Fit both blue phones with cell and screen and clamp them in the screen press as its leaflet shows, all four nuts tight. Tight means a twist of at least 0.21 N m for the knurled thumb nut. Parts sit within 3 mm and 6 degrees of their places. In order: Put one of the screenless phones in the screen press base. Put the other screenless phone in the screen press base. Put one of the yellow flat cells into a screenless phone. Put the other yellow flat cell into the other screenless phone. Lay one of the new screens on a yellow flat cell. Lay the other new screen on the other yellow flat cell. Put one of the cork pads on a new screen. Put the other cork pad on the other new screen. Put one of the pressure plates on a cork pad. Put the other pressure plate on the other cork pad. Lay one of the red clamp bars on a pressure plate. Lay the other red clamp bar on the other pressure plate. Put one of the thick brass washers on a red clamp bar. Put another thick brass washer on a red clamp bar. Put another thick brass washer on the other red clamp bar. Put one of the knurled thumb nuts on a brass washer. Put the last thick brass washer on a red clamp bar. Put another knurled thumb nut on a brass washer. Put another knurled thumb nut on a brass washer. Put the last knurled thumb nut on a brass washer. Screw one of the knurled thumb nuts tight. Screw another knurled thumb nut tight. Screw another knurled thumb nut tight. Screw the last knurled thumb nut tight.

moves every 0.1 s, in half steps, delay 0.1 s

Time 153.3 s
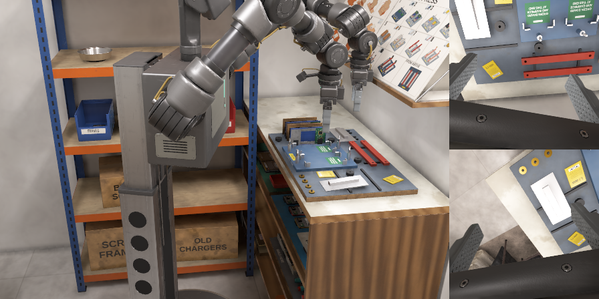C523 R576626593500600500519500598110e530529551 L610626641500600500519500598110e567545685

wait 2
R499498497500504500500
R498496495500512500500
R496494491500520500500
R493490487500528500500
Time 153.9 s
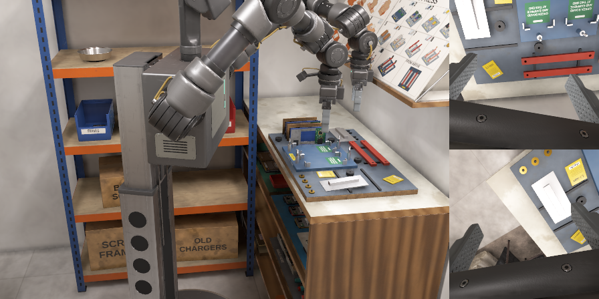C523 R576626592500600500526500596110e529528550 L610627641500600500519500598110e567545685

R490488484500534500500
R489486481501542503500
R488484479501550503500e493490474
R486482475499558502500e489488472
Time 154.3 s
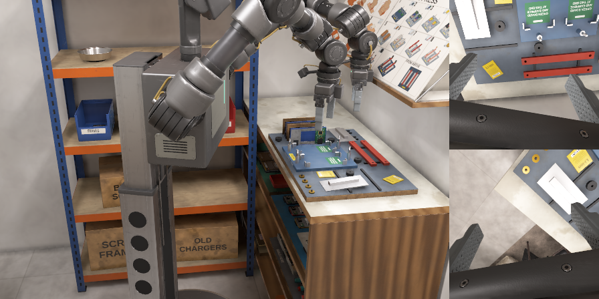C523 R574623588499600501553500585110e529527545 L610626641500600500519500598110e567545685

R483480471499562502500e488488470
R481480470499566502500e490490462
R480478468499572502500e489490459
R480478465499576502500e488490458
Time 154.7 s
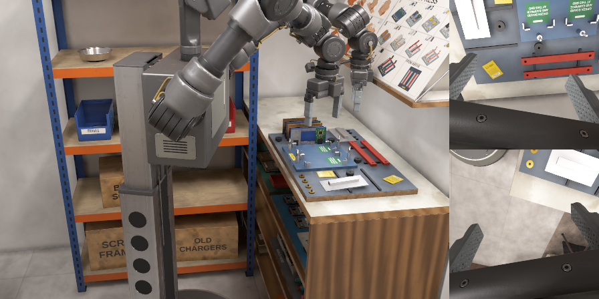C523 R570619582498600501586501551110e526524537 L610626641500600500519500598110e567545685

R478474464499582502500e487490455
R477474461498584504500e485490454
R475474461498586504500
R475476461497586501500
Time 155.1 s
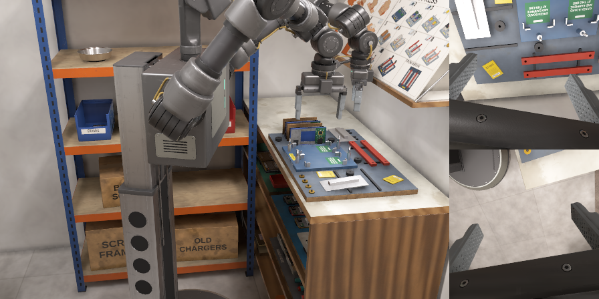C523 R565614574497600501600503494110e523522527 L610626641500600500519500598110e567545685

R475476461497586501500
R475478461497586501500
R473478460497586501500
R473480460497584501500
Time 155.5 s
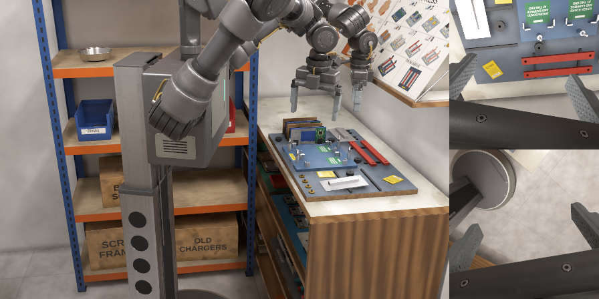C523 R561609567498600501582503443110e521522519 L610626641500600500519500598110e567545685

R475480461497580501500
R476482463497578501500
R475482465497574501500
R477484466497570501500
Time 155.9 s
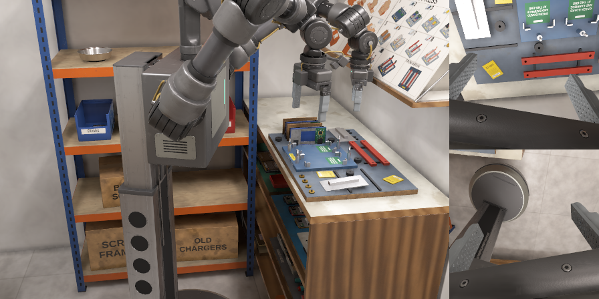C523 R555605558498600501532502405110e515522507 L610626641500600500519500598110e567545685

R478486469498564499500
R481488470498560499500
R484490474498554499500
R487492478498546499500
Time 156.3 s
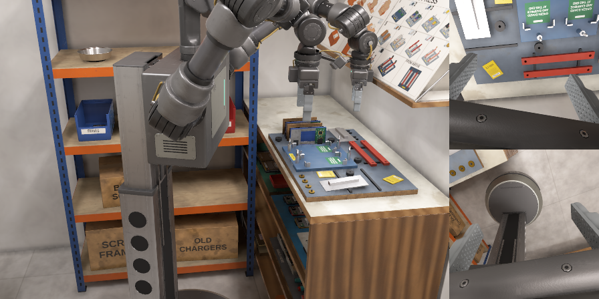C523 R551602552499600501489501401110e512522501 L610626641500600500519500598110e567545685

R487492482498538499500
R488494485498532499500
R490496488500526500500
R496498491500516500500
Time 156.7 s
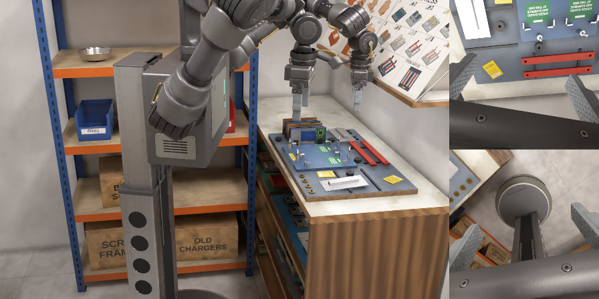C523 R549601549500600500465500406110e509523497 L610626641500600500519500598110e567545685

R498498495500508500500
hold
hold
L487494494500504500460
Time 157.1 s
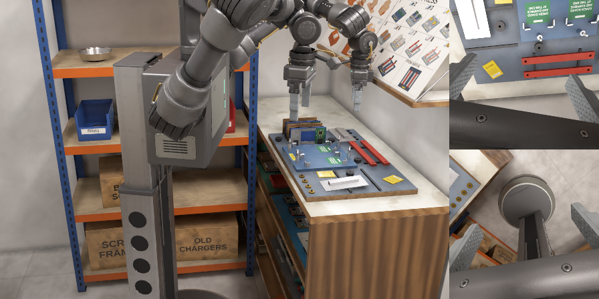C523 R549601548500600500462500407110e509523497 L610626641500600500519500598110e567545685

L473486487500510500460
L450474475500520500460
R498500499 L431464463500528500460
L419458457500534500460
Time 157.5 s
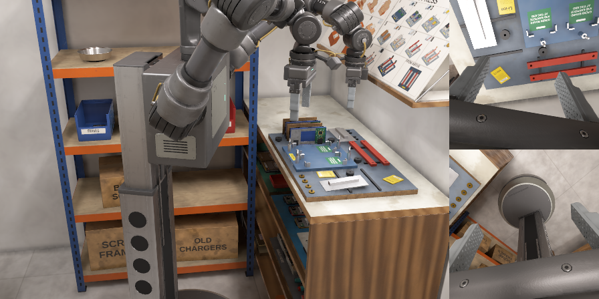C523 R549601548500600500462500407110e509523497 L603623637500600500529500596074e565543685

L413454454500536500470e466458492
L412454453500538500500
L410454452499538502500
L412454453501536503500
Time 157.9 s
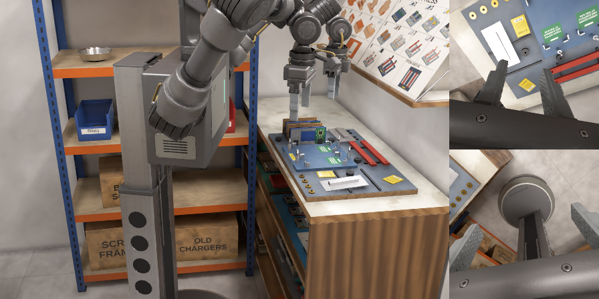C523 R549601548500600500462500407110e509523497 L586614628501600500552499585040e559534684

L413454454501536503500
L415456455499536502500
L421460458499534502500e465466480
L440470468500526500500
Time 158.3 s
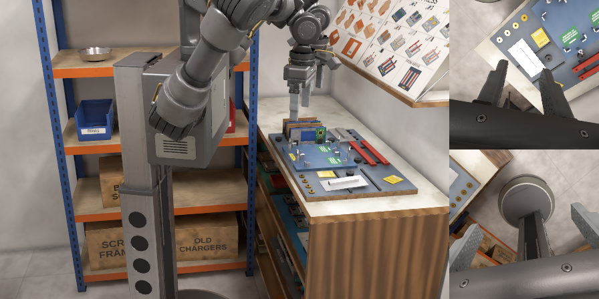C523 R549601548500600500462500407110e509523497 L566604617500600500574500567040e550526680

L462480478500522500500
L483492489499548502500
L496498496499582502500
L502500501501600503500e489492499
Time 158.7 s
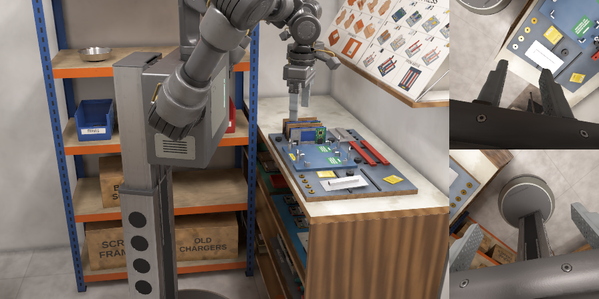C523 R548601548500600500462500407110e509523497 L561601614501600500589499545040e548523678

L501500503502604501500
L498498499500604500500
L498498499500604500500e490492502
L500500500500604500500
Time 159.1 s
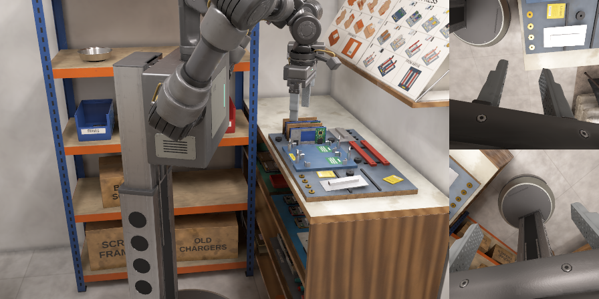C523 R549601548500600500462500407110e509523497 L561601614500600500596500473040e546522677

L502502501500606500500
L500500500500604500500e487492498
L500498500500604500500
L498498499500604500500
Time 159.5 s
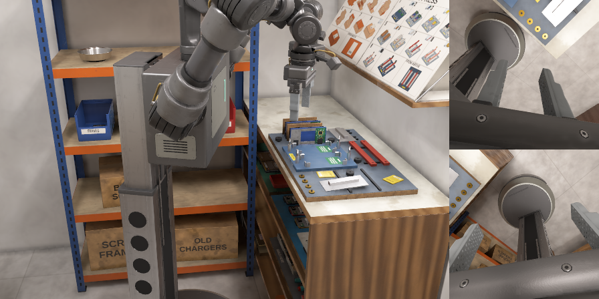C523 R549601548500600500462500407110e509523497 L561601614500600500552500415040e544521677

L500500500500606500500e487492498
L500500500500604500500
L500500500500598500500
L500500500500564500500
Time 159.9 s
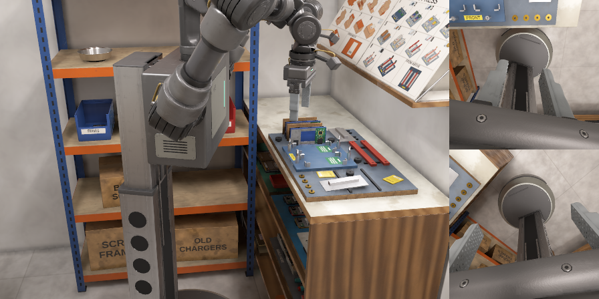C523 R549601548500600500462500407110e509523497 L561601614500600500481500402040e541519677

hold
hold
hold
B496500504
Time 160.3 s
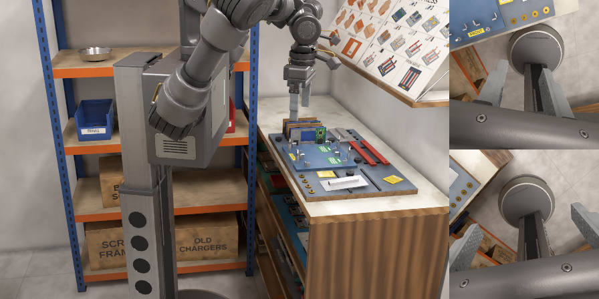C523 R549601548500600500462500407110e509523497 L561601614500600500462500408040e541519677

B485500517
L496500503 B470499536
B456498553
R485494510 L485494510 B448497563
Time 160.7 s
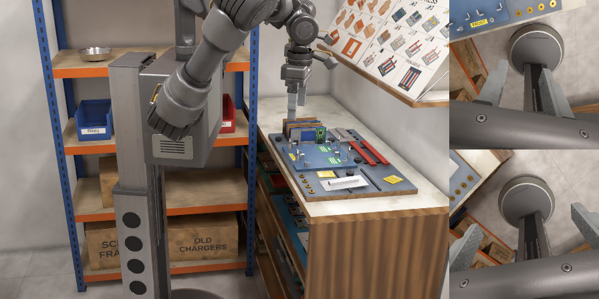C523 R544602557499600501471501404110e507523503 L551602624499600501471500404040e524519685

R488494509 B445497564
B448497561
B456498550
B471499534
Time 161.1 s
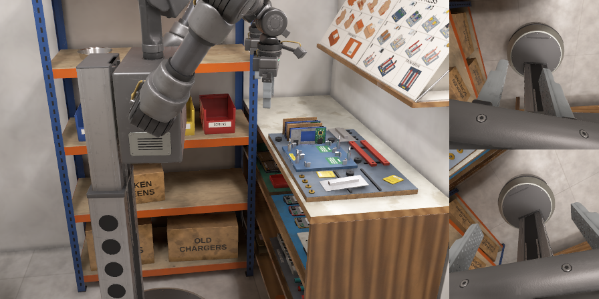C523 R528601574500600500486500401110e504523513 L524601642501600500486500401040e494519695

B487499516
L510504498 B504500512
R511504500 B520500523
B534501543
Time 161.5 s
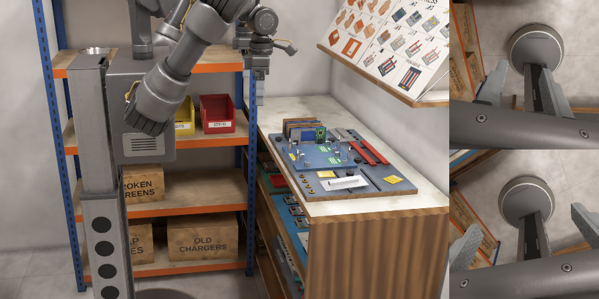C523 R528601580501600501493501400110e507523519 L519601646501600500493500400040e482519700

R508502506499500501500 B544502557
L505502509 B550503566
B551503566
B548502561
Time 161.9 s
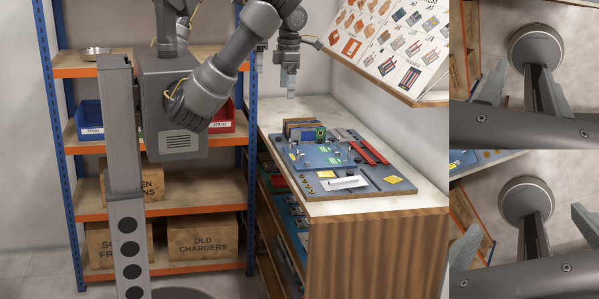C523 R549601599500600500508500400110e532523532 L530601664500600500509500400040e483519708

B538502549
B525501533
R493498492 B511500515
R491496491 L491496491
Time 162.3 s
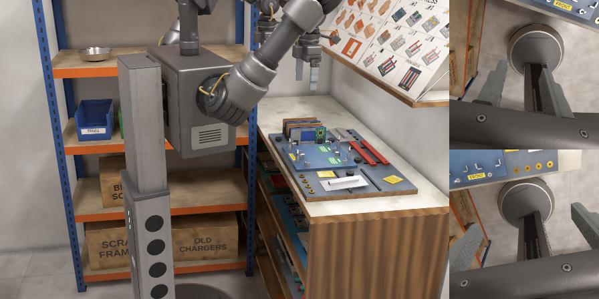C523 R563601618500600499521500402110e559523552 L536601680500600500521500402040e483519719

hold
hold
hold
hold
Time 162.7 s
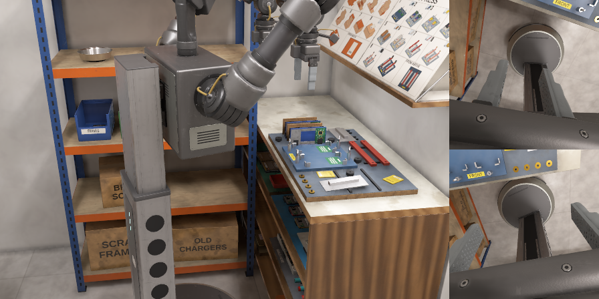C523 R562601616500600500521500402110e558523552 L534601678500600500521500402040e483519719

hold
hold
hold
hold
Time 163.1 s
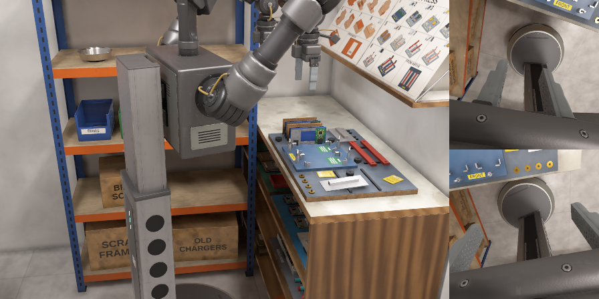C523 R562601616500600500521500402110e558523552 L535601678500600500521500402040e483519719

hold
E492498
E468493
E434486
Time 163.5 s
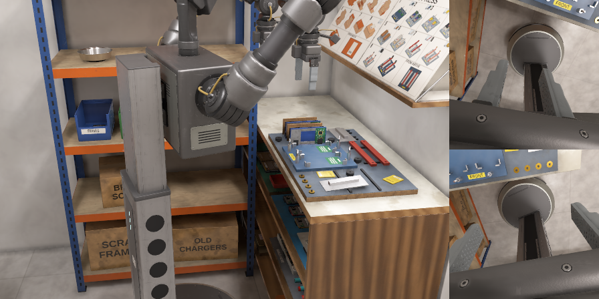C523 R562601617500600500521500402110e558523552 L535601678500600500521500402040e483519719

E401479
E381475
E379475
E395478
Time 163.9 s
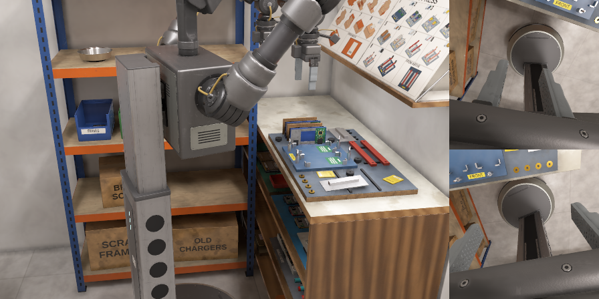C523 R562601616500600500521500402110e558523552 L535601678500600500521500402040e483519719

E428485
hold
hold
hold
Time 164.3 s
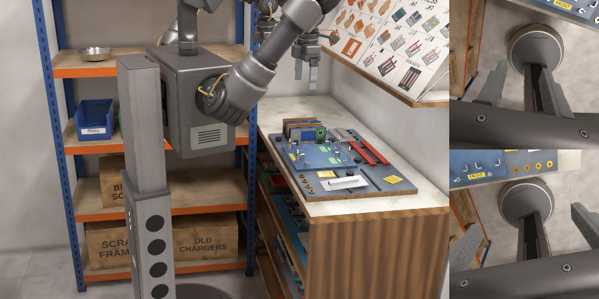C523 R562601616500600500521500402110e558523552 L535601678500600500521500402040e483519719

hold
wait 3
R500504500 L500504500
R500514500e500514500 L500514500e500514500
R500528500e498530499 L500528500e498530499
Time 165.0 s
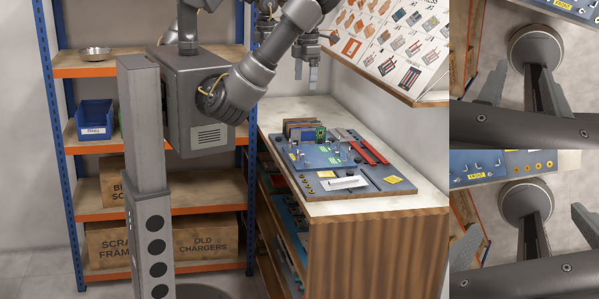C523 R562601617500600500521500402110e558523552 L535601678500600500521500402040e484519719

R500540500e498542499 L500540500e498542499
R500550500e502546501 L500550500e504546501
R500554500e506548502 L500554500e505548504
R500552500e506548500 L500552500e503546503
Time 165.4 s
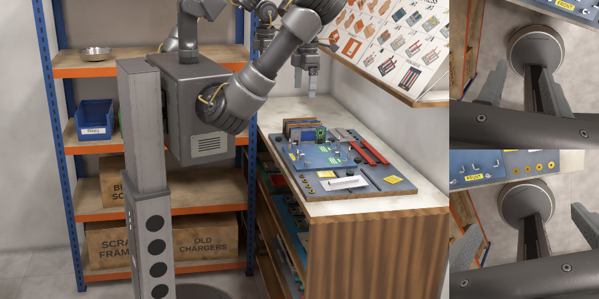C523 R562609617500600500521500402110e558530552 L535609678500600500521500402040e484526719

R500544500e503546499 L500546500e502544501
R500542500e500544500 L500542500e500544500
R500542500e498544499 L498542499e500544500
R500542500e498542499 L498542499e498544499
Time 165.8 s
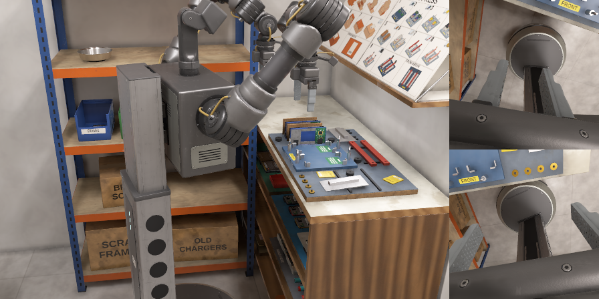C523 R562620616500600500521500402110e559542552 L535621678500600500521500402040e484538719

R500542500e498542499 L500542500e498542499
R500544500e500544500 L500542500e500544500
R500544500e500544500 L500542500e500544500
R500542500e500544500 L500542500e500544500
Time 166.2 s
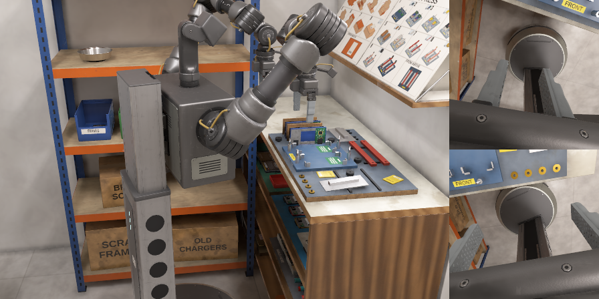C523 R562630617500600500521500402110e559551552 L535629678500600500521500402040e484547719

R498540499e498542499 L500542500e498542499
R498540499e498542499 L500540500e498542499
R500532500e494538498 L500532500e495540496
R500520500e494526500 L500520500e493528495
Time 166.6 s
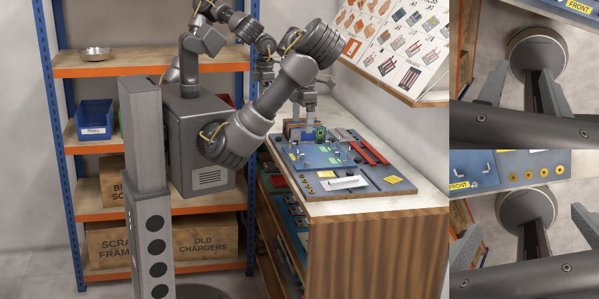C523 R562638616500600500521500402110e559560552 L535638678500600500521500402040e484556719

hold
hold
hold
hold
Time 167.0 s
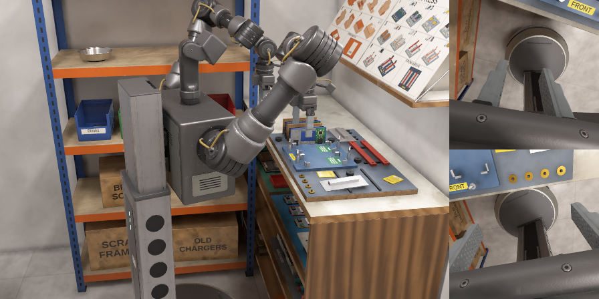C523 R562639616500600500521500402110e558561552 L535639678500600500521500402040e483557718

hold
R504500506506500502477 L509506505501500498475
R510500514512500502500 L523512512501502496500
R523502525522502504500 L547524523500502494500
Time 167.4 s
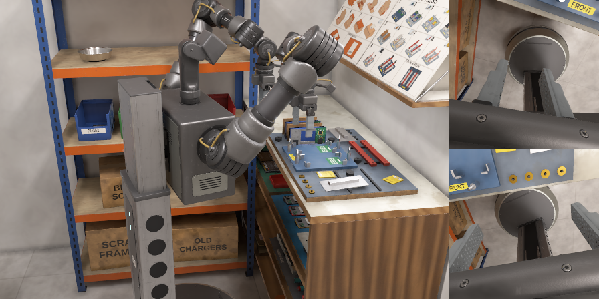C523 R562640617500600501521501402110e558562551 L536640679501600500521500402040e484557718

R532504537530504504500 L567534532501504492500
R538504543536502506500 L579540541501504490500
R538502548538502507500 L585544543503504486500
R539500546538502507500 L586544544503506486500e543528505
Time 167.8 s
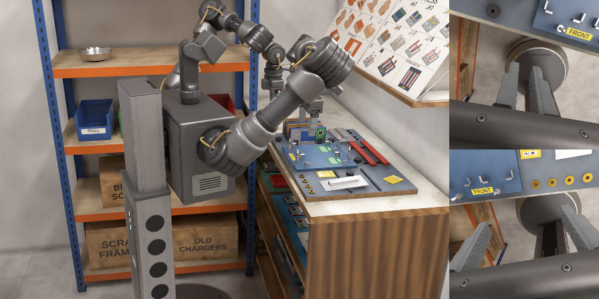C523 R569640625496597524519524405087e568571543 L550647686507600501518500402015e493563720

R536500547538504507500 L583544542503506486500e544528503
R537498545540504506500 L571544538502504488500e540530506
R539498546540502506500 L558542529501502490500
R539498546540502506500 L534532517
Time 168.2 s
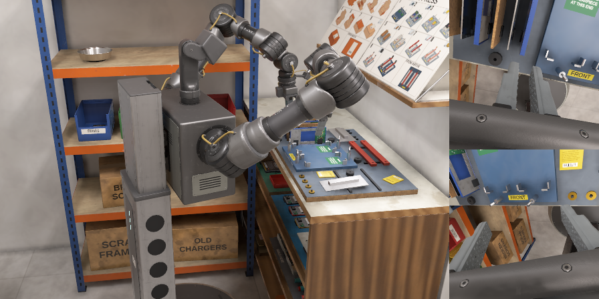C523 R577640635492587549515550415087e575582535 L566657694515599502515500401015e502569721

R537498545540502508500 L515522505501502496500
R536496542538504507500e528558476 L504512501
R533496537534504506500e522552480
R525498530527502503500e517542487
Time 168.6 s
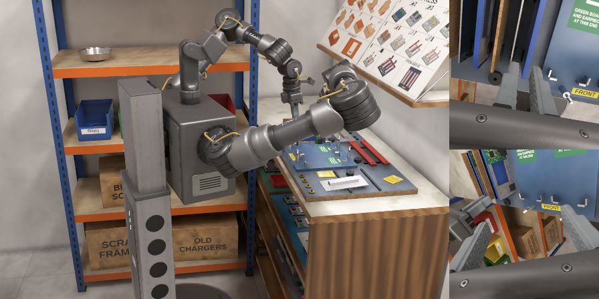C523 R585639644489570570510571431087e581594531 L569661695517599503514500401015e504571722

R517498519518500502500e512530491
R507498509510500501500
hold
hold
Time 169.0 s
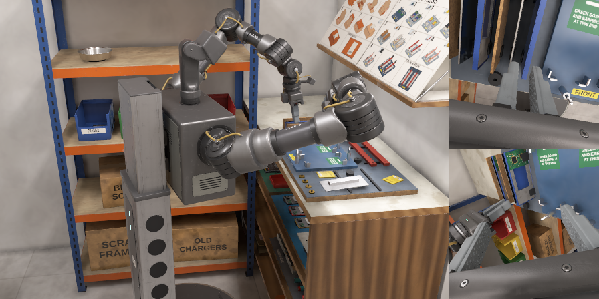C523 R588639647488562578509579439087e583598530 L569661696517598503514500401015e504571722

hold
R501502498 L505512498
R503504497 L508524494
R503508497 L511540493
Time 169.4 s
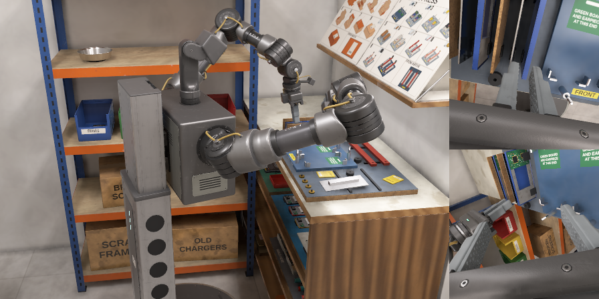C523 R588639647489561578509579439087e583598530 L569661695517598503514500401015e504572722

R503506497 L512546496
R501504498 L509544499
R501502498498502499500 L506532500
L502518501
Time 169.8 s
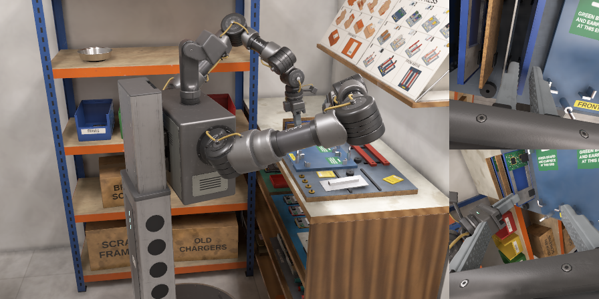C523 R588641646489561578509579439087e583599529 L572671695517599503514500401015e510577722

R500498500500500500500
hold
L501500498498500499485
hold
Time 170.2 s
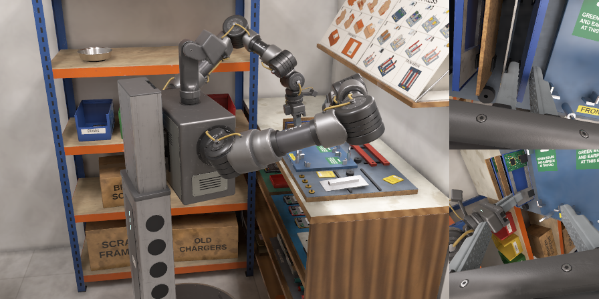C523 R588640646489562578509579439087e583599529 L572672695517598503514500401015e510578723

hold
hold
R498500499 L498498499
L498494499
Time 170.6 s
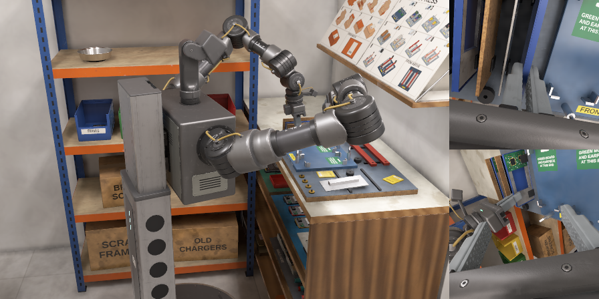C523 R588640646489562578509579439087e583599529 L572672695517598502514500401006e510578723

L500486500
L501464498500500500500
L501444498e478468486
L499428496498500499500e472462484
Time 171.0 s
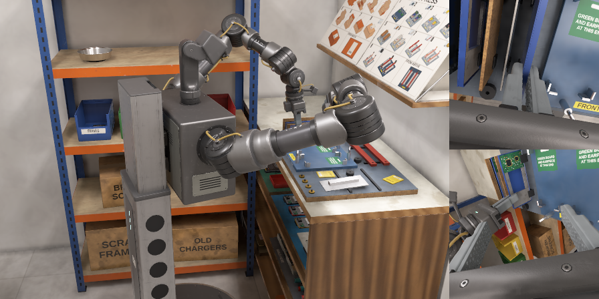C523 R588641646489562578509579439087e583599529 L572667695517599502514500401006e509576722

L501424492496500499500
L502434477488500498500
L505452462480500497500
L507470443472500496500
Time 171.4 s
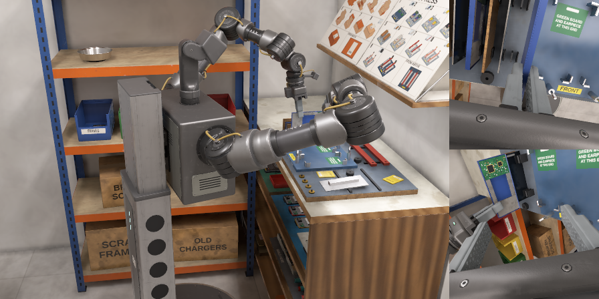C523 R588640646489562578509579439087e583599529 L573652690519598494514492401006e503570721

L509480433465500496500
L509484427463500495500
L509484427462500495500
L509484427462500495500
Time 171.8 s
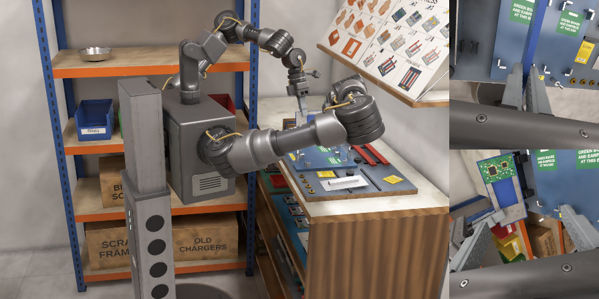C523 R588640646489562578509579439087e583599529 L575649675521593471513468406006e503576728

L509484427462500495500e507538534
L508484431464500494500
L506484436468500495500
L504486453476500496500
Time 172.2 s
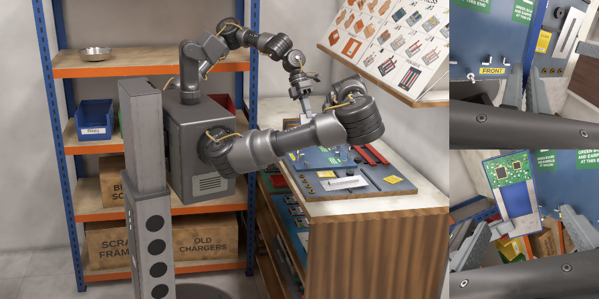C523 R588641646489562578509579439087e583599529 L576646662524583450512447416006e505581733

L503492469484500498500
L501496485490500499500
L499498496496500499500
hold
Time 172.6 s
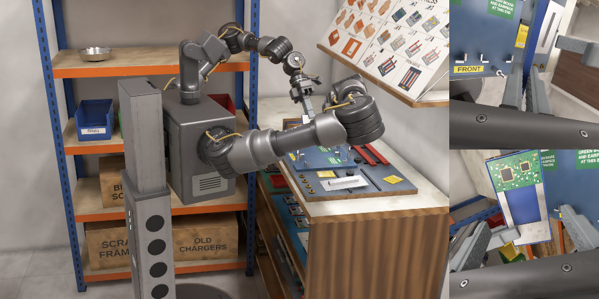C523 R588640646489562578509579439087e583599529 L577644657525577442511438422006e507586736

hold
R497510514 L500500500
R494522528499500502500
R495530538497500501500
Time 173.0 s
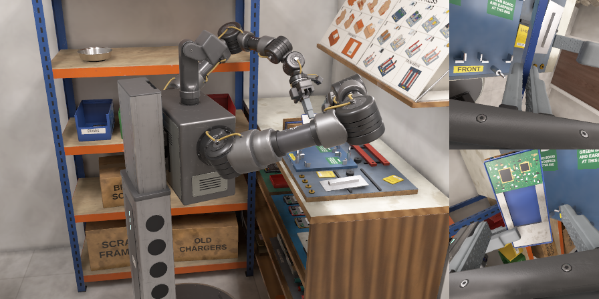C523 R588642648489562578509579439087e583599530 L577644657526578442511438422006e506586737

R494532540
R494526534
R495516521
R497508509
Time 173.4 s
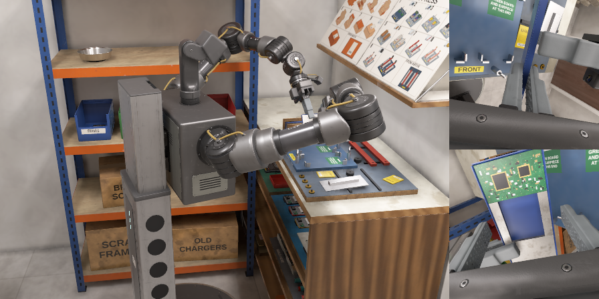C523 R587648656488563577508578438087e587601539 L577644657526578442511438422006e506586736

R499502502
hold
R500498500500500500460
R500500500500500500460
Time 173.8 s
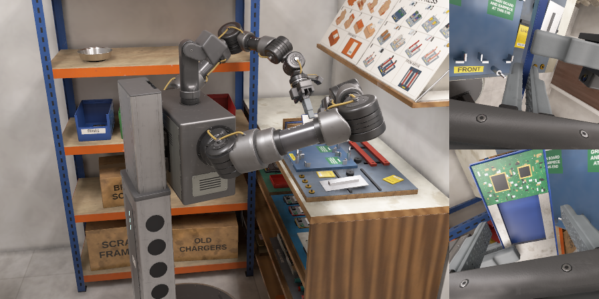C523 R587648656488562577508578438085e587601539 L577644657526578442511438422006e506586736

R500500500500500500460
R501500498500500500460
R501500498500500500490 L500500500500500500513
R500500500500500500490
R500500500500500500490
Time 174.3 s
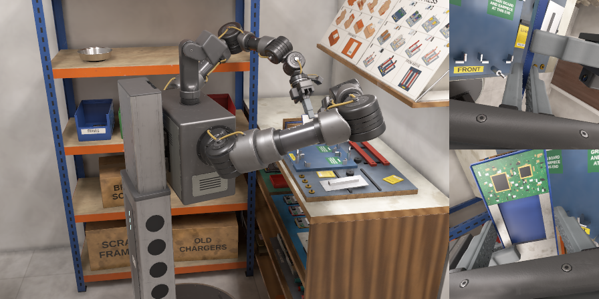C523 R587648656488562577508578438070e587601539 L577644657525578442511438422006e507586736

hold
L499498502
L497494503
L495488509500500500496
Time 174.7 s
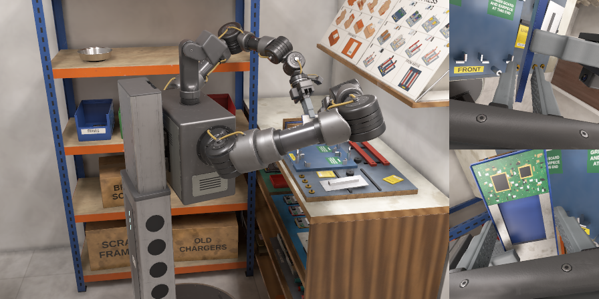C523 R587648656488563577508578438070e587601539 L577644657525578442511438422019e507586736

L489474524502500501500
R498500499 L485466541504500499500
R499504497494500500500 L482478562515500501500
R499510496488500498500 L482502581524500504500
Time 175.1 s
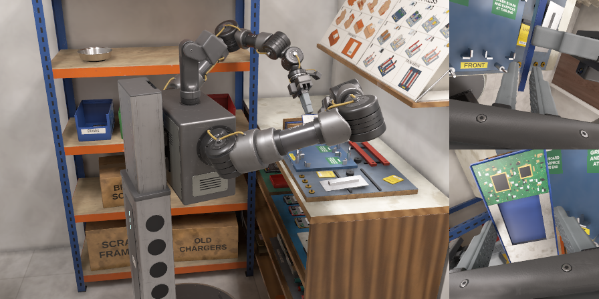C523 R587648656488562577508578438070e587601539 L575640662526578443511439421015e502584738

R500522494478500496500 L485526595532500505500e472464488
R501532492468500495500 L487542602537500505500e479464482
R501536490462500495500 L487548603540500506500
R502536488460500494500e482450568 L485548603540500506500
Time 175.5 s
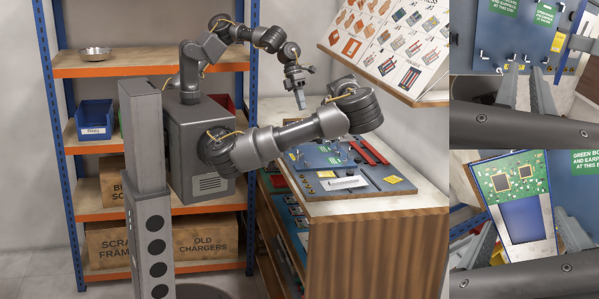C523 R587654654490576565510565425070e585594548 L571645683523590464513460409015e496576736

R501536485460500494500e481452572 L487546603540500506500
R501536485460500494500 L487546602540500506500
R503536486460500492500 L489546591537500505500e514502490
R503536486458500492500 L490546577532500505500e517514500
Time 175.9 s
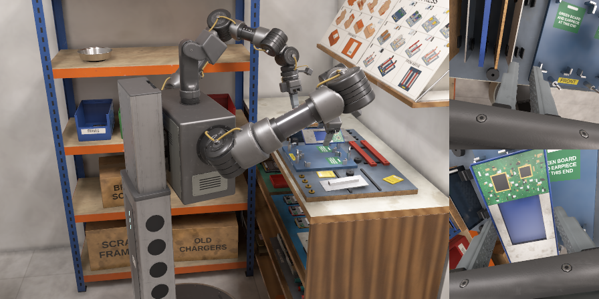C523 R587661652493591540512541410070e582586563 L568655704519598490514487402015e496574733

R503534486460500494500 L493538549520500503500e515518505
R500534487460500494500 L498528525510500501500e513516507
R501536485464500494500 L500514506e506510506
R500534487468500495500 Le503504503
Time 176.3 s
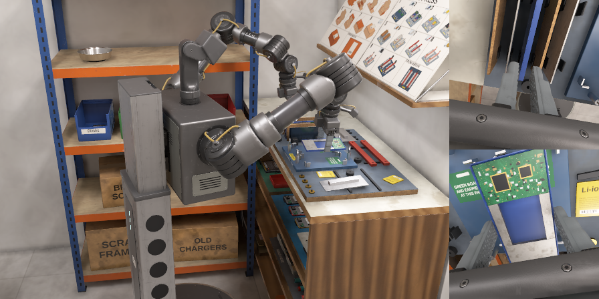C523 R588668649497599516514517402070e578583577 L567661713517599502514499401015e498576734

R501530490480500497500
R499522496490500499500
R501512498
hold
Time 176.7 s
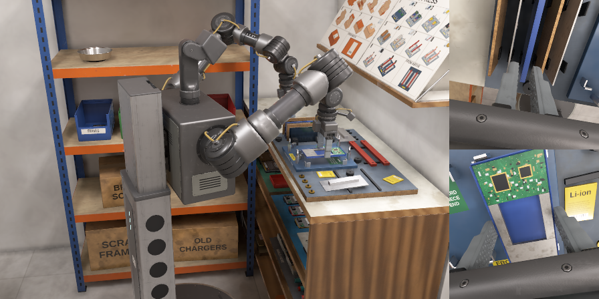C523 R588674647500600500514500401070e575583588 L567662713517599502514500401015e499577734

R500498500500500500500
hold
R500500500
R500506500 L503510499
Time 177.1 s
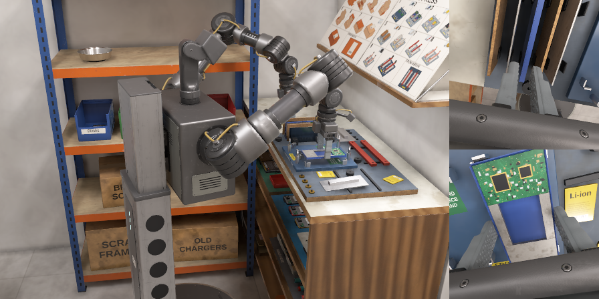C523 R588674647500600500514500401070e575583589 L567662713517599502514500401015e499577734

R500512500 L505522498
R499522502 L508536496
R499530502 L507542498
R500530500 L506538500
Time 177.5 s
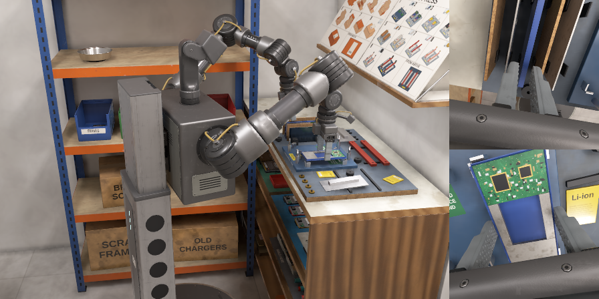C523 R588678647500600500514500401070e576586589 L569667712517599502514500401015e502580735

R500522500 L504528499
L503514499
hold
hold
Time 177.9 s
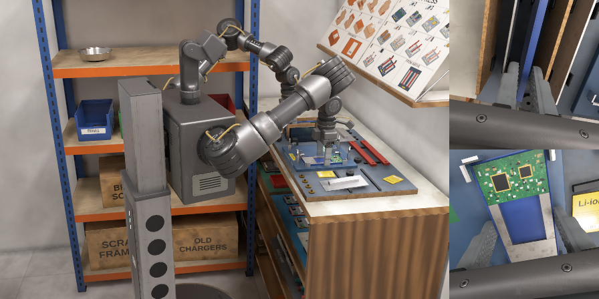C523 R588681648500600500514500401070e577588590 L570672712517599502514500401015e504583736

L500500500501500498485
hold
L500498500
hold
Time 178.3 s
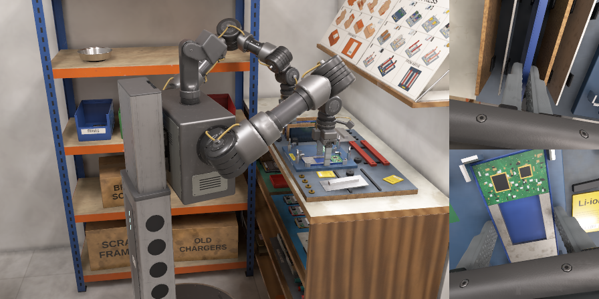C523 R588681648500600500514500401070e577588590 L570672712518598502514500401007e504583736

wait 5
L501498498
hold
hold
R501500498500500500510
hold
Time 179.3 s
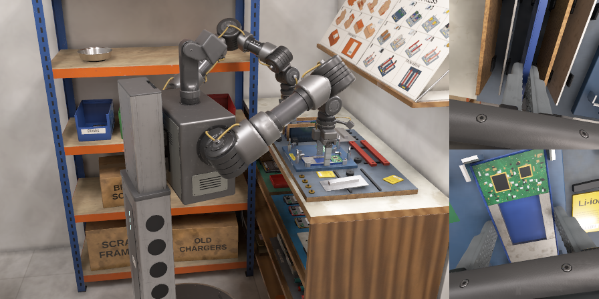C523 R588681648500600500514500401070e577588590 L570672712517598503514500401006e504583736

hold
hold
R498500499 L501496498
L501490498
R500496500 L501476498
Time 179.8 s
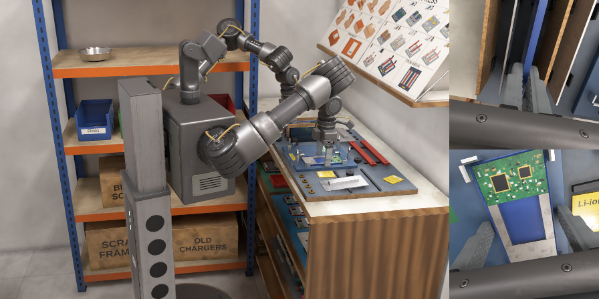C523 R588682647500600500514500401080e577588590 L570672712517598503514500401006e504582736

R500490500 L499456497
R500474500502500501507 L499434496
R498454499504500499500 L498422493497500501500
R499442497513500500500 L502420477492500499500e478464479
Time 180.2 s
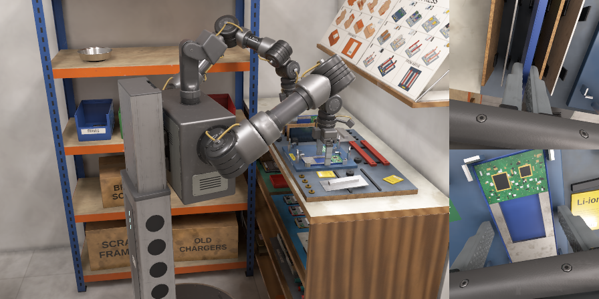C523 R588678648499600501514501401080e576585588 L570662712518598502514500401006e500577733

R499442497524500504500 L504432453484500498500
R501446498532500505500 L510450425476500496500
R503450499537500505500e516496402 L515468405470500496500
R500454500538500505500e517506400 L513482397465500496500
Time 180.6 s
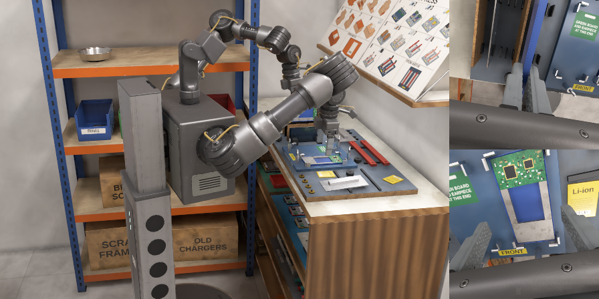C523 R588666647498598518514518403087e578582571 L571649701519598490514487402006e498574732

R500452500540500506500e517516398 L513490392462500495500
R500450500540500506500 L515494393462500495500
R501450498540500506500 L515494391462500495500
R499450497540500508500 L514492395462500495500
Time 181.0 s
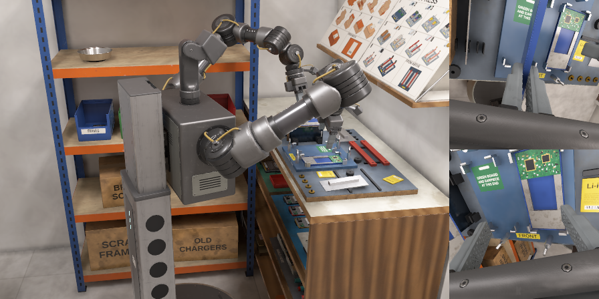C523 R588656647494589545513545412087e582587551 L574647679522591465513462408006e503582736

R499450497540500508500 L513488398464500494500e524542515
R499450497540500506500 L511488417470500496500e523534508
R499450497538500505500 L506492441478500496500e518524504
R501458496532500505500 L503494467486500497500
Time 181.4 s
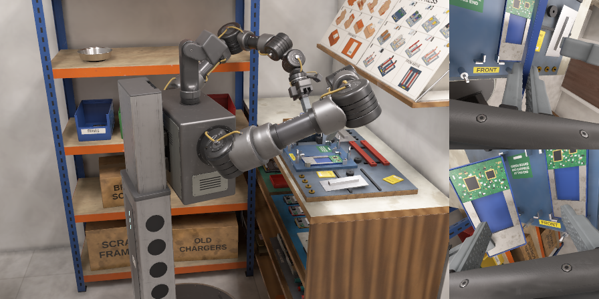C523 R588646647491573568510569428087e583595535 L576644660525580446511442420006e508589737

R501468498522500504500 L501498485
R498482499512500502500
R497492501506500500500 L499500502
hold
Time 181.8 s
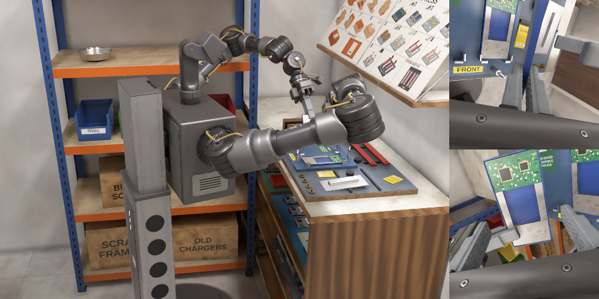C523 R588640646489562578508578438087e583599529 L577644657525578442511438422006e508590738

hold
hold
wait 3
L498502499
hold
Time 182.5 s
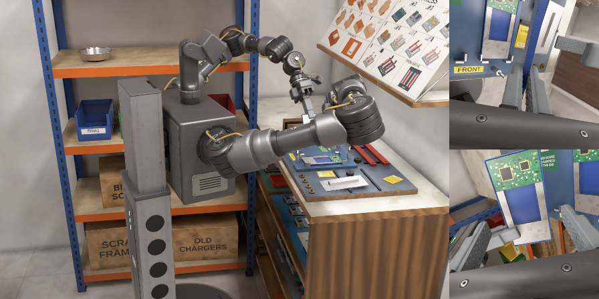C523 R588640646489562578508579439087e583599529 L577644657525578442511438422006e508590738

L499500502
hold
R499500502
R497510514
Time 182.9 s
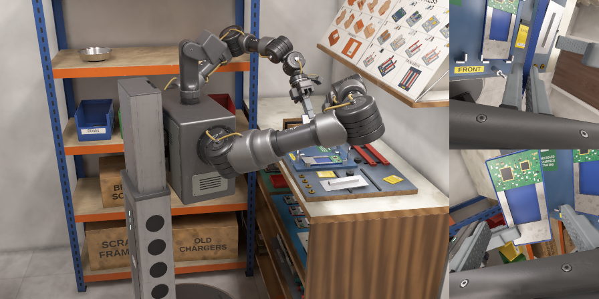C523 R588640646489562578508579439087e583599529 L577644657525578442511438422006e508590738

R497522527
R495530537499500502500
R494532540 L500500500
R493526531
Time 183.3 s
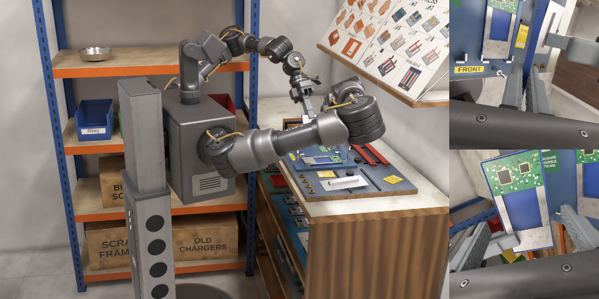C523 R588645652489562578508579439087e586601536 L577644657525578442511438422006e508590738

R495516521e505498523
R497508509
hold
hold
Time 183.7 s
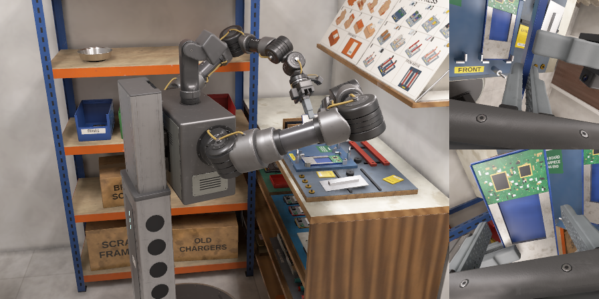C523 R587648656489562578508579439087e587601539 L577644657525578442511438422006e508590738

R501498498498500499460
R500498500498500499460
R500498500500500500460
R500500500500500500460
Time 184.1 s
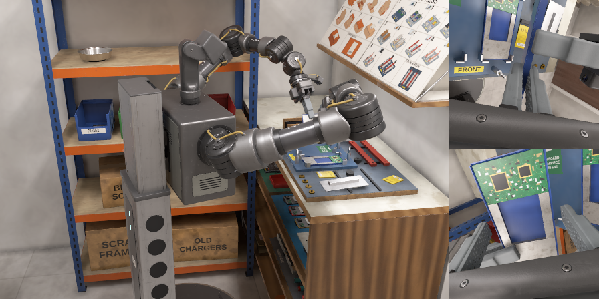C523 R587648656489562577508578438082e587600539 L577644657525578442511438422006e508590738

R501500498500500500460
R500500500500500500490
R500500500500500500490 L500498500500500500513
R500500500500500500490
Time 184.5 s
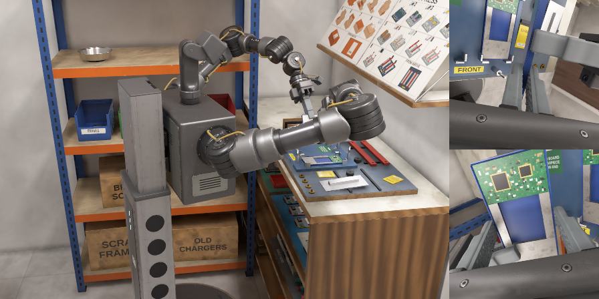C523 R587648656489562577508578438070e587600539 L577644657525578442511438422006e508590738

hold
L498500499
L497500501
L499496504
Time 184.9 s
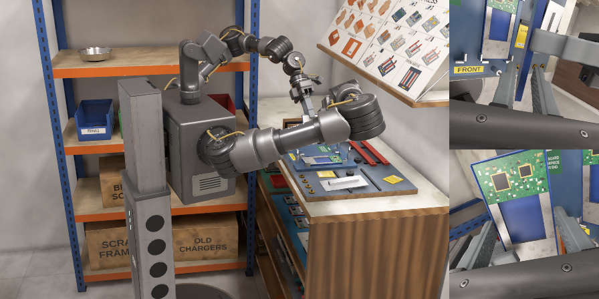C523 R587648656489562577508578438070e587601539 L577644657525578442511438422019e508590738

L497490509
L490476522
L485466535504500501500
R499504504496500499500 L485472554511500504500
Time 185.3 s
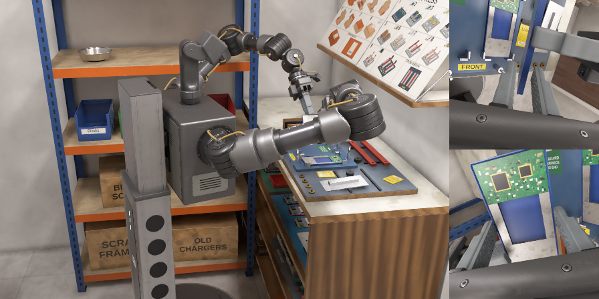C523 R587648656489562577508578438070e587601539 L575640661525578443511439421019e504588740

R497510509488500498500 L486490569521502507500
R498522518476500496500 L489512579528502512500
R497532527468500495500 L491530586533502514500
R496538530462500495500 L492538588535504515500
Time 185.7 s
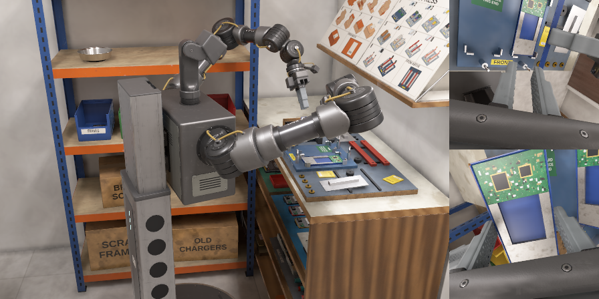C523 R586651658490571570510570430070e587597545 L573640674520587455514452413019e501583738

R496538530460500494500 L491538590537504515500
R496536528460500494500 L492536588537502515500e509464450
R495536526460500494500 L492534588537502515500
R495534526460500492500 L493532587535504515500
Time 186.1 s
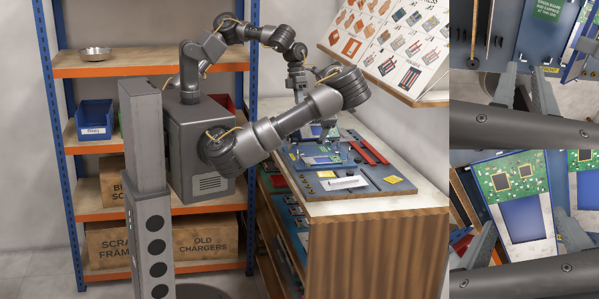C523 R586660665493590543512544411070e582587572 L571649695508598481515480403019e503574728

R496534528460500492500 L493530580534504512500
R496536528460500494500 L495522562526502509500
R496534528460500494500 L497514539517502506500
R495536526464500494500 L498506518
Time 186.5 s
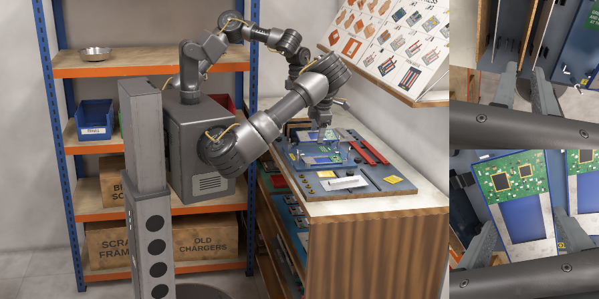C523 R585668671497599516514516402070e572585598 L570654708500600499514499401019e506573721

R497534520470500494500
R498530512480500497500
R500520506490500499500
R500512500
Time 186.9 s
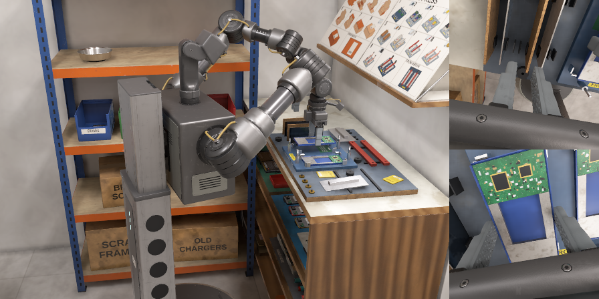C523 R584674674500600500514500401070e564589614 L570654709500600500514500401019e506573721

hold
hold
hold
hold
hold
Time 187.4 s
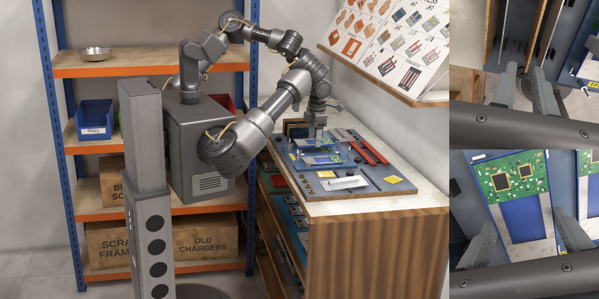C523 R584675674500600500514500401070e564589614 L570654709500600500514500401019e506573721

R500504500
R497512501
R497524501
R500530500
R500528500
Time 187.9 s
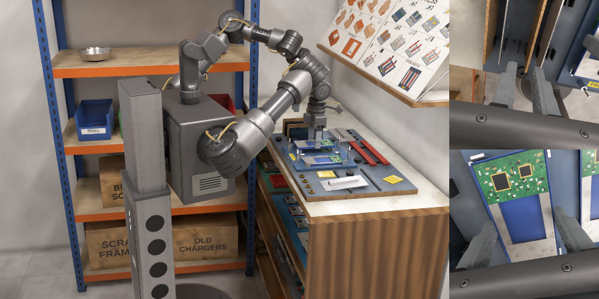C523 R584678674500600500514500401070e565592614 L570654709500600500514500401019e506573721

R498520499
R498508499
R500502500
hold
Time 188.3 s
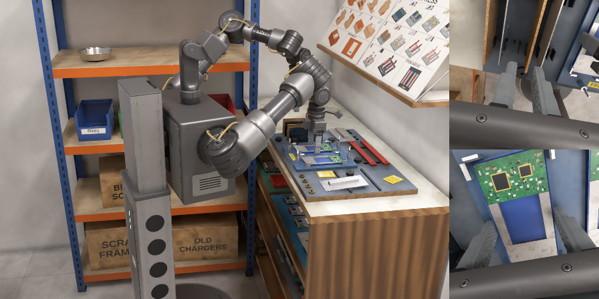C523 R584681674500600500514500401070e566593614 L570654709500600500514500401019e506573721

hold
R500502500499500502510
Re495496502
hold
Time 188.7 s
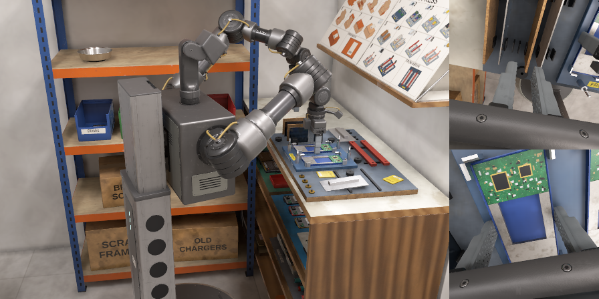C523 R584681674500600500514500401078e566593614 L570654709500600500514500401019e506573721

hold
R498496499
R500492500
R501484498500500500460
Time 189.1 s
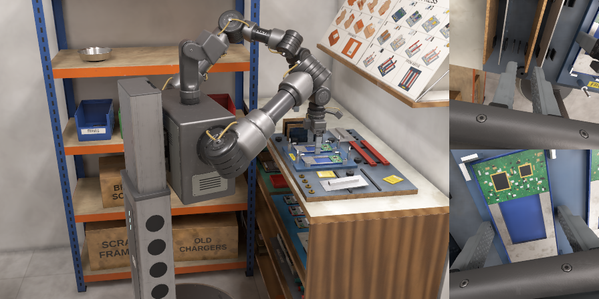C523 R584681674499600500514500401080e566593615 L570654709500600500514500401019e506573721

R501468490500500500460
R501456473500500500460
R504462442500502500460
R506478413500504500463
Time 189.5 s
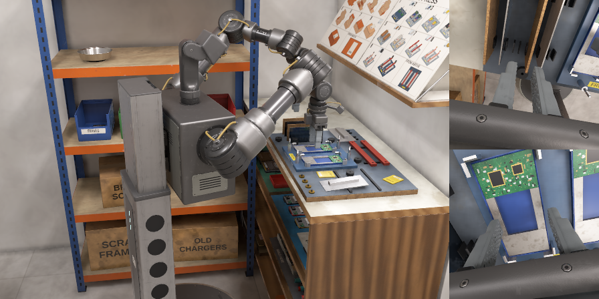C523 R584674669500600500514500401043e566587608 L570654709500600500514500401019e506573721

R507492392500504500500
R507500384498504499500
R506502381498504499500e530478392
R506502383500504500500e523482394
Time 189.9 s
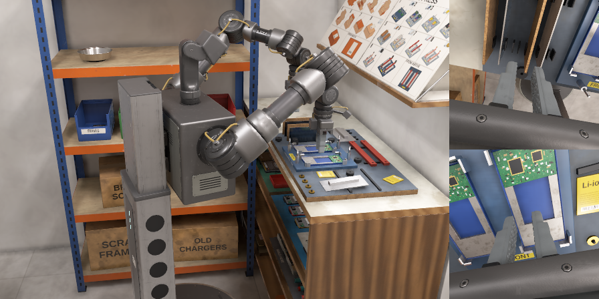C523 R586673649500600500511500401021e573583592 L570654709500600500514500401019e506573721

R506508394499504502500
R506514411499504502500
R504518442
R501518473498502499500
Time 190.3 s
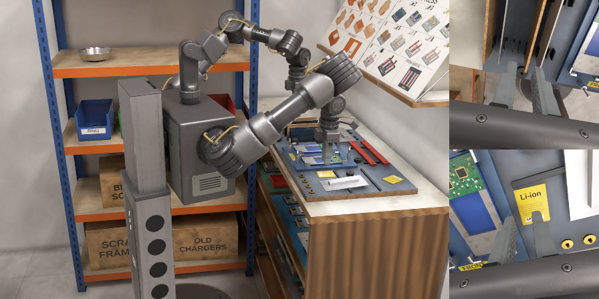C523 R587675628500600500508500400021e577581572 L570654709500600500514500401019e506573721

hold
hold
hold
hold
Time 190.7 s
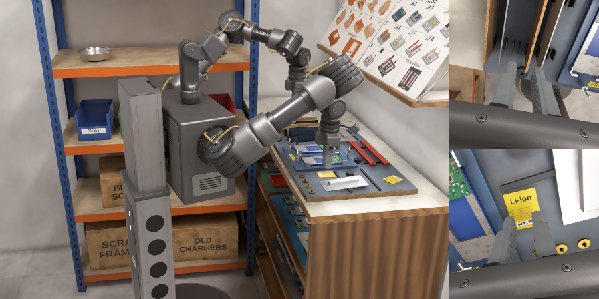C523 R587677627500600500508500400021e578582569 L570654709500600500514500401019e506573721

R500510500
R500522500500498500500
R499532502
R499534502
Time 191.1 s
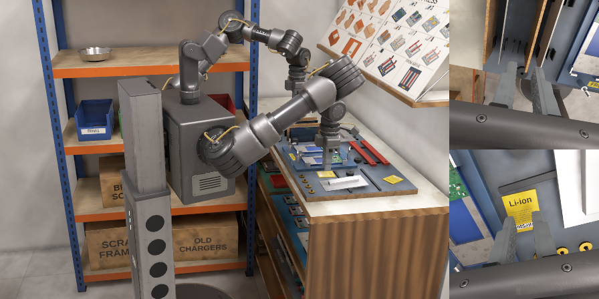C523 R587680627500600500508500400021e579583570 L570654709500600500514500401019e506573721

R500526500
R500514500
R499506497500498500500
R498502493500496500500
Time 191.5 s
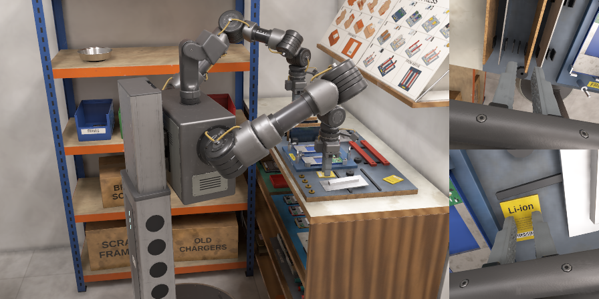C523 R587684627500600500509500400021e581586571 L570654709500600500514500401019e506573721

R500502489500494500500
R500502487500494500500
R500502489500494500500
R499502491
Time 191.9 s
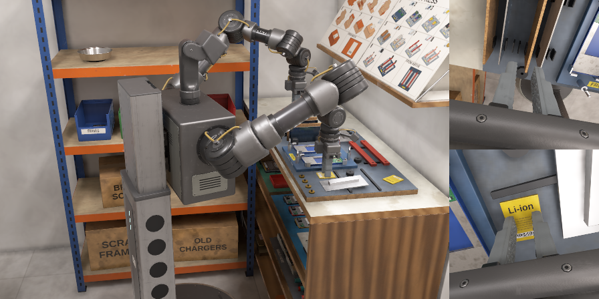C523 R587684625500600500513500401021e581586569 L570654709500600500514500401019e506573721

R499498496500498500500
R501494498e494490500
R501490498
R500486500500500500533
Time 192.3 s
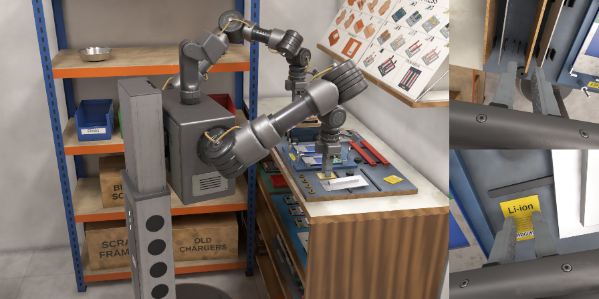C523 R587683624500600500514500401021e581585568 L570654709500600500514500401019e506573721

R498480499
R500476500
R500472500
R500474500
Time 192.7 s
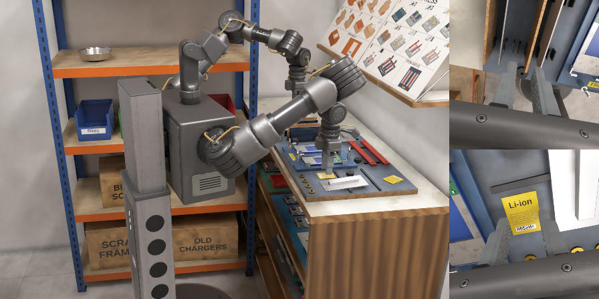C523 R587679624500600500514500401050e579582567 L570654709500600500514500401019e506573721

R500484500
R500494500
hold
hold
R498508499
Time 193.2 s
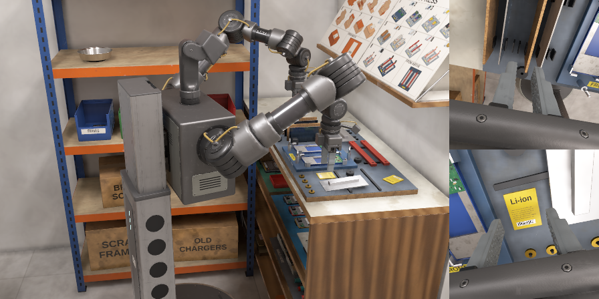C523 R587677624500600500514500401054e578581567 L570654709500600500514500401019e506573721

R498516499
R500528500
R499536502
R499532502
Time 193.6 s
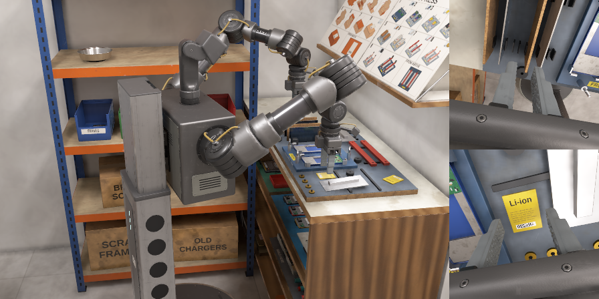C523 R587681624500600500514500401054e580584568 L570654709500600500514500401019e506573721

R500522500
hold
hold
R500500500
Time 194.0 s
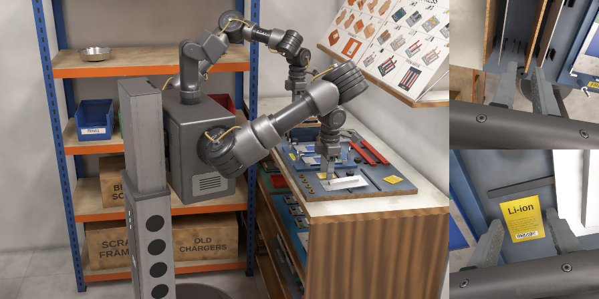C523 R587685624500600500514500401054e581586568 L570654709500600500514500401019e506573721

R500500500500500500460
R500500500500500500460
R498500499500500500460
R498500499500500500460
R500500500500500500490
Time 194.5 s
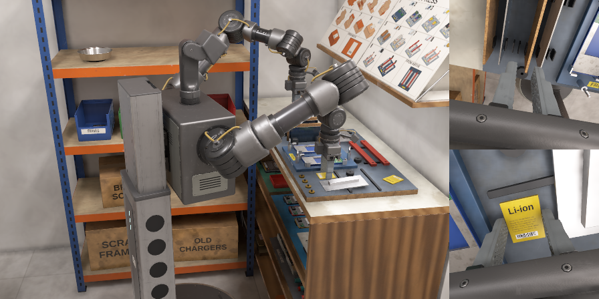C523 R587685624500600500514500401043e581586568 L570654709500600500514500401019e506573721

R500500500500500500490
R500498500500500500490
R500492500
R500480506
R498466516
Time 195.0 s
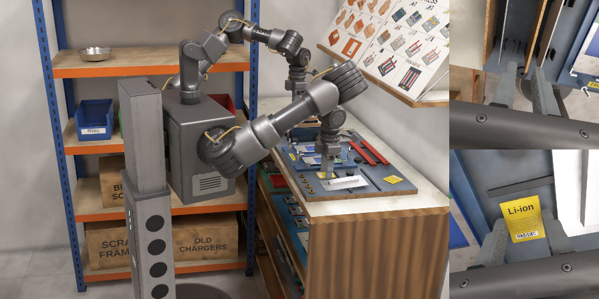C523 R587683624500600500514500401043e581585568 L570654709500600500514500401019e506573721

R497462539e480476533
R497466567e476480562
R496472590
R495476602
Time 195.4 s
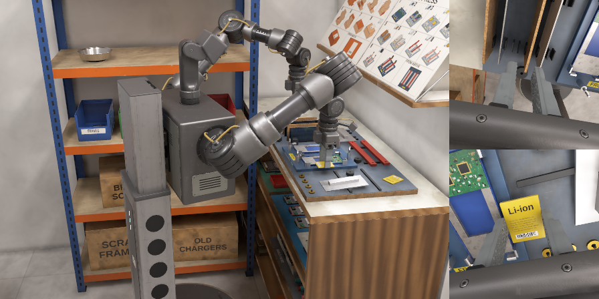C523 R586676637500600500514500401043e576582579 L570654709500600500514500401019e506573721

R494478606
R493478608
R494484606
R495492604
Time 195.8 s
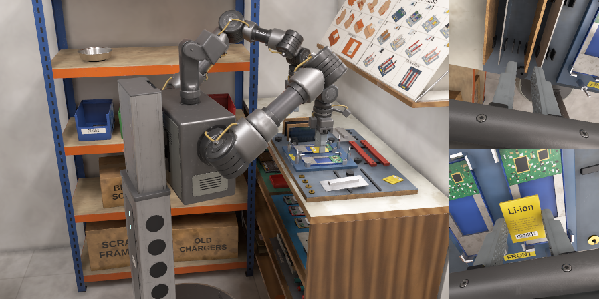C523 R585672659500600500514500401043e570583599 L570654709500600500514500401019e506573721

R498506590
R497524569
R500532542
R500528519
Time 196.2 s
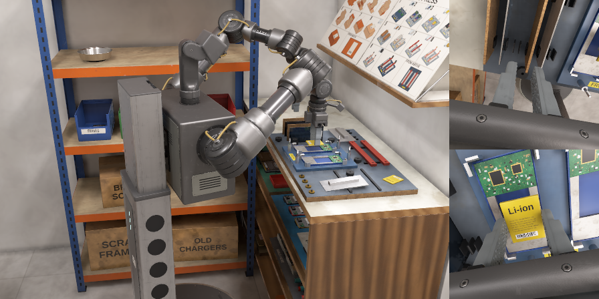C523 R584675674500600500514500401043e564590614 L570654709500600500514500401019e506573721

R501516503
hold
hold
hold
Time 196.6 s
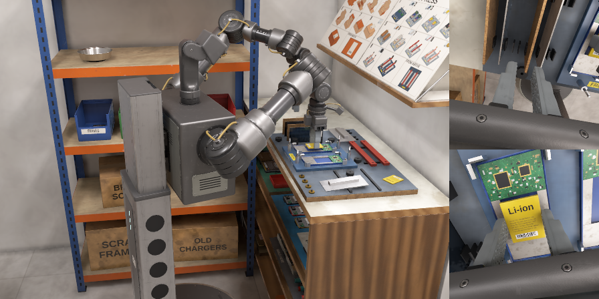C523 R585678674500600500514500401043e565591614 L570654709500600500514500401019e506573721

R499506502
R500510500499498502500
R498512499
R500510500499500502500
R500508500
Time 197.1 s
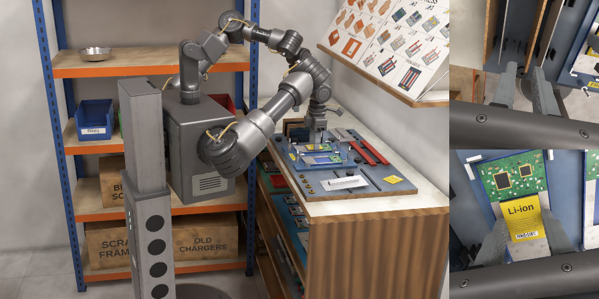C523 R584680674499600500515500401043e566593615 L570654709500600500514500401019e506573721

hold
hold
hold
R500500500500500500510
R500500500500500500503
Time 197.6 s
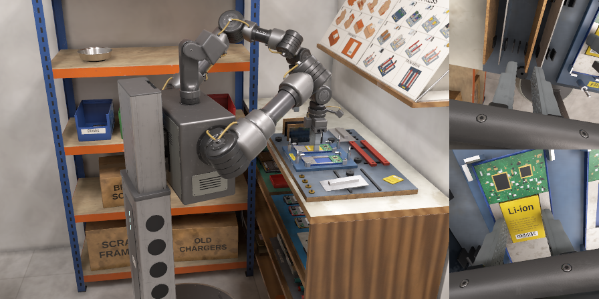C523 R584680674499600500514500401043e566593615 L570654709500600500514500401019e506573721

R498496499
R498488499
R504474495500498500512 L499504496501500496494
R513456488501498498500 L499510485503500492500
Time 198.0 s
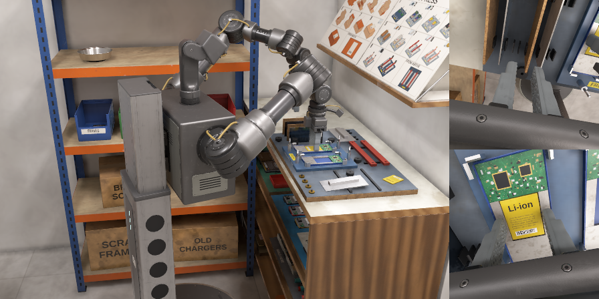C523 R584679674499600500514500401046e566593615 L570654709500600500514500401019e506573721

R528452470503494492500e496458464 L497522473503500484500
R549460445505488487500 L496534463504500478500
R569470427506486483500 L496536463502500477500
R580478418506484483500 L501530475501500485500
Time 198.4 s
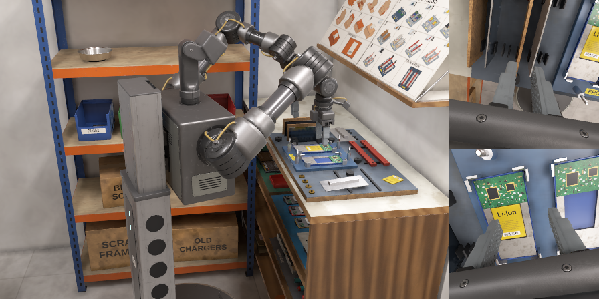C523 R594669664507600503522501402058e567583604 L569660702514599503514501401013e504575727

R586482414507482481500 L500522487500500494500
R584482413507482481500e536484400
R581480414509482480500e539498395
R582480412507482479500e538506393
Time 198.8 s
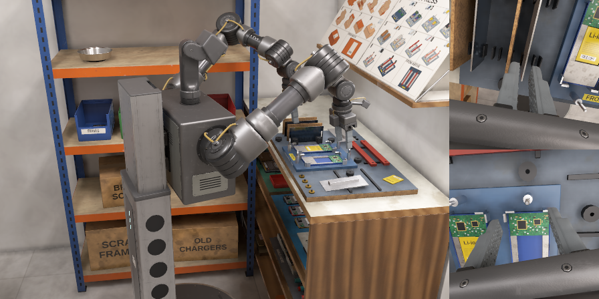C523 R611665647519598510534503406058e574580583 L569663701517598503514500401013e504576728

R581484414507484479500e532514397
R581488416507484481500e528520397
R578504417507484481500e530534398
R575524421507484481500e530546403
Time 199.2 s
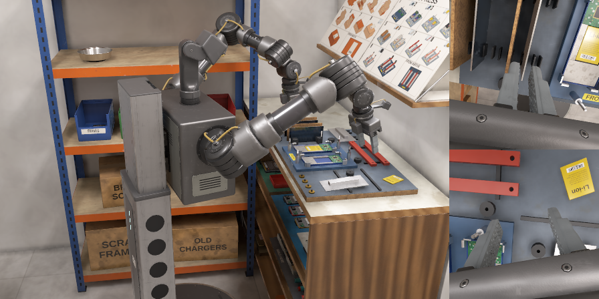C523 R626663631530594517545502411058e579583567 L569663701517598503514500401013e504576728

R568542429506486483500e528552415
R560556439505488485500
R543552458504490489500e519552445
R523538476e517544466
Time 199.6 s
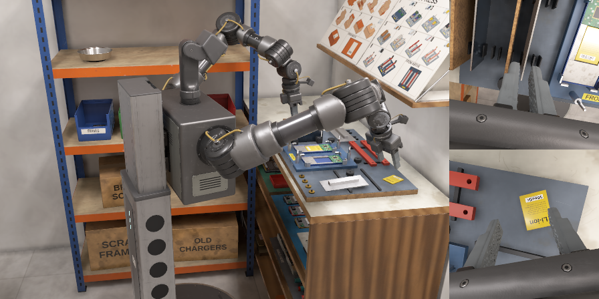C523 R640674616538589525554500416058e586596547 L569663701517598503514500401013e504576728

R508520490
hold
hold
R499500502
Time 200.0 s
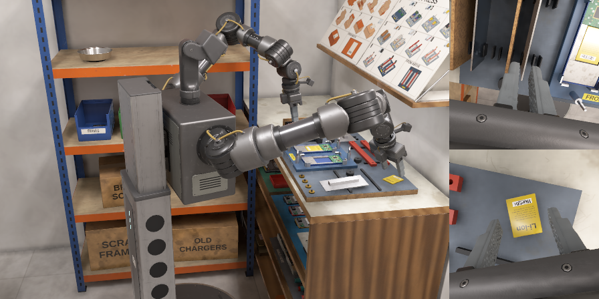C523 R641676615539589525555500416058e587599545 L569663701517598503514500401013e504576728

hold
R501504503 L502506501
R502510505 L503516499
R506518506 L505528498
R511528510 L507540498
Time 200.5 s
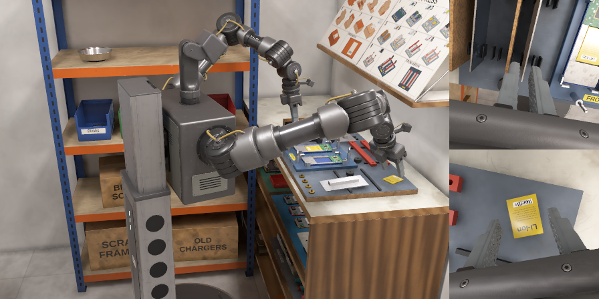C523 R642677616539589525555500416058e588599545 L569664701517598503514500401013e505577728

R514530509501500498500 L508542501
R510524508 L506536500
R505512504 L504522501
hold
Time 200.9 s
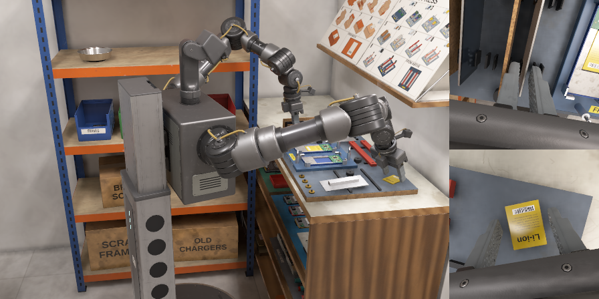C523 R644683617539588525555500416058e589603548 L571672701517599503514500401013e509581729

hold
R500500500500500500460 L498498499500498500487
R500500500500500500460
R500500500500500500460 L500500500
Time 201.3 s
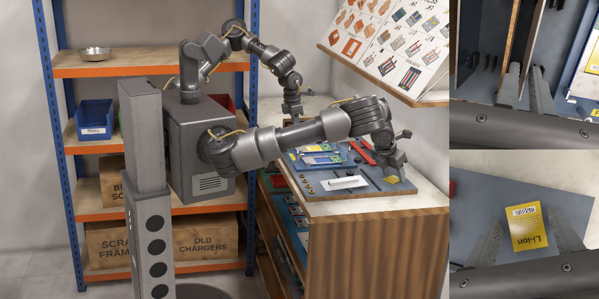C523 R644683618540588525555500416050e590603548 L571673701517599503515500401011e509582729

R500500500500500500460
R498498499500500500490
R496494499500500500490
R495486496500500500490
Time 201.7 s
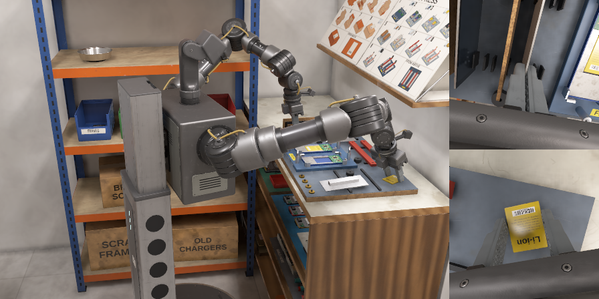C523 R644683618539588526555500416043e590603548 L571673701517599503514500401001e509582729

R487476495501504503500
R480468495502510505500
R477474498505520510500
R477484505505528515500
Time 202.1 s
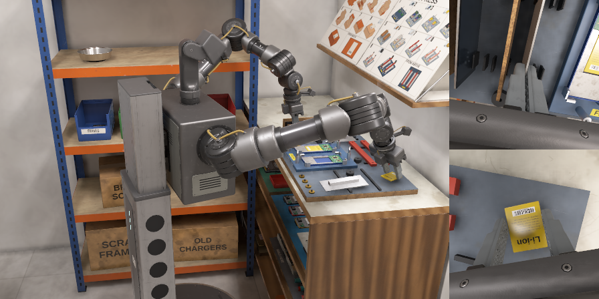C523 R642679617539589525552501415043e588601546 L571673701517599503514500401001e509582729

R480494510507532517500
R481498512507534517500
R479500512507536517500
R478498513508534518500
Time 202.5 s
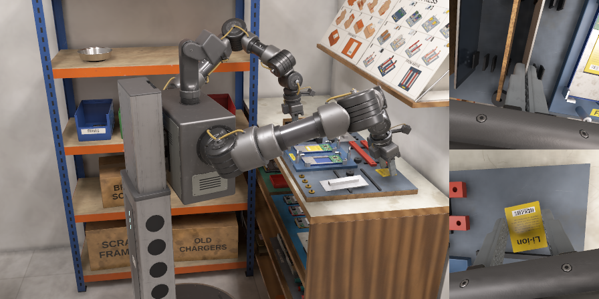C523 R637677618533592521528512405043e588600550 L571673701517599503514500401001e509582729

R479498512508534518500
R479498512508536518500
R478498513507536517500e500496519 L500500500
R478498513507534517500e500496519
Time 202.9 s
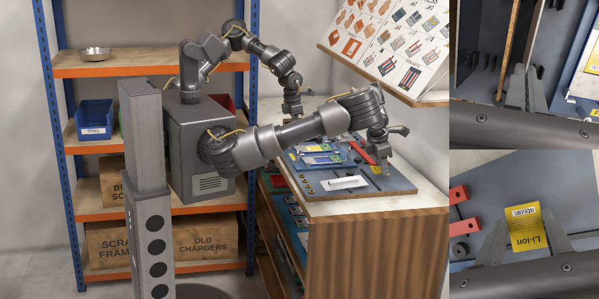C523 R633677620527594519505519402043e589600553 L571673701517599503514500401001e509582729

R481498512505534515500
R481498512504536514500
R481498510500538513500
R480498510499538510500
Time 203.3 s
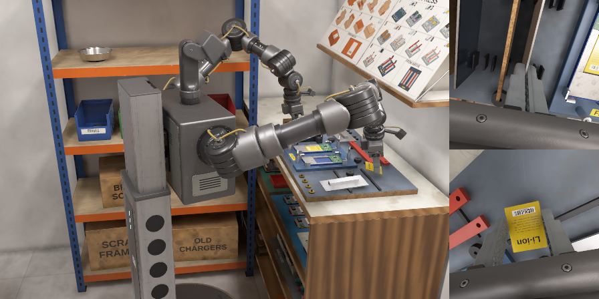C523 R628676623521597516474521406043e589600558 L571673700517599503514500401001e509582729

R479498512497538509500e496490535
R480498510497538509500e490480539
R480498510494538511500e490482541
R480498510496538511500e488482538
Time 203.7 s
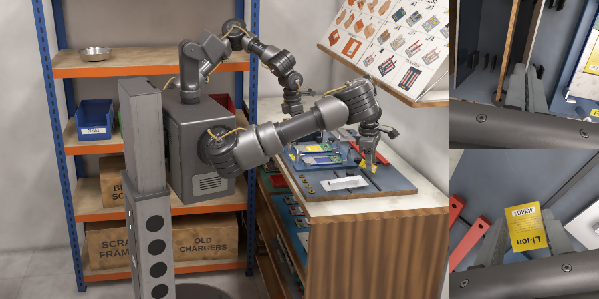C523 R624676625517598509448517416043e588597565 L571673700517599503514500401001e509582729

R479498512497540509500e488482538
R480496510497538509500e490486535
R479496512497538509500e489486536
R480498510497538509500e490488535
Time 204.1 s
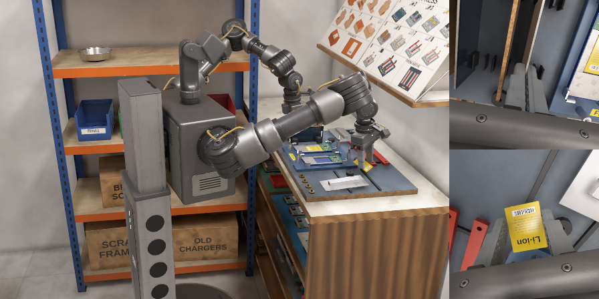C523 R621676627512599503428511431043e586594571 L571673701517599503514500401001e509582729

R479498512497538509500e490492535
R479498512496538511500e488492534
R479496512496538511500e490494533
R479496512497538509500e494500528
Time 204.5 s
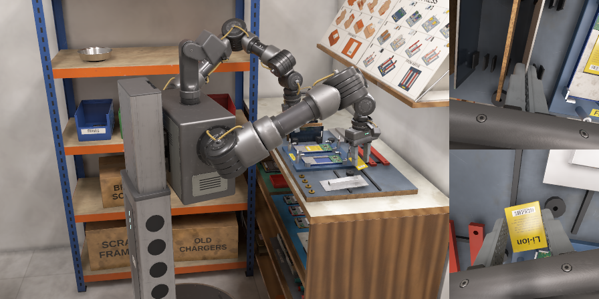C523 R616675630504600497410502456043e583592580 L571673700517599503514500401001e509582729

R477498511497540509500e493498525
R477498511497540509500e491496526
R478496513497538509500e491496524
R478496513496538511500e492498523
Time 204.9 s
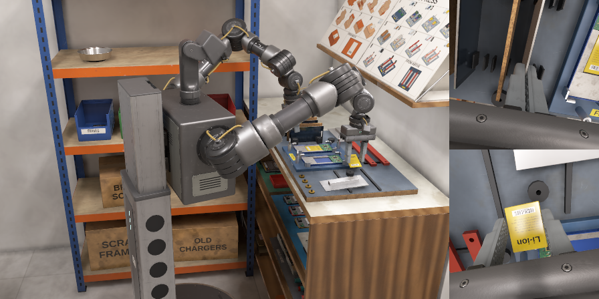C523 R611675632496600494402495483043e581592584 L571673700517599503514500401001e509582729

R479498512496538511500e495500520
R479498512497538509500e498504516
R478498513497538509500e496502511
R478496513497538509500e496500511
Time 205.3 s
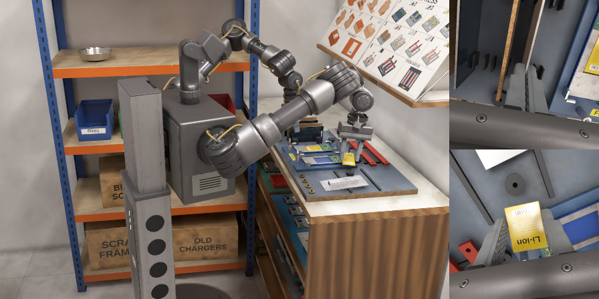C523 R607674635487599494401488511043e580592588 L571673701517599503514500401001e509582729

R478496513497538509500
R478496513497538509500e502506505
R478498513496538511500e499502502
R478496513496538511500
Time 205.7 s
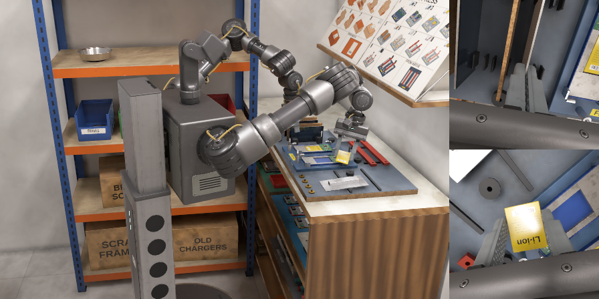C523 R602674638479598496409482538043e580592589 L571673701517599503514500401001e509582729

R480496514495538509500
R480498514493538508500e501504503
R479498512490538509500e496498511
R479496512487536508500e491498520
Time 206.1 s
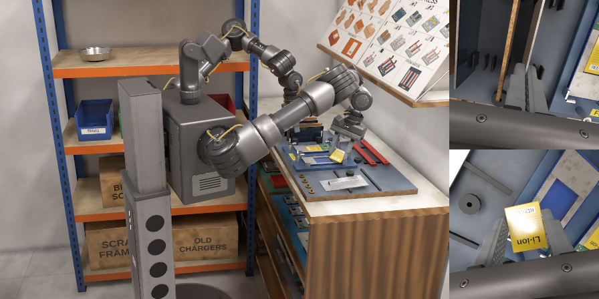C523 R598673640472596498424479562043e580593590 L571673700517599503514500401001e509582729

R479496512485534507500e489498526
R479496512482534508500e487500529
R479496512482536508500e487500529
R479496512482536508500e490502528
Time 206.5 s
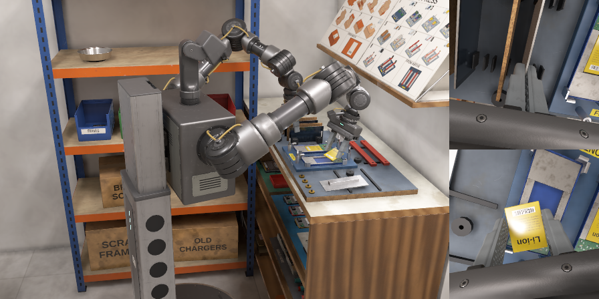C523 R594672643466594496441482579043e579593594 L571673701517599503514500401001e509582729

R479496512483534507500
R481496512483534507500
R479498512482534508500e492508523
R481500512484534509500e493506519
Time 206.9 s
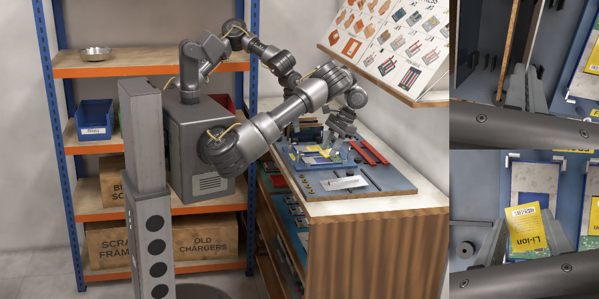C523 R590672645459591493467492594043e576595601 L571673701517599503514500401001e509582729

R484510509487528506500
R489520507490520505500
R492524504495512502500
R497522503497504501500
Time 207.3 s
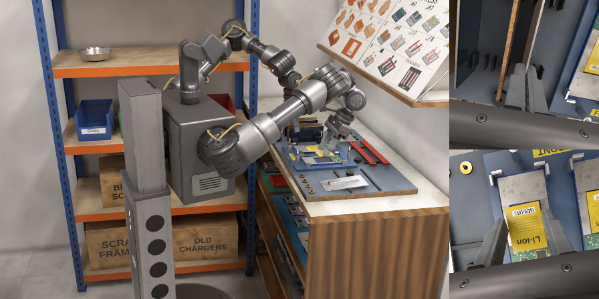C523 R587674647454589493484499599043e577597602 L571673701517599503514500401001e509582729

hold
R500504500500500500500
hold
hold
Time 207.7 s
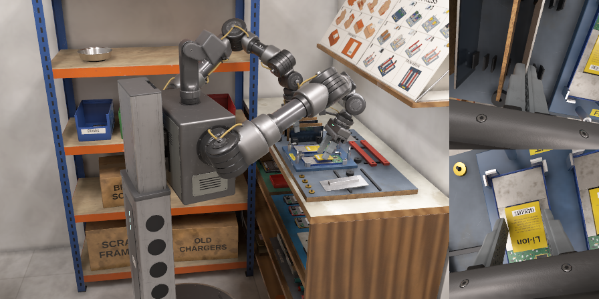C523 R586676647453588493486500599043e578599602 L571673701517599503514500401001e509582729

R498504499
R498510499
R498512499
R500512500
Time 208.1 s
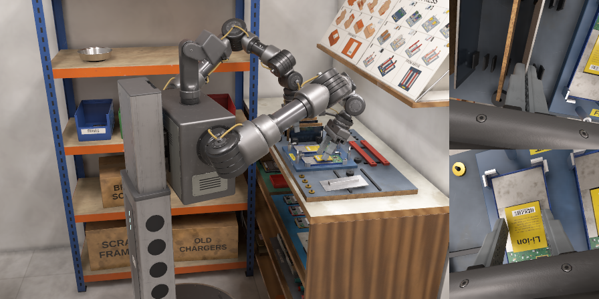C523 R586677647453588493486500599043e579600602 L571673701517599503514500401001e509582729

hold
hold
hold
R498500499500500500510
R498500499500500500504
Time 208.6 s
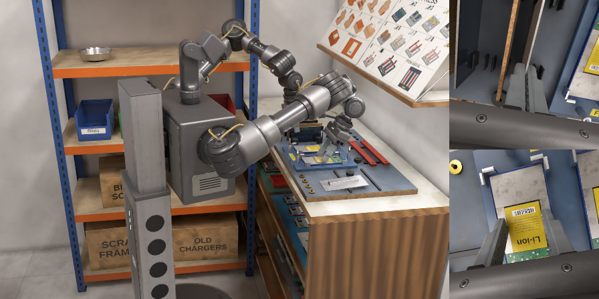C523 R586679647453588493486500599043e580601601 L571673701517599503514500401001e509582729

hold
R500494500
R499486502500500500531
R499468502502498501500
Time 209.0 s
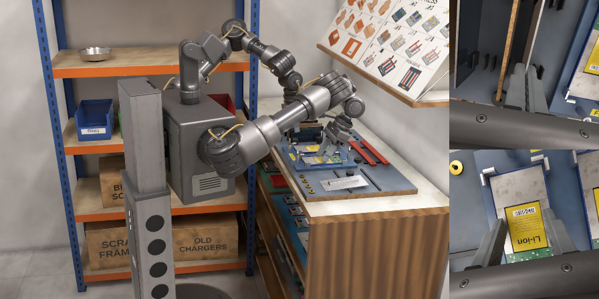C523 R586678647453588493486500599047e579600601 L571673701517599503514500401001e509582729

R500454500504494499500
R501456498510486497500
R501468498517480495500
R503480499521474495500
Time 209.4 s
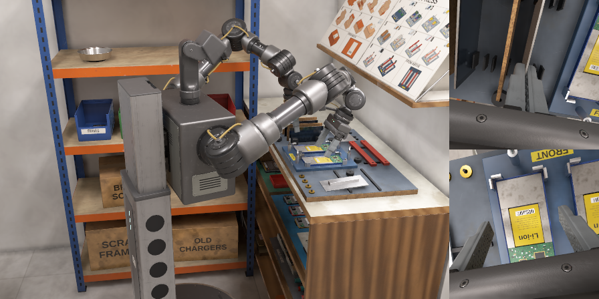C523 R586671647454589494481497598082e577596601 L571673701517599503514500401001e509582729

R503488499524470494500
R502488501524470492500
R500488500524470492500
R500490500524470494500
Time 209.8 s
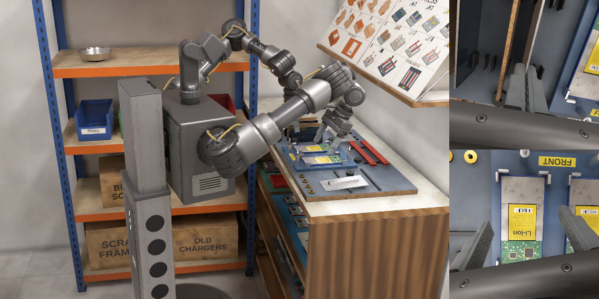C523 R586668647459591500461483591082e579592593 L571673701517599503514500401001e509582729

R500490500524470494500e506486460
R502488501525470494500e504484459
R503488499524470494500e505490462
R501490498522470491500e504492465
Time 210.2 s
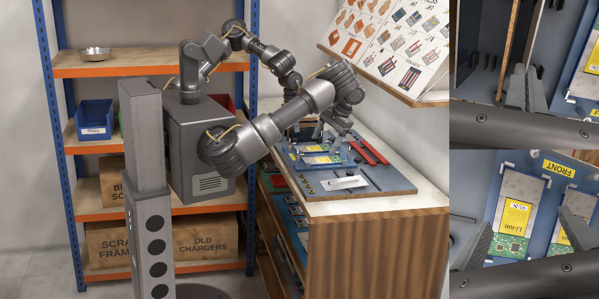C523 R587665647463593508442471576082e580589584 L571673701517599503514500401001e509582729

R502490501521470488500
R503488499520468486500
R503488499519468483500
R503490499517470483500
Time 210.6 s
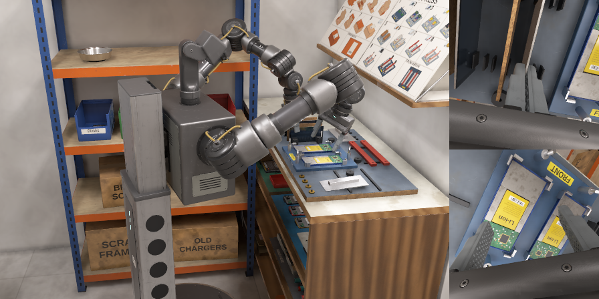C523 R587663647469594515422466553082e580587576 L571673701517599503514500401001e509582729

R503490499517470483500
R503488499517470483500
R503488499517470483500
R502488501516470485500
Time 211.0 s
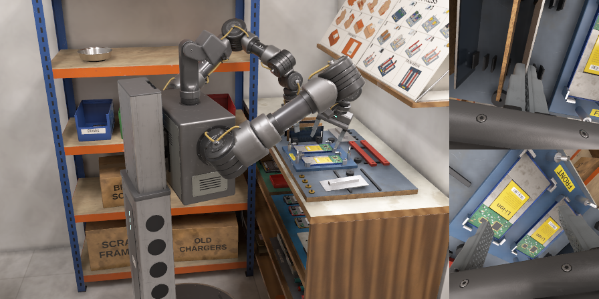C523 R588661647476595520410471533082e580585572 L571673701517599503514500401001e509582729

R502488501519468483500
R502490501517468483500
R503488499517468483500e494488470
R501488498516470485500e494488470
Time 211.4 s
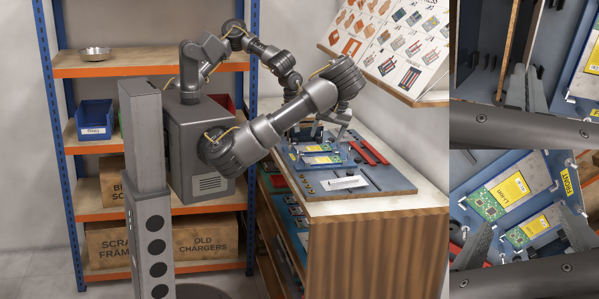C523 R588659647483595528402481506082e579582565 L571673700517599503514500401001e509582729

R500488500519470483500e496492469
R502488501519470483500 L500494500
R502488501517470483500 L500486500
R500488500517470483500 L500466500
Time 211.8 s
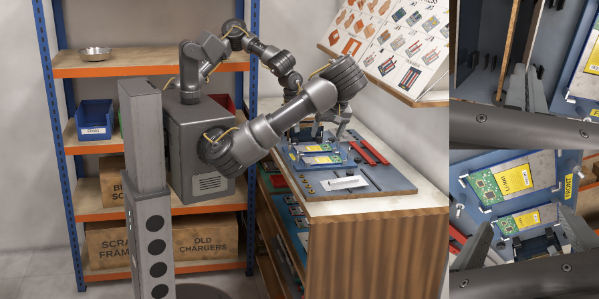C523 R588656647487593535401492485082e578581560 L571673701517599503514500401001e509582729

R500486500517468483500 L500446500
R498486499518468485500 L499428497498500499500
R500486500518470485500 L501422490496500499500
R500488500517470483500 L504434472488500498500
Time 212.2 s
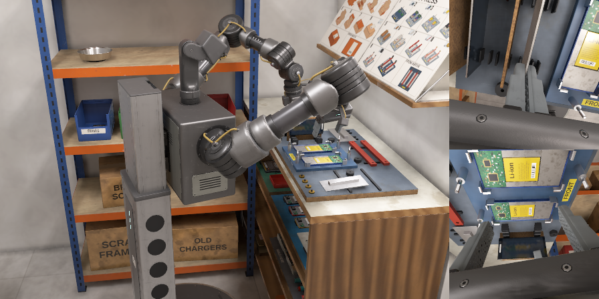C523 R588653647489589545408509461082e578582553 L571661700517599502514499401001e504575727

R500488500517468483500 L507450451480500497500
R500488500517470483500 L508470435472500496500
R499488502519470483500e499504472 L511480421466500494500
R500486500519470483500 L511484415463500495500
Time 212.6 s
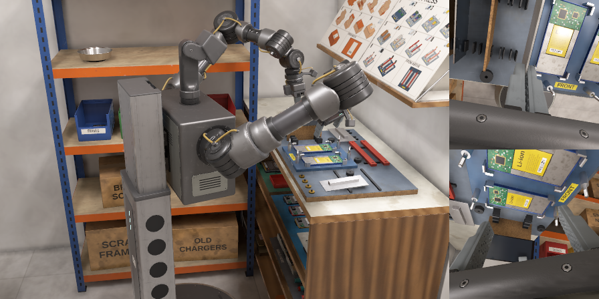C523 R588651647489585552419523446082e579583548 L572652691519598489514487402001e503575728

R498486499517470483500 L512482413463500495500
R498486499517470483500 L512482413462500495500
R498486499517470481500 L511482415462500493500e510536525
R500488500516472478500 L509482420464500494500
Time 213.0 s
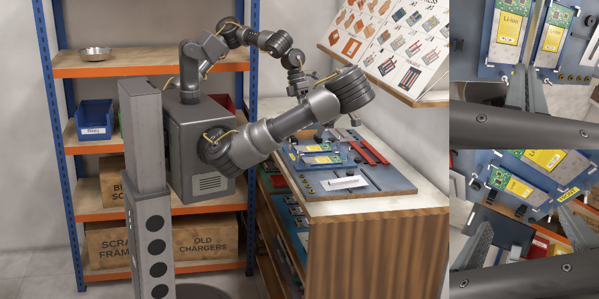C523 R588648647487579560437540434082e579584543 L575649673522591465513461409001e505582734

R500488500515474476500 L508482424466500494500
R501486498515476476500 L507486443474500495500
R501486498516476474500 L505492463484500498500
R501486498516476474500 L502496484492500499500
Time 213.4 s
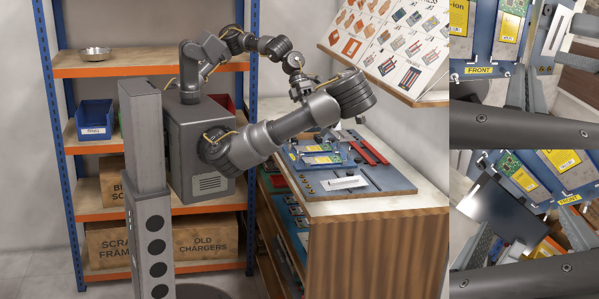C523 R588646647488573567461559429082e578586537 L577645658526579444512440421001e508590737

R500486500516476474500e496502482 L500498494
R498486499516476474500e496502482
R498486499516476472500e497506480
R501488498516478474500e498510480
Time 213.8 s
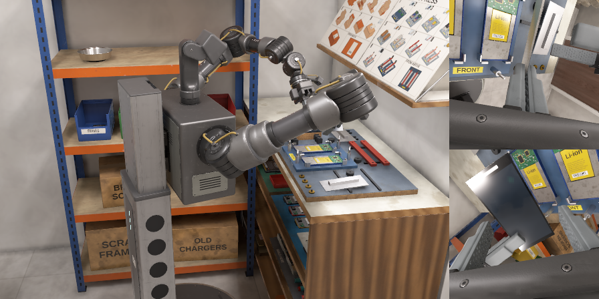C523 R588643647489568572483570431082e578586535 L577645657526578443511438422001e509590738

R501490498515478476500
R500490500510484483500
R500494500507490487500
hold
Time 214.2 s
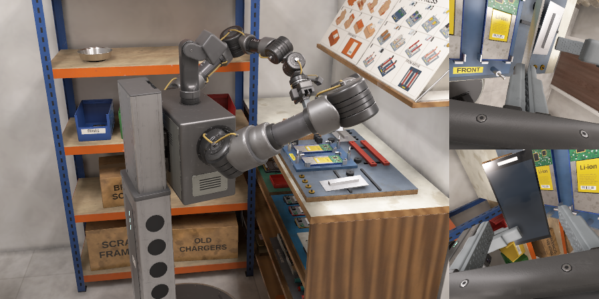C523 R588641646489562577507578438082e578588531 L577645656526578443511439422001e509590738

R498500499501498498500
hold
hold
R499510515
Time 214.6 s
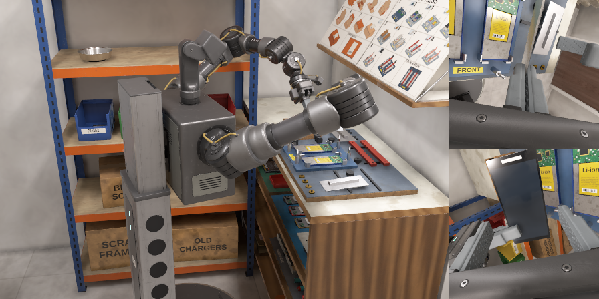C523 R588640646489562578509579439082e578589530 L577645657526578443511439422001e509590738

R496520528
R495530538502498501500
R496532541
R496526535
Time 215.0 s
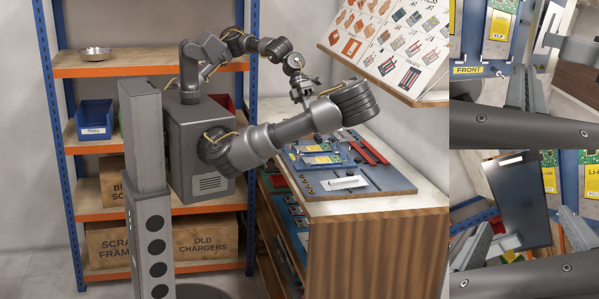C523 R588646653488561578509579439082e581591537 L577645657526578443511439422001e509590738

R496516522
R497508509
hold
hold
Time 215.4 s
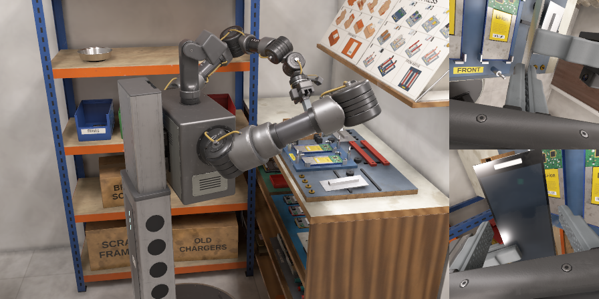C523 R587648656488561578509579440082e583592540 L577645657526578443511439422001e509590738

R500500500500500500460
R500500500500500500460
R500500500500500500460
R500498500500500500460
R500500500498500499490
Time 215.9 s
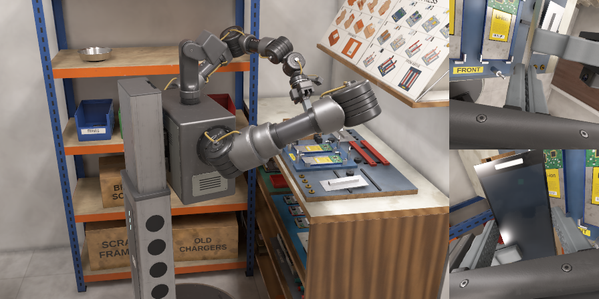C523 R587648656488561578509579440065e583592540 L577645657526578443511438422001e509590738

R500500500498500499490
R498500499500500500490 L499500502500500500513
hold
hold
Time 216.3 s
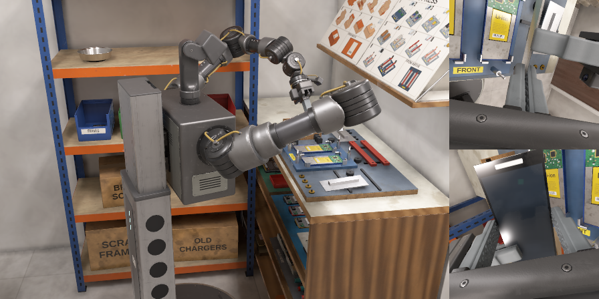C523 R587648656488561578509579439065e583592540 L577645657526578442511438422005e509590738

hold
L500498500
L497494503
L495488509
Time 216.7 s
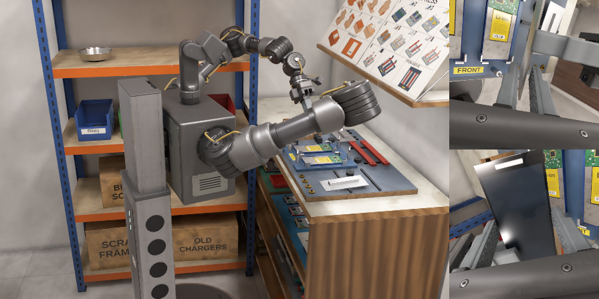C523 R587648656488561578509579439065e583592540 L577644657526578443511438422014e508590738

L489474524502500501500
R499500502498500499500 L485466543504500499500
R499504504494500498500 L482480570515500501500
R499510510488500498500e494476530 L481504589524500504500
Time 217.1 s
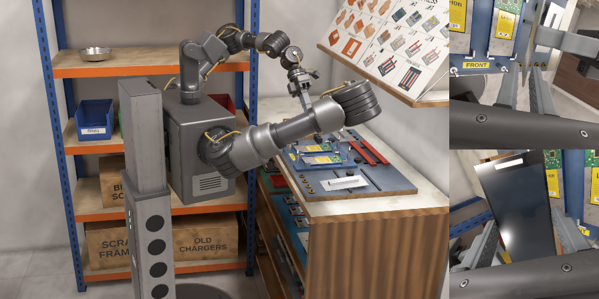C523 R587649656488563577510578438065e582591541 L574640665526580446512442419014e502587740

R498520518478500496500 L484526605532500505500
R498530525468500495500 L485542614537500505500e474466491
R494536530462500495500 L484550617540500506500
R493538531458502493500 L484550617540500506500
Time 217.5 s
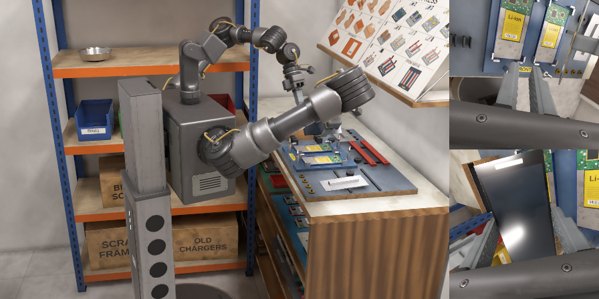C523 R586654661490577563512564424065e580583556 L571647688523592467513464408014e497580740

R494538530458502493500 L484550617542500507500
R494536528460502494500 L484548615540500506500
R495534526460500494500 L487548603536500506500
R494534528460500494500 L488546587530500504500e505496491
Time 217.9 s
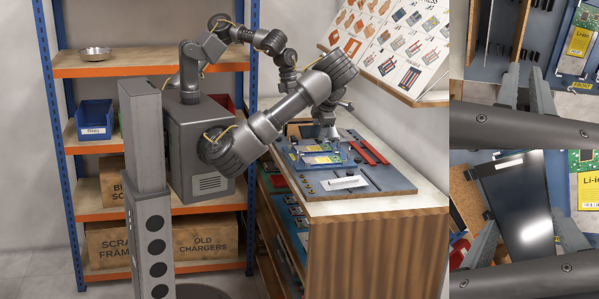C523 R585662667494592538513538408065e573578580 L568657711519598493514490402014e496578738

R496534528458500493500 L493538557520500503500
R496534528460500494500 L497526527510500501500
R496534524464500494500 L499516508
R495536520470500494500 L500506500503500499500
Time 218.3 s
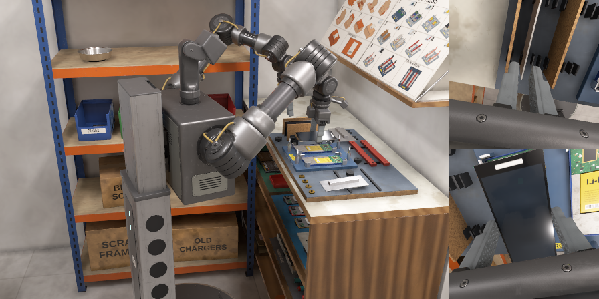C523 R584669673498599510514510402065e563580605 L567663719517599502514499401014e497579738

R498528512480500495500e477532566
R498522506488500498500e494528536
R500512500 L501498498
R500504500
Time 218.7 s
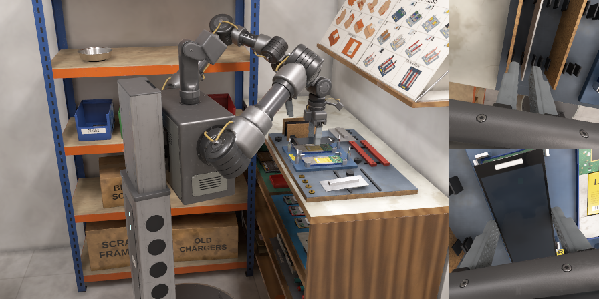C523 R584674674500600500515500401065e560585615 L567663719518598502514500401014e497579738

hold
hold
hold
R500504500 L503510499
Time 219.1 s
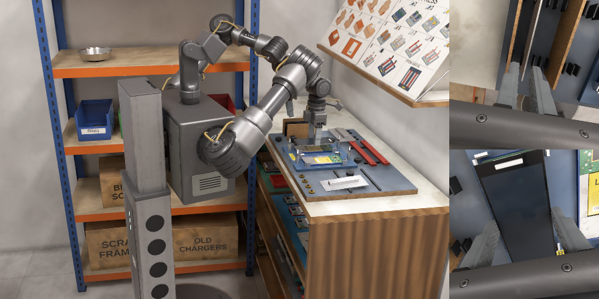C523 R584674674500600500515500401065e560585615 L567663719518598502514500401014e497579738

R503510499 L503522497
R502520501e520522499 L505536498
R502526501e526530499 L507544498e522530510
R500526500e522526499 L509540499e521534514
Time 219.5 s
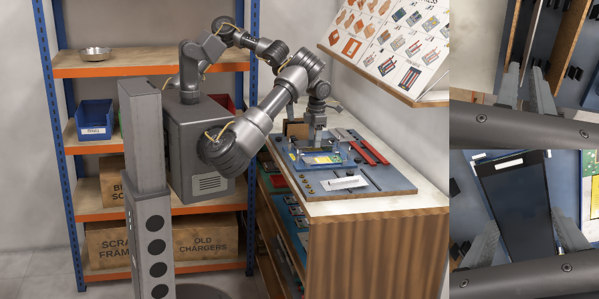C523 R584677675500600500515500401065e563589615 L568669718518598503514500401014e500583739

R501518498e513518500 L506530500e515530512
R498508499 L502514501e508518507
L498502499500500500500
L498498499
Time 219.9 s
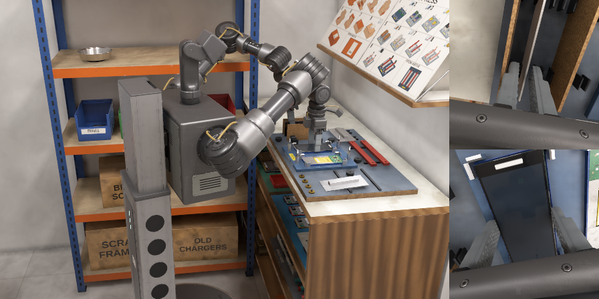C523 R584680675500600500515500401065e565591615 L569673718517598502514500401014e502587741

L500500500500500500486
hold
L500500500
hold
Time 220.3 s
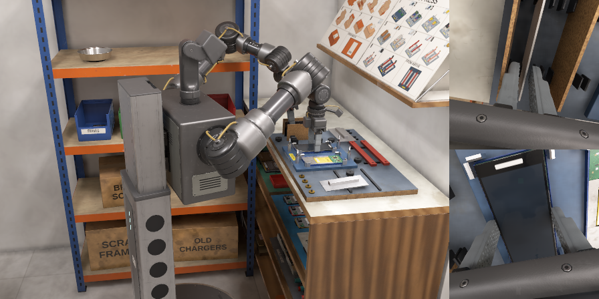C523 R584680675500600500515500401065e564591615 L569674718517598502514500401002e502587741

hold
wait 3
R501500498500500500510
R501500498500500500506
hold
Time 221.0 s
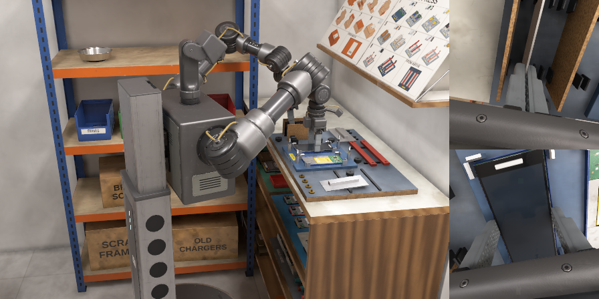C523 R584680674500600500515500401075e565591615 L568673718517598502514500401001e502587741

hold
hold
hold
hold
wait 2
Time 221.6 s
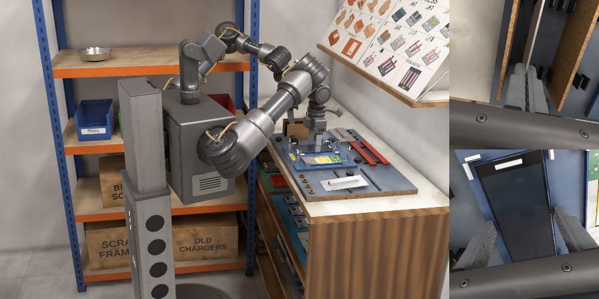C523 R584680674500600500515500401071e565591615 L568673718517598502514500401001e502587741

hold
R500496500 L500496500
R500490500 L500490500
R499474497502500501511 L500474500
R499454496506500500500 L498454499
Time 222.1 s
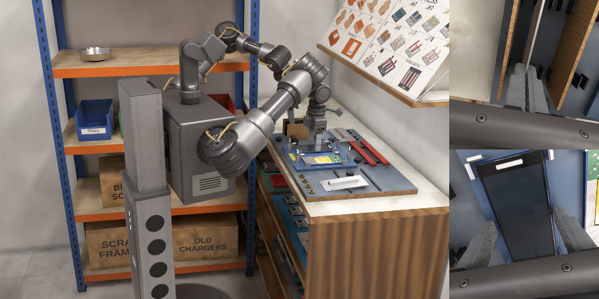C523 R584679674500600500515500401071e564591615 L569672718517598502514500401001e502586741

R501442485512500502500 L499434496
R503442473522500504500 L501420490498500499500
R505448463532500505500 L504426470492500499500
R507452458538502505500 L509444439484500498500
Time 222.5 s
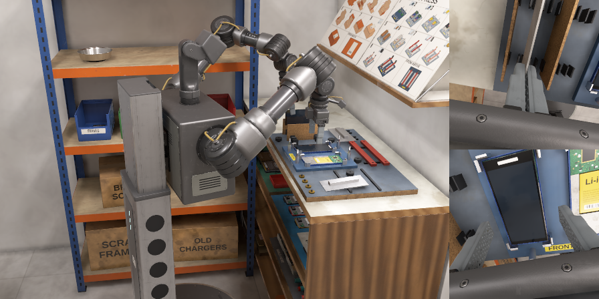C523 R585666670498599515514515402082e570583598 L569657716518598500514497401001e498579737

R507454458540500506500 L512464413475500498500
R507454458540500506500 L514478395468500495500e508510503
R506454460540500508500e534512363 L515482386463500495500
R505452457540500508500 L514482382463500495500
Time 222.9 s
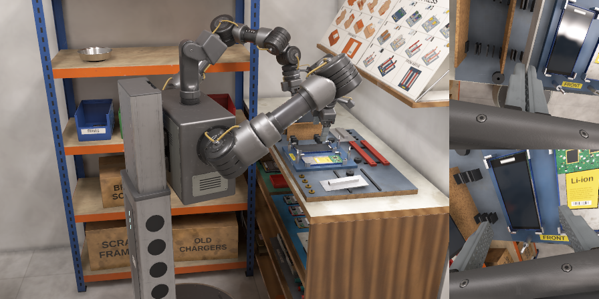C523 R586657661494590542513543411082e580584569 L572651696520596480514476404001e499580737

R505452457538500505500 L515482380463500495500
R507452456538500505500 L517484381462500493500
R507454458538500505500 L518484385464500494500
R507454458538500507500 L515482391464500494500
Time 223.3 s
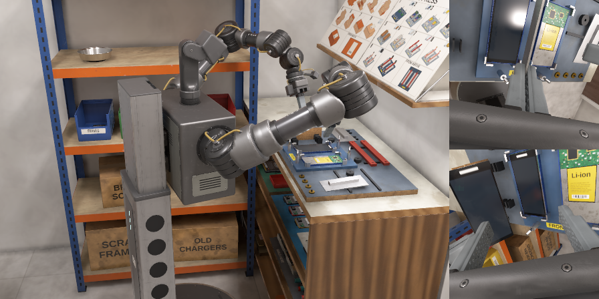C523 R587647652491575566511566426082e583591543 L575647672524587457513453413001e505587739

R505460463532500505500 L512484407470500496500e527532501
R503470473524498504500 L508488435478500496500e520522499
R500484487514498503500 L505494463486500497500e511512500
L500498487e504508501
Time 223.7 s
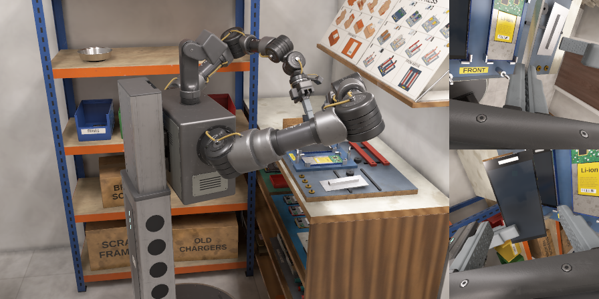C523 R588641646489562578509579439082e583598529 L577645657526578443511439421001e510592738

hold
R500500500
hold
hold
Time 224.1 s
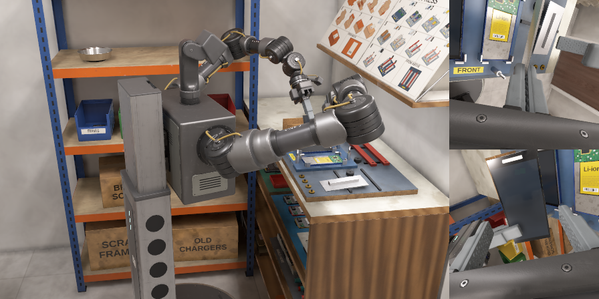C523 R588640646489561578509579439082e583599529 L577645657526578442511438422001e510593739

R499510515
R498522529 L500500500
R496530541
R495532543
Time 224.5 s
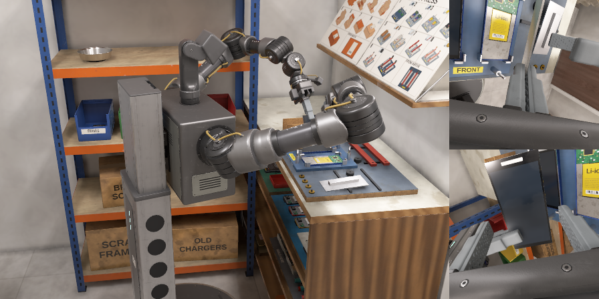C523 R588643650489561578509579439082e584599532 L577645657526578442511438422001e510593739

R494526534
R497516520
R499506508
R499502502
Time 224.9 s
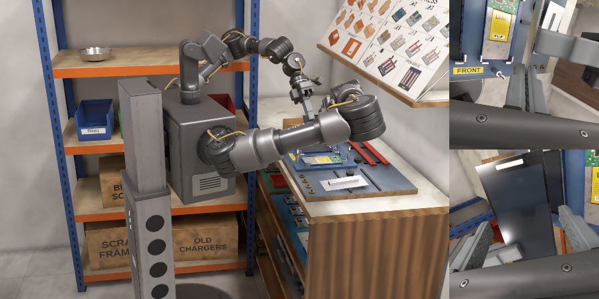C523 R587648656488561578509579439082e587601538 L577645657526578442511438422001e510593739

hold
R500500500498500499460
R500500500498500499460
R500500500500500500460
R498500499500500500460
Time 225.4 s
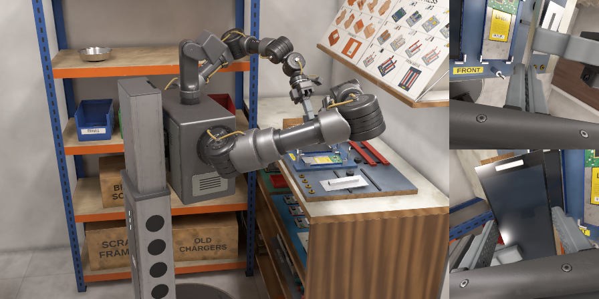C523 R587648656489562578509578439065e587601539 L577645657526578442511438422001e510593739

R498500499500500500490
R500498500500500500490
R500500500500500500490 L500500500500500500513
hold
L500500500
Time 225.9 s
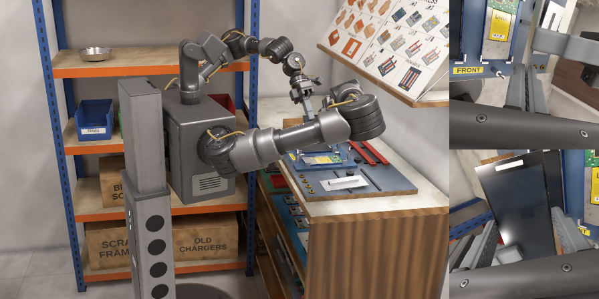C523 R587648656489562578509578439065e587601539 L577645657526578442511438422005e510592738

R500498500
Re497494501 L499496504
L498492506
L492480516
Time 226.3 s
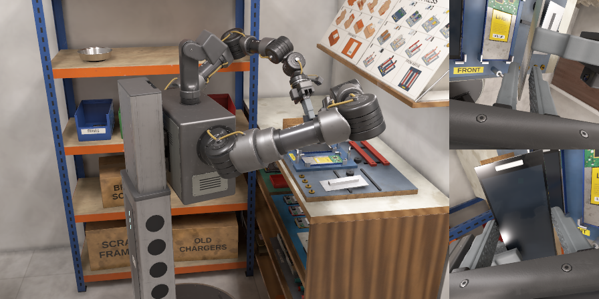C523 R587648656489562578509578439065e587600539 L577644657526578442511438422014e509592739

R498500499 L487468531502500501500
R498502499498500499500 L484470550510500501500
R499506497492500497500 L483488566518500502500
R499516496484500497500 L483514577528500504500
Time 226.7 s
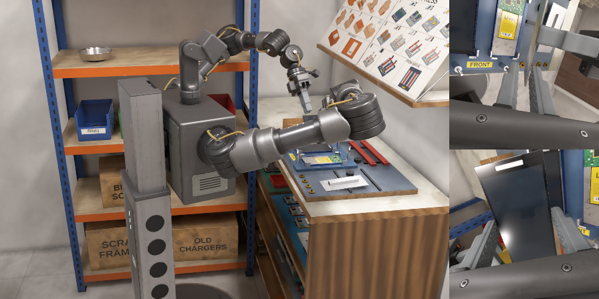C523 R587648656489563577509578438065e587600539 L574639665525580446512442419014e505589740

R501528492472500496500 L486534586534500506500
R501536490463500495500 L488544593540500506500
R501536490460500494500 L488546593540500506500e492468476
R500536487460500494500 L489546591540500506500e496470475
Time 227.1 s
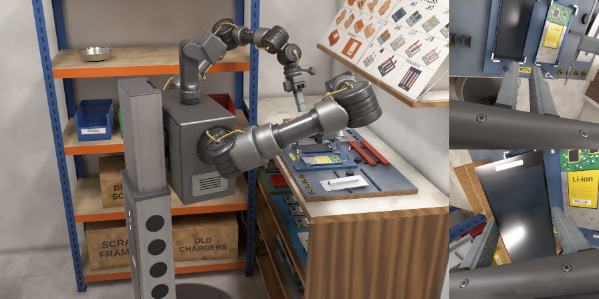C523 R588654654491577563511563423065e585595546 L572646683522592467513464408014e501583739

R501534485460500494500 L487546591540500506500e501476475
R503536486458500493500 L488546587538500505500
R502534488458500493500 L490546575534500506500
R500534487460500494500e471466587 L493540557527500503500
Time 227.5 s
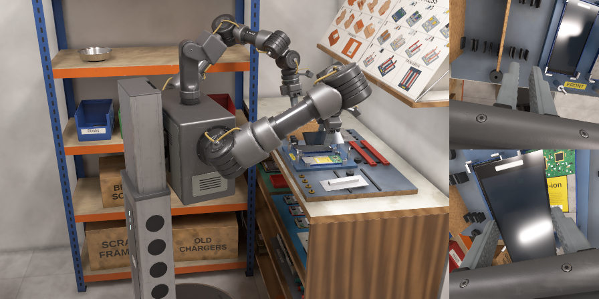C523 R588662652494593537514538408065e582586561 L569656701518598493514490401014e500579735

R501534485460500494500 L495530532515500501500
R501534485462500493500 L498518512506500500500
R500534487466500494500
R501532490474500495500
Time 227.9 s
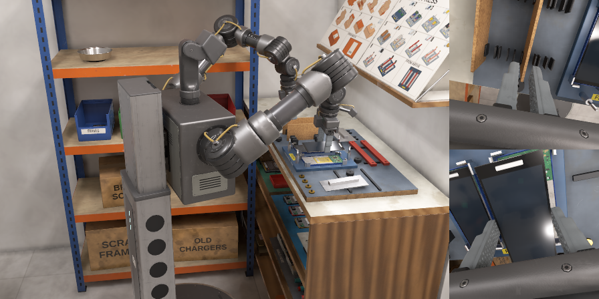C523 R588670649499600507515508401065e575581583 L568662707517598503514500401014e502579734

R502526494484500497500 L501500498
R501518498
R501508498498500499500
hold
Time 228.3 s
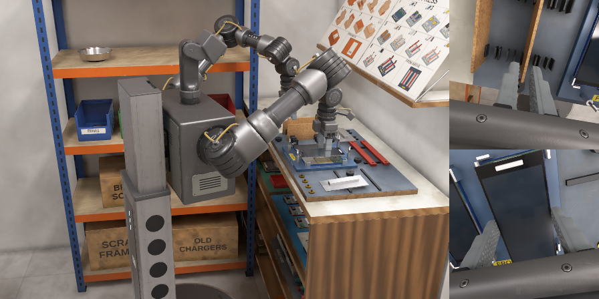C523 R588674648500600500515500401065e574582589 L568662707517598503514500401014e502579734

hold
hold
R498504499 L503510499
R500510500 L504522495
R500520500 L506536496
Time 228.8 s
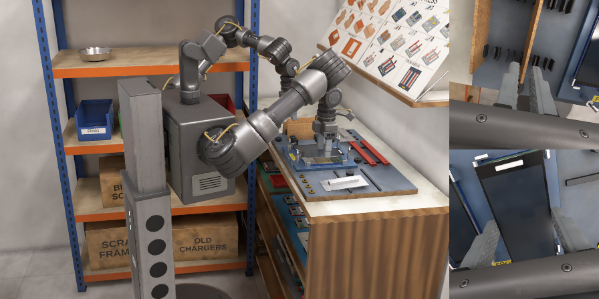C523 R588674648500600500515500401065e574583589 L569663707517598503514500401014e503580734

R502526501 L509542499
R500524500 L508540501
R500518500 L504528499
L501514498
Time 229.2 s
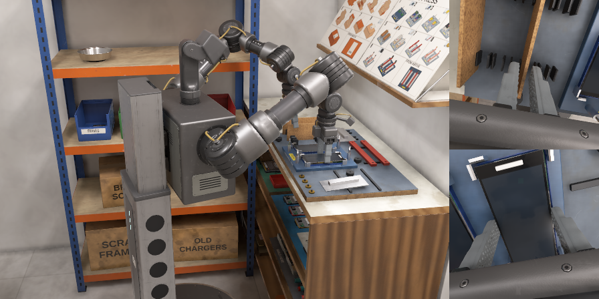C523 R589680648500600500515500401065e576586590 L570672706517599503514500401014e507585735

R499502497
L500500500
L500500500500500500486
hold
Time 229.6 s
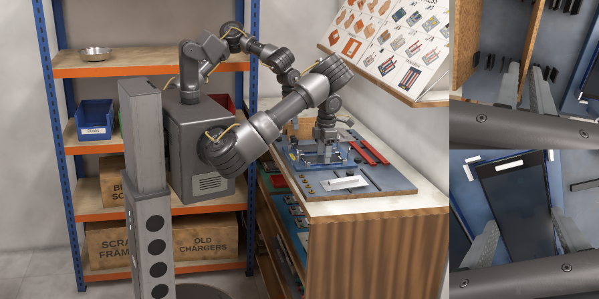C523 R588680648500600500515500401065e576586590 L570672706517598503514500401014e507585735

hold
hold
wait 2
R500500500500500500510
R500500500500500500506
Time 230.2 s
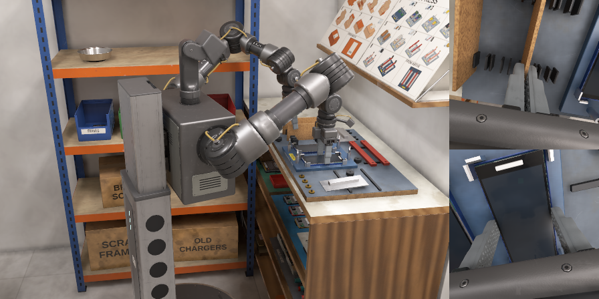C523 R588680648500600500515500401065e576586590 L570672706517598503514500401003e507585735

hold
hold
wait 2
L500496500
L500490500
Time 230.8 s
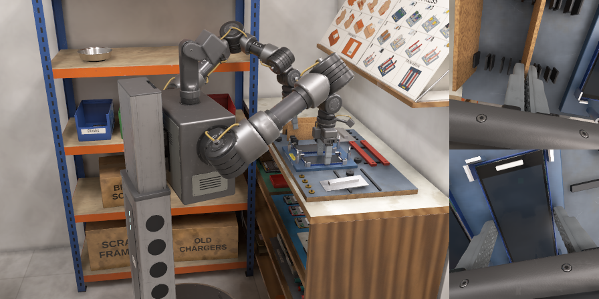C523 R589680648500600500515500401071e576586590 L570672706517598503514500401003e507585735

R498496499 L500476500
R498488499 L500456500
R500474500502500501516 L499438497
R500454500504500501500 L500426494498500499500
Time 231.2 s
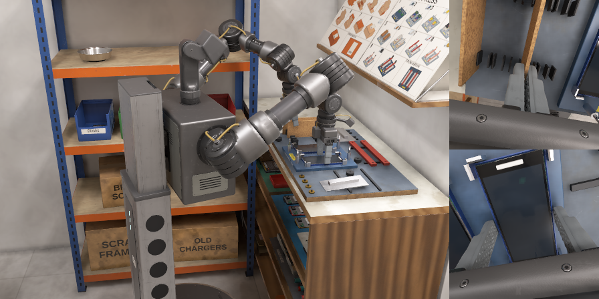C523 R588679648500600500515500401071e576586589 L570667706517598502514500401003e506583734

R500444500512500502500 L503428480492500499500e479466482
R498442499524500504500 L505442457484500498500
R499448497532500505500 L507462432475500498500
R501452496537502505500e518498400 L511476415470500496500
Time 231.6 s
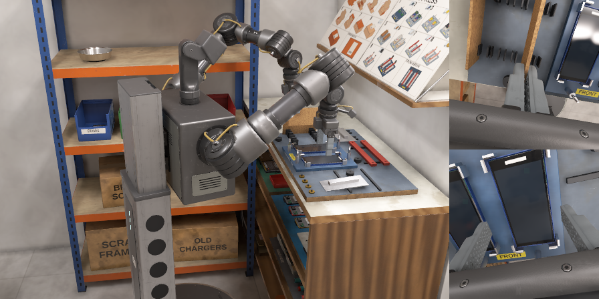C523 R588669648499600509515509401087e576581581 L571653702518598497514494401003e502577731

R503456499538502505500e519508399 L514484407463500495500
R500454500540500506500e520518397 L513484403462500495500
R498454499540500506500e518526402 L513484405462500495500
R501454498540500506500e515530405 L511484402462500495500
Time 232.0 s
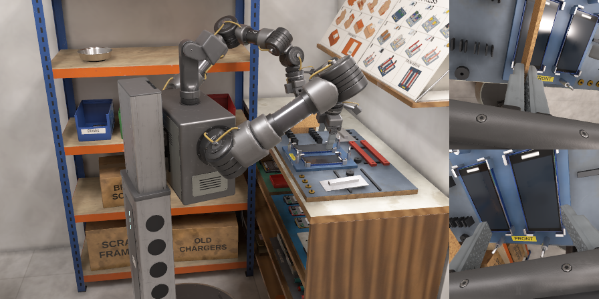C523 R588659647495594535513535407087e579583561 L573649684521594474514471405003e503581734

R501452496540500506500 L513484405462500495500
R501450498540500506500 L513484409464500494500
R499452497540500508500 L510486425470500496500
R499454497538500507500 L505490449480500497500
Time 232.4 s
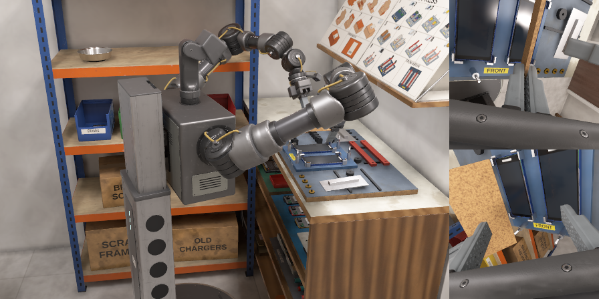C523 R588649647492579560511561421087e582589542 L576646664524584451512447416003e508589738

R499460497532500505500 L504494472488500498500
R501472498523500502500 L500498487
R500484500512498502500
R500494500506498502500
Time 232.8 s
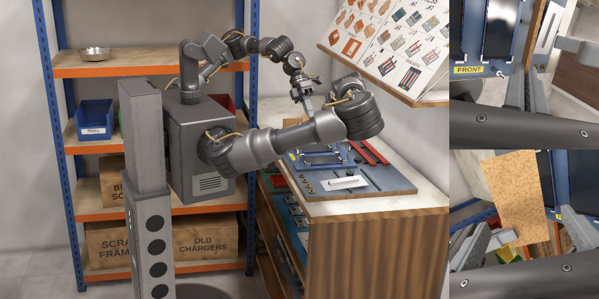C523 R588641646490563577509578438087e583598530 L577644657526578443511439422003e510593739

R500498500502500501500
R498500499
hold
R497504508
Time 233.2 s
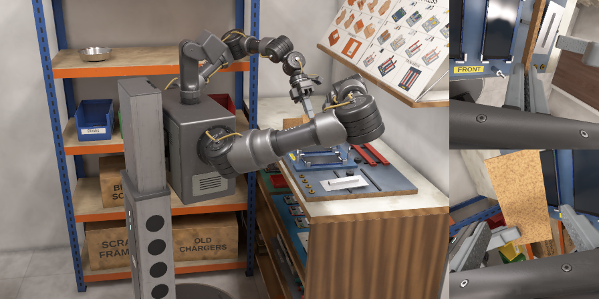C523 R588640646489562578508579439087e583599529 L577644657526578443511439422003e510593739

R497516520
R497526533
R496534541502500501500e516508538
R495530538
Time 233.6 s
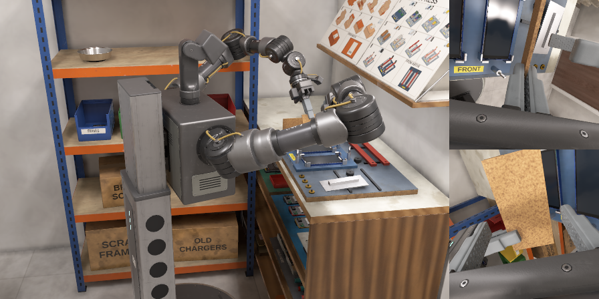C523 R588644651489562578508579439087e585600535 L577644657526578443511439422003e510593739

R495522526
R497512514
R500504506
hold
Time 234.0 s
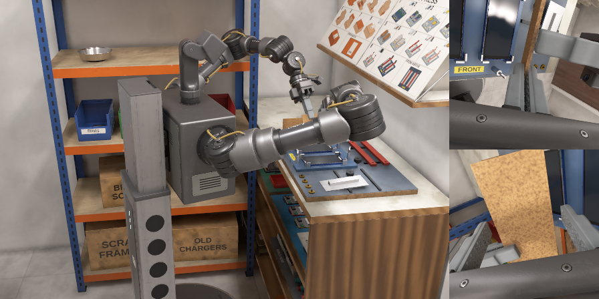C523 R587648656489561578508579440087e587601538 L577644657526578443511439422003e510593739

hold
R498500499500500500460
R498500499500500500460
R500498500500500500460
R500498500500500500460
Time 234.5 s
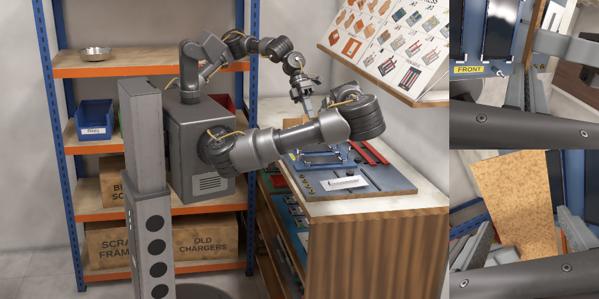C523 R587648656489561578508579440072e587601538 L577644657526578443511439422003e510593739

R500500500500500500490
R500500500500500500490
R501500498500500500490 L500500500500500500513
hold
hold
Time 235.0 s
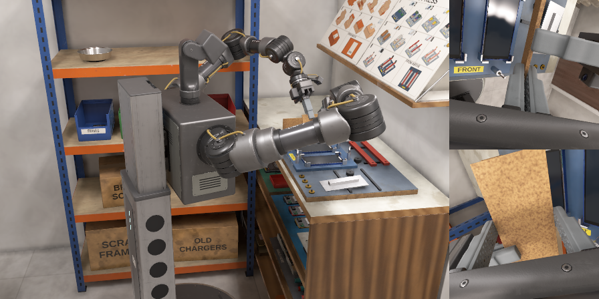C523 R587648656489561578508579440070e587601538 L577644657526578443511439422005e510593739

hold
L499496502
L498492506
L493482514
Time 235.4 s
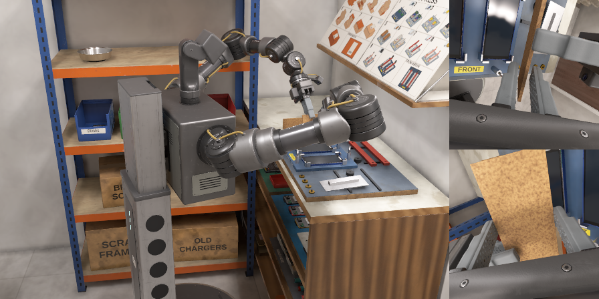C523 R587648656489561578508579440070e587601538 L577644657526578443511439422016e510593739

L488470528
R499502504496500501500 L485468548506500500497
R497506508492500499500 L482482570515500501500e460468511
R497516514482500498500 L482504587522500504500e459466507
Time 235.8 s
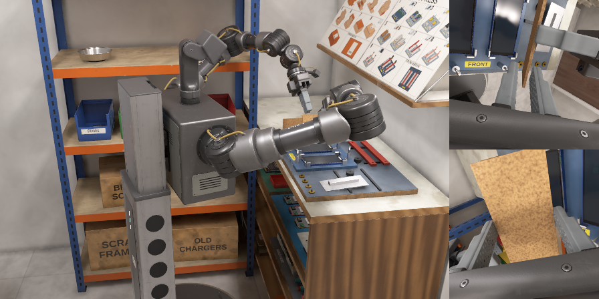C523 R587649657489563577508578438070e587600540 L574639666526580446511442419013e503589742

R496528522472500496500 L483524600528500504500
R496532528464500494500 L486538610532500505500
R496536530460500492500 L486542612534500506500
R496536530458500493500 L486542612534500506500
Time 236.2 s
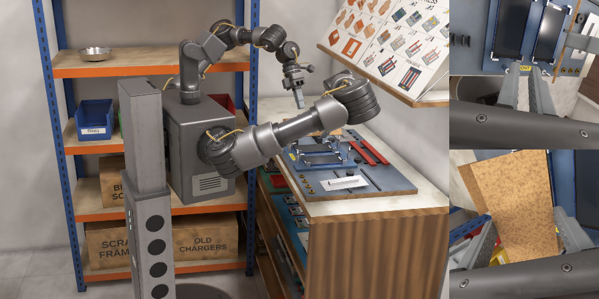C523 R587655662491579560511561421070e585592557 L571645688523591464513461409013e497584742

R494536528458500493500 L485540609537500505500
R497534527460500494500e462462618 L484540609537500505500e488480492
R494534528460500494500 L486538610537500505500e491482490
R494532528460500492500 L487540602532500505500e498492495
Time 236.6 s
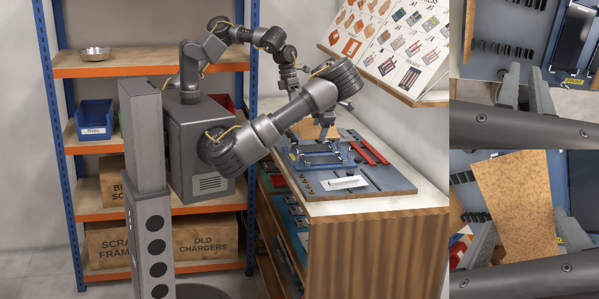C523 R586662667494594534513535407070e578584581 L568653711520597488514485402013e495580741

R496532528458500492500 L488542587528500504500
R497534527460500494500 L492538563520500503500
R496536524466500494500 L497528533510500501500
R497532516474500495500 L498516512
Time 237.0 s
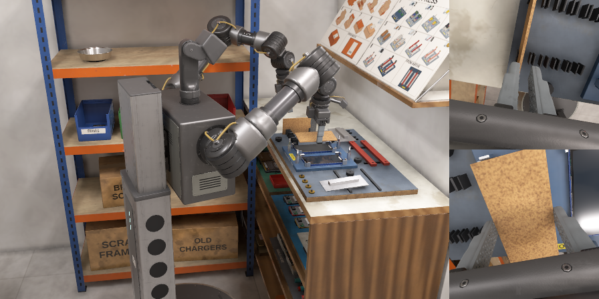C523 R585669673499600507514507401070e566585607 L566661725517598501514499401013e495582742

R499526508484500497500 L500506500502500501500
R499516502
hold
hold
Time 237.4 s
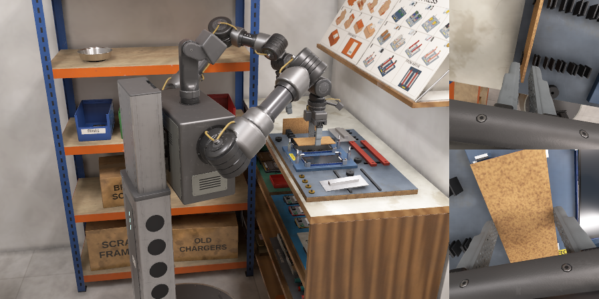C523 R584673674500600500514500401070e563588614 L566662725517599502514500401013e496582742

hold
hold
R500504500 L501510498
R500512500 L504522495
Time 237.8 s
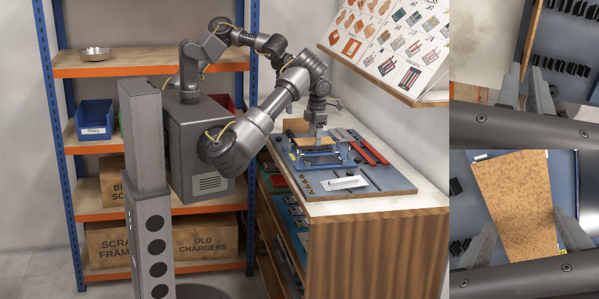C523 R584673674500600500514500401070e563588614 L566662725517599502514500401013e496582742

R500522500 L508536496
R500528500 L509542499
R500526500 L506538500
R500518500 L504528499
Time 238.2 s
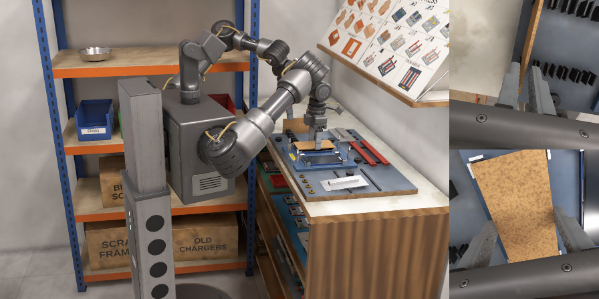C523 R584679674500600500514500401070e565591614 L567670724517599502514500401013e499587743

R500508500 L503514499
hold
hold
L500500500501500498487
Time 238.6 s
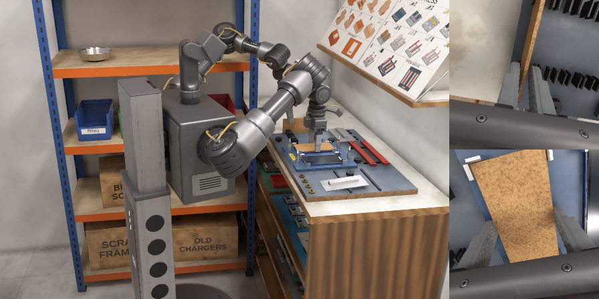C523 R585680674500600500514500401070e565591614 L568672724517599502514500401013e500588744

hold
L500500500500500500500
hold
hold
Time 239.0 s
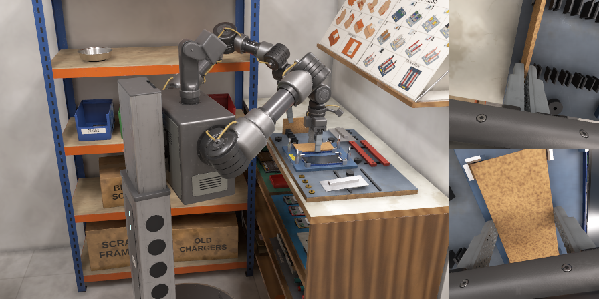C523 R584680674500600500514500401070e565591614 L568672724517598502514500401003e499588744

hold
R500500500500500500510
hold
hold
hold
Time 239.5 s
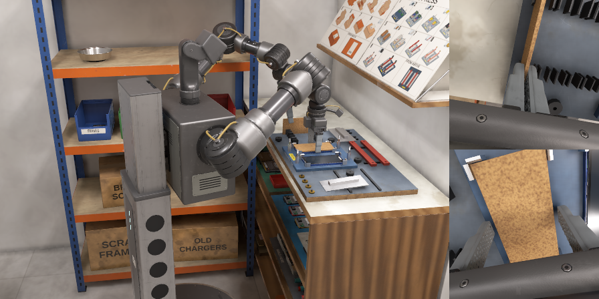C523 R585680674500600500514500401080e565591614 L568672724517598502514500401003e500588744

R500496500 L500496500
R500490500 L500490500
R499476497502500501507 L500472500
R500456494504500501500 L498448499
R501442485512500502500 L500428494e483460477
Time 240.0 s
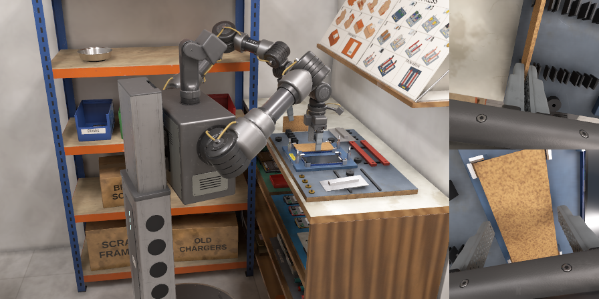C523 R585676674500600501514501401080e565590614 L568669724517598502514500401003e499587743

R503442473523500502500 L502418484498500499500e485454471
R505448463532500505500 L506428460490500499500
R507452458538500507500 L511448427480500497500
R507454458540500506500 L514472401473500497500
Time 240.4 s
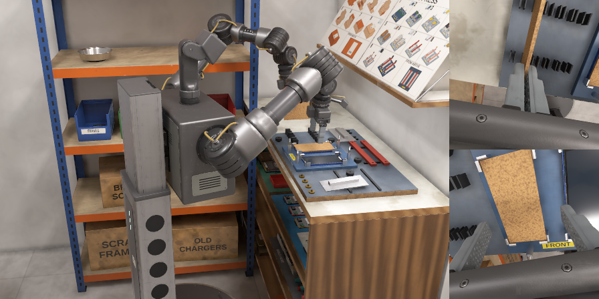C523 R585665669498598518514518403087e570583598 L568653719518598498514495401003e496579739

R506454460540500506500 L515482386467500497500
R504454459538500507500 L515486380465500496500
R507454458538500507500e525520371 L516486376463500495500e519526507
R507454458540500506500e516526372 L516486376463500495500
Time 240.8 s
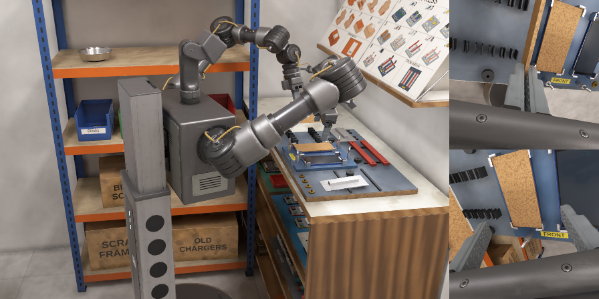C523 R587654659493587548512548413087e581585563 L572649692521594473513470406003e500582739

R505452455540500506500e513536373 L515484374463500495500
R505452455538500505500 L516484376464500494500
R507452458538500507500 L515484380464500494500
R506462466532500505500 L514486401470500496500
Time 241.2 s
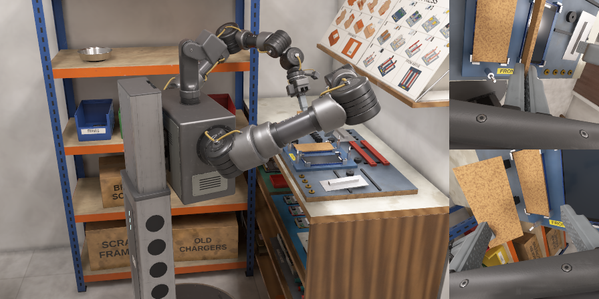C523 R588645651491573568510569428087e583591543 L575646670524585454512450414003e504587739

R502470475524500504500 L510490429478500496500
R500484487512500502500 L505494462488500498500
L501498485
R499498502 L499498497498500499500
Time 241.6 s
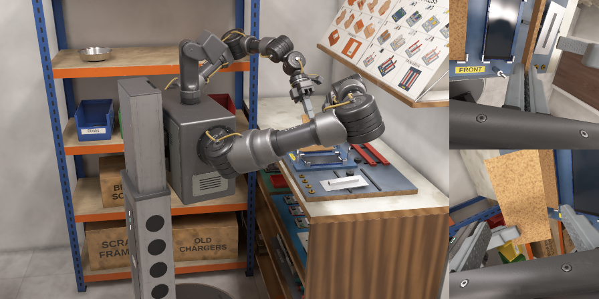C523 R588640646489562578508579439087e583598529 L577644657525578443511439422003e510593739

hold
hold
R498510512502500501500
R496520528
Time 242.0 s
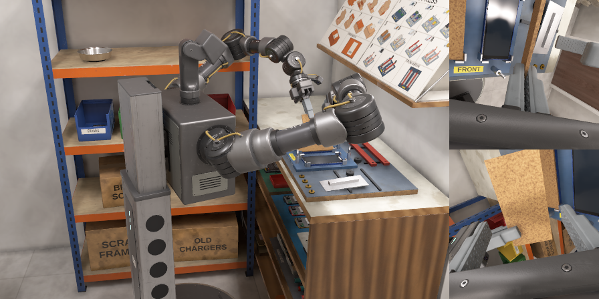C523 R588641647489562578508579439087e583599530 L577644657526578443511439422003e510593739

R494530540
R495532543
R494526534
R496518522 L500500500
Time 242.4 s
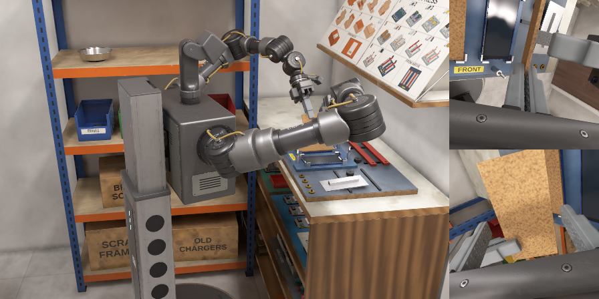C523 R587647655489561578508579439087e587601538 L577644657526578443511439422003e510593739

hold
R499502502
hold
R498500499500500500460
R500500500500500500460
R500500500500500500460
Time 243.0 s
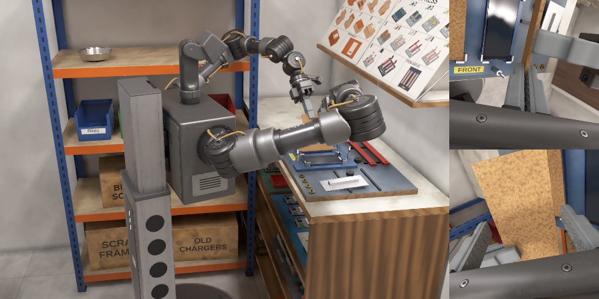C523 R587648656489561578508579439087e587601539 L577644657526578443511439422003e510593739

hold
R498500499500500500460
R498498499500500500490
R500498500500498500490 L500500500500500500513
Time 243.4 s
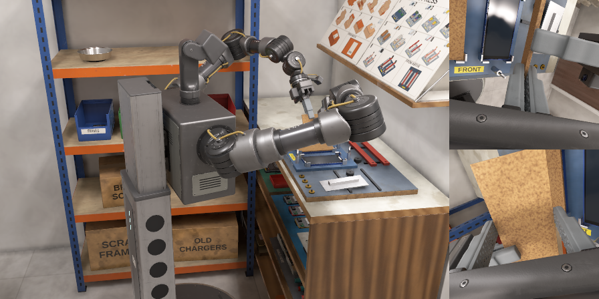C523 R587648656489561578508579439070e587601539 L577644657526578443511439422003e510593739

R500500500500498500490e497494501
hold
hold
R500498500
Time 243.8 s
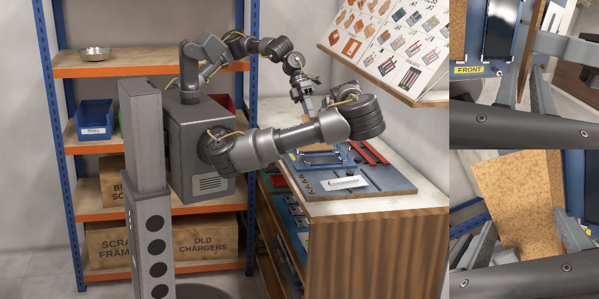C523 R587648656489561578509579439070e587601539 L577644657526578443511439422016e510593739

hold
L497498501
L497492503
L495480515500500500540
L494466530501500498540
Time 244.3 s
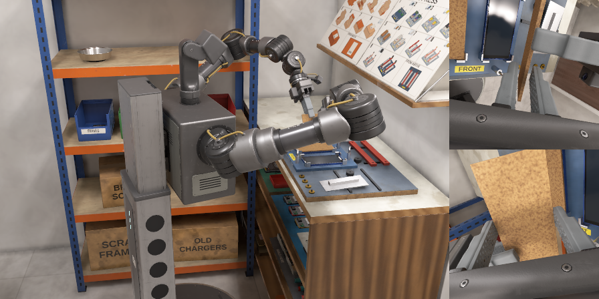C523 R587648656489561578509579439070e587600539 L576643658526578443511439422016e510593739

R498504499498500499500 L502464547507500498540
R499508497492500499500 L520474564515498499540
R502516494482500498500 L542494574522498499540e495462473
R503526491472500496500 L559518578527498497540
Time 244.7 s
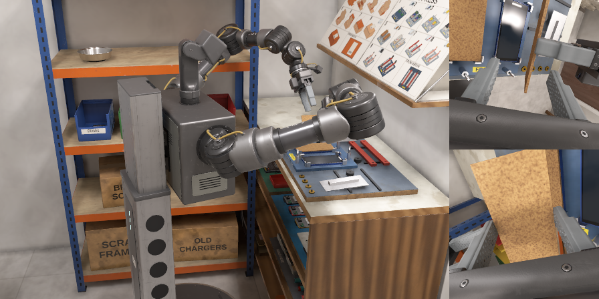C523 R587650656489566574509575435070e586598541 L580638670527582450511446417074e505586738

R501534490464500494500 L567540579529496497536
R501536490460500494500 L567558579531496496500
R502536488458500493500 L566566577529496496500
R503534486460500494500 L565568574529496497500
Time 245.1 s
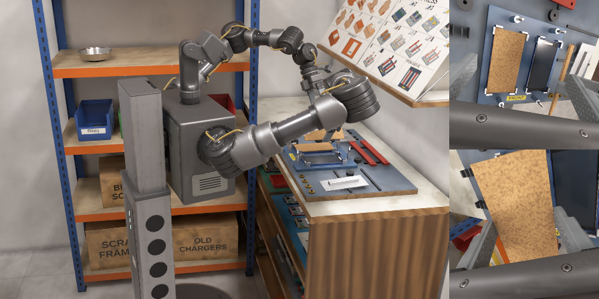C523 R588656654491582557511558419070e585592550 L592646685529589466512461409110e510585732

R501536485460500494500 L563568573529496497500
R501534485460500494500e472462584 L563568573529498496500
R501534485458500493500 L564568576529498496500
R503532486458500492500 L565564579529496496500
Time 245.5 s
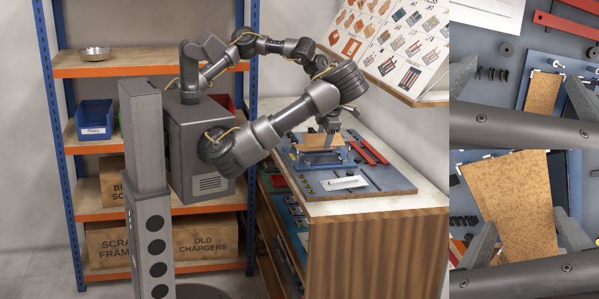C523 R588663651495595531513532406070e581585565 L605660700531594484513479403110e519589724

R502534488460500492500 L563560573527496495500
R502534488466500494500 L556556562525498496500
R501532490473500497500 L541548544520498499500e537554473
R501526492484500498500 L522536523511498498500e525542490
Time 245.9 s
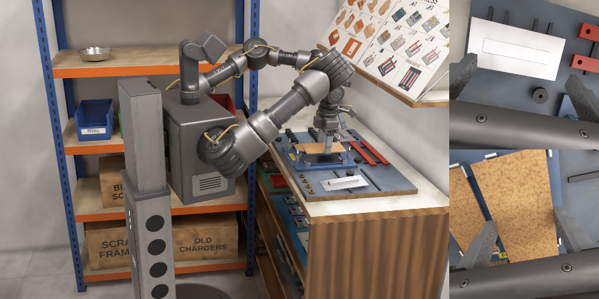C523 R588670648499600505514505401070e575581583 L617671714533594502514497401110e529598715

R499518496 L507524509e512526502
R499508497498500499500
L500502500
hold
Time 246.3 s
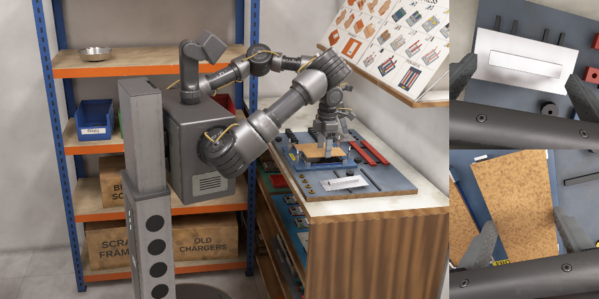C523 R588673647500600500514500401070e574582589 L619675716534594505515500401110e532604714

L501500498
hold
hold
L501498498
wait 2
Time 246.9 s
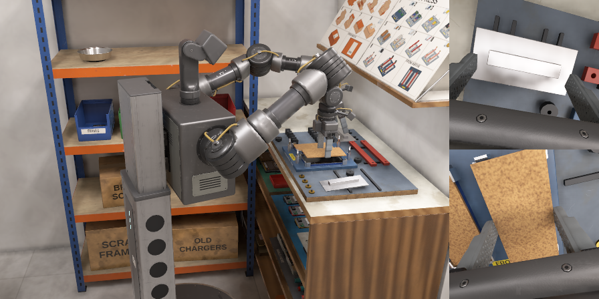C523 R588673647500600500514500401070e574582588 L619675716534594505515500401110e532604714

hold
R499504502 L503512499
R499510502 L505524498
R499522502 L509530499
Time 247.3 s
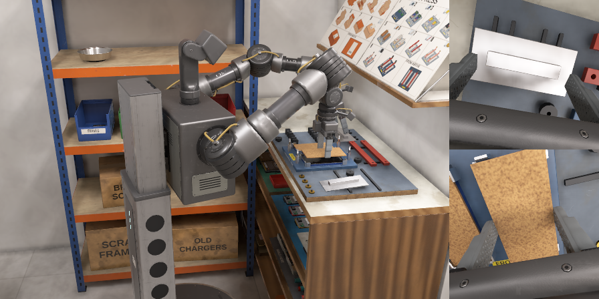C523 R588674648500600500514500401070e574583589 L619678716534594505515500401110e533605714

R500528500 L508526501500498500460
R500526500 L506516500500498500460
R500518500 L503504499500500500460
R498510499 L501500498500502500460
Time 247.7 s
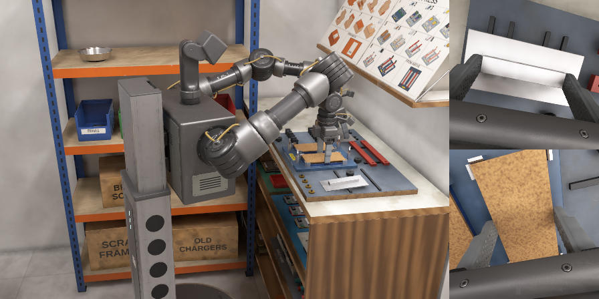C523 R588679648500600500514500401070e576586590 L621681716534594505516500401099e534608713

L498500499500500500490
L498500499500500500490
R500500500 L500500500500500500490
hold
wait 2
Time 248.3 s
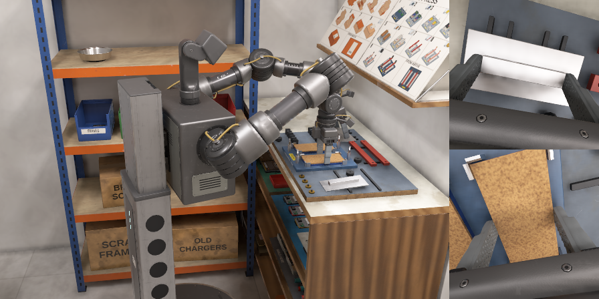C523 R588680648500600500514500401070e576586590 L621681716534594505516500401099e534608713

R500500500501500498510 L498494499
L494486498
L487468493500504500500
L479454488500512500500
L474450478500522500500
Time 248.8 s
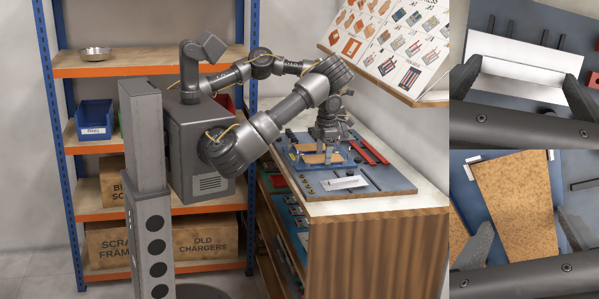C523 R588680648500600500514500401080e576586590 L620679715534594505515500401099e533606714

L472456471500530500500
R500494500 L472464465500536500500
R501486498500500500460 L470468464500538500500
R503470492500500500460 L471470462500540500500
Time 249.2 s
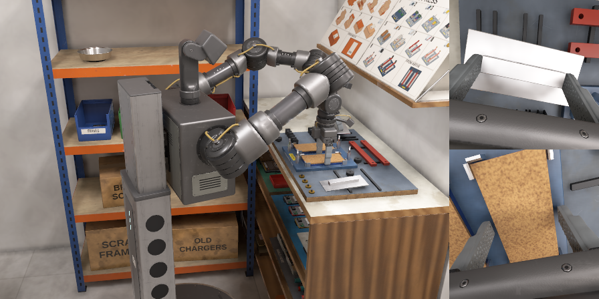C523 R588679648500600500514500401080e576586589 L614670710534594498495500400099e527598718

R502458482500502500460 L471470462500540500500
R509462457501502498468 L471472462500540500500
R515476429501500496500e501472432 L471474462500540500500
R521492406500500494500 L469476461499540502500
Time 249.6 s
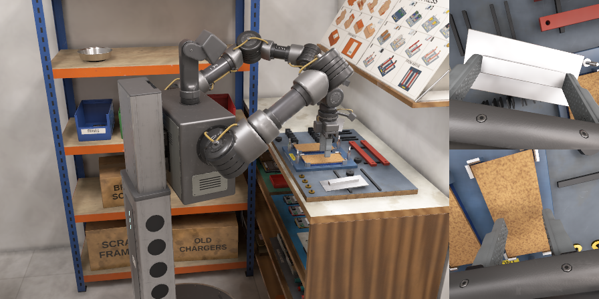C523 R590672642501600500514500401034e575580580 L607663701532594488463500407099e522591721

R522500395500500494500 L471474462499540502500
R524504392500500494500 L470474464500540500500
R523506394500500494500 L470476464500540500500
R518510407500500494500e512520407 L468476463500538500500
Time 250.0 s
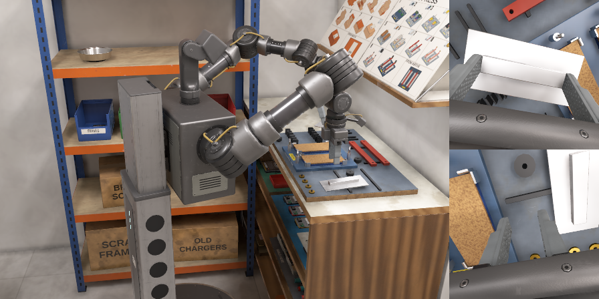C523 R594672623505600501514500401034e577579565 L602659694528594480441500419099e519587721

R515516422 L468476463500538500500
R510520453 L470476464500540500500
R505516480501500498500 L470482466499540502500
R499510496 L469496468497540501500
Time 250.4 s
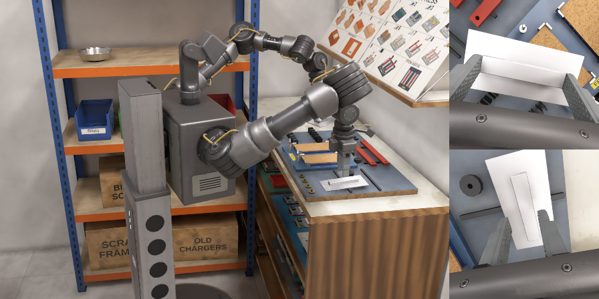C523 R598675607508600502514500401034e579583549 L595654686520594473418501442099e516582719

L467516467498540499500
L468538463500540500500
L470554466500538500500
L473560469500534500500
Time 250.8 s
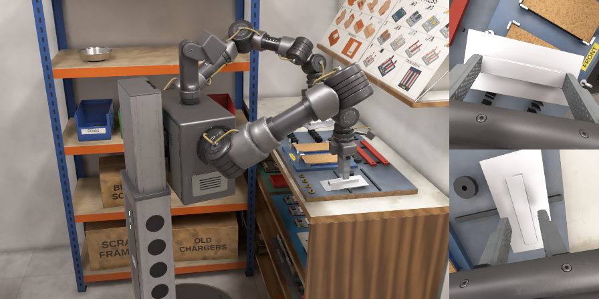C523 R597676606509600502514501401034e579583549 L589659678511594468405500468099e517584720

L477556475500528500500e513516498
L485542484500520500500e512512496
L492526493500510500500e509510499
R500500500 L497512497e504506501
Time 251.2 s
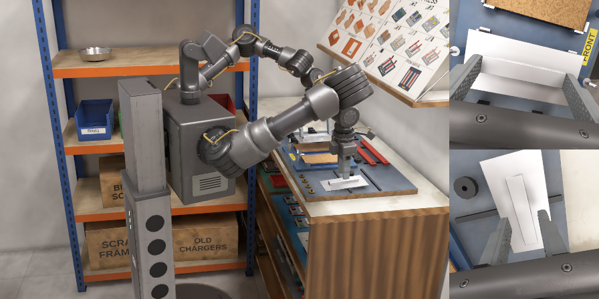C523 R597676606509600502514501401034e579583549 L585669674505594467401500485099e519586719

Le502502501
hold
hold
R500512500498500499500 L498502499
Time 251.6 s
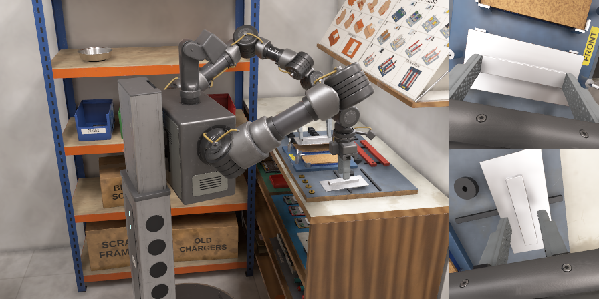C523 R597676607509600502514501401034e579583549 L585670674505594466401500486099e520587720

R502522501 L498508499
R504530501 L500520500497500501500
R504526501500498500466e515524501 L500526500
R502516501 L500524500
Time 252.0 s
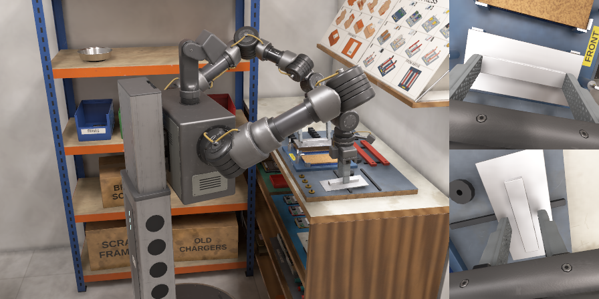C523 R598681607509600501514500401034e582587550 L584674674504594465401499486099e521589721

R500506500 L500514500
L498506499
L499504502500500500500
hold
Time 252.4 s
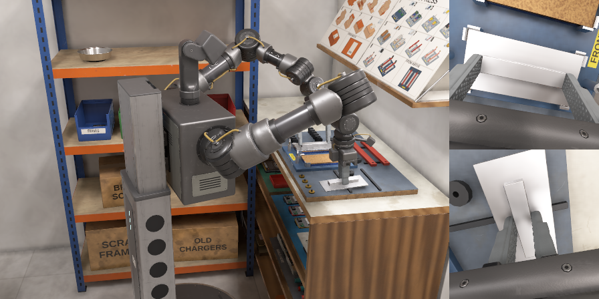C523 R598682607509600501515500401019e582588550 L584676674505594465401500486099e522591721

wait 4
L500500500500500500510
L500500500500500500509
hold
hold
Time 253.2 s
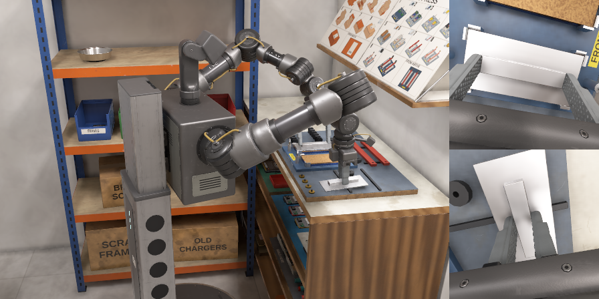C523 R598682607509600501515500401019e582588550 L584676674505594465401500486108e522591721

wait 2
R500496500
R500492500
R498480506
R493466514
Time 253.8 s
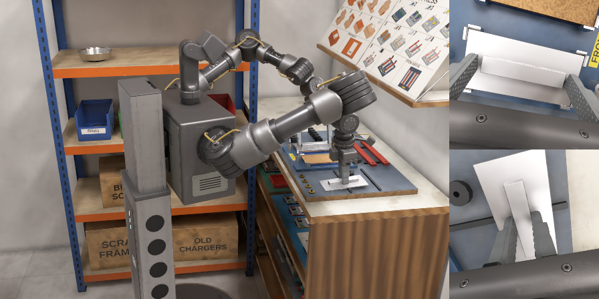C523 R598681607509600501515500401019e582587550 L585676674505594465401500486108e522591721

R487460536499500502500 L498496499
R482462562499500504500 L498490499
R481470584500500506500 L502476501500500500460
R478476598500500506500 L509454499498500499460
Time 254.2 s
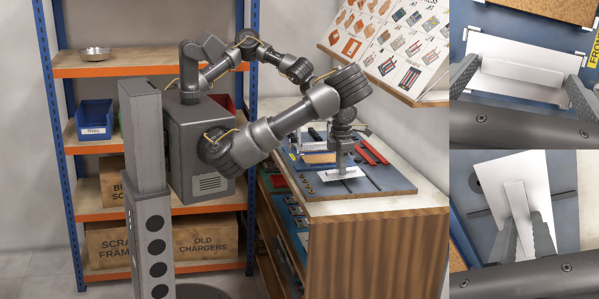C523 R595674616507600501515500401019e580583560 L584675674505594465401500486108e521590721

R476480604500500506500e487490597 L524438494492500497460
R476482604500500506500e482492600 L544430484487500495460
R478486596500500506500 L563448478480500495460
R481496582 L580478473475502493460
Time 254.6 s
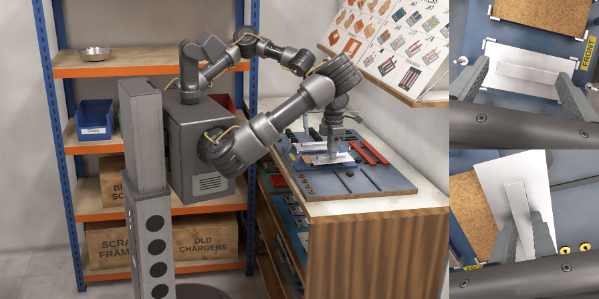C523 R591670634503600500514500401019e577582575 L589664672506592461401501486075e521587719

R488504557501500504500 L590512473473502492471
R495508532 L595536470471500492500
R498506512 L596548468469500491500
R499504502 L599548467470500489500
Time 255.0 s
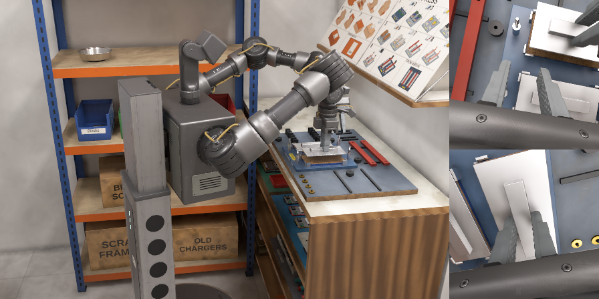C523 R589671647500600500514500401019e575584588 L609665666510581442401503486034e533605712

L588540472474500491500
L567532479479500493500
R498498499 L555524483483500494500
L540520489487500495500e522598433
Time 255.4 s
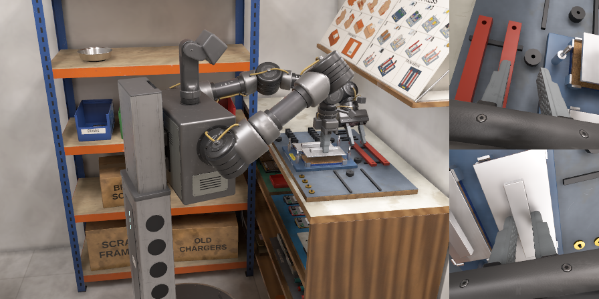C523 R589671648500600500514500401019e576584588 L626673661514569429401506486034e543627697

L522520491491500497500e510578459
Re499500497 L508514496e503546486
Le500522494
hold
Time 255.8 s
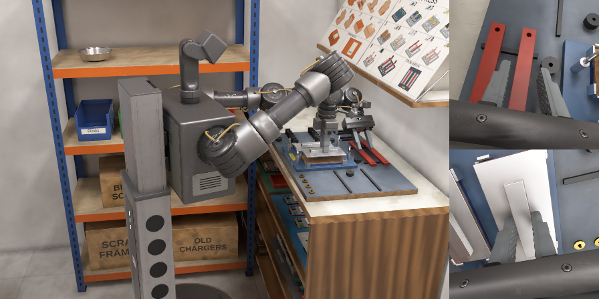C523 R588672648500600500514500401019e576584588 L630676660515565426401506486034e544637692

hold
L500502500
hold
hold
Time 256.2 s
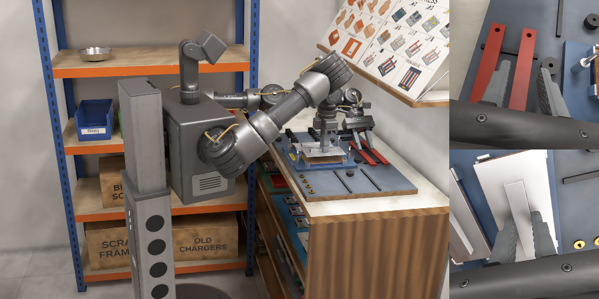C523 R588671647500600500514500401019e576584588 L630676660515565426401507486034e544638692

R500502500 L498510499
R500508500 L498520499
R500520500 L500526500
R500526500 L499522502501500498466e499504515
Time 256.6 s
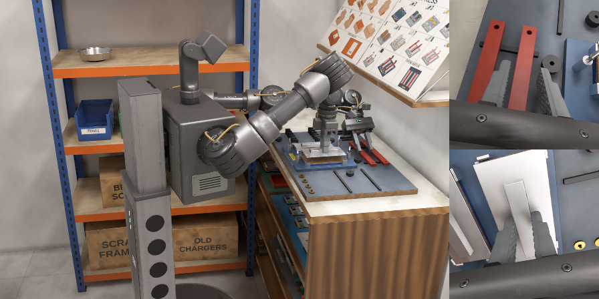C523 R588672648500600500514500401019e576585588 L630678660515565426401507486034e544639692

R500524500 L498514499e500492519
R500516500e503508503 Le499492510
Re499508502
hold
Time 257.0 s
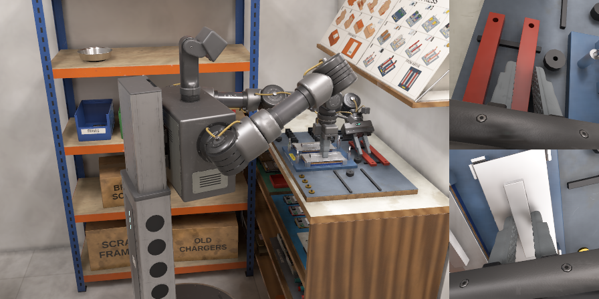C523 R589677648500600500515500401019e578587589 L630681660516565426401508486021e544639695

hold
hold
R500500500
hold
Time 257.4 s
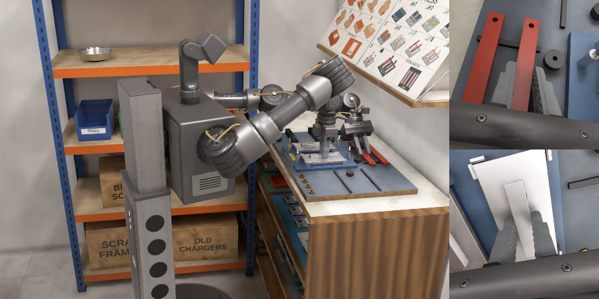C523 R589677648500600500514500401019e578587589 L630681660516565426401507486021e544639695

hold
R500500500500500500511 L502496501
Re500502500 L503490503500498500500e501492490
L501476504502494501500e494444530
L494464506502488501500e485412565
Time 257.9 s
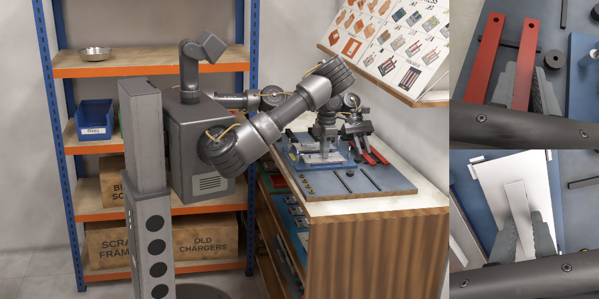C523 R589677648500600500514500401026e578588589 L630681660516565426401507485021e544639694

L483454511504478501500
L475450517506470502500
R498496499 L472448520506464502500
R498488499 L468450518506462502500
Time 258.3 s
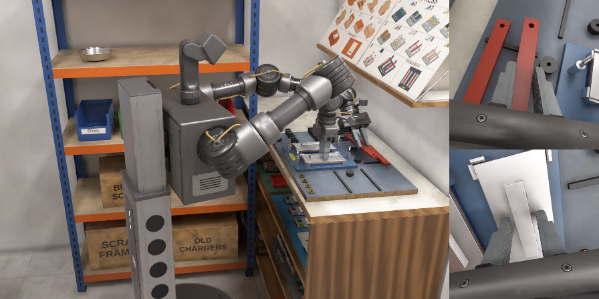C523 R589677648500600500514500401030e578588588 L627671663528567432405507468021e536615714

R500472494 L468458518504462501500
R499452485 L466464518500462500500
R495442460 L465474520496464499500
R490444433 L462480523494464498500
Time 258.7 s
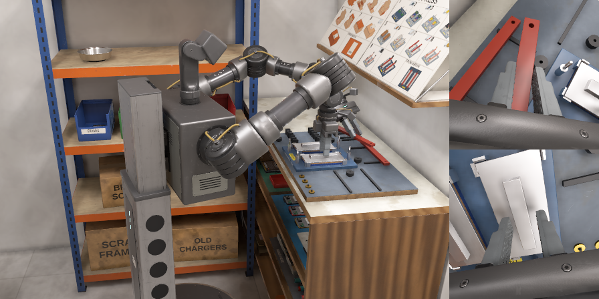C523 R588670646500600500514500401030e576582584 L620663666545568443418507443021e525604727

R489450407e490460407 L462486523494462498500
R487456393e488462396 L463486521495462496500
R485458393 L463486521495462496500
R486460395 L463486525495462496500
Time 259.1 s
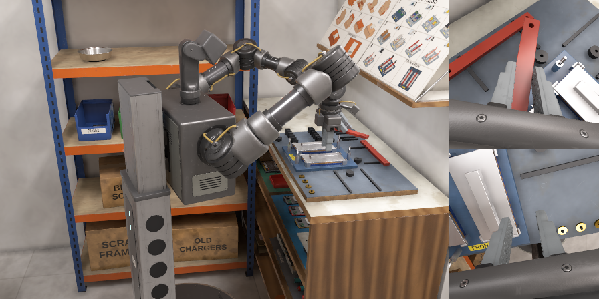C523 R586660626500600500514500401030e574575563 L613660671561565455436506423021e517601736

R488468413 L463488527495462496500
R492478440498502499504 L461486526495462496500
R501488473501500498500 L462486523494462498500
R515498501503496497500 L462490523494462498500
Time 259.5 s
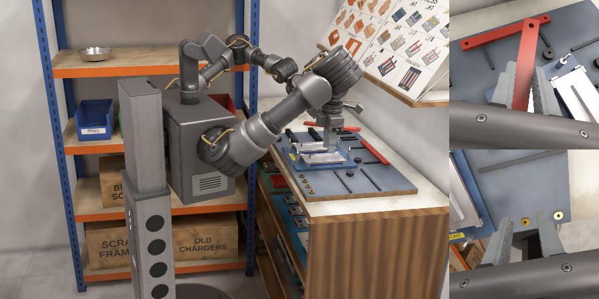C523 R584655611501600501514501401030e571573550 L606658676572562469457505410021e512598740

R534506525507488492500 L465498515496462501500
R555510543512484483500 L467508503499462504500
R568512554516480478500e513512517 L471514492500462506500
R570512559519476477500e514516514 L473520482499462508500
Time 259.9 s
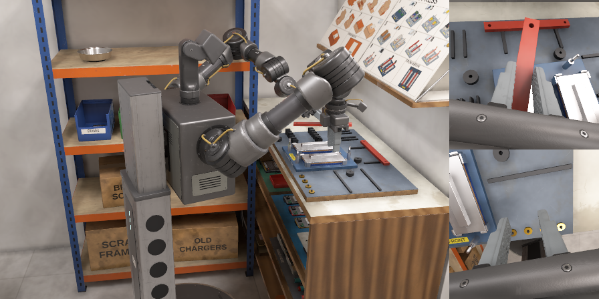C523 R592655617508599508523505403034e573575551 L597657679578561490486502401021e513589732

R564512559521474478500e518522509 L473524480497464508500
R554510557520472480500e519524500 L476528483497468508500
R543508553519472481500 L482528490500478506500
R534508553519470481500 L489522494501488503500
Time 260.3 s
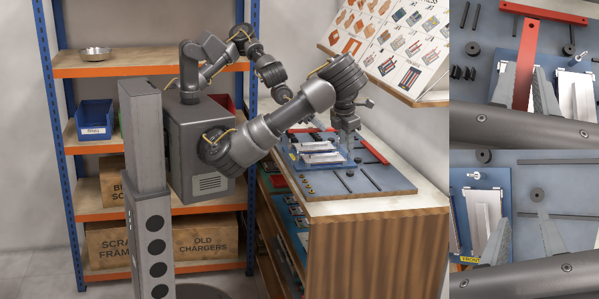C523 R604658627519596521539513409034e576579553 L593662676576565506508500400021e518585720

R530506553521470482500 L494514498499494502500
R529506551519468483500
R529506549519470483500
R529506551519470483500
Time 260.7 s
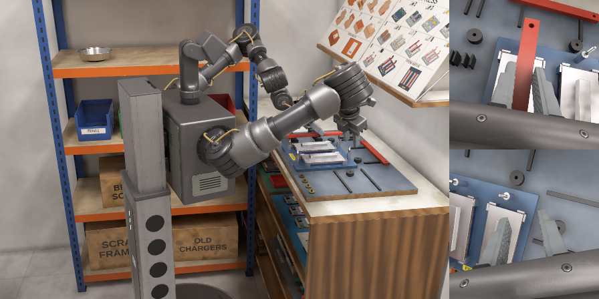C523 R610659638523589538560518422034e580584552 L591665675574566511514500401021e521585715

R527504550519470483500
R527504548519468483500
R527504548519470483500
R527506548519470483500e519536500
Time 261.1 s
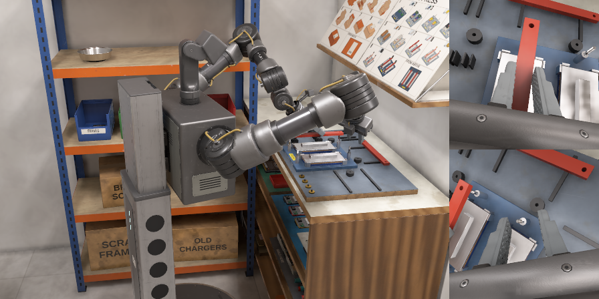C523 R616660648523581554577519439034e584592551 L591665675574566510514500401021e521585715

R526506547519470483500e518536504
R527508548518468485500e518538509
R530510547515468486500
R534516546511466487500
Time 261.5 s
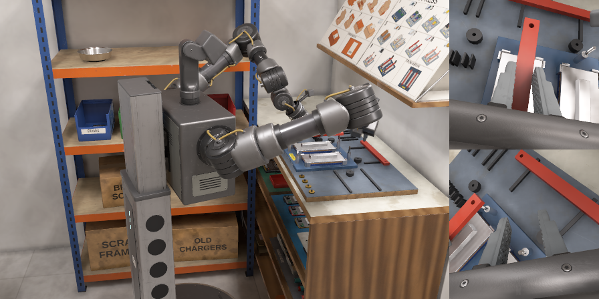C523 R623662659517570570592515463034e589601553 L591665675574566510514500401021e521585715

R538522541507464487500
R541526540504464489500
R543528539502464488500
R545530540500464489500
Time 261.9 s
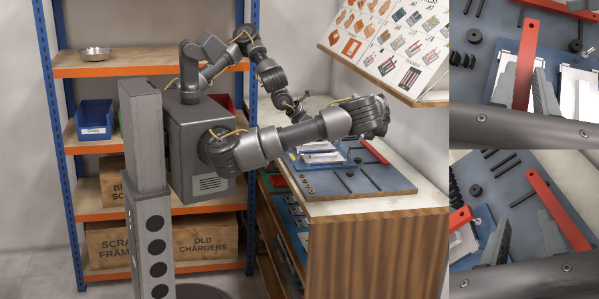C523 R631667668503566575599508489034e592609565 L591665675574566510514500401021e521585715

R542530536500466489500
R535534532501470492500
R524532521502480494500
R514526509501490496500
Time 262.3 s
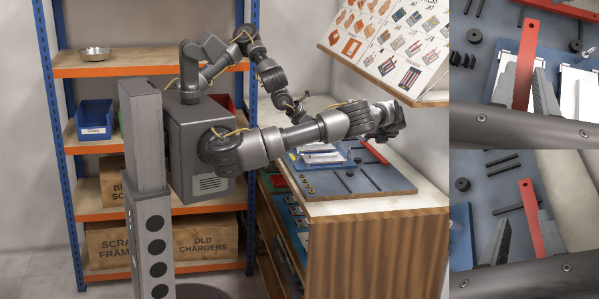C523 R639674675490566575599502512034e593619581 L591665675574566510514500401021e521585715

R506514502
hold
hold
hold
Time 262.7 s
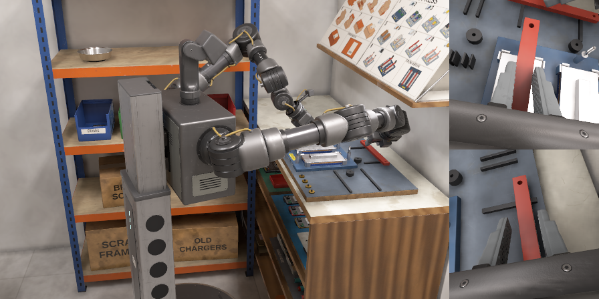C523 R640676676489566575599500515034e593621582 L591665675574566510514500401021e521585715

L500500500
hold
hold
L498500499
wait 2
R500502500 L500500500
R499510502 L500506500501500498500
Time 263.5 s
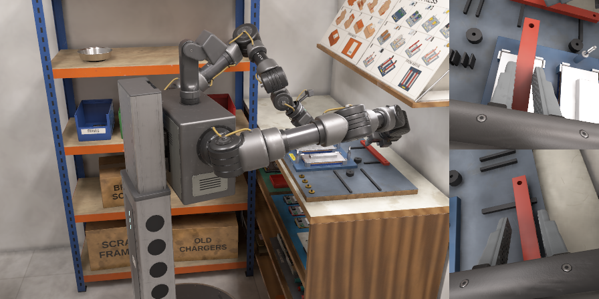C523 R640676676489566575599500514034e593621582 L591665675574566510514500401021e521585715

R499520504 L502512501
R499526502 L500522500
R500524500500500500466 L500528500
R500514500 L500530500
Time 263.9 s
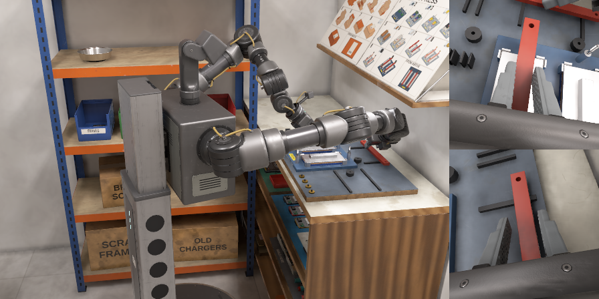C523 R640680676489566575599500514034e593623582 L592668675575565511514500401021e522587715

L500524500
L500514500
R500500500
hold
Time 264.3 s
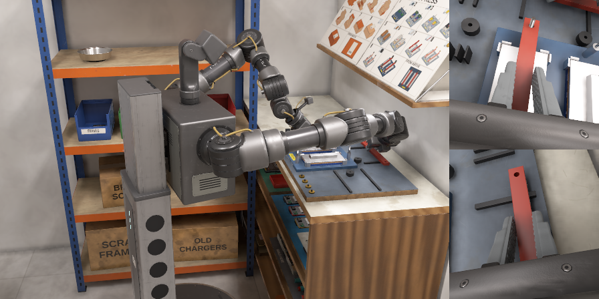C523 R640682676489566575599500514021e593624583 L592672675575565511514500401021e524590715

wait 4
R500494500 L500504500500500500511
R498486499500502500500
R493470495500508500500
R486456491500516500500
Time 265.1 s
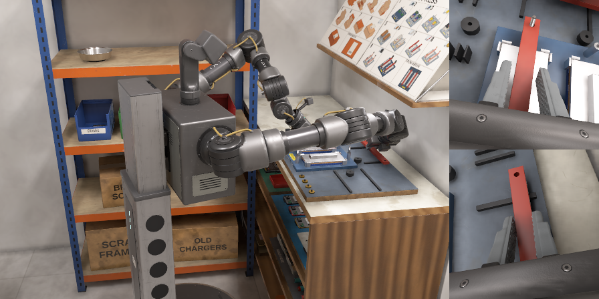C523 R640680676490566575599500513021e593623582 L592673675575565511514500401032e525590714

R475442487500526500500
R466440482500532500500 L498496499
R462444480500536500500 L498492499
R462450480500538500500 L497486501499500502500e491484497
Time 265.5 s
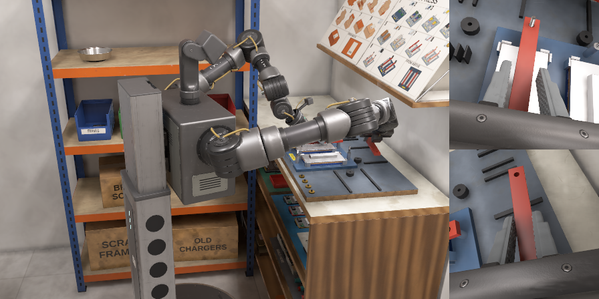C523 R634668673507565575600500490021e592610568 L592672675575565511514500401032e524590715

R462466480498538499500 L497470503499500504500
R463480478498538499500 L494456511500500506500
R463492478500538500500e486464485 L488456523499500515500
R463496478500538500500 L478466537498500525500
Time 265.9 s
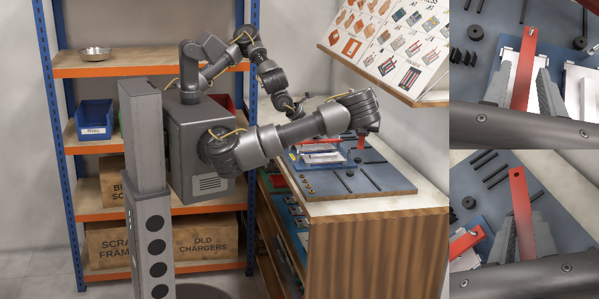C523 R626663668528566570593500463021e590601561 L590665677571569510514501401032e519584717

R461500480499538502500 L471474545495500532500
R461500480499538502500 L467482550494500536500
R461498478500538500500 L466486554493500538500
R462498476498538499500 L466488554494500540500
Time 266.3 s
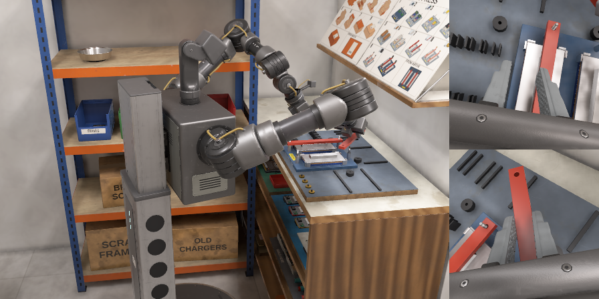C523 R618663663546566560579500439021e586594563 L584661687552585507514500401032e511581727

R462498476498538499500 L467486552495500538500
R462500476500540500500 L467484552495500538500
R460500475500540500500e459454573 L465484556495498538500e488486498
R460500475497540501500e452452581 L464484553497498539500
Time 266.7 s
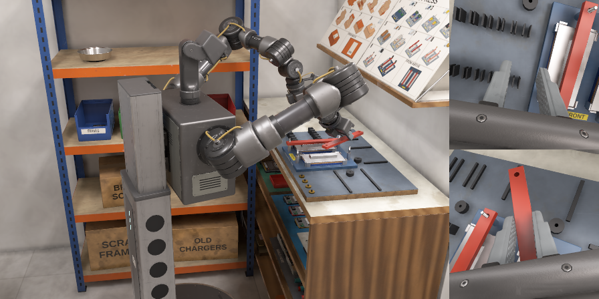C523 R610663658560565546560500420021e580586575 L577658698527596503514500401032e507580729

R461498473497540501500 L465484551497500537500
R459498473499540502500 L469484546496500535500
R459500473500540500500 L477488534495500526500
R460500475498540499500e433466582 L484492520498500518500
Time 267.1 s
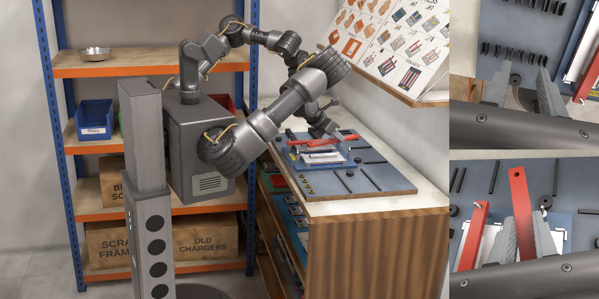C523 R603662654569566530539501408021e573580586 L571655707506600501514500401032e507578726

R464504476498536499500e426466578 L492496510
R467508480498530499500e430472566
R478514486499520502500e450484546
R490514492499510502500e472494526
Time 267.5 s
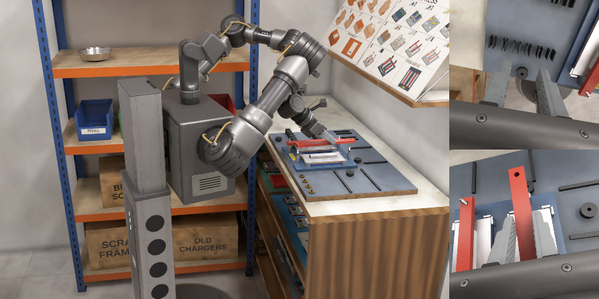C523 R596663649575565513517500401021e559574602 L570654709500600500514500401032e509577724

R499510496e490498511
hold
hold
hold
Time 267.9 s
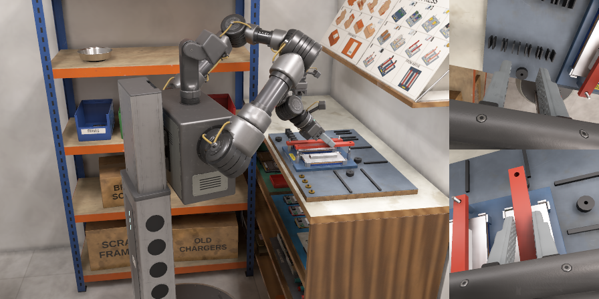C523 R595665648575565511515500401021e555573605 L570654709500600500514500401032e509577724

hold
hold
R500504500
R497512501
R497522501
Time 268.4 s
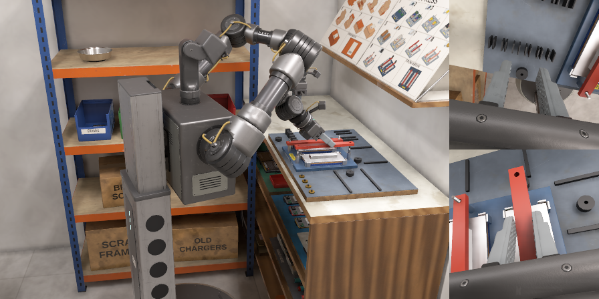C523 R595665648575566511515500401021e556573605 L570654709500600500514500401032e509577724

R500528500
R500530500
R500524500
R498514499
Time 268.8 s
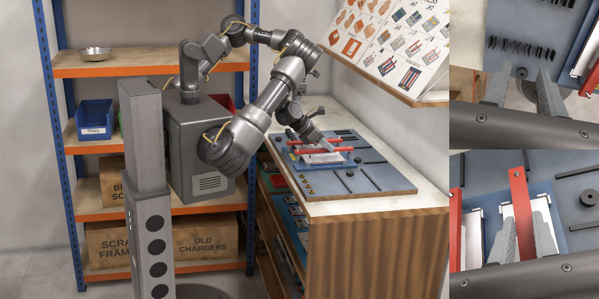C523 R595671649575566511515500401021e557577608 L570654709500600500514500401032e509577724

hold
hold
hold
R500500500500500500511
hold
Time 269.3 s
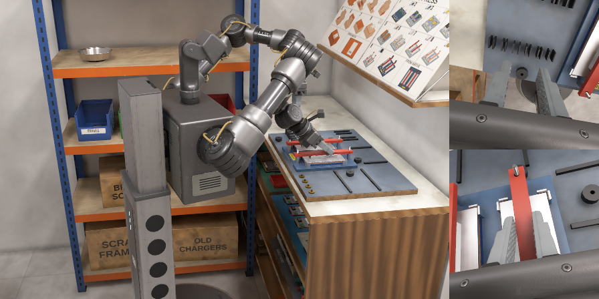C523 R595673649575566511515500401021e558578609 L570654709500600500514500401032e509577724

hold
hold
R500498500
R500494500
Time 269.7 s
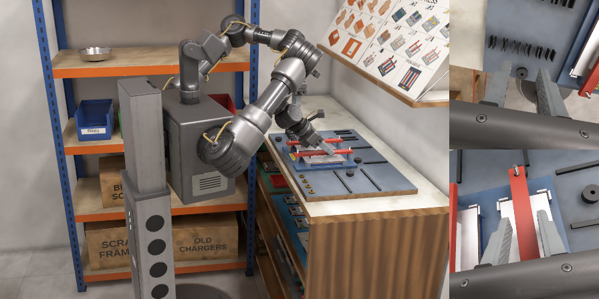C523 R595673649575566511515500401032e558578609 L570654709500600500514500401032e509577724

R501486498
R497472497501500503500
R490462492500500506497
R479470482498500516500
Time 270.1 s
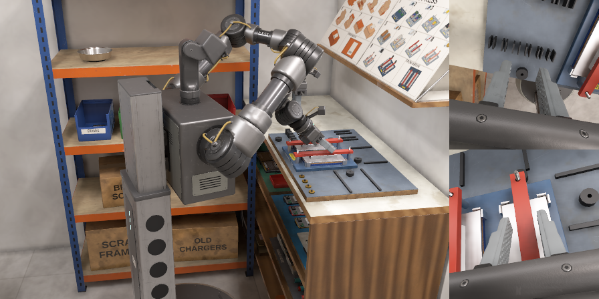C523 R594668648573567511515500401032e557574605 L570654709500600500514500401032e509577724

R468488472495500526500
R458504462495500532500e516480436
R453512458495502537500e522486433 L500500500
R450516457495502538500e528494434
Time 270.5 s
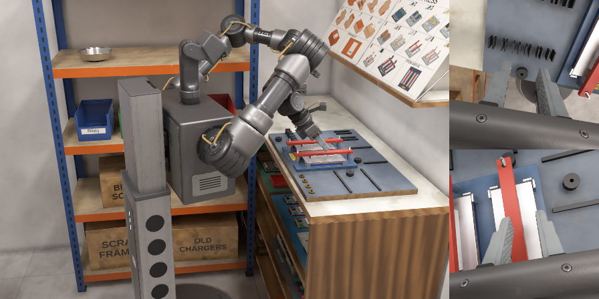C523 R586667641558581508514500401029e560570592 L570654709500600500514500401032e509577724

R450514457494500540500e530498434
R450514457494500540500
R450512457494500540500
R448518456495500538500
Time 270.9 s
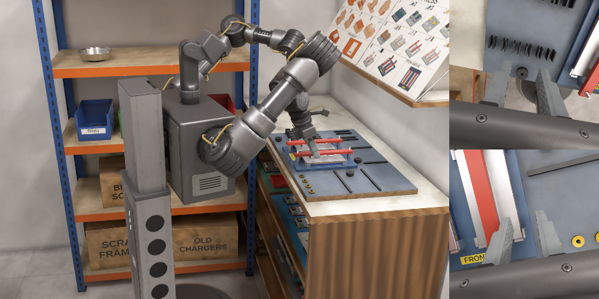C523 R576670632533594505514500401029e566570579 L570654709500600500514500401032e509577724

R449524458495500538500
R454534462494500534500
R464538470494500528500
R478534479496500518500
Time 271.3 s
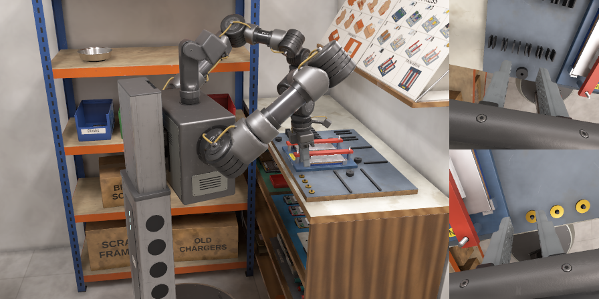C523 R567676624510599501514500401029e574576571 L570654709500600500514500401032e509577724

R489524490
R497514497
hold
R499500502
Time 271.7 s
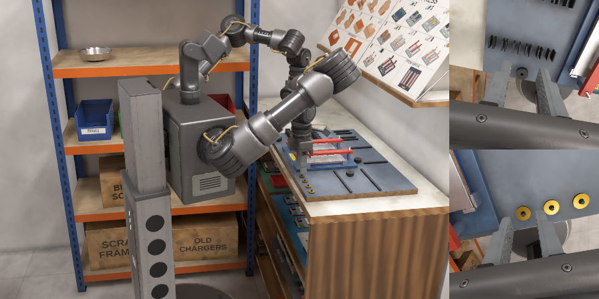C523 R565680623506600500514500401029e576579571 L570654709500600500514500401032e509577724

hold
R500500500
R502510501e501502503
R502522501e508510507
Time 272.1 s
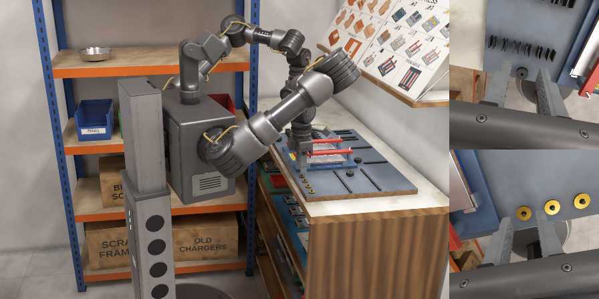C523 R565680623507600501514500401029e576579571 L570654709500600500514500401032e509577724

R504526501502500501500e509516510
R502526501
R500516500
hold
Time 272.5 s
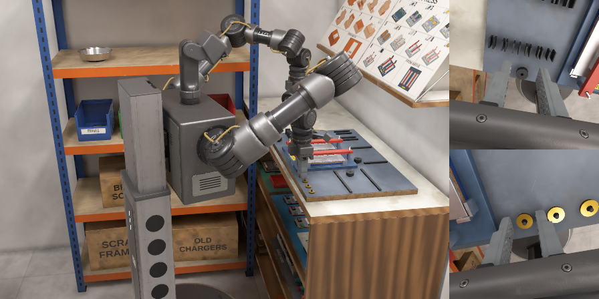C523 R566685623506600501514500401029e577581573 L570654709500600500514500401032e509577724

R500500500500500500471
hold
hold
hold
hold
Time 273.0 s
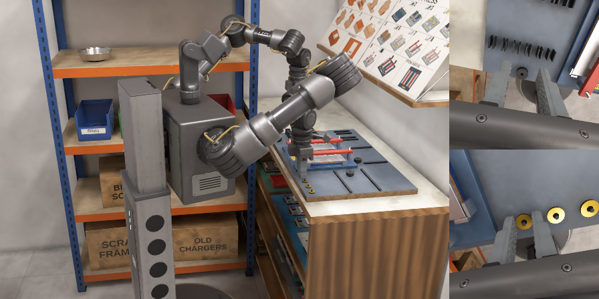C523 R566685623506600501514500401019e578582573 L570654709500600500514500401032e509577724

hold
hold
R500494500
R500484500
R501462504
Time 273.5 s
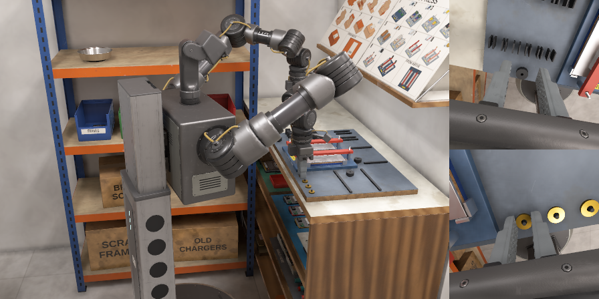C523 R566684623506600501514500401019e577581572 L570654709500600500514500401032e509577724

R498442512
R496424528
R494418547
R492428565e456462540
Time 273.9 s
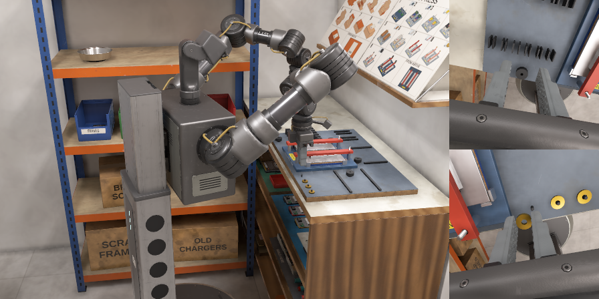C523 R565672627506600501514500401019e573575571 L570654709500600500514500401032e509577724

R490448581e461474561
R489476596e469492582
R490498607e474510597
R488506610e472518603
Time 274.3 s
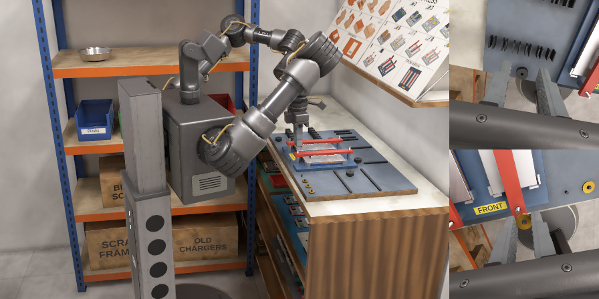C523 R563663644506600501514500401019e565570582 L570654709500600500514500401032e509577724

R487504608e468518597
R489500598
R491498580
R495502551
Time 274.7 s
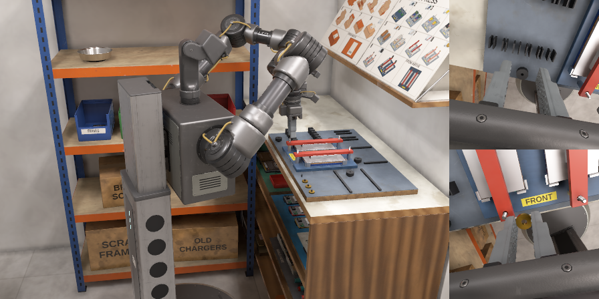C523 R561663668506600501514500401019e557574605 L570654709500600500514500401032e509577724

R498506525
R500506506
hold
hold
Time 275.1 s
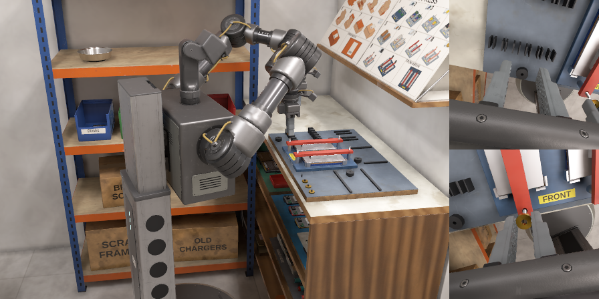C523 R560664671506600501514500401019e556576608 L570654709500600500514500401032e509577724

R500500500
hold
R500506500
R500514500
R500526500
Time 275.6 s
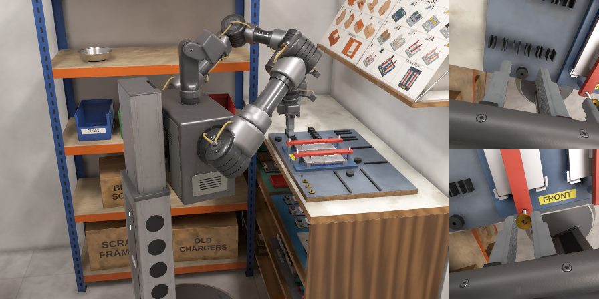C523 R560665671506600501514500401019e556576608 L570654709500600500514500401032e509577724

R500532500
R500530500
R499522497
hold
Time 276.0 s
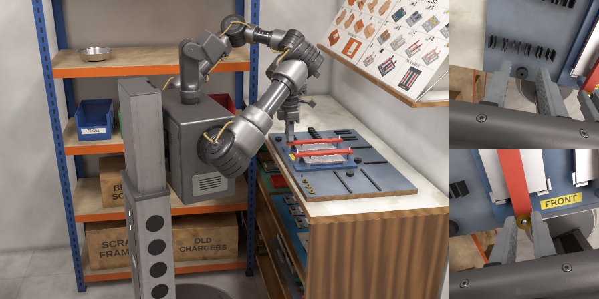C523 R560671671506600501514500401019e558579610 L570654709500600500514500401032e509577724

R500502500
hold
hold
R500500500500500500510
hold
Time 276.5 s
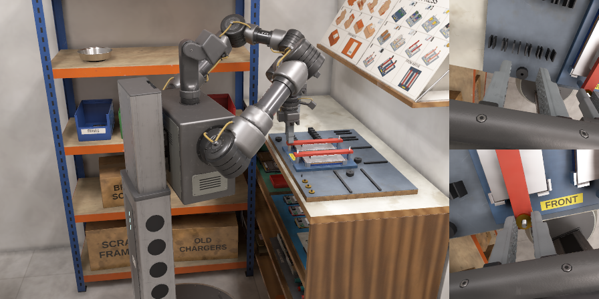C523 R560672671506600501514500401019e559580610 L570654709500600500514500401032e509577724

hold
hold
hold
R500492500
R501484498
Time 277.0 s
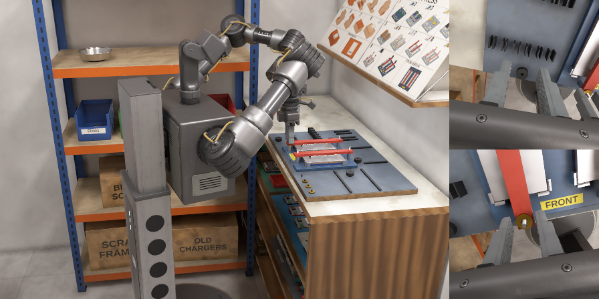C523 R560672671506600501514500401029e559580610 L570654709500600500514500401032e509577724

R502466488
R503454473
R504462442501500498500e503464444
R507480413e517466421
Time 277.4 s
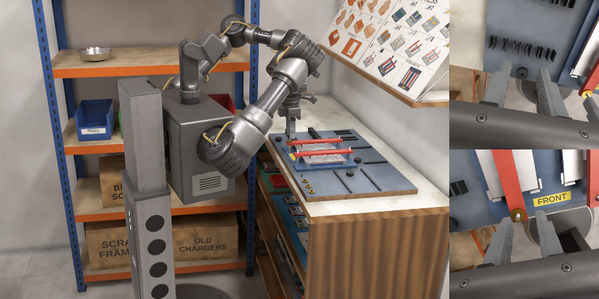C523 R561664665507600501514500401029e559574603 L570654709500600500514500401032e509577724

R511496391499500497500e531476407
R514506384499500497500e534484404
R513512381499500496500
R512514383
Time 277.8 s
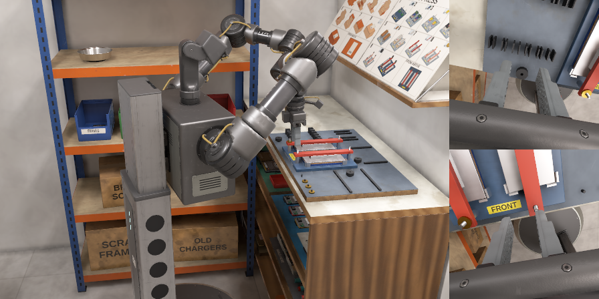C523 R564665642509600502514500401029e565570583 L570654709500600500514500401032e509577724

R511524385499500497500
R511536391499500497500
R509550408499500497500e527520437
R507558426e526524458
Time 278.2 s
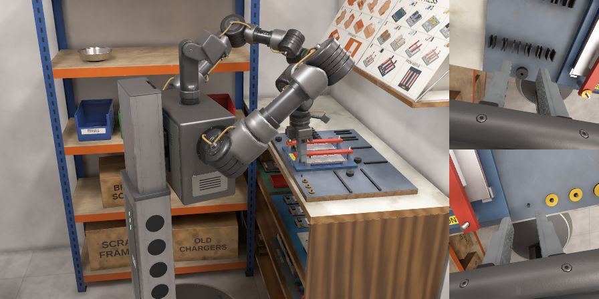C523 R566670622511599502514500401029e570572568 L570654709500600500514500401032e509577724

R503548455e524524481
R501530479
R500516494501500498500
hold
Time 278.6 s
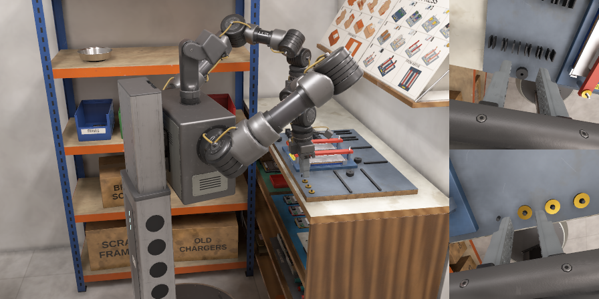C523 R566679614512599502514500401029e575577563 L570654709500600500514500401032e509577724

hold
hold
R502510501
R504522501
R504528499
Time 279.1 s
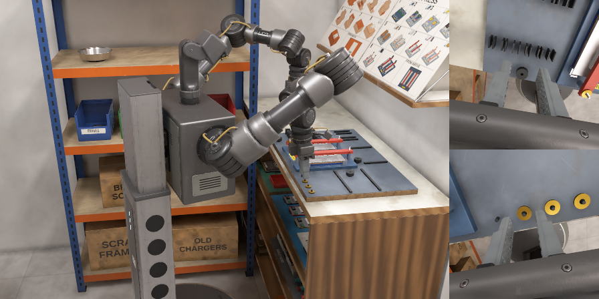C523 R567681614512599502514500401029e576578564 L570654709500600500514500401032e509577724

R504526501
R500516500
R500506500
hold
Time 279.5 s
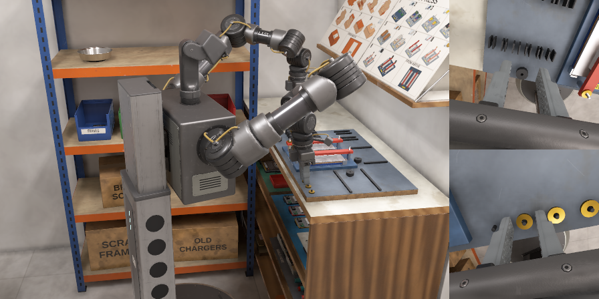C523 R567685614512599502514500401029e578581565 L570654709500600500514500401032e509577724

R500500500500502500471
hold
hold
hold
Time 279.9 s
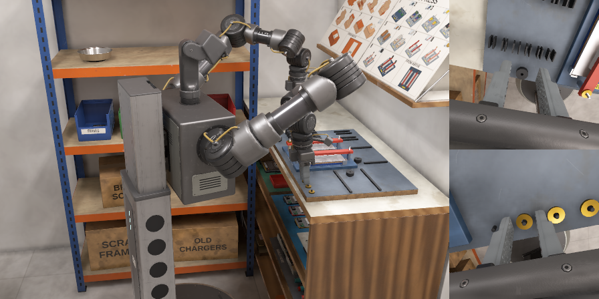C523 R567685614512599502513500401028e578581565 L570654709500600500514500401032e509577724

hold
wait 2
R500494500
R500486500
R504470506500498500500
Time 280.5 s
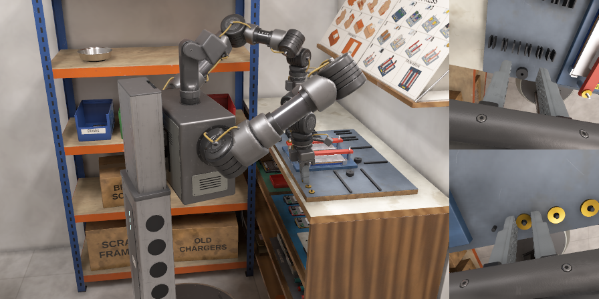C523 R567685614512599502513500401019e578581565 L570654709500600500514500401032e509577724

R510454514500496500500
R523452538500490500500e480474503
R538460560500484500500e484484526
R552468580498480499500e492496546
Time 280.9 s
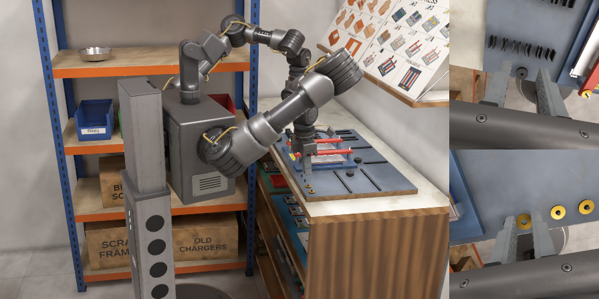C523 R569677617512599502517500401019e575576564 L570654709500600500514500401032e509577724

R558472588500480500500e493502555
R559474591500478500500
R558474588501478498500
R559472591501478498500
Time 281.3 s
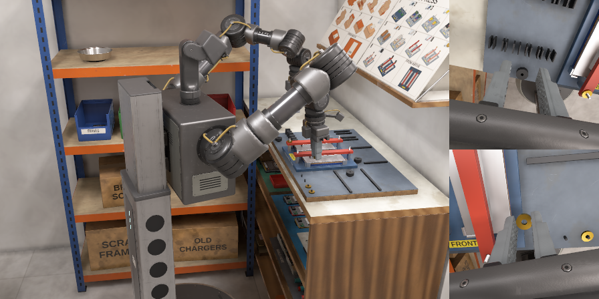C523 R582670637511599503533500406019e573577578 L570654709500600500514500401032e509577724

R559472591503478499500
R559472591503478499500
R559474591501476498500
R559480591501476498500
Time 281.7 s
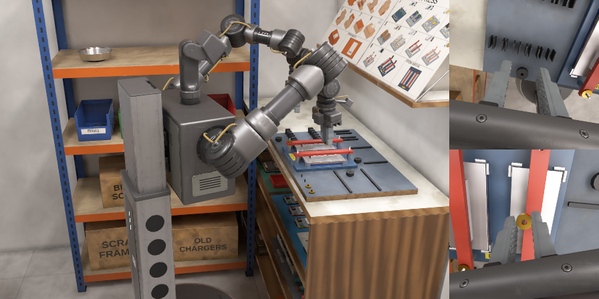C523 R594664656510599506548500412019e569579595 L570654709500600500514500401032e509577724

R559486591500478500500
R554498581501480498500
R546508567501484498500
R529514544501490498500
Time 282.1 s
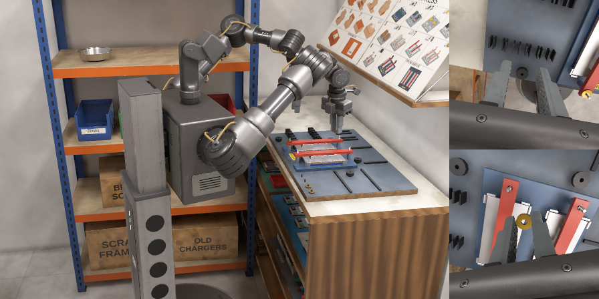C523 R606662673509599507561500421019e562589615 L570654709500600500514500401032e509577724

R513514522501494498500
R504508506
hold
hold
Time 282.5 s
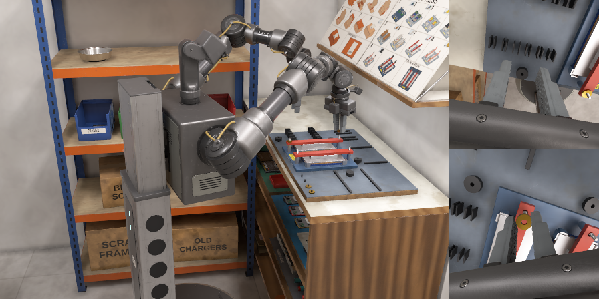C523 R608664678510599507564499423019e562592618 L570654709500600500514500401032e509577724

hold
R500506500
R500514500
R500524500
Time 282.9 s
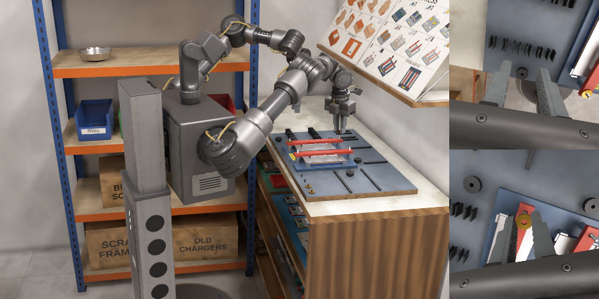C523 R609666678510599507564499423019e562593618 L570654709500600500514500401032e509577724

R502530501
R500530500
R500522500e513518498
R500512500502500501500
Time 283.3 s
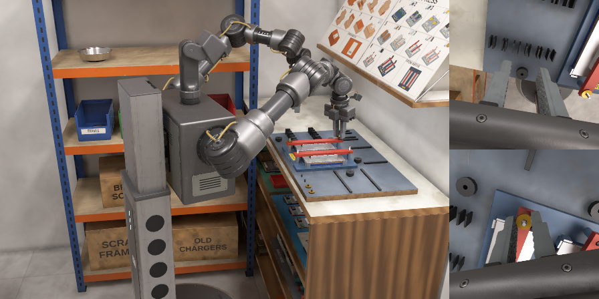C523 R609671678510599507564500423019e565595618 L570654709500600500514500401032e509577724

hold
hold
hold
R500500500500500500510
hold
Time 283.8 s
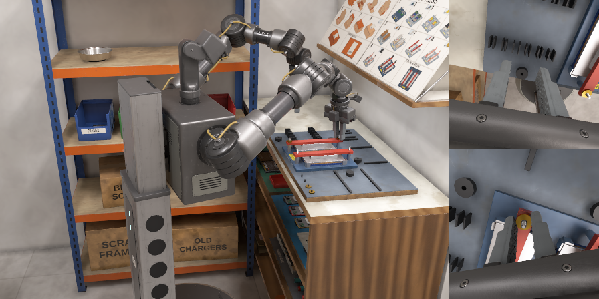C523 R609672678509599508564500423019e565596618 L570654709500600500514500401032e509577724

hold
hold
R498496499
R498488499499500497500
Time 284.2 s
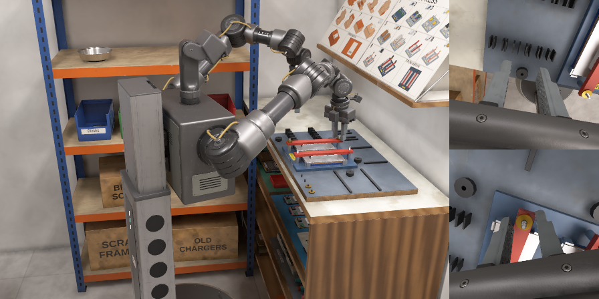C523 R609672678509599508564500423029e565596618 L570654709500600500514500401032e509577724

R498476495499502496500 L505502498500500500508
R492462487501504492500 L515508495499500497500
R481464464500508494500 L535520491500500494500
R466478435501514498500 L556532486501500490500
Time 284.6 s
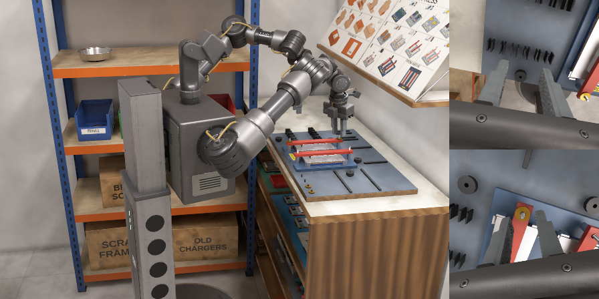C523 R607666675514599508562497421029e565590613 L573656708502600500514500401040e511579723

R455498412499518502500 L575542480503500486500
R448510401501520504500 L587548476503500486500
R443514397500522506500 L591550477502500484500
R442512394498522506500e527480401 L588552478502500484500
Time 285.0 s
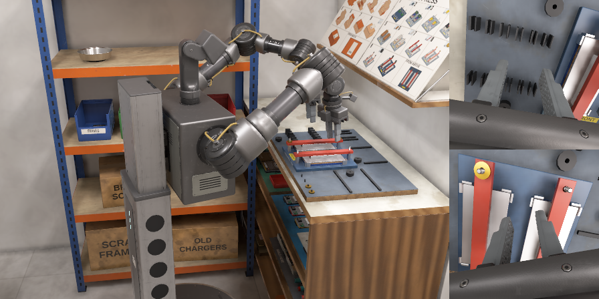C523 R597666655513599506550499413029e573583592 L590666704511599502514500401040e521587718

R440512394498522506500e519482405 L581550482502500484500
R439512396498524506500 L567548486503500486500
R440512394497524508500 L546540489
R440514394497524508500 L524530494
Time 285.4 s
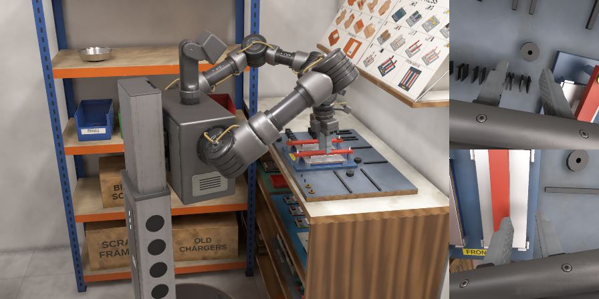C523 R585669634511599504535500406029e577580572 L604675701519598503514500401040e529596712

R440518394497522508500 L509516499501500496500
R441522396498522506500e504502418
R445530404498522506500e503506427
R453538417498518506500e506514441
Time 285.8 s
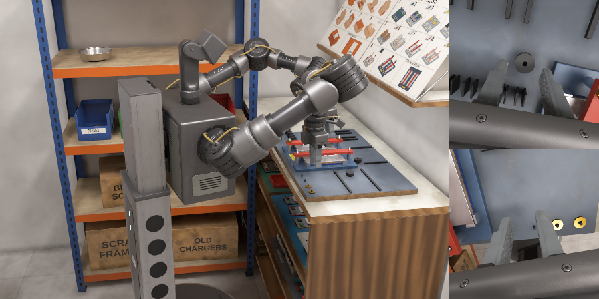C523 R574672615509600502522500403029e578581559 L605678700521598503514501401040e530598712

R465538437498514506500
R480530465
R490520486
hold
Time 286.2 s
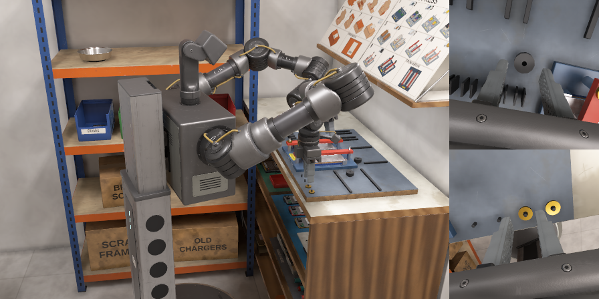C523 R568679604506600501514500401029e579584550 L605677700521598503514501401040e530598712

hold
hold
R500512500 L501508498
R500522500 L502516501
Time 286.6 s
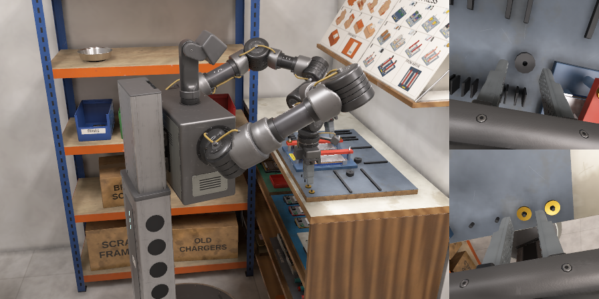C523 R568680604506600501514500401029e580584550 L605677700521598503514500401040e530598712

R500528500 L506528502
R502526501500502500471 L508532503
L506530500
R500504500 L504520499
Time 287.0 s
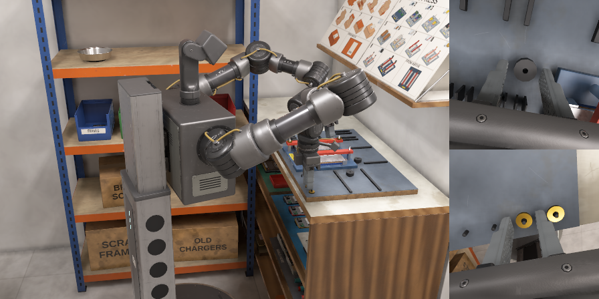C523 R568685604506600501513500401029e582588552 L606683701521598503514500401040e531601712

hold
L500502500
L500502500498500499460
hold
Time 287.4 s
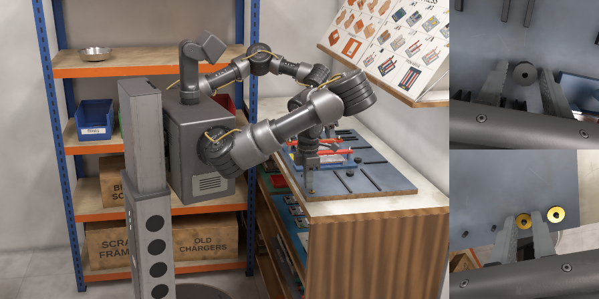C523 R568685604506600501513500401019e583588552 L607685701521598503514500401040e532603712

hold
hold
hold
hold
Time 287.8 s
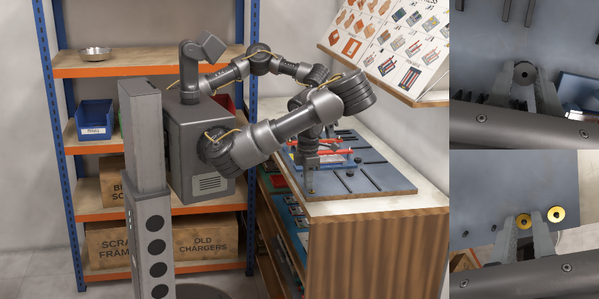C523 R568685604506600501513500401019e583588552 L606685701521598503514500401025e532603713

R500498500
R502492501
R503478503
R507460509
R522452523
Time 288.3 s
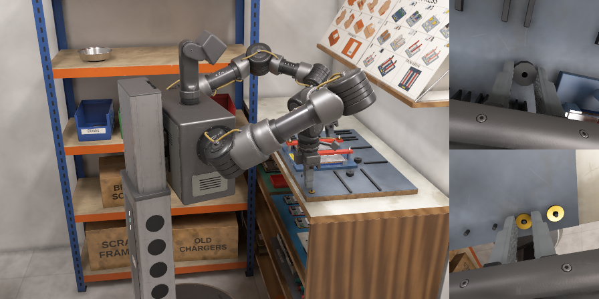C523 R569682605506600501514500401019e581586551 L606685701521598503514500401025e532603713

R540454542e486474516
R558462559e492482535
R568470571e496490552
R572474577e499498561
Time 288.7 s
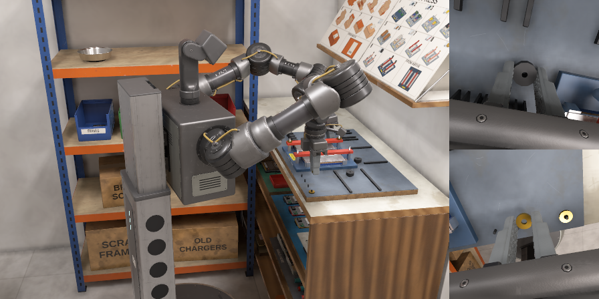C523 R578673614506600501513500401019e579582557 L606685700521598503514500401025e532603713

R574476579e499498570
R576476580e497500575
R576476580e493500580
R576476580e486504586
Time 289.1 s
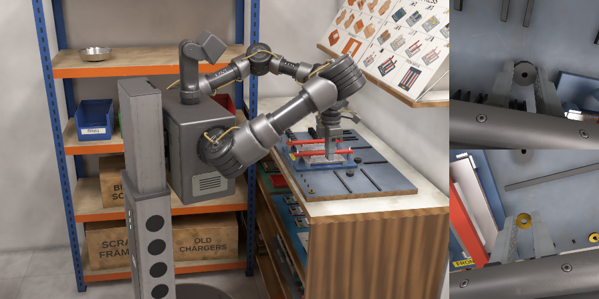C523 R593668630505600500513500401019e578582573 L606685701521598503514500401025e532603713

R576476580e482506593
R569482574
R562488565
R545498548
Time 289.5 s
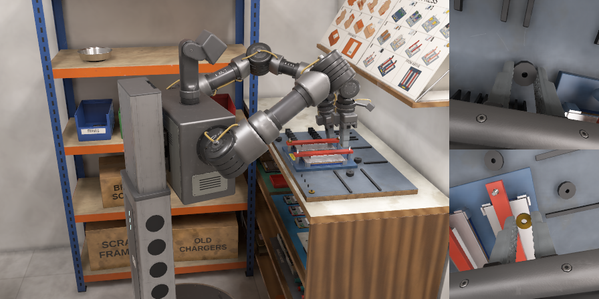C523 R606664644505600501513500401019e575583587 L606685701521598503514500401025e532603713

R526508528
R511510510
hold
hold
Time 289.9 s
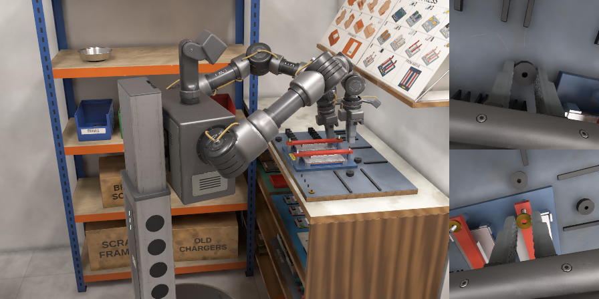C523 R612664651506600501513500401019e574587597 L606685701521598503514500401025e532603713

hold
R500508500
R500514500500498500500
R500526500
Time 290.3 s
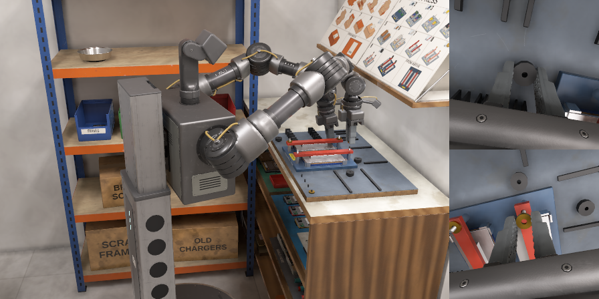C523 R612665651506600501513500401019e574587597 L606685701521598503514500401025e532603713

R500532500
R500530500
R500522500
R500512500
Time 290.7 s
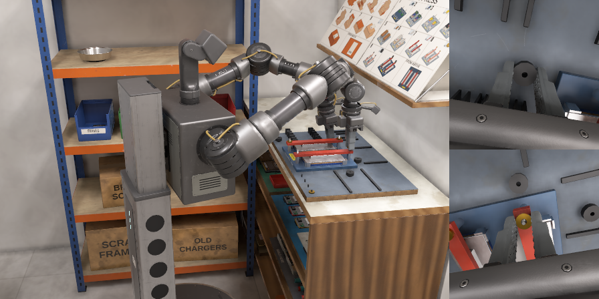C523 R612671651506600501514500401019e576591596 L606685701521598503514500401025e532603713

hold
hold
R500500500500500500510
hold
hold
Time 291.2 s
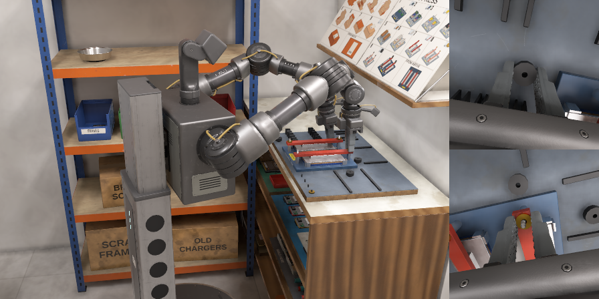C523 R612672651506600501514500401019e577591596 L606685701521598503514500401025e532603713

hold
R502496501 L500500500
R502490501501500498500 L498494499
R497478497501500496500 L497480497
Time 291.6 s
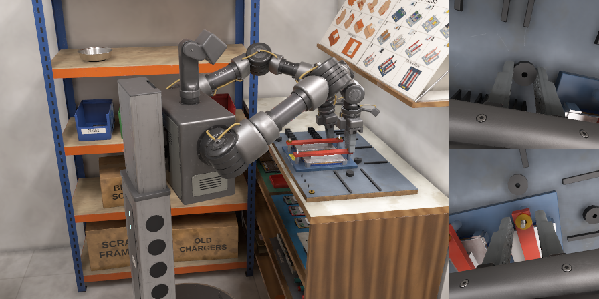C523 R613672651506600501514500401029e576590596 L606685701521598503514500401025e532602713

R489462488500500494500 L495462490
R475462470500500494500 L495444473
R458480445 L500434451
R442502424501500503500 L506430434
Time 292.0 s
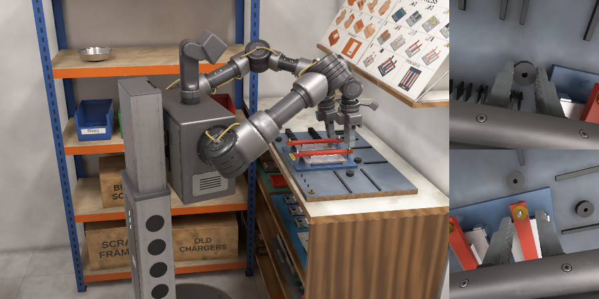C523 R610666648510600501514500401029e575586591 L606678698521598502514499401025e531598711

R435514409501500504500e515484399 L510430425
R432520406500500506500e512490400 L509444427
R427522408497500508500e510496406 L508464437
R427522408497500508500e509502410 L506486453
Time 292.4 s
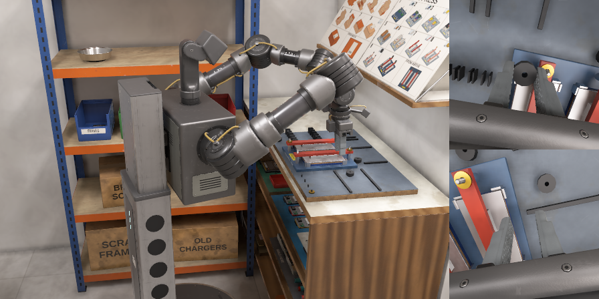C523 R596668629508600502514501401029e579582566 L608664682521598503514500401025e532592696

R428522409497500508500e504506410 L505502474
R428522409499500508500e499508413 L502508488
R427522406499502508500
R432524412
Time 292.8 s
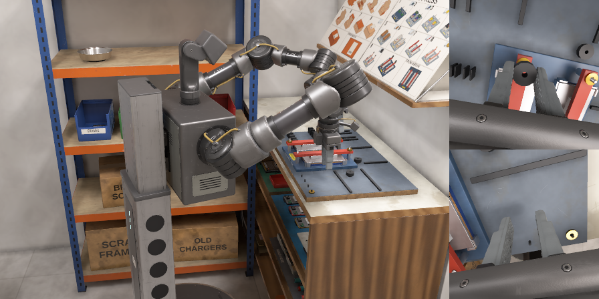C523 R583672612504600501514500401029e579583553 L608664677521598503514500401025e533592693

R440528424498500506500
R456530444498500506500
R475526468
R489516488
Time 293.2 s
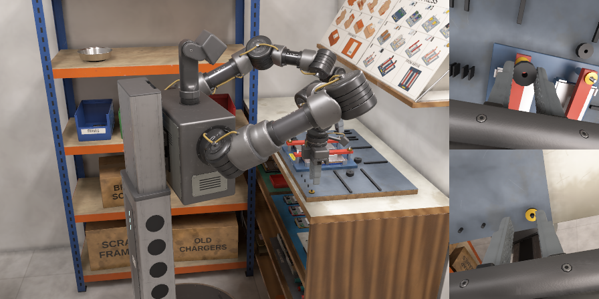C523 R570678596501600501514501401029e579587538 L608664677521598503514500401025e533592693

hold
hold
R500500500
hold
R500508500
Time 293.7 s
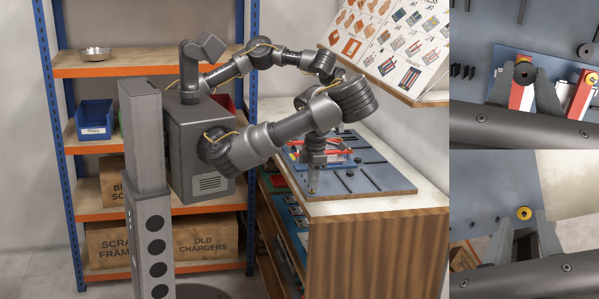C523 R570680595500600500514500401029e580588538 L608664677521598503514500401025e533592693

R499518502
R500524500
R500526500e509512510
R500522500e507508509
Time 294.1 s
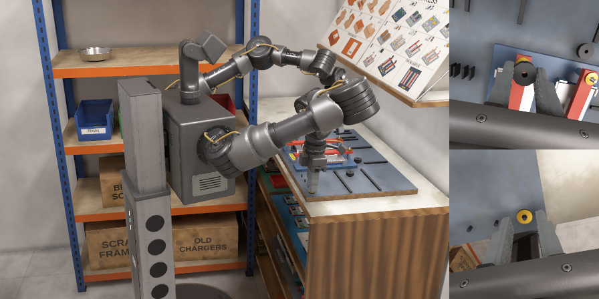C523 R570683595500600500514500401029e582590539 L608664677521598503514500401025e533592693

hold
hold
hold
R500500500500500500471
hold
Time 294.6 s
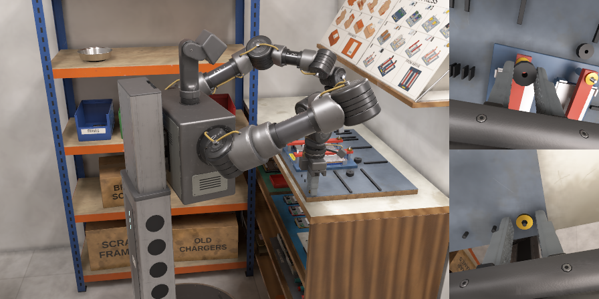C523 R570685595500600500514500401029e582591540 L608664677521598503514500401025e533592693

hold
hold
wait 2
R500498500
R500492500
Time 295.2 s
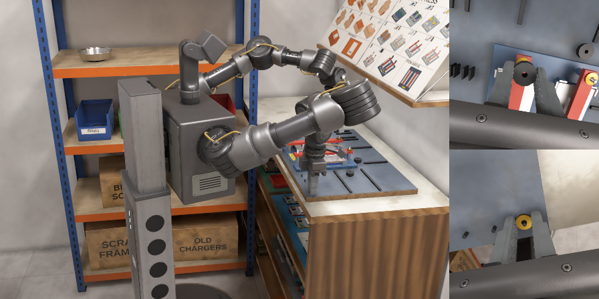C523 R570685595500600500514500401019e582591540 L608664677521598503514500401025e533592693

R499478502
R499462508
R497452527
R495450551
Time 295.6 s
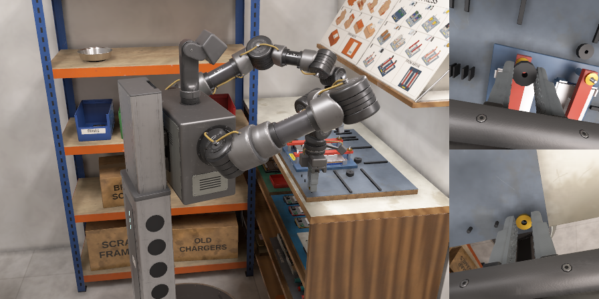C523 R570681596500600500514500401019e580588539 L608664677521598503514500401025e533592693

R490454575
R488462593e488464587
R489468602e487470595
R488470604e485476596
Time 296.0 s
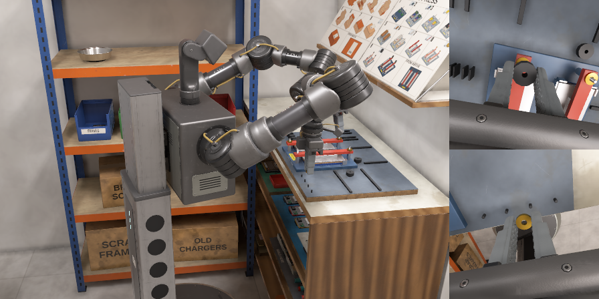C523 R568671612500600500514500401019e577579557 L608664677521598503514500401025e533592693

R489470602e482482593
R489470602500498500500e479484590
R490474594e477488583
R490484581e481494572
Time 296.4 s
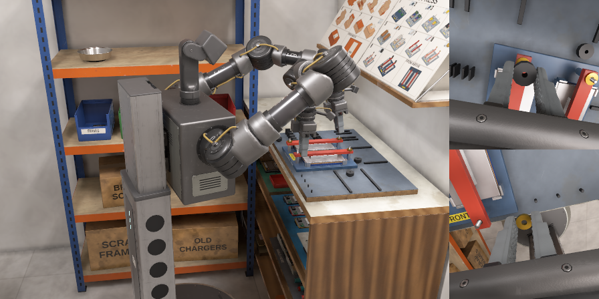C523 R566665633500600499514499401019e573576576 L608664677521598503514500401025e533592693

R494496557e488500551
R497506533e496506528
R500508513e500506511
Re502502501
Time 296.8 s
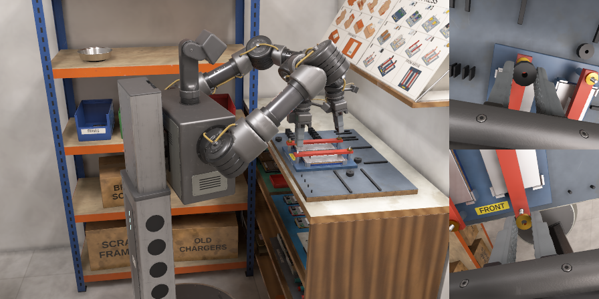C523 R564664644500600499515499401019e571577584 L608664677521598502514500401025e533592693

hold
hold
hold
R498506499
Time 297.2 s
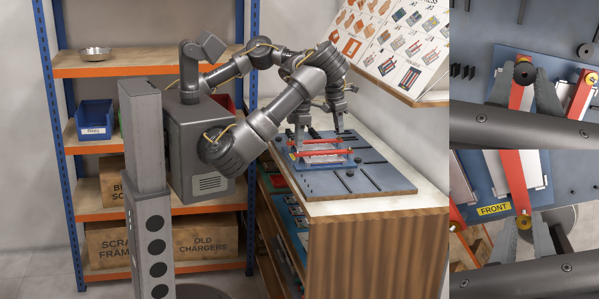C523 R565665644500600500515500401019e571577584 L608664677521598503514500401025e533592693

R498514499
R498526499
R500532500
R500530500
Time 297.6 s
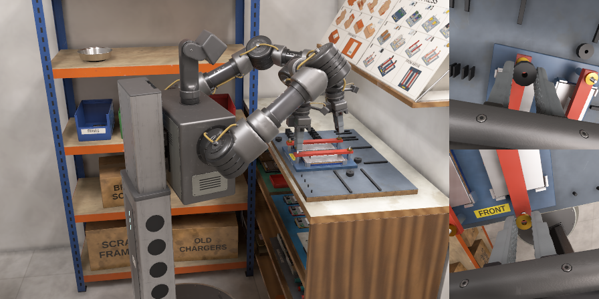C523 R564669644500600499515500401019e573579585 L608664677521598503514500401025e533592693

R500522500
hold
R498504499
hold
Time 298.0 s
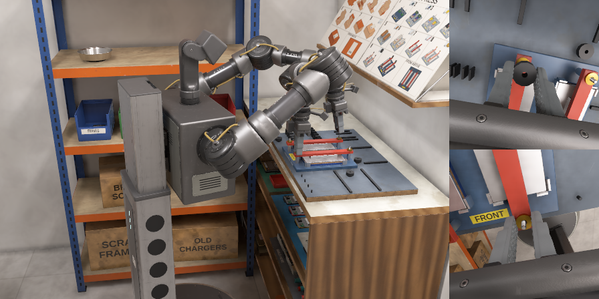C523 R564672644500600500514500401019e574581586 L608664677521598503514500401025e533592693

hold
R499500502500500500510 L500504500
R499500502500500500509 L500512500
L500522500
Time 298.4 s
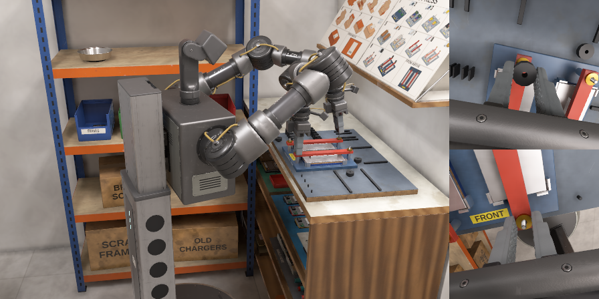C523 R564672644500600500514500401029e574581586 L608665677521598503514500401025e533593693

R500500500 L499528502
L499526502
L500516500
R498492499 L500508500
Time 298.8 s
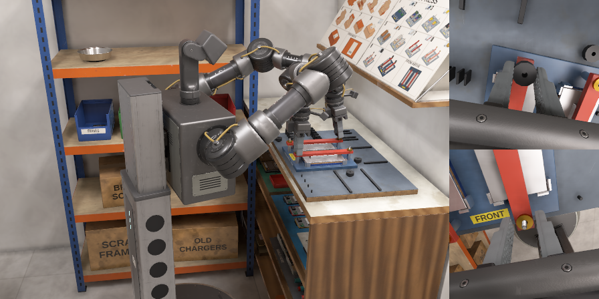C523 R564672644500600500514500401028e574581586 L608670678521598503514500401025e534595695

R501484498502500501512
R510470495
R523462489500502500500
R550474478499502497500
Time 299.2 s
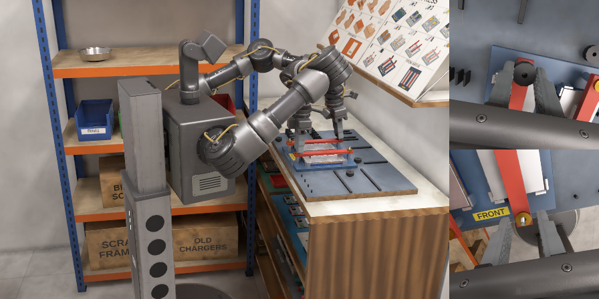C523 R566667643500600500514501401040e573578583 L608670677521598503514500401025e534595695

R577496464499500496500e509498463
R596516456e517510457
R604524452501500496500
R607528451499500496500
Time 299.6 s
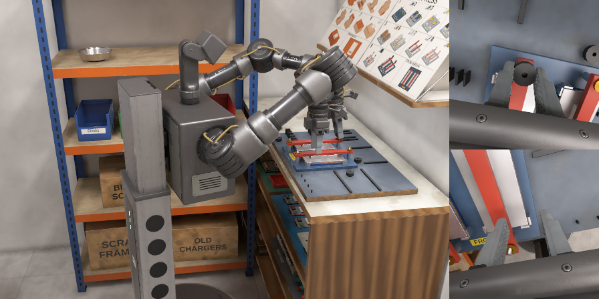C523 R584668635502600501514500401040e576580574 L608670677521598502514499401025e534595695

R605528450500500494500
R595530455
R579532464501500496500
R550530478
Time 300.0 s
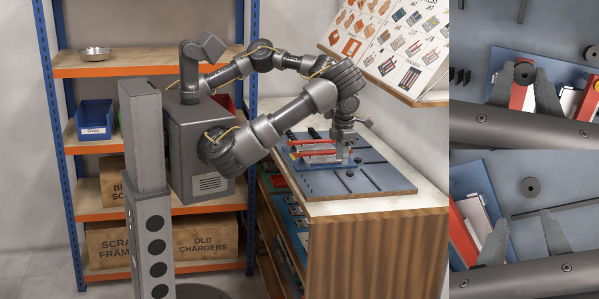C523 R604675626504600501514500401040e581586568 L608670677521598502514499401025e534595695

R525522490
R508512496499500497500
hold
hold
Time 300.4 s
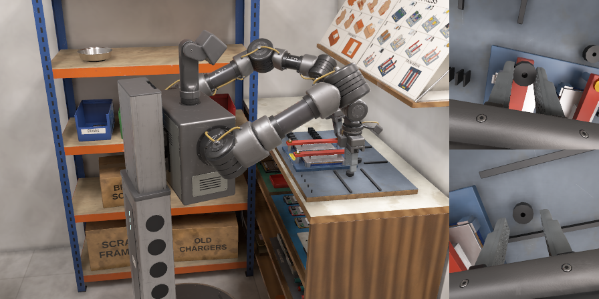C523 R607678624506600501514500401040e583588568 L608670677521598502514499401025e534595695

hold
R499508502 L500502500501500503515
R501516503
R502528501
R502534501
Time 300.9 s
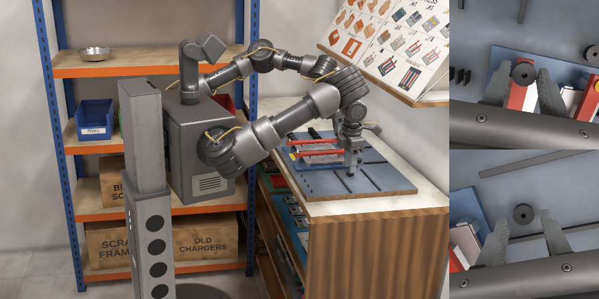C523 R607679624506600501514500401040e583589568 L608670677520598503514500401040e534596694

R502530501 L498500499
R502520501500500500460
L498494499
L499486502
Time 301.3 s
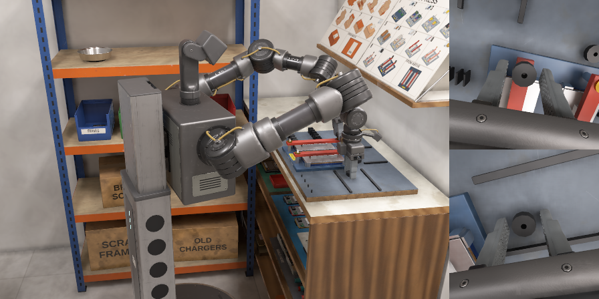C523 R608685624506600501514500401040e585593569 L608670677520598503514500401040e534596694

R499502497 L495468502
L488450504
L467438514499498502500
L448438526499498504500
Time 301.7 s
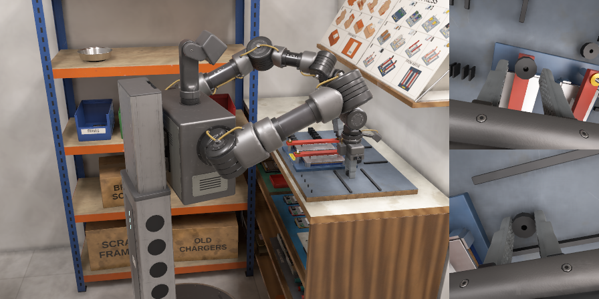C523 R608685625506600501514500401026e585593569 L607663678520598503514500401040e531590695

L428450536498500506500e449444558
L415466542499500508500
R500496500501500498500e496490501 L405484545499500508500
R497486501501500496500 L403496546499500508500
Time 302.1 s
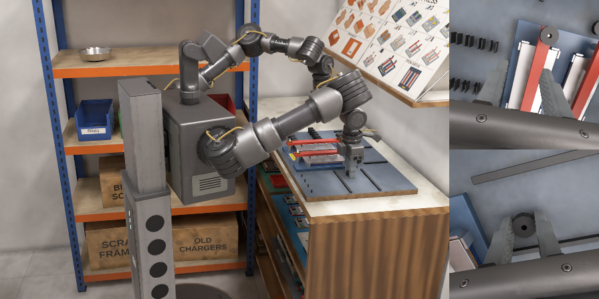C523 R608685624506600501514500401026e585592569 L591653686516599503515500401040e520580709

R485466507500500494500 L400502549499500508500
R467452514501500492500 L400508547499500508500e436482573
R440446525 L408522544499500508500e440484561
R417450536500500500500 L416540538499500508500e451500559
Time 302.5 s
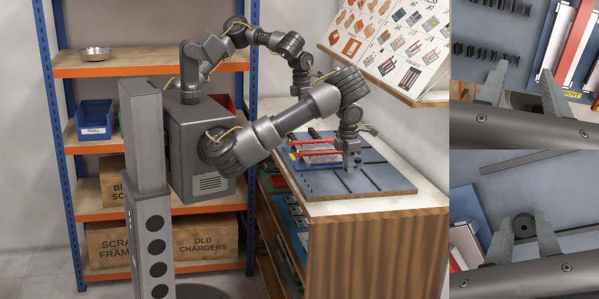C523 R603678626511599502514500401026e581586569 L571654695512599502514500401040e507576725

R404456544499500504500 L428562534497500508500e470522559
R401460545 L441580530497500508500e486538559
R398460547498500506500 L453584524e500550553
R401460545500500506500 L464574517
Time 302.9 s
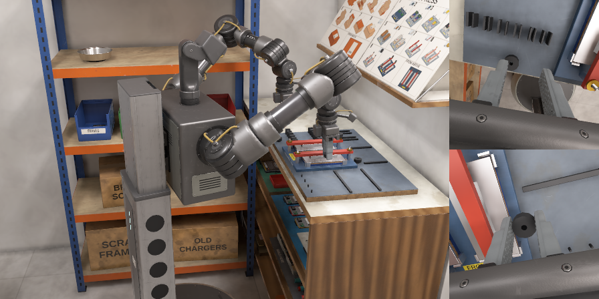C523 R584669635510600501514500401026e574578576 L557668702507600501514500401040e503583737

R409468542 L478552509499500502500
R424480535501500504500 L490530503
R450494522 L498514499
R475504510
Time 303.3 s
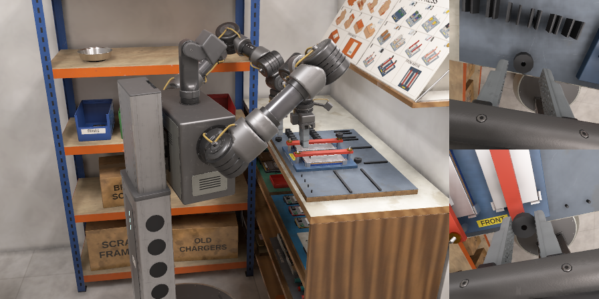C523 R568663643507600501514500401026e570575582 L553677704506600500514500401040e503587740

R492506504 L500500500
hold
hold
hold
R500500500
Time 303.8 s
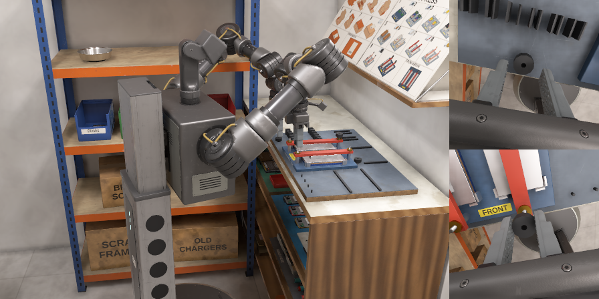C523 R564664644506600501514500401026e570575584 L553678704506600501514500401040e504588741

R500502500 L500504500
R500508500 L500510500
R500516500 L500520500
R500526500 L502532501
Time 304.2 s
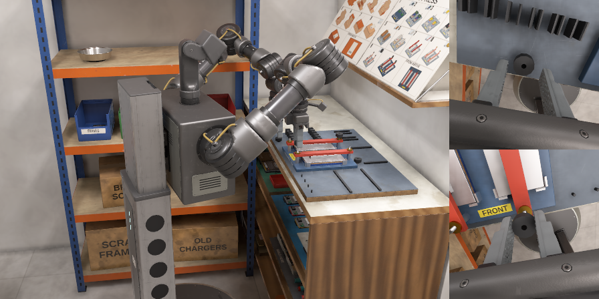C523 R564666644506600501514500401026e570576585 L553680704506600500515500401040e504589741

R500528500 L502534501
R502522501 L502526501
R500514500 L500514500
hold
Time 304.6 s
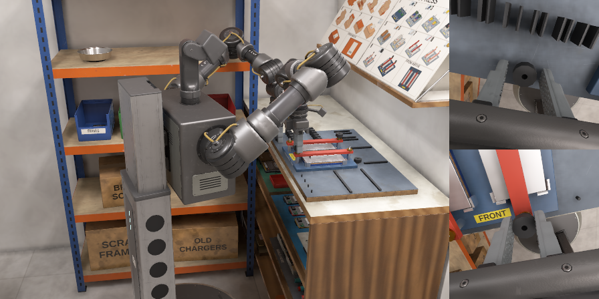C523 R565670644506600501514500401026e572579586 L554685704506600501515500401040e506593742

hold
hold
L500502500500500500460
hold
hold
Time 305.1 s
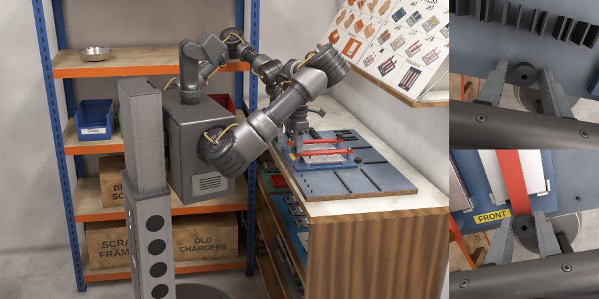C523 R565670644506600501514500401026e572579586 L553685704506600501514500401032e507593742

hold
hold
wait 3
R497502501499498502514
hold
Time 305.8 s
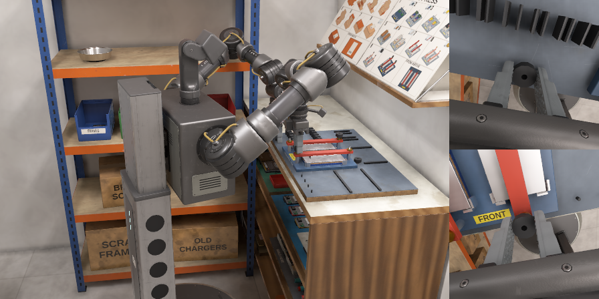C523 R565670644506600501514500401026e572579586 L553685704506600501515500401026e506593742

hold
hold
L500498500
L500492500
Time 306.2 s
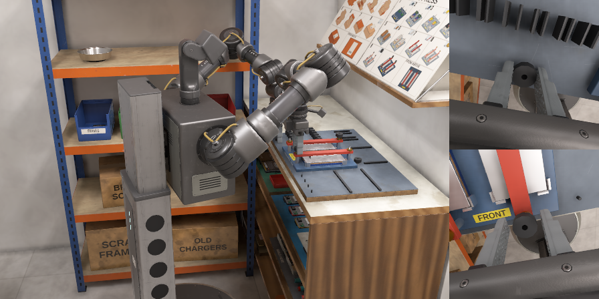C523 R564670644506600501515500401040e572579586 L553685704506600501514500401026e506593742

L499476496500498500500
R501500498 L500460489500492500500
R501496498 L502454477502484501500
R501492498e492490497 L507458462502472501500
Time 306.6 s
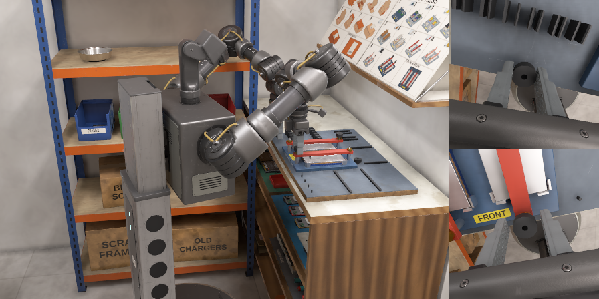C523 R564670644506600501515500401040e572579586 L553680703506600501518500402026e505590741

R504476501 L511466451500464500500
R508456501 L512470449500462500500
R526440505 L512472449500460500500e520478456
R550436507501500498500 L511474446500460500500
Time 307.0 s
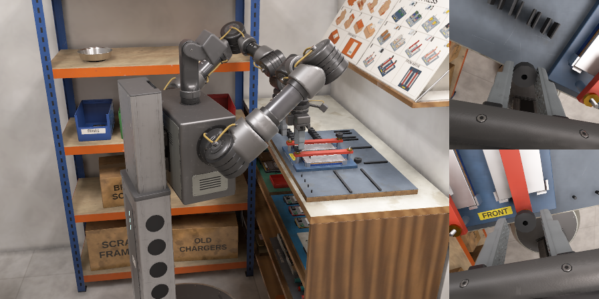C523 R566664644506600501515500401040e570576585 L556673693505600503542500409026e509585734

R573448509 L512474447500460500500
R591468511 L512474447500460500500
R602494513 L512474449500460500500
R607512515501502498500e508520531 L512474447498460499500e511472446
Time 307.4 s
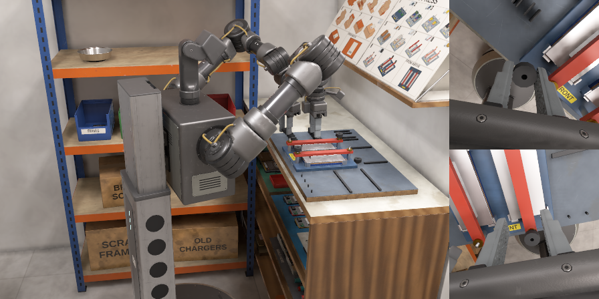C523 R584655647506600501515500401040e568574585 L558666681504600505569500428026e514581722

R607524515 L511478451498462499500e505470444
R606530512501500496500 L510484455500466500500
R602542513 L506494466500474500500
R595558515 L505504480500484500500
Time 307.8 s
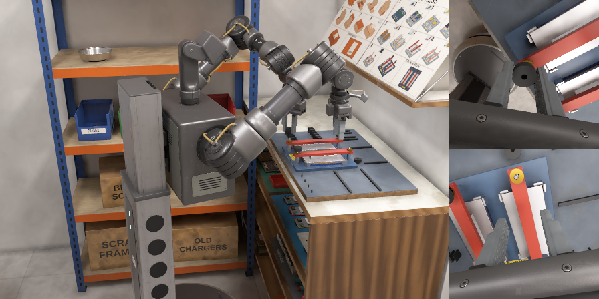C523 R603659649507600501514500401040e570578591 L560663672503600505583500445026e515577713

R580570514499500497500e532570541 L502508494
R562574509 L500506500
R540564506
R520546503
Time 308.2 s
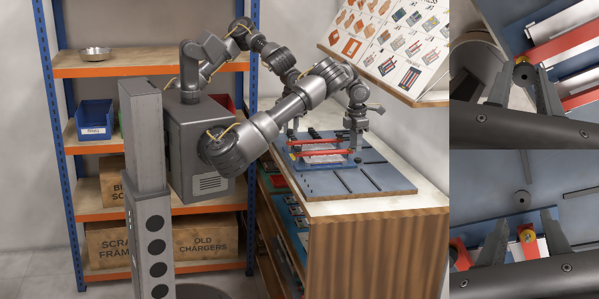C523 R619673651507600501514500401040e575591599 L561664671503600505586500449026e517578711

R508524501
hold
R500502500
hold
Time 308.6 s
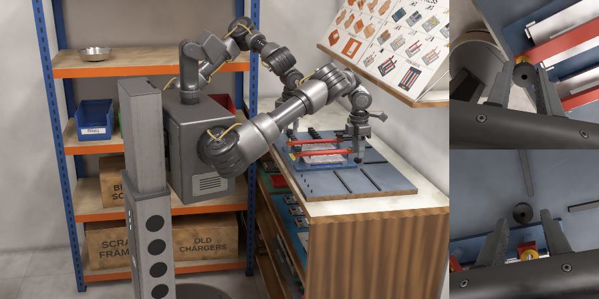C523 R621678652508600501514500401040e577596601 L560664671503600505586500448026e517578711

hold
R500516500 L500504500
R501530503 L500510500500498500500
R503538503 L500522500
R504534501501500498460 L500528500
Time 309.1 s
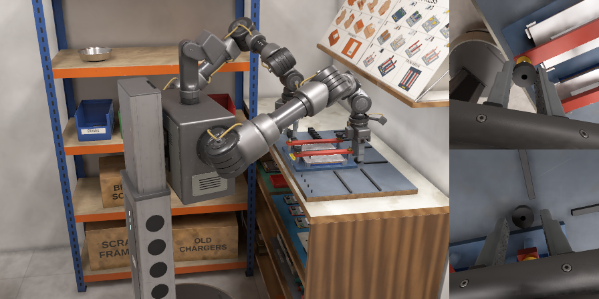C523 R621682652508600501514500401040e579599601 L560666671503600505586500449026e518579712

R502522501 L500526500
L498518499
R500502500
L500502500
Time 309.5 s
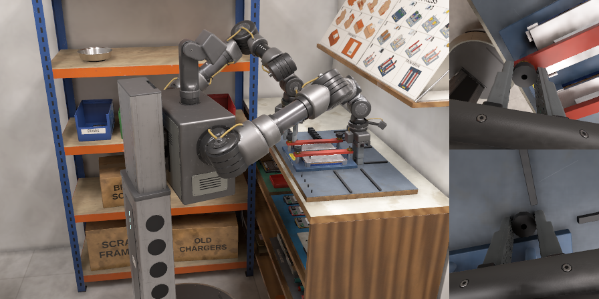C523 R621685652509600501514500401027e580600601 L560670671503600505586500449026e520582712

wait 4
R500496500
R500488500501500498500
R499468502501496492500
R499452502501490490500
R504442506500480489500
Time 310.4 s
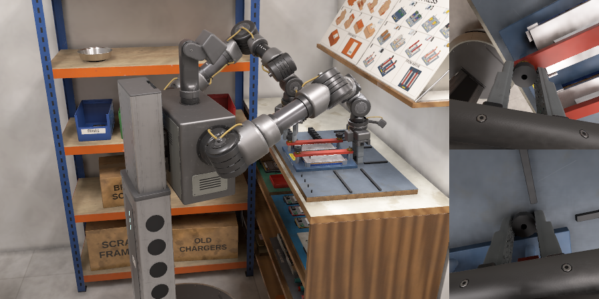C523 R621683652511599502515500401027e579598600 L560670671503600505586500449026e520581712

R506444508500472489500
R499450508500466494500e489474488
R486456504499464497500e496480482
R472458494497462501500e495474477
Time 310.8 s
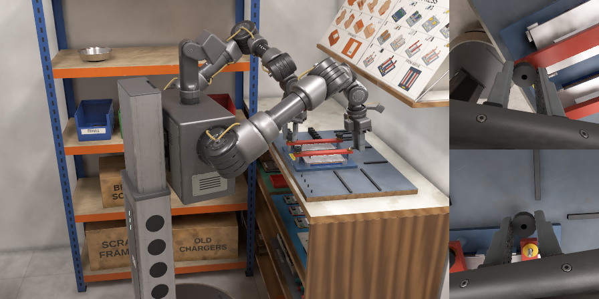C523 R621670654517598505536498407027e576590597 L560670671503600505586500449026e520582712

R461462490496462505500
R461466490495462507500
R467472490497462508500
R479482493497462508500
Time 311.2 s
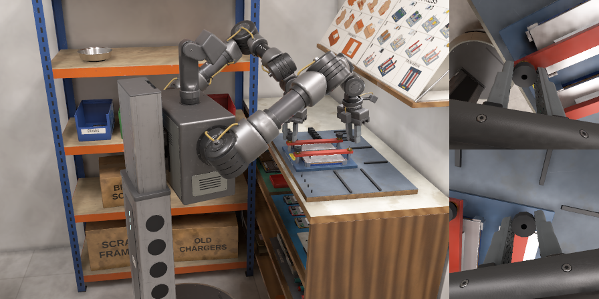C523 R614662652513599507560497420027e574584592 L560670671503600506586500449026e520582712

R489494494497462508500
R499506497497468508500
R502512501498472506500
R502516501499482504500
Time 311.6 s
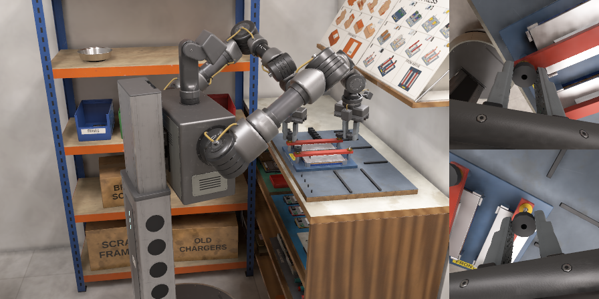C523 R612661651507599507577500436027e573583591 L560670671503600505586500449026e520582712

R502514501
R500508500500498500500
hold
R500500500
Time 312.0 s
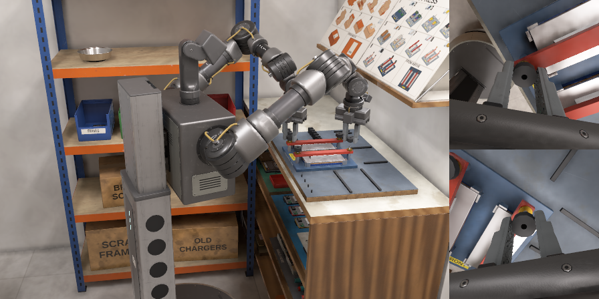C523 R612664651505600507582500442027e574584592 L560670671503600506586500449026e520582712

hold
R501502498
R500506500
R500512500
R500520500
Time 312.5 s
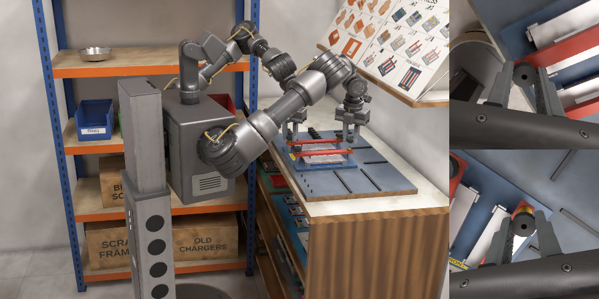C523 R612665651505600507582500442027e574585592 L560670671503600506586500449026e520582712

R500528500
R500526500
R502518501
R500510500
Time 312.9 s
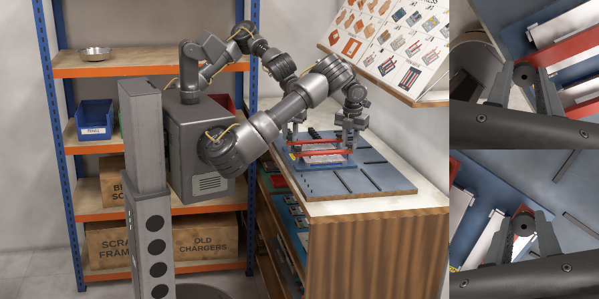C523 R612670651505600507582500442027e576587592 L560670671503600505586500449026e520582712

R500504500
hold
hold
R500504500501540503500 L500502500501546503500
R500504500504582506500 L500502500502592505500e493486491
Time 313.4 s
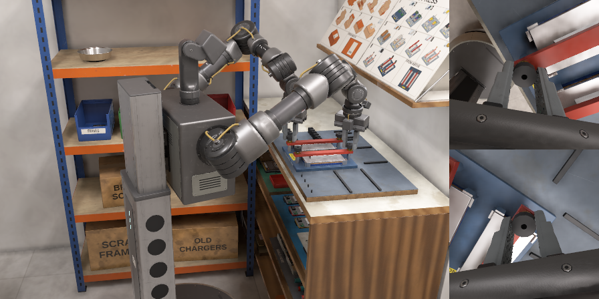C523 R612670651505600507581500441027e576588592 L560670671503600505585500448026e520582712

R500504500506606508500 L500502500504616508500
R500504500507606509500 L500502500506616508500
R500502500507606509500 L500502500506618506500e492482482
R500502500507608509500e508512496 L501502498506618506500
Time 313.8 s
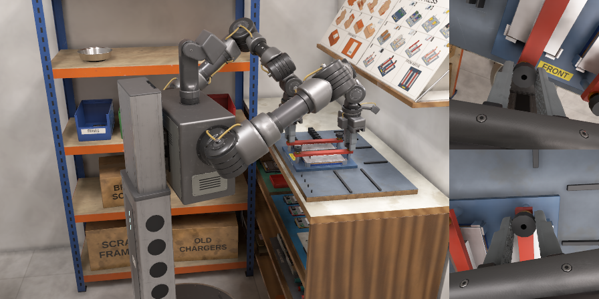C523 R612670651506600506513505401027e580593591 L560670671503600504511504401027e517578711

R500502500507608509500 L501502498506618506500
R502502501507606509500e502502494 L501500498506616506500
R502502501510606508500e505500493 L501500498506616506500
R502502501509606505500e503500491 L501500498505616504500
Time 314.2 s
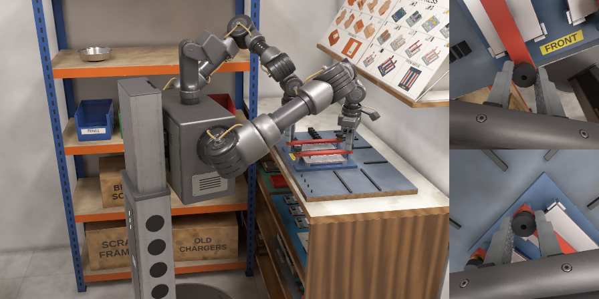C523 R612670651504600506449507414027e580593592 L560670671503600505442505419027e516575708

R501502498509608505500e505500491 L501500498504618506500
R501502498506608506500e505504493 L501500498504618506500
R501502498506604506500e502500494 L501500498504616506500
R501502498506606506500e499498497 L499500496504618506500
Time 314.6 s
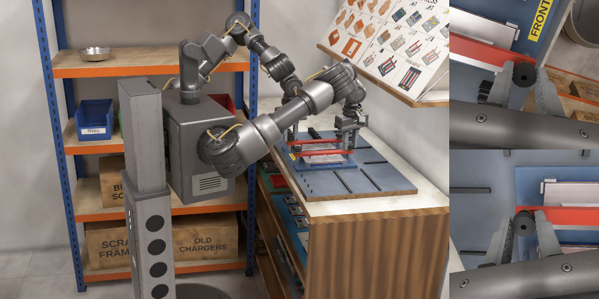C523 R612670651505600507402506483027e580593591 L560670671503600505400503499026e514571704

R501502498506606508500e501500498 L499500497504616508500
R499500497506606508500e500498500 L499500497504614508500
R499500497506606508500e503500499 L499500497504616508500
R499500497506606506500e503502497 L499500497504610508500
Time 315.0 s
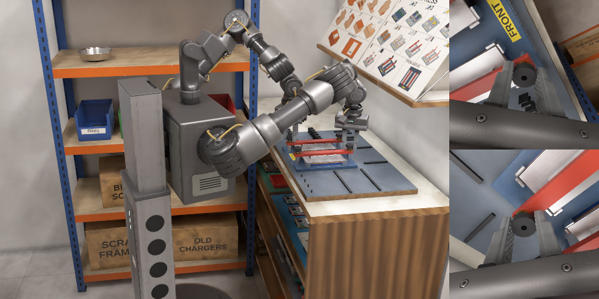C523 R612670651505600507417500556027e580593591 L561670671504600505432499573026e512568701

R498500499506604508500 L499500497504570506500
R498500499506600508500 L499500497503528503500
R500500500504566506500e505510498
L499500497502500501500
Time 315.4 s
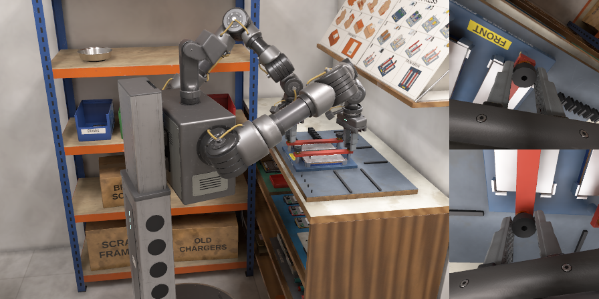C523 R612671651506600506467497594026e581595592 L561671671503600505457497590026e511567699

hold
R500500500504500501500
hold
hold
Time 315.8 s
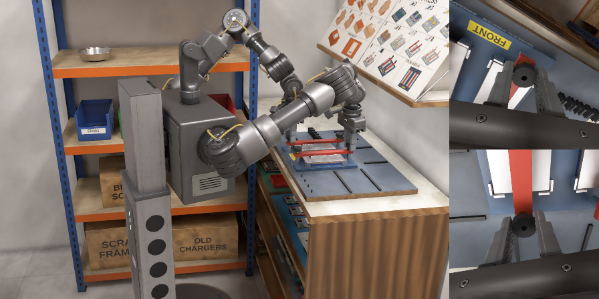C523 R612671651506600506468496595026e581595591 L561671671503600505458497591026e511567699

R500500500501500503510 L499500497502498501510
R500500500501500503508 L499500497502498501507
hold
hold
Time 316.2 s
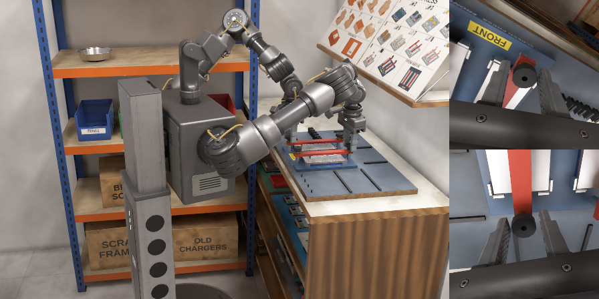C523 R612671651505600506469496595036e581595592 L560671671503600505458497590036e511567699

R498498499501492498500 L500498500500492500500
R498500499499454497500 L499498502499454497500
R500500500496414494500 L499500502498414495500e504508512
R502500501494390492500 L500500500496390494500
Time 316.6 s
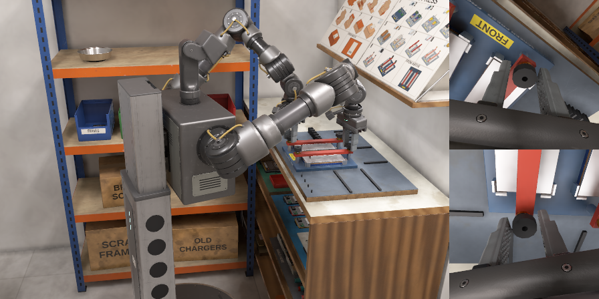C523 R612671651505600507442497581034e580594591 L560670671503600505432498574033e512568700

R500498500494386492500 L500500500496386494500
R498498499494386492500e484472503 L500500500496386494500
R498500499494386492500 L500500500498386495500
R500500500494388494500 L500500500498386495500e509512512
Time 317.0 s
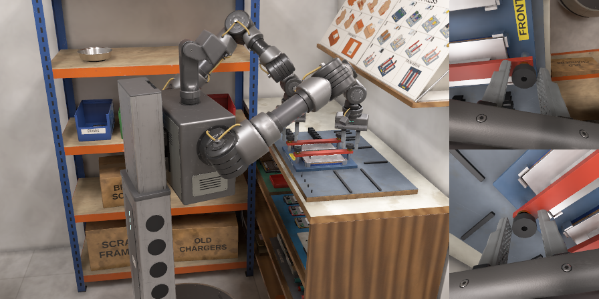C523 R612670651505600507401504513034e577589591 L560670671503600505400503502033e514571704

R500500500494386494500e492492504 L500500500498386493500
R500498500494386492500e498498499 L500500500496386492500
R500500500494386492500e503502497 L498500499496386494500
R500500500494386492500e503502499 L500500500496386494500
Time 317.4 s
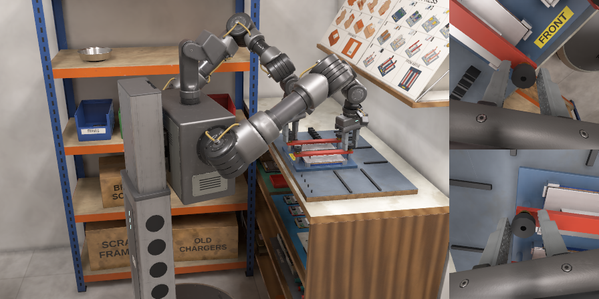C523 R612670651505600507417508445034e576588592 L560670671503600505424506435033e515573706

R500500500494386492500 L500500500498386495500
R500500500494386492500e498500499 L500502500498386495500
R500500500494386492500e502504501 L500500500498386493500
R500500500494386494500e504506499 L500500500496386492500
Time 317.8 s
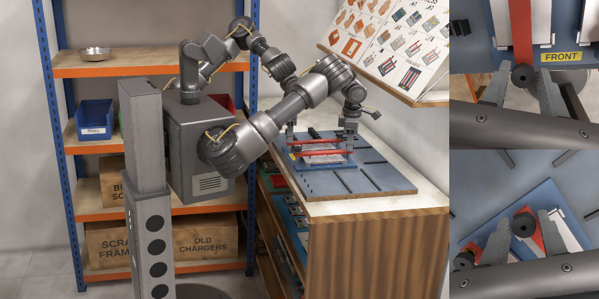C523 R612671651505600507493507400034e576588592 L560671671503600505505505400033e518578710

R500500500494386494500 L500498500496386494500
R500500500494386492500e498498499 L498500499496384494500
R497500501494386492500e501502498 L500500500498386495500
R498500499494386492500 L500500500498386495500
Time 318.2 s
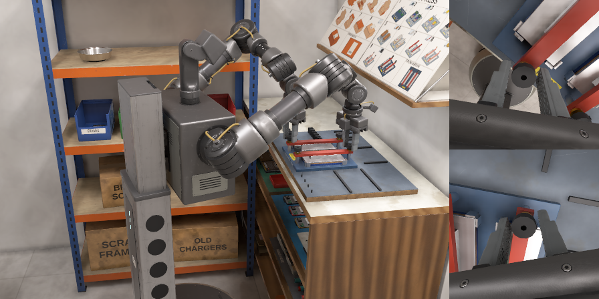C523 R612671651505600507560502420034e576587592 L560670671503600505569501428033e519580712

R500498500494388492500e498498499 L500500500498388495500e506512506
R500498500494386492500e503504499 L498500499496386492500e503506503
R500500500494386494500e504504499 L498500499496386492500e497494497
R501500498494386494500e500500500 L500500500496386494500
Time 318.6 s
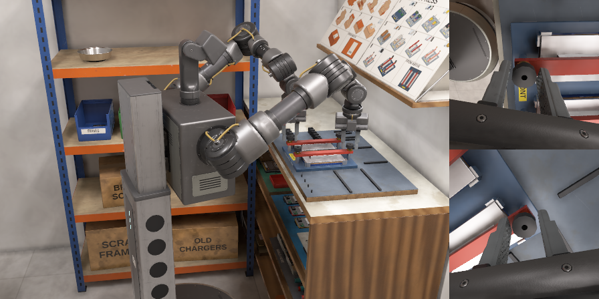C523 R612670651505600507600495499034e576587592 L560670671504600505599496511033e520582713

R500500500494388492500e500500500 L500500500496388494500
R500500500494388492500e501500498 L500500500496386494500e499498497
R499500502494386492500 L500500500496386494500
R498500499494384494500 L500498500498386495500e503502499
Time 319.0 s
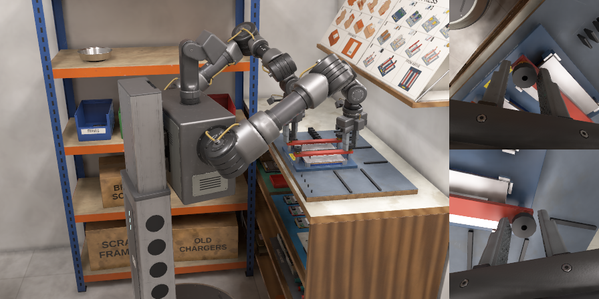C523 R612671651505600507576492564034e576587592 L561670671503600505568494573033e520583713

R498498499494392494500 L498500499498392495500
R500498500498432495500 L500500500497430497500
R500500500499474497500 L500500500499472497500
R503500499500496500500 L500500500
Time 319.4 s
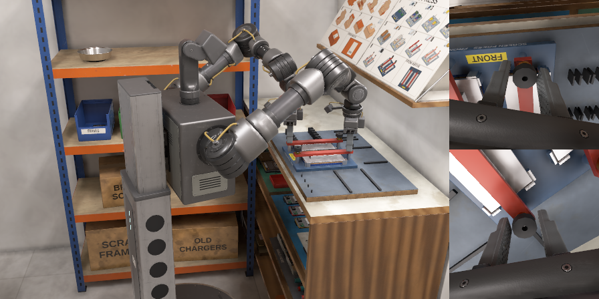C523 R612670651505600507525492597034e573584593 L560670671503600505513494599033e521585714

R500500500500500500466 L498500499500502500467
hold
L500500500
hold
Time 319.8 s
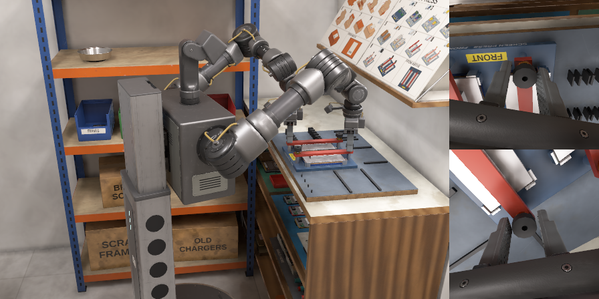C523 R612671651505600507525492597028e573584593 L560670671503600505514494599026e521585714

hold
hold
R500500500502508501500 L501500498500506500500
R500500500503546503500 L501500498501546503500e496490492
R500500500504588506500 L501500498502588505500
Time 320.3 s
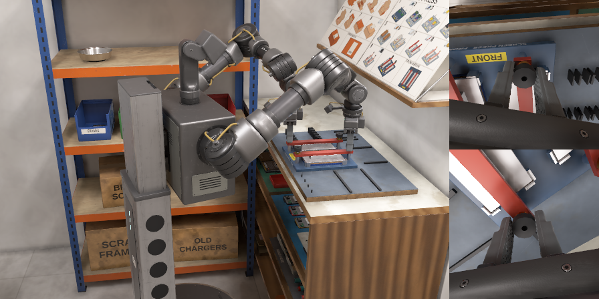C523 R612671651505600506536492593027e574585593 L560670671503600505525495597025e521584714

R500500500507612509500 L501500498504612506500
R500500500507616509500 L501500498506616506500e493480485
R500500500508618507500 L501500498507620505500
R500500500506618506500 L501500498507618505500
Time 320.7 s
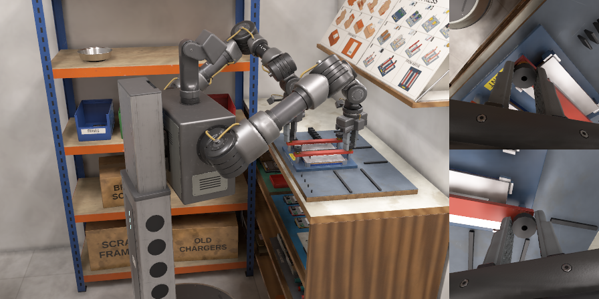C523 R612671651505600506593493537027e578589592 L560670671503600504587495549025e519581712

R500500500508618507500 L501500498504618506500e490480481
R500500500507618509500 L501500498504618506500
R500500500507616509500e505510498 L499500497504618506500
R500500500506618508500e498498499 L499500497504620506500
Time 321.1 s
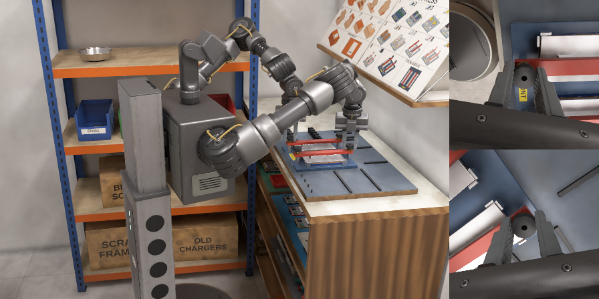C523 R612671651505600507589499455027e580594591 L560671671503600505595498468025e517577710

R500500500506616508500e498496499 L499500497504618506500
R498498499507616509500e503500499 L499498497506616508500
R498500499507616509500e501502496 L499498497506616508500
R498500499509616510500e503502497 L499498497506618508500
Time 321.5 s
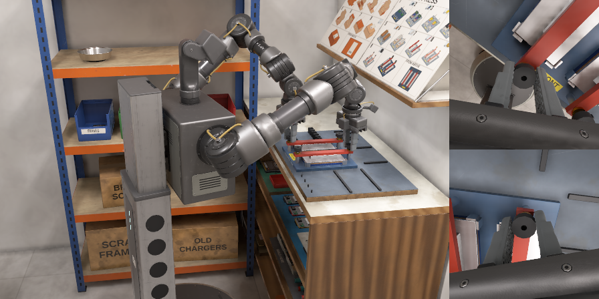C523 R612671651506600506527504404027e580593592 L560671671504600504541502409025e515574707

R498500499509616510500e504502495 L499498497506618506500
R500498500509616510500e505502493 L498498499508616507500
R500498500510616508500e503500492 L498498499508616507500
R500498500509618505500e503502491 L498498499509618505500
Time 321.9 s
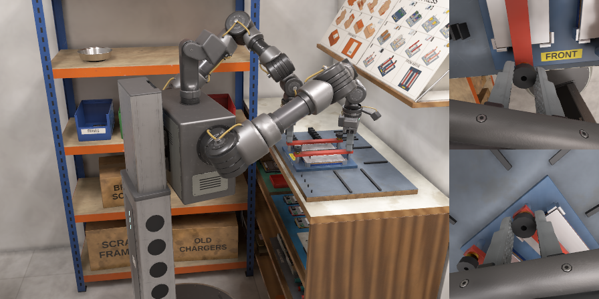C523 R612671651504600505456507410027e580593592 L560671671503600504469504405025e514572705

R500498500509618505500e505502493 L500498500507616505500
R500498500508616507500e503498492 L500498500507616505500
R500498500508616507500e502500494 L500498500507616505500
R500498500506616508500e501500498 L501498498506616506500e499496491
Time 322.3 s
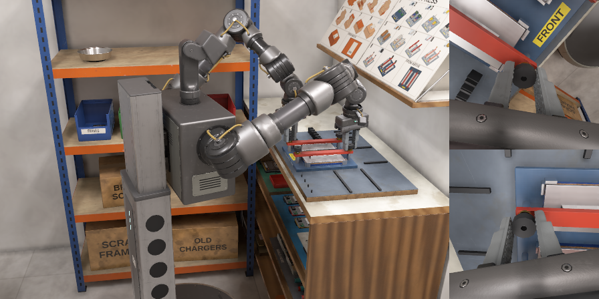C523 R612671651505600507402506482027e580593591 L560671671503600505405504468025e512568699

R500498500506618508500e500500500 L501498498504616506500
R500498500506616508500e498496499 L501498498504616506500e500498500
R500498500506616508500e499500497 L501498498504616506500
R500498500507618509500e503502499 L501498498504618508500e496496492
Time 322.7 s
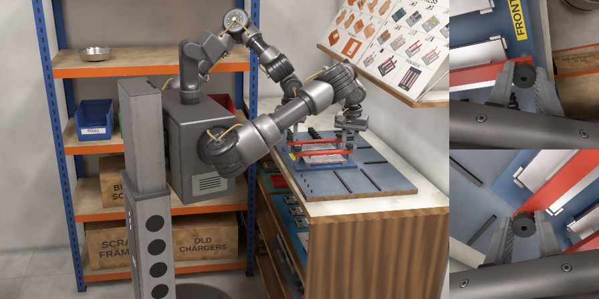C523 R612671651505600507415501553027e580593591 L560671671504600505408501540025e512568699

R500500500507616509500e505506498 L501498498504616508500
R500500500507610509500 L500498500506610508500
R500500500506572506500 L500498500504570506500
L500498500503528503500
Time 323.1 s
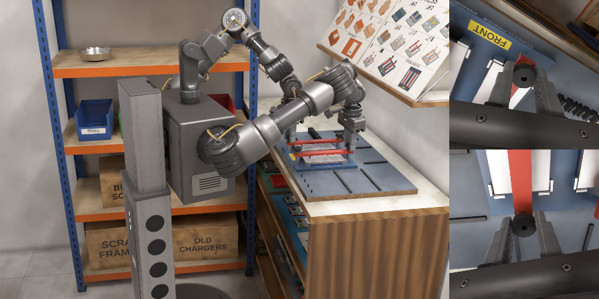C523 R612671651505600505477496597027e580594592 L560671671504600504463498593025e511566697

hold
hold
R500500500504500499510 L500498500504500501510
R500500500504500499507 L501498498504500501509
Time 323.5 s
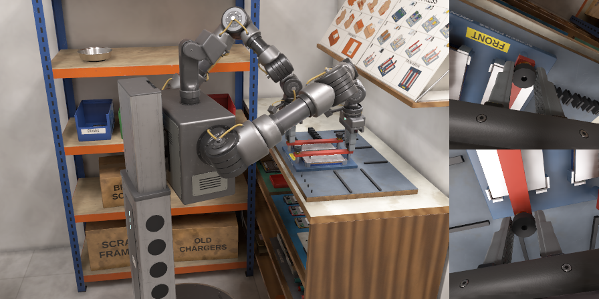C523 R612671651505600506482495598027e581595592 L560671671504600504468497595025e510566697

hold
R500500500502500501500 L498498499
R500500500500492500500 L499500502500492500500
R499500502499454497500 L499500502499456497500
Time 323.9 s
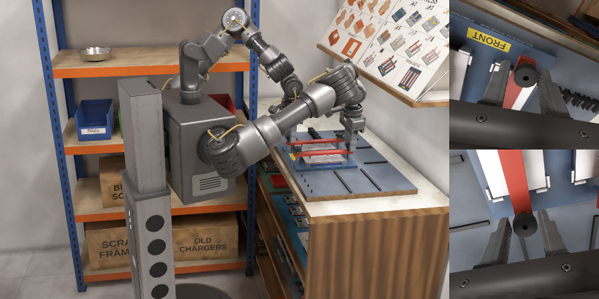C523 R612671651505600507482494598034e581595591 L560670670503600505467496594034e510566696

R499498502496412494500 L499500502497416497500
R501498498494388492500e485474501 L500500500498394495500
R500500500494384492500 L498500499496390494500
R500500500494384492500 L499500497496390492500
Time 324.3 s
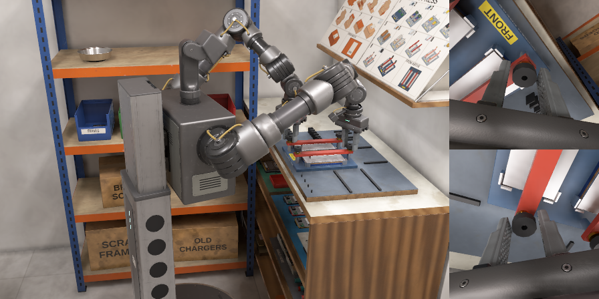C523 R612671651505600507422500562034e579591591 L560671671503600505415500553034e512568700

R498500499494384492500e482474504 L500500500496390494500e507510515
R498498499494382492500 L500500500498390495500
R501498498494384492500e493490502 L500498500498390495500
R500500500494384492500e499500502 L501500498496390492500
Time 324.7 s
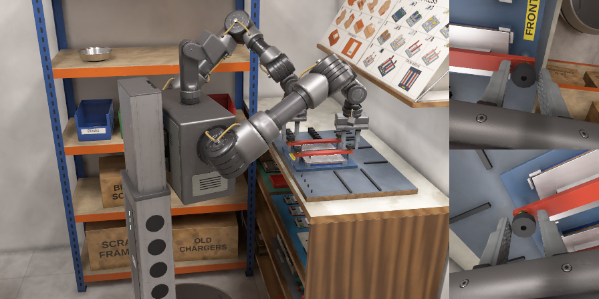C523 R612670651505600507400506494034e576587592 L560670671503600505401503487034e513570702

R500502500494384492500e504504501 L500502500496390492500
R500500500494382492500e502502501 L500500500496390494500
R500498500494384492500e499500502 L498498499498390495500
R500498500494386492500e497498501 L500500500498390495500
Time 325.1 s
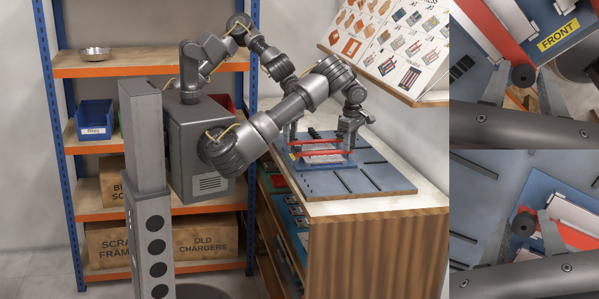C523 R612671651505600507446509416034e576588592 L560670671503600505448506415034e515574707

R500500500494384492500e499500502 L500500500498390495500
R500500500494384492500e502500501 L500500500496392494500
R500500500494384492500e500500500 L500500500496392494500
R498500499494384492500e500500500 L500500500496390494500
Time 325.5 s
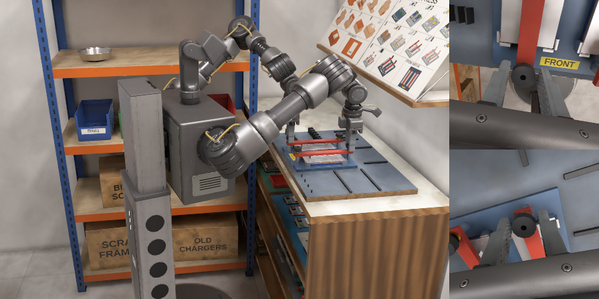C523 R612670651505600507516506401034e576587592 L560670671503600505513505401034e517576709

R498500499494384492500e502502501 L500500500498390495500
R500500500494384492500e500500500 L500500500498390495500
R500500500494382492500e502502501 L498500499498390495500
R500500500494384492500 L500500500498390493500
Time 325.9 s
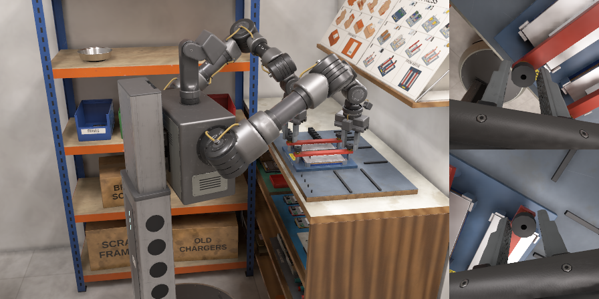C523 R612671651505600507589499455034e576588592 L560671671503600505585500448034e519581712

R500498500494386492500e500498500 L500500500498392493500
R498498499494386492500e503504499 L498500499496392494500
R500500500494384492500e504506499 L500500500496390494500e499502502
R500500500494384492500e500500500 L500500500496390494500e498494495
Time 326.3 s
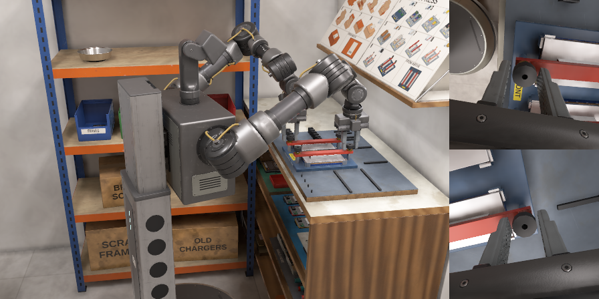C523 R612670651505600507597493524034e576587592 L560670671503600505599496513034e520583713

R500500500494384492500e499498502 L500498500498390495500
R498500499494384492500 L498500499498392495500
R500500500494390494500 L500500500498398495500e499498497
R500500500496428494500 L500500500497432497500e494488494
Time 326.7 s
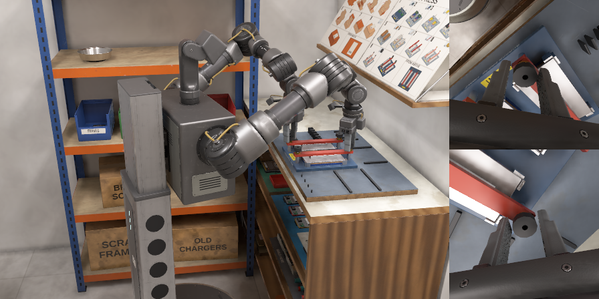C523 R612671651505600507547491588034e576587592 L560671670503600505561494579034e521583713

R500498500499472497500
hold
R500500500500500500466 L500500500500500500466
hold
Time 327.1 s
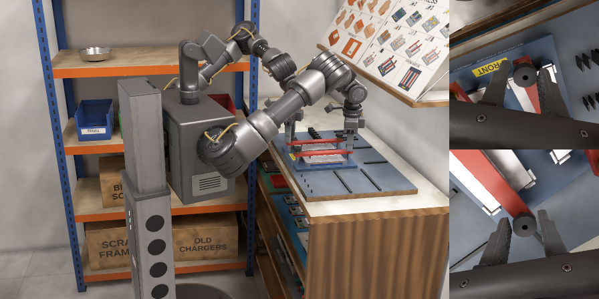C523 R612670651505600507527492596034e574585593 L560670671503600505544494590034e520582712

hold
hold
R500498500502508501500 L498500499500508500500
R500498500503548503500 L498500499501544503500
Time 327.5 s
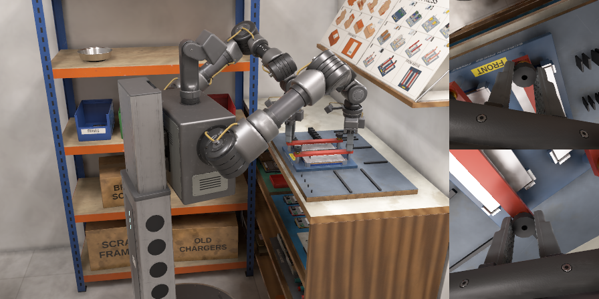C523 R612671651505600507528492596026e574585593 L560670671503600505545494589025e520582713

R500498500506590506500 L498500499503584503500e493486489
R500498500508610507500 L498500499504606506500
R500498500508616507500 L498500499504610506500
R500498500508616507500 L500500500507610505500e493482483
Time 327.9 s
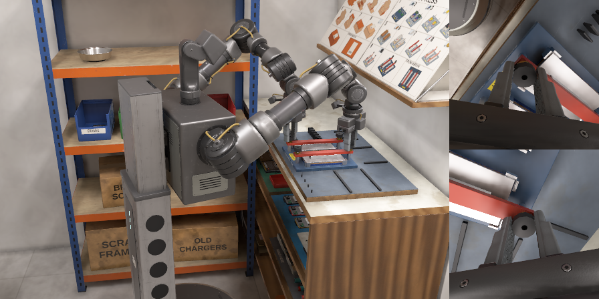C523 R612671651504600506584493553026e577589593 L560670671503600504591496542025e518579712

R500498500508616507500 L500500500505610504500
R500498500508618507500 L500500500504610506500
R500498500506618506500e508512494 L500500500504610506500e492482482
R500498500506616506500e499498497 L500500500504610506500
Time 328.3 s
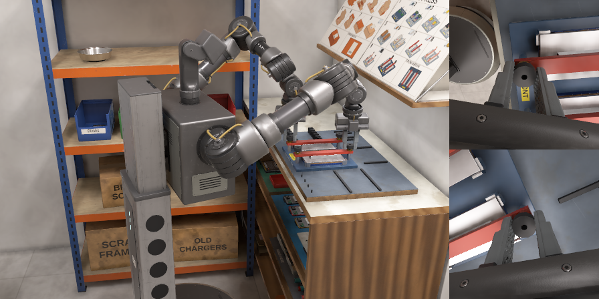C523 R612671651505600507596497473025e580594591 L560671671503600505594499465025e517576709

R500498500506616508500 L500500500504610506500
R500498500507616509500e501502498 L500498500506610506500
R500500500507616509500e499496497 L500498500506610506500
R500500500509618510500e499494497 L500498500506612506500
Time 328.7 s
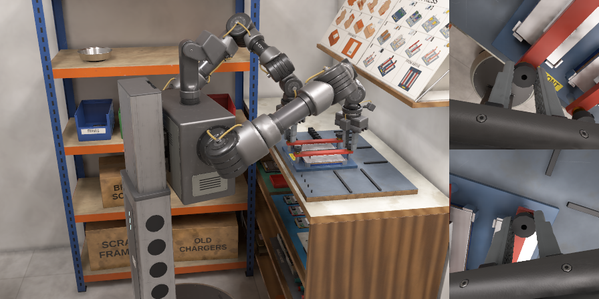C523 R612671651506600506554502416025e580594591 L560671671504600504550502413025e515574707

R500500500509616510500e504502495 L500498500506610508500
R500500500509618510500e505504493 L501498498508612507500
R500500500509618510500e503500491 L501498498508612507500
R500500500510618508500e504502489 L501498498507612505500
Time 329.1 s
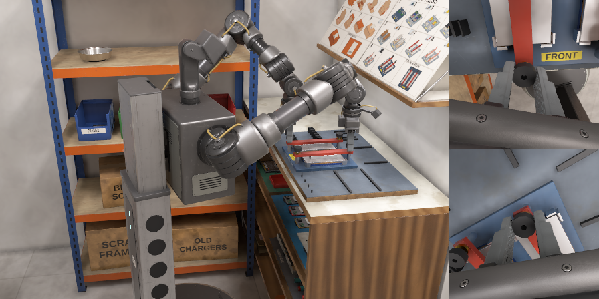C523 R612671651505600505474506404025e580593592 L560671671503600504474504404025e513571704

R500498500510618508500e504502489 L501498498507610505500
R500498500510616508500e503500491 L501498498507610505500
R500498500508618507500e503498492 L501498498507612505500e498494487
R500498500508616507500e502498494 L501498498505612504500
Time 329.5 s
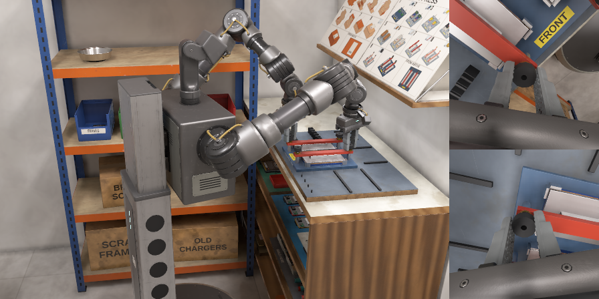C523 R612671651504600506411506455025e580593592 L560671671503600505413505451025e512568700

R500498500506616506500e502498494 L501498498504610506500e501500498
R500498500506618506500e501500498 L501498498504610506500e502502501
R500498500506618506500e501500498 L499498497504612506500
R500498500507618509500e501500498 L499498497504612506500e500500500
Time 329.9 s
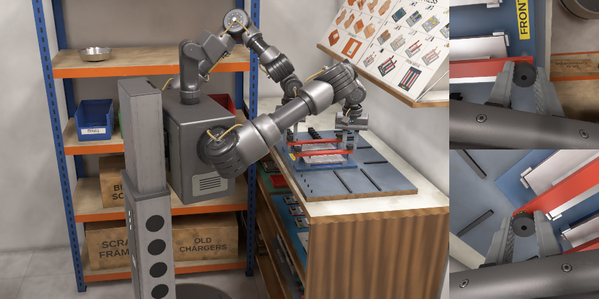C523 R612671651505600506407503536025e580593591 L560671671503600505404502527025e512568699

R500498500507616509500 L499498497504610508500
R500498500507616509500e510514497 L499498497504610508500
R500500500509610510500e508512494 L499498497506604508500
R500500500508570507500 L499498497504566506500
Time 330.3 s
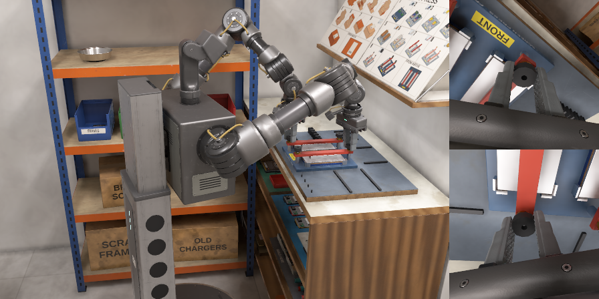C523 R612671651506600505472497596025e581595592 L560671671504600504459498591025e511567698

R500500500505528504500
L498498499503504503500
hold
R500500500504500501500
hold
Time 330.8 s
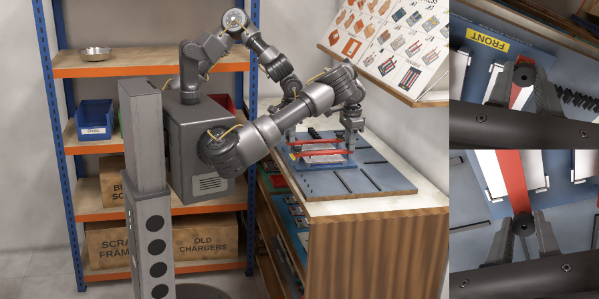C523 R612671651506600505484496599025e581595592 L560671671504600504470497595025e510566698

R500500500504500501510 L498498499502500501510
R500500500504500501509 L498498499502500501509
hold
hold
R498498499502492501500 L500500500502492501500
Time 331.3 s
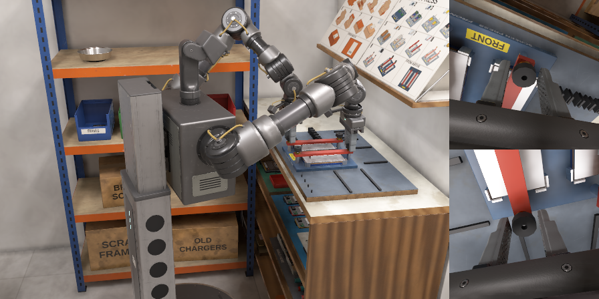C523 R612671651505600506484495599034e581595591 L560671671504600505470497595034e510566697

R499498502499456497500 L500500500501456498500
R500500500496418494500 L500500500497418497500
R500500500494396492500e486476504 L500500500496396494500
R498500499494390492500 L499500502496390494500
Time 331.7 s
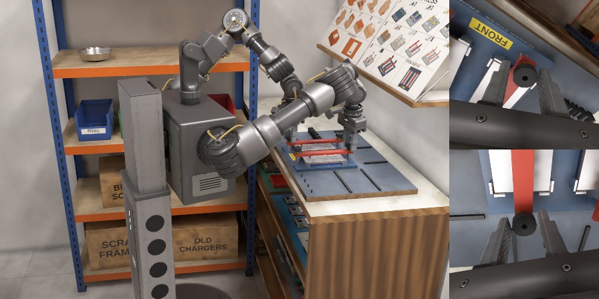C523 R612671651505600507448497585034e580593591 L560670671503600505436498577034e512568700

R500498500494392492500 L500500500498390495500
R500500500494390494500 L501500498498390495500
R500500500494390494500 L500500500498390493500e508510513
R500500500494390492500 L499500502496390492500
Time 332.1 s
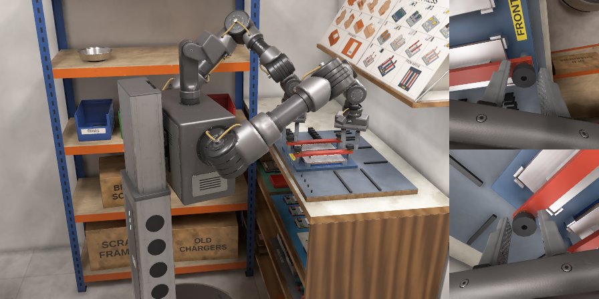C523 R612671651505600507403503523034e577589592 L560670670503600505400502509034e514571703

R498498499494392492500e496492499 L500500500496392494500
R498498499494392492500e503504499 L498500499496392494500
R500500500494392494500 L500500500498390495500
R503500499494392494500e500502500 L500500500498390495500
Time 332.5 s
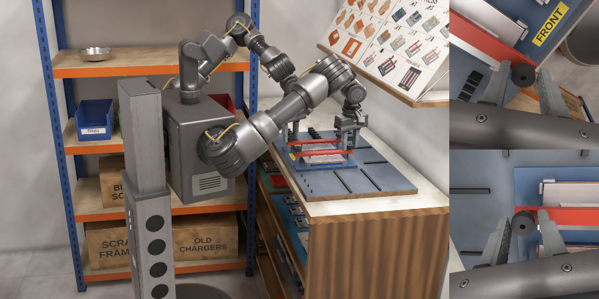C523 R612670651505600507415508448034e576588592 L560671671503600505423506436034e516574707

R500500500496390492500 L500500500498390495500
R500500500496388492500e501500496 L500500500496390492500e507512511
R500500500494390492500e500500500 L501500498496392492500
R498500499494390492500e502502501 L498500499496390494500
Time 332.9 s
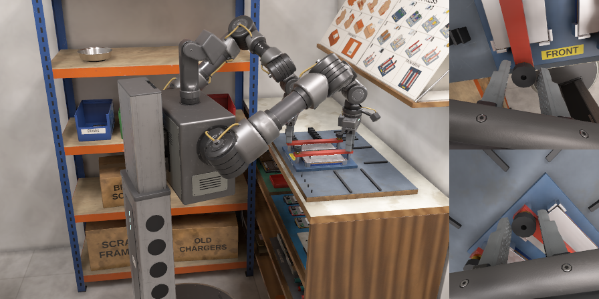C523 R612670651505600507477508403034e576587592 L561671671504600505491505401034e517577709

R500500500494392492500e502502501 L499500502498390495500
R500500500494392492500 L500500500498390495500
R500500500494390492500e499500502 L501500498496390494500
R498498499494388494500e502502501 L500498500496388494500
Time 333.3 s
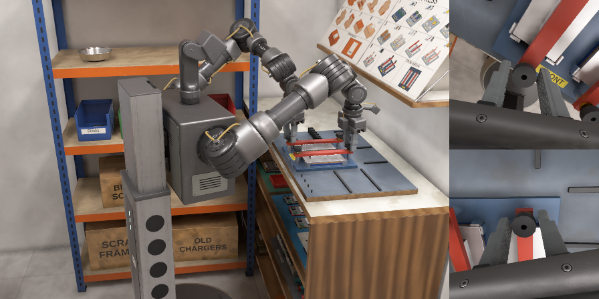C523 R612671651505600507552503414034e576587592 L560671671503600505564502423034e519581712

R500498500494390494500e502504501 L499500502498390495500
R500500500494392492500e500500500 L500500500498392495500
R500500500494390492500e501502498 L499500497498390495500e500502500
R500498500496390492500 L498498499496390494500e497492497
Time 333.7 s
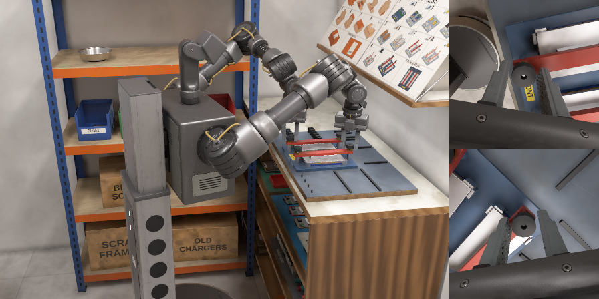C523 R612671651505600507594497467034e576588592 L560671671503600505598498482034e520583713

R500500500494390494500e497498501 L498500499496390494500
R498500499494392494500e502502501 L500500500498392495500e503506503
R499502502494390494500e503506499 L502502501498390495500e499496496
R500500500496398492500 L500500500498398495500
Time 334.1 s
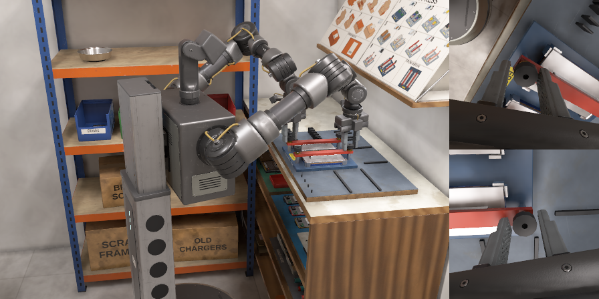C523 R612671651505600507585492552034e576587592 L560670671503600505577494564034e520582713

R501498498498434495500 L498500499498434495500
R498498499499474497500 L498498499499474497500
hold
R500500500500500500466 L502500501500500500466
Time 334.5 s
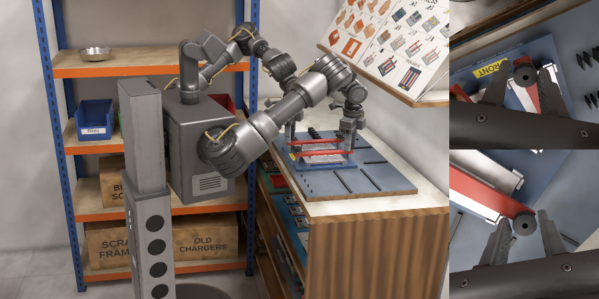C523 R612671651505600507558491581034e575586592 L560670671503600505546494589034e520583713

hold
hold
hold
R500500500500508500500 L498500499500508500500
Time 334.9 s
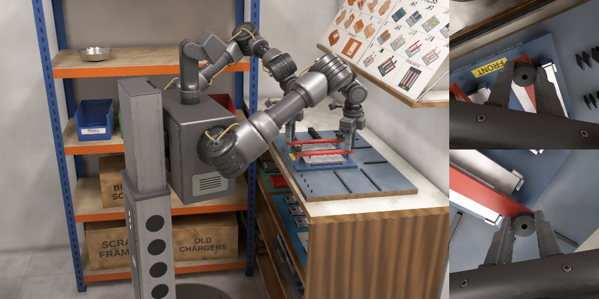C523 R612671651505600507558491581026e575586592 L561671671503600505546494589025e520583713

R500500500501544503500 L498500499501544503500e494490492
R500500500504584506500 L498500499502584505500
R499500502506606506500 L498500499504606506500
R499500502508610507500 L498498499506610506500
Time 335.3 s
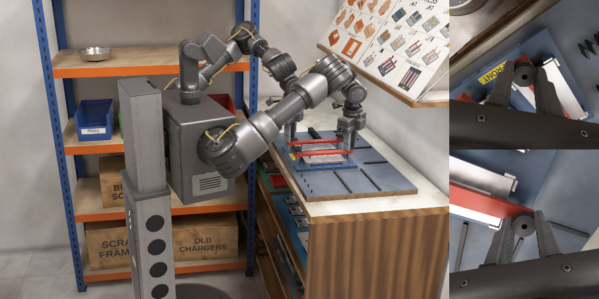C523 R612671651505600506585493552025e577589592 L561671671503600504576495565025e519581713

R499500502508610507500 L498498499506610506500e492480482
R500500500508610507500 L500498500505610504500
R500498500506608506500e510514497 L500498500504610506500
R500498500506610508500e503502499 L500498500504610506500
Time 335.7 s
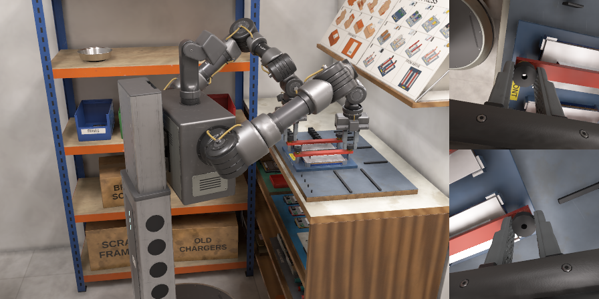C523 R612671651505600507597497477025e580593591 L560671671503600505600497492025e518578710

R500498500506610508500e500500500 L500498500504610506500
R500500500507608509500e501498498 L500498500504610506500
R500500500507610509500e499496497 L500498500506610508500
R500500500507608509500 L500498500506608508500
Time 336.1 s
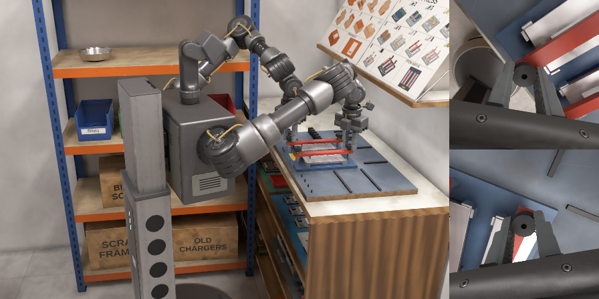C523 R612671651506600506553502415025e580593592 L560671671504600504565501424025e516575708

R500500500507610509500e504504495 L500498500506610506500e492480476
R500500500509610510500e503500492 L500498500506610506500
R500500500510610508500e503500491 L500498500506610506500
R500500500510610508500e504500489 L501498498508610507500
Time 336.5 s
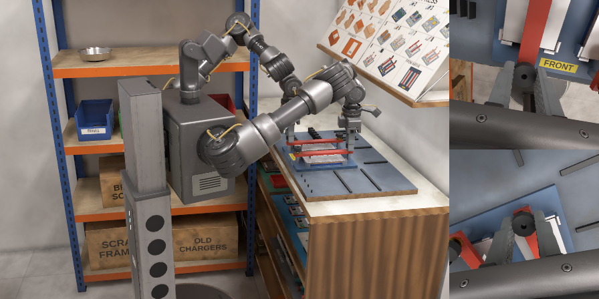C523 R612671651505600505477506403025e579593592 L560671671504600504492504400025e514572705

R500500500508610507500e504500489 L501498498507610505500
R500498500509610505500e505504491 L501498498507610505500
R500498500509608505500e505502491 L501498498507610505500
R500498500508610507500e501498492 L501498498507610505500
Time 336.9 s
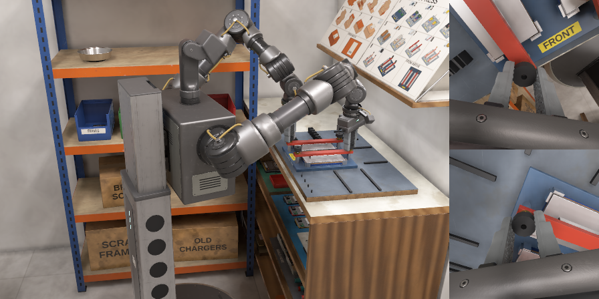C523 R612671651505600506415507448025e580593592 L560671671503600504424505435025e512569701

R500498500508610507500e502498494 L501498498505610504500e500494489
R500498500506610506500e501500496 L501498498505610504500
R500498500506610506500e501500498 L501498498504612506500e499498496
R500498500506608506500e500500500 L499498497504610506500e501504503
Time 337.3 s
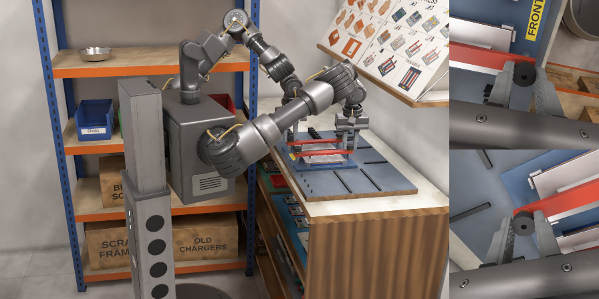C523 R612671651505600507401504514025e580593591 L560671671503600505400503498025e512568699

R500498500506610508500e500500500 L499498497504610508500
R498498499507610509500e504504499 L499498497504610508500
R498500499507610509500 L499498497504610508500
R498500499509602510500 L499498497504602508500
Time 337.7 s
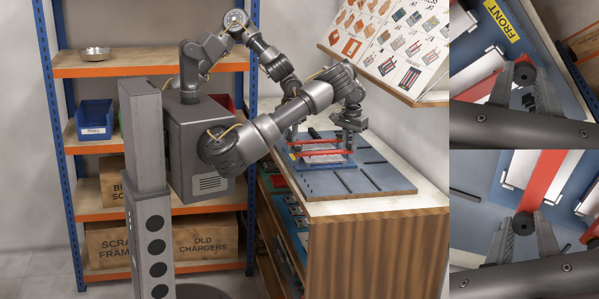C523 R612671651506600506447499585025e580594592 L561671671504600505435499576025e511566698

R498500499508566507500 L499498497504566506500
R498500499505528504500 L498498499505528504500
hold
hold
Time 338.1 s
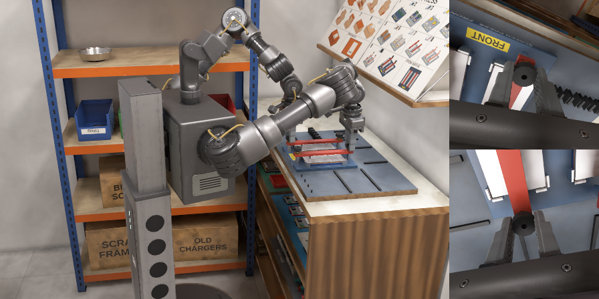C523 R612671651506600505484496599025e581596592 L561671671504600504470497595025e510566697

hold
hold
L499496497
L497496497
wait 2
R498500499503500503510 L497496497502500501510
R498500499503500503509 L497496497502500501509
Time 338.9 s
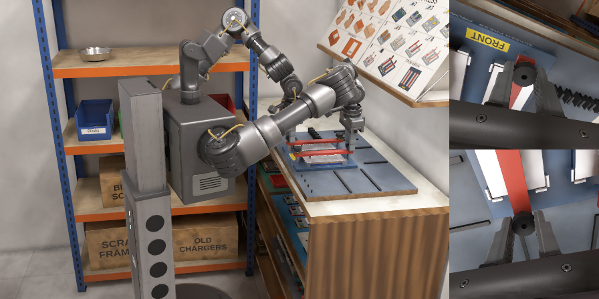C523 R612671651506600505484496599025e581596592 L561671671504600504469497595025e510566697

hold
L498496499
hold
hold
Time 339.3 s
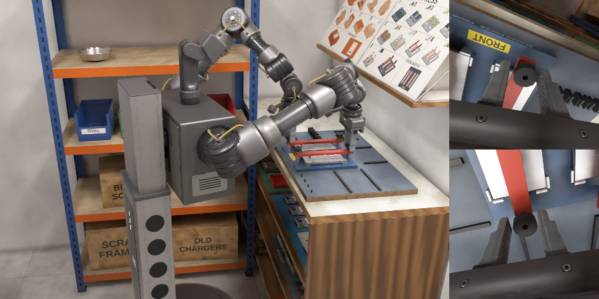C523 R612671651505600506484495599034e582597591 L560670670503600505470496595034e510565696

R501500503501476498500e495488496 L499500502500476500500
R500498500498434495500 L500500500499434497500
R498498499496402492500 L500500500498402495500
R500498500494392492500 L500500500496392492500
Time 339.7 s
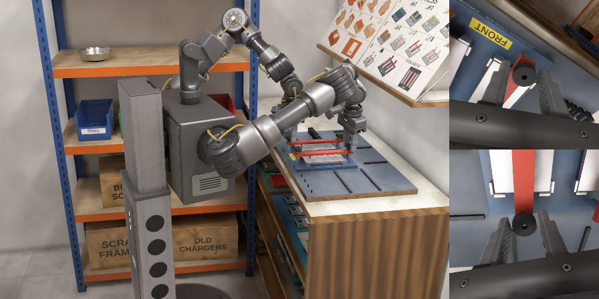C523 R612671651505600507455496589034e581595591 L560670670503600505443497582034e511566697

R500500500494392494500 L500500500496392494500e507510517
R500498500494390494500 L500500500496390494500
R498500499494390492500e482474504 L500500500498390495500
R500500500496392492500 L500500500498390495500
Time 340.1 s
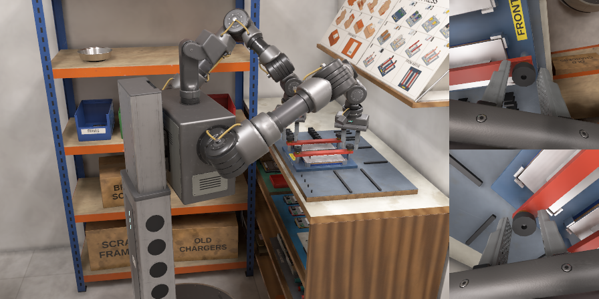C523 R612671651505600507403503523034e578589592 L560670670503600505400502509034e513569702

R500500500494390492500e489484502 L500500500498390495500
R500498500494390492500e497496501 L500500500496390492500
R500500500494390492500e502500501 L498500499496390492500
R500500500494392494500e500502500 L498500499498390495500
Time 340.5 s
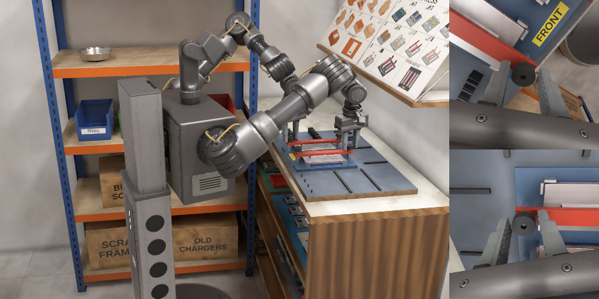C523 R612671651505600507415508448034e576588592 L560670670503600505423506436034e514573705

R500498500494390492500e500500500 L500500500498390495500
R500500500494390492500 L500500500496392494500
R500500500496390492500e501498498 L500498500496390494500
R498500499494392494500e503502499 L500500500498390495500
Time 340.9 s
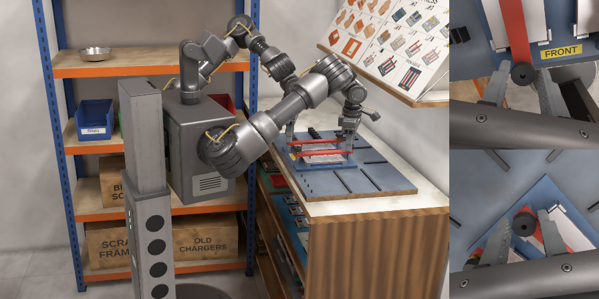C523 R612671651505600507478508403034e576587592 L560670670503600505492505400034e516576709

R500500500494392494500e503504499 L500500500498390495500
R500500500494390492500e500502500 L500500500498390495500
R500500500494390492500e500500500 L500500500496390492500
R500498500494390492500e500498500 L498500499498390493500
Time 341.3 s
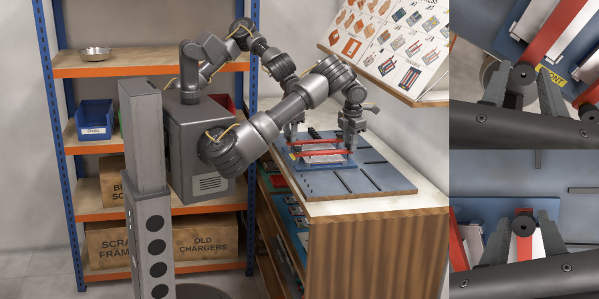C523 R612671651505600507552503415034e576588592 L560670670503600505564502424034e518579711

R500498500494390492500e500498500 L498500499498390495500
R500500500494390494500e498500499 L501500498496392494500
R500500500494390494500e498500499 L500500500496390494500
R499500502494392494500e501502498 L499500502498390495500
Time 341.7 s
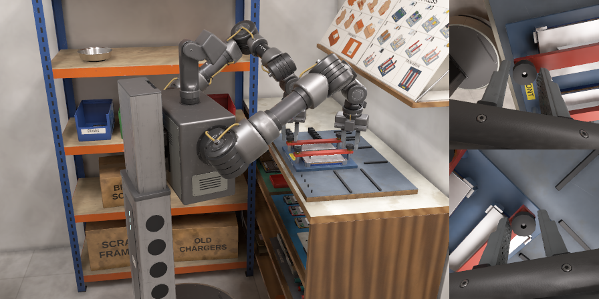C523 R612671651505600507595497468034e576587592 L560670670503600505598498482034e520581712

R498500499496390492500e503502497 L500500500498390495500e502502501
R500500500496390492500e501498498 L501500498496392494500e496492494
R501500498494390492500e498498499 L498500499496390494500
R498498499494392492500 L498500499498390495500
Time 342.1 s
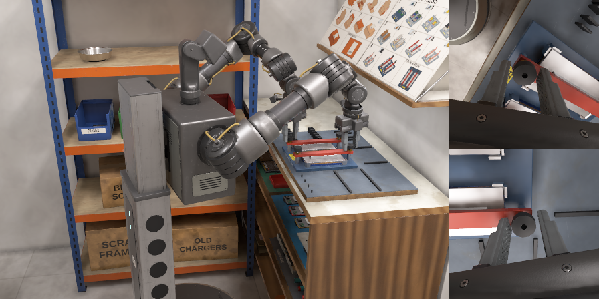C523 R612671651505600507590492544034e576587592 L560670670503600505583495556034e520582713

R499500502496412494500 L499500502498412495500e502502501
R500500500497454497500 L502500501499454497500
hold
hold
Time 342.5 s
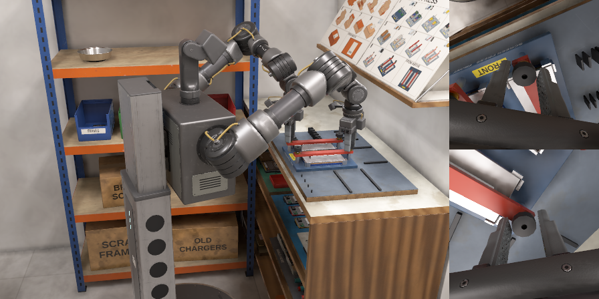C523 R612671651505600507558491581034e575586592 L560670671503600505545494589034e520583713

R500500500500500500466 L498500499500502500466
hold
hold
R500498500
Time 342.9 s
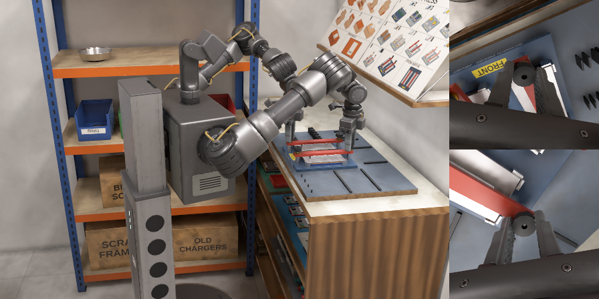C523 R612671651505600507558492581026e575585592 L560670671503600505546494589025e520583713

hold
hold
R500498500501524503500 L499498497500524500500
R500498500505566504500 L499498497501566503500
R500498500506598506500 L499498497504598506500e491484488
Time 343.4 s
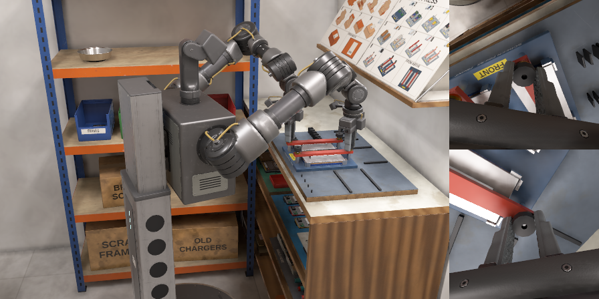C523 R612671651505600506573493568026e575587593 L560670671503600505563494578025e520582713

R500498500508608507500 L499498497504608506500
R500498500509610505500 L499498497504610506500e491480484
R500498500507612505500 L499498497504614506500
R500498500506610506500 L499498497504612506500
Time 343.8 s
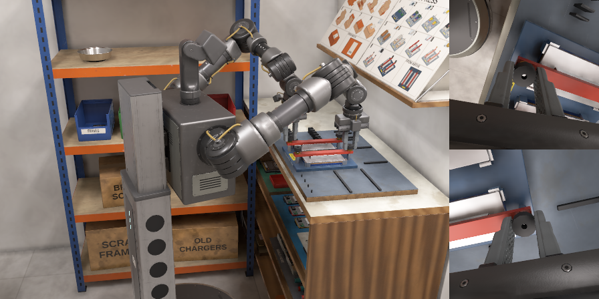C523 R612671651505600506600495496025e579591591 L560670671503600505599496511025e518579711

R500498500506610506500e510514497 L499498497504610506500e491482484
R500498500506612506500e503502499 L499498497504610506500
R500498500508614507500e503502499 L499498497504612508500
R500500500507614509500e501502498 L499498497504612508500
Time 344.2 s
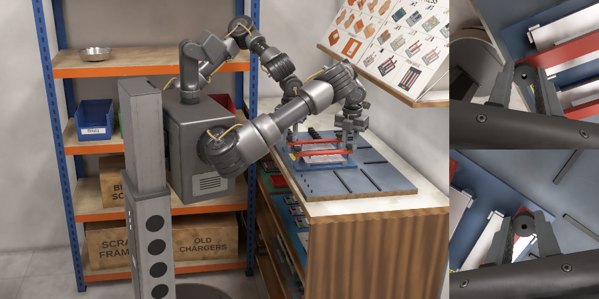C523 R612671651505600507576500435027e580593591 L560670671504600505584499445025e517576709

R498500499506614508500e498498499 L499498497506612508500
R498500499506614508500e500500500 L499498497506612506500
R498500499507612509500e503502499 L499498497506610506500
R498500499507612509500e503504497 L499498497506612506500
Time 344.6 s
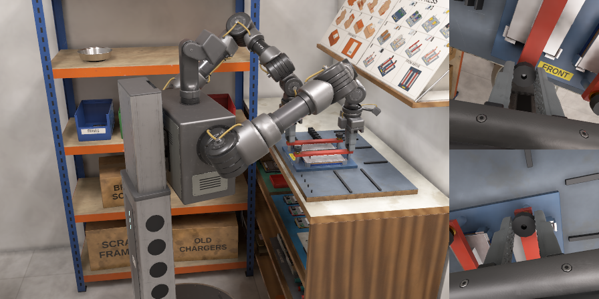C523 R612671651505600506497506400028e580593591 L560670671504600504510504401025e514572706

R500500500507614509500e503502497 L499498497506610506500
R500500500508614507500e501500496 L498498499506610506500
R500498500508614507500e501500496 L498498499508612507500
R500498500508610507500e503502497 L498498499509610505500
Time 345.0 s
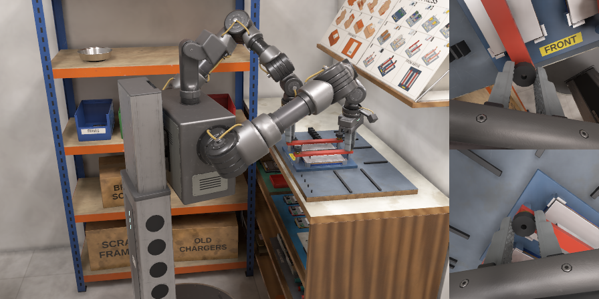C523 R612671651505600506427508432028e580593592 L560670671503600504436505423025e513570703

R500498500508614507500e503502497 L498498499507612505500
R500498500506612506500e501500496 L498496499505610504500
R500498500506612506500e501500496 L498496499504610506500e499496491
R500498500506600506500e501500496 L499496497506612506500
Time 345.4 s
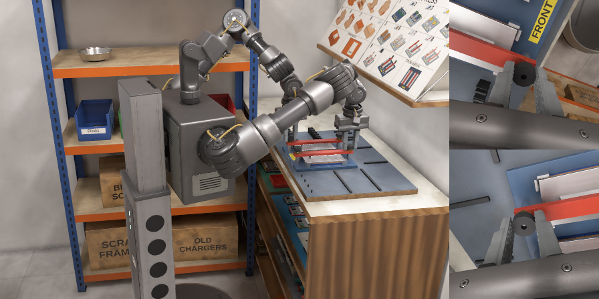C523 R612671651505600507400504505027e580593591 L560671671503600505400504491025e511567699

R500498500505578504500e499498497 L499496497504612506500e501504503
R500498500503550503500 L499496497504598506500
L499498497502580505500
R500500500500506500500 L499498497501554503500
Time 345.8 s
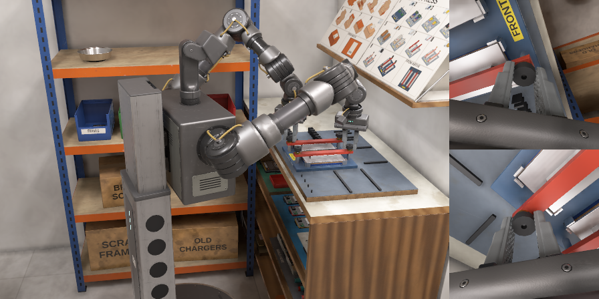C523 R612671651505600507410502544025e580594591 L560670671503600505417500556025e511567699

L499498497501526503500
hold
hold
R500500500503542503500e501498498
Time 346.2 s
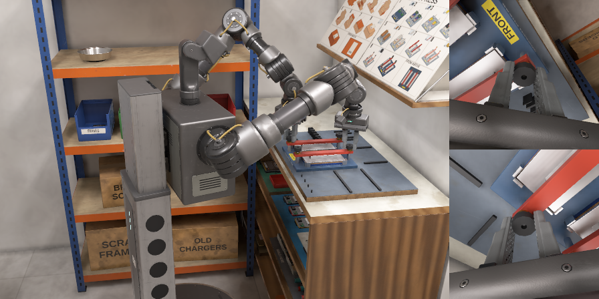C523 R612671651505600507410502544025e580594591 L560671671504600505423499564025e511567698

R500500500504578506500e501500498
R500498500504564506500
hold
hold
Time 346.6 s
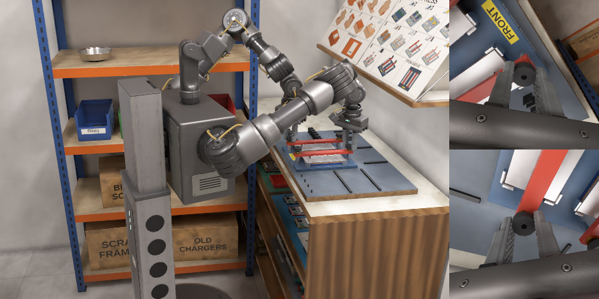C523 R612671651506600506433499574025e580594592 L560671671503600505423499564025e511567698

hold
R498500499505542504500e503500497
R498500499506578506500
R498500499506564506500e503502497
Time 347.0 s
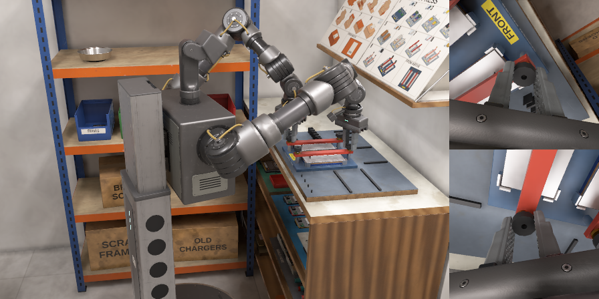C523 R612671651506600506455498589025e580594592 L560671671503600505423499564025e511567698

hold
hold
hold
R498498499503500503510
R498498499503500503509 L498496499500502500500
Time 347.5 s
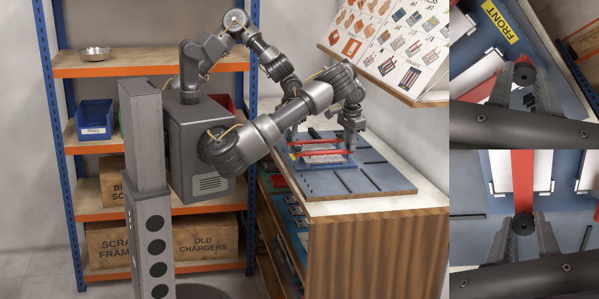C523 R612671651506600506466497594025e580593592 L560671671503600505423499564025e511567698

hold
hold
R500500500
hold
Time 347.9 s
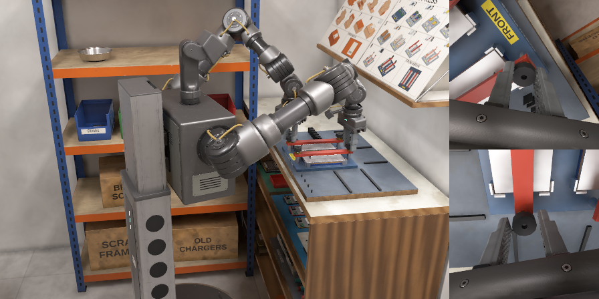C523 R612670651505600507466495594034e580594591 L560671671503600505424499564025e511567698

R500500500499476497500
R498498499498434495500
R498498499496402492500
R498498499494392492500
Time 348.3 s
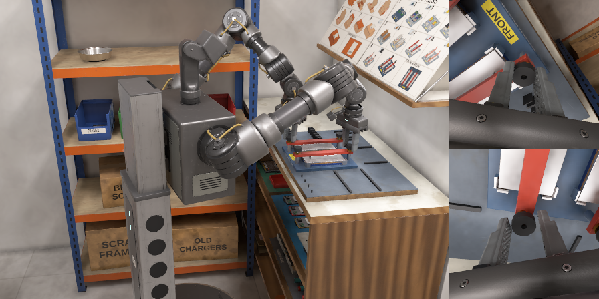C523 R612671651505600507440497580034e580593591 L560671671503600505424499565025e511567698

R498500499494390492500e483476505
R500498500494390494500
R498498499494390494500e490486503
R498498499494392492500
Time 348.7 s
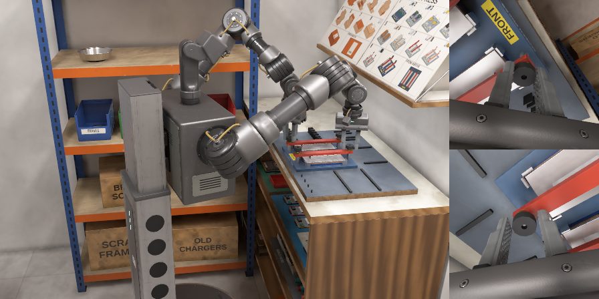C523 R612670651505600507400504504034e576588592 L560671671503600505424499565025e511567698

R499500497496416494500e501500496
R500500500499456497500
R500500500
hold
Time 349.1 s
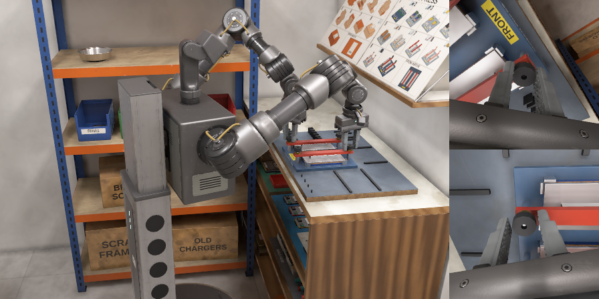C523 R612671651504600507406507466034e577588592 L560671671503600505424499565025e511567698

R498498499501500498466
hold
R498498499500500500500
hold
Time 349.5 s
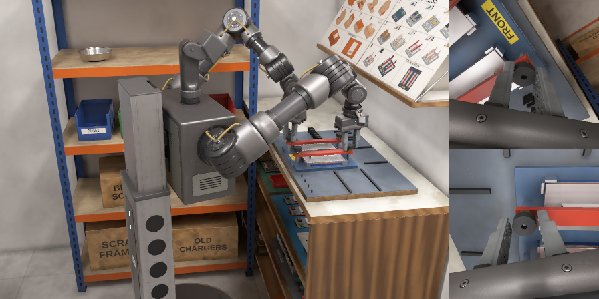C523 R612671651505600507406507466026e577588592 L560671671503600505424499565025e511567699

hold
hold
R500498500502524501500
R500498500503564503500
R500498500503572503500
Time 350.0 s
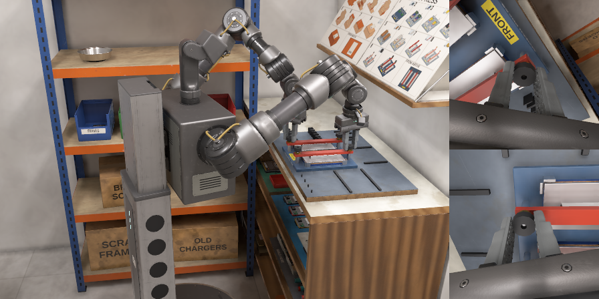C523 R612671651505600507404506471025e577588592 L560670671503600505424499565025e511567698

R500498500503542503500
R500498500502512501500
hold
hold
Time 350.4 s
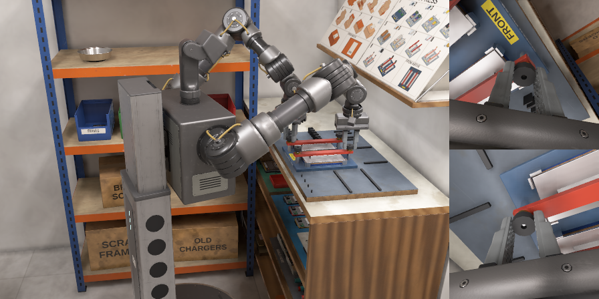C523 R612671651505600507400504504025e579591591 L560670671503600505424499565025e511567698

R500498500501542503500
R500498500504578506500
R500498500505564504500
hold
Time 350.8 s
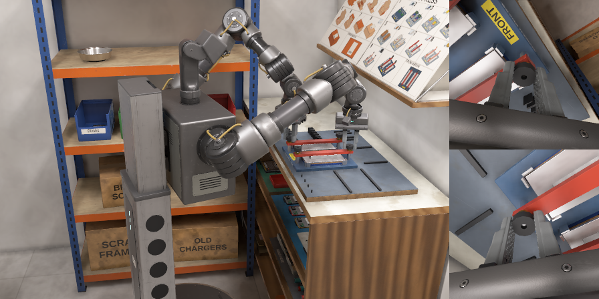C523 R612671651505600506407502536025e580593591 L560670671503600505424499565025e511567699

hold
hold
R500498500503544503500e500500500
R500498500504578506500e498498499
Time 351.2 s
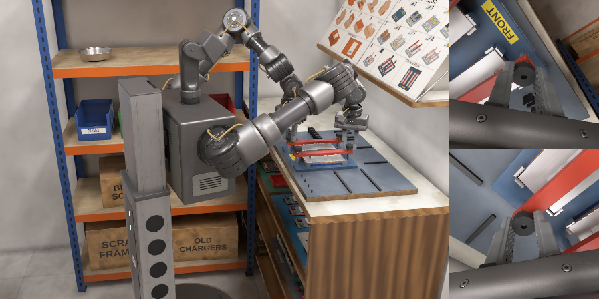C523 R612671651505600507409502542025e580593591 L560670671503600505424499565025e511567698

R500498500504564506500
hold
hold
hold
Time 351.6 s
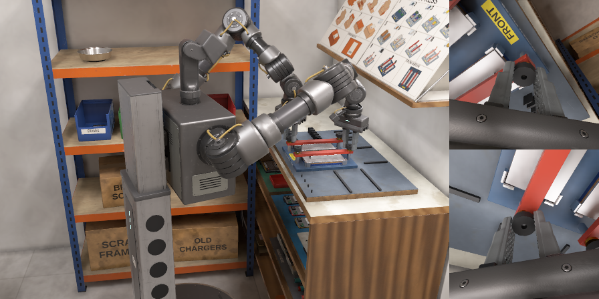C523 R612671651505600506430499571025e580593592 L560670671503600505424499565025e511567698

R500500500505544504500
R500500500506580506500e506510496
R500500500506564506500
R500498500503526503500
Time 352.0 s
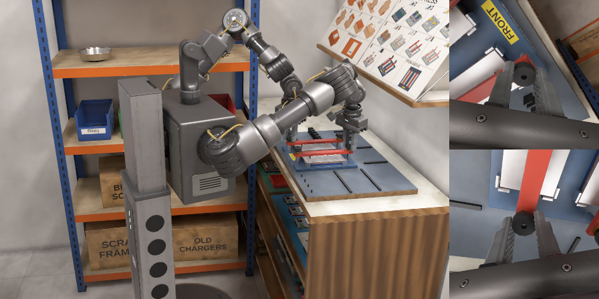C523 R612671651506600506457497590025e580594592 L560670671503600505424499565025e511567698

hold
hold
R500500500502502501515 L498498499500502500515
hold
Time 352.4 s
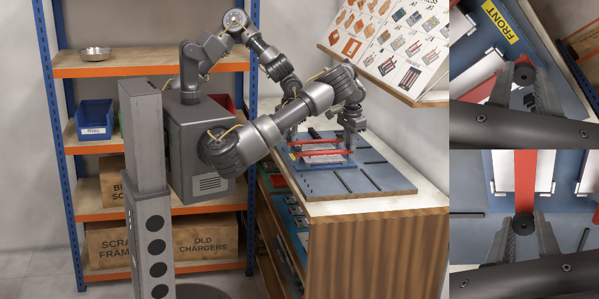C523 R612671651505600506462497592025e580594592 L560670671504600505424499565026e511567699

hold
hold
R498498499 L500498500
R497492501 L500492500
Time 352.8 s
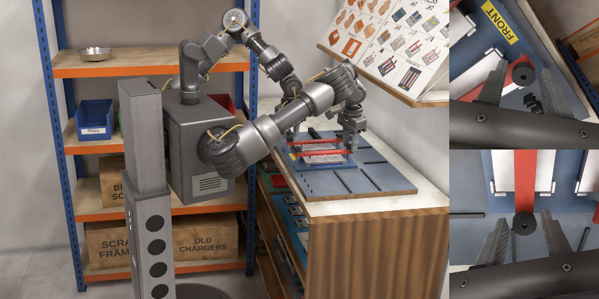C523 R612671651505600506462496592040e581594591 L560670671503600505424499565040e511567699

R498482499501500496500 L500484500
R494468498502496494500 L501468503500496500500
R490456492501492492500 L506456506500492500500
R480460484500482494500 L514460514498482499500
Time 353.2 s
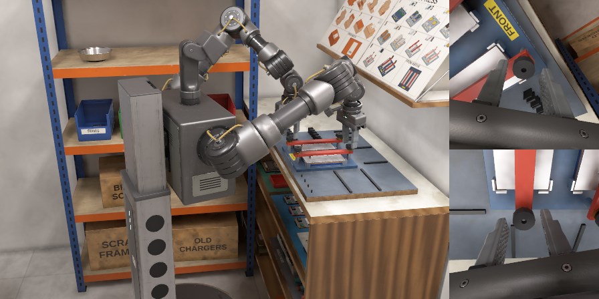C523 R611665650508599508460496591040e579591589 L561664671503600505422499563040e508565698

R468476476498472495500 L520476522496472499500
R461490471496464499500 L527490531497464497500
R458498468496460501500e499478455 L530498534497460497500
R456500467497460501500 L530502534497460497500e518524534
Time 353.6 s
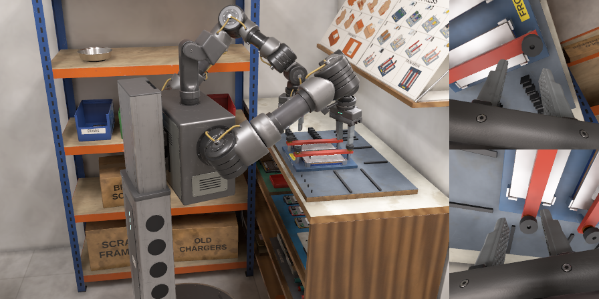C523 R605662646509599508442499582040e579587583 L565661676504600504412502547040e508565701

R454500467497458501500 L531500532497460497500e521528537
R457500472496458501500 L534500525497460497500e519526524
R459500479496460501500 L538500518497460497500e517520506
R460500486496460501500 L541502510498460495500
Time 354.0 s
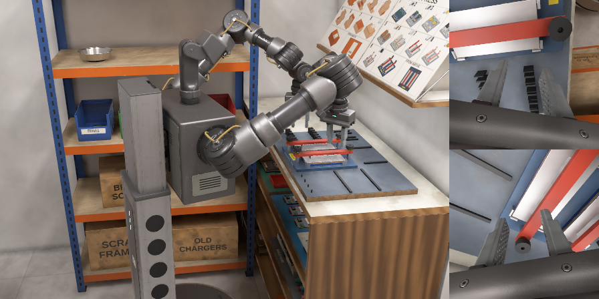C523 R595662639507599508419501558040e579583573 L573661682505600502401505516040e512571707

R461498490497460501500 L542500507498460495500
R460500494495460502500 L542500507495460496500
R460500494495460502500 L542500507495460496500
R459500496496460501500 L542500507497460497500
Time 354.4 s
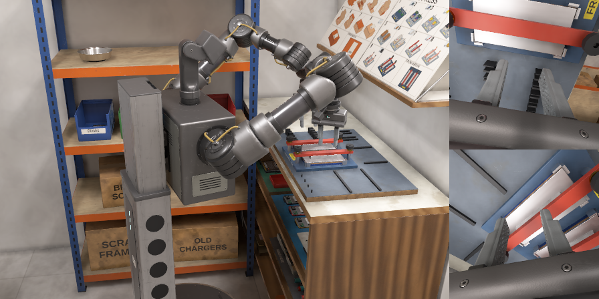C523 R587662637504600506406502533040e577581572 L582661684507600501401507487040e517575706

R462500495497460501500 L543500505498460495500
R462500493497460501500e489486500 L545500499498460495500
R461500497496458501500 L549500494497460497500
R460500505496458501500 L551500488497460497500
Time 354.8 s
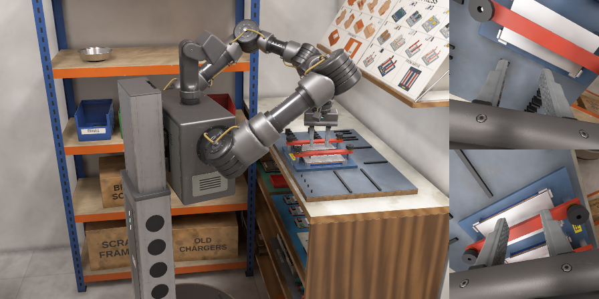C523 R579662636502600505400502504040e575579572 L591661684509600501409509459040e523580701

R462500510496460501500 L555500483496460494500
R467500516497462501500 L556500480496462494500
R465500520497460501500 L554502479497462497500
R465500521496460501500 L547506481496466499500
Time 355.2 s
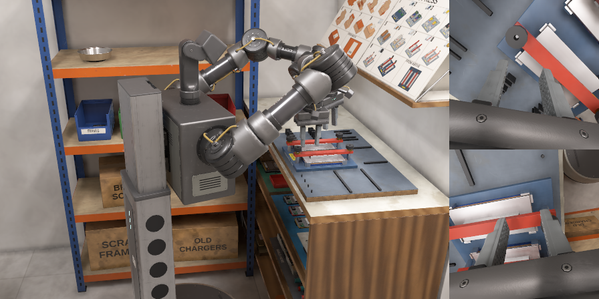C523 R573662639501600503402501479040e574577575 L601661681512599501423510438040e528585695

R465500521496460501500 L540514482498472499500
R469506521497464501500 L527528490499482502500
R475514517497472501500 L512536496499490504500
R484528509498482499500e499506521 L504534499
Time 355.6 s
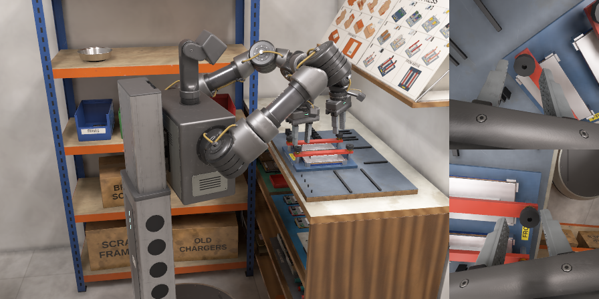C523 R566663643500600500412500453040e571576581 L608666678510599502435508425040e534594684

R492536506500490500500e505512515 L502522501499500502500
R497532503 L500510500
R500522500 L498504499
R501512498
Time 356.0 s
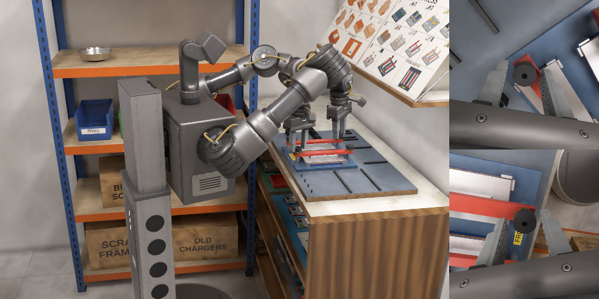C523 R564670644500600500415500447040e573579585 L608670677509600501435507424040e536598684

hold
hold
L500498500
R500498500500494500500 L500498500500492500500
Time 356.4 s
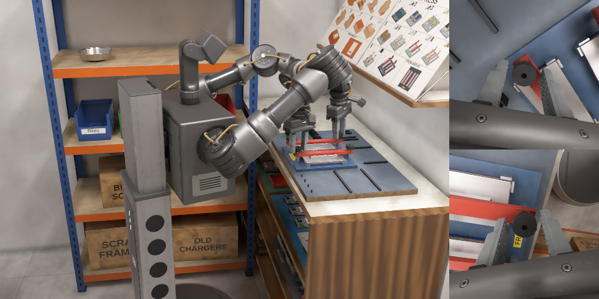C523 R564670644500600500415500448040e573580585 L608670678509600501435507424040e536598684

R500500500500458500500 L500500500496454501500
R500500500500420500500 L500500500492414499500
R500500500500398500500e487484502 L500500500490392499500e510520491
R500500500500394500500 L500500500490386499500e505506493
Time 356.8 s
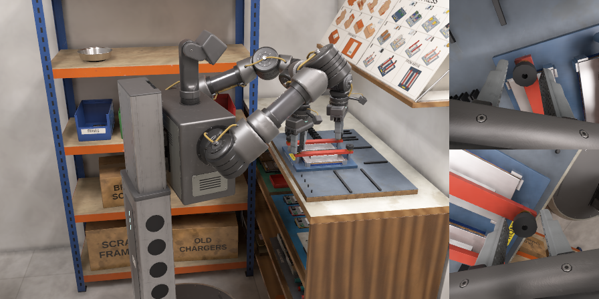C523 R564670644500600500440500420040e572579585 L608670678509600501470503405040e537600683

R498500499500392500500 L498500499492384499500e501502496
R498498499500392500500 L498500499492384499500e499498497
R500500500500394500500 L501500498490386499500e500500500
R500500500500394500500 L500500500490386499500e500502500
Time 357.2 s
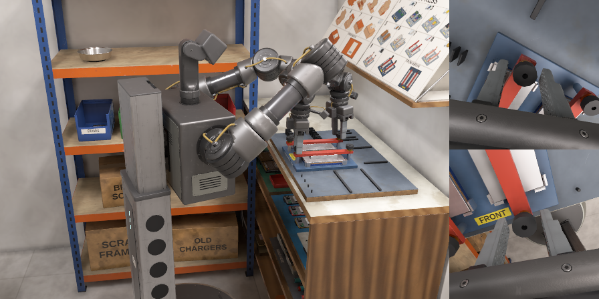C523 R564670644500600500512500401040e569575586 L608670678508600501550497413040e538601682

R500498500500394500500 L500500500490386499500e499500502
R500500500500394500500 L500500500490386499500e500500500
R500500500502392501500 L500498500490384499500e500500500
R500500500502394501500 L500500500492394499500e498498499
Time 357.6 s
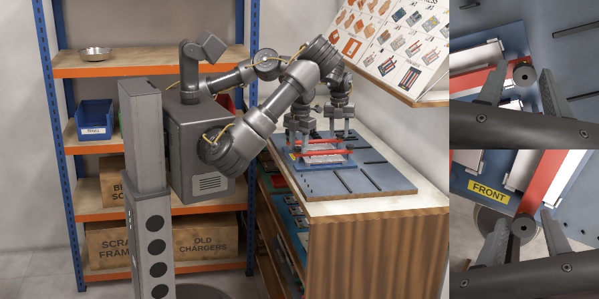C523 R564670644500600500583500445040e566572586 L608670678508600501599492488040e538601682

R500500500500394500500 L500500500494432498500
R500500500500400500500 L498500499498472499500
R497498501500434500500
L500500500
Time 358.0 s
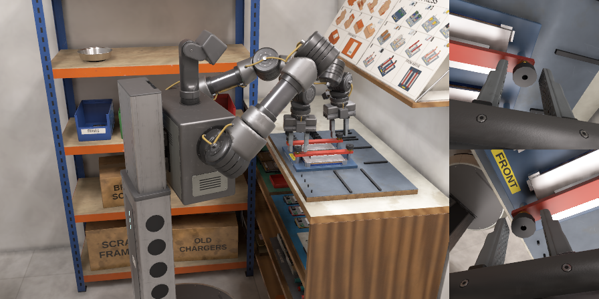C523 R564670644500600500600500506040e564570587 L608670678509600501598491519040e538601683

hold
R500500500500500500460 L500500500500500500460
R500500500
hold
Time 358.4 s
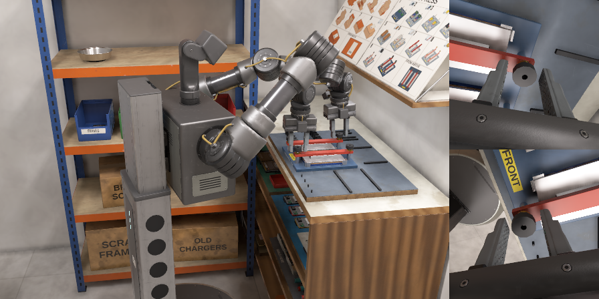C523 R564670644500600500600500508033e564570587 L608670678509600501598491519040e538601682

hold
hold
hold
R500500500500508500500 L498500499500508500500
R500500500500544500500 L498500499504544501500
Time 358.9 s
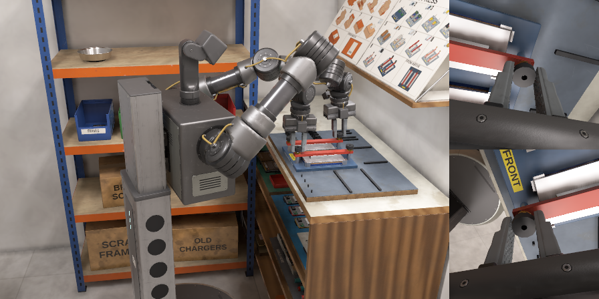C523 R564670644500600500600500508025e564570587 L608670678509600501598491518025e538601683

R500500500500582500500e510508497 L498500499508582501500
R500500500500604500500 L498500499510604501500
R500500500500608500500 L498500499510610501500
R500500500500610500500e514512496 L498500499510610501500e492482506
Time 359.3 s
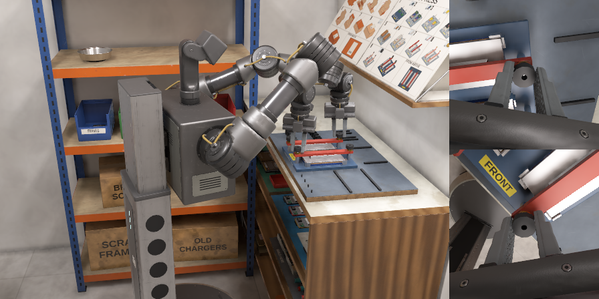C523 R564670644500600500588500452025e566573586 L609670678508600501592493463025e536596683

R500500500500610500500 L498500499508610501500e495490507
R500500500500610500500 L498500499508610501500e498496506
R500500500500610500500 L498500499510612501500e497498501
R500500500500608500500 L497500501510610501500e498496499
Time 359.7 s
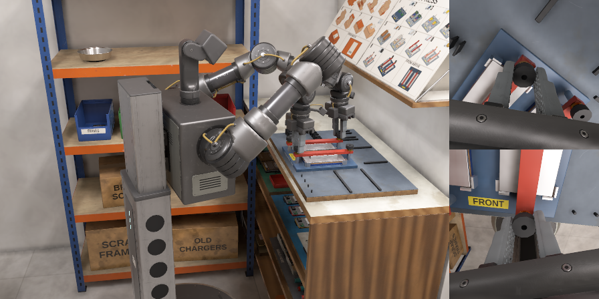C523 R564670644500600500537500407025e568574585 L609670678509600501548497412025e535595684

R500500500500610500500 L497498501512610502500e501502498
R500500500500610500500 L497498501512610502500e502502494
R500500500500610500500 L497498501512610502500e500500494
R500500500500608500500 L497498501513608500500e500498494
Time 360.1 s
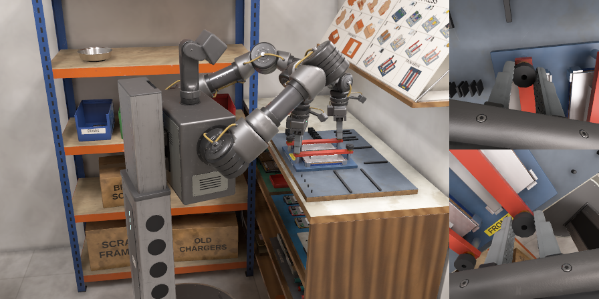C523 R564670644500600500461500408025e571577585 L609670677509600500472502404025e535595684

R500500500500610500500 L497498501513610500500e498496493
R500500500500608500500 L497498501513610498500e499496496
R500500500500610500500 L497498501513610498500
R500500500500610500500 L497498501513610498500e499494497
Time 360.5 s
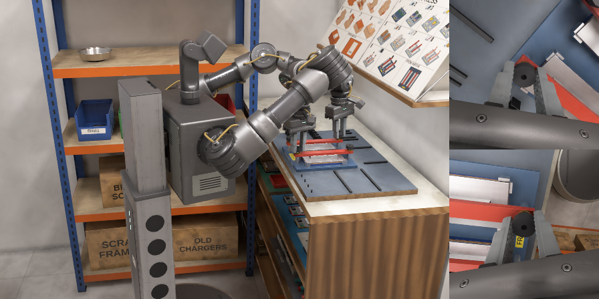C523 R564670644500600500408500461025e573580585 L609670677508600500413507451025e535595684

R502500501500610500500 L499498502511608500500
R502500501500610500500 L499498502511610500500
R502500501500602500500e506510502 L499498502511602500500
R502498501500566500500 L499498502507566498500
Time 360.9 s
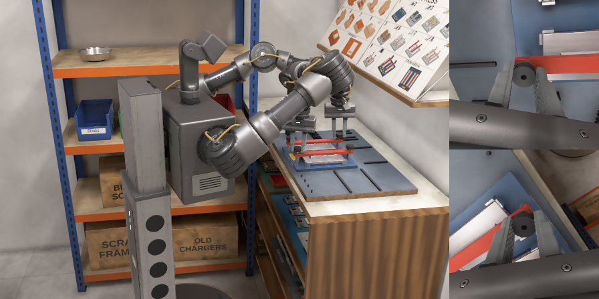C523 R564670644500600500411500546025e576584585 L608670677508600501407507536025e534593683

R502498501500526500500 L499498502503526499500
hold
hold
R502498501500500500510 L499498502500498500510
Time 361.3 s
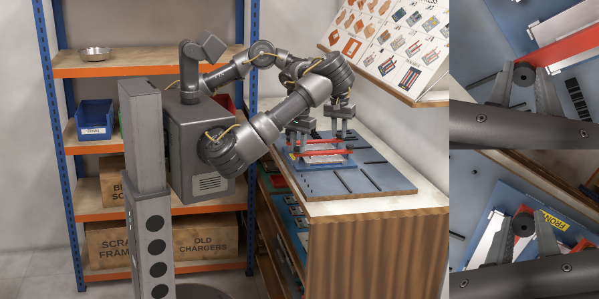C523 R564670644500600500422500563025e576584585 L608670677508600501416506554025e533592683

R502498501500500500509 L499498502500498500509
hold
hold
R498500499500492500500 L501500498501492498500
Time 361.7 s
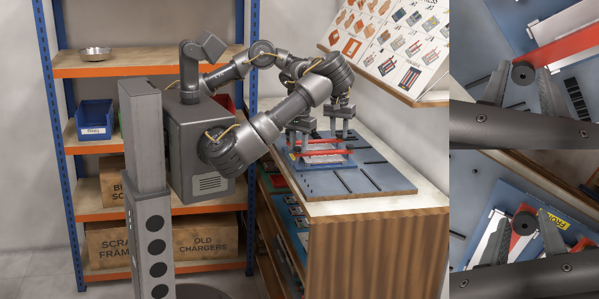C523 R565670644500600500422500563034e576584585 L608670678508600501416506554034e533592683

R498500499500456500500 L501500498496456499500e507512505
R498500499500416500500 L500498500492418499500
R499500502500394500500 L500500500490396499500
R500502500500390500500e487486502 L499500502492390499500
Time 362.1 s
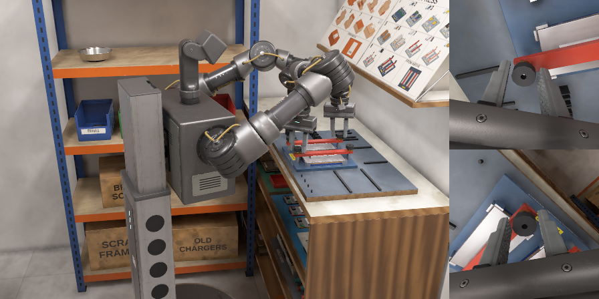C523 R564670644500600500404500528034e575582585 L608670678508600501402508518034e535595684

R500500500500390500500 L498500499492390499500
R499498497500390500500 L498500499492392499500
R500498500500390500500 L498500499492392499500
R500500500500390500500e487484502 L500500500490392499500e508516496
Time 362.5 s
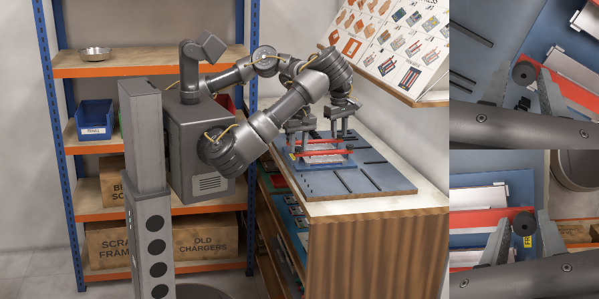C523 R564670644500600500413500452034e573580585 L608670678508600501419507442034e537600682

R500500500500390500500 L500500500491392497500e504506501
R498500499500390500500 L499500502492390499500e500502500
R499500502500392500500 L498500499492392499500e499498497
R500500500500390500500 L501498498492392499500e498498499
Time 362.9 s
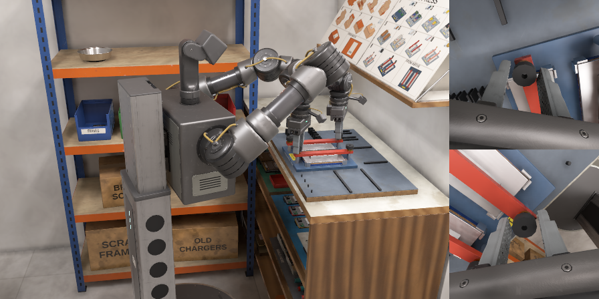C523 R564670644500600500472500404034e570576585 L608670678508600501483503402034e538601682

R500500500500388500500 L500500500490390499500e499500502
R500498500500390500500 L500500500490390499500e500502500
R500498500500392500500 L500500500490390499500e499500502
R500500500502390501500 L500498500492392499500e498496499
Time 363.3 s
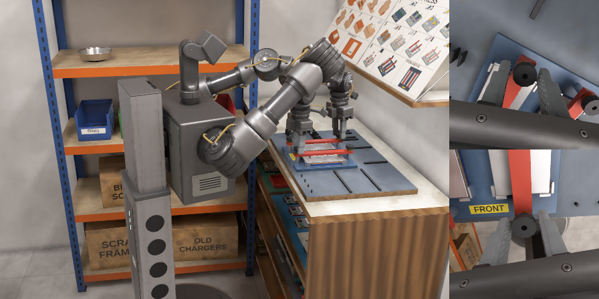C523 R564670644500600500540500408034e568574586 L608670678508600501549497413034e538601682

R500500500502388501500 L500500500492390499500e500500500
R500500500500390500500 L498500499492390499500e500502500
R500500500500390500500 L500500500490390499500e499500502
R500500500500392500500 L499500502491392497500e501500503
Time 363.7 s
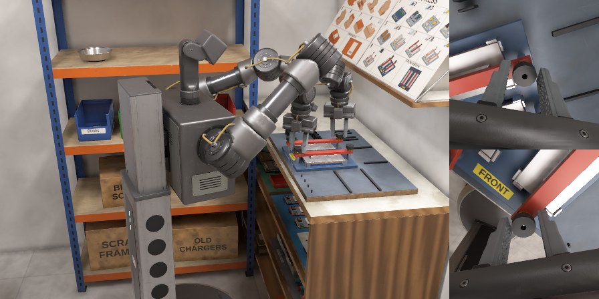C523 R564670644500600500593500463034e565571586 L608670677508600501596492473034e538601682

R500498500500390500500 L500500500490390499500e500498500
R498500499500388500500 L498500499490388499500e503502499
R498500499500390500500 L498498499492392499500e501502498
R500500500500390500500 L500500500492390499500e498498499
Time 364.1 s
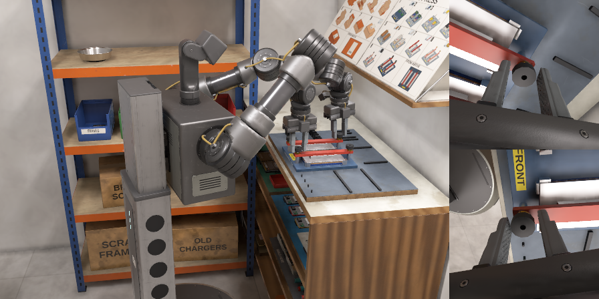C523 R564670644500600500592500539034e562569587 L608670678509600501587492549034e538601682

R500500500500390500500 L500500500490390499500e500498500
R500498500500390500500 L500500500490390499500e500502500
R500498500500390500500 L500500500490390499500e502504501
R500500500500398500500 L500500500492398499500e500500500
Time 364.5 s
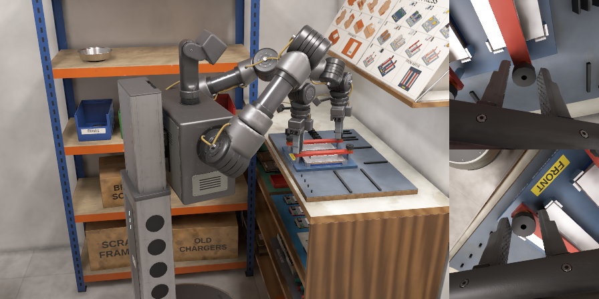C523 R564670644500600500528500596034e557566589 L608670678508600501518497598034e538601682

R500500500500434500500 L500498500494434498500
R498500499500472500500 L500498500498472499500
L500500500
R500500500500500500466 L500502500500500500466
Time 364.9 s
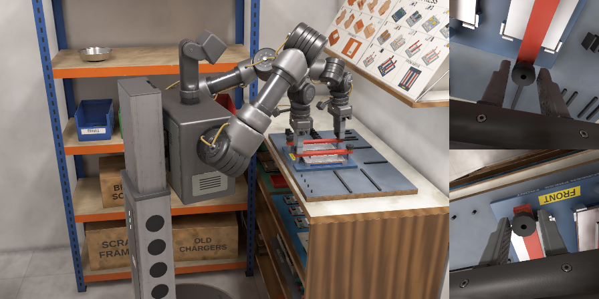C523 R564670644500600500489500599034e556565589 L608670678509600501478501598034e538601682

L500500500
hold
hold
hold
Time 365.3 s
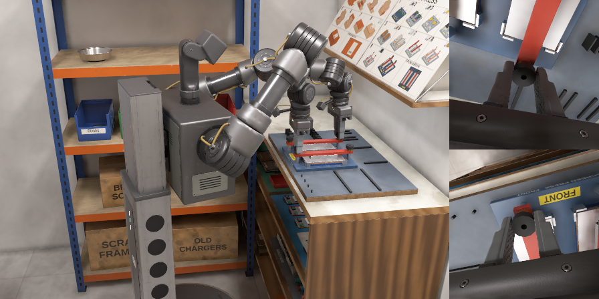C523 R564670644500600500489500599025e556565589 L608670677509600501478501598025e538601682

hold
R500500500500508500500 L500498500500508500500
R500500500500544500500 L500498500504546501500
R500500500500584500500 L500498500508588501500
R500500500500606500500 L499498502510612501500
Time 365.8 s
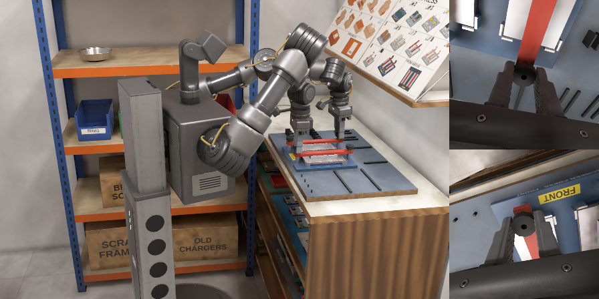C523 R564670644500600500508500600025e558566588 L608670677509600500498500600025e537599684

R500500500500610500500e515512493 L499498502513616500500
R499500502500610500500 L497498501515614501500
R499500502500610500500 L499498502515614499500e494488492
R499500502500610500500 L499498502515616499500e500498494
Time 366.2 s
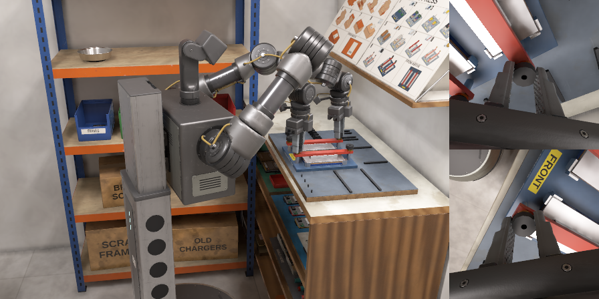C523 R564670644500600500570500572025e560568587 L608670677508600499565495576025e535596684

R500500500500610500500 L500498500513614498500e499498496
R500500500500612500500 L500498500513616498500e499496497
R502500501500610500500 L500498500511616498500e500496500
R502500501501610498500 L500498500511614500500e499498502
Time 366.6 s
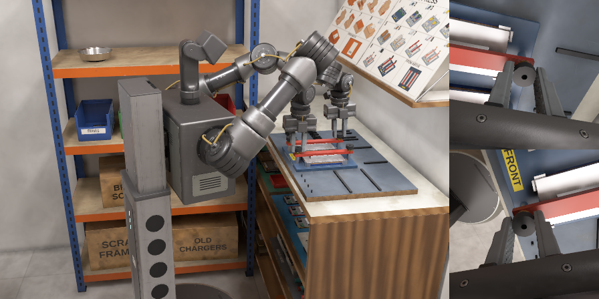C523 R564670644500600500600500492025e565571586 L608670678508600501599492493025e535596683

R502500501501612498500 L498498499511616500500e499498502
R502498501500610500500 L498498499511614500500
R502498501500610500500e511512498 L498498499510616501500e497494503
R502498501501612498500 L497498501510616501500e499500502
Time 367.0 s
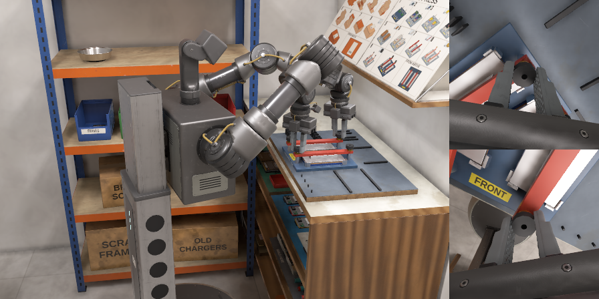C523 R564670644499600500572500431025e567573586 L609670678508600501570495429025e535595683

R502498501501610498500 L497498501510614501500e502502501
R502498501500610500500 L497498501510616501500e501500498
R502498501500612500500 L497498501512616502500e499500496
R502498501499612497500 L497498501513616500500e502500494
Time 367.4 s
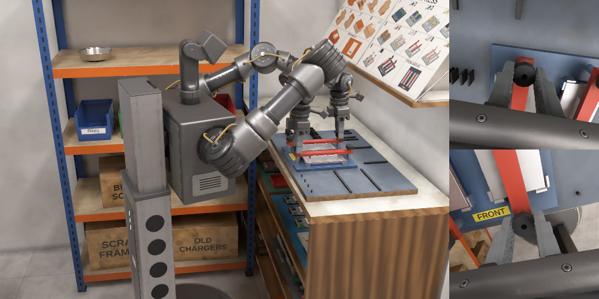C523 R564670644499600500502500400025e570576585 L609670677509600500495500400025e535595684

R502498501498610499500 L497500501515616501500
R502498501500610500500 L497500501515616501500e499498491
R502498501500612500500 L497500501515616499500e501500492
R503498499498612499500 L499500502513616500500e499500496
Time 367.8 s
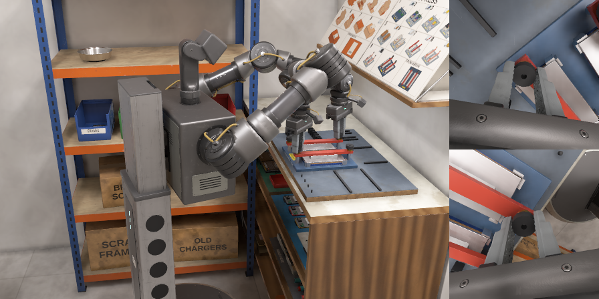C523 R564670644500600500423500436025e573580585 L608670677508600500417507445025e535595684

R503498499500610500500 L499498502513614500500e499498497
R503498499500612500500 L499498502513616498500
R501498498498610499500e506510502 L499498502511614498500
R500498500498610499500 L499498502511616500500
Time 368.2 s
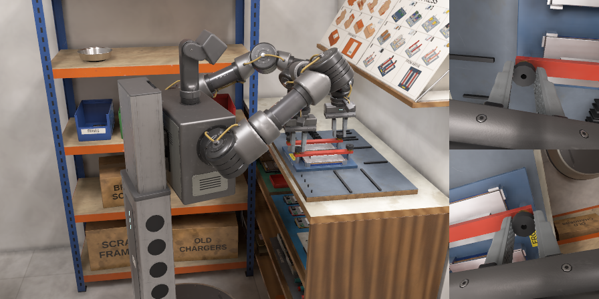C523 R564670644500600500400500499025e575582585 L608670677508600501401508514025e535594683

R500498500500604500500 L499498502511608500500
R500498500500568500500 L499498502506570500500
L499498502503528499500
R500498500500504500500
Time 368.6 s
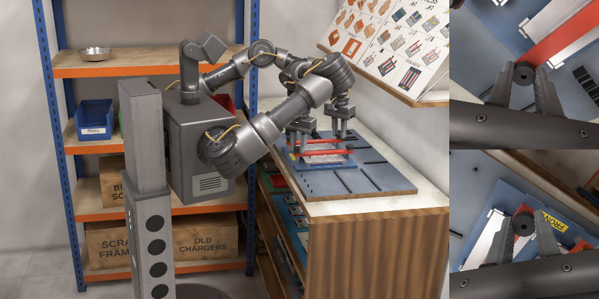C523 R564670644500600500421500562025e577585585 L608670677508600501434505575025e533591683

hold
R500498500500500500510 L499498502500498500510
R500498500500500500509 L499498502500498500509
hold
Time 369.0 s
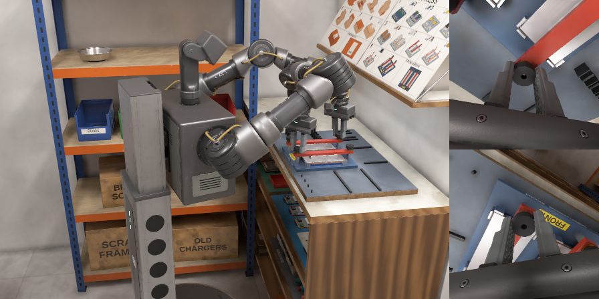C523 R564670644500600500423500563025e577585585 L608670677508600501436505577025e533591683

hold
R500500500500492500500 L499500497500492500500
R500500500500456500500e493488502 L501500498498456499500
R500500500500416500500 L501500498494416498500
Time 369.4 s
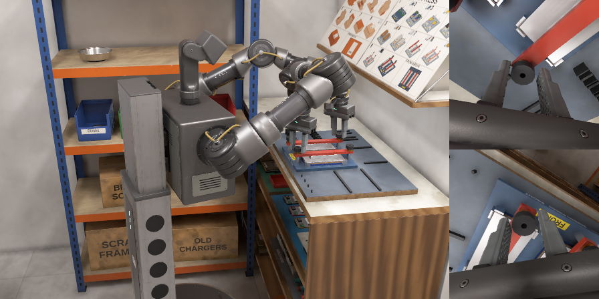C523 R564670644500600500422500562034e577585585 L608670678508600501434505575034e533591683

R498500499500394500500 L500500500490394499500
R498500499500392500500e487486500 L497500501490392499500e513528505
R500500500500390500500 L500500500490390499500
R500498500500390500500 L498500499492392499500
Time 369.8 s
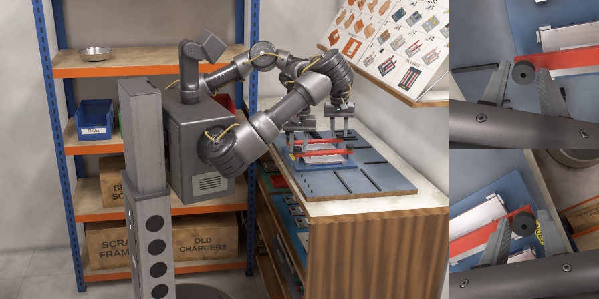C523 R564670644500600500400500491034e574581585 L608670678509600501401509508034e536596684

R500498500500388500500 L500500500492390499500
R500500500500390500500e487482502 L501500498490392499500
R500500500500392500500 L500502500490392499500e508518494
R500498500500392500500 L498500499492392499500e501504498
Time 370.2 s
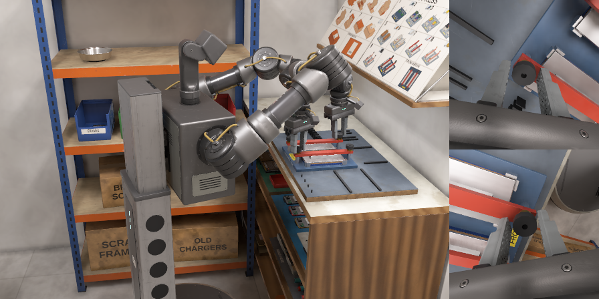C523 R564670644500600500437500423034e572578585 L609670677509600501424507435034e538601683

R498500499500390500500 L498500499492390499500e499498497
R498500499500390500500 L500498500492392499500e498498499
R500500500500390500500 L500500500490392499500e502504501
R502498501500390500500 L500500500491390497500e501500503
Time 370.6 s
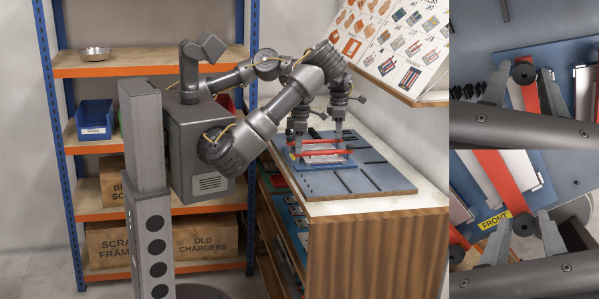C523 R564670644500600499510500400034e569575586 L608670678508600501492502400034e538601682

R500498500502390501500 L500500500490390499500e499498502
R498500499502390501500 L500498500492390499500e499498497
R500500500500390500500 L500498500492390499500e501504498
R500500500500390500500 L500500500492390499500e498498499
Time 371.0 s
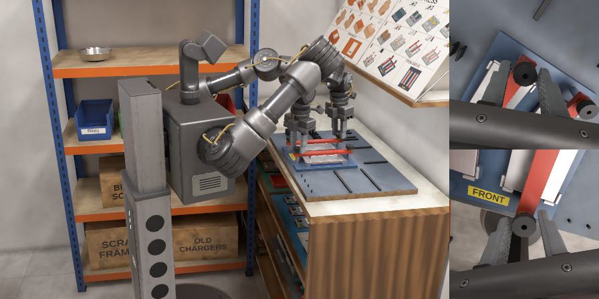C523 R564670644500600500577500436034e566572586 L608670678508600501565496424034e538601682

R499500502500388500500 L499500502490390499500e499500502
R500498500500390500500 L499498502490390499500e499500502
R500498500500390500500 L498500499490392499500e502502501
R501500498500392500500 L500500500492392499500e497496501
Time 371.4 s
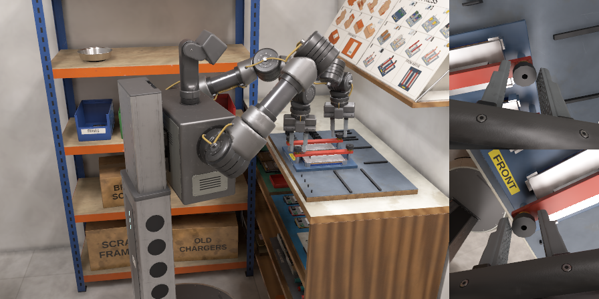C523 R564670644500600500600500500034e564570587 L608670678508600501598492483034e538601682

R500500500500390500500 L501500498492390499500e498498499
R498500499500390500500 L500500500490390499500e500500500
R498500499500392500500 L498500499490392499500e502504501
R500500500500390500500 L499500502490390499500e502502501
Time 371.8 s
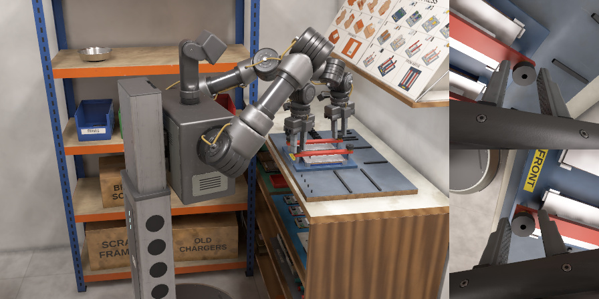C523 R564670644500600500571500571034e560568588 L608670677508600501582492557034e538601682

R500500500499390502500 L500500500492390499500e500500500
R500500500499396502500 L500500500492398499500e499500502
R500498500500432500500 L501498498494434498500
L500500500498474499500
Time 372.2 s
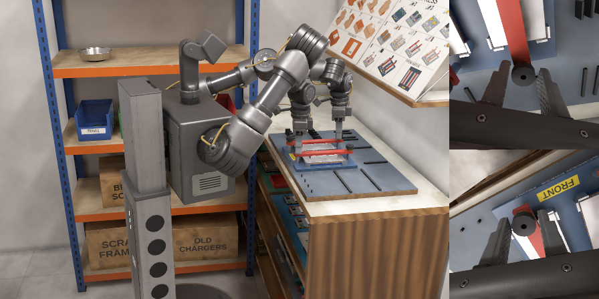C523 R564670644500600500502500600034e557565589 L608670678508600501519497598034e538601682

hold
R500500500500500500466 L500500500500500500466
hold
hold
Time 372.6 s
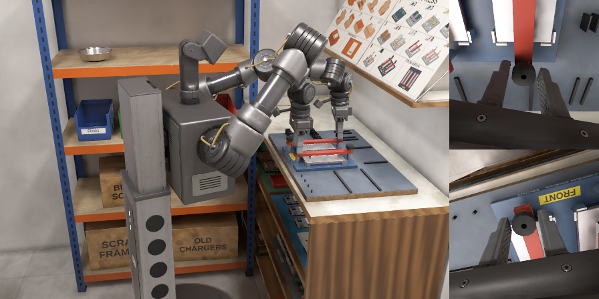C523 R564670644500600500490500599026e556565589 L608670678509600501508498600034e538601682

hold
R500500500500508500500 L498498499500508500500
R500500500500544500500 L500498500504544501500
R500500500500584500500 L500498500508584501500
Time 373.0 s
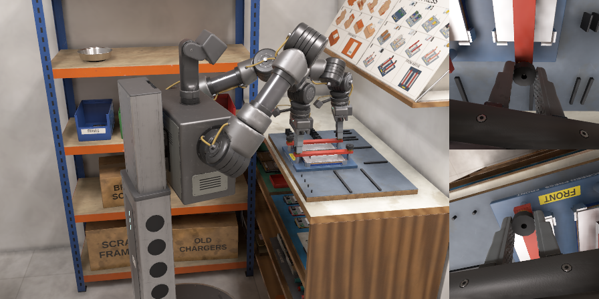C523 R564670644500600500491500600025e556565589 L608670677509600501509498600025e538601682

R500500500500606500500 L500498500511606500500
R500500500500610500500e515512493 L499498502513610500500
R499500502500610500500 L497498501515610501500
R499500502500612500500 L499498502515612499500e493488495
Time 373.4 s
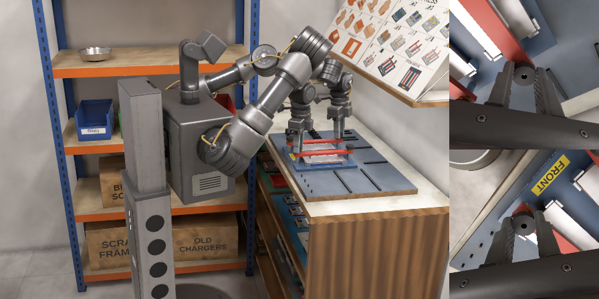C523 R564670644500600500555500584025e560567588 L608670677508600499569495572025e536597684

R499500502500610500500 L499498502513610498500e499494497
R499500502500610500500 L500498500511610500500e498496499
R501500503501610498500 L500498500511610500500e497496501
R501500503500610500500 L500498500511610498500e497496503
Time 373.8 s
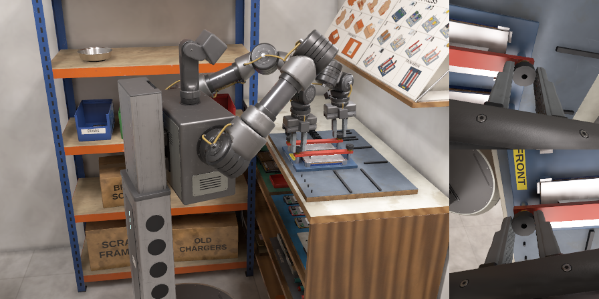C523 R564670644500600500598500520025e563570587 L608670677507600500600493501025e535596683

R501500503500612500500 L500498500511610500500e497498503
R501500503501610498500 L500498500509610499500e499498504
R502500501500612500500 L500498500508612501500e498496506
R502500501500610500500 L498498499508610501500e499496504
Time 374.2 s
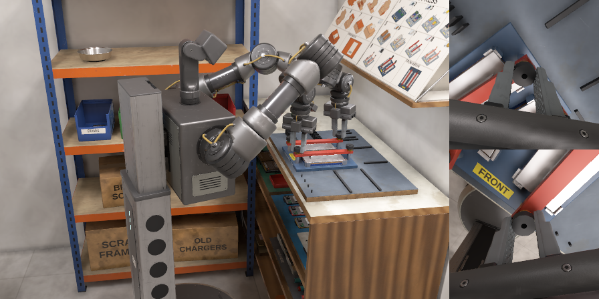C523 R564670644500600500583500445025e567573586 L608670678508600501571495429025e535596683

R502500501498610499500 L497498501510608501500e498498499
R502500501498610499500 L497498501510610501500e499498497
R502500501500610500500 L497498501512610502500e499500496
R502500501500610500500 L497498501513610500500e502500494
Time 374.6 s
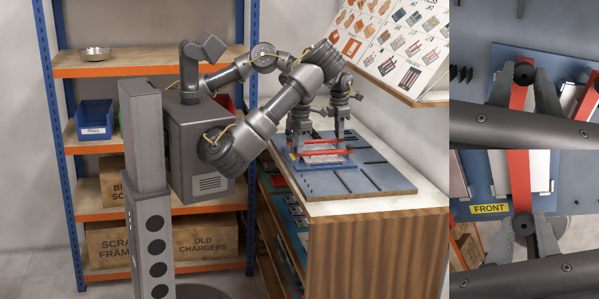C523 R564670644500600500520500402025e569576585 L608670677509600500500500400025e535595684

R502500501498610499500 L497500501513610500500e502500494
R502500501498610499500 L497500501515610501500e499498491
R502500501498612499500 L499500502515610501500e497496490
R503500499498612499500 L499500502513612500500e498496493
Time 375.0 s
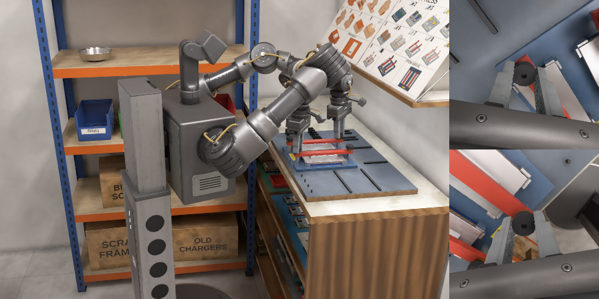C523 R564670644500600500437500423025e573579585 L608670677508600500422506437025e535595684

R503498499498610499500 L499498502513610500500e499498497
R503498499498610499500 L499498502511610498500
R503498499500612500500e508510501 L499498502511610498500e492486499
R501498498500610500500 L499498502511610500500
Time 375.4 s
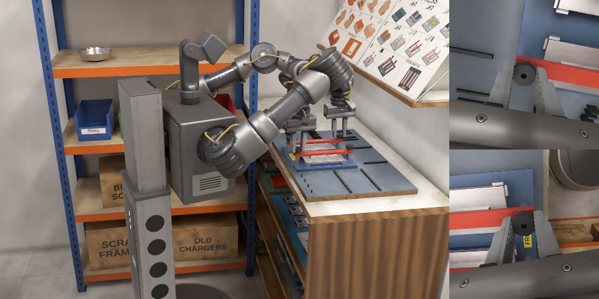C523 R564670644500600500400500490025e575582585 L608670677508600500401508512025e534594684

R501498498500610500500 L499498502511610500500
R501498498500604500500 L499498502511604500500
R500498500500568500500 L499498502507568498500
hold
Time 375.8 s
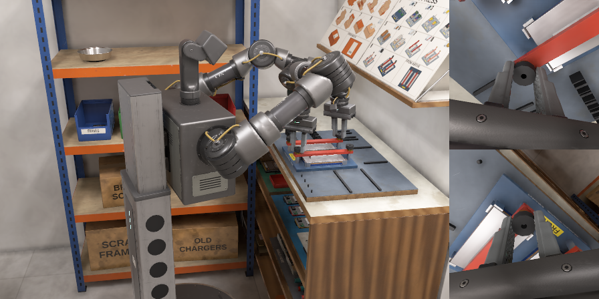C523 R564670644500600500416500554025e577584585 L608670677508600501430505571025e533591683

R500498500500504500500 L499498502502504501500
hold
hold
R500498500500500500510 L500498500500498500510
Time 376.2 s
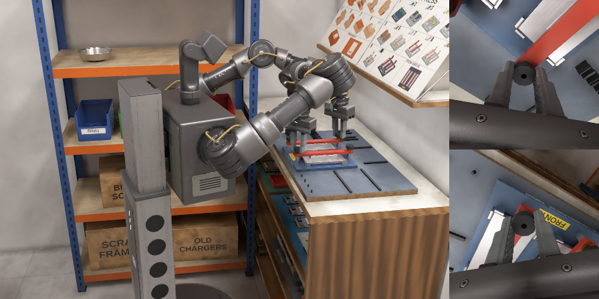C523 R564670644500600500423500564025e577585585 L608670677508600501439504579025e533591683

R500498500500500500509 L498498499500498500509
hold
hold
R500500500500492500500e496492501 L500500500500494500500
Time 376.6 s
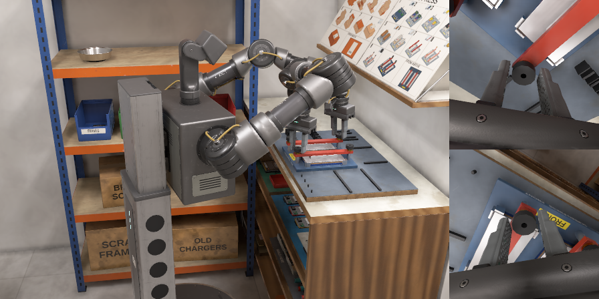C523 R564670644500600500423500564034e577585585 L608670678508600501439504579035e533591683

R500500500500456500500e492488499 L500500500496458499500
R498500499500416500500 L500500500494416498500
R498500499500394500500 L500500500492394499500
R500500500500392500500e489486500 L500500500490392499500
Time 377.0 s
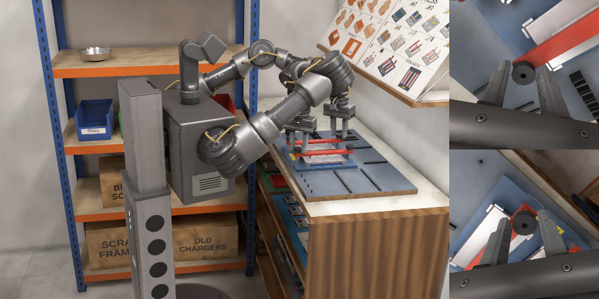C523 R564670644500600500405500530034e576583585 L608670678509600502413507549034e534593683

R500500500500390500500 L500500500490390499500
R500498500500390500500 L500500500490390499500
R500500500500390500500e489484502 L500500500490392499500e515532493
R500500500500390500500 L500500500492392499500
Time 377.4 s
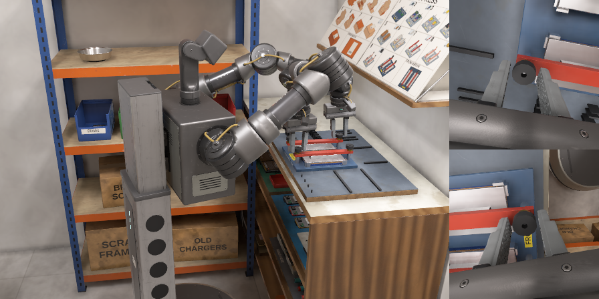C523 R564670644500600500407500463034e574581585 L608670678509600501402509483034e536597684

R500500500500390500500 L498502499492392499500e509520493
R500498500500390500500 L498500499492390499500e501504498
R498498499500390500500 L499498502492390499500e497498501
R498498499500390500500 L500498500490390499500e500498500
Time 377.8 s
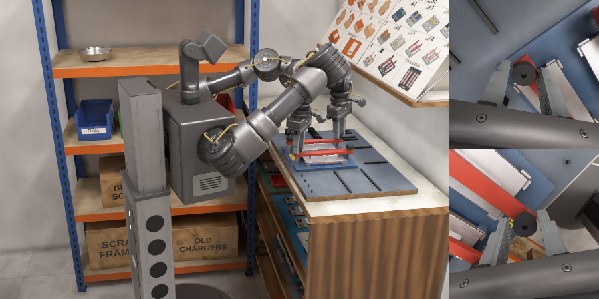C523 R564670644500600500470500405034e571577585 L608670678508600501451505413034e538601682

R500500500500390500500 L501500498490392499500e500502500
R500500500500388500500 L500500500490390499500e499500502
R500500500500392500500 L500500500492392499500e498496499
R500500500500390500500 L500498500492390499500
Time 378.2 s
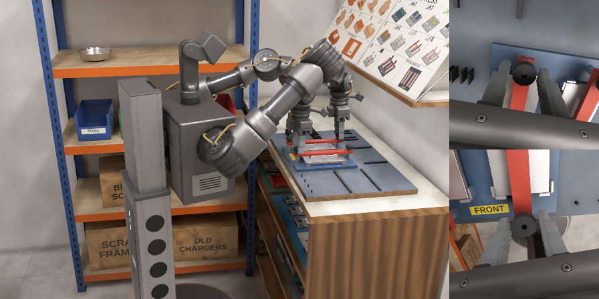C523 R564670644500600500538500407034e568575586 L608670678508600501517499401034e538601682

R500500500502390501500 L498500499492390499500e501502498
R500500500502390501500 L500502500490390499500e498498506
R500498500500390500500 L499498502491390497500e500496506
R497498501500388500500 L498498499491390497500e502500501
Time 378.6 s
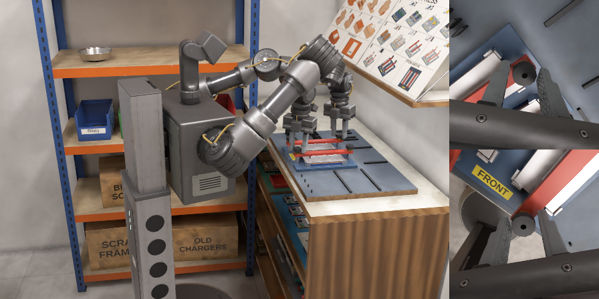C523 R564670644500600500592500460034e566572586 L608670678508600501581494442034e538601682

R500500500500390500500 L498500499492390499500e499496497
R500500500500390500500 L500500500490390499500e501498498
R501500498500390500500 L501500498490390499500e500498500
R500500500500390500500 L500500500490390499500e500500500
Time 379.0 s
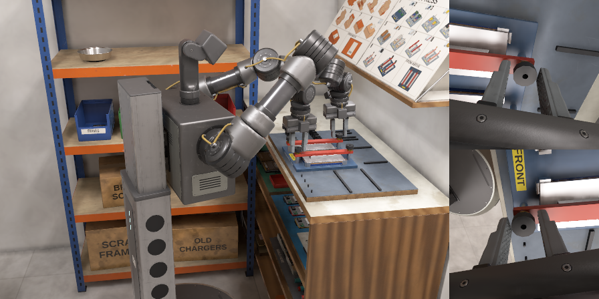C523 R564670644500600500593500537034e563569587 L608670677509600501598491517034e538601682

R500500500500390500500 L497500501490392499500e501500498
R500500500500390500500 L500500500490390499500e501502498
R500498500500390500500 L500500500490390499500e500500500
R500500500500398500500 L500498500492398499500e498494499
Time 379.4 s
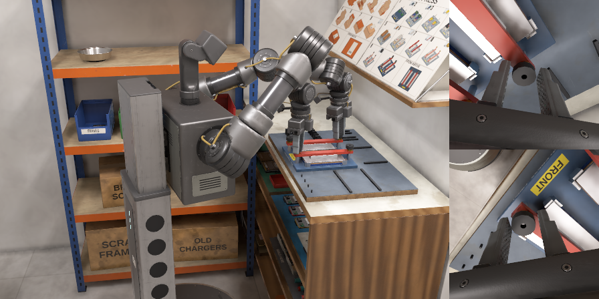C523 R564670644500600500530500595034e558566588 L608670678509600501549495587034e538601682

R498500499500434500500 L499500502494434500500
R498500499500472500500 L500500500498474499500
hold
R502500501500500500466 L500500500500500500466
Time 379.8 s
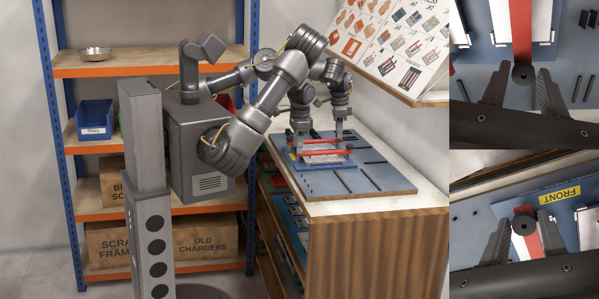C523 R564670644500600500490500600034e557565589 L608670678508600501512498599034e538601682

R500498500500502500500
hold
hold
R500500500500508500500 L500498500502508501500
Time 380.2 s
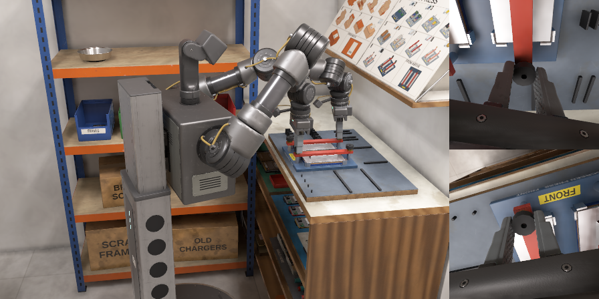C523 R564670644500600500491500600025e557565589 L608670678508600501512498599025e538601682

R500500500500544500500 L500498500504544499500
R500500500500584500500e510506497 L500498500508584501500
R500500500500604500500 L500498500510604501500
R499500502500608500500 L500498500513608500500
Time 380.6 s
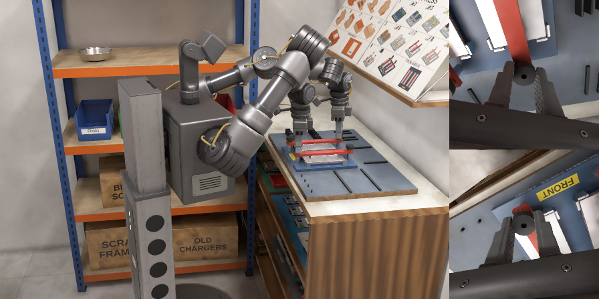C523 R564670644500600500530500596025e559567588 L608670678508600500549496587025e536598684

R499500502500610500500 L500498500513610498500
R499500502500610500500e515512495 L500498500513610498500e495488496
R499500502500612500500 L500498500513610498500e499498497
R499500502500610500500 L500498500511608498500e501500498
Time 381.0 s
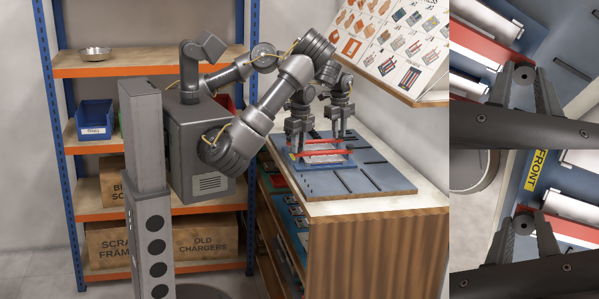C523 R564670644500600500588500547025e562569587 L608670678508600500596493526025e535596683

R499498502500610500500 L500498500511608500500e497498501
R501498503500610500500 L500498500511610500500e497496501
R501498503500610500500 L500498500511610500500e497496503
R501498503500612500500 L498498499509610499500e498496506
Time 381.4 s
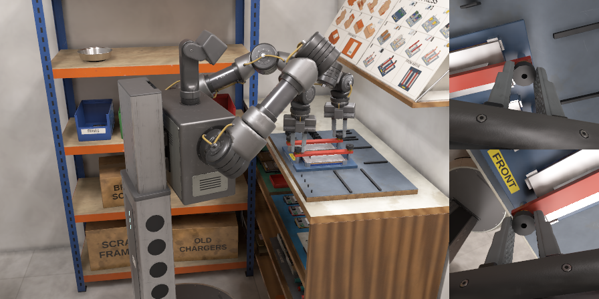C523 R564670644500600500598500480025e565571586 L608670678508600501591493460025e535596683

R501498503500612500500 L498498499508610501500e498496506
R501498503500612500500 L498498499510610501500e499498502
R502498501501610498500 L498498499510610501500e501500498
R502498501501610498500 L497498501510610501500e501500498
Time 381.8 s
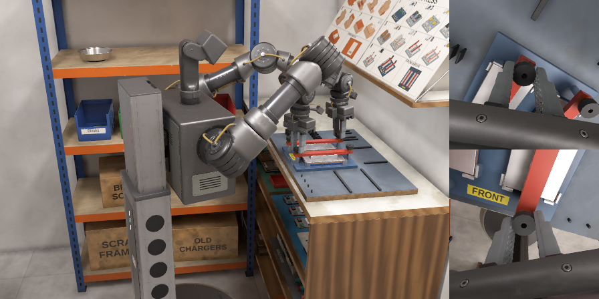C523 R564670644500600500547500412025e569575585 L609670678509600501527498404025e535595684

R502498501500610500500 L497498501512610502500e499500496
R502498501500610500500 L497498501512608502500e500500494
R502498501500612500500 L497500501515608501500e499498491
R502498501500612500500 L497500501515610501500e498496493
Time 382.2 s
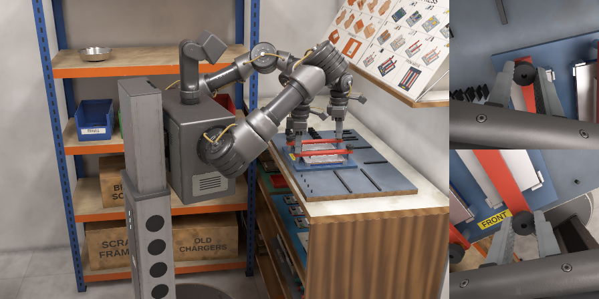C523 R564670644500600500481500402025e571577585 L609670677509600499460503408025e535595685

R503498499500610500500 L499500502513610500500e500498494
R503498499498610499500 L499498502513610500500e499500496
R503498499498610499500 L499498502513608498500e499500497
R503498499500610500500 L499498502513608498500
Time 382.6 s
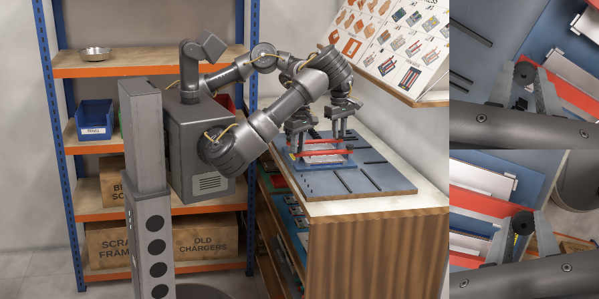C523 R564670644500600500417500445025e573580585 L608670677508600500407507464025e535595684

R503498499500610500500 L499498502511608500500
R501498498498610499500e508510501 L499498502511610500500e492482499
R501498498498610499500 L499498502511608500500
R501498498500604500500 L499498502509602499500
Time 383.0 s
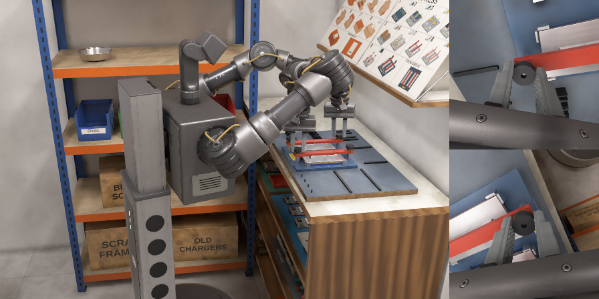C523 R564670644500600500404500529025e576583585 L608670677508600501413506549025e534592683

R501498498500568500500 L499498502506566500500
R500498500500526500500 L499498502503526499500
hold
hold
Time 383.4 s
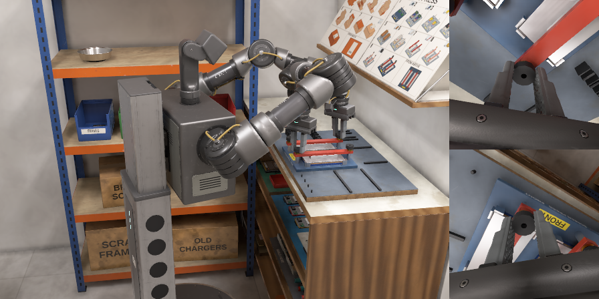C523 R564670644500600500423500564025e577585585 L608670677508600501438505579025e533591683

R500498500500500500510 L499498502500498500510
R500498500500500500509 L500498500500498500509
hold
R498498499
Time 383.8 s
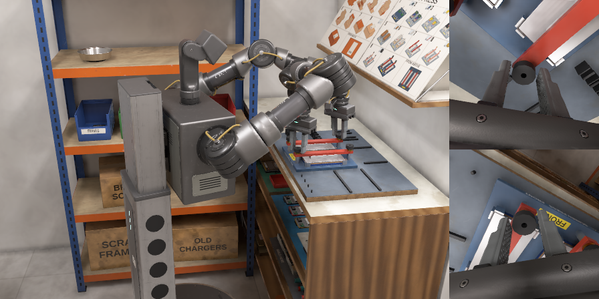C523 R564670644500600500424500565034e577585585 L608670678508600501438504579035e533591683

R498500499500490500500e494492500 L498500499500492500500
R500500500500454500500e491488501 L500500500498456499500
R500500500500416500500 L500500500494418498500
R500498500500396500500 L500500500490396499500
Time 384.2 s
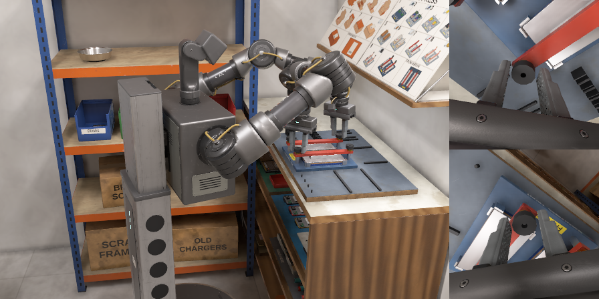C523 R564670644500600500412500547034e576584585 L608670678508600502424505564034e533591683

R500500500500392500500e487486502 L500500500490392499500
R500500500500390500500 L500500500490390499500
R498500499500390500500 L498500499492392499500e514530496
R498498499500390500500 L500498500492392499500
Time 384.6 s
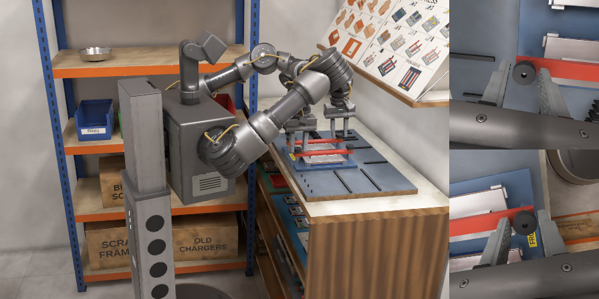C523 R564670644500600500404500472034e574581585 L608670678509600501401509492034e535596684

R500500500500390500500 L500500500492392499500
R500500500500390500500e485484501 L498502499490390499500e508518494
R500500500500390500500 L498500499490392499500e502504501
R500498500501390498500 L500500500492390499500e498498499
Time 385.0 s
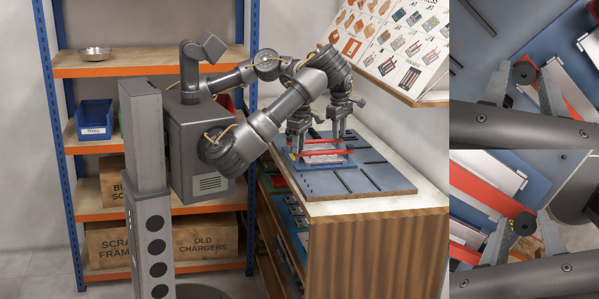C523 R564670644500600500461500408034e571578585 L608670678508600501443505418034e538601683

R500498500500392500500 L500498500492392497500
R500500500500390500500 L500500500492392499500e500502500
R500500500500390500500 L500500500490392499500e499498504
R500500500500390500500 L499500502490392499500e499496502
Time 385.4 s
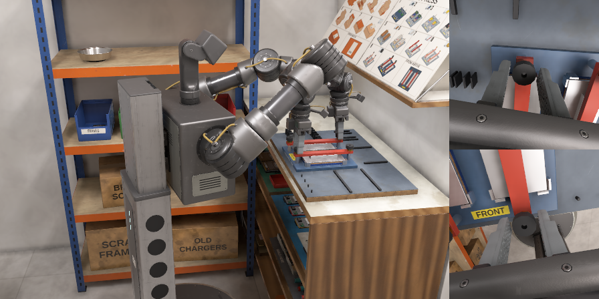C523 R564670644500600500528500404034e569576586 L608670678508600501508501400034e538601682

R498498499500390500500 L500498500490390499500e500500500
R500500500500390500500 L500500500492390499500e501502498
R500500500500392500500 L501500498492392499500e498498499
R500500500500392500500 L500500500492390499500e497498501
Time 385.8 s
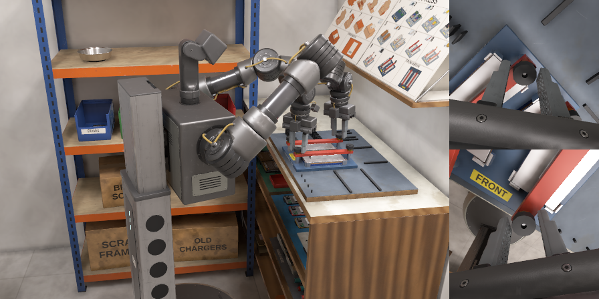C523 R564670644500600500588500452034e566573586 L608670678508600501575494435034e538601682

R500498500500390500500 L499498502490390499500e499500502
R500498500500390500500 L498498499490390499500e502504501
R498500499499390502500 L498500499490390499500e501502503
R500500500499390502500 L500500500492390499500e498498499
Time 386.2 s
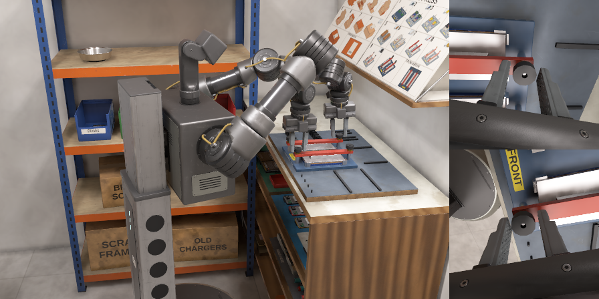C523 R564670644500600500593500537034e563569587 L608670678509600501598491517034e538601682

R500500500500390500500 L500500500492390499500e498498499
R500500500502390501500 L500500500492390499500e499498497
R498500499502388501500 L500500500490390499500e502504501
R500500500500388500500 L500500500490390499500e501504503
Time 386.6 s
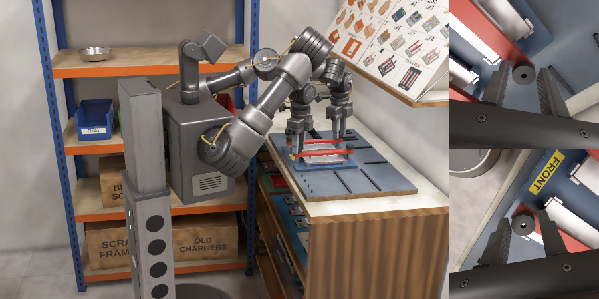C523 R564670644500600500539500592034e559567588 L608670678508600501557494582034e538601682

R500500500500396500500 L500500500490396499500e499498504
R499498502500434500500 L499500502494434498500
R500498500500474500500 L498498499498474499500
hold
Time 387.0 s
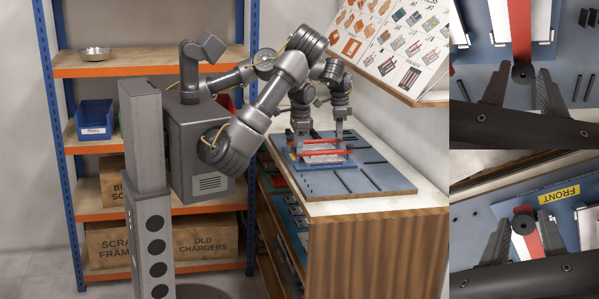C523 R564670644500600500491500600034e557566588 L608670678509600501512498599034e538601683

R500500500500500500466 L501500498500500500466
hold
hold
hold
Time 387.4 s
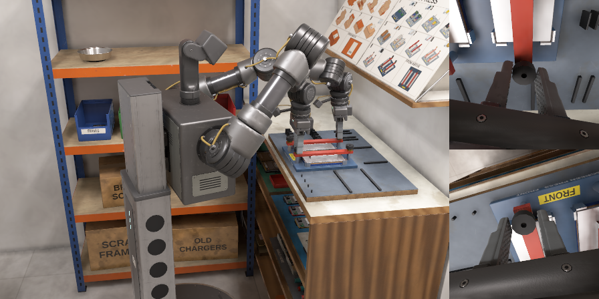C523 R564670644500600500491500600027e557565588 L608670678509600501511498599026e538601683

hold
hold
R500500500500508500500 L500500500502508501500
R500500500500546500500 L500500500504546501500
R500500500500588500500 L500500500508588501500
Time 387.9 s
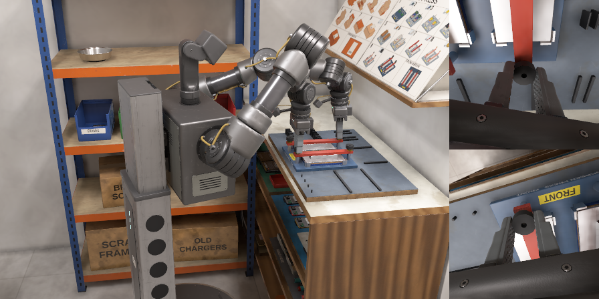C523 R564670644500600500496500600025e558566588 L608670677509600501516498599025e537600683

R500500500500610500500e514508496 L499500502513612500500
R499500502500614500500 L499500502515616501500
R499500502500614500500 L499500502515616501500e491484495
R499500502500614500500 L500498500513616498500e496490494
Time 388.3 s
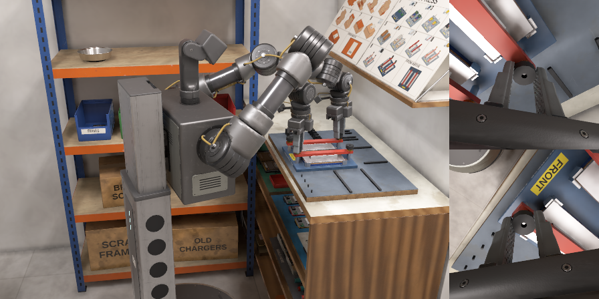C523 R564670644500600500566500575025e561568587 L608670677508600500581494558025e535596684

R499500502500614500500 L500498500513616498500e498496499
R499500502500616500500 L500498500511618500500e498498499
R499500502500616500500 L500498500511618500500e499498502
R501500503500616500500 L500498500511618500500e499498502
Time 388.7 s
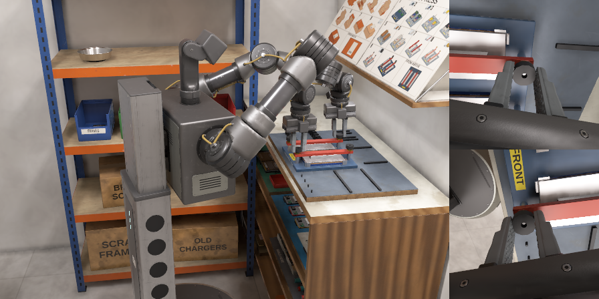C523 R564670644500600500599500514025e564570586 L608670678508600501599492489025e535596683

R501500503500616500500 L500498500511616500500e497496503
R501500503500614500500 L498498499510616501500e497498503
R501500503500614500500 L498498499510616501500e499500504
R501500503500614500500 L498498499510616501500
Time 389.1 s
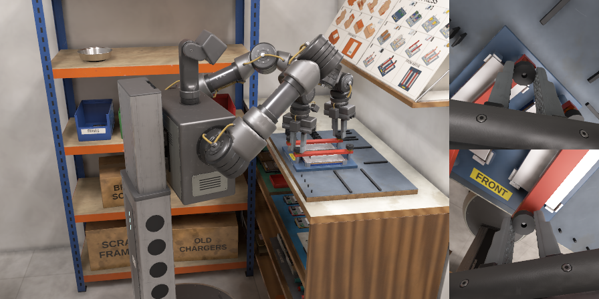C523 R564670644500600500571500429025e568574586 L608670678509600501550497413025e535595684

R502500501500616500500 L498498499510616501500e500500500
R502500501500614500500 L497498501512616502500
R502500501500616500500e511512498 L497498501512618502500e502504494
R502500501500616500500 L497498501512616502500e503504492
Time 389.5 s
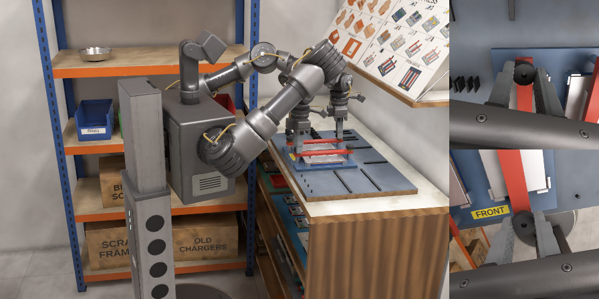C523 R564670644500600500497500400025e571577585 L608670677509600500469503405025e535595684

R502500501500616500500 L499498502513614500500e503502492
R502500501501616498500 L499498502513616498500e498492495
R503500499501614498500 L499498502513616498500e499496496
R503498499500614500500 L499498502513612498500e499498497
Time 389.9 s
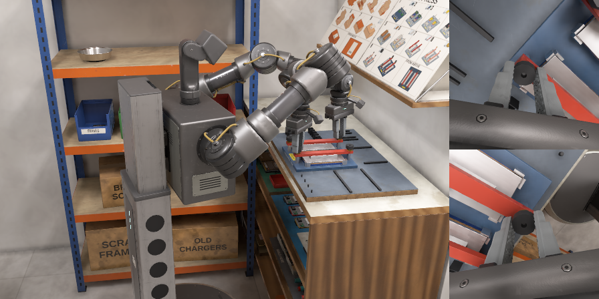C523 R564670644500600500432500427025e572579585 L608670677508600499414506449025e535595684

R503498499500614500500 L499498502511592500500
R503498499500612500500 L500498500509568499500
R501498498500594500500 L500498500504538499500
R501498498500568500500e502502501 L500498500503516499500
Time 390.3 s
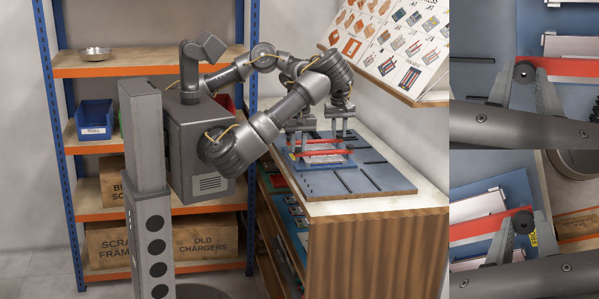C523 R564670644500600500400500499025e575582585 L608670678508600501401508512025e535594683

R501498498498538499500 L498498499501506498500
hold
hold
hold
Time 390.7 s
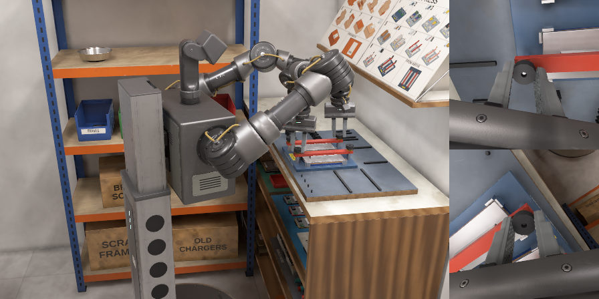C523 R564670644500600500404500529025e575583585 L608670678508600501402507518026e534594683

R500498500501502498515 L498498499501502498514
hold
hold
hold
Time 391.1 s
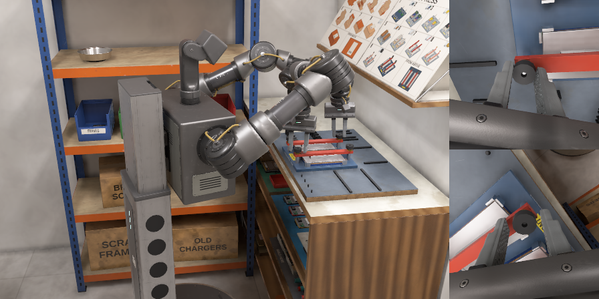C523 R564670644500600500405500530040e575583585 L608670678508600502402508519040e534593683

L500500500
hold
R501498498 L502498501
R501490498 L500492500501500498500
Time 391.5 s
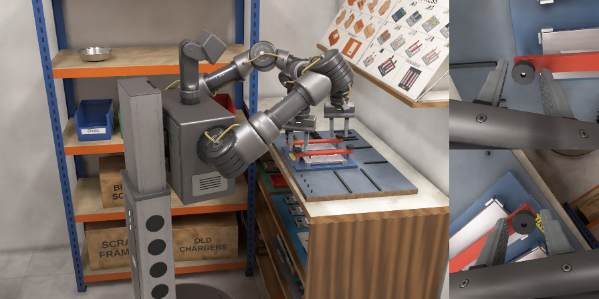C523 R564670644500600500405500530040e575582585 L608670678508600502402508519040e534593683

R499474496 L496478501499500496500
R498456487 L490462503500500494500e483474519
R500448464 L473454511500500494500e476464538
R500452434 L447458517501500496500e461452561
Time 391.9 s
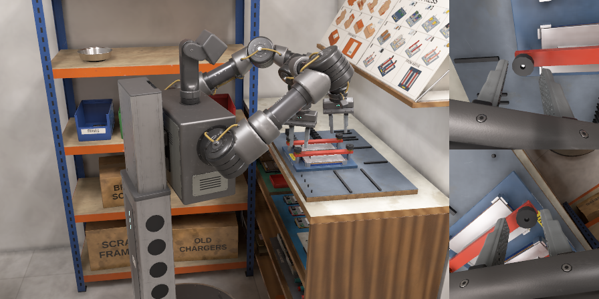C523 R564662641500600500405500530040e573578580 L606663679512599502403512519040e531588687

R502460411 L425466526501500498500
R502466399 L408478531
R502474410 L399484534499500504500
R501484437e489488435 L396488535
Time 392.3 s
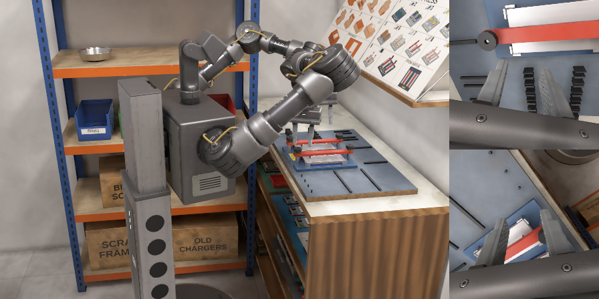C523 R565656624501600501405500530040e573575565 L591658684514599502403513520040e522579700

R502492465e486486463 L396488537500500506500
R500496487e490490486 L397488540
R499498497 L399488538498500506500
L403488533
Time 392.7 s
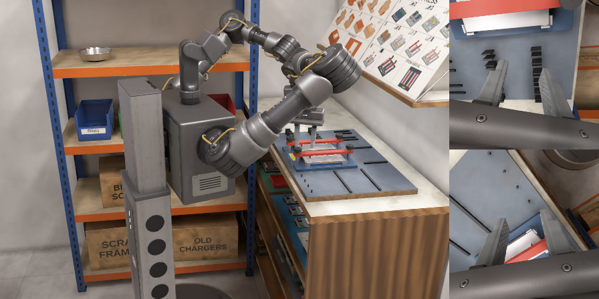C523 R565654617500600500405500530040e571573555 L570656691511599502403511520040e508572717

L420490527
L445494518501498504500
L469498510
L488500504
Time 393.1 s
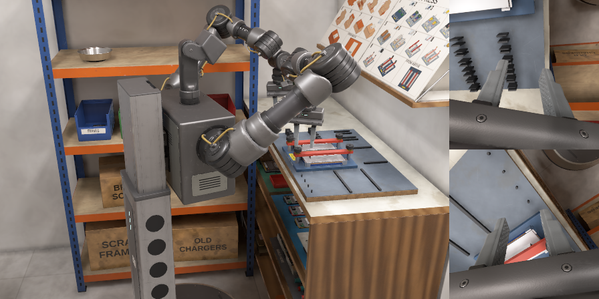C523 R565654617500600500405500530040e571573555 L555654696510600501402509519040e496569727

hold
L500500500
hold
hold
hold
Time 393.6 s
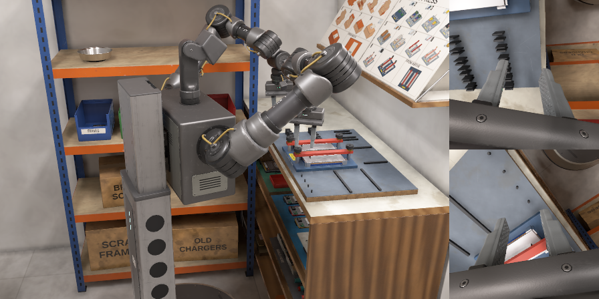C523 R565654617500600500405500530040e571573555 L554654696509600502402508519040e495569727

L502502501
hold
hold
hold
hold
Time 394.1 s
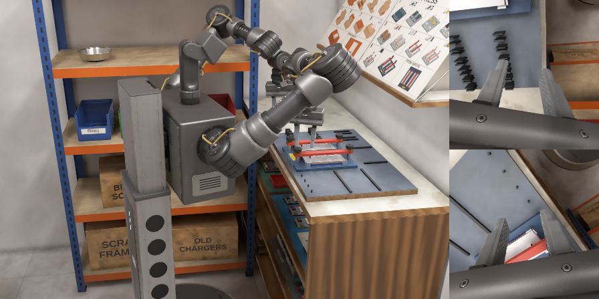C523 R565654617500600500405500530040e571573555 L555654697509600501402508519040e495569727

hold
hold
hold
hold
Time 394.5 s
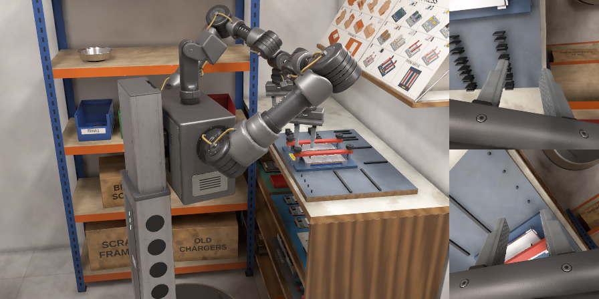C523 R565654617500600500405500530040e571573555 L555654697509600501402508519040e495569727

hold
hold
hold
hold
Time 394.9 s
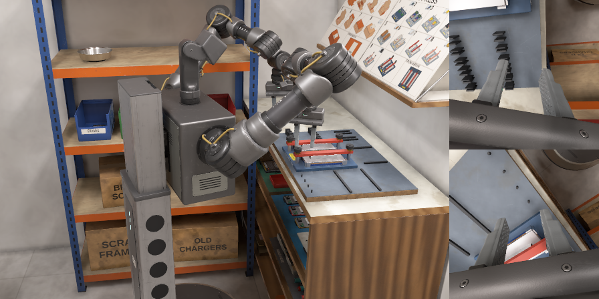C523 R565654617500600500405500530040e571573555 L555654697509600501402508519040e495569727

done
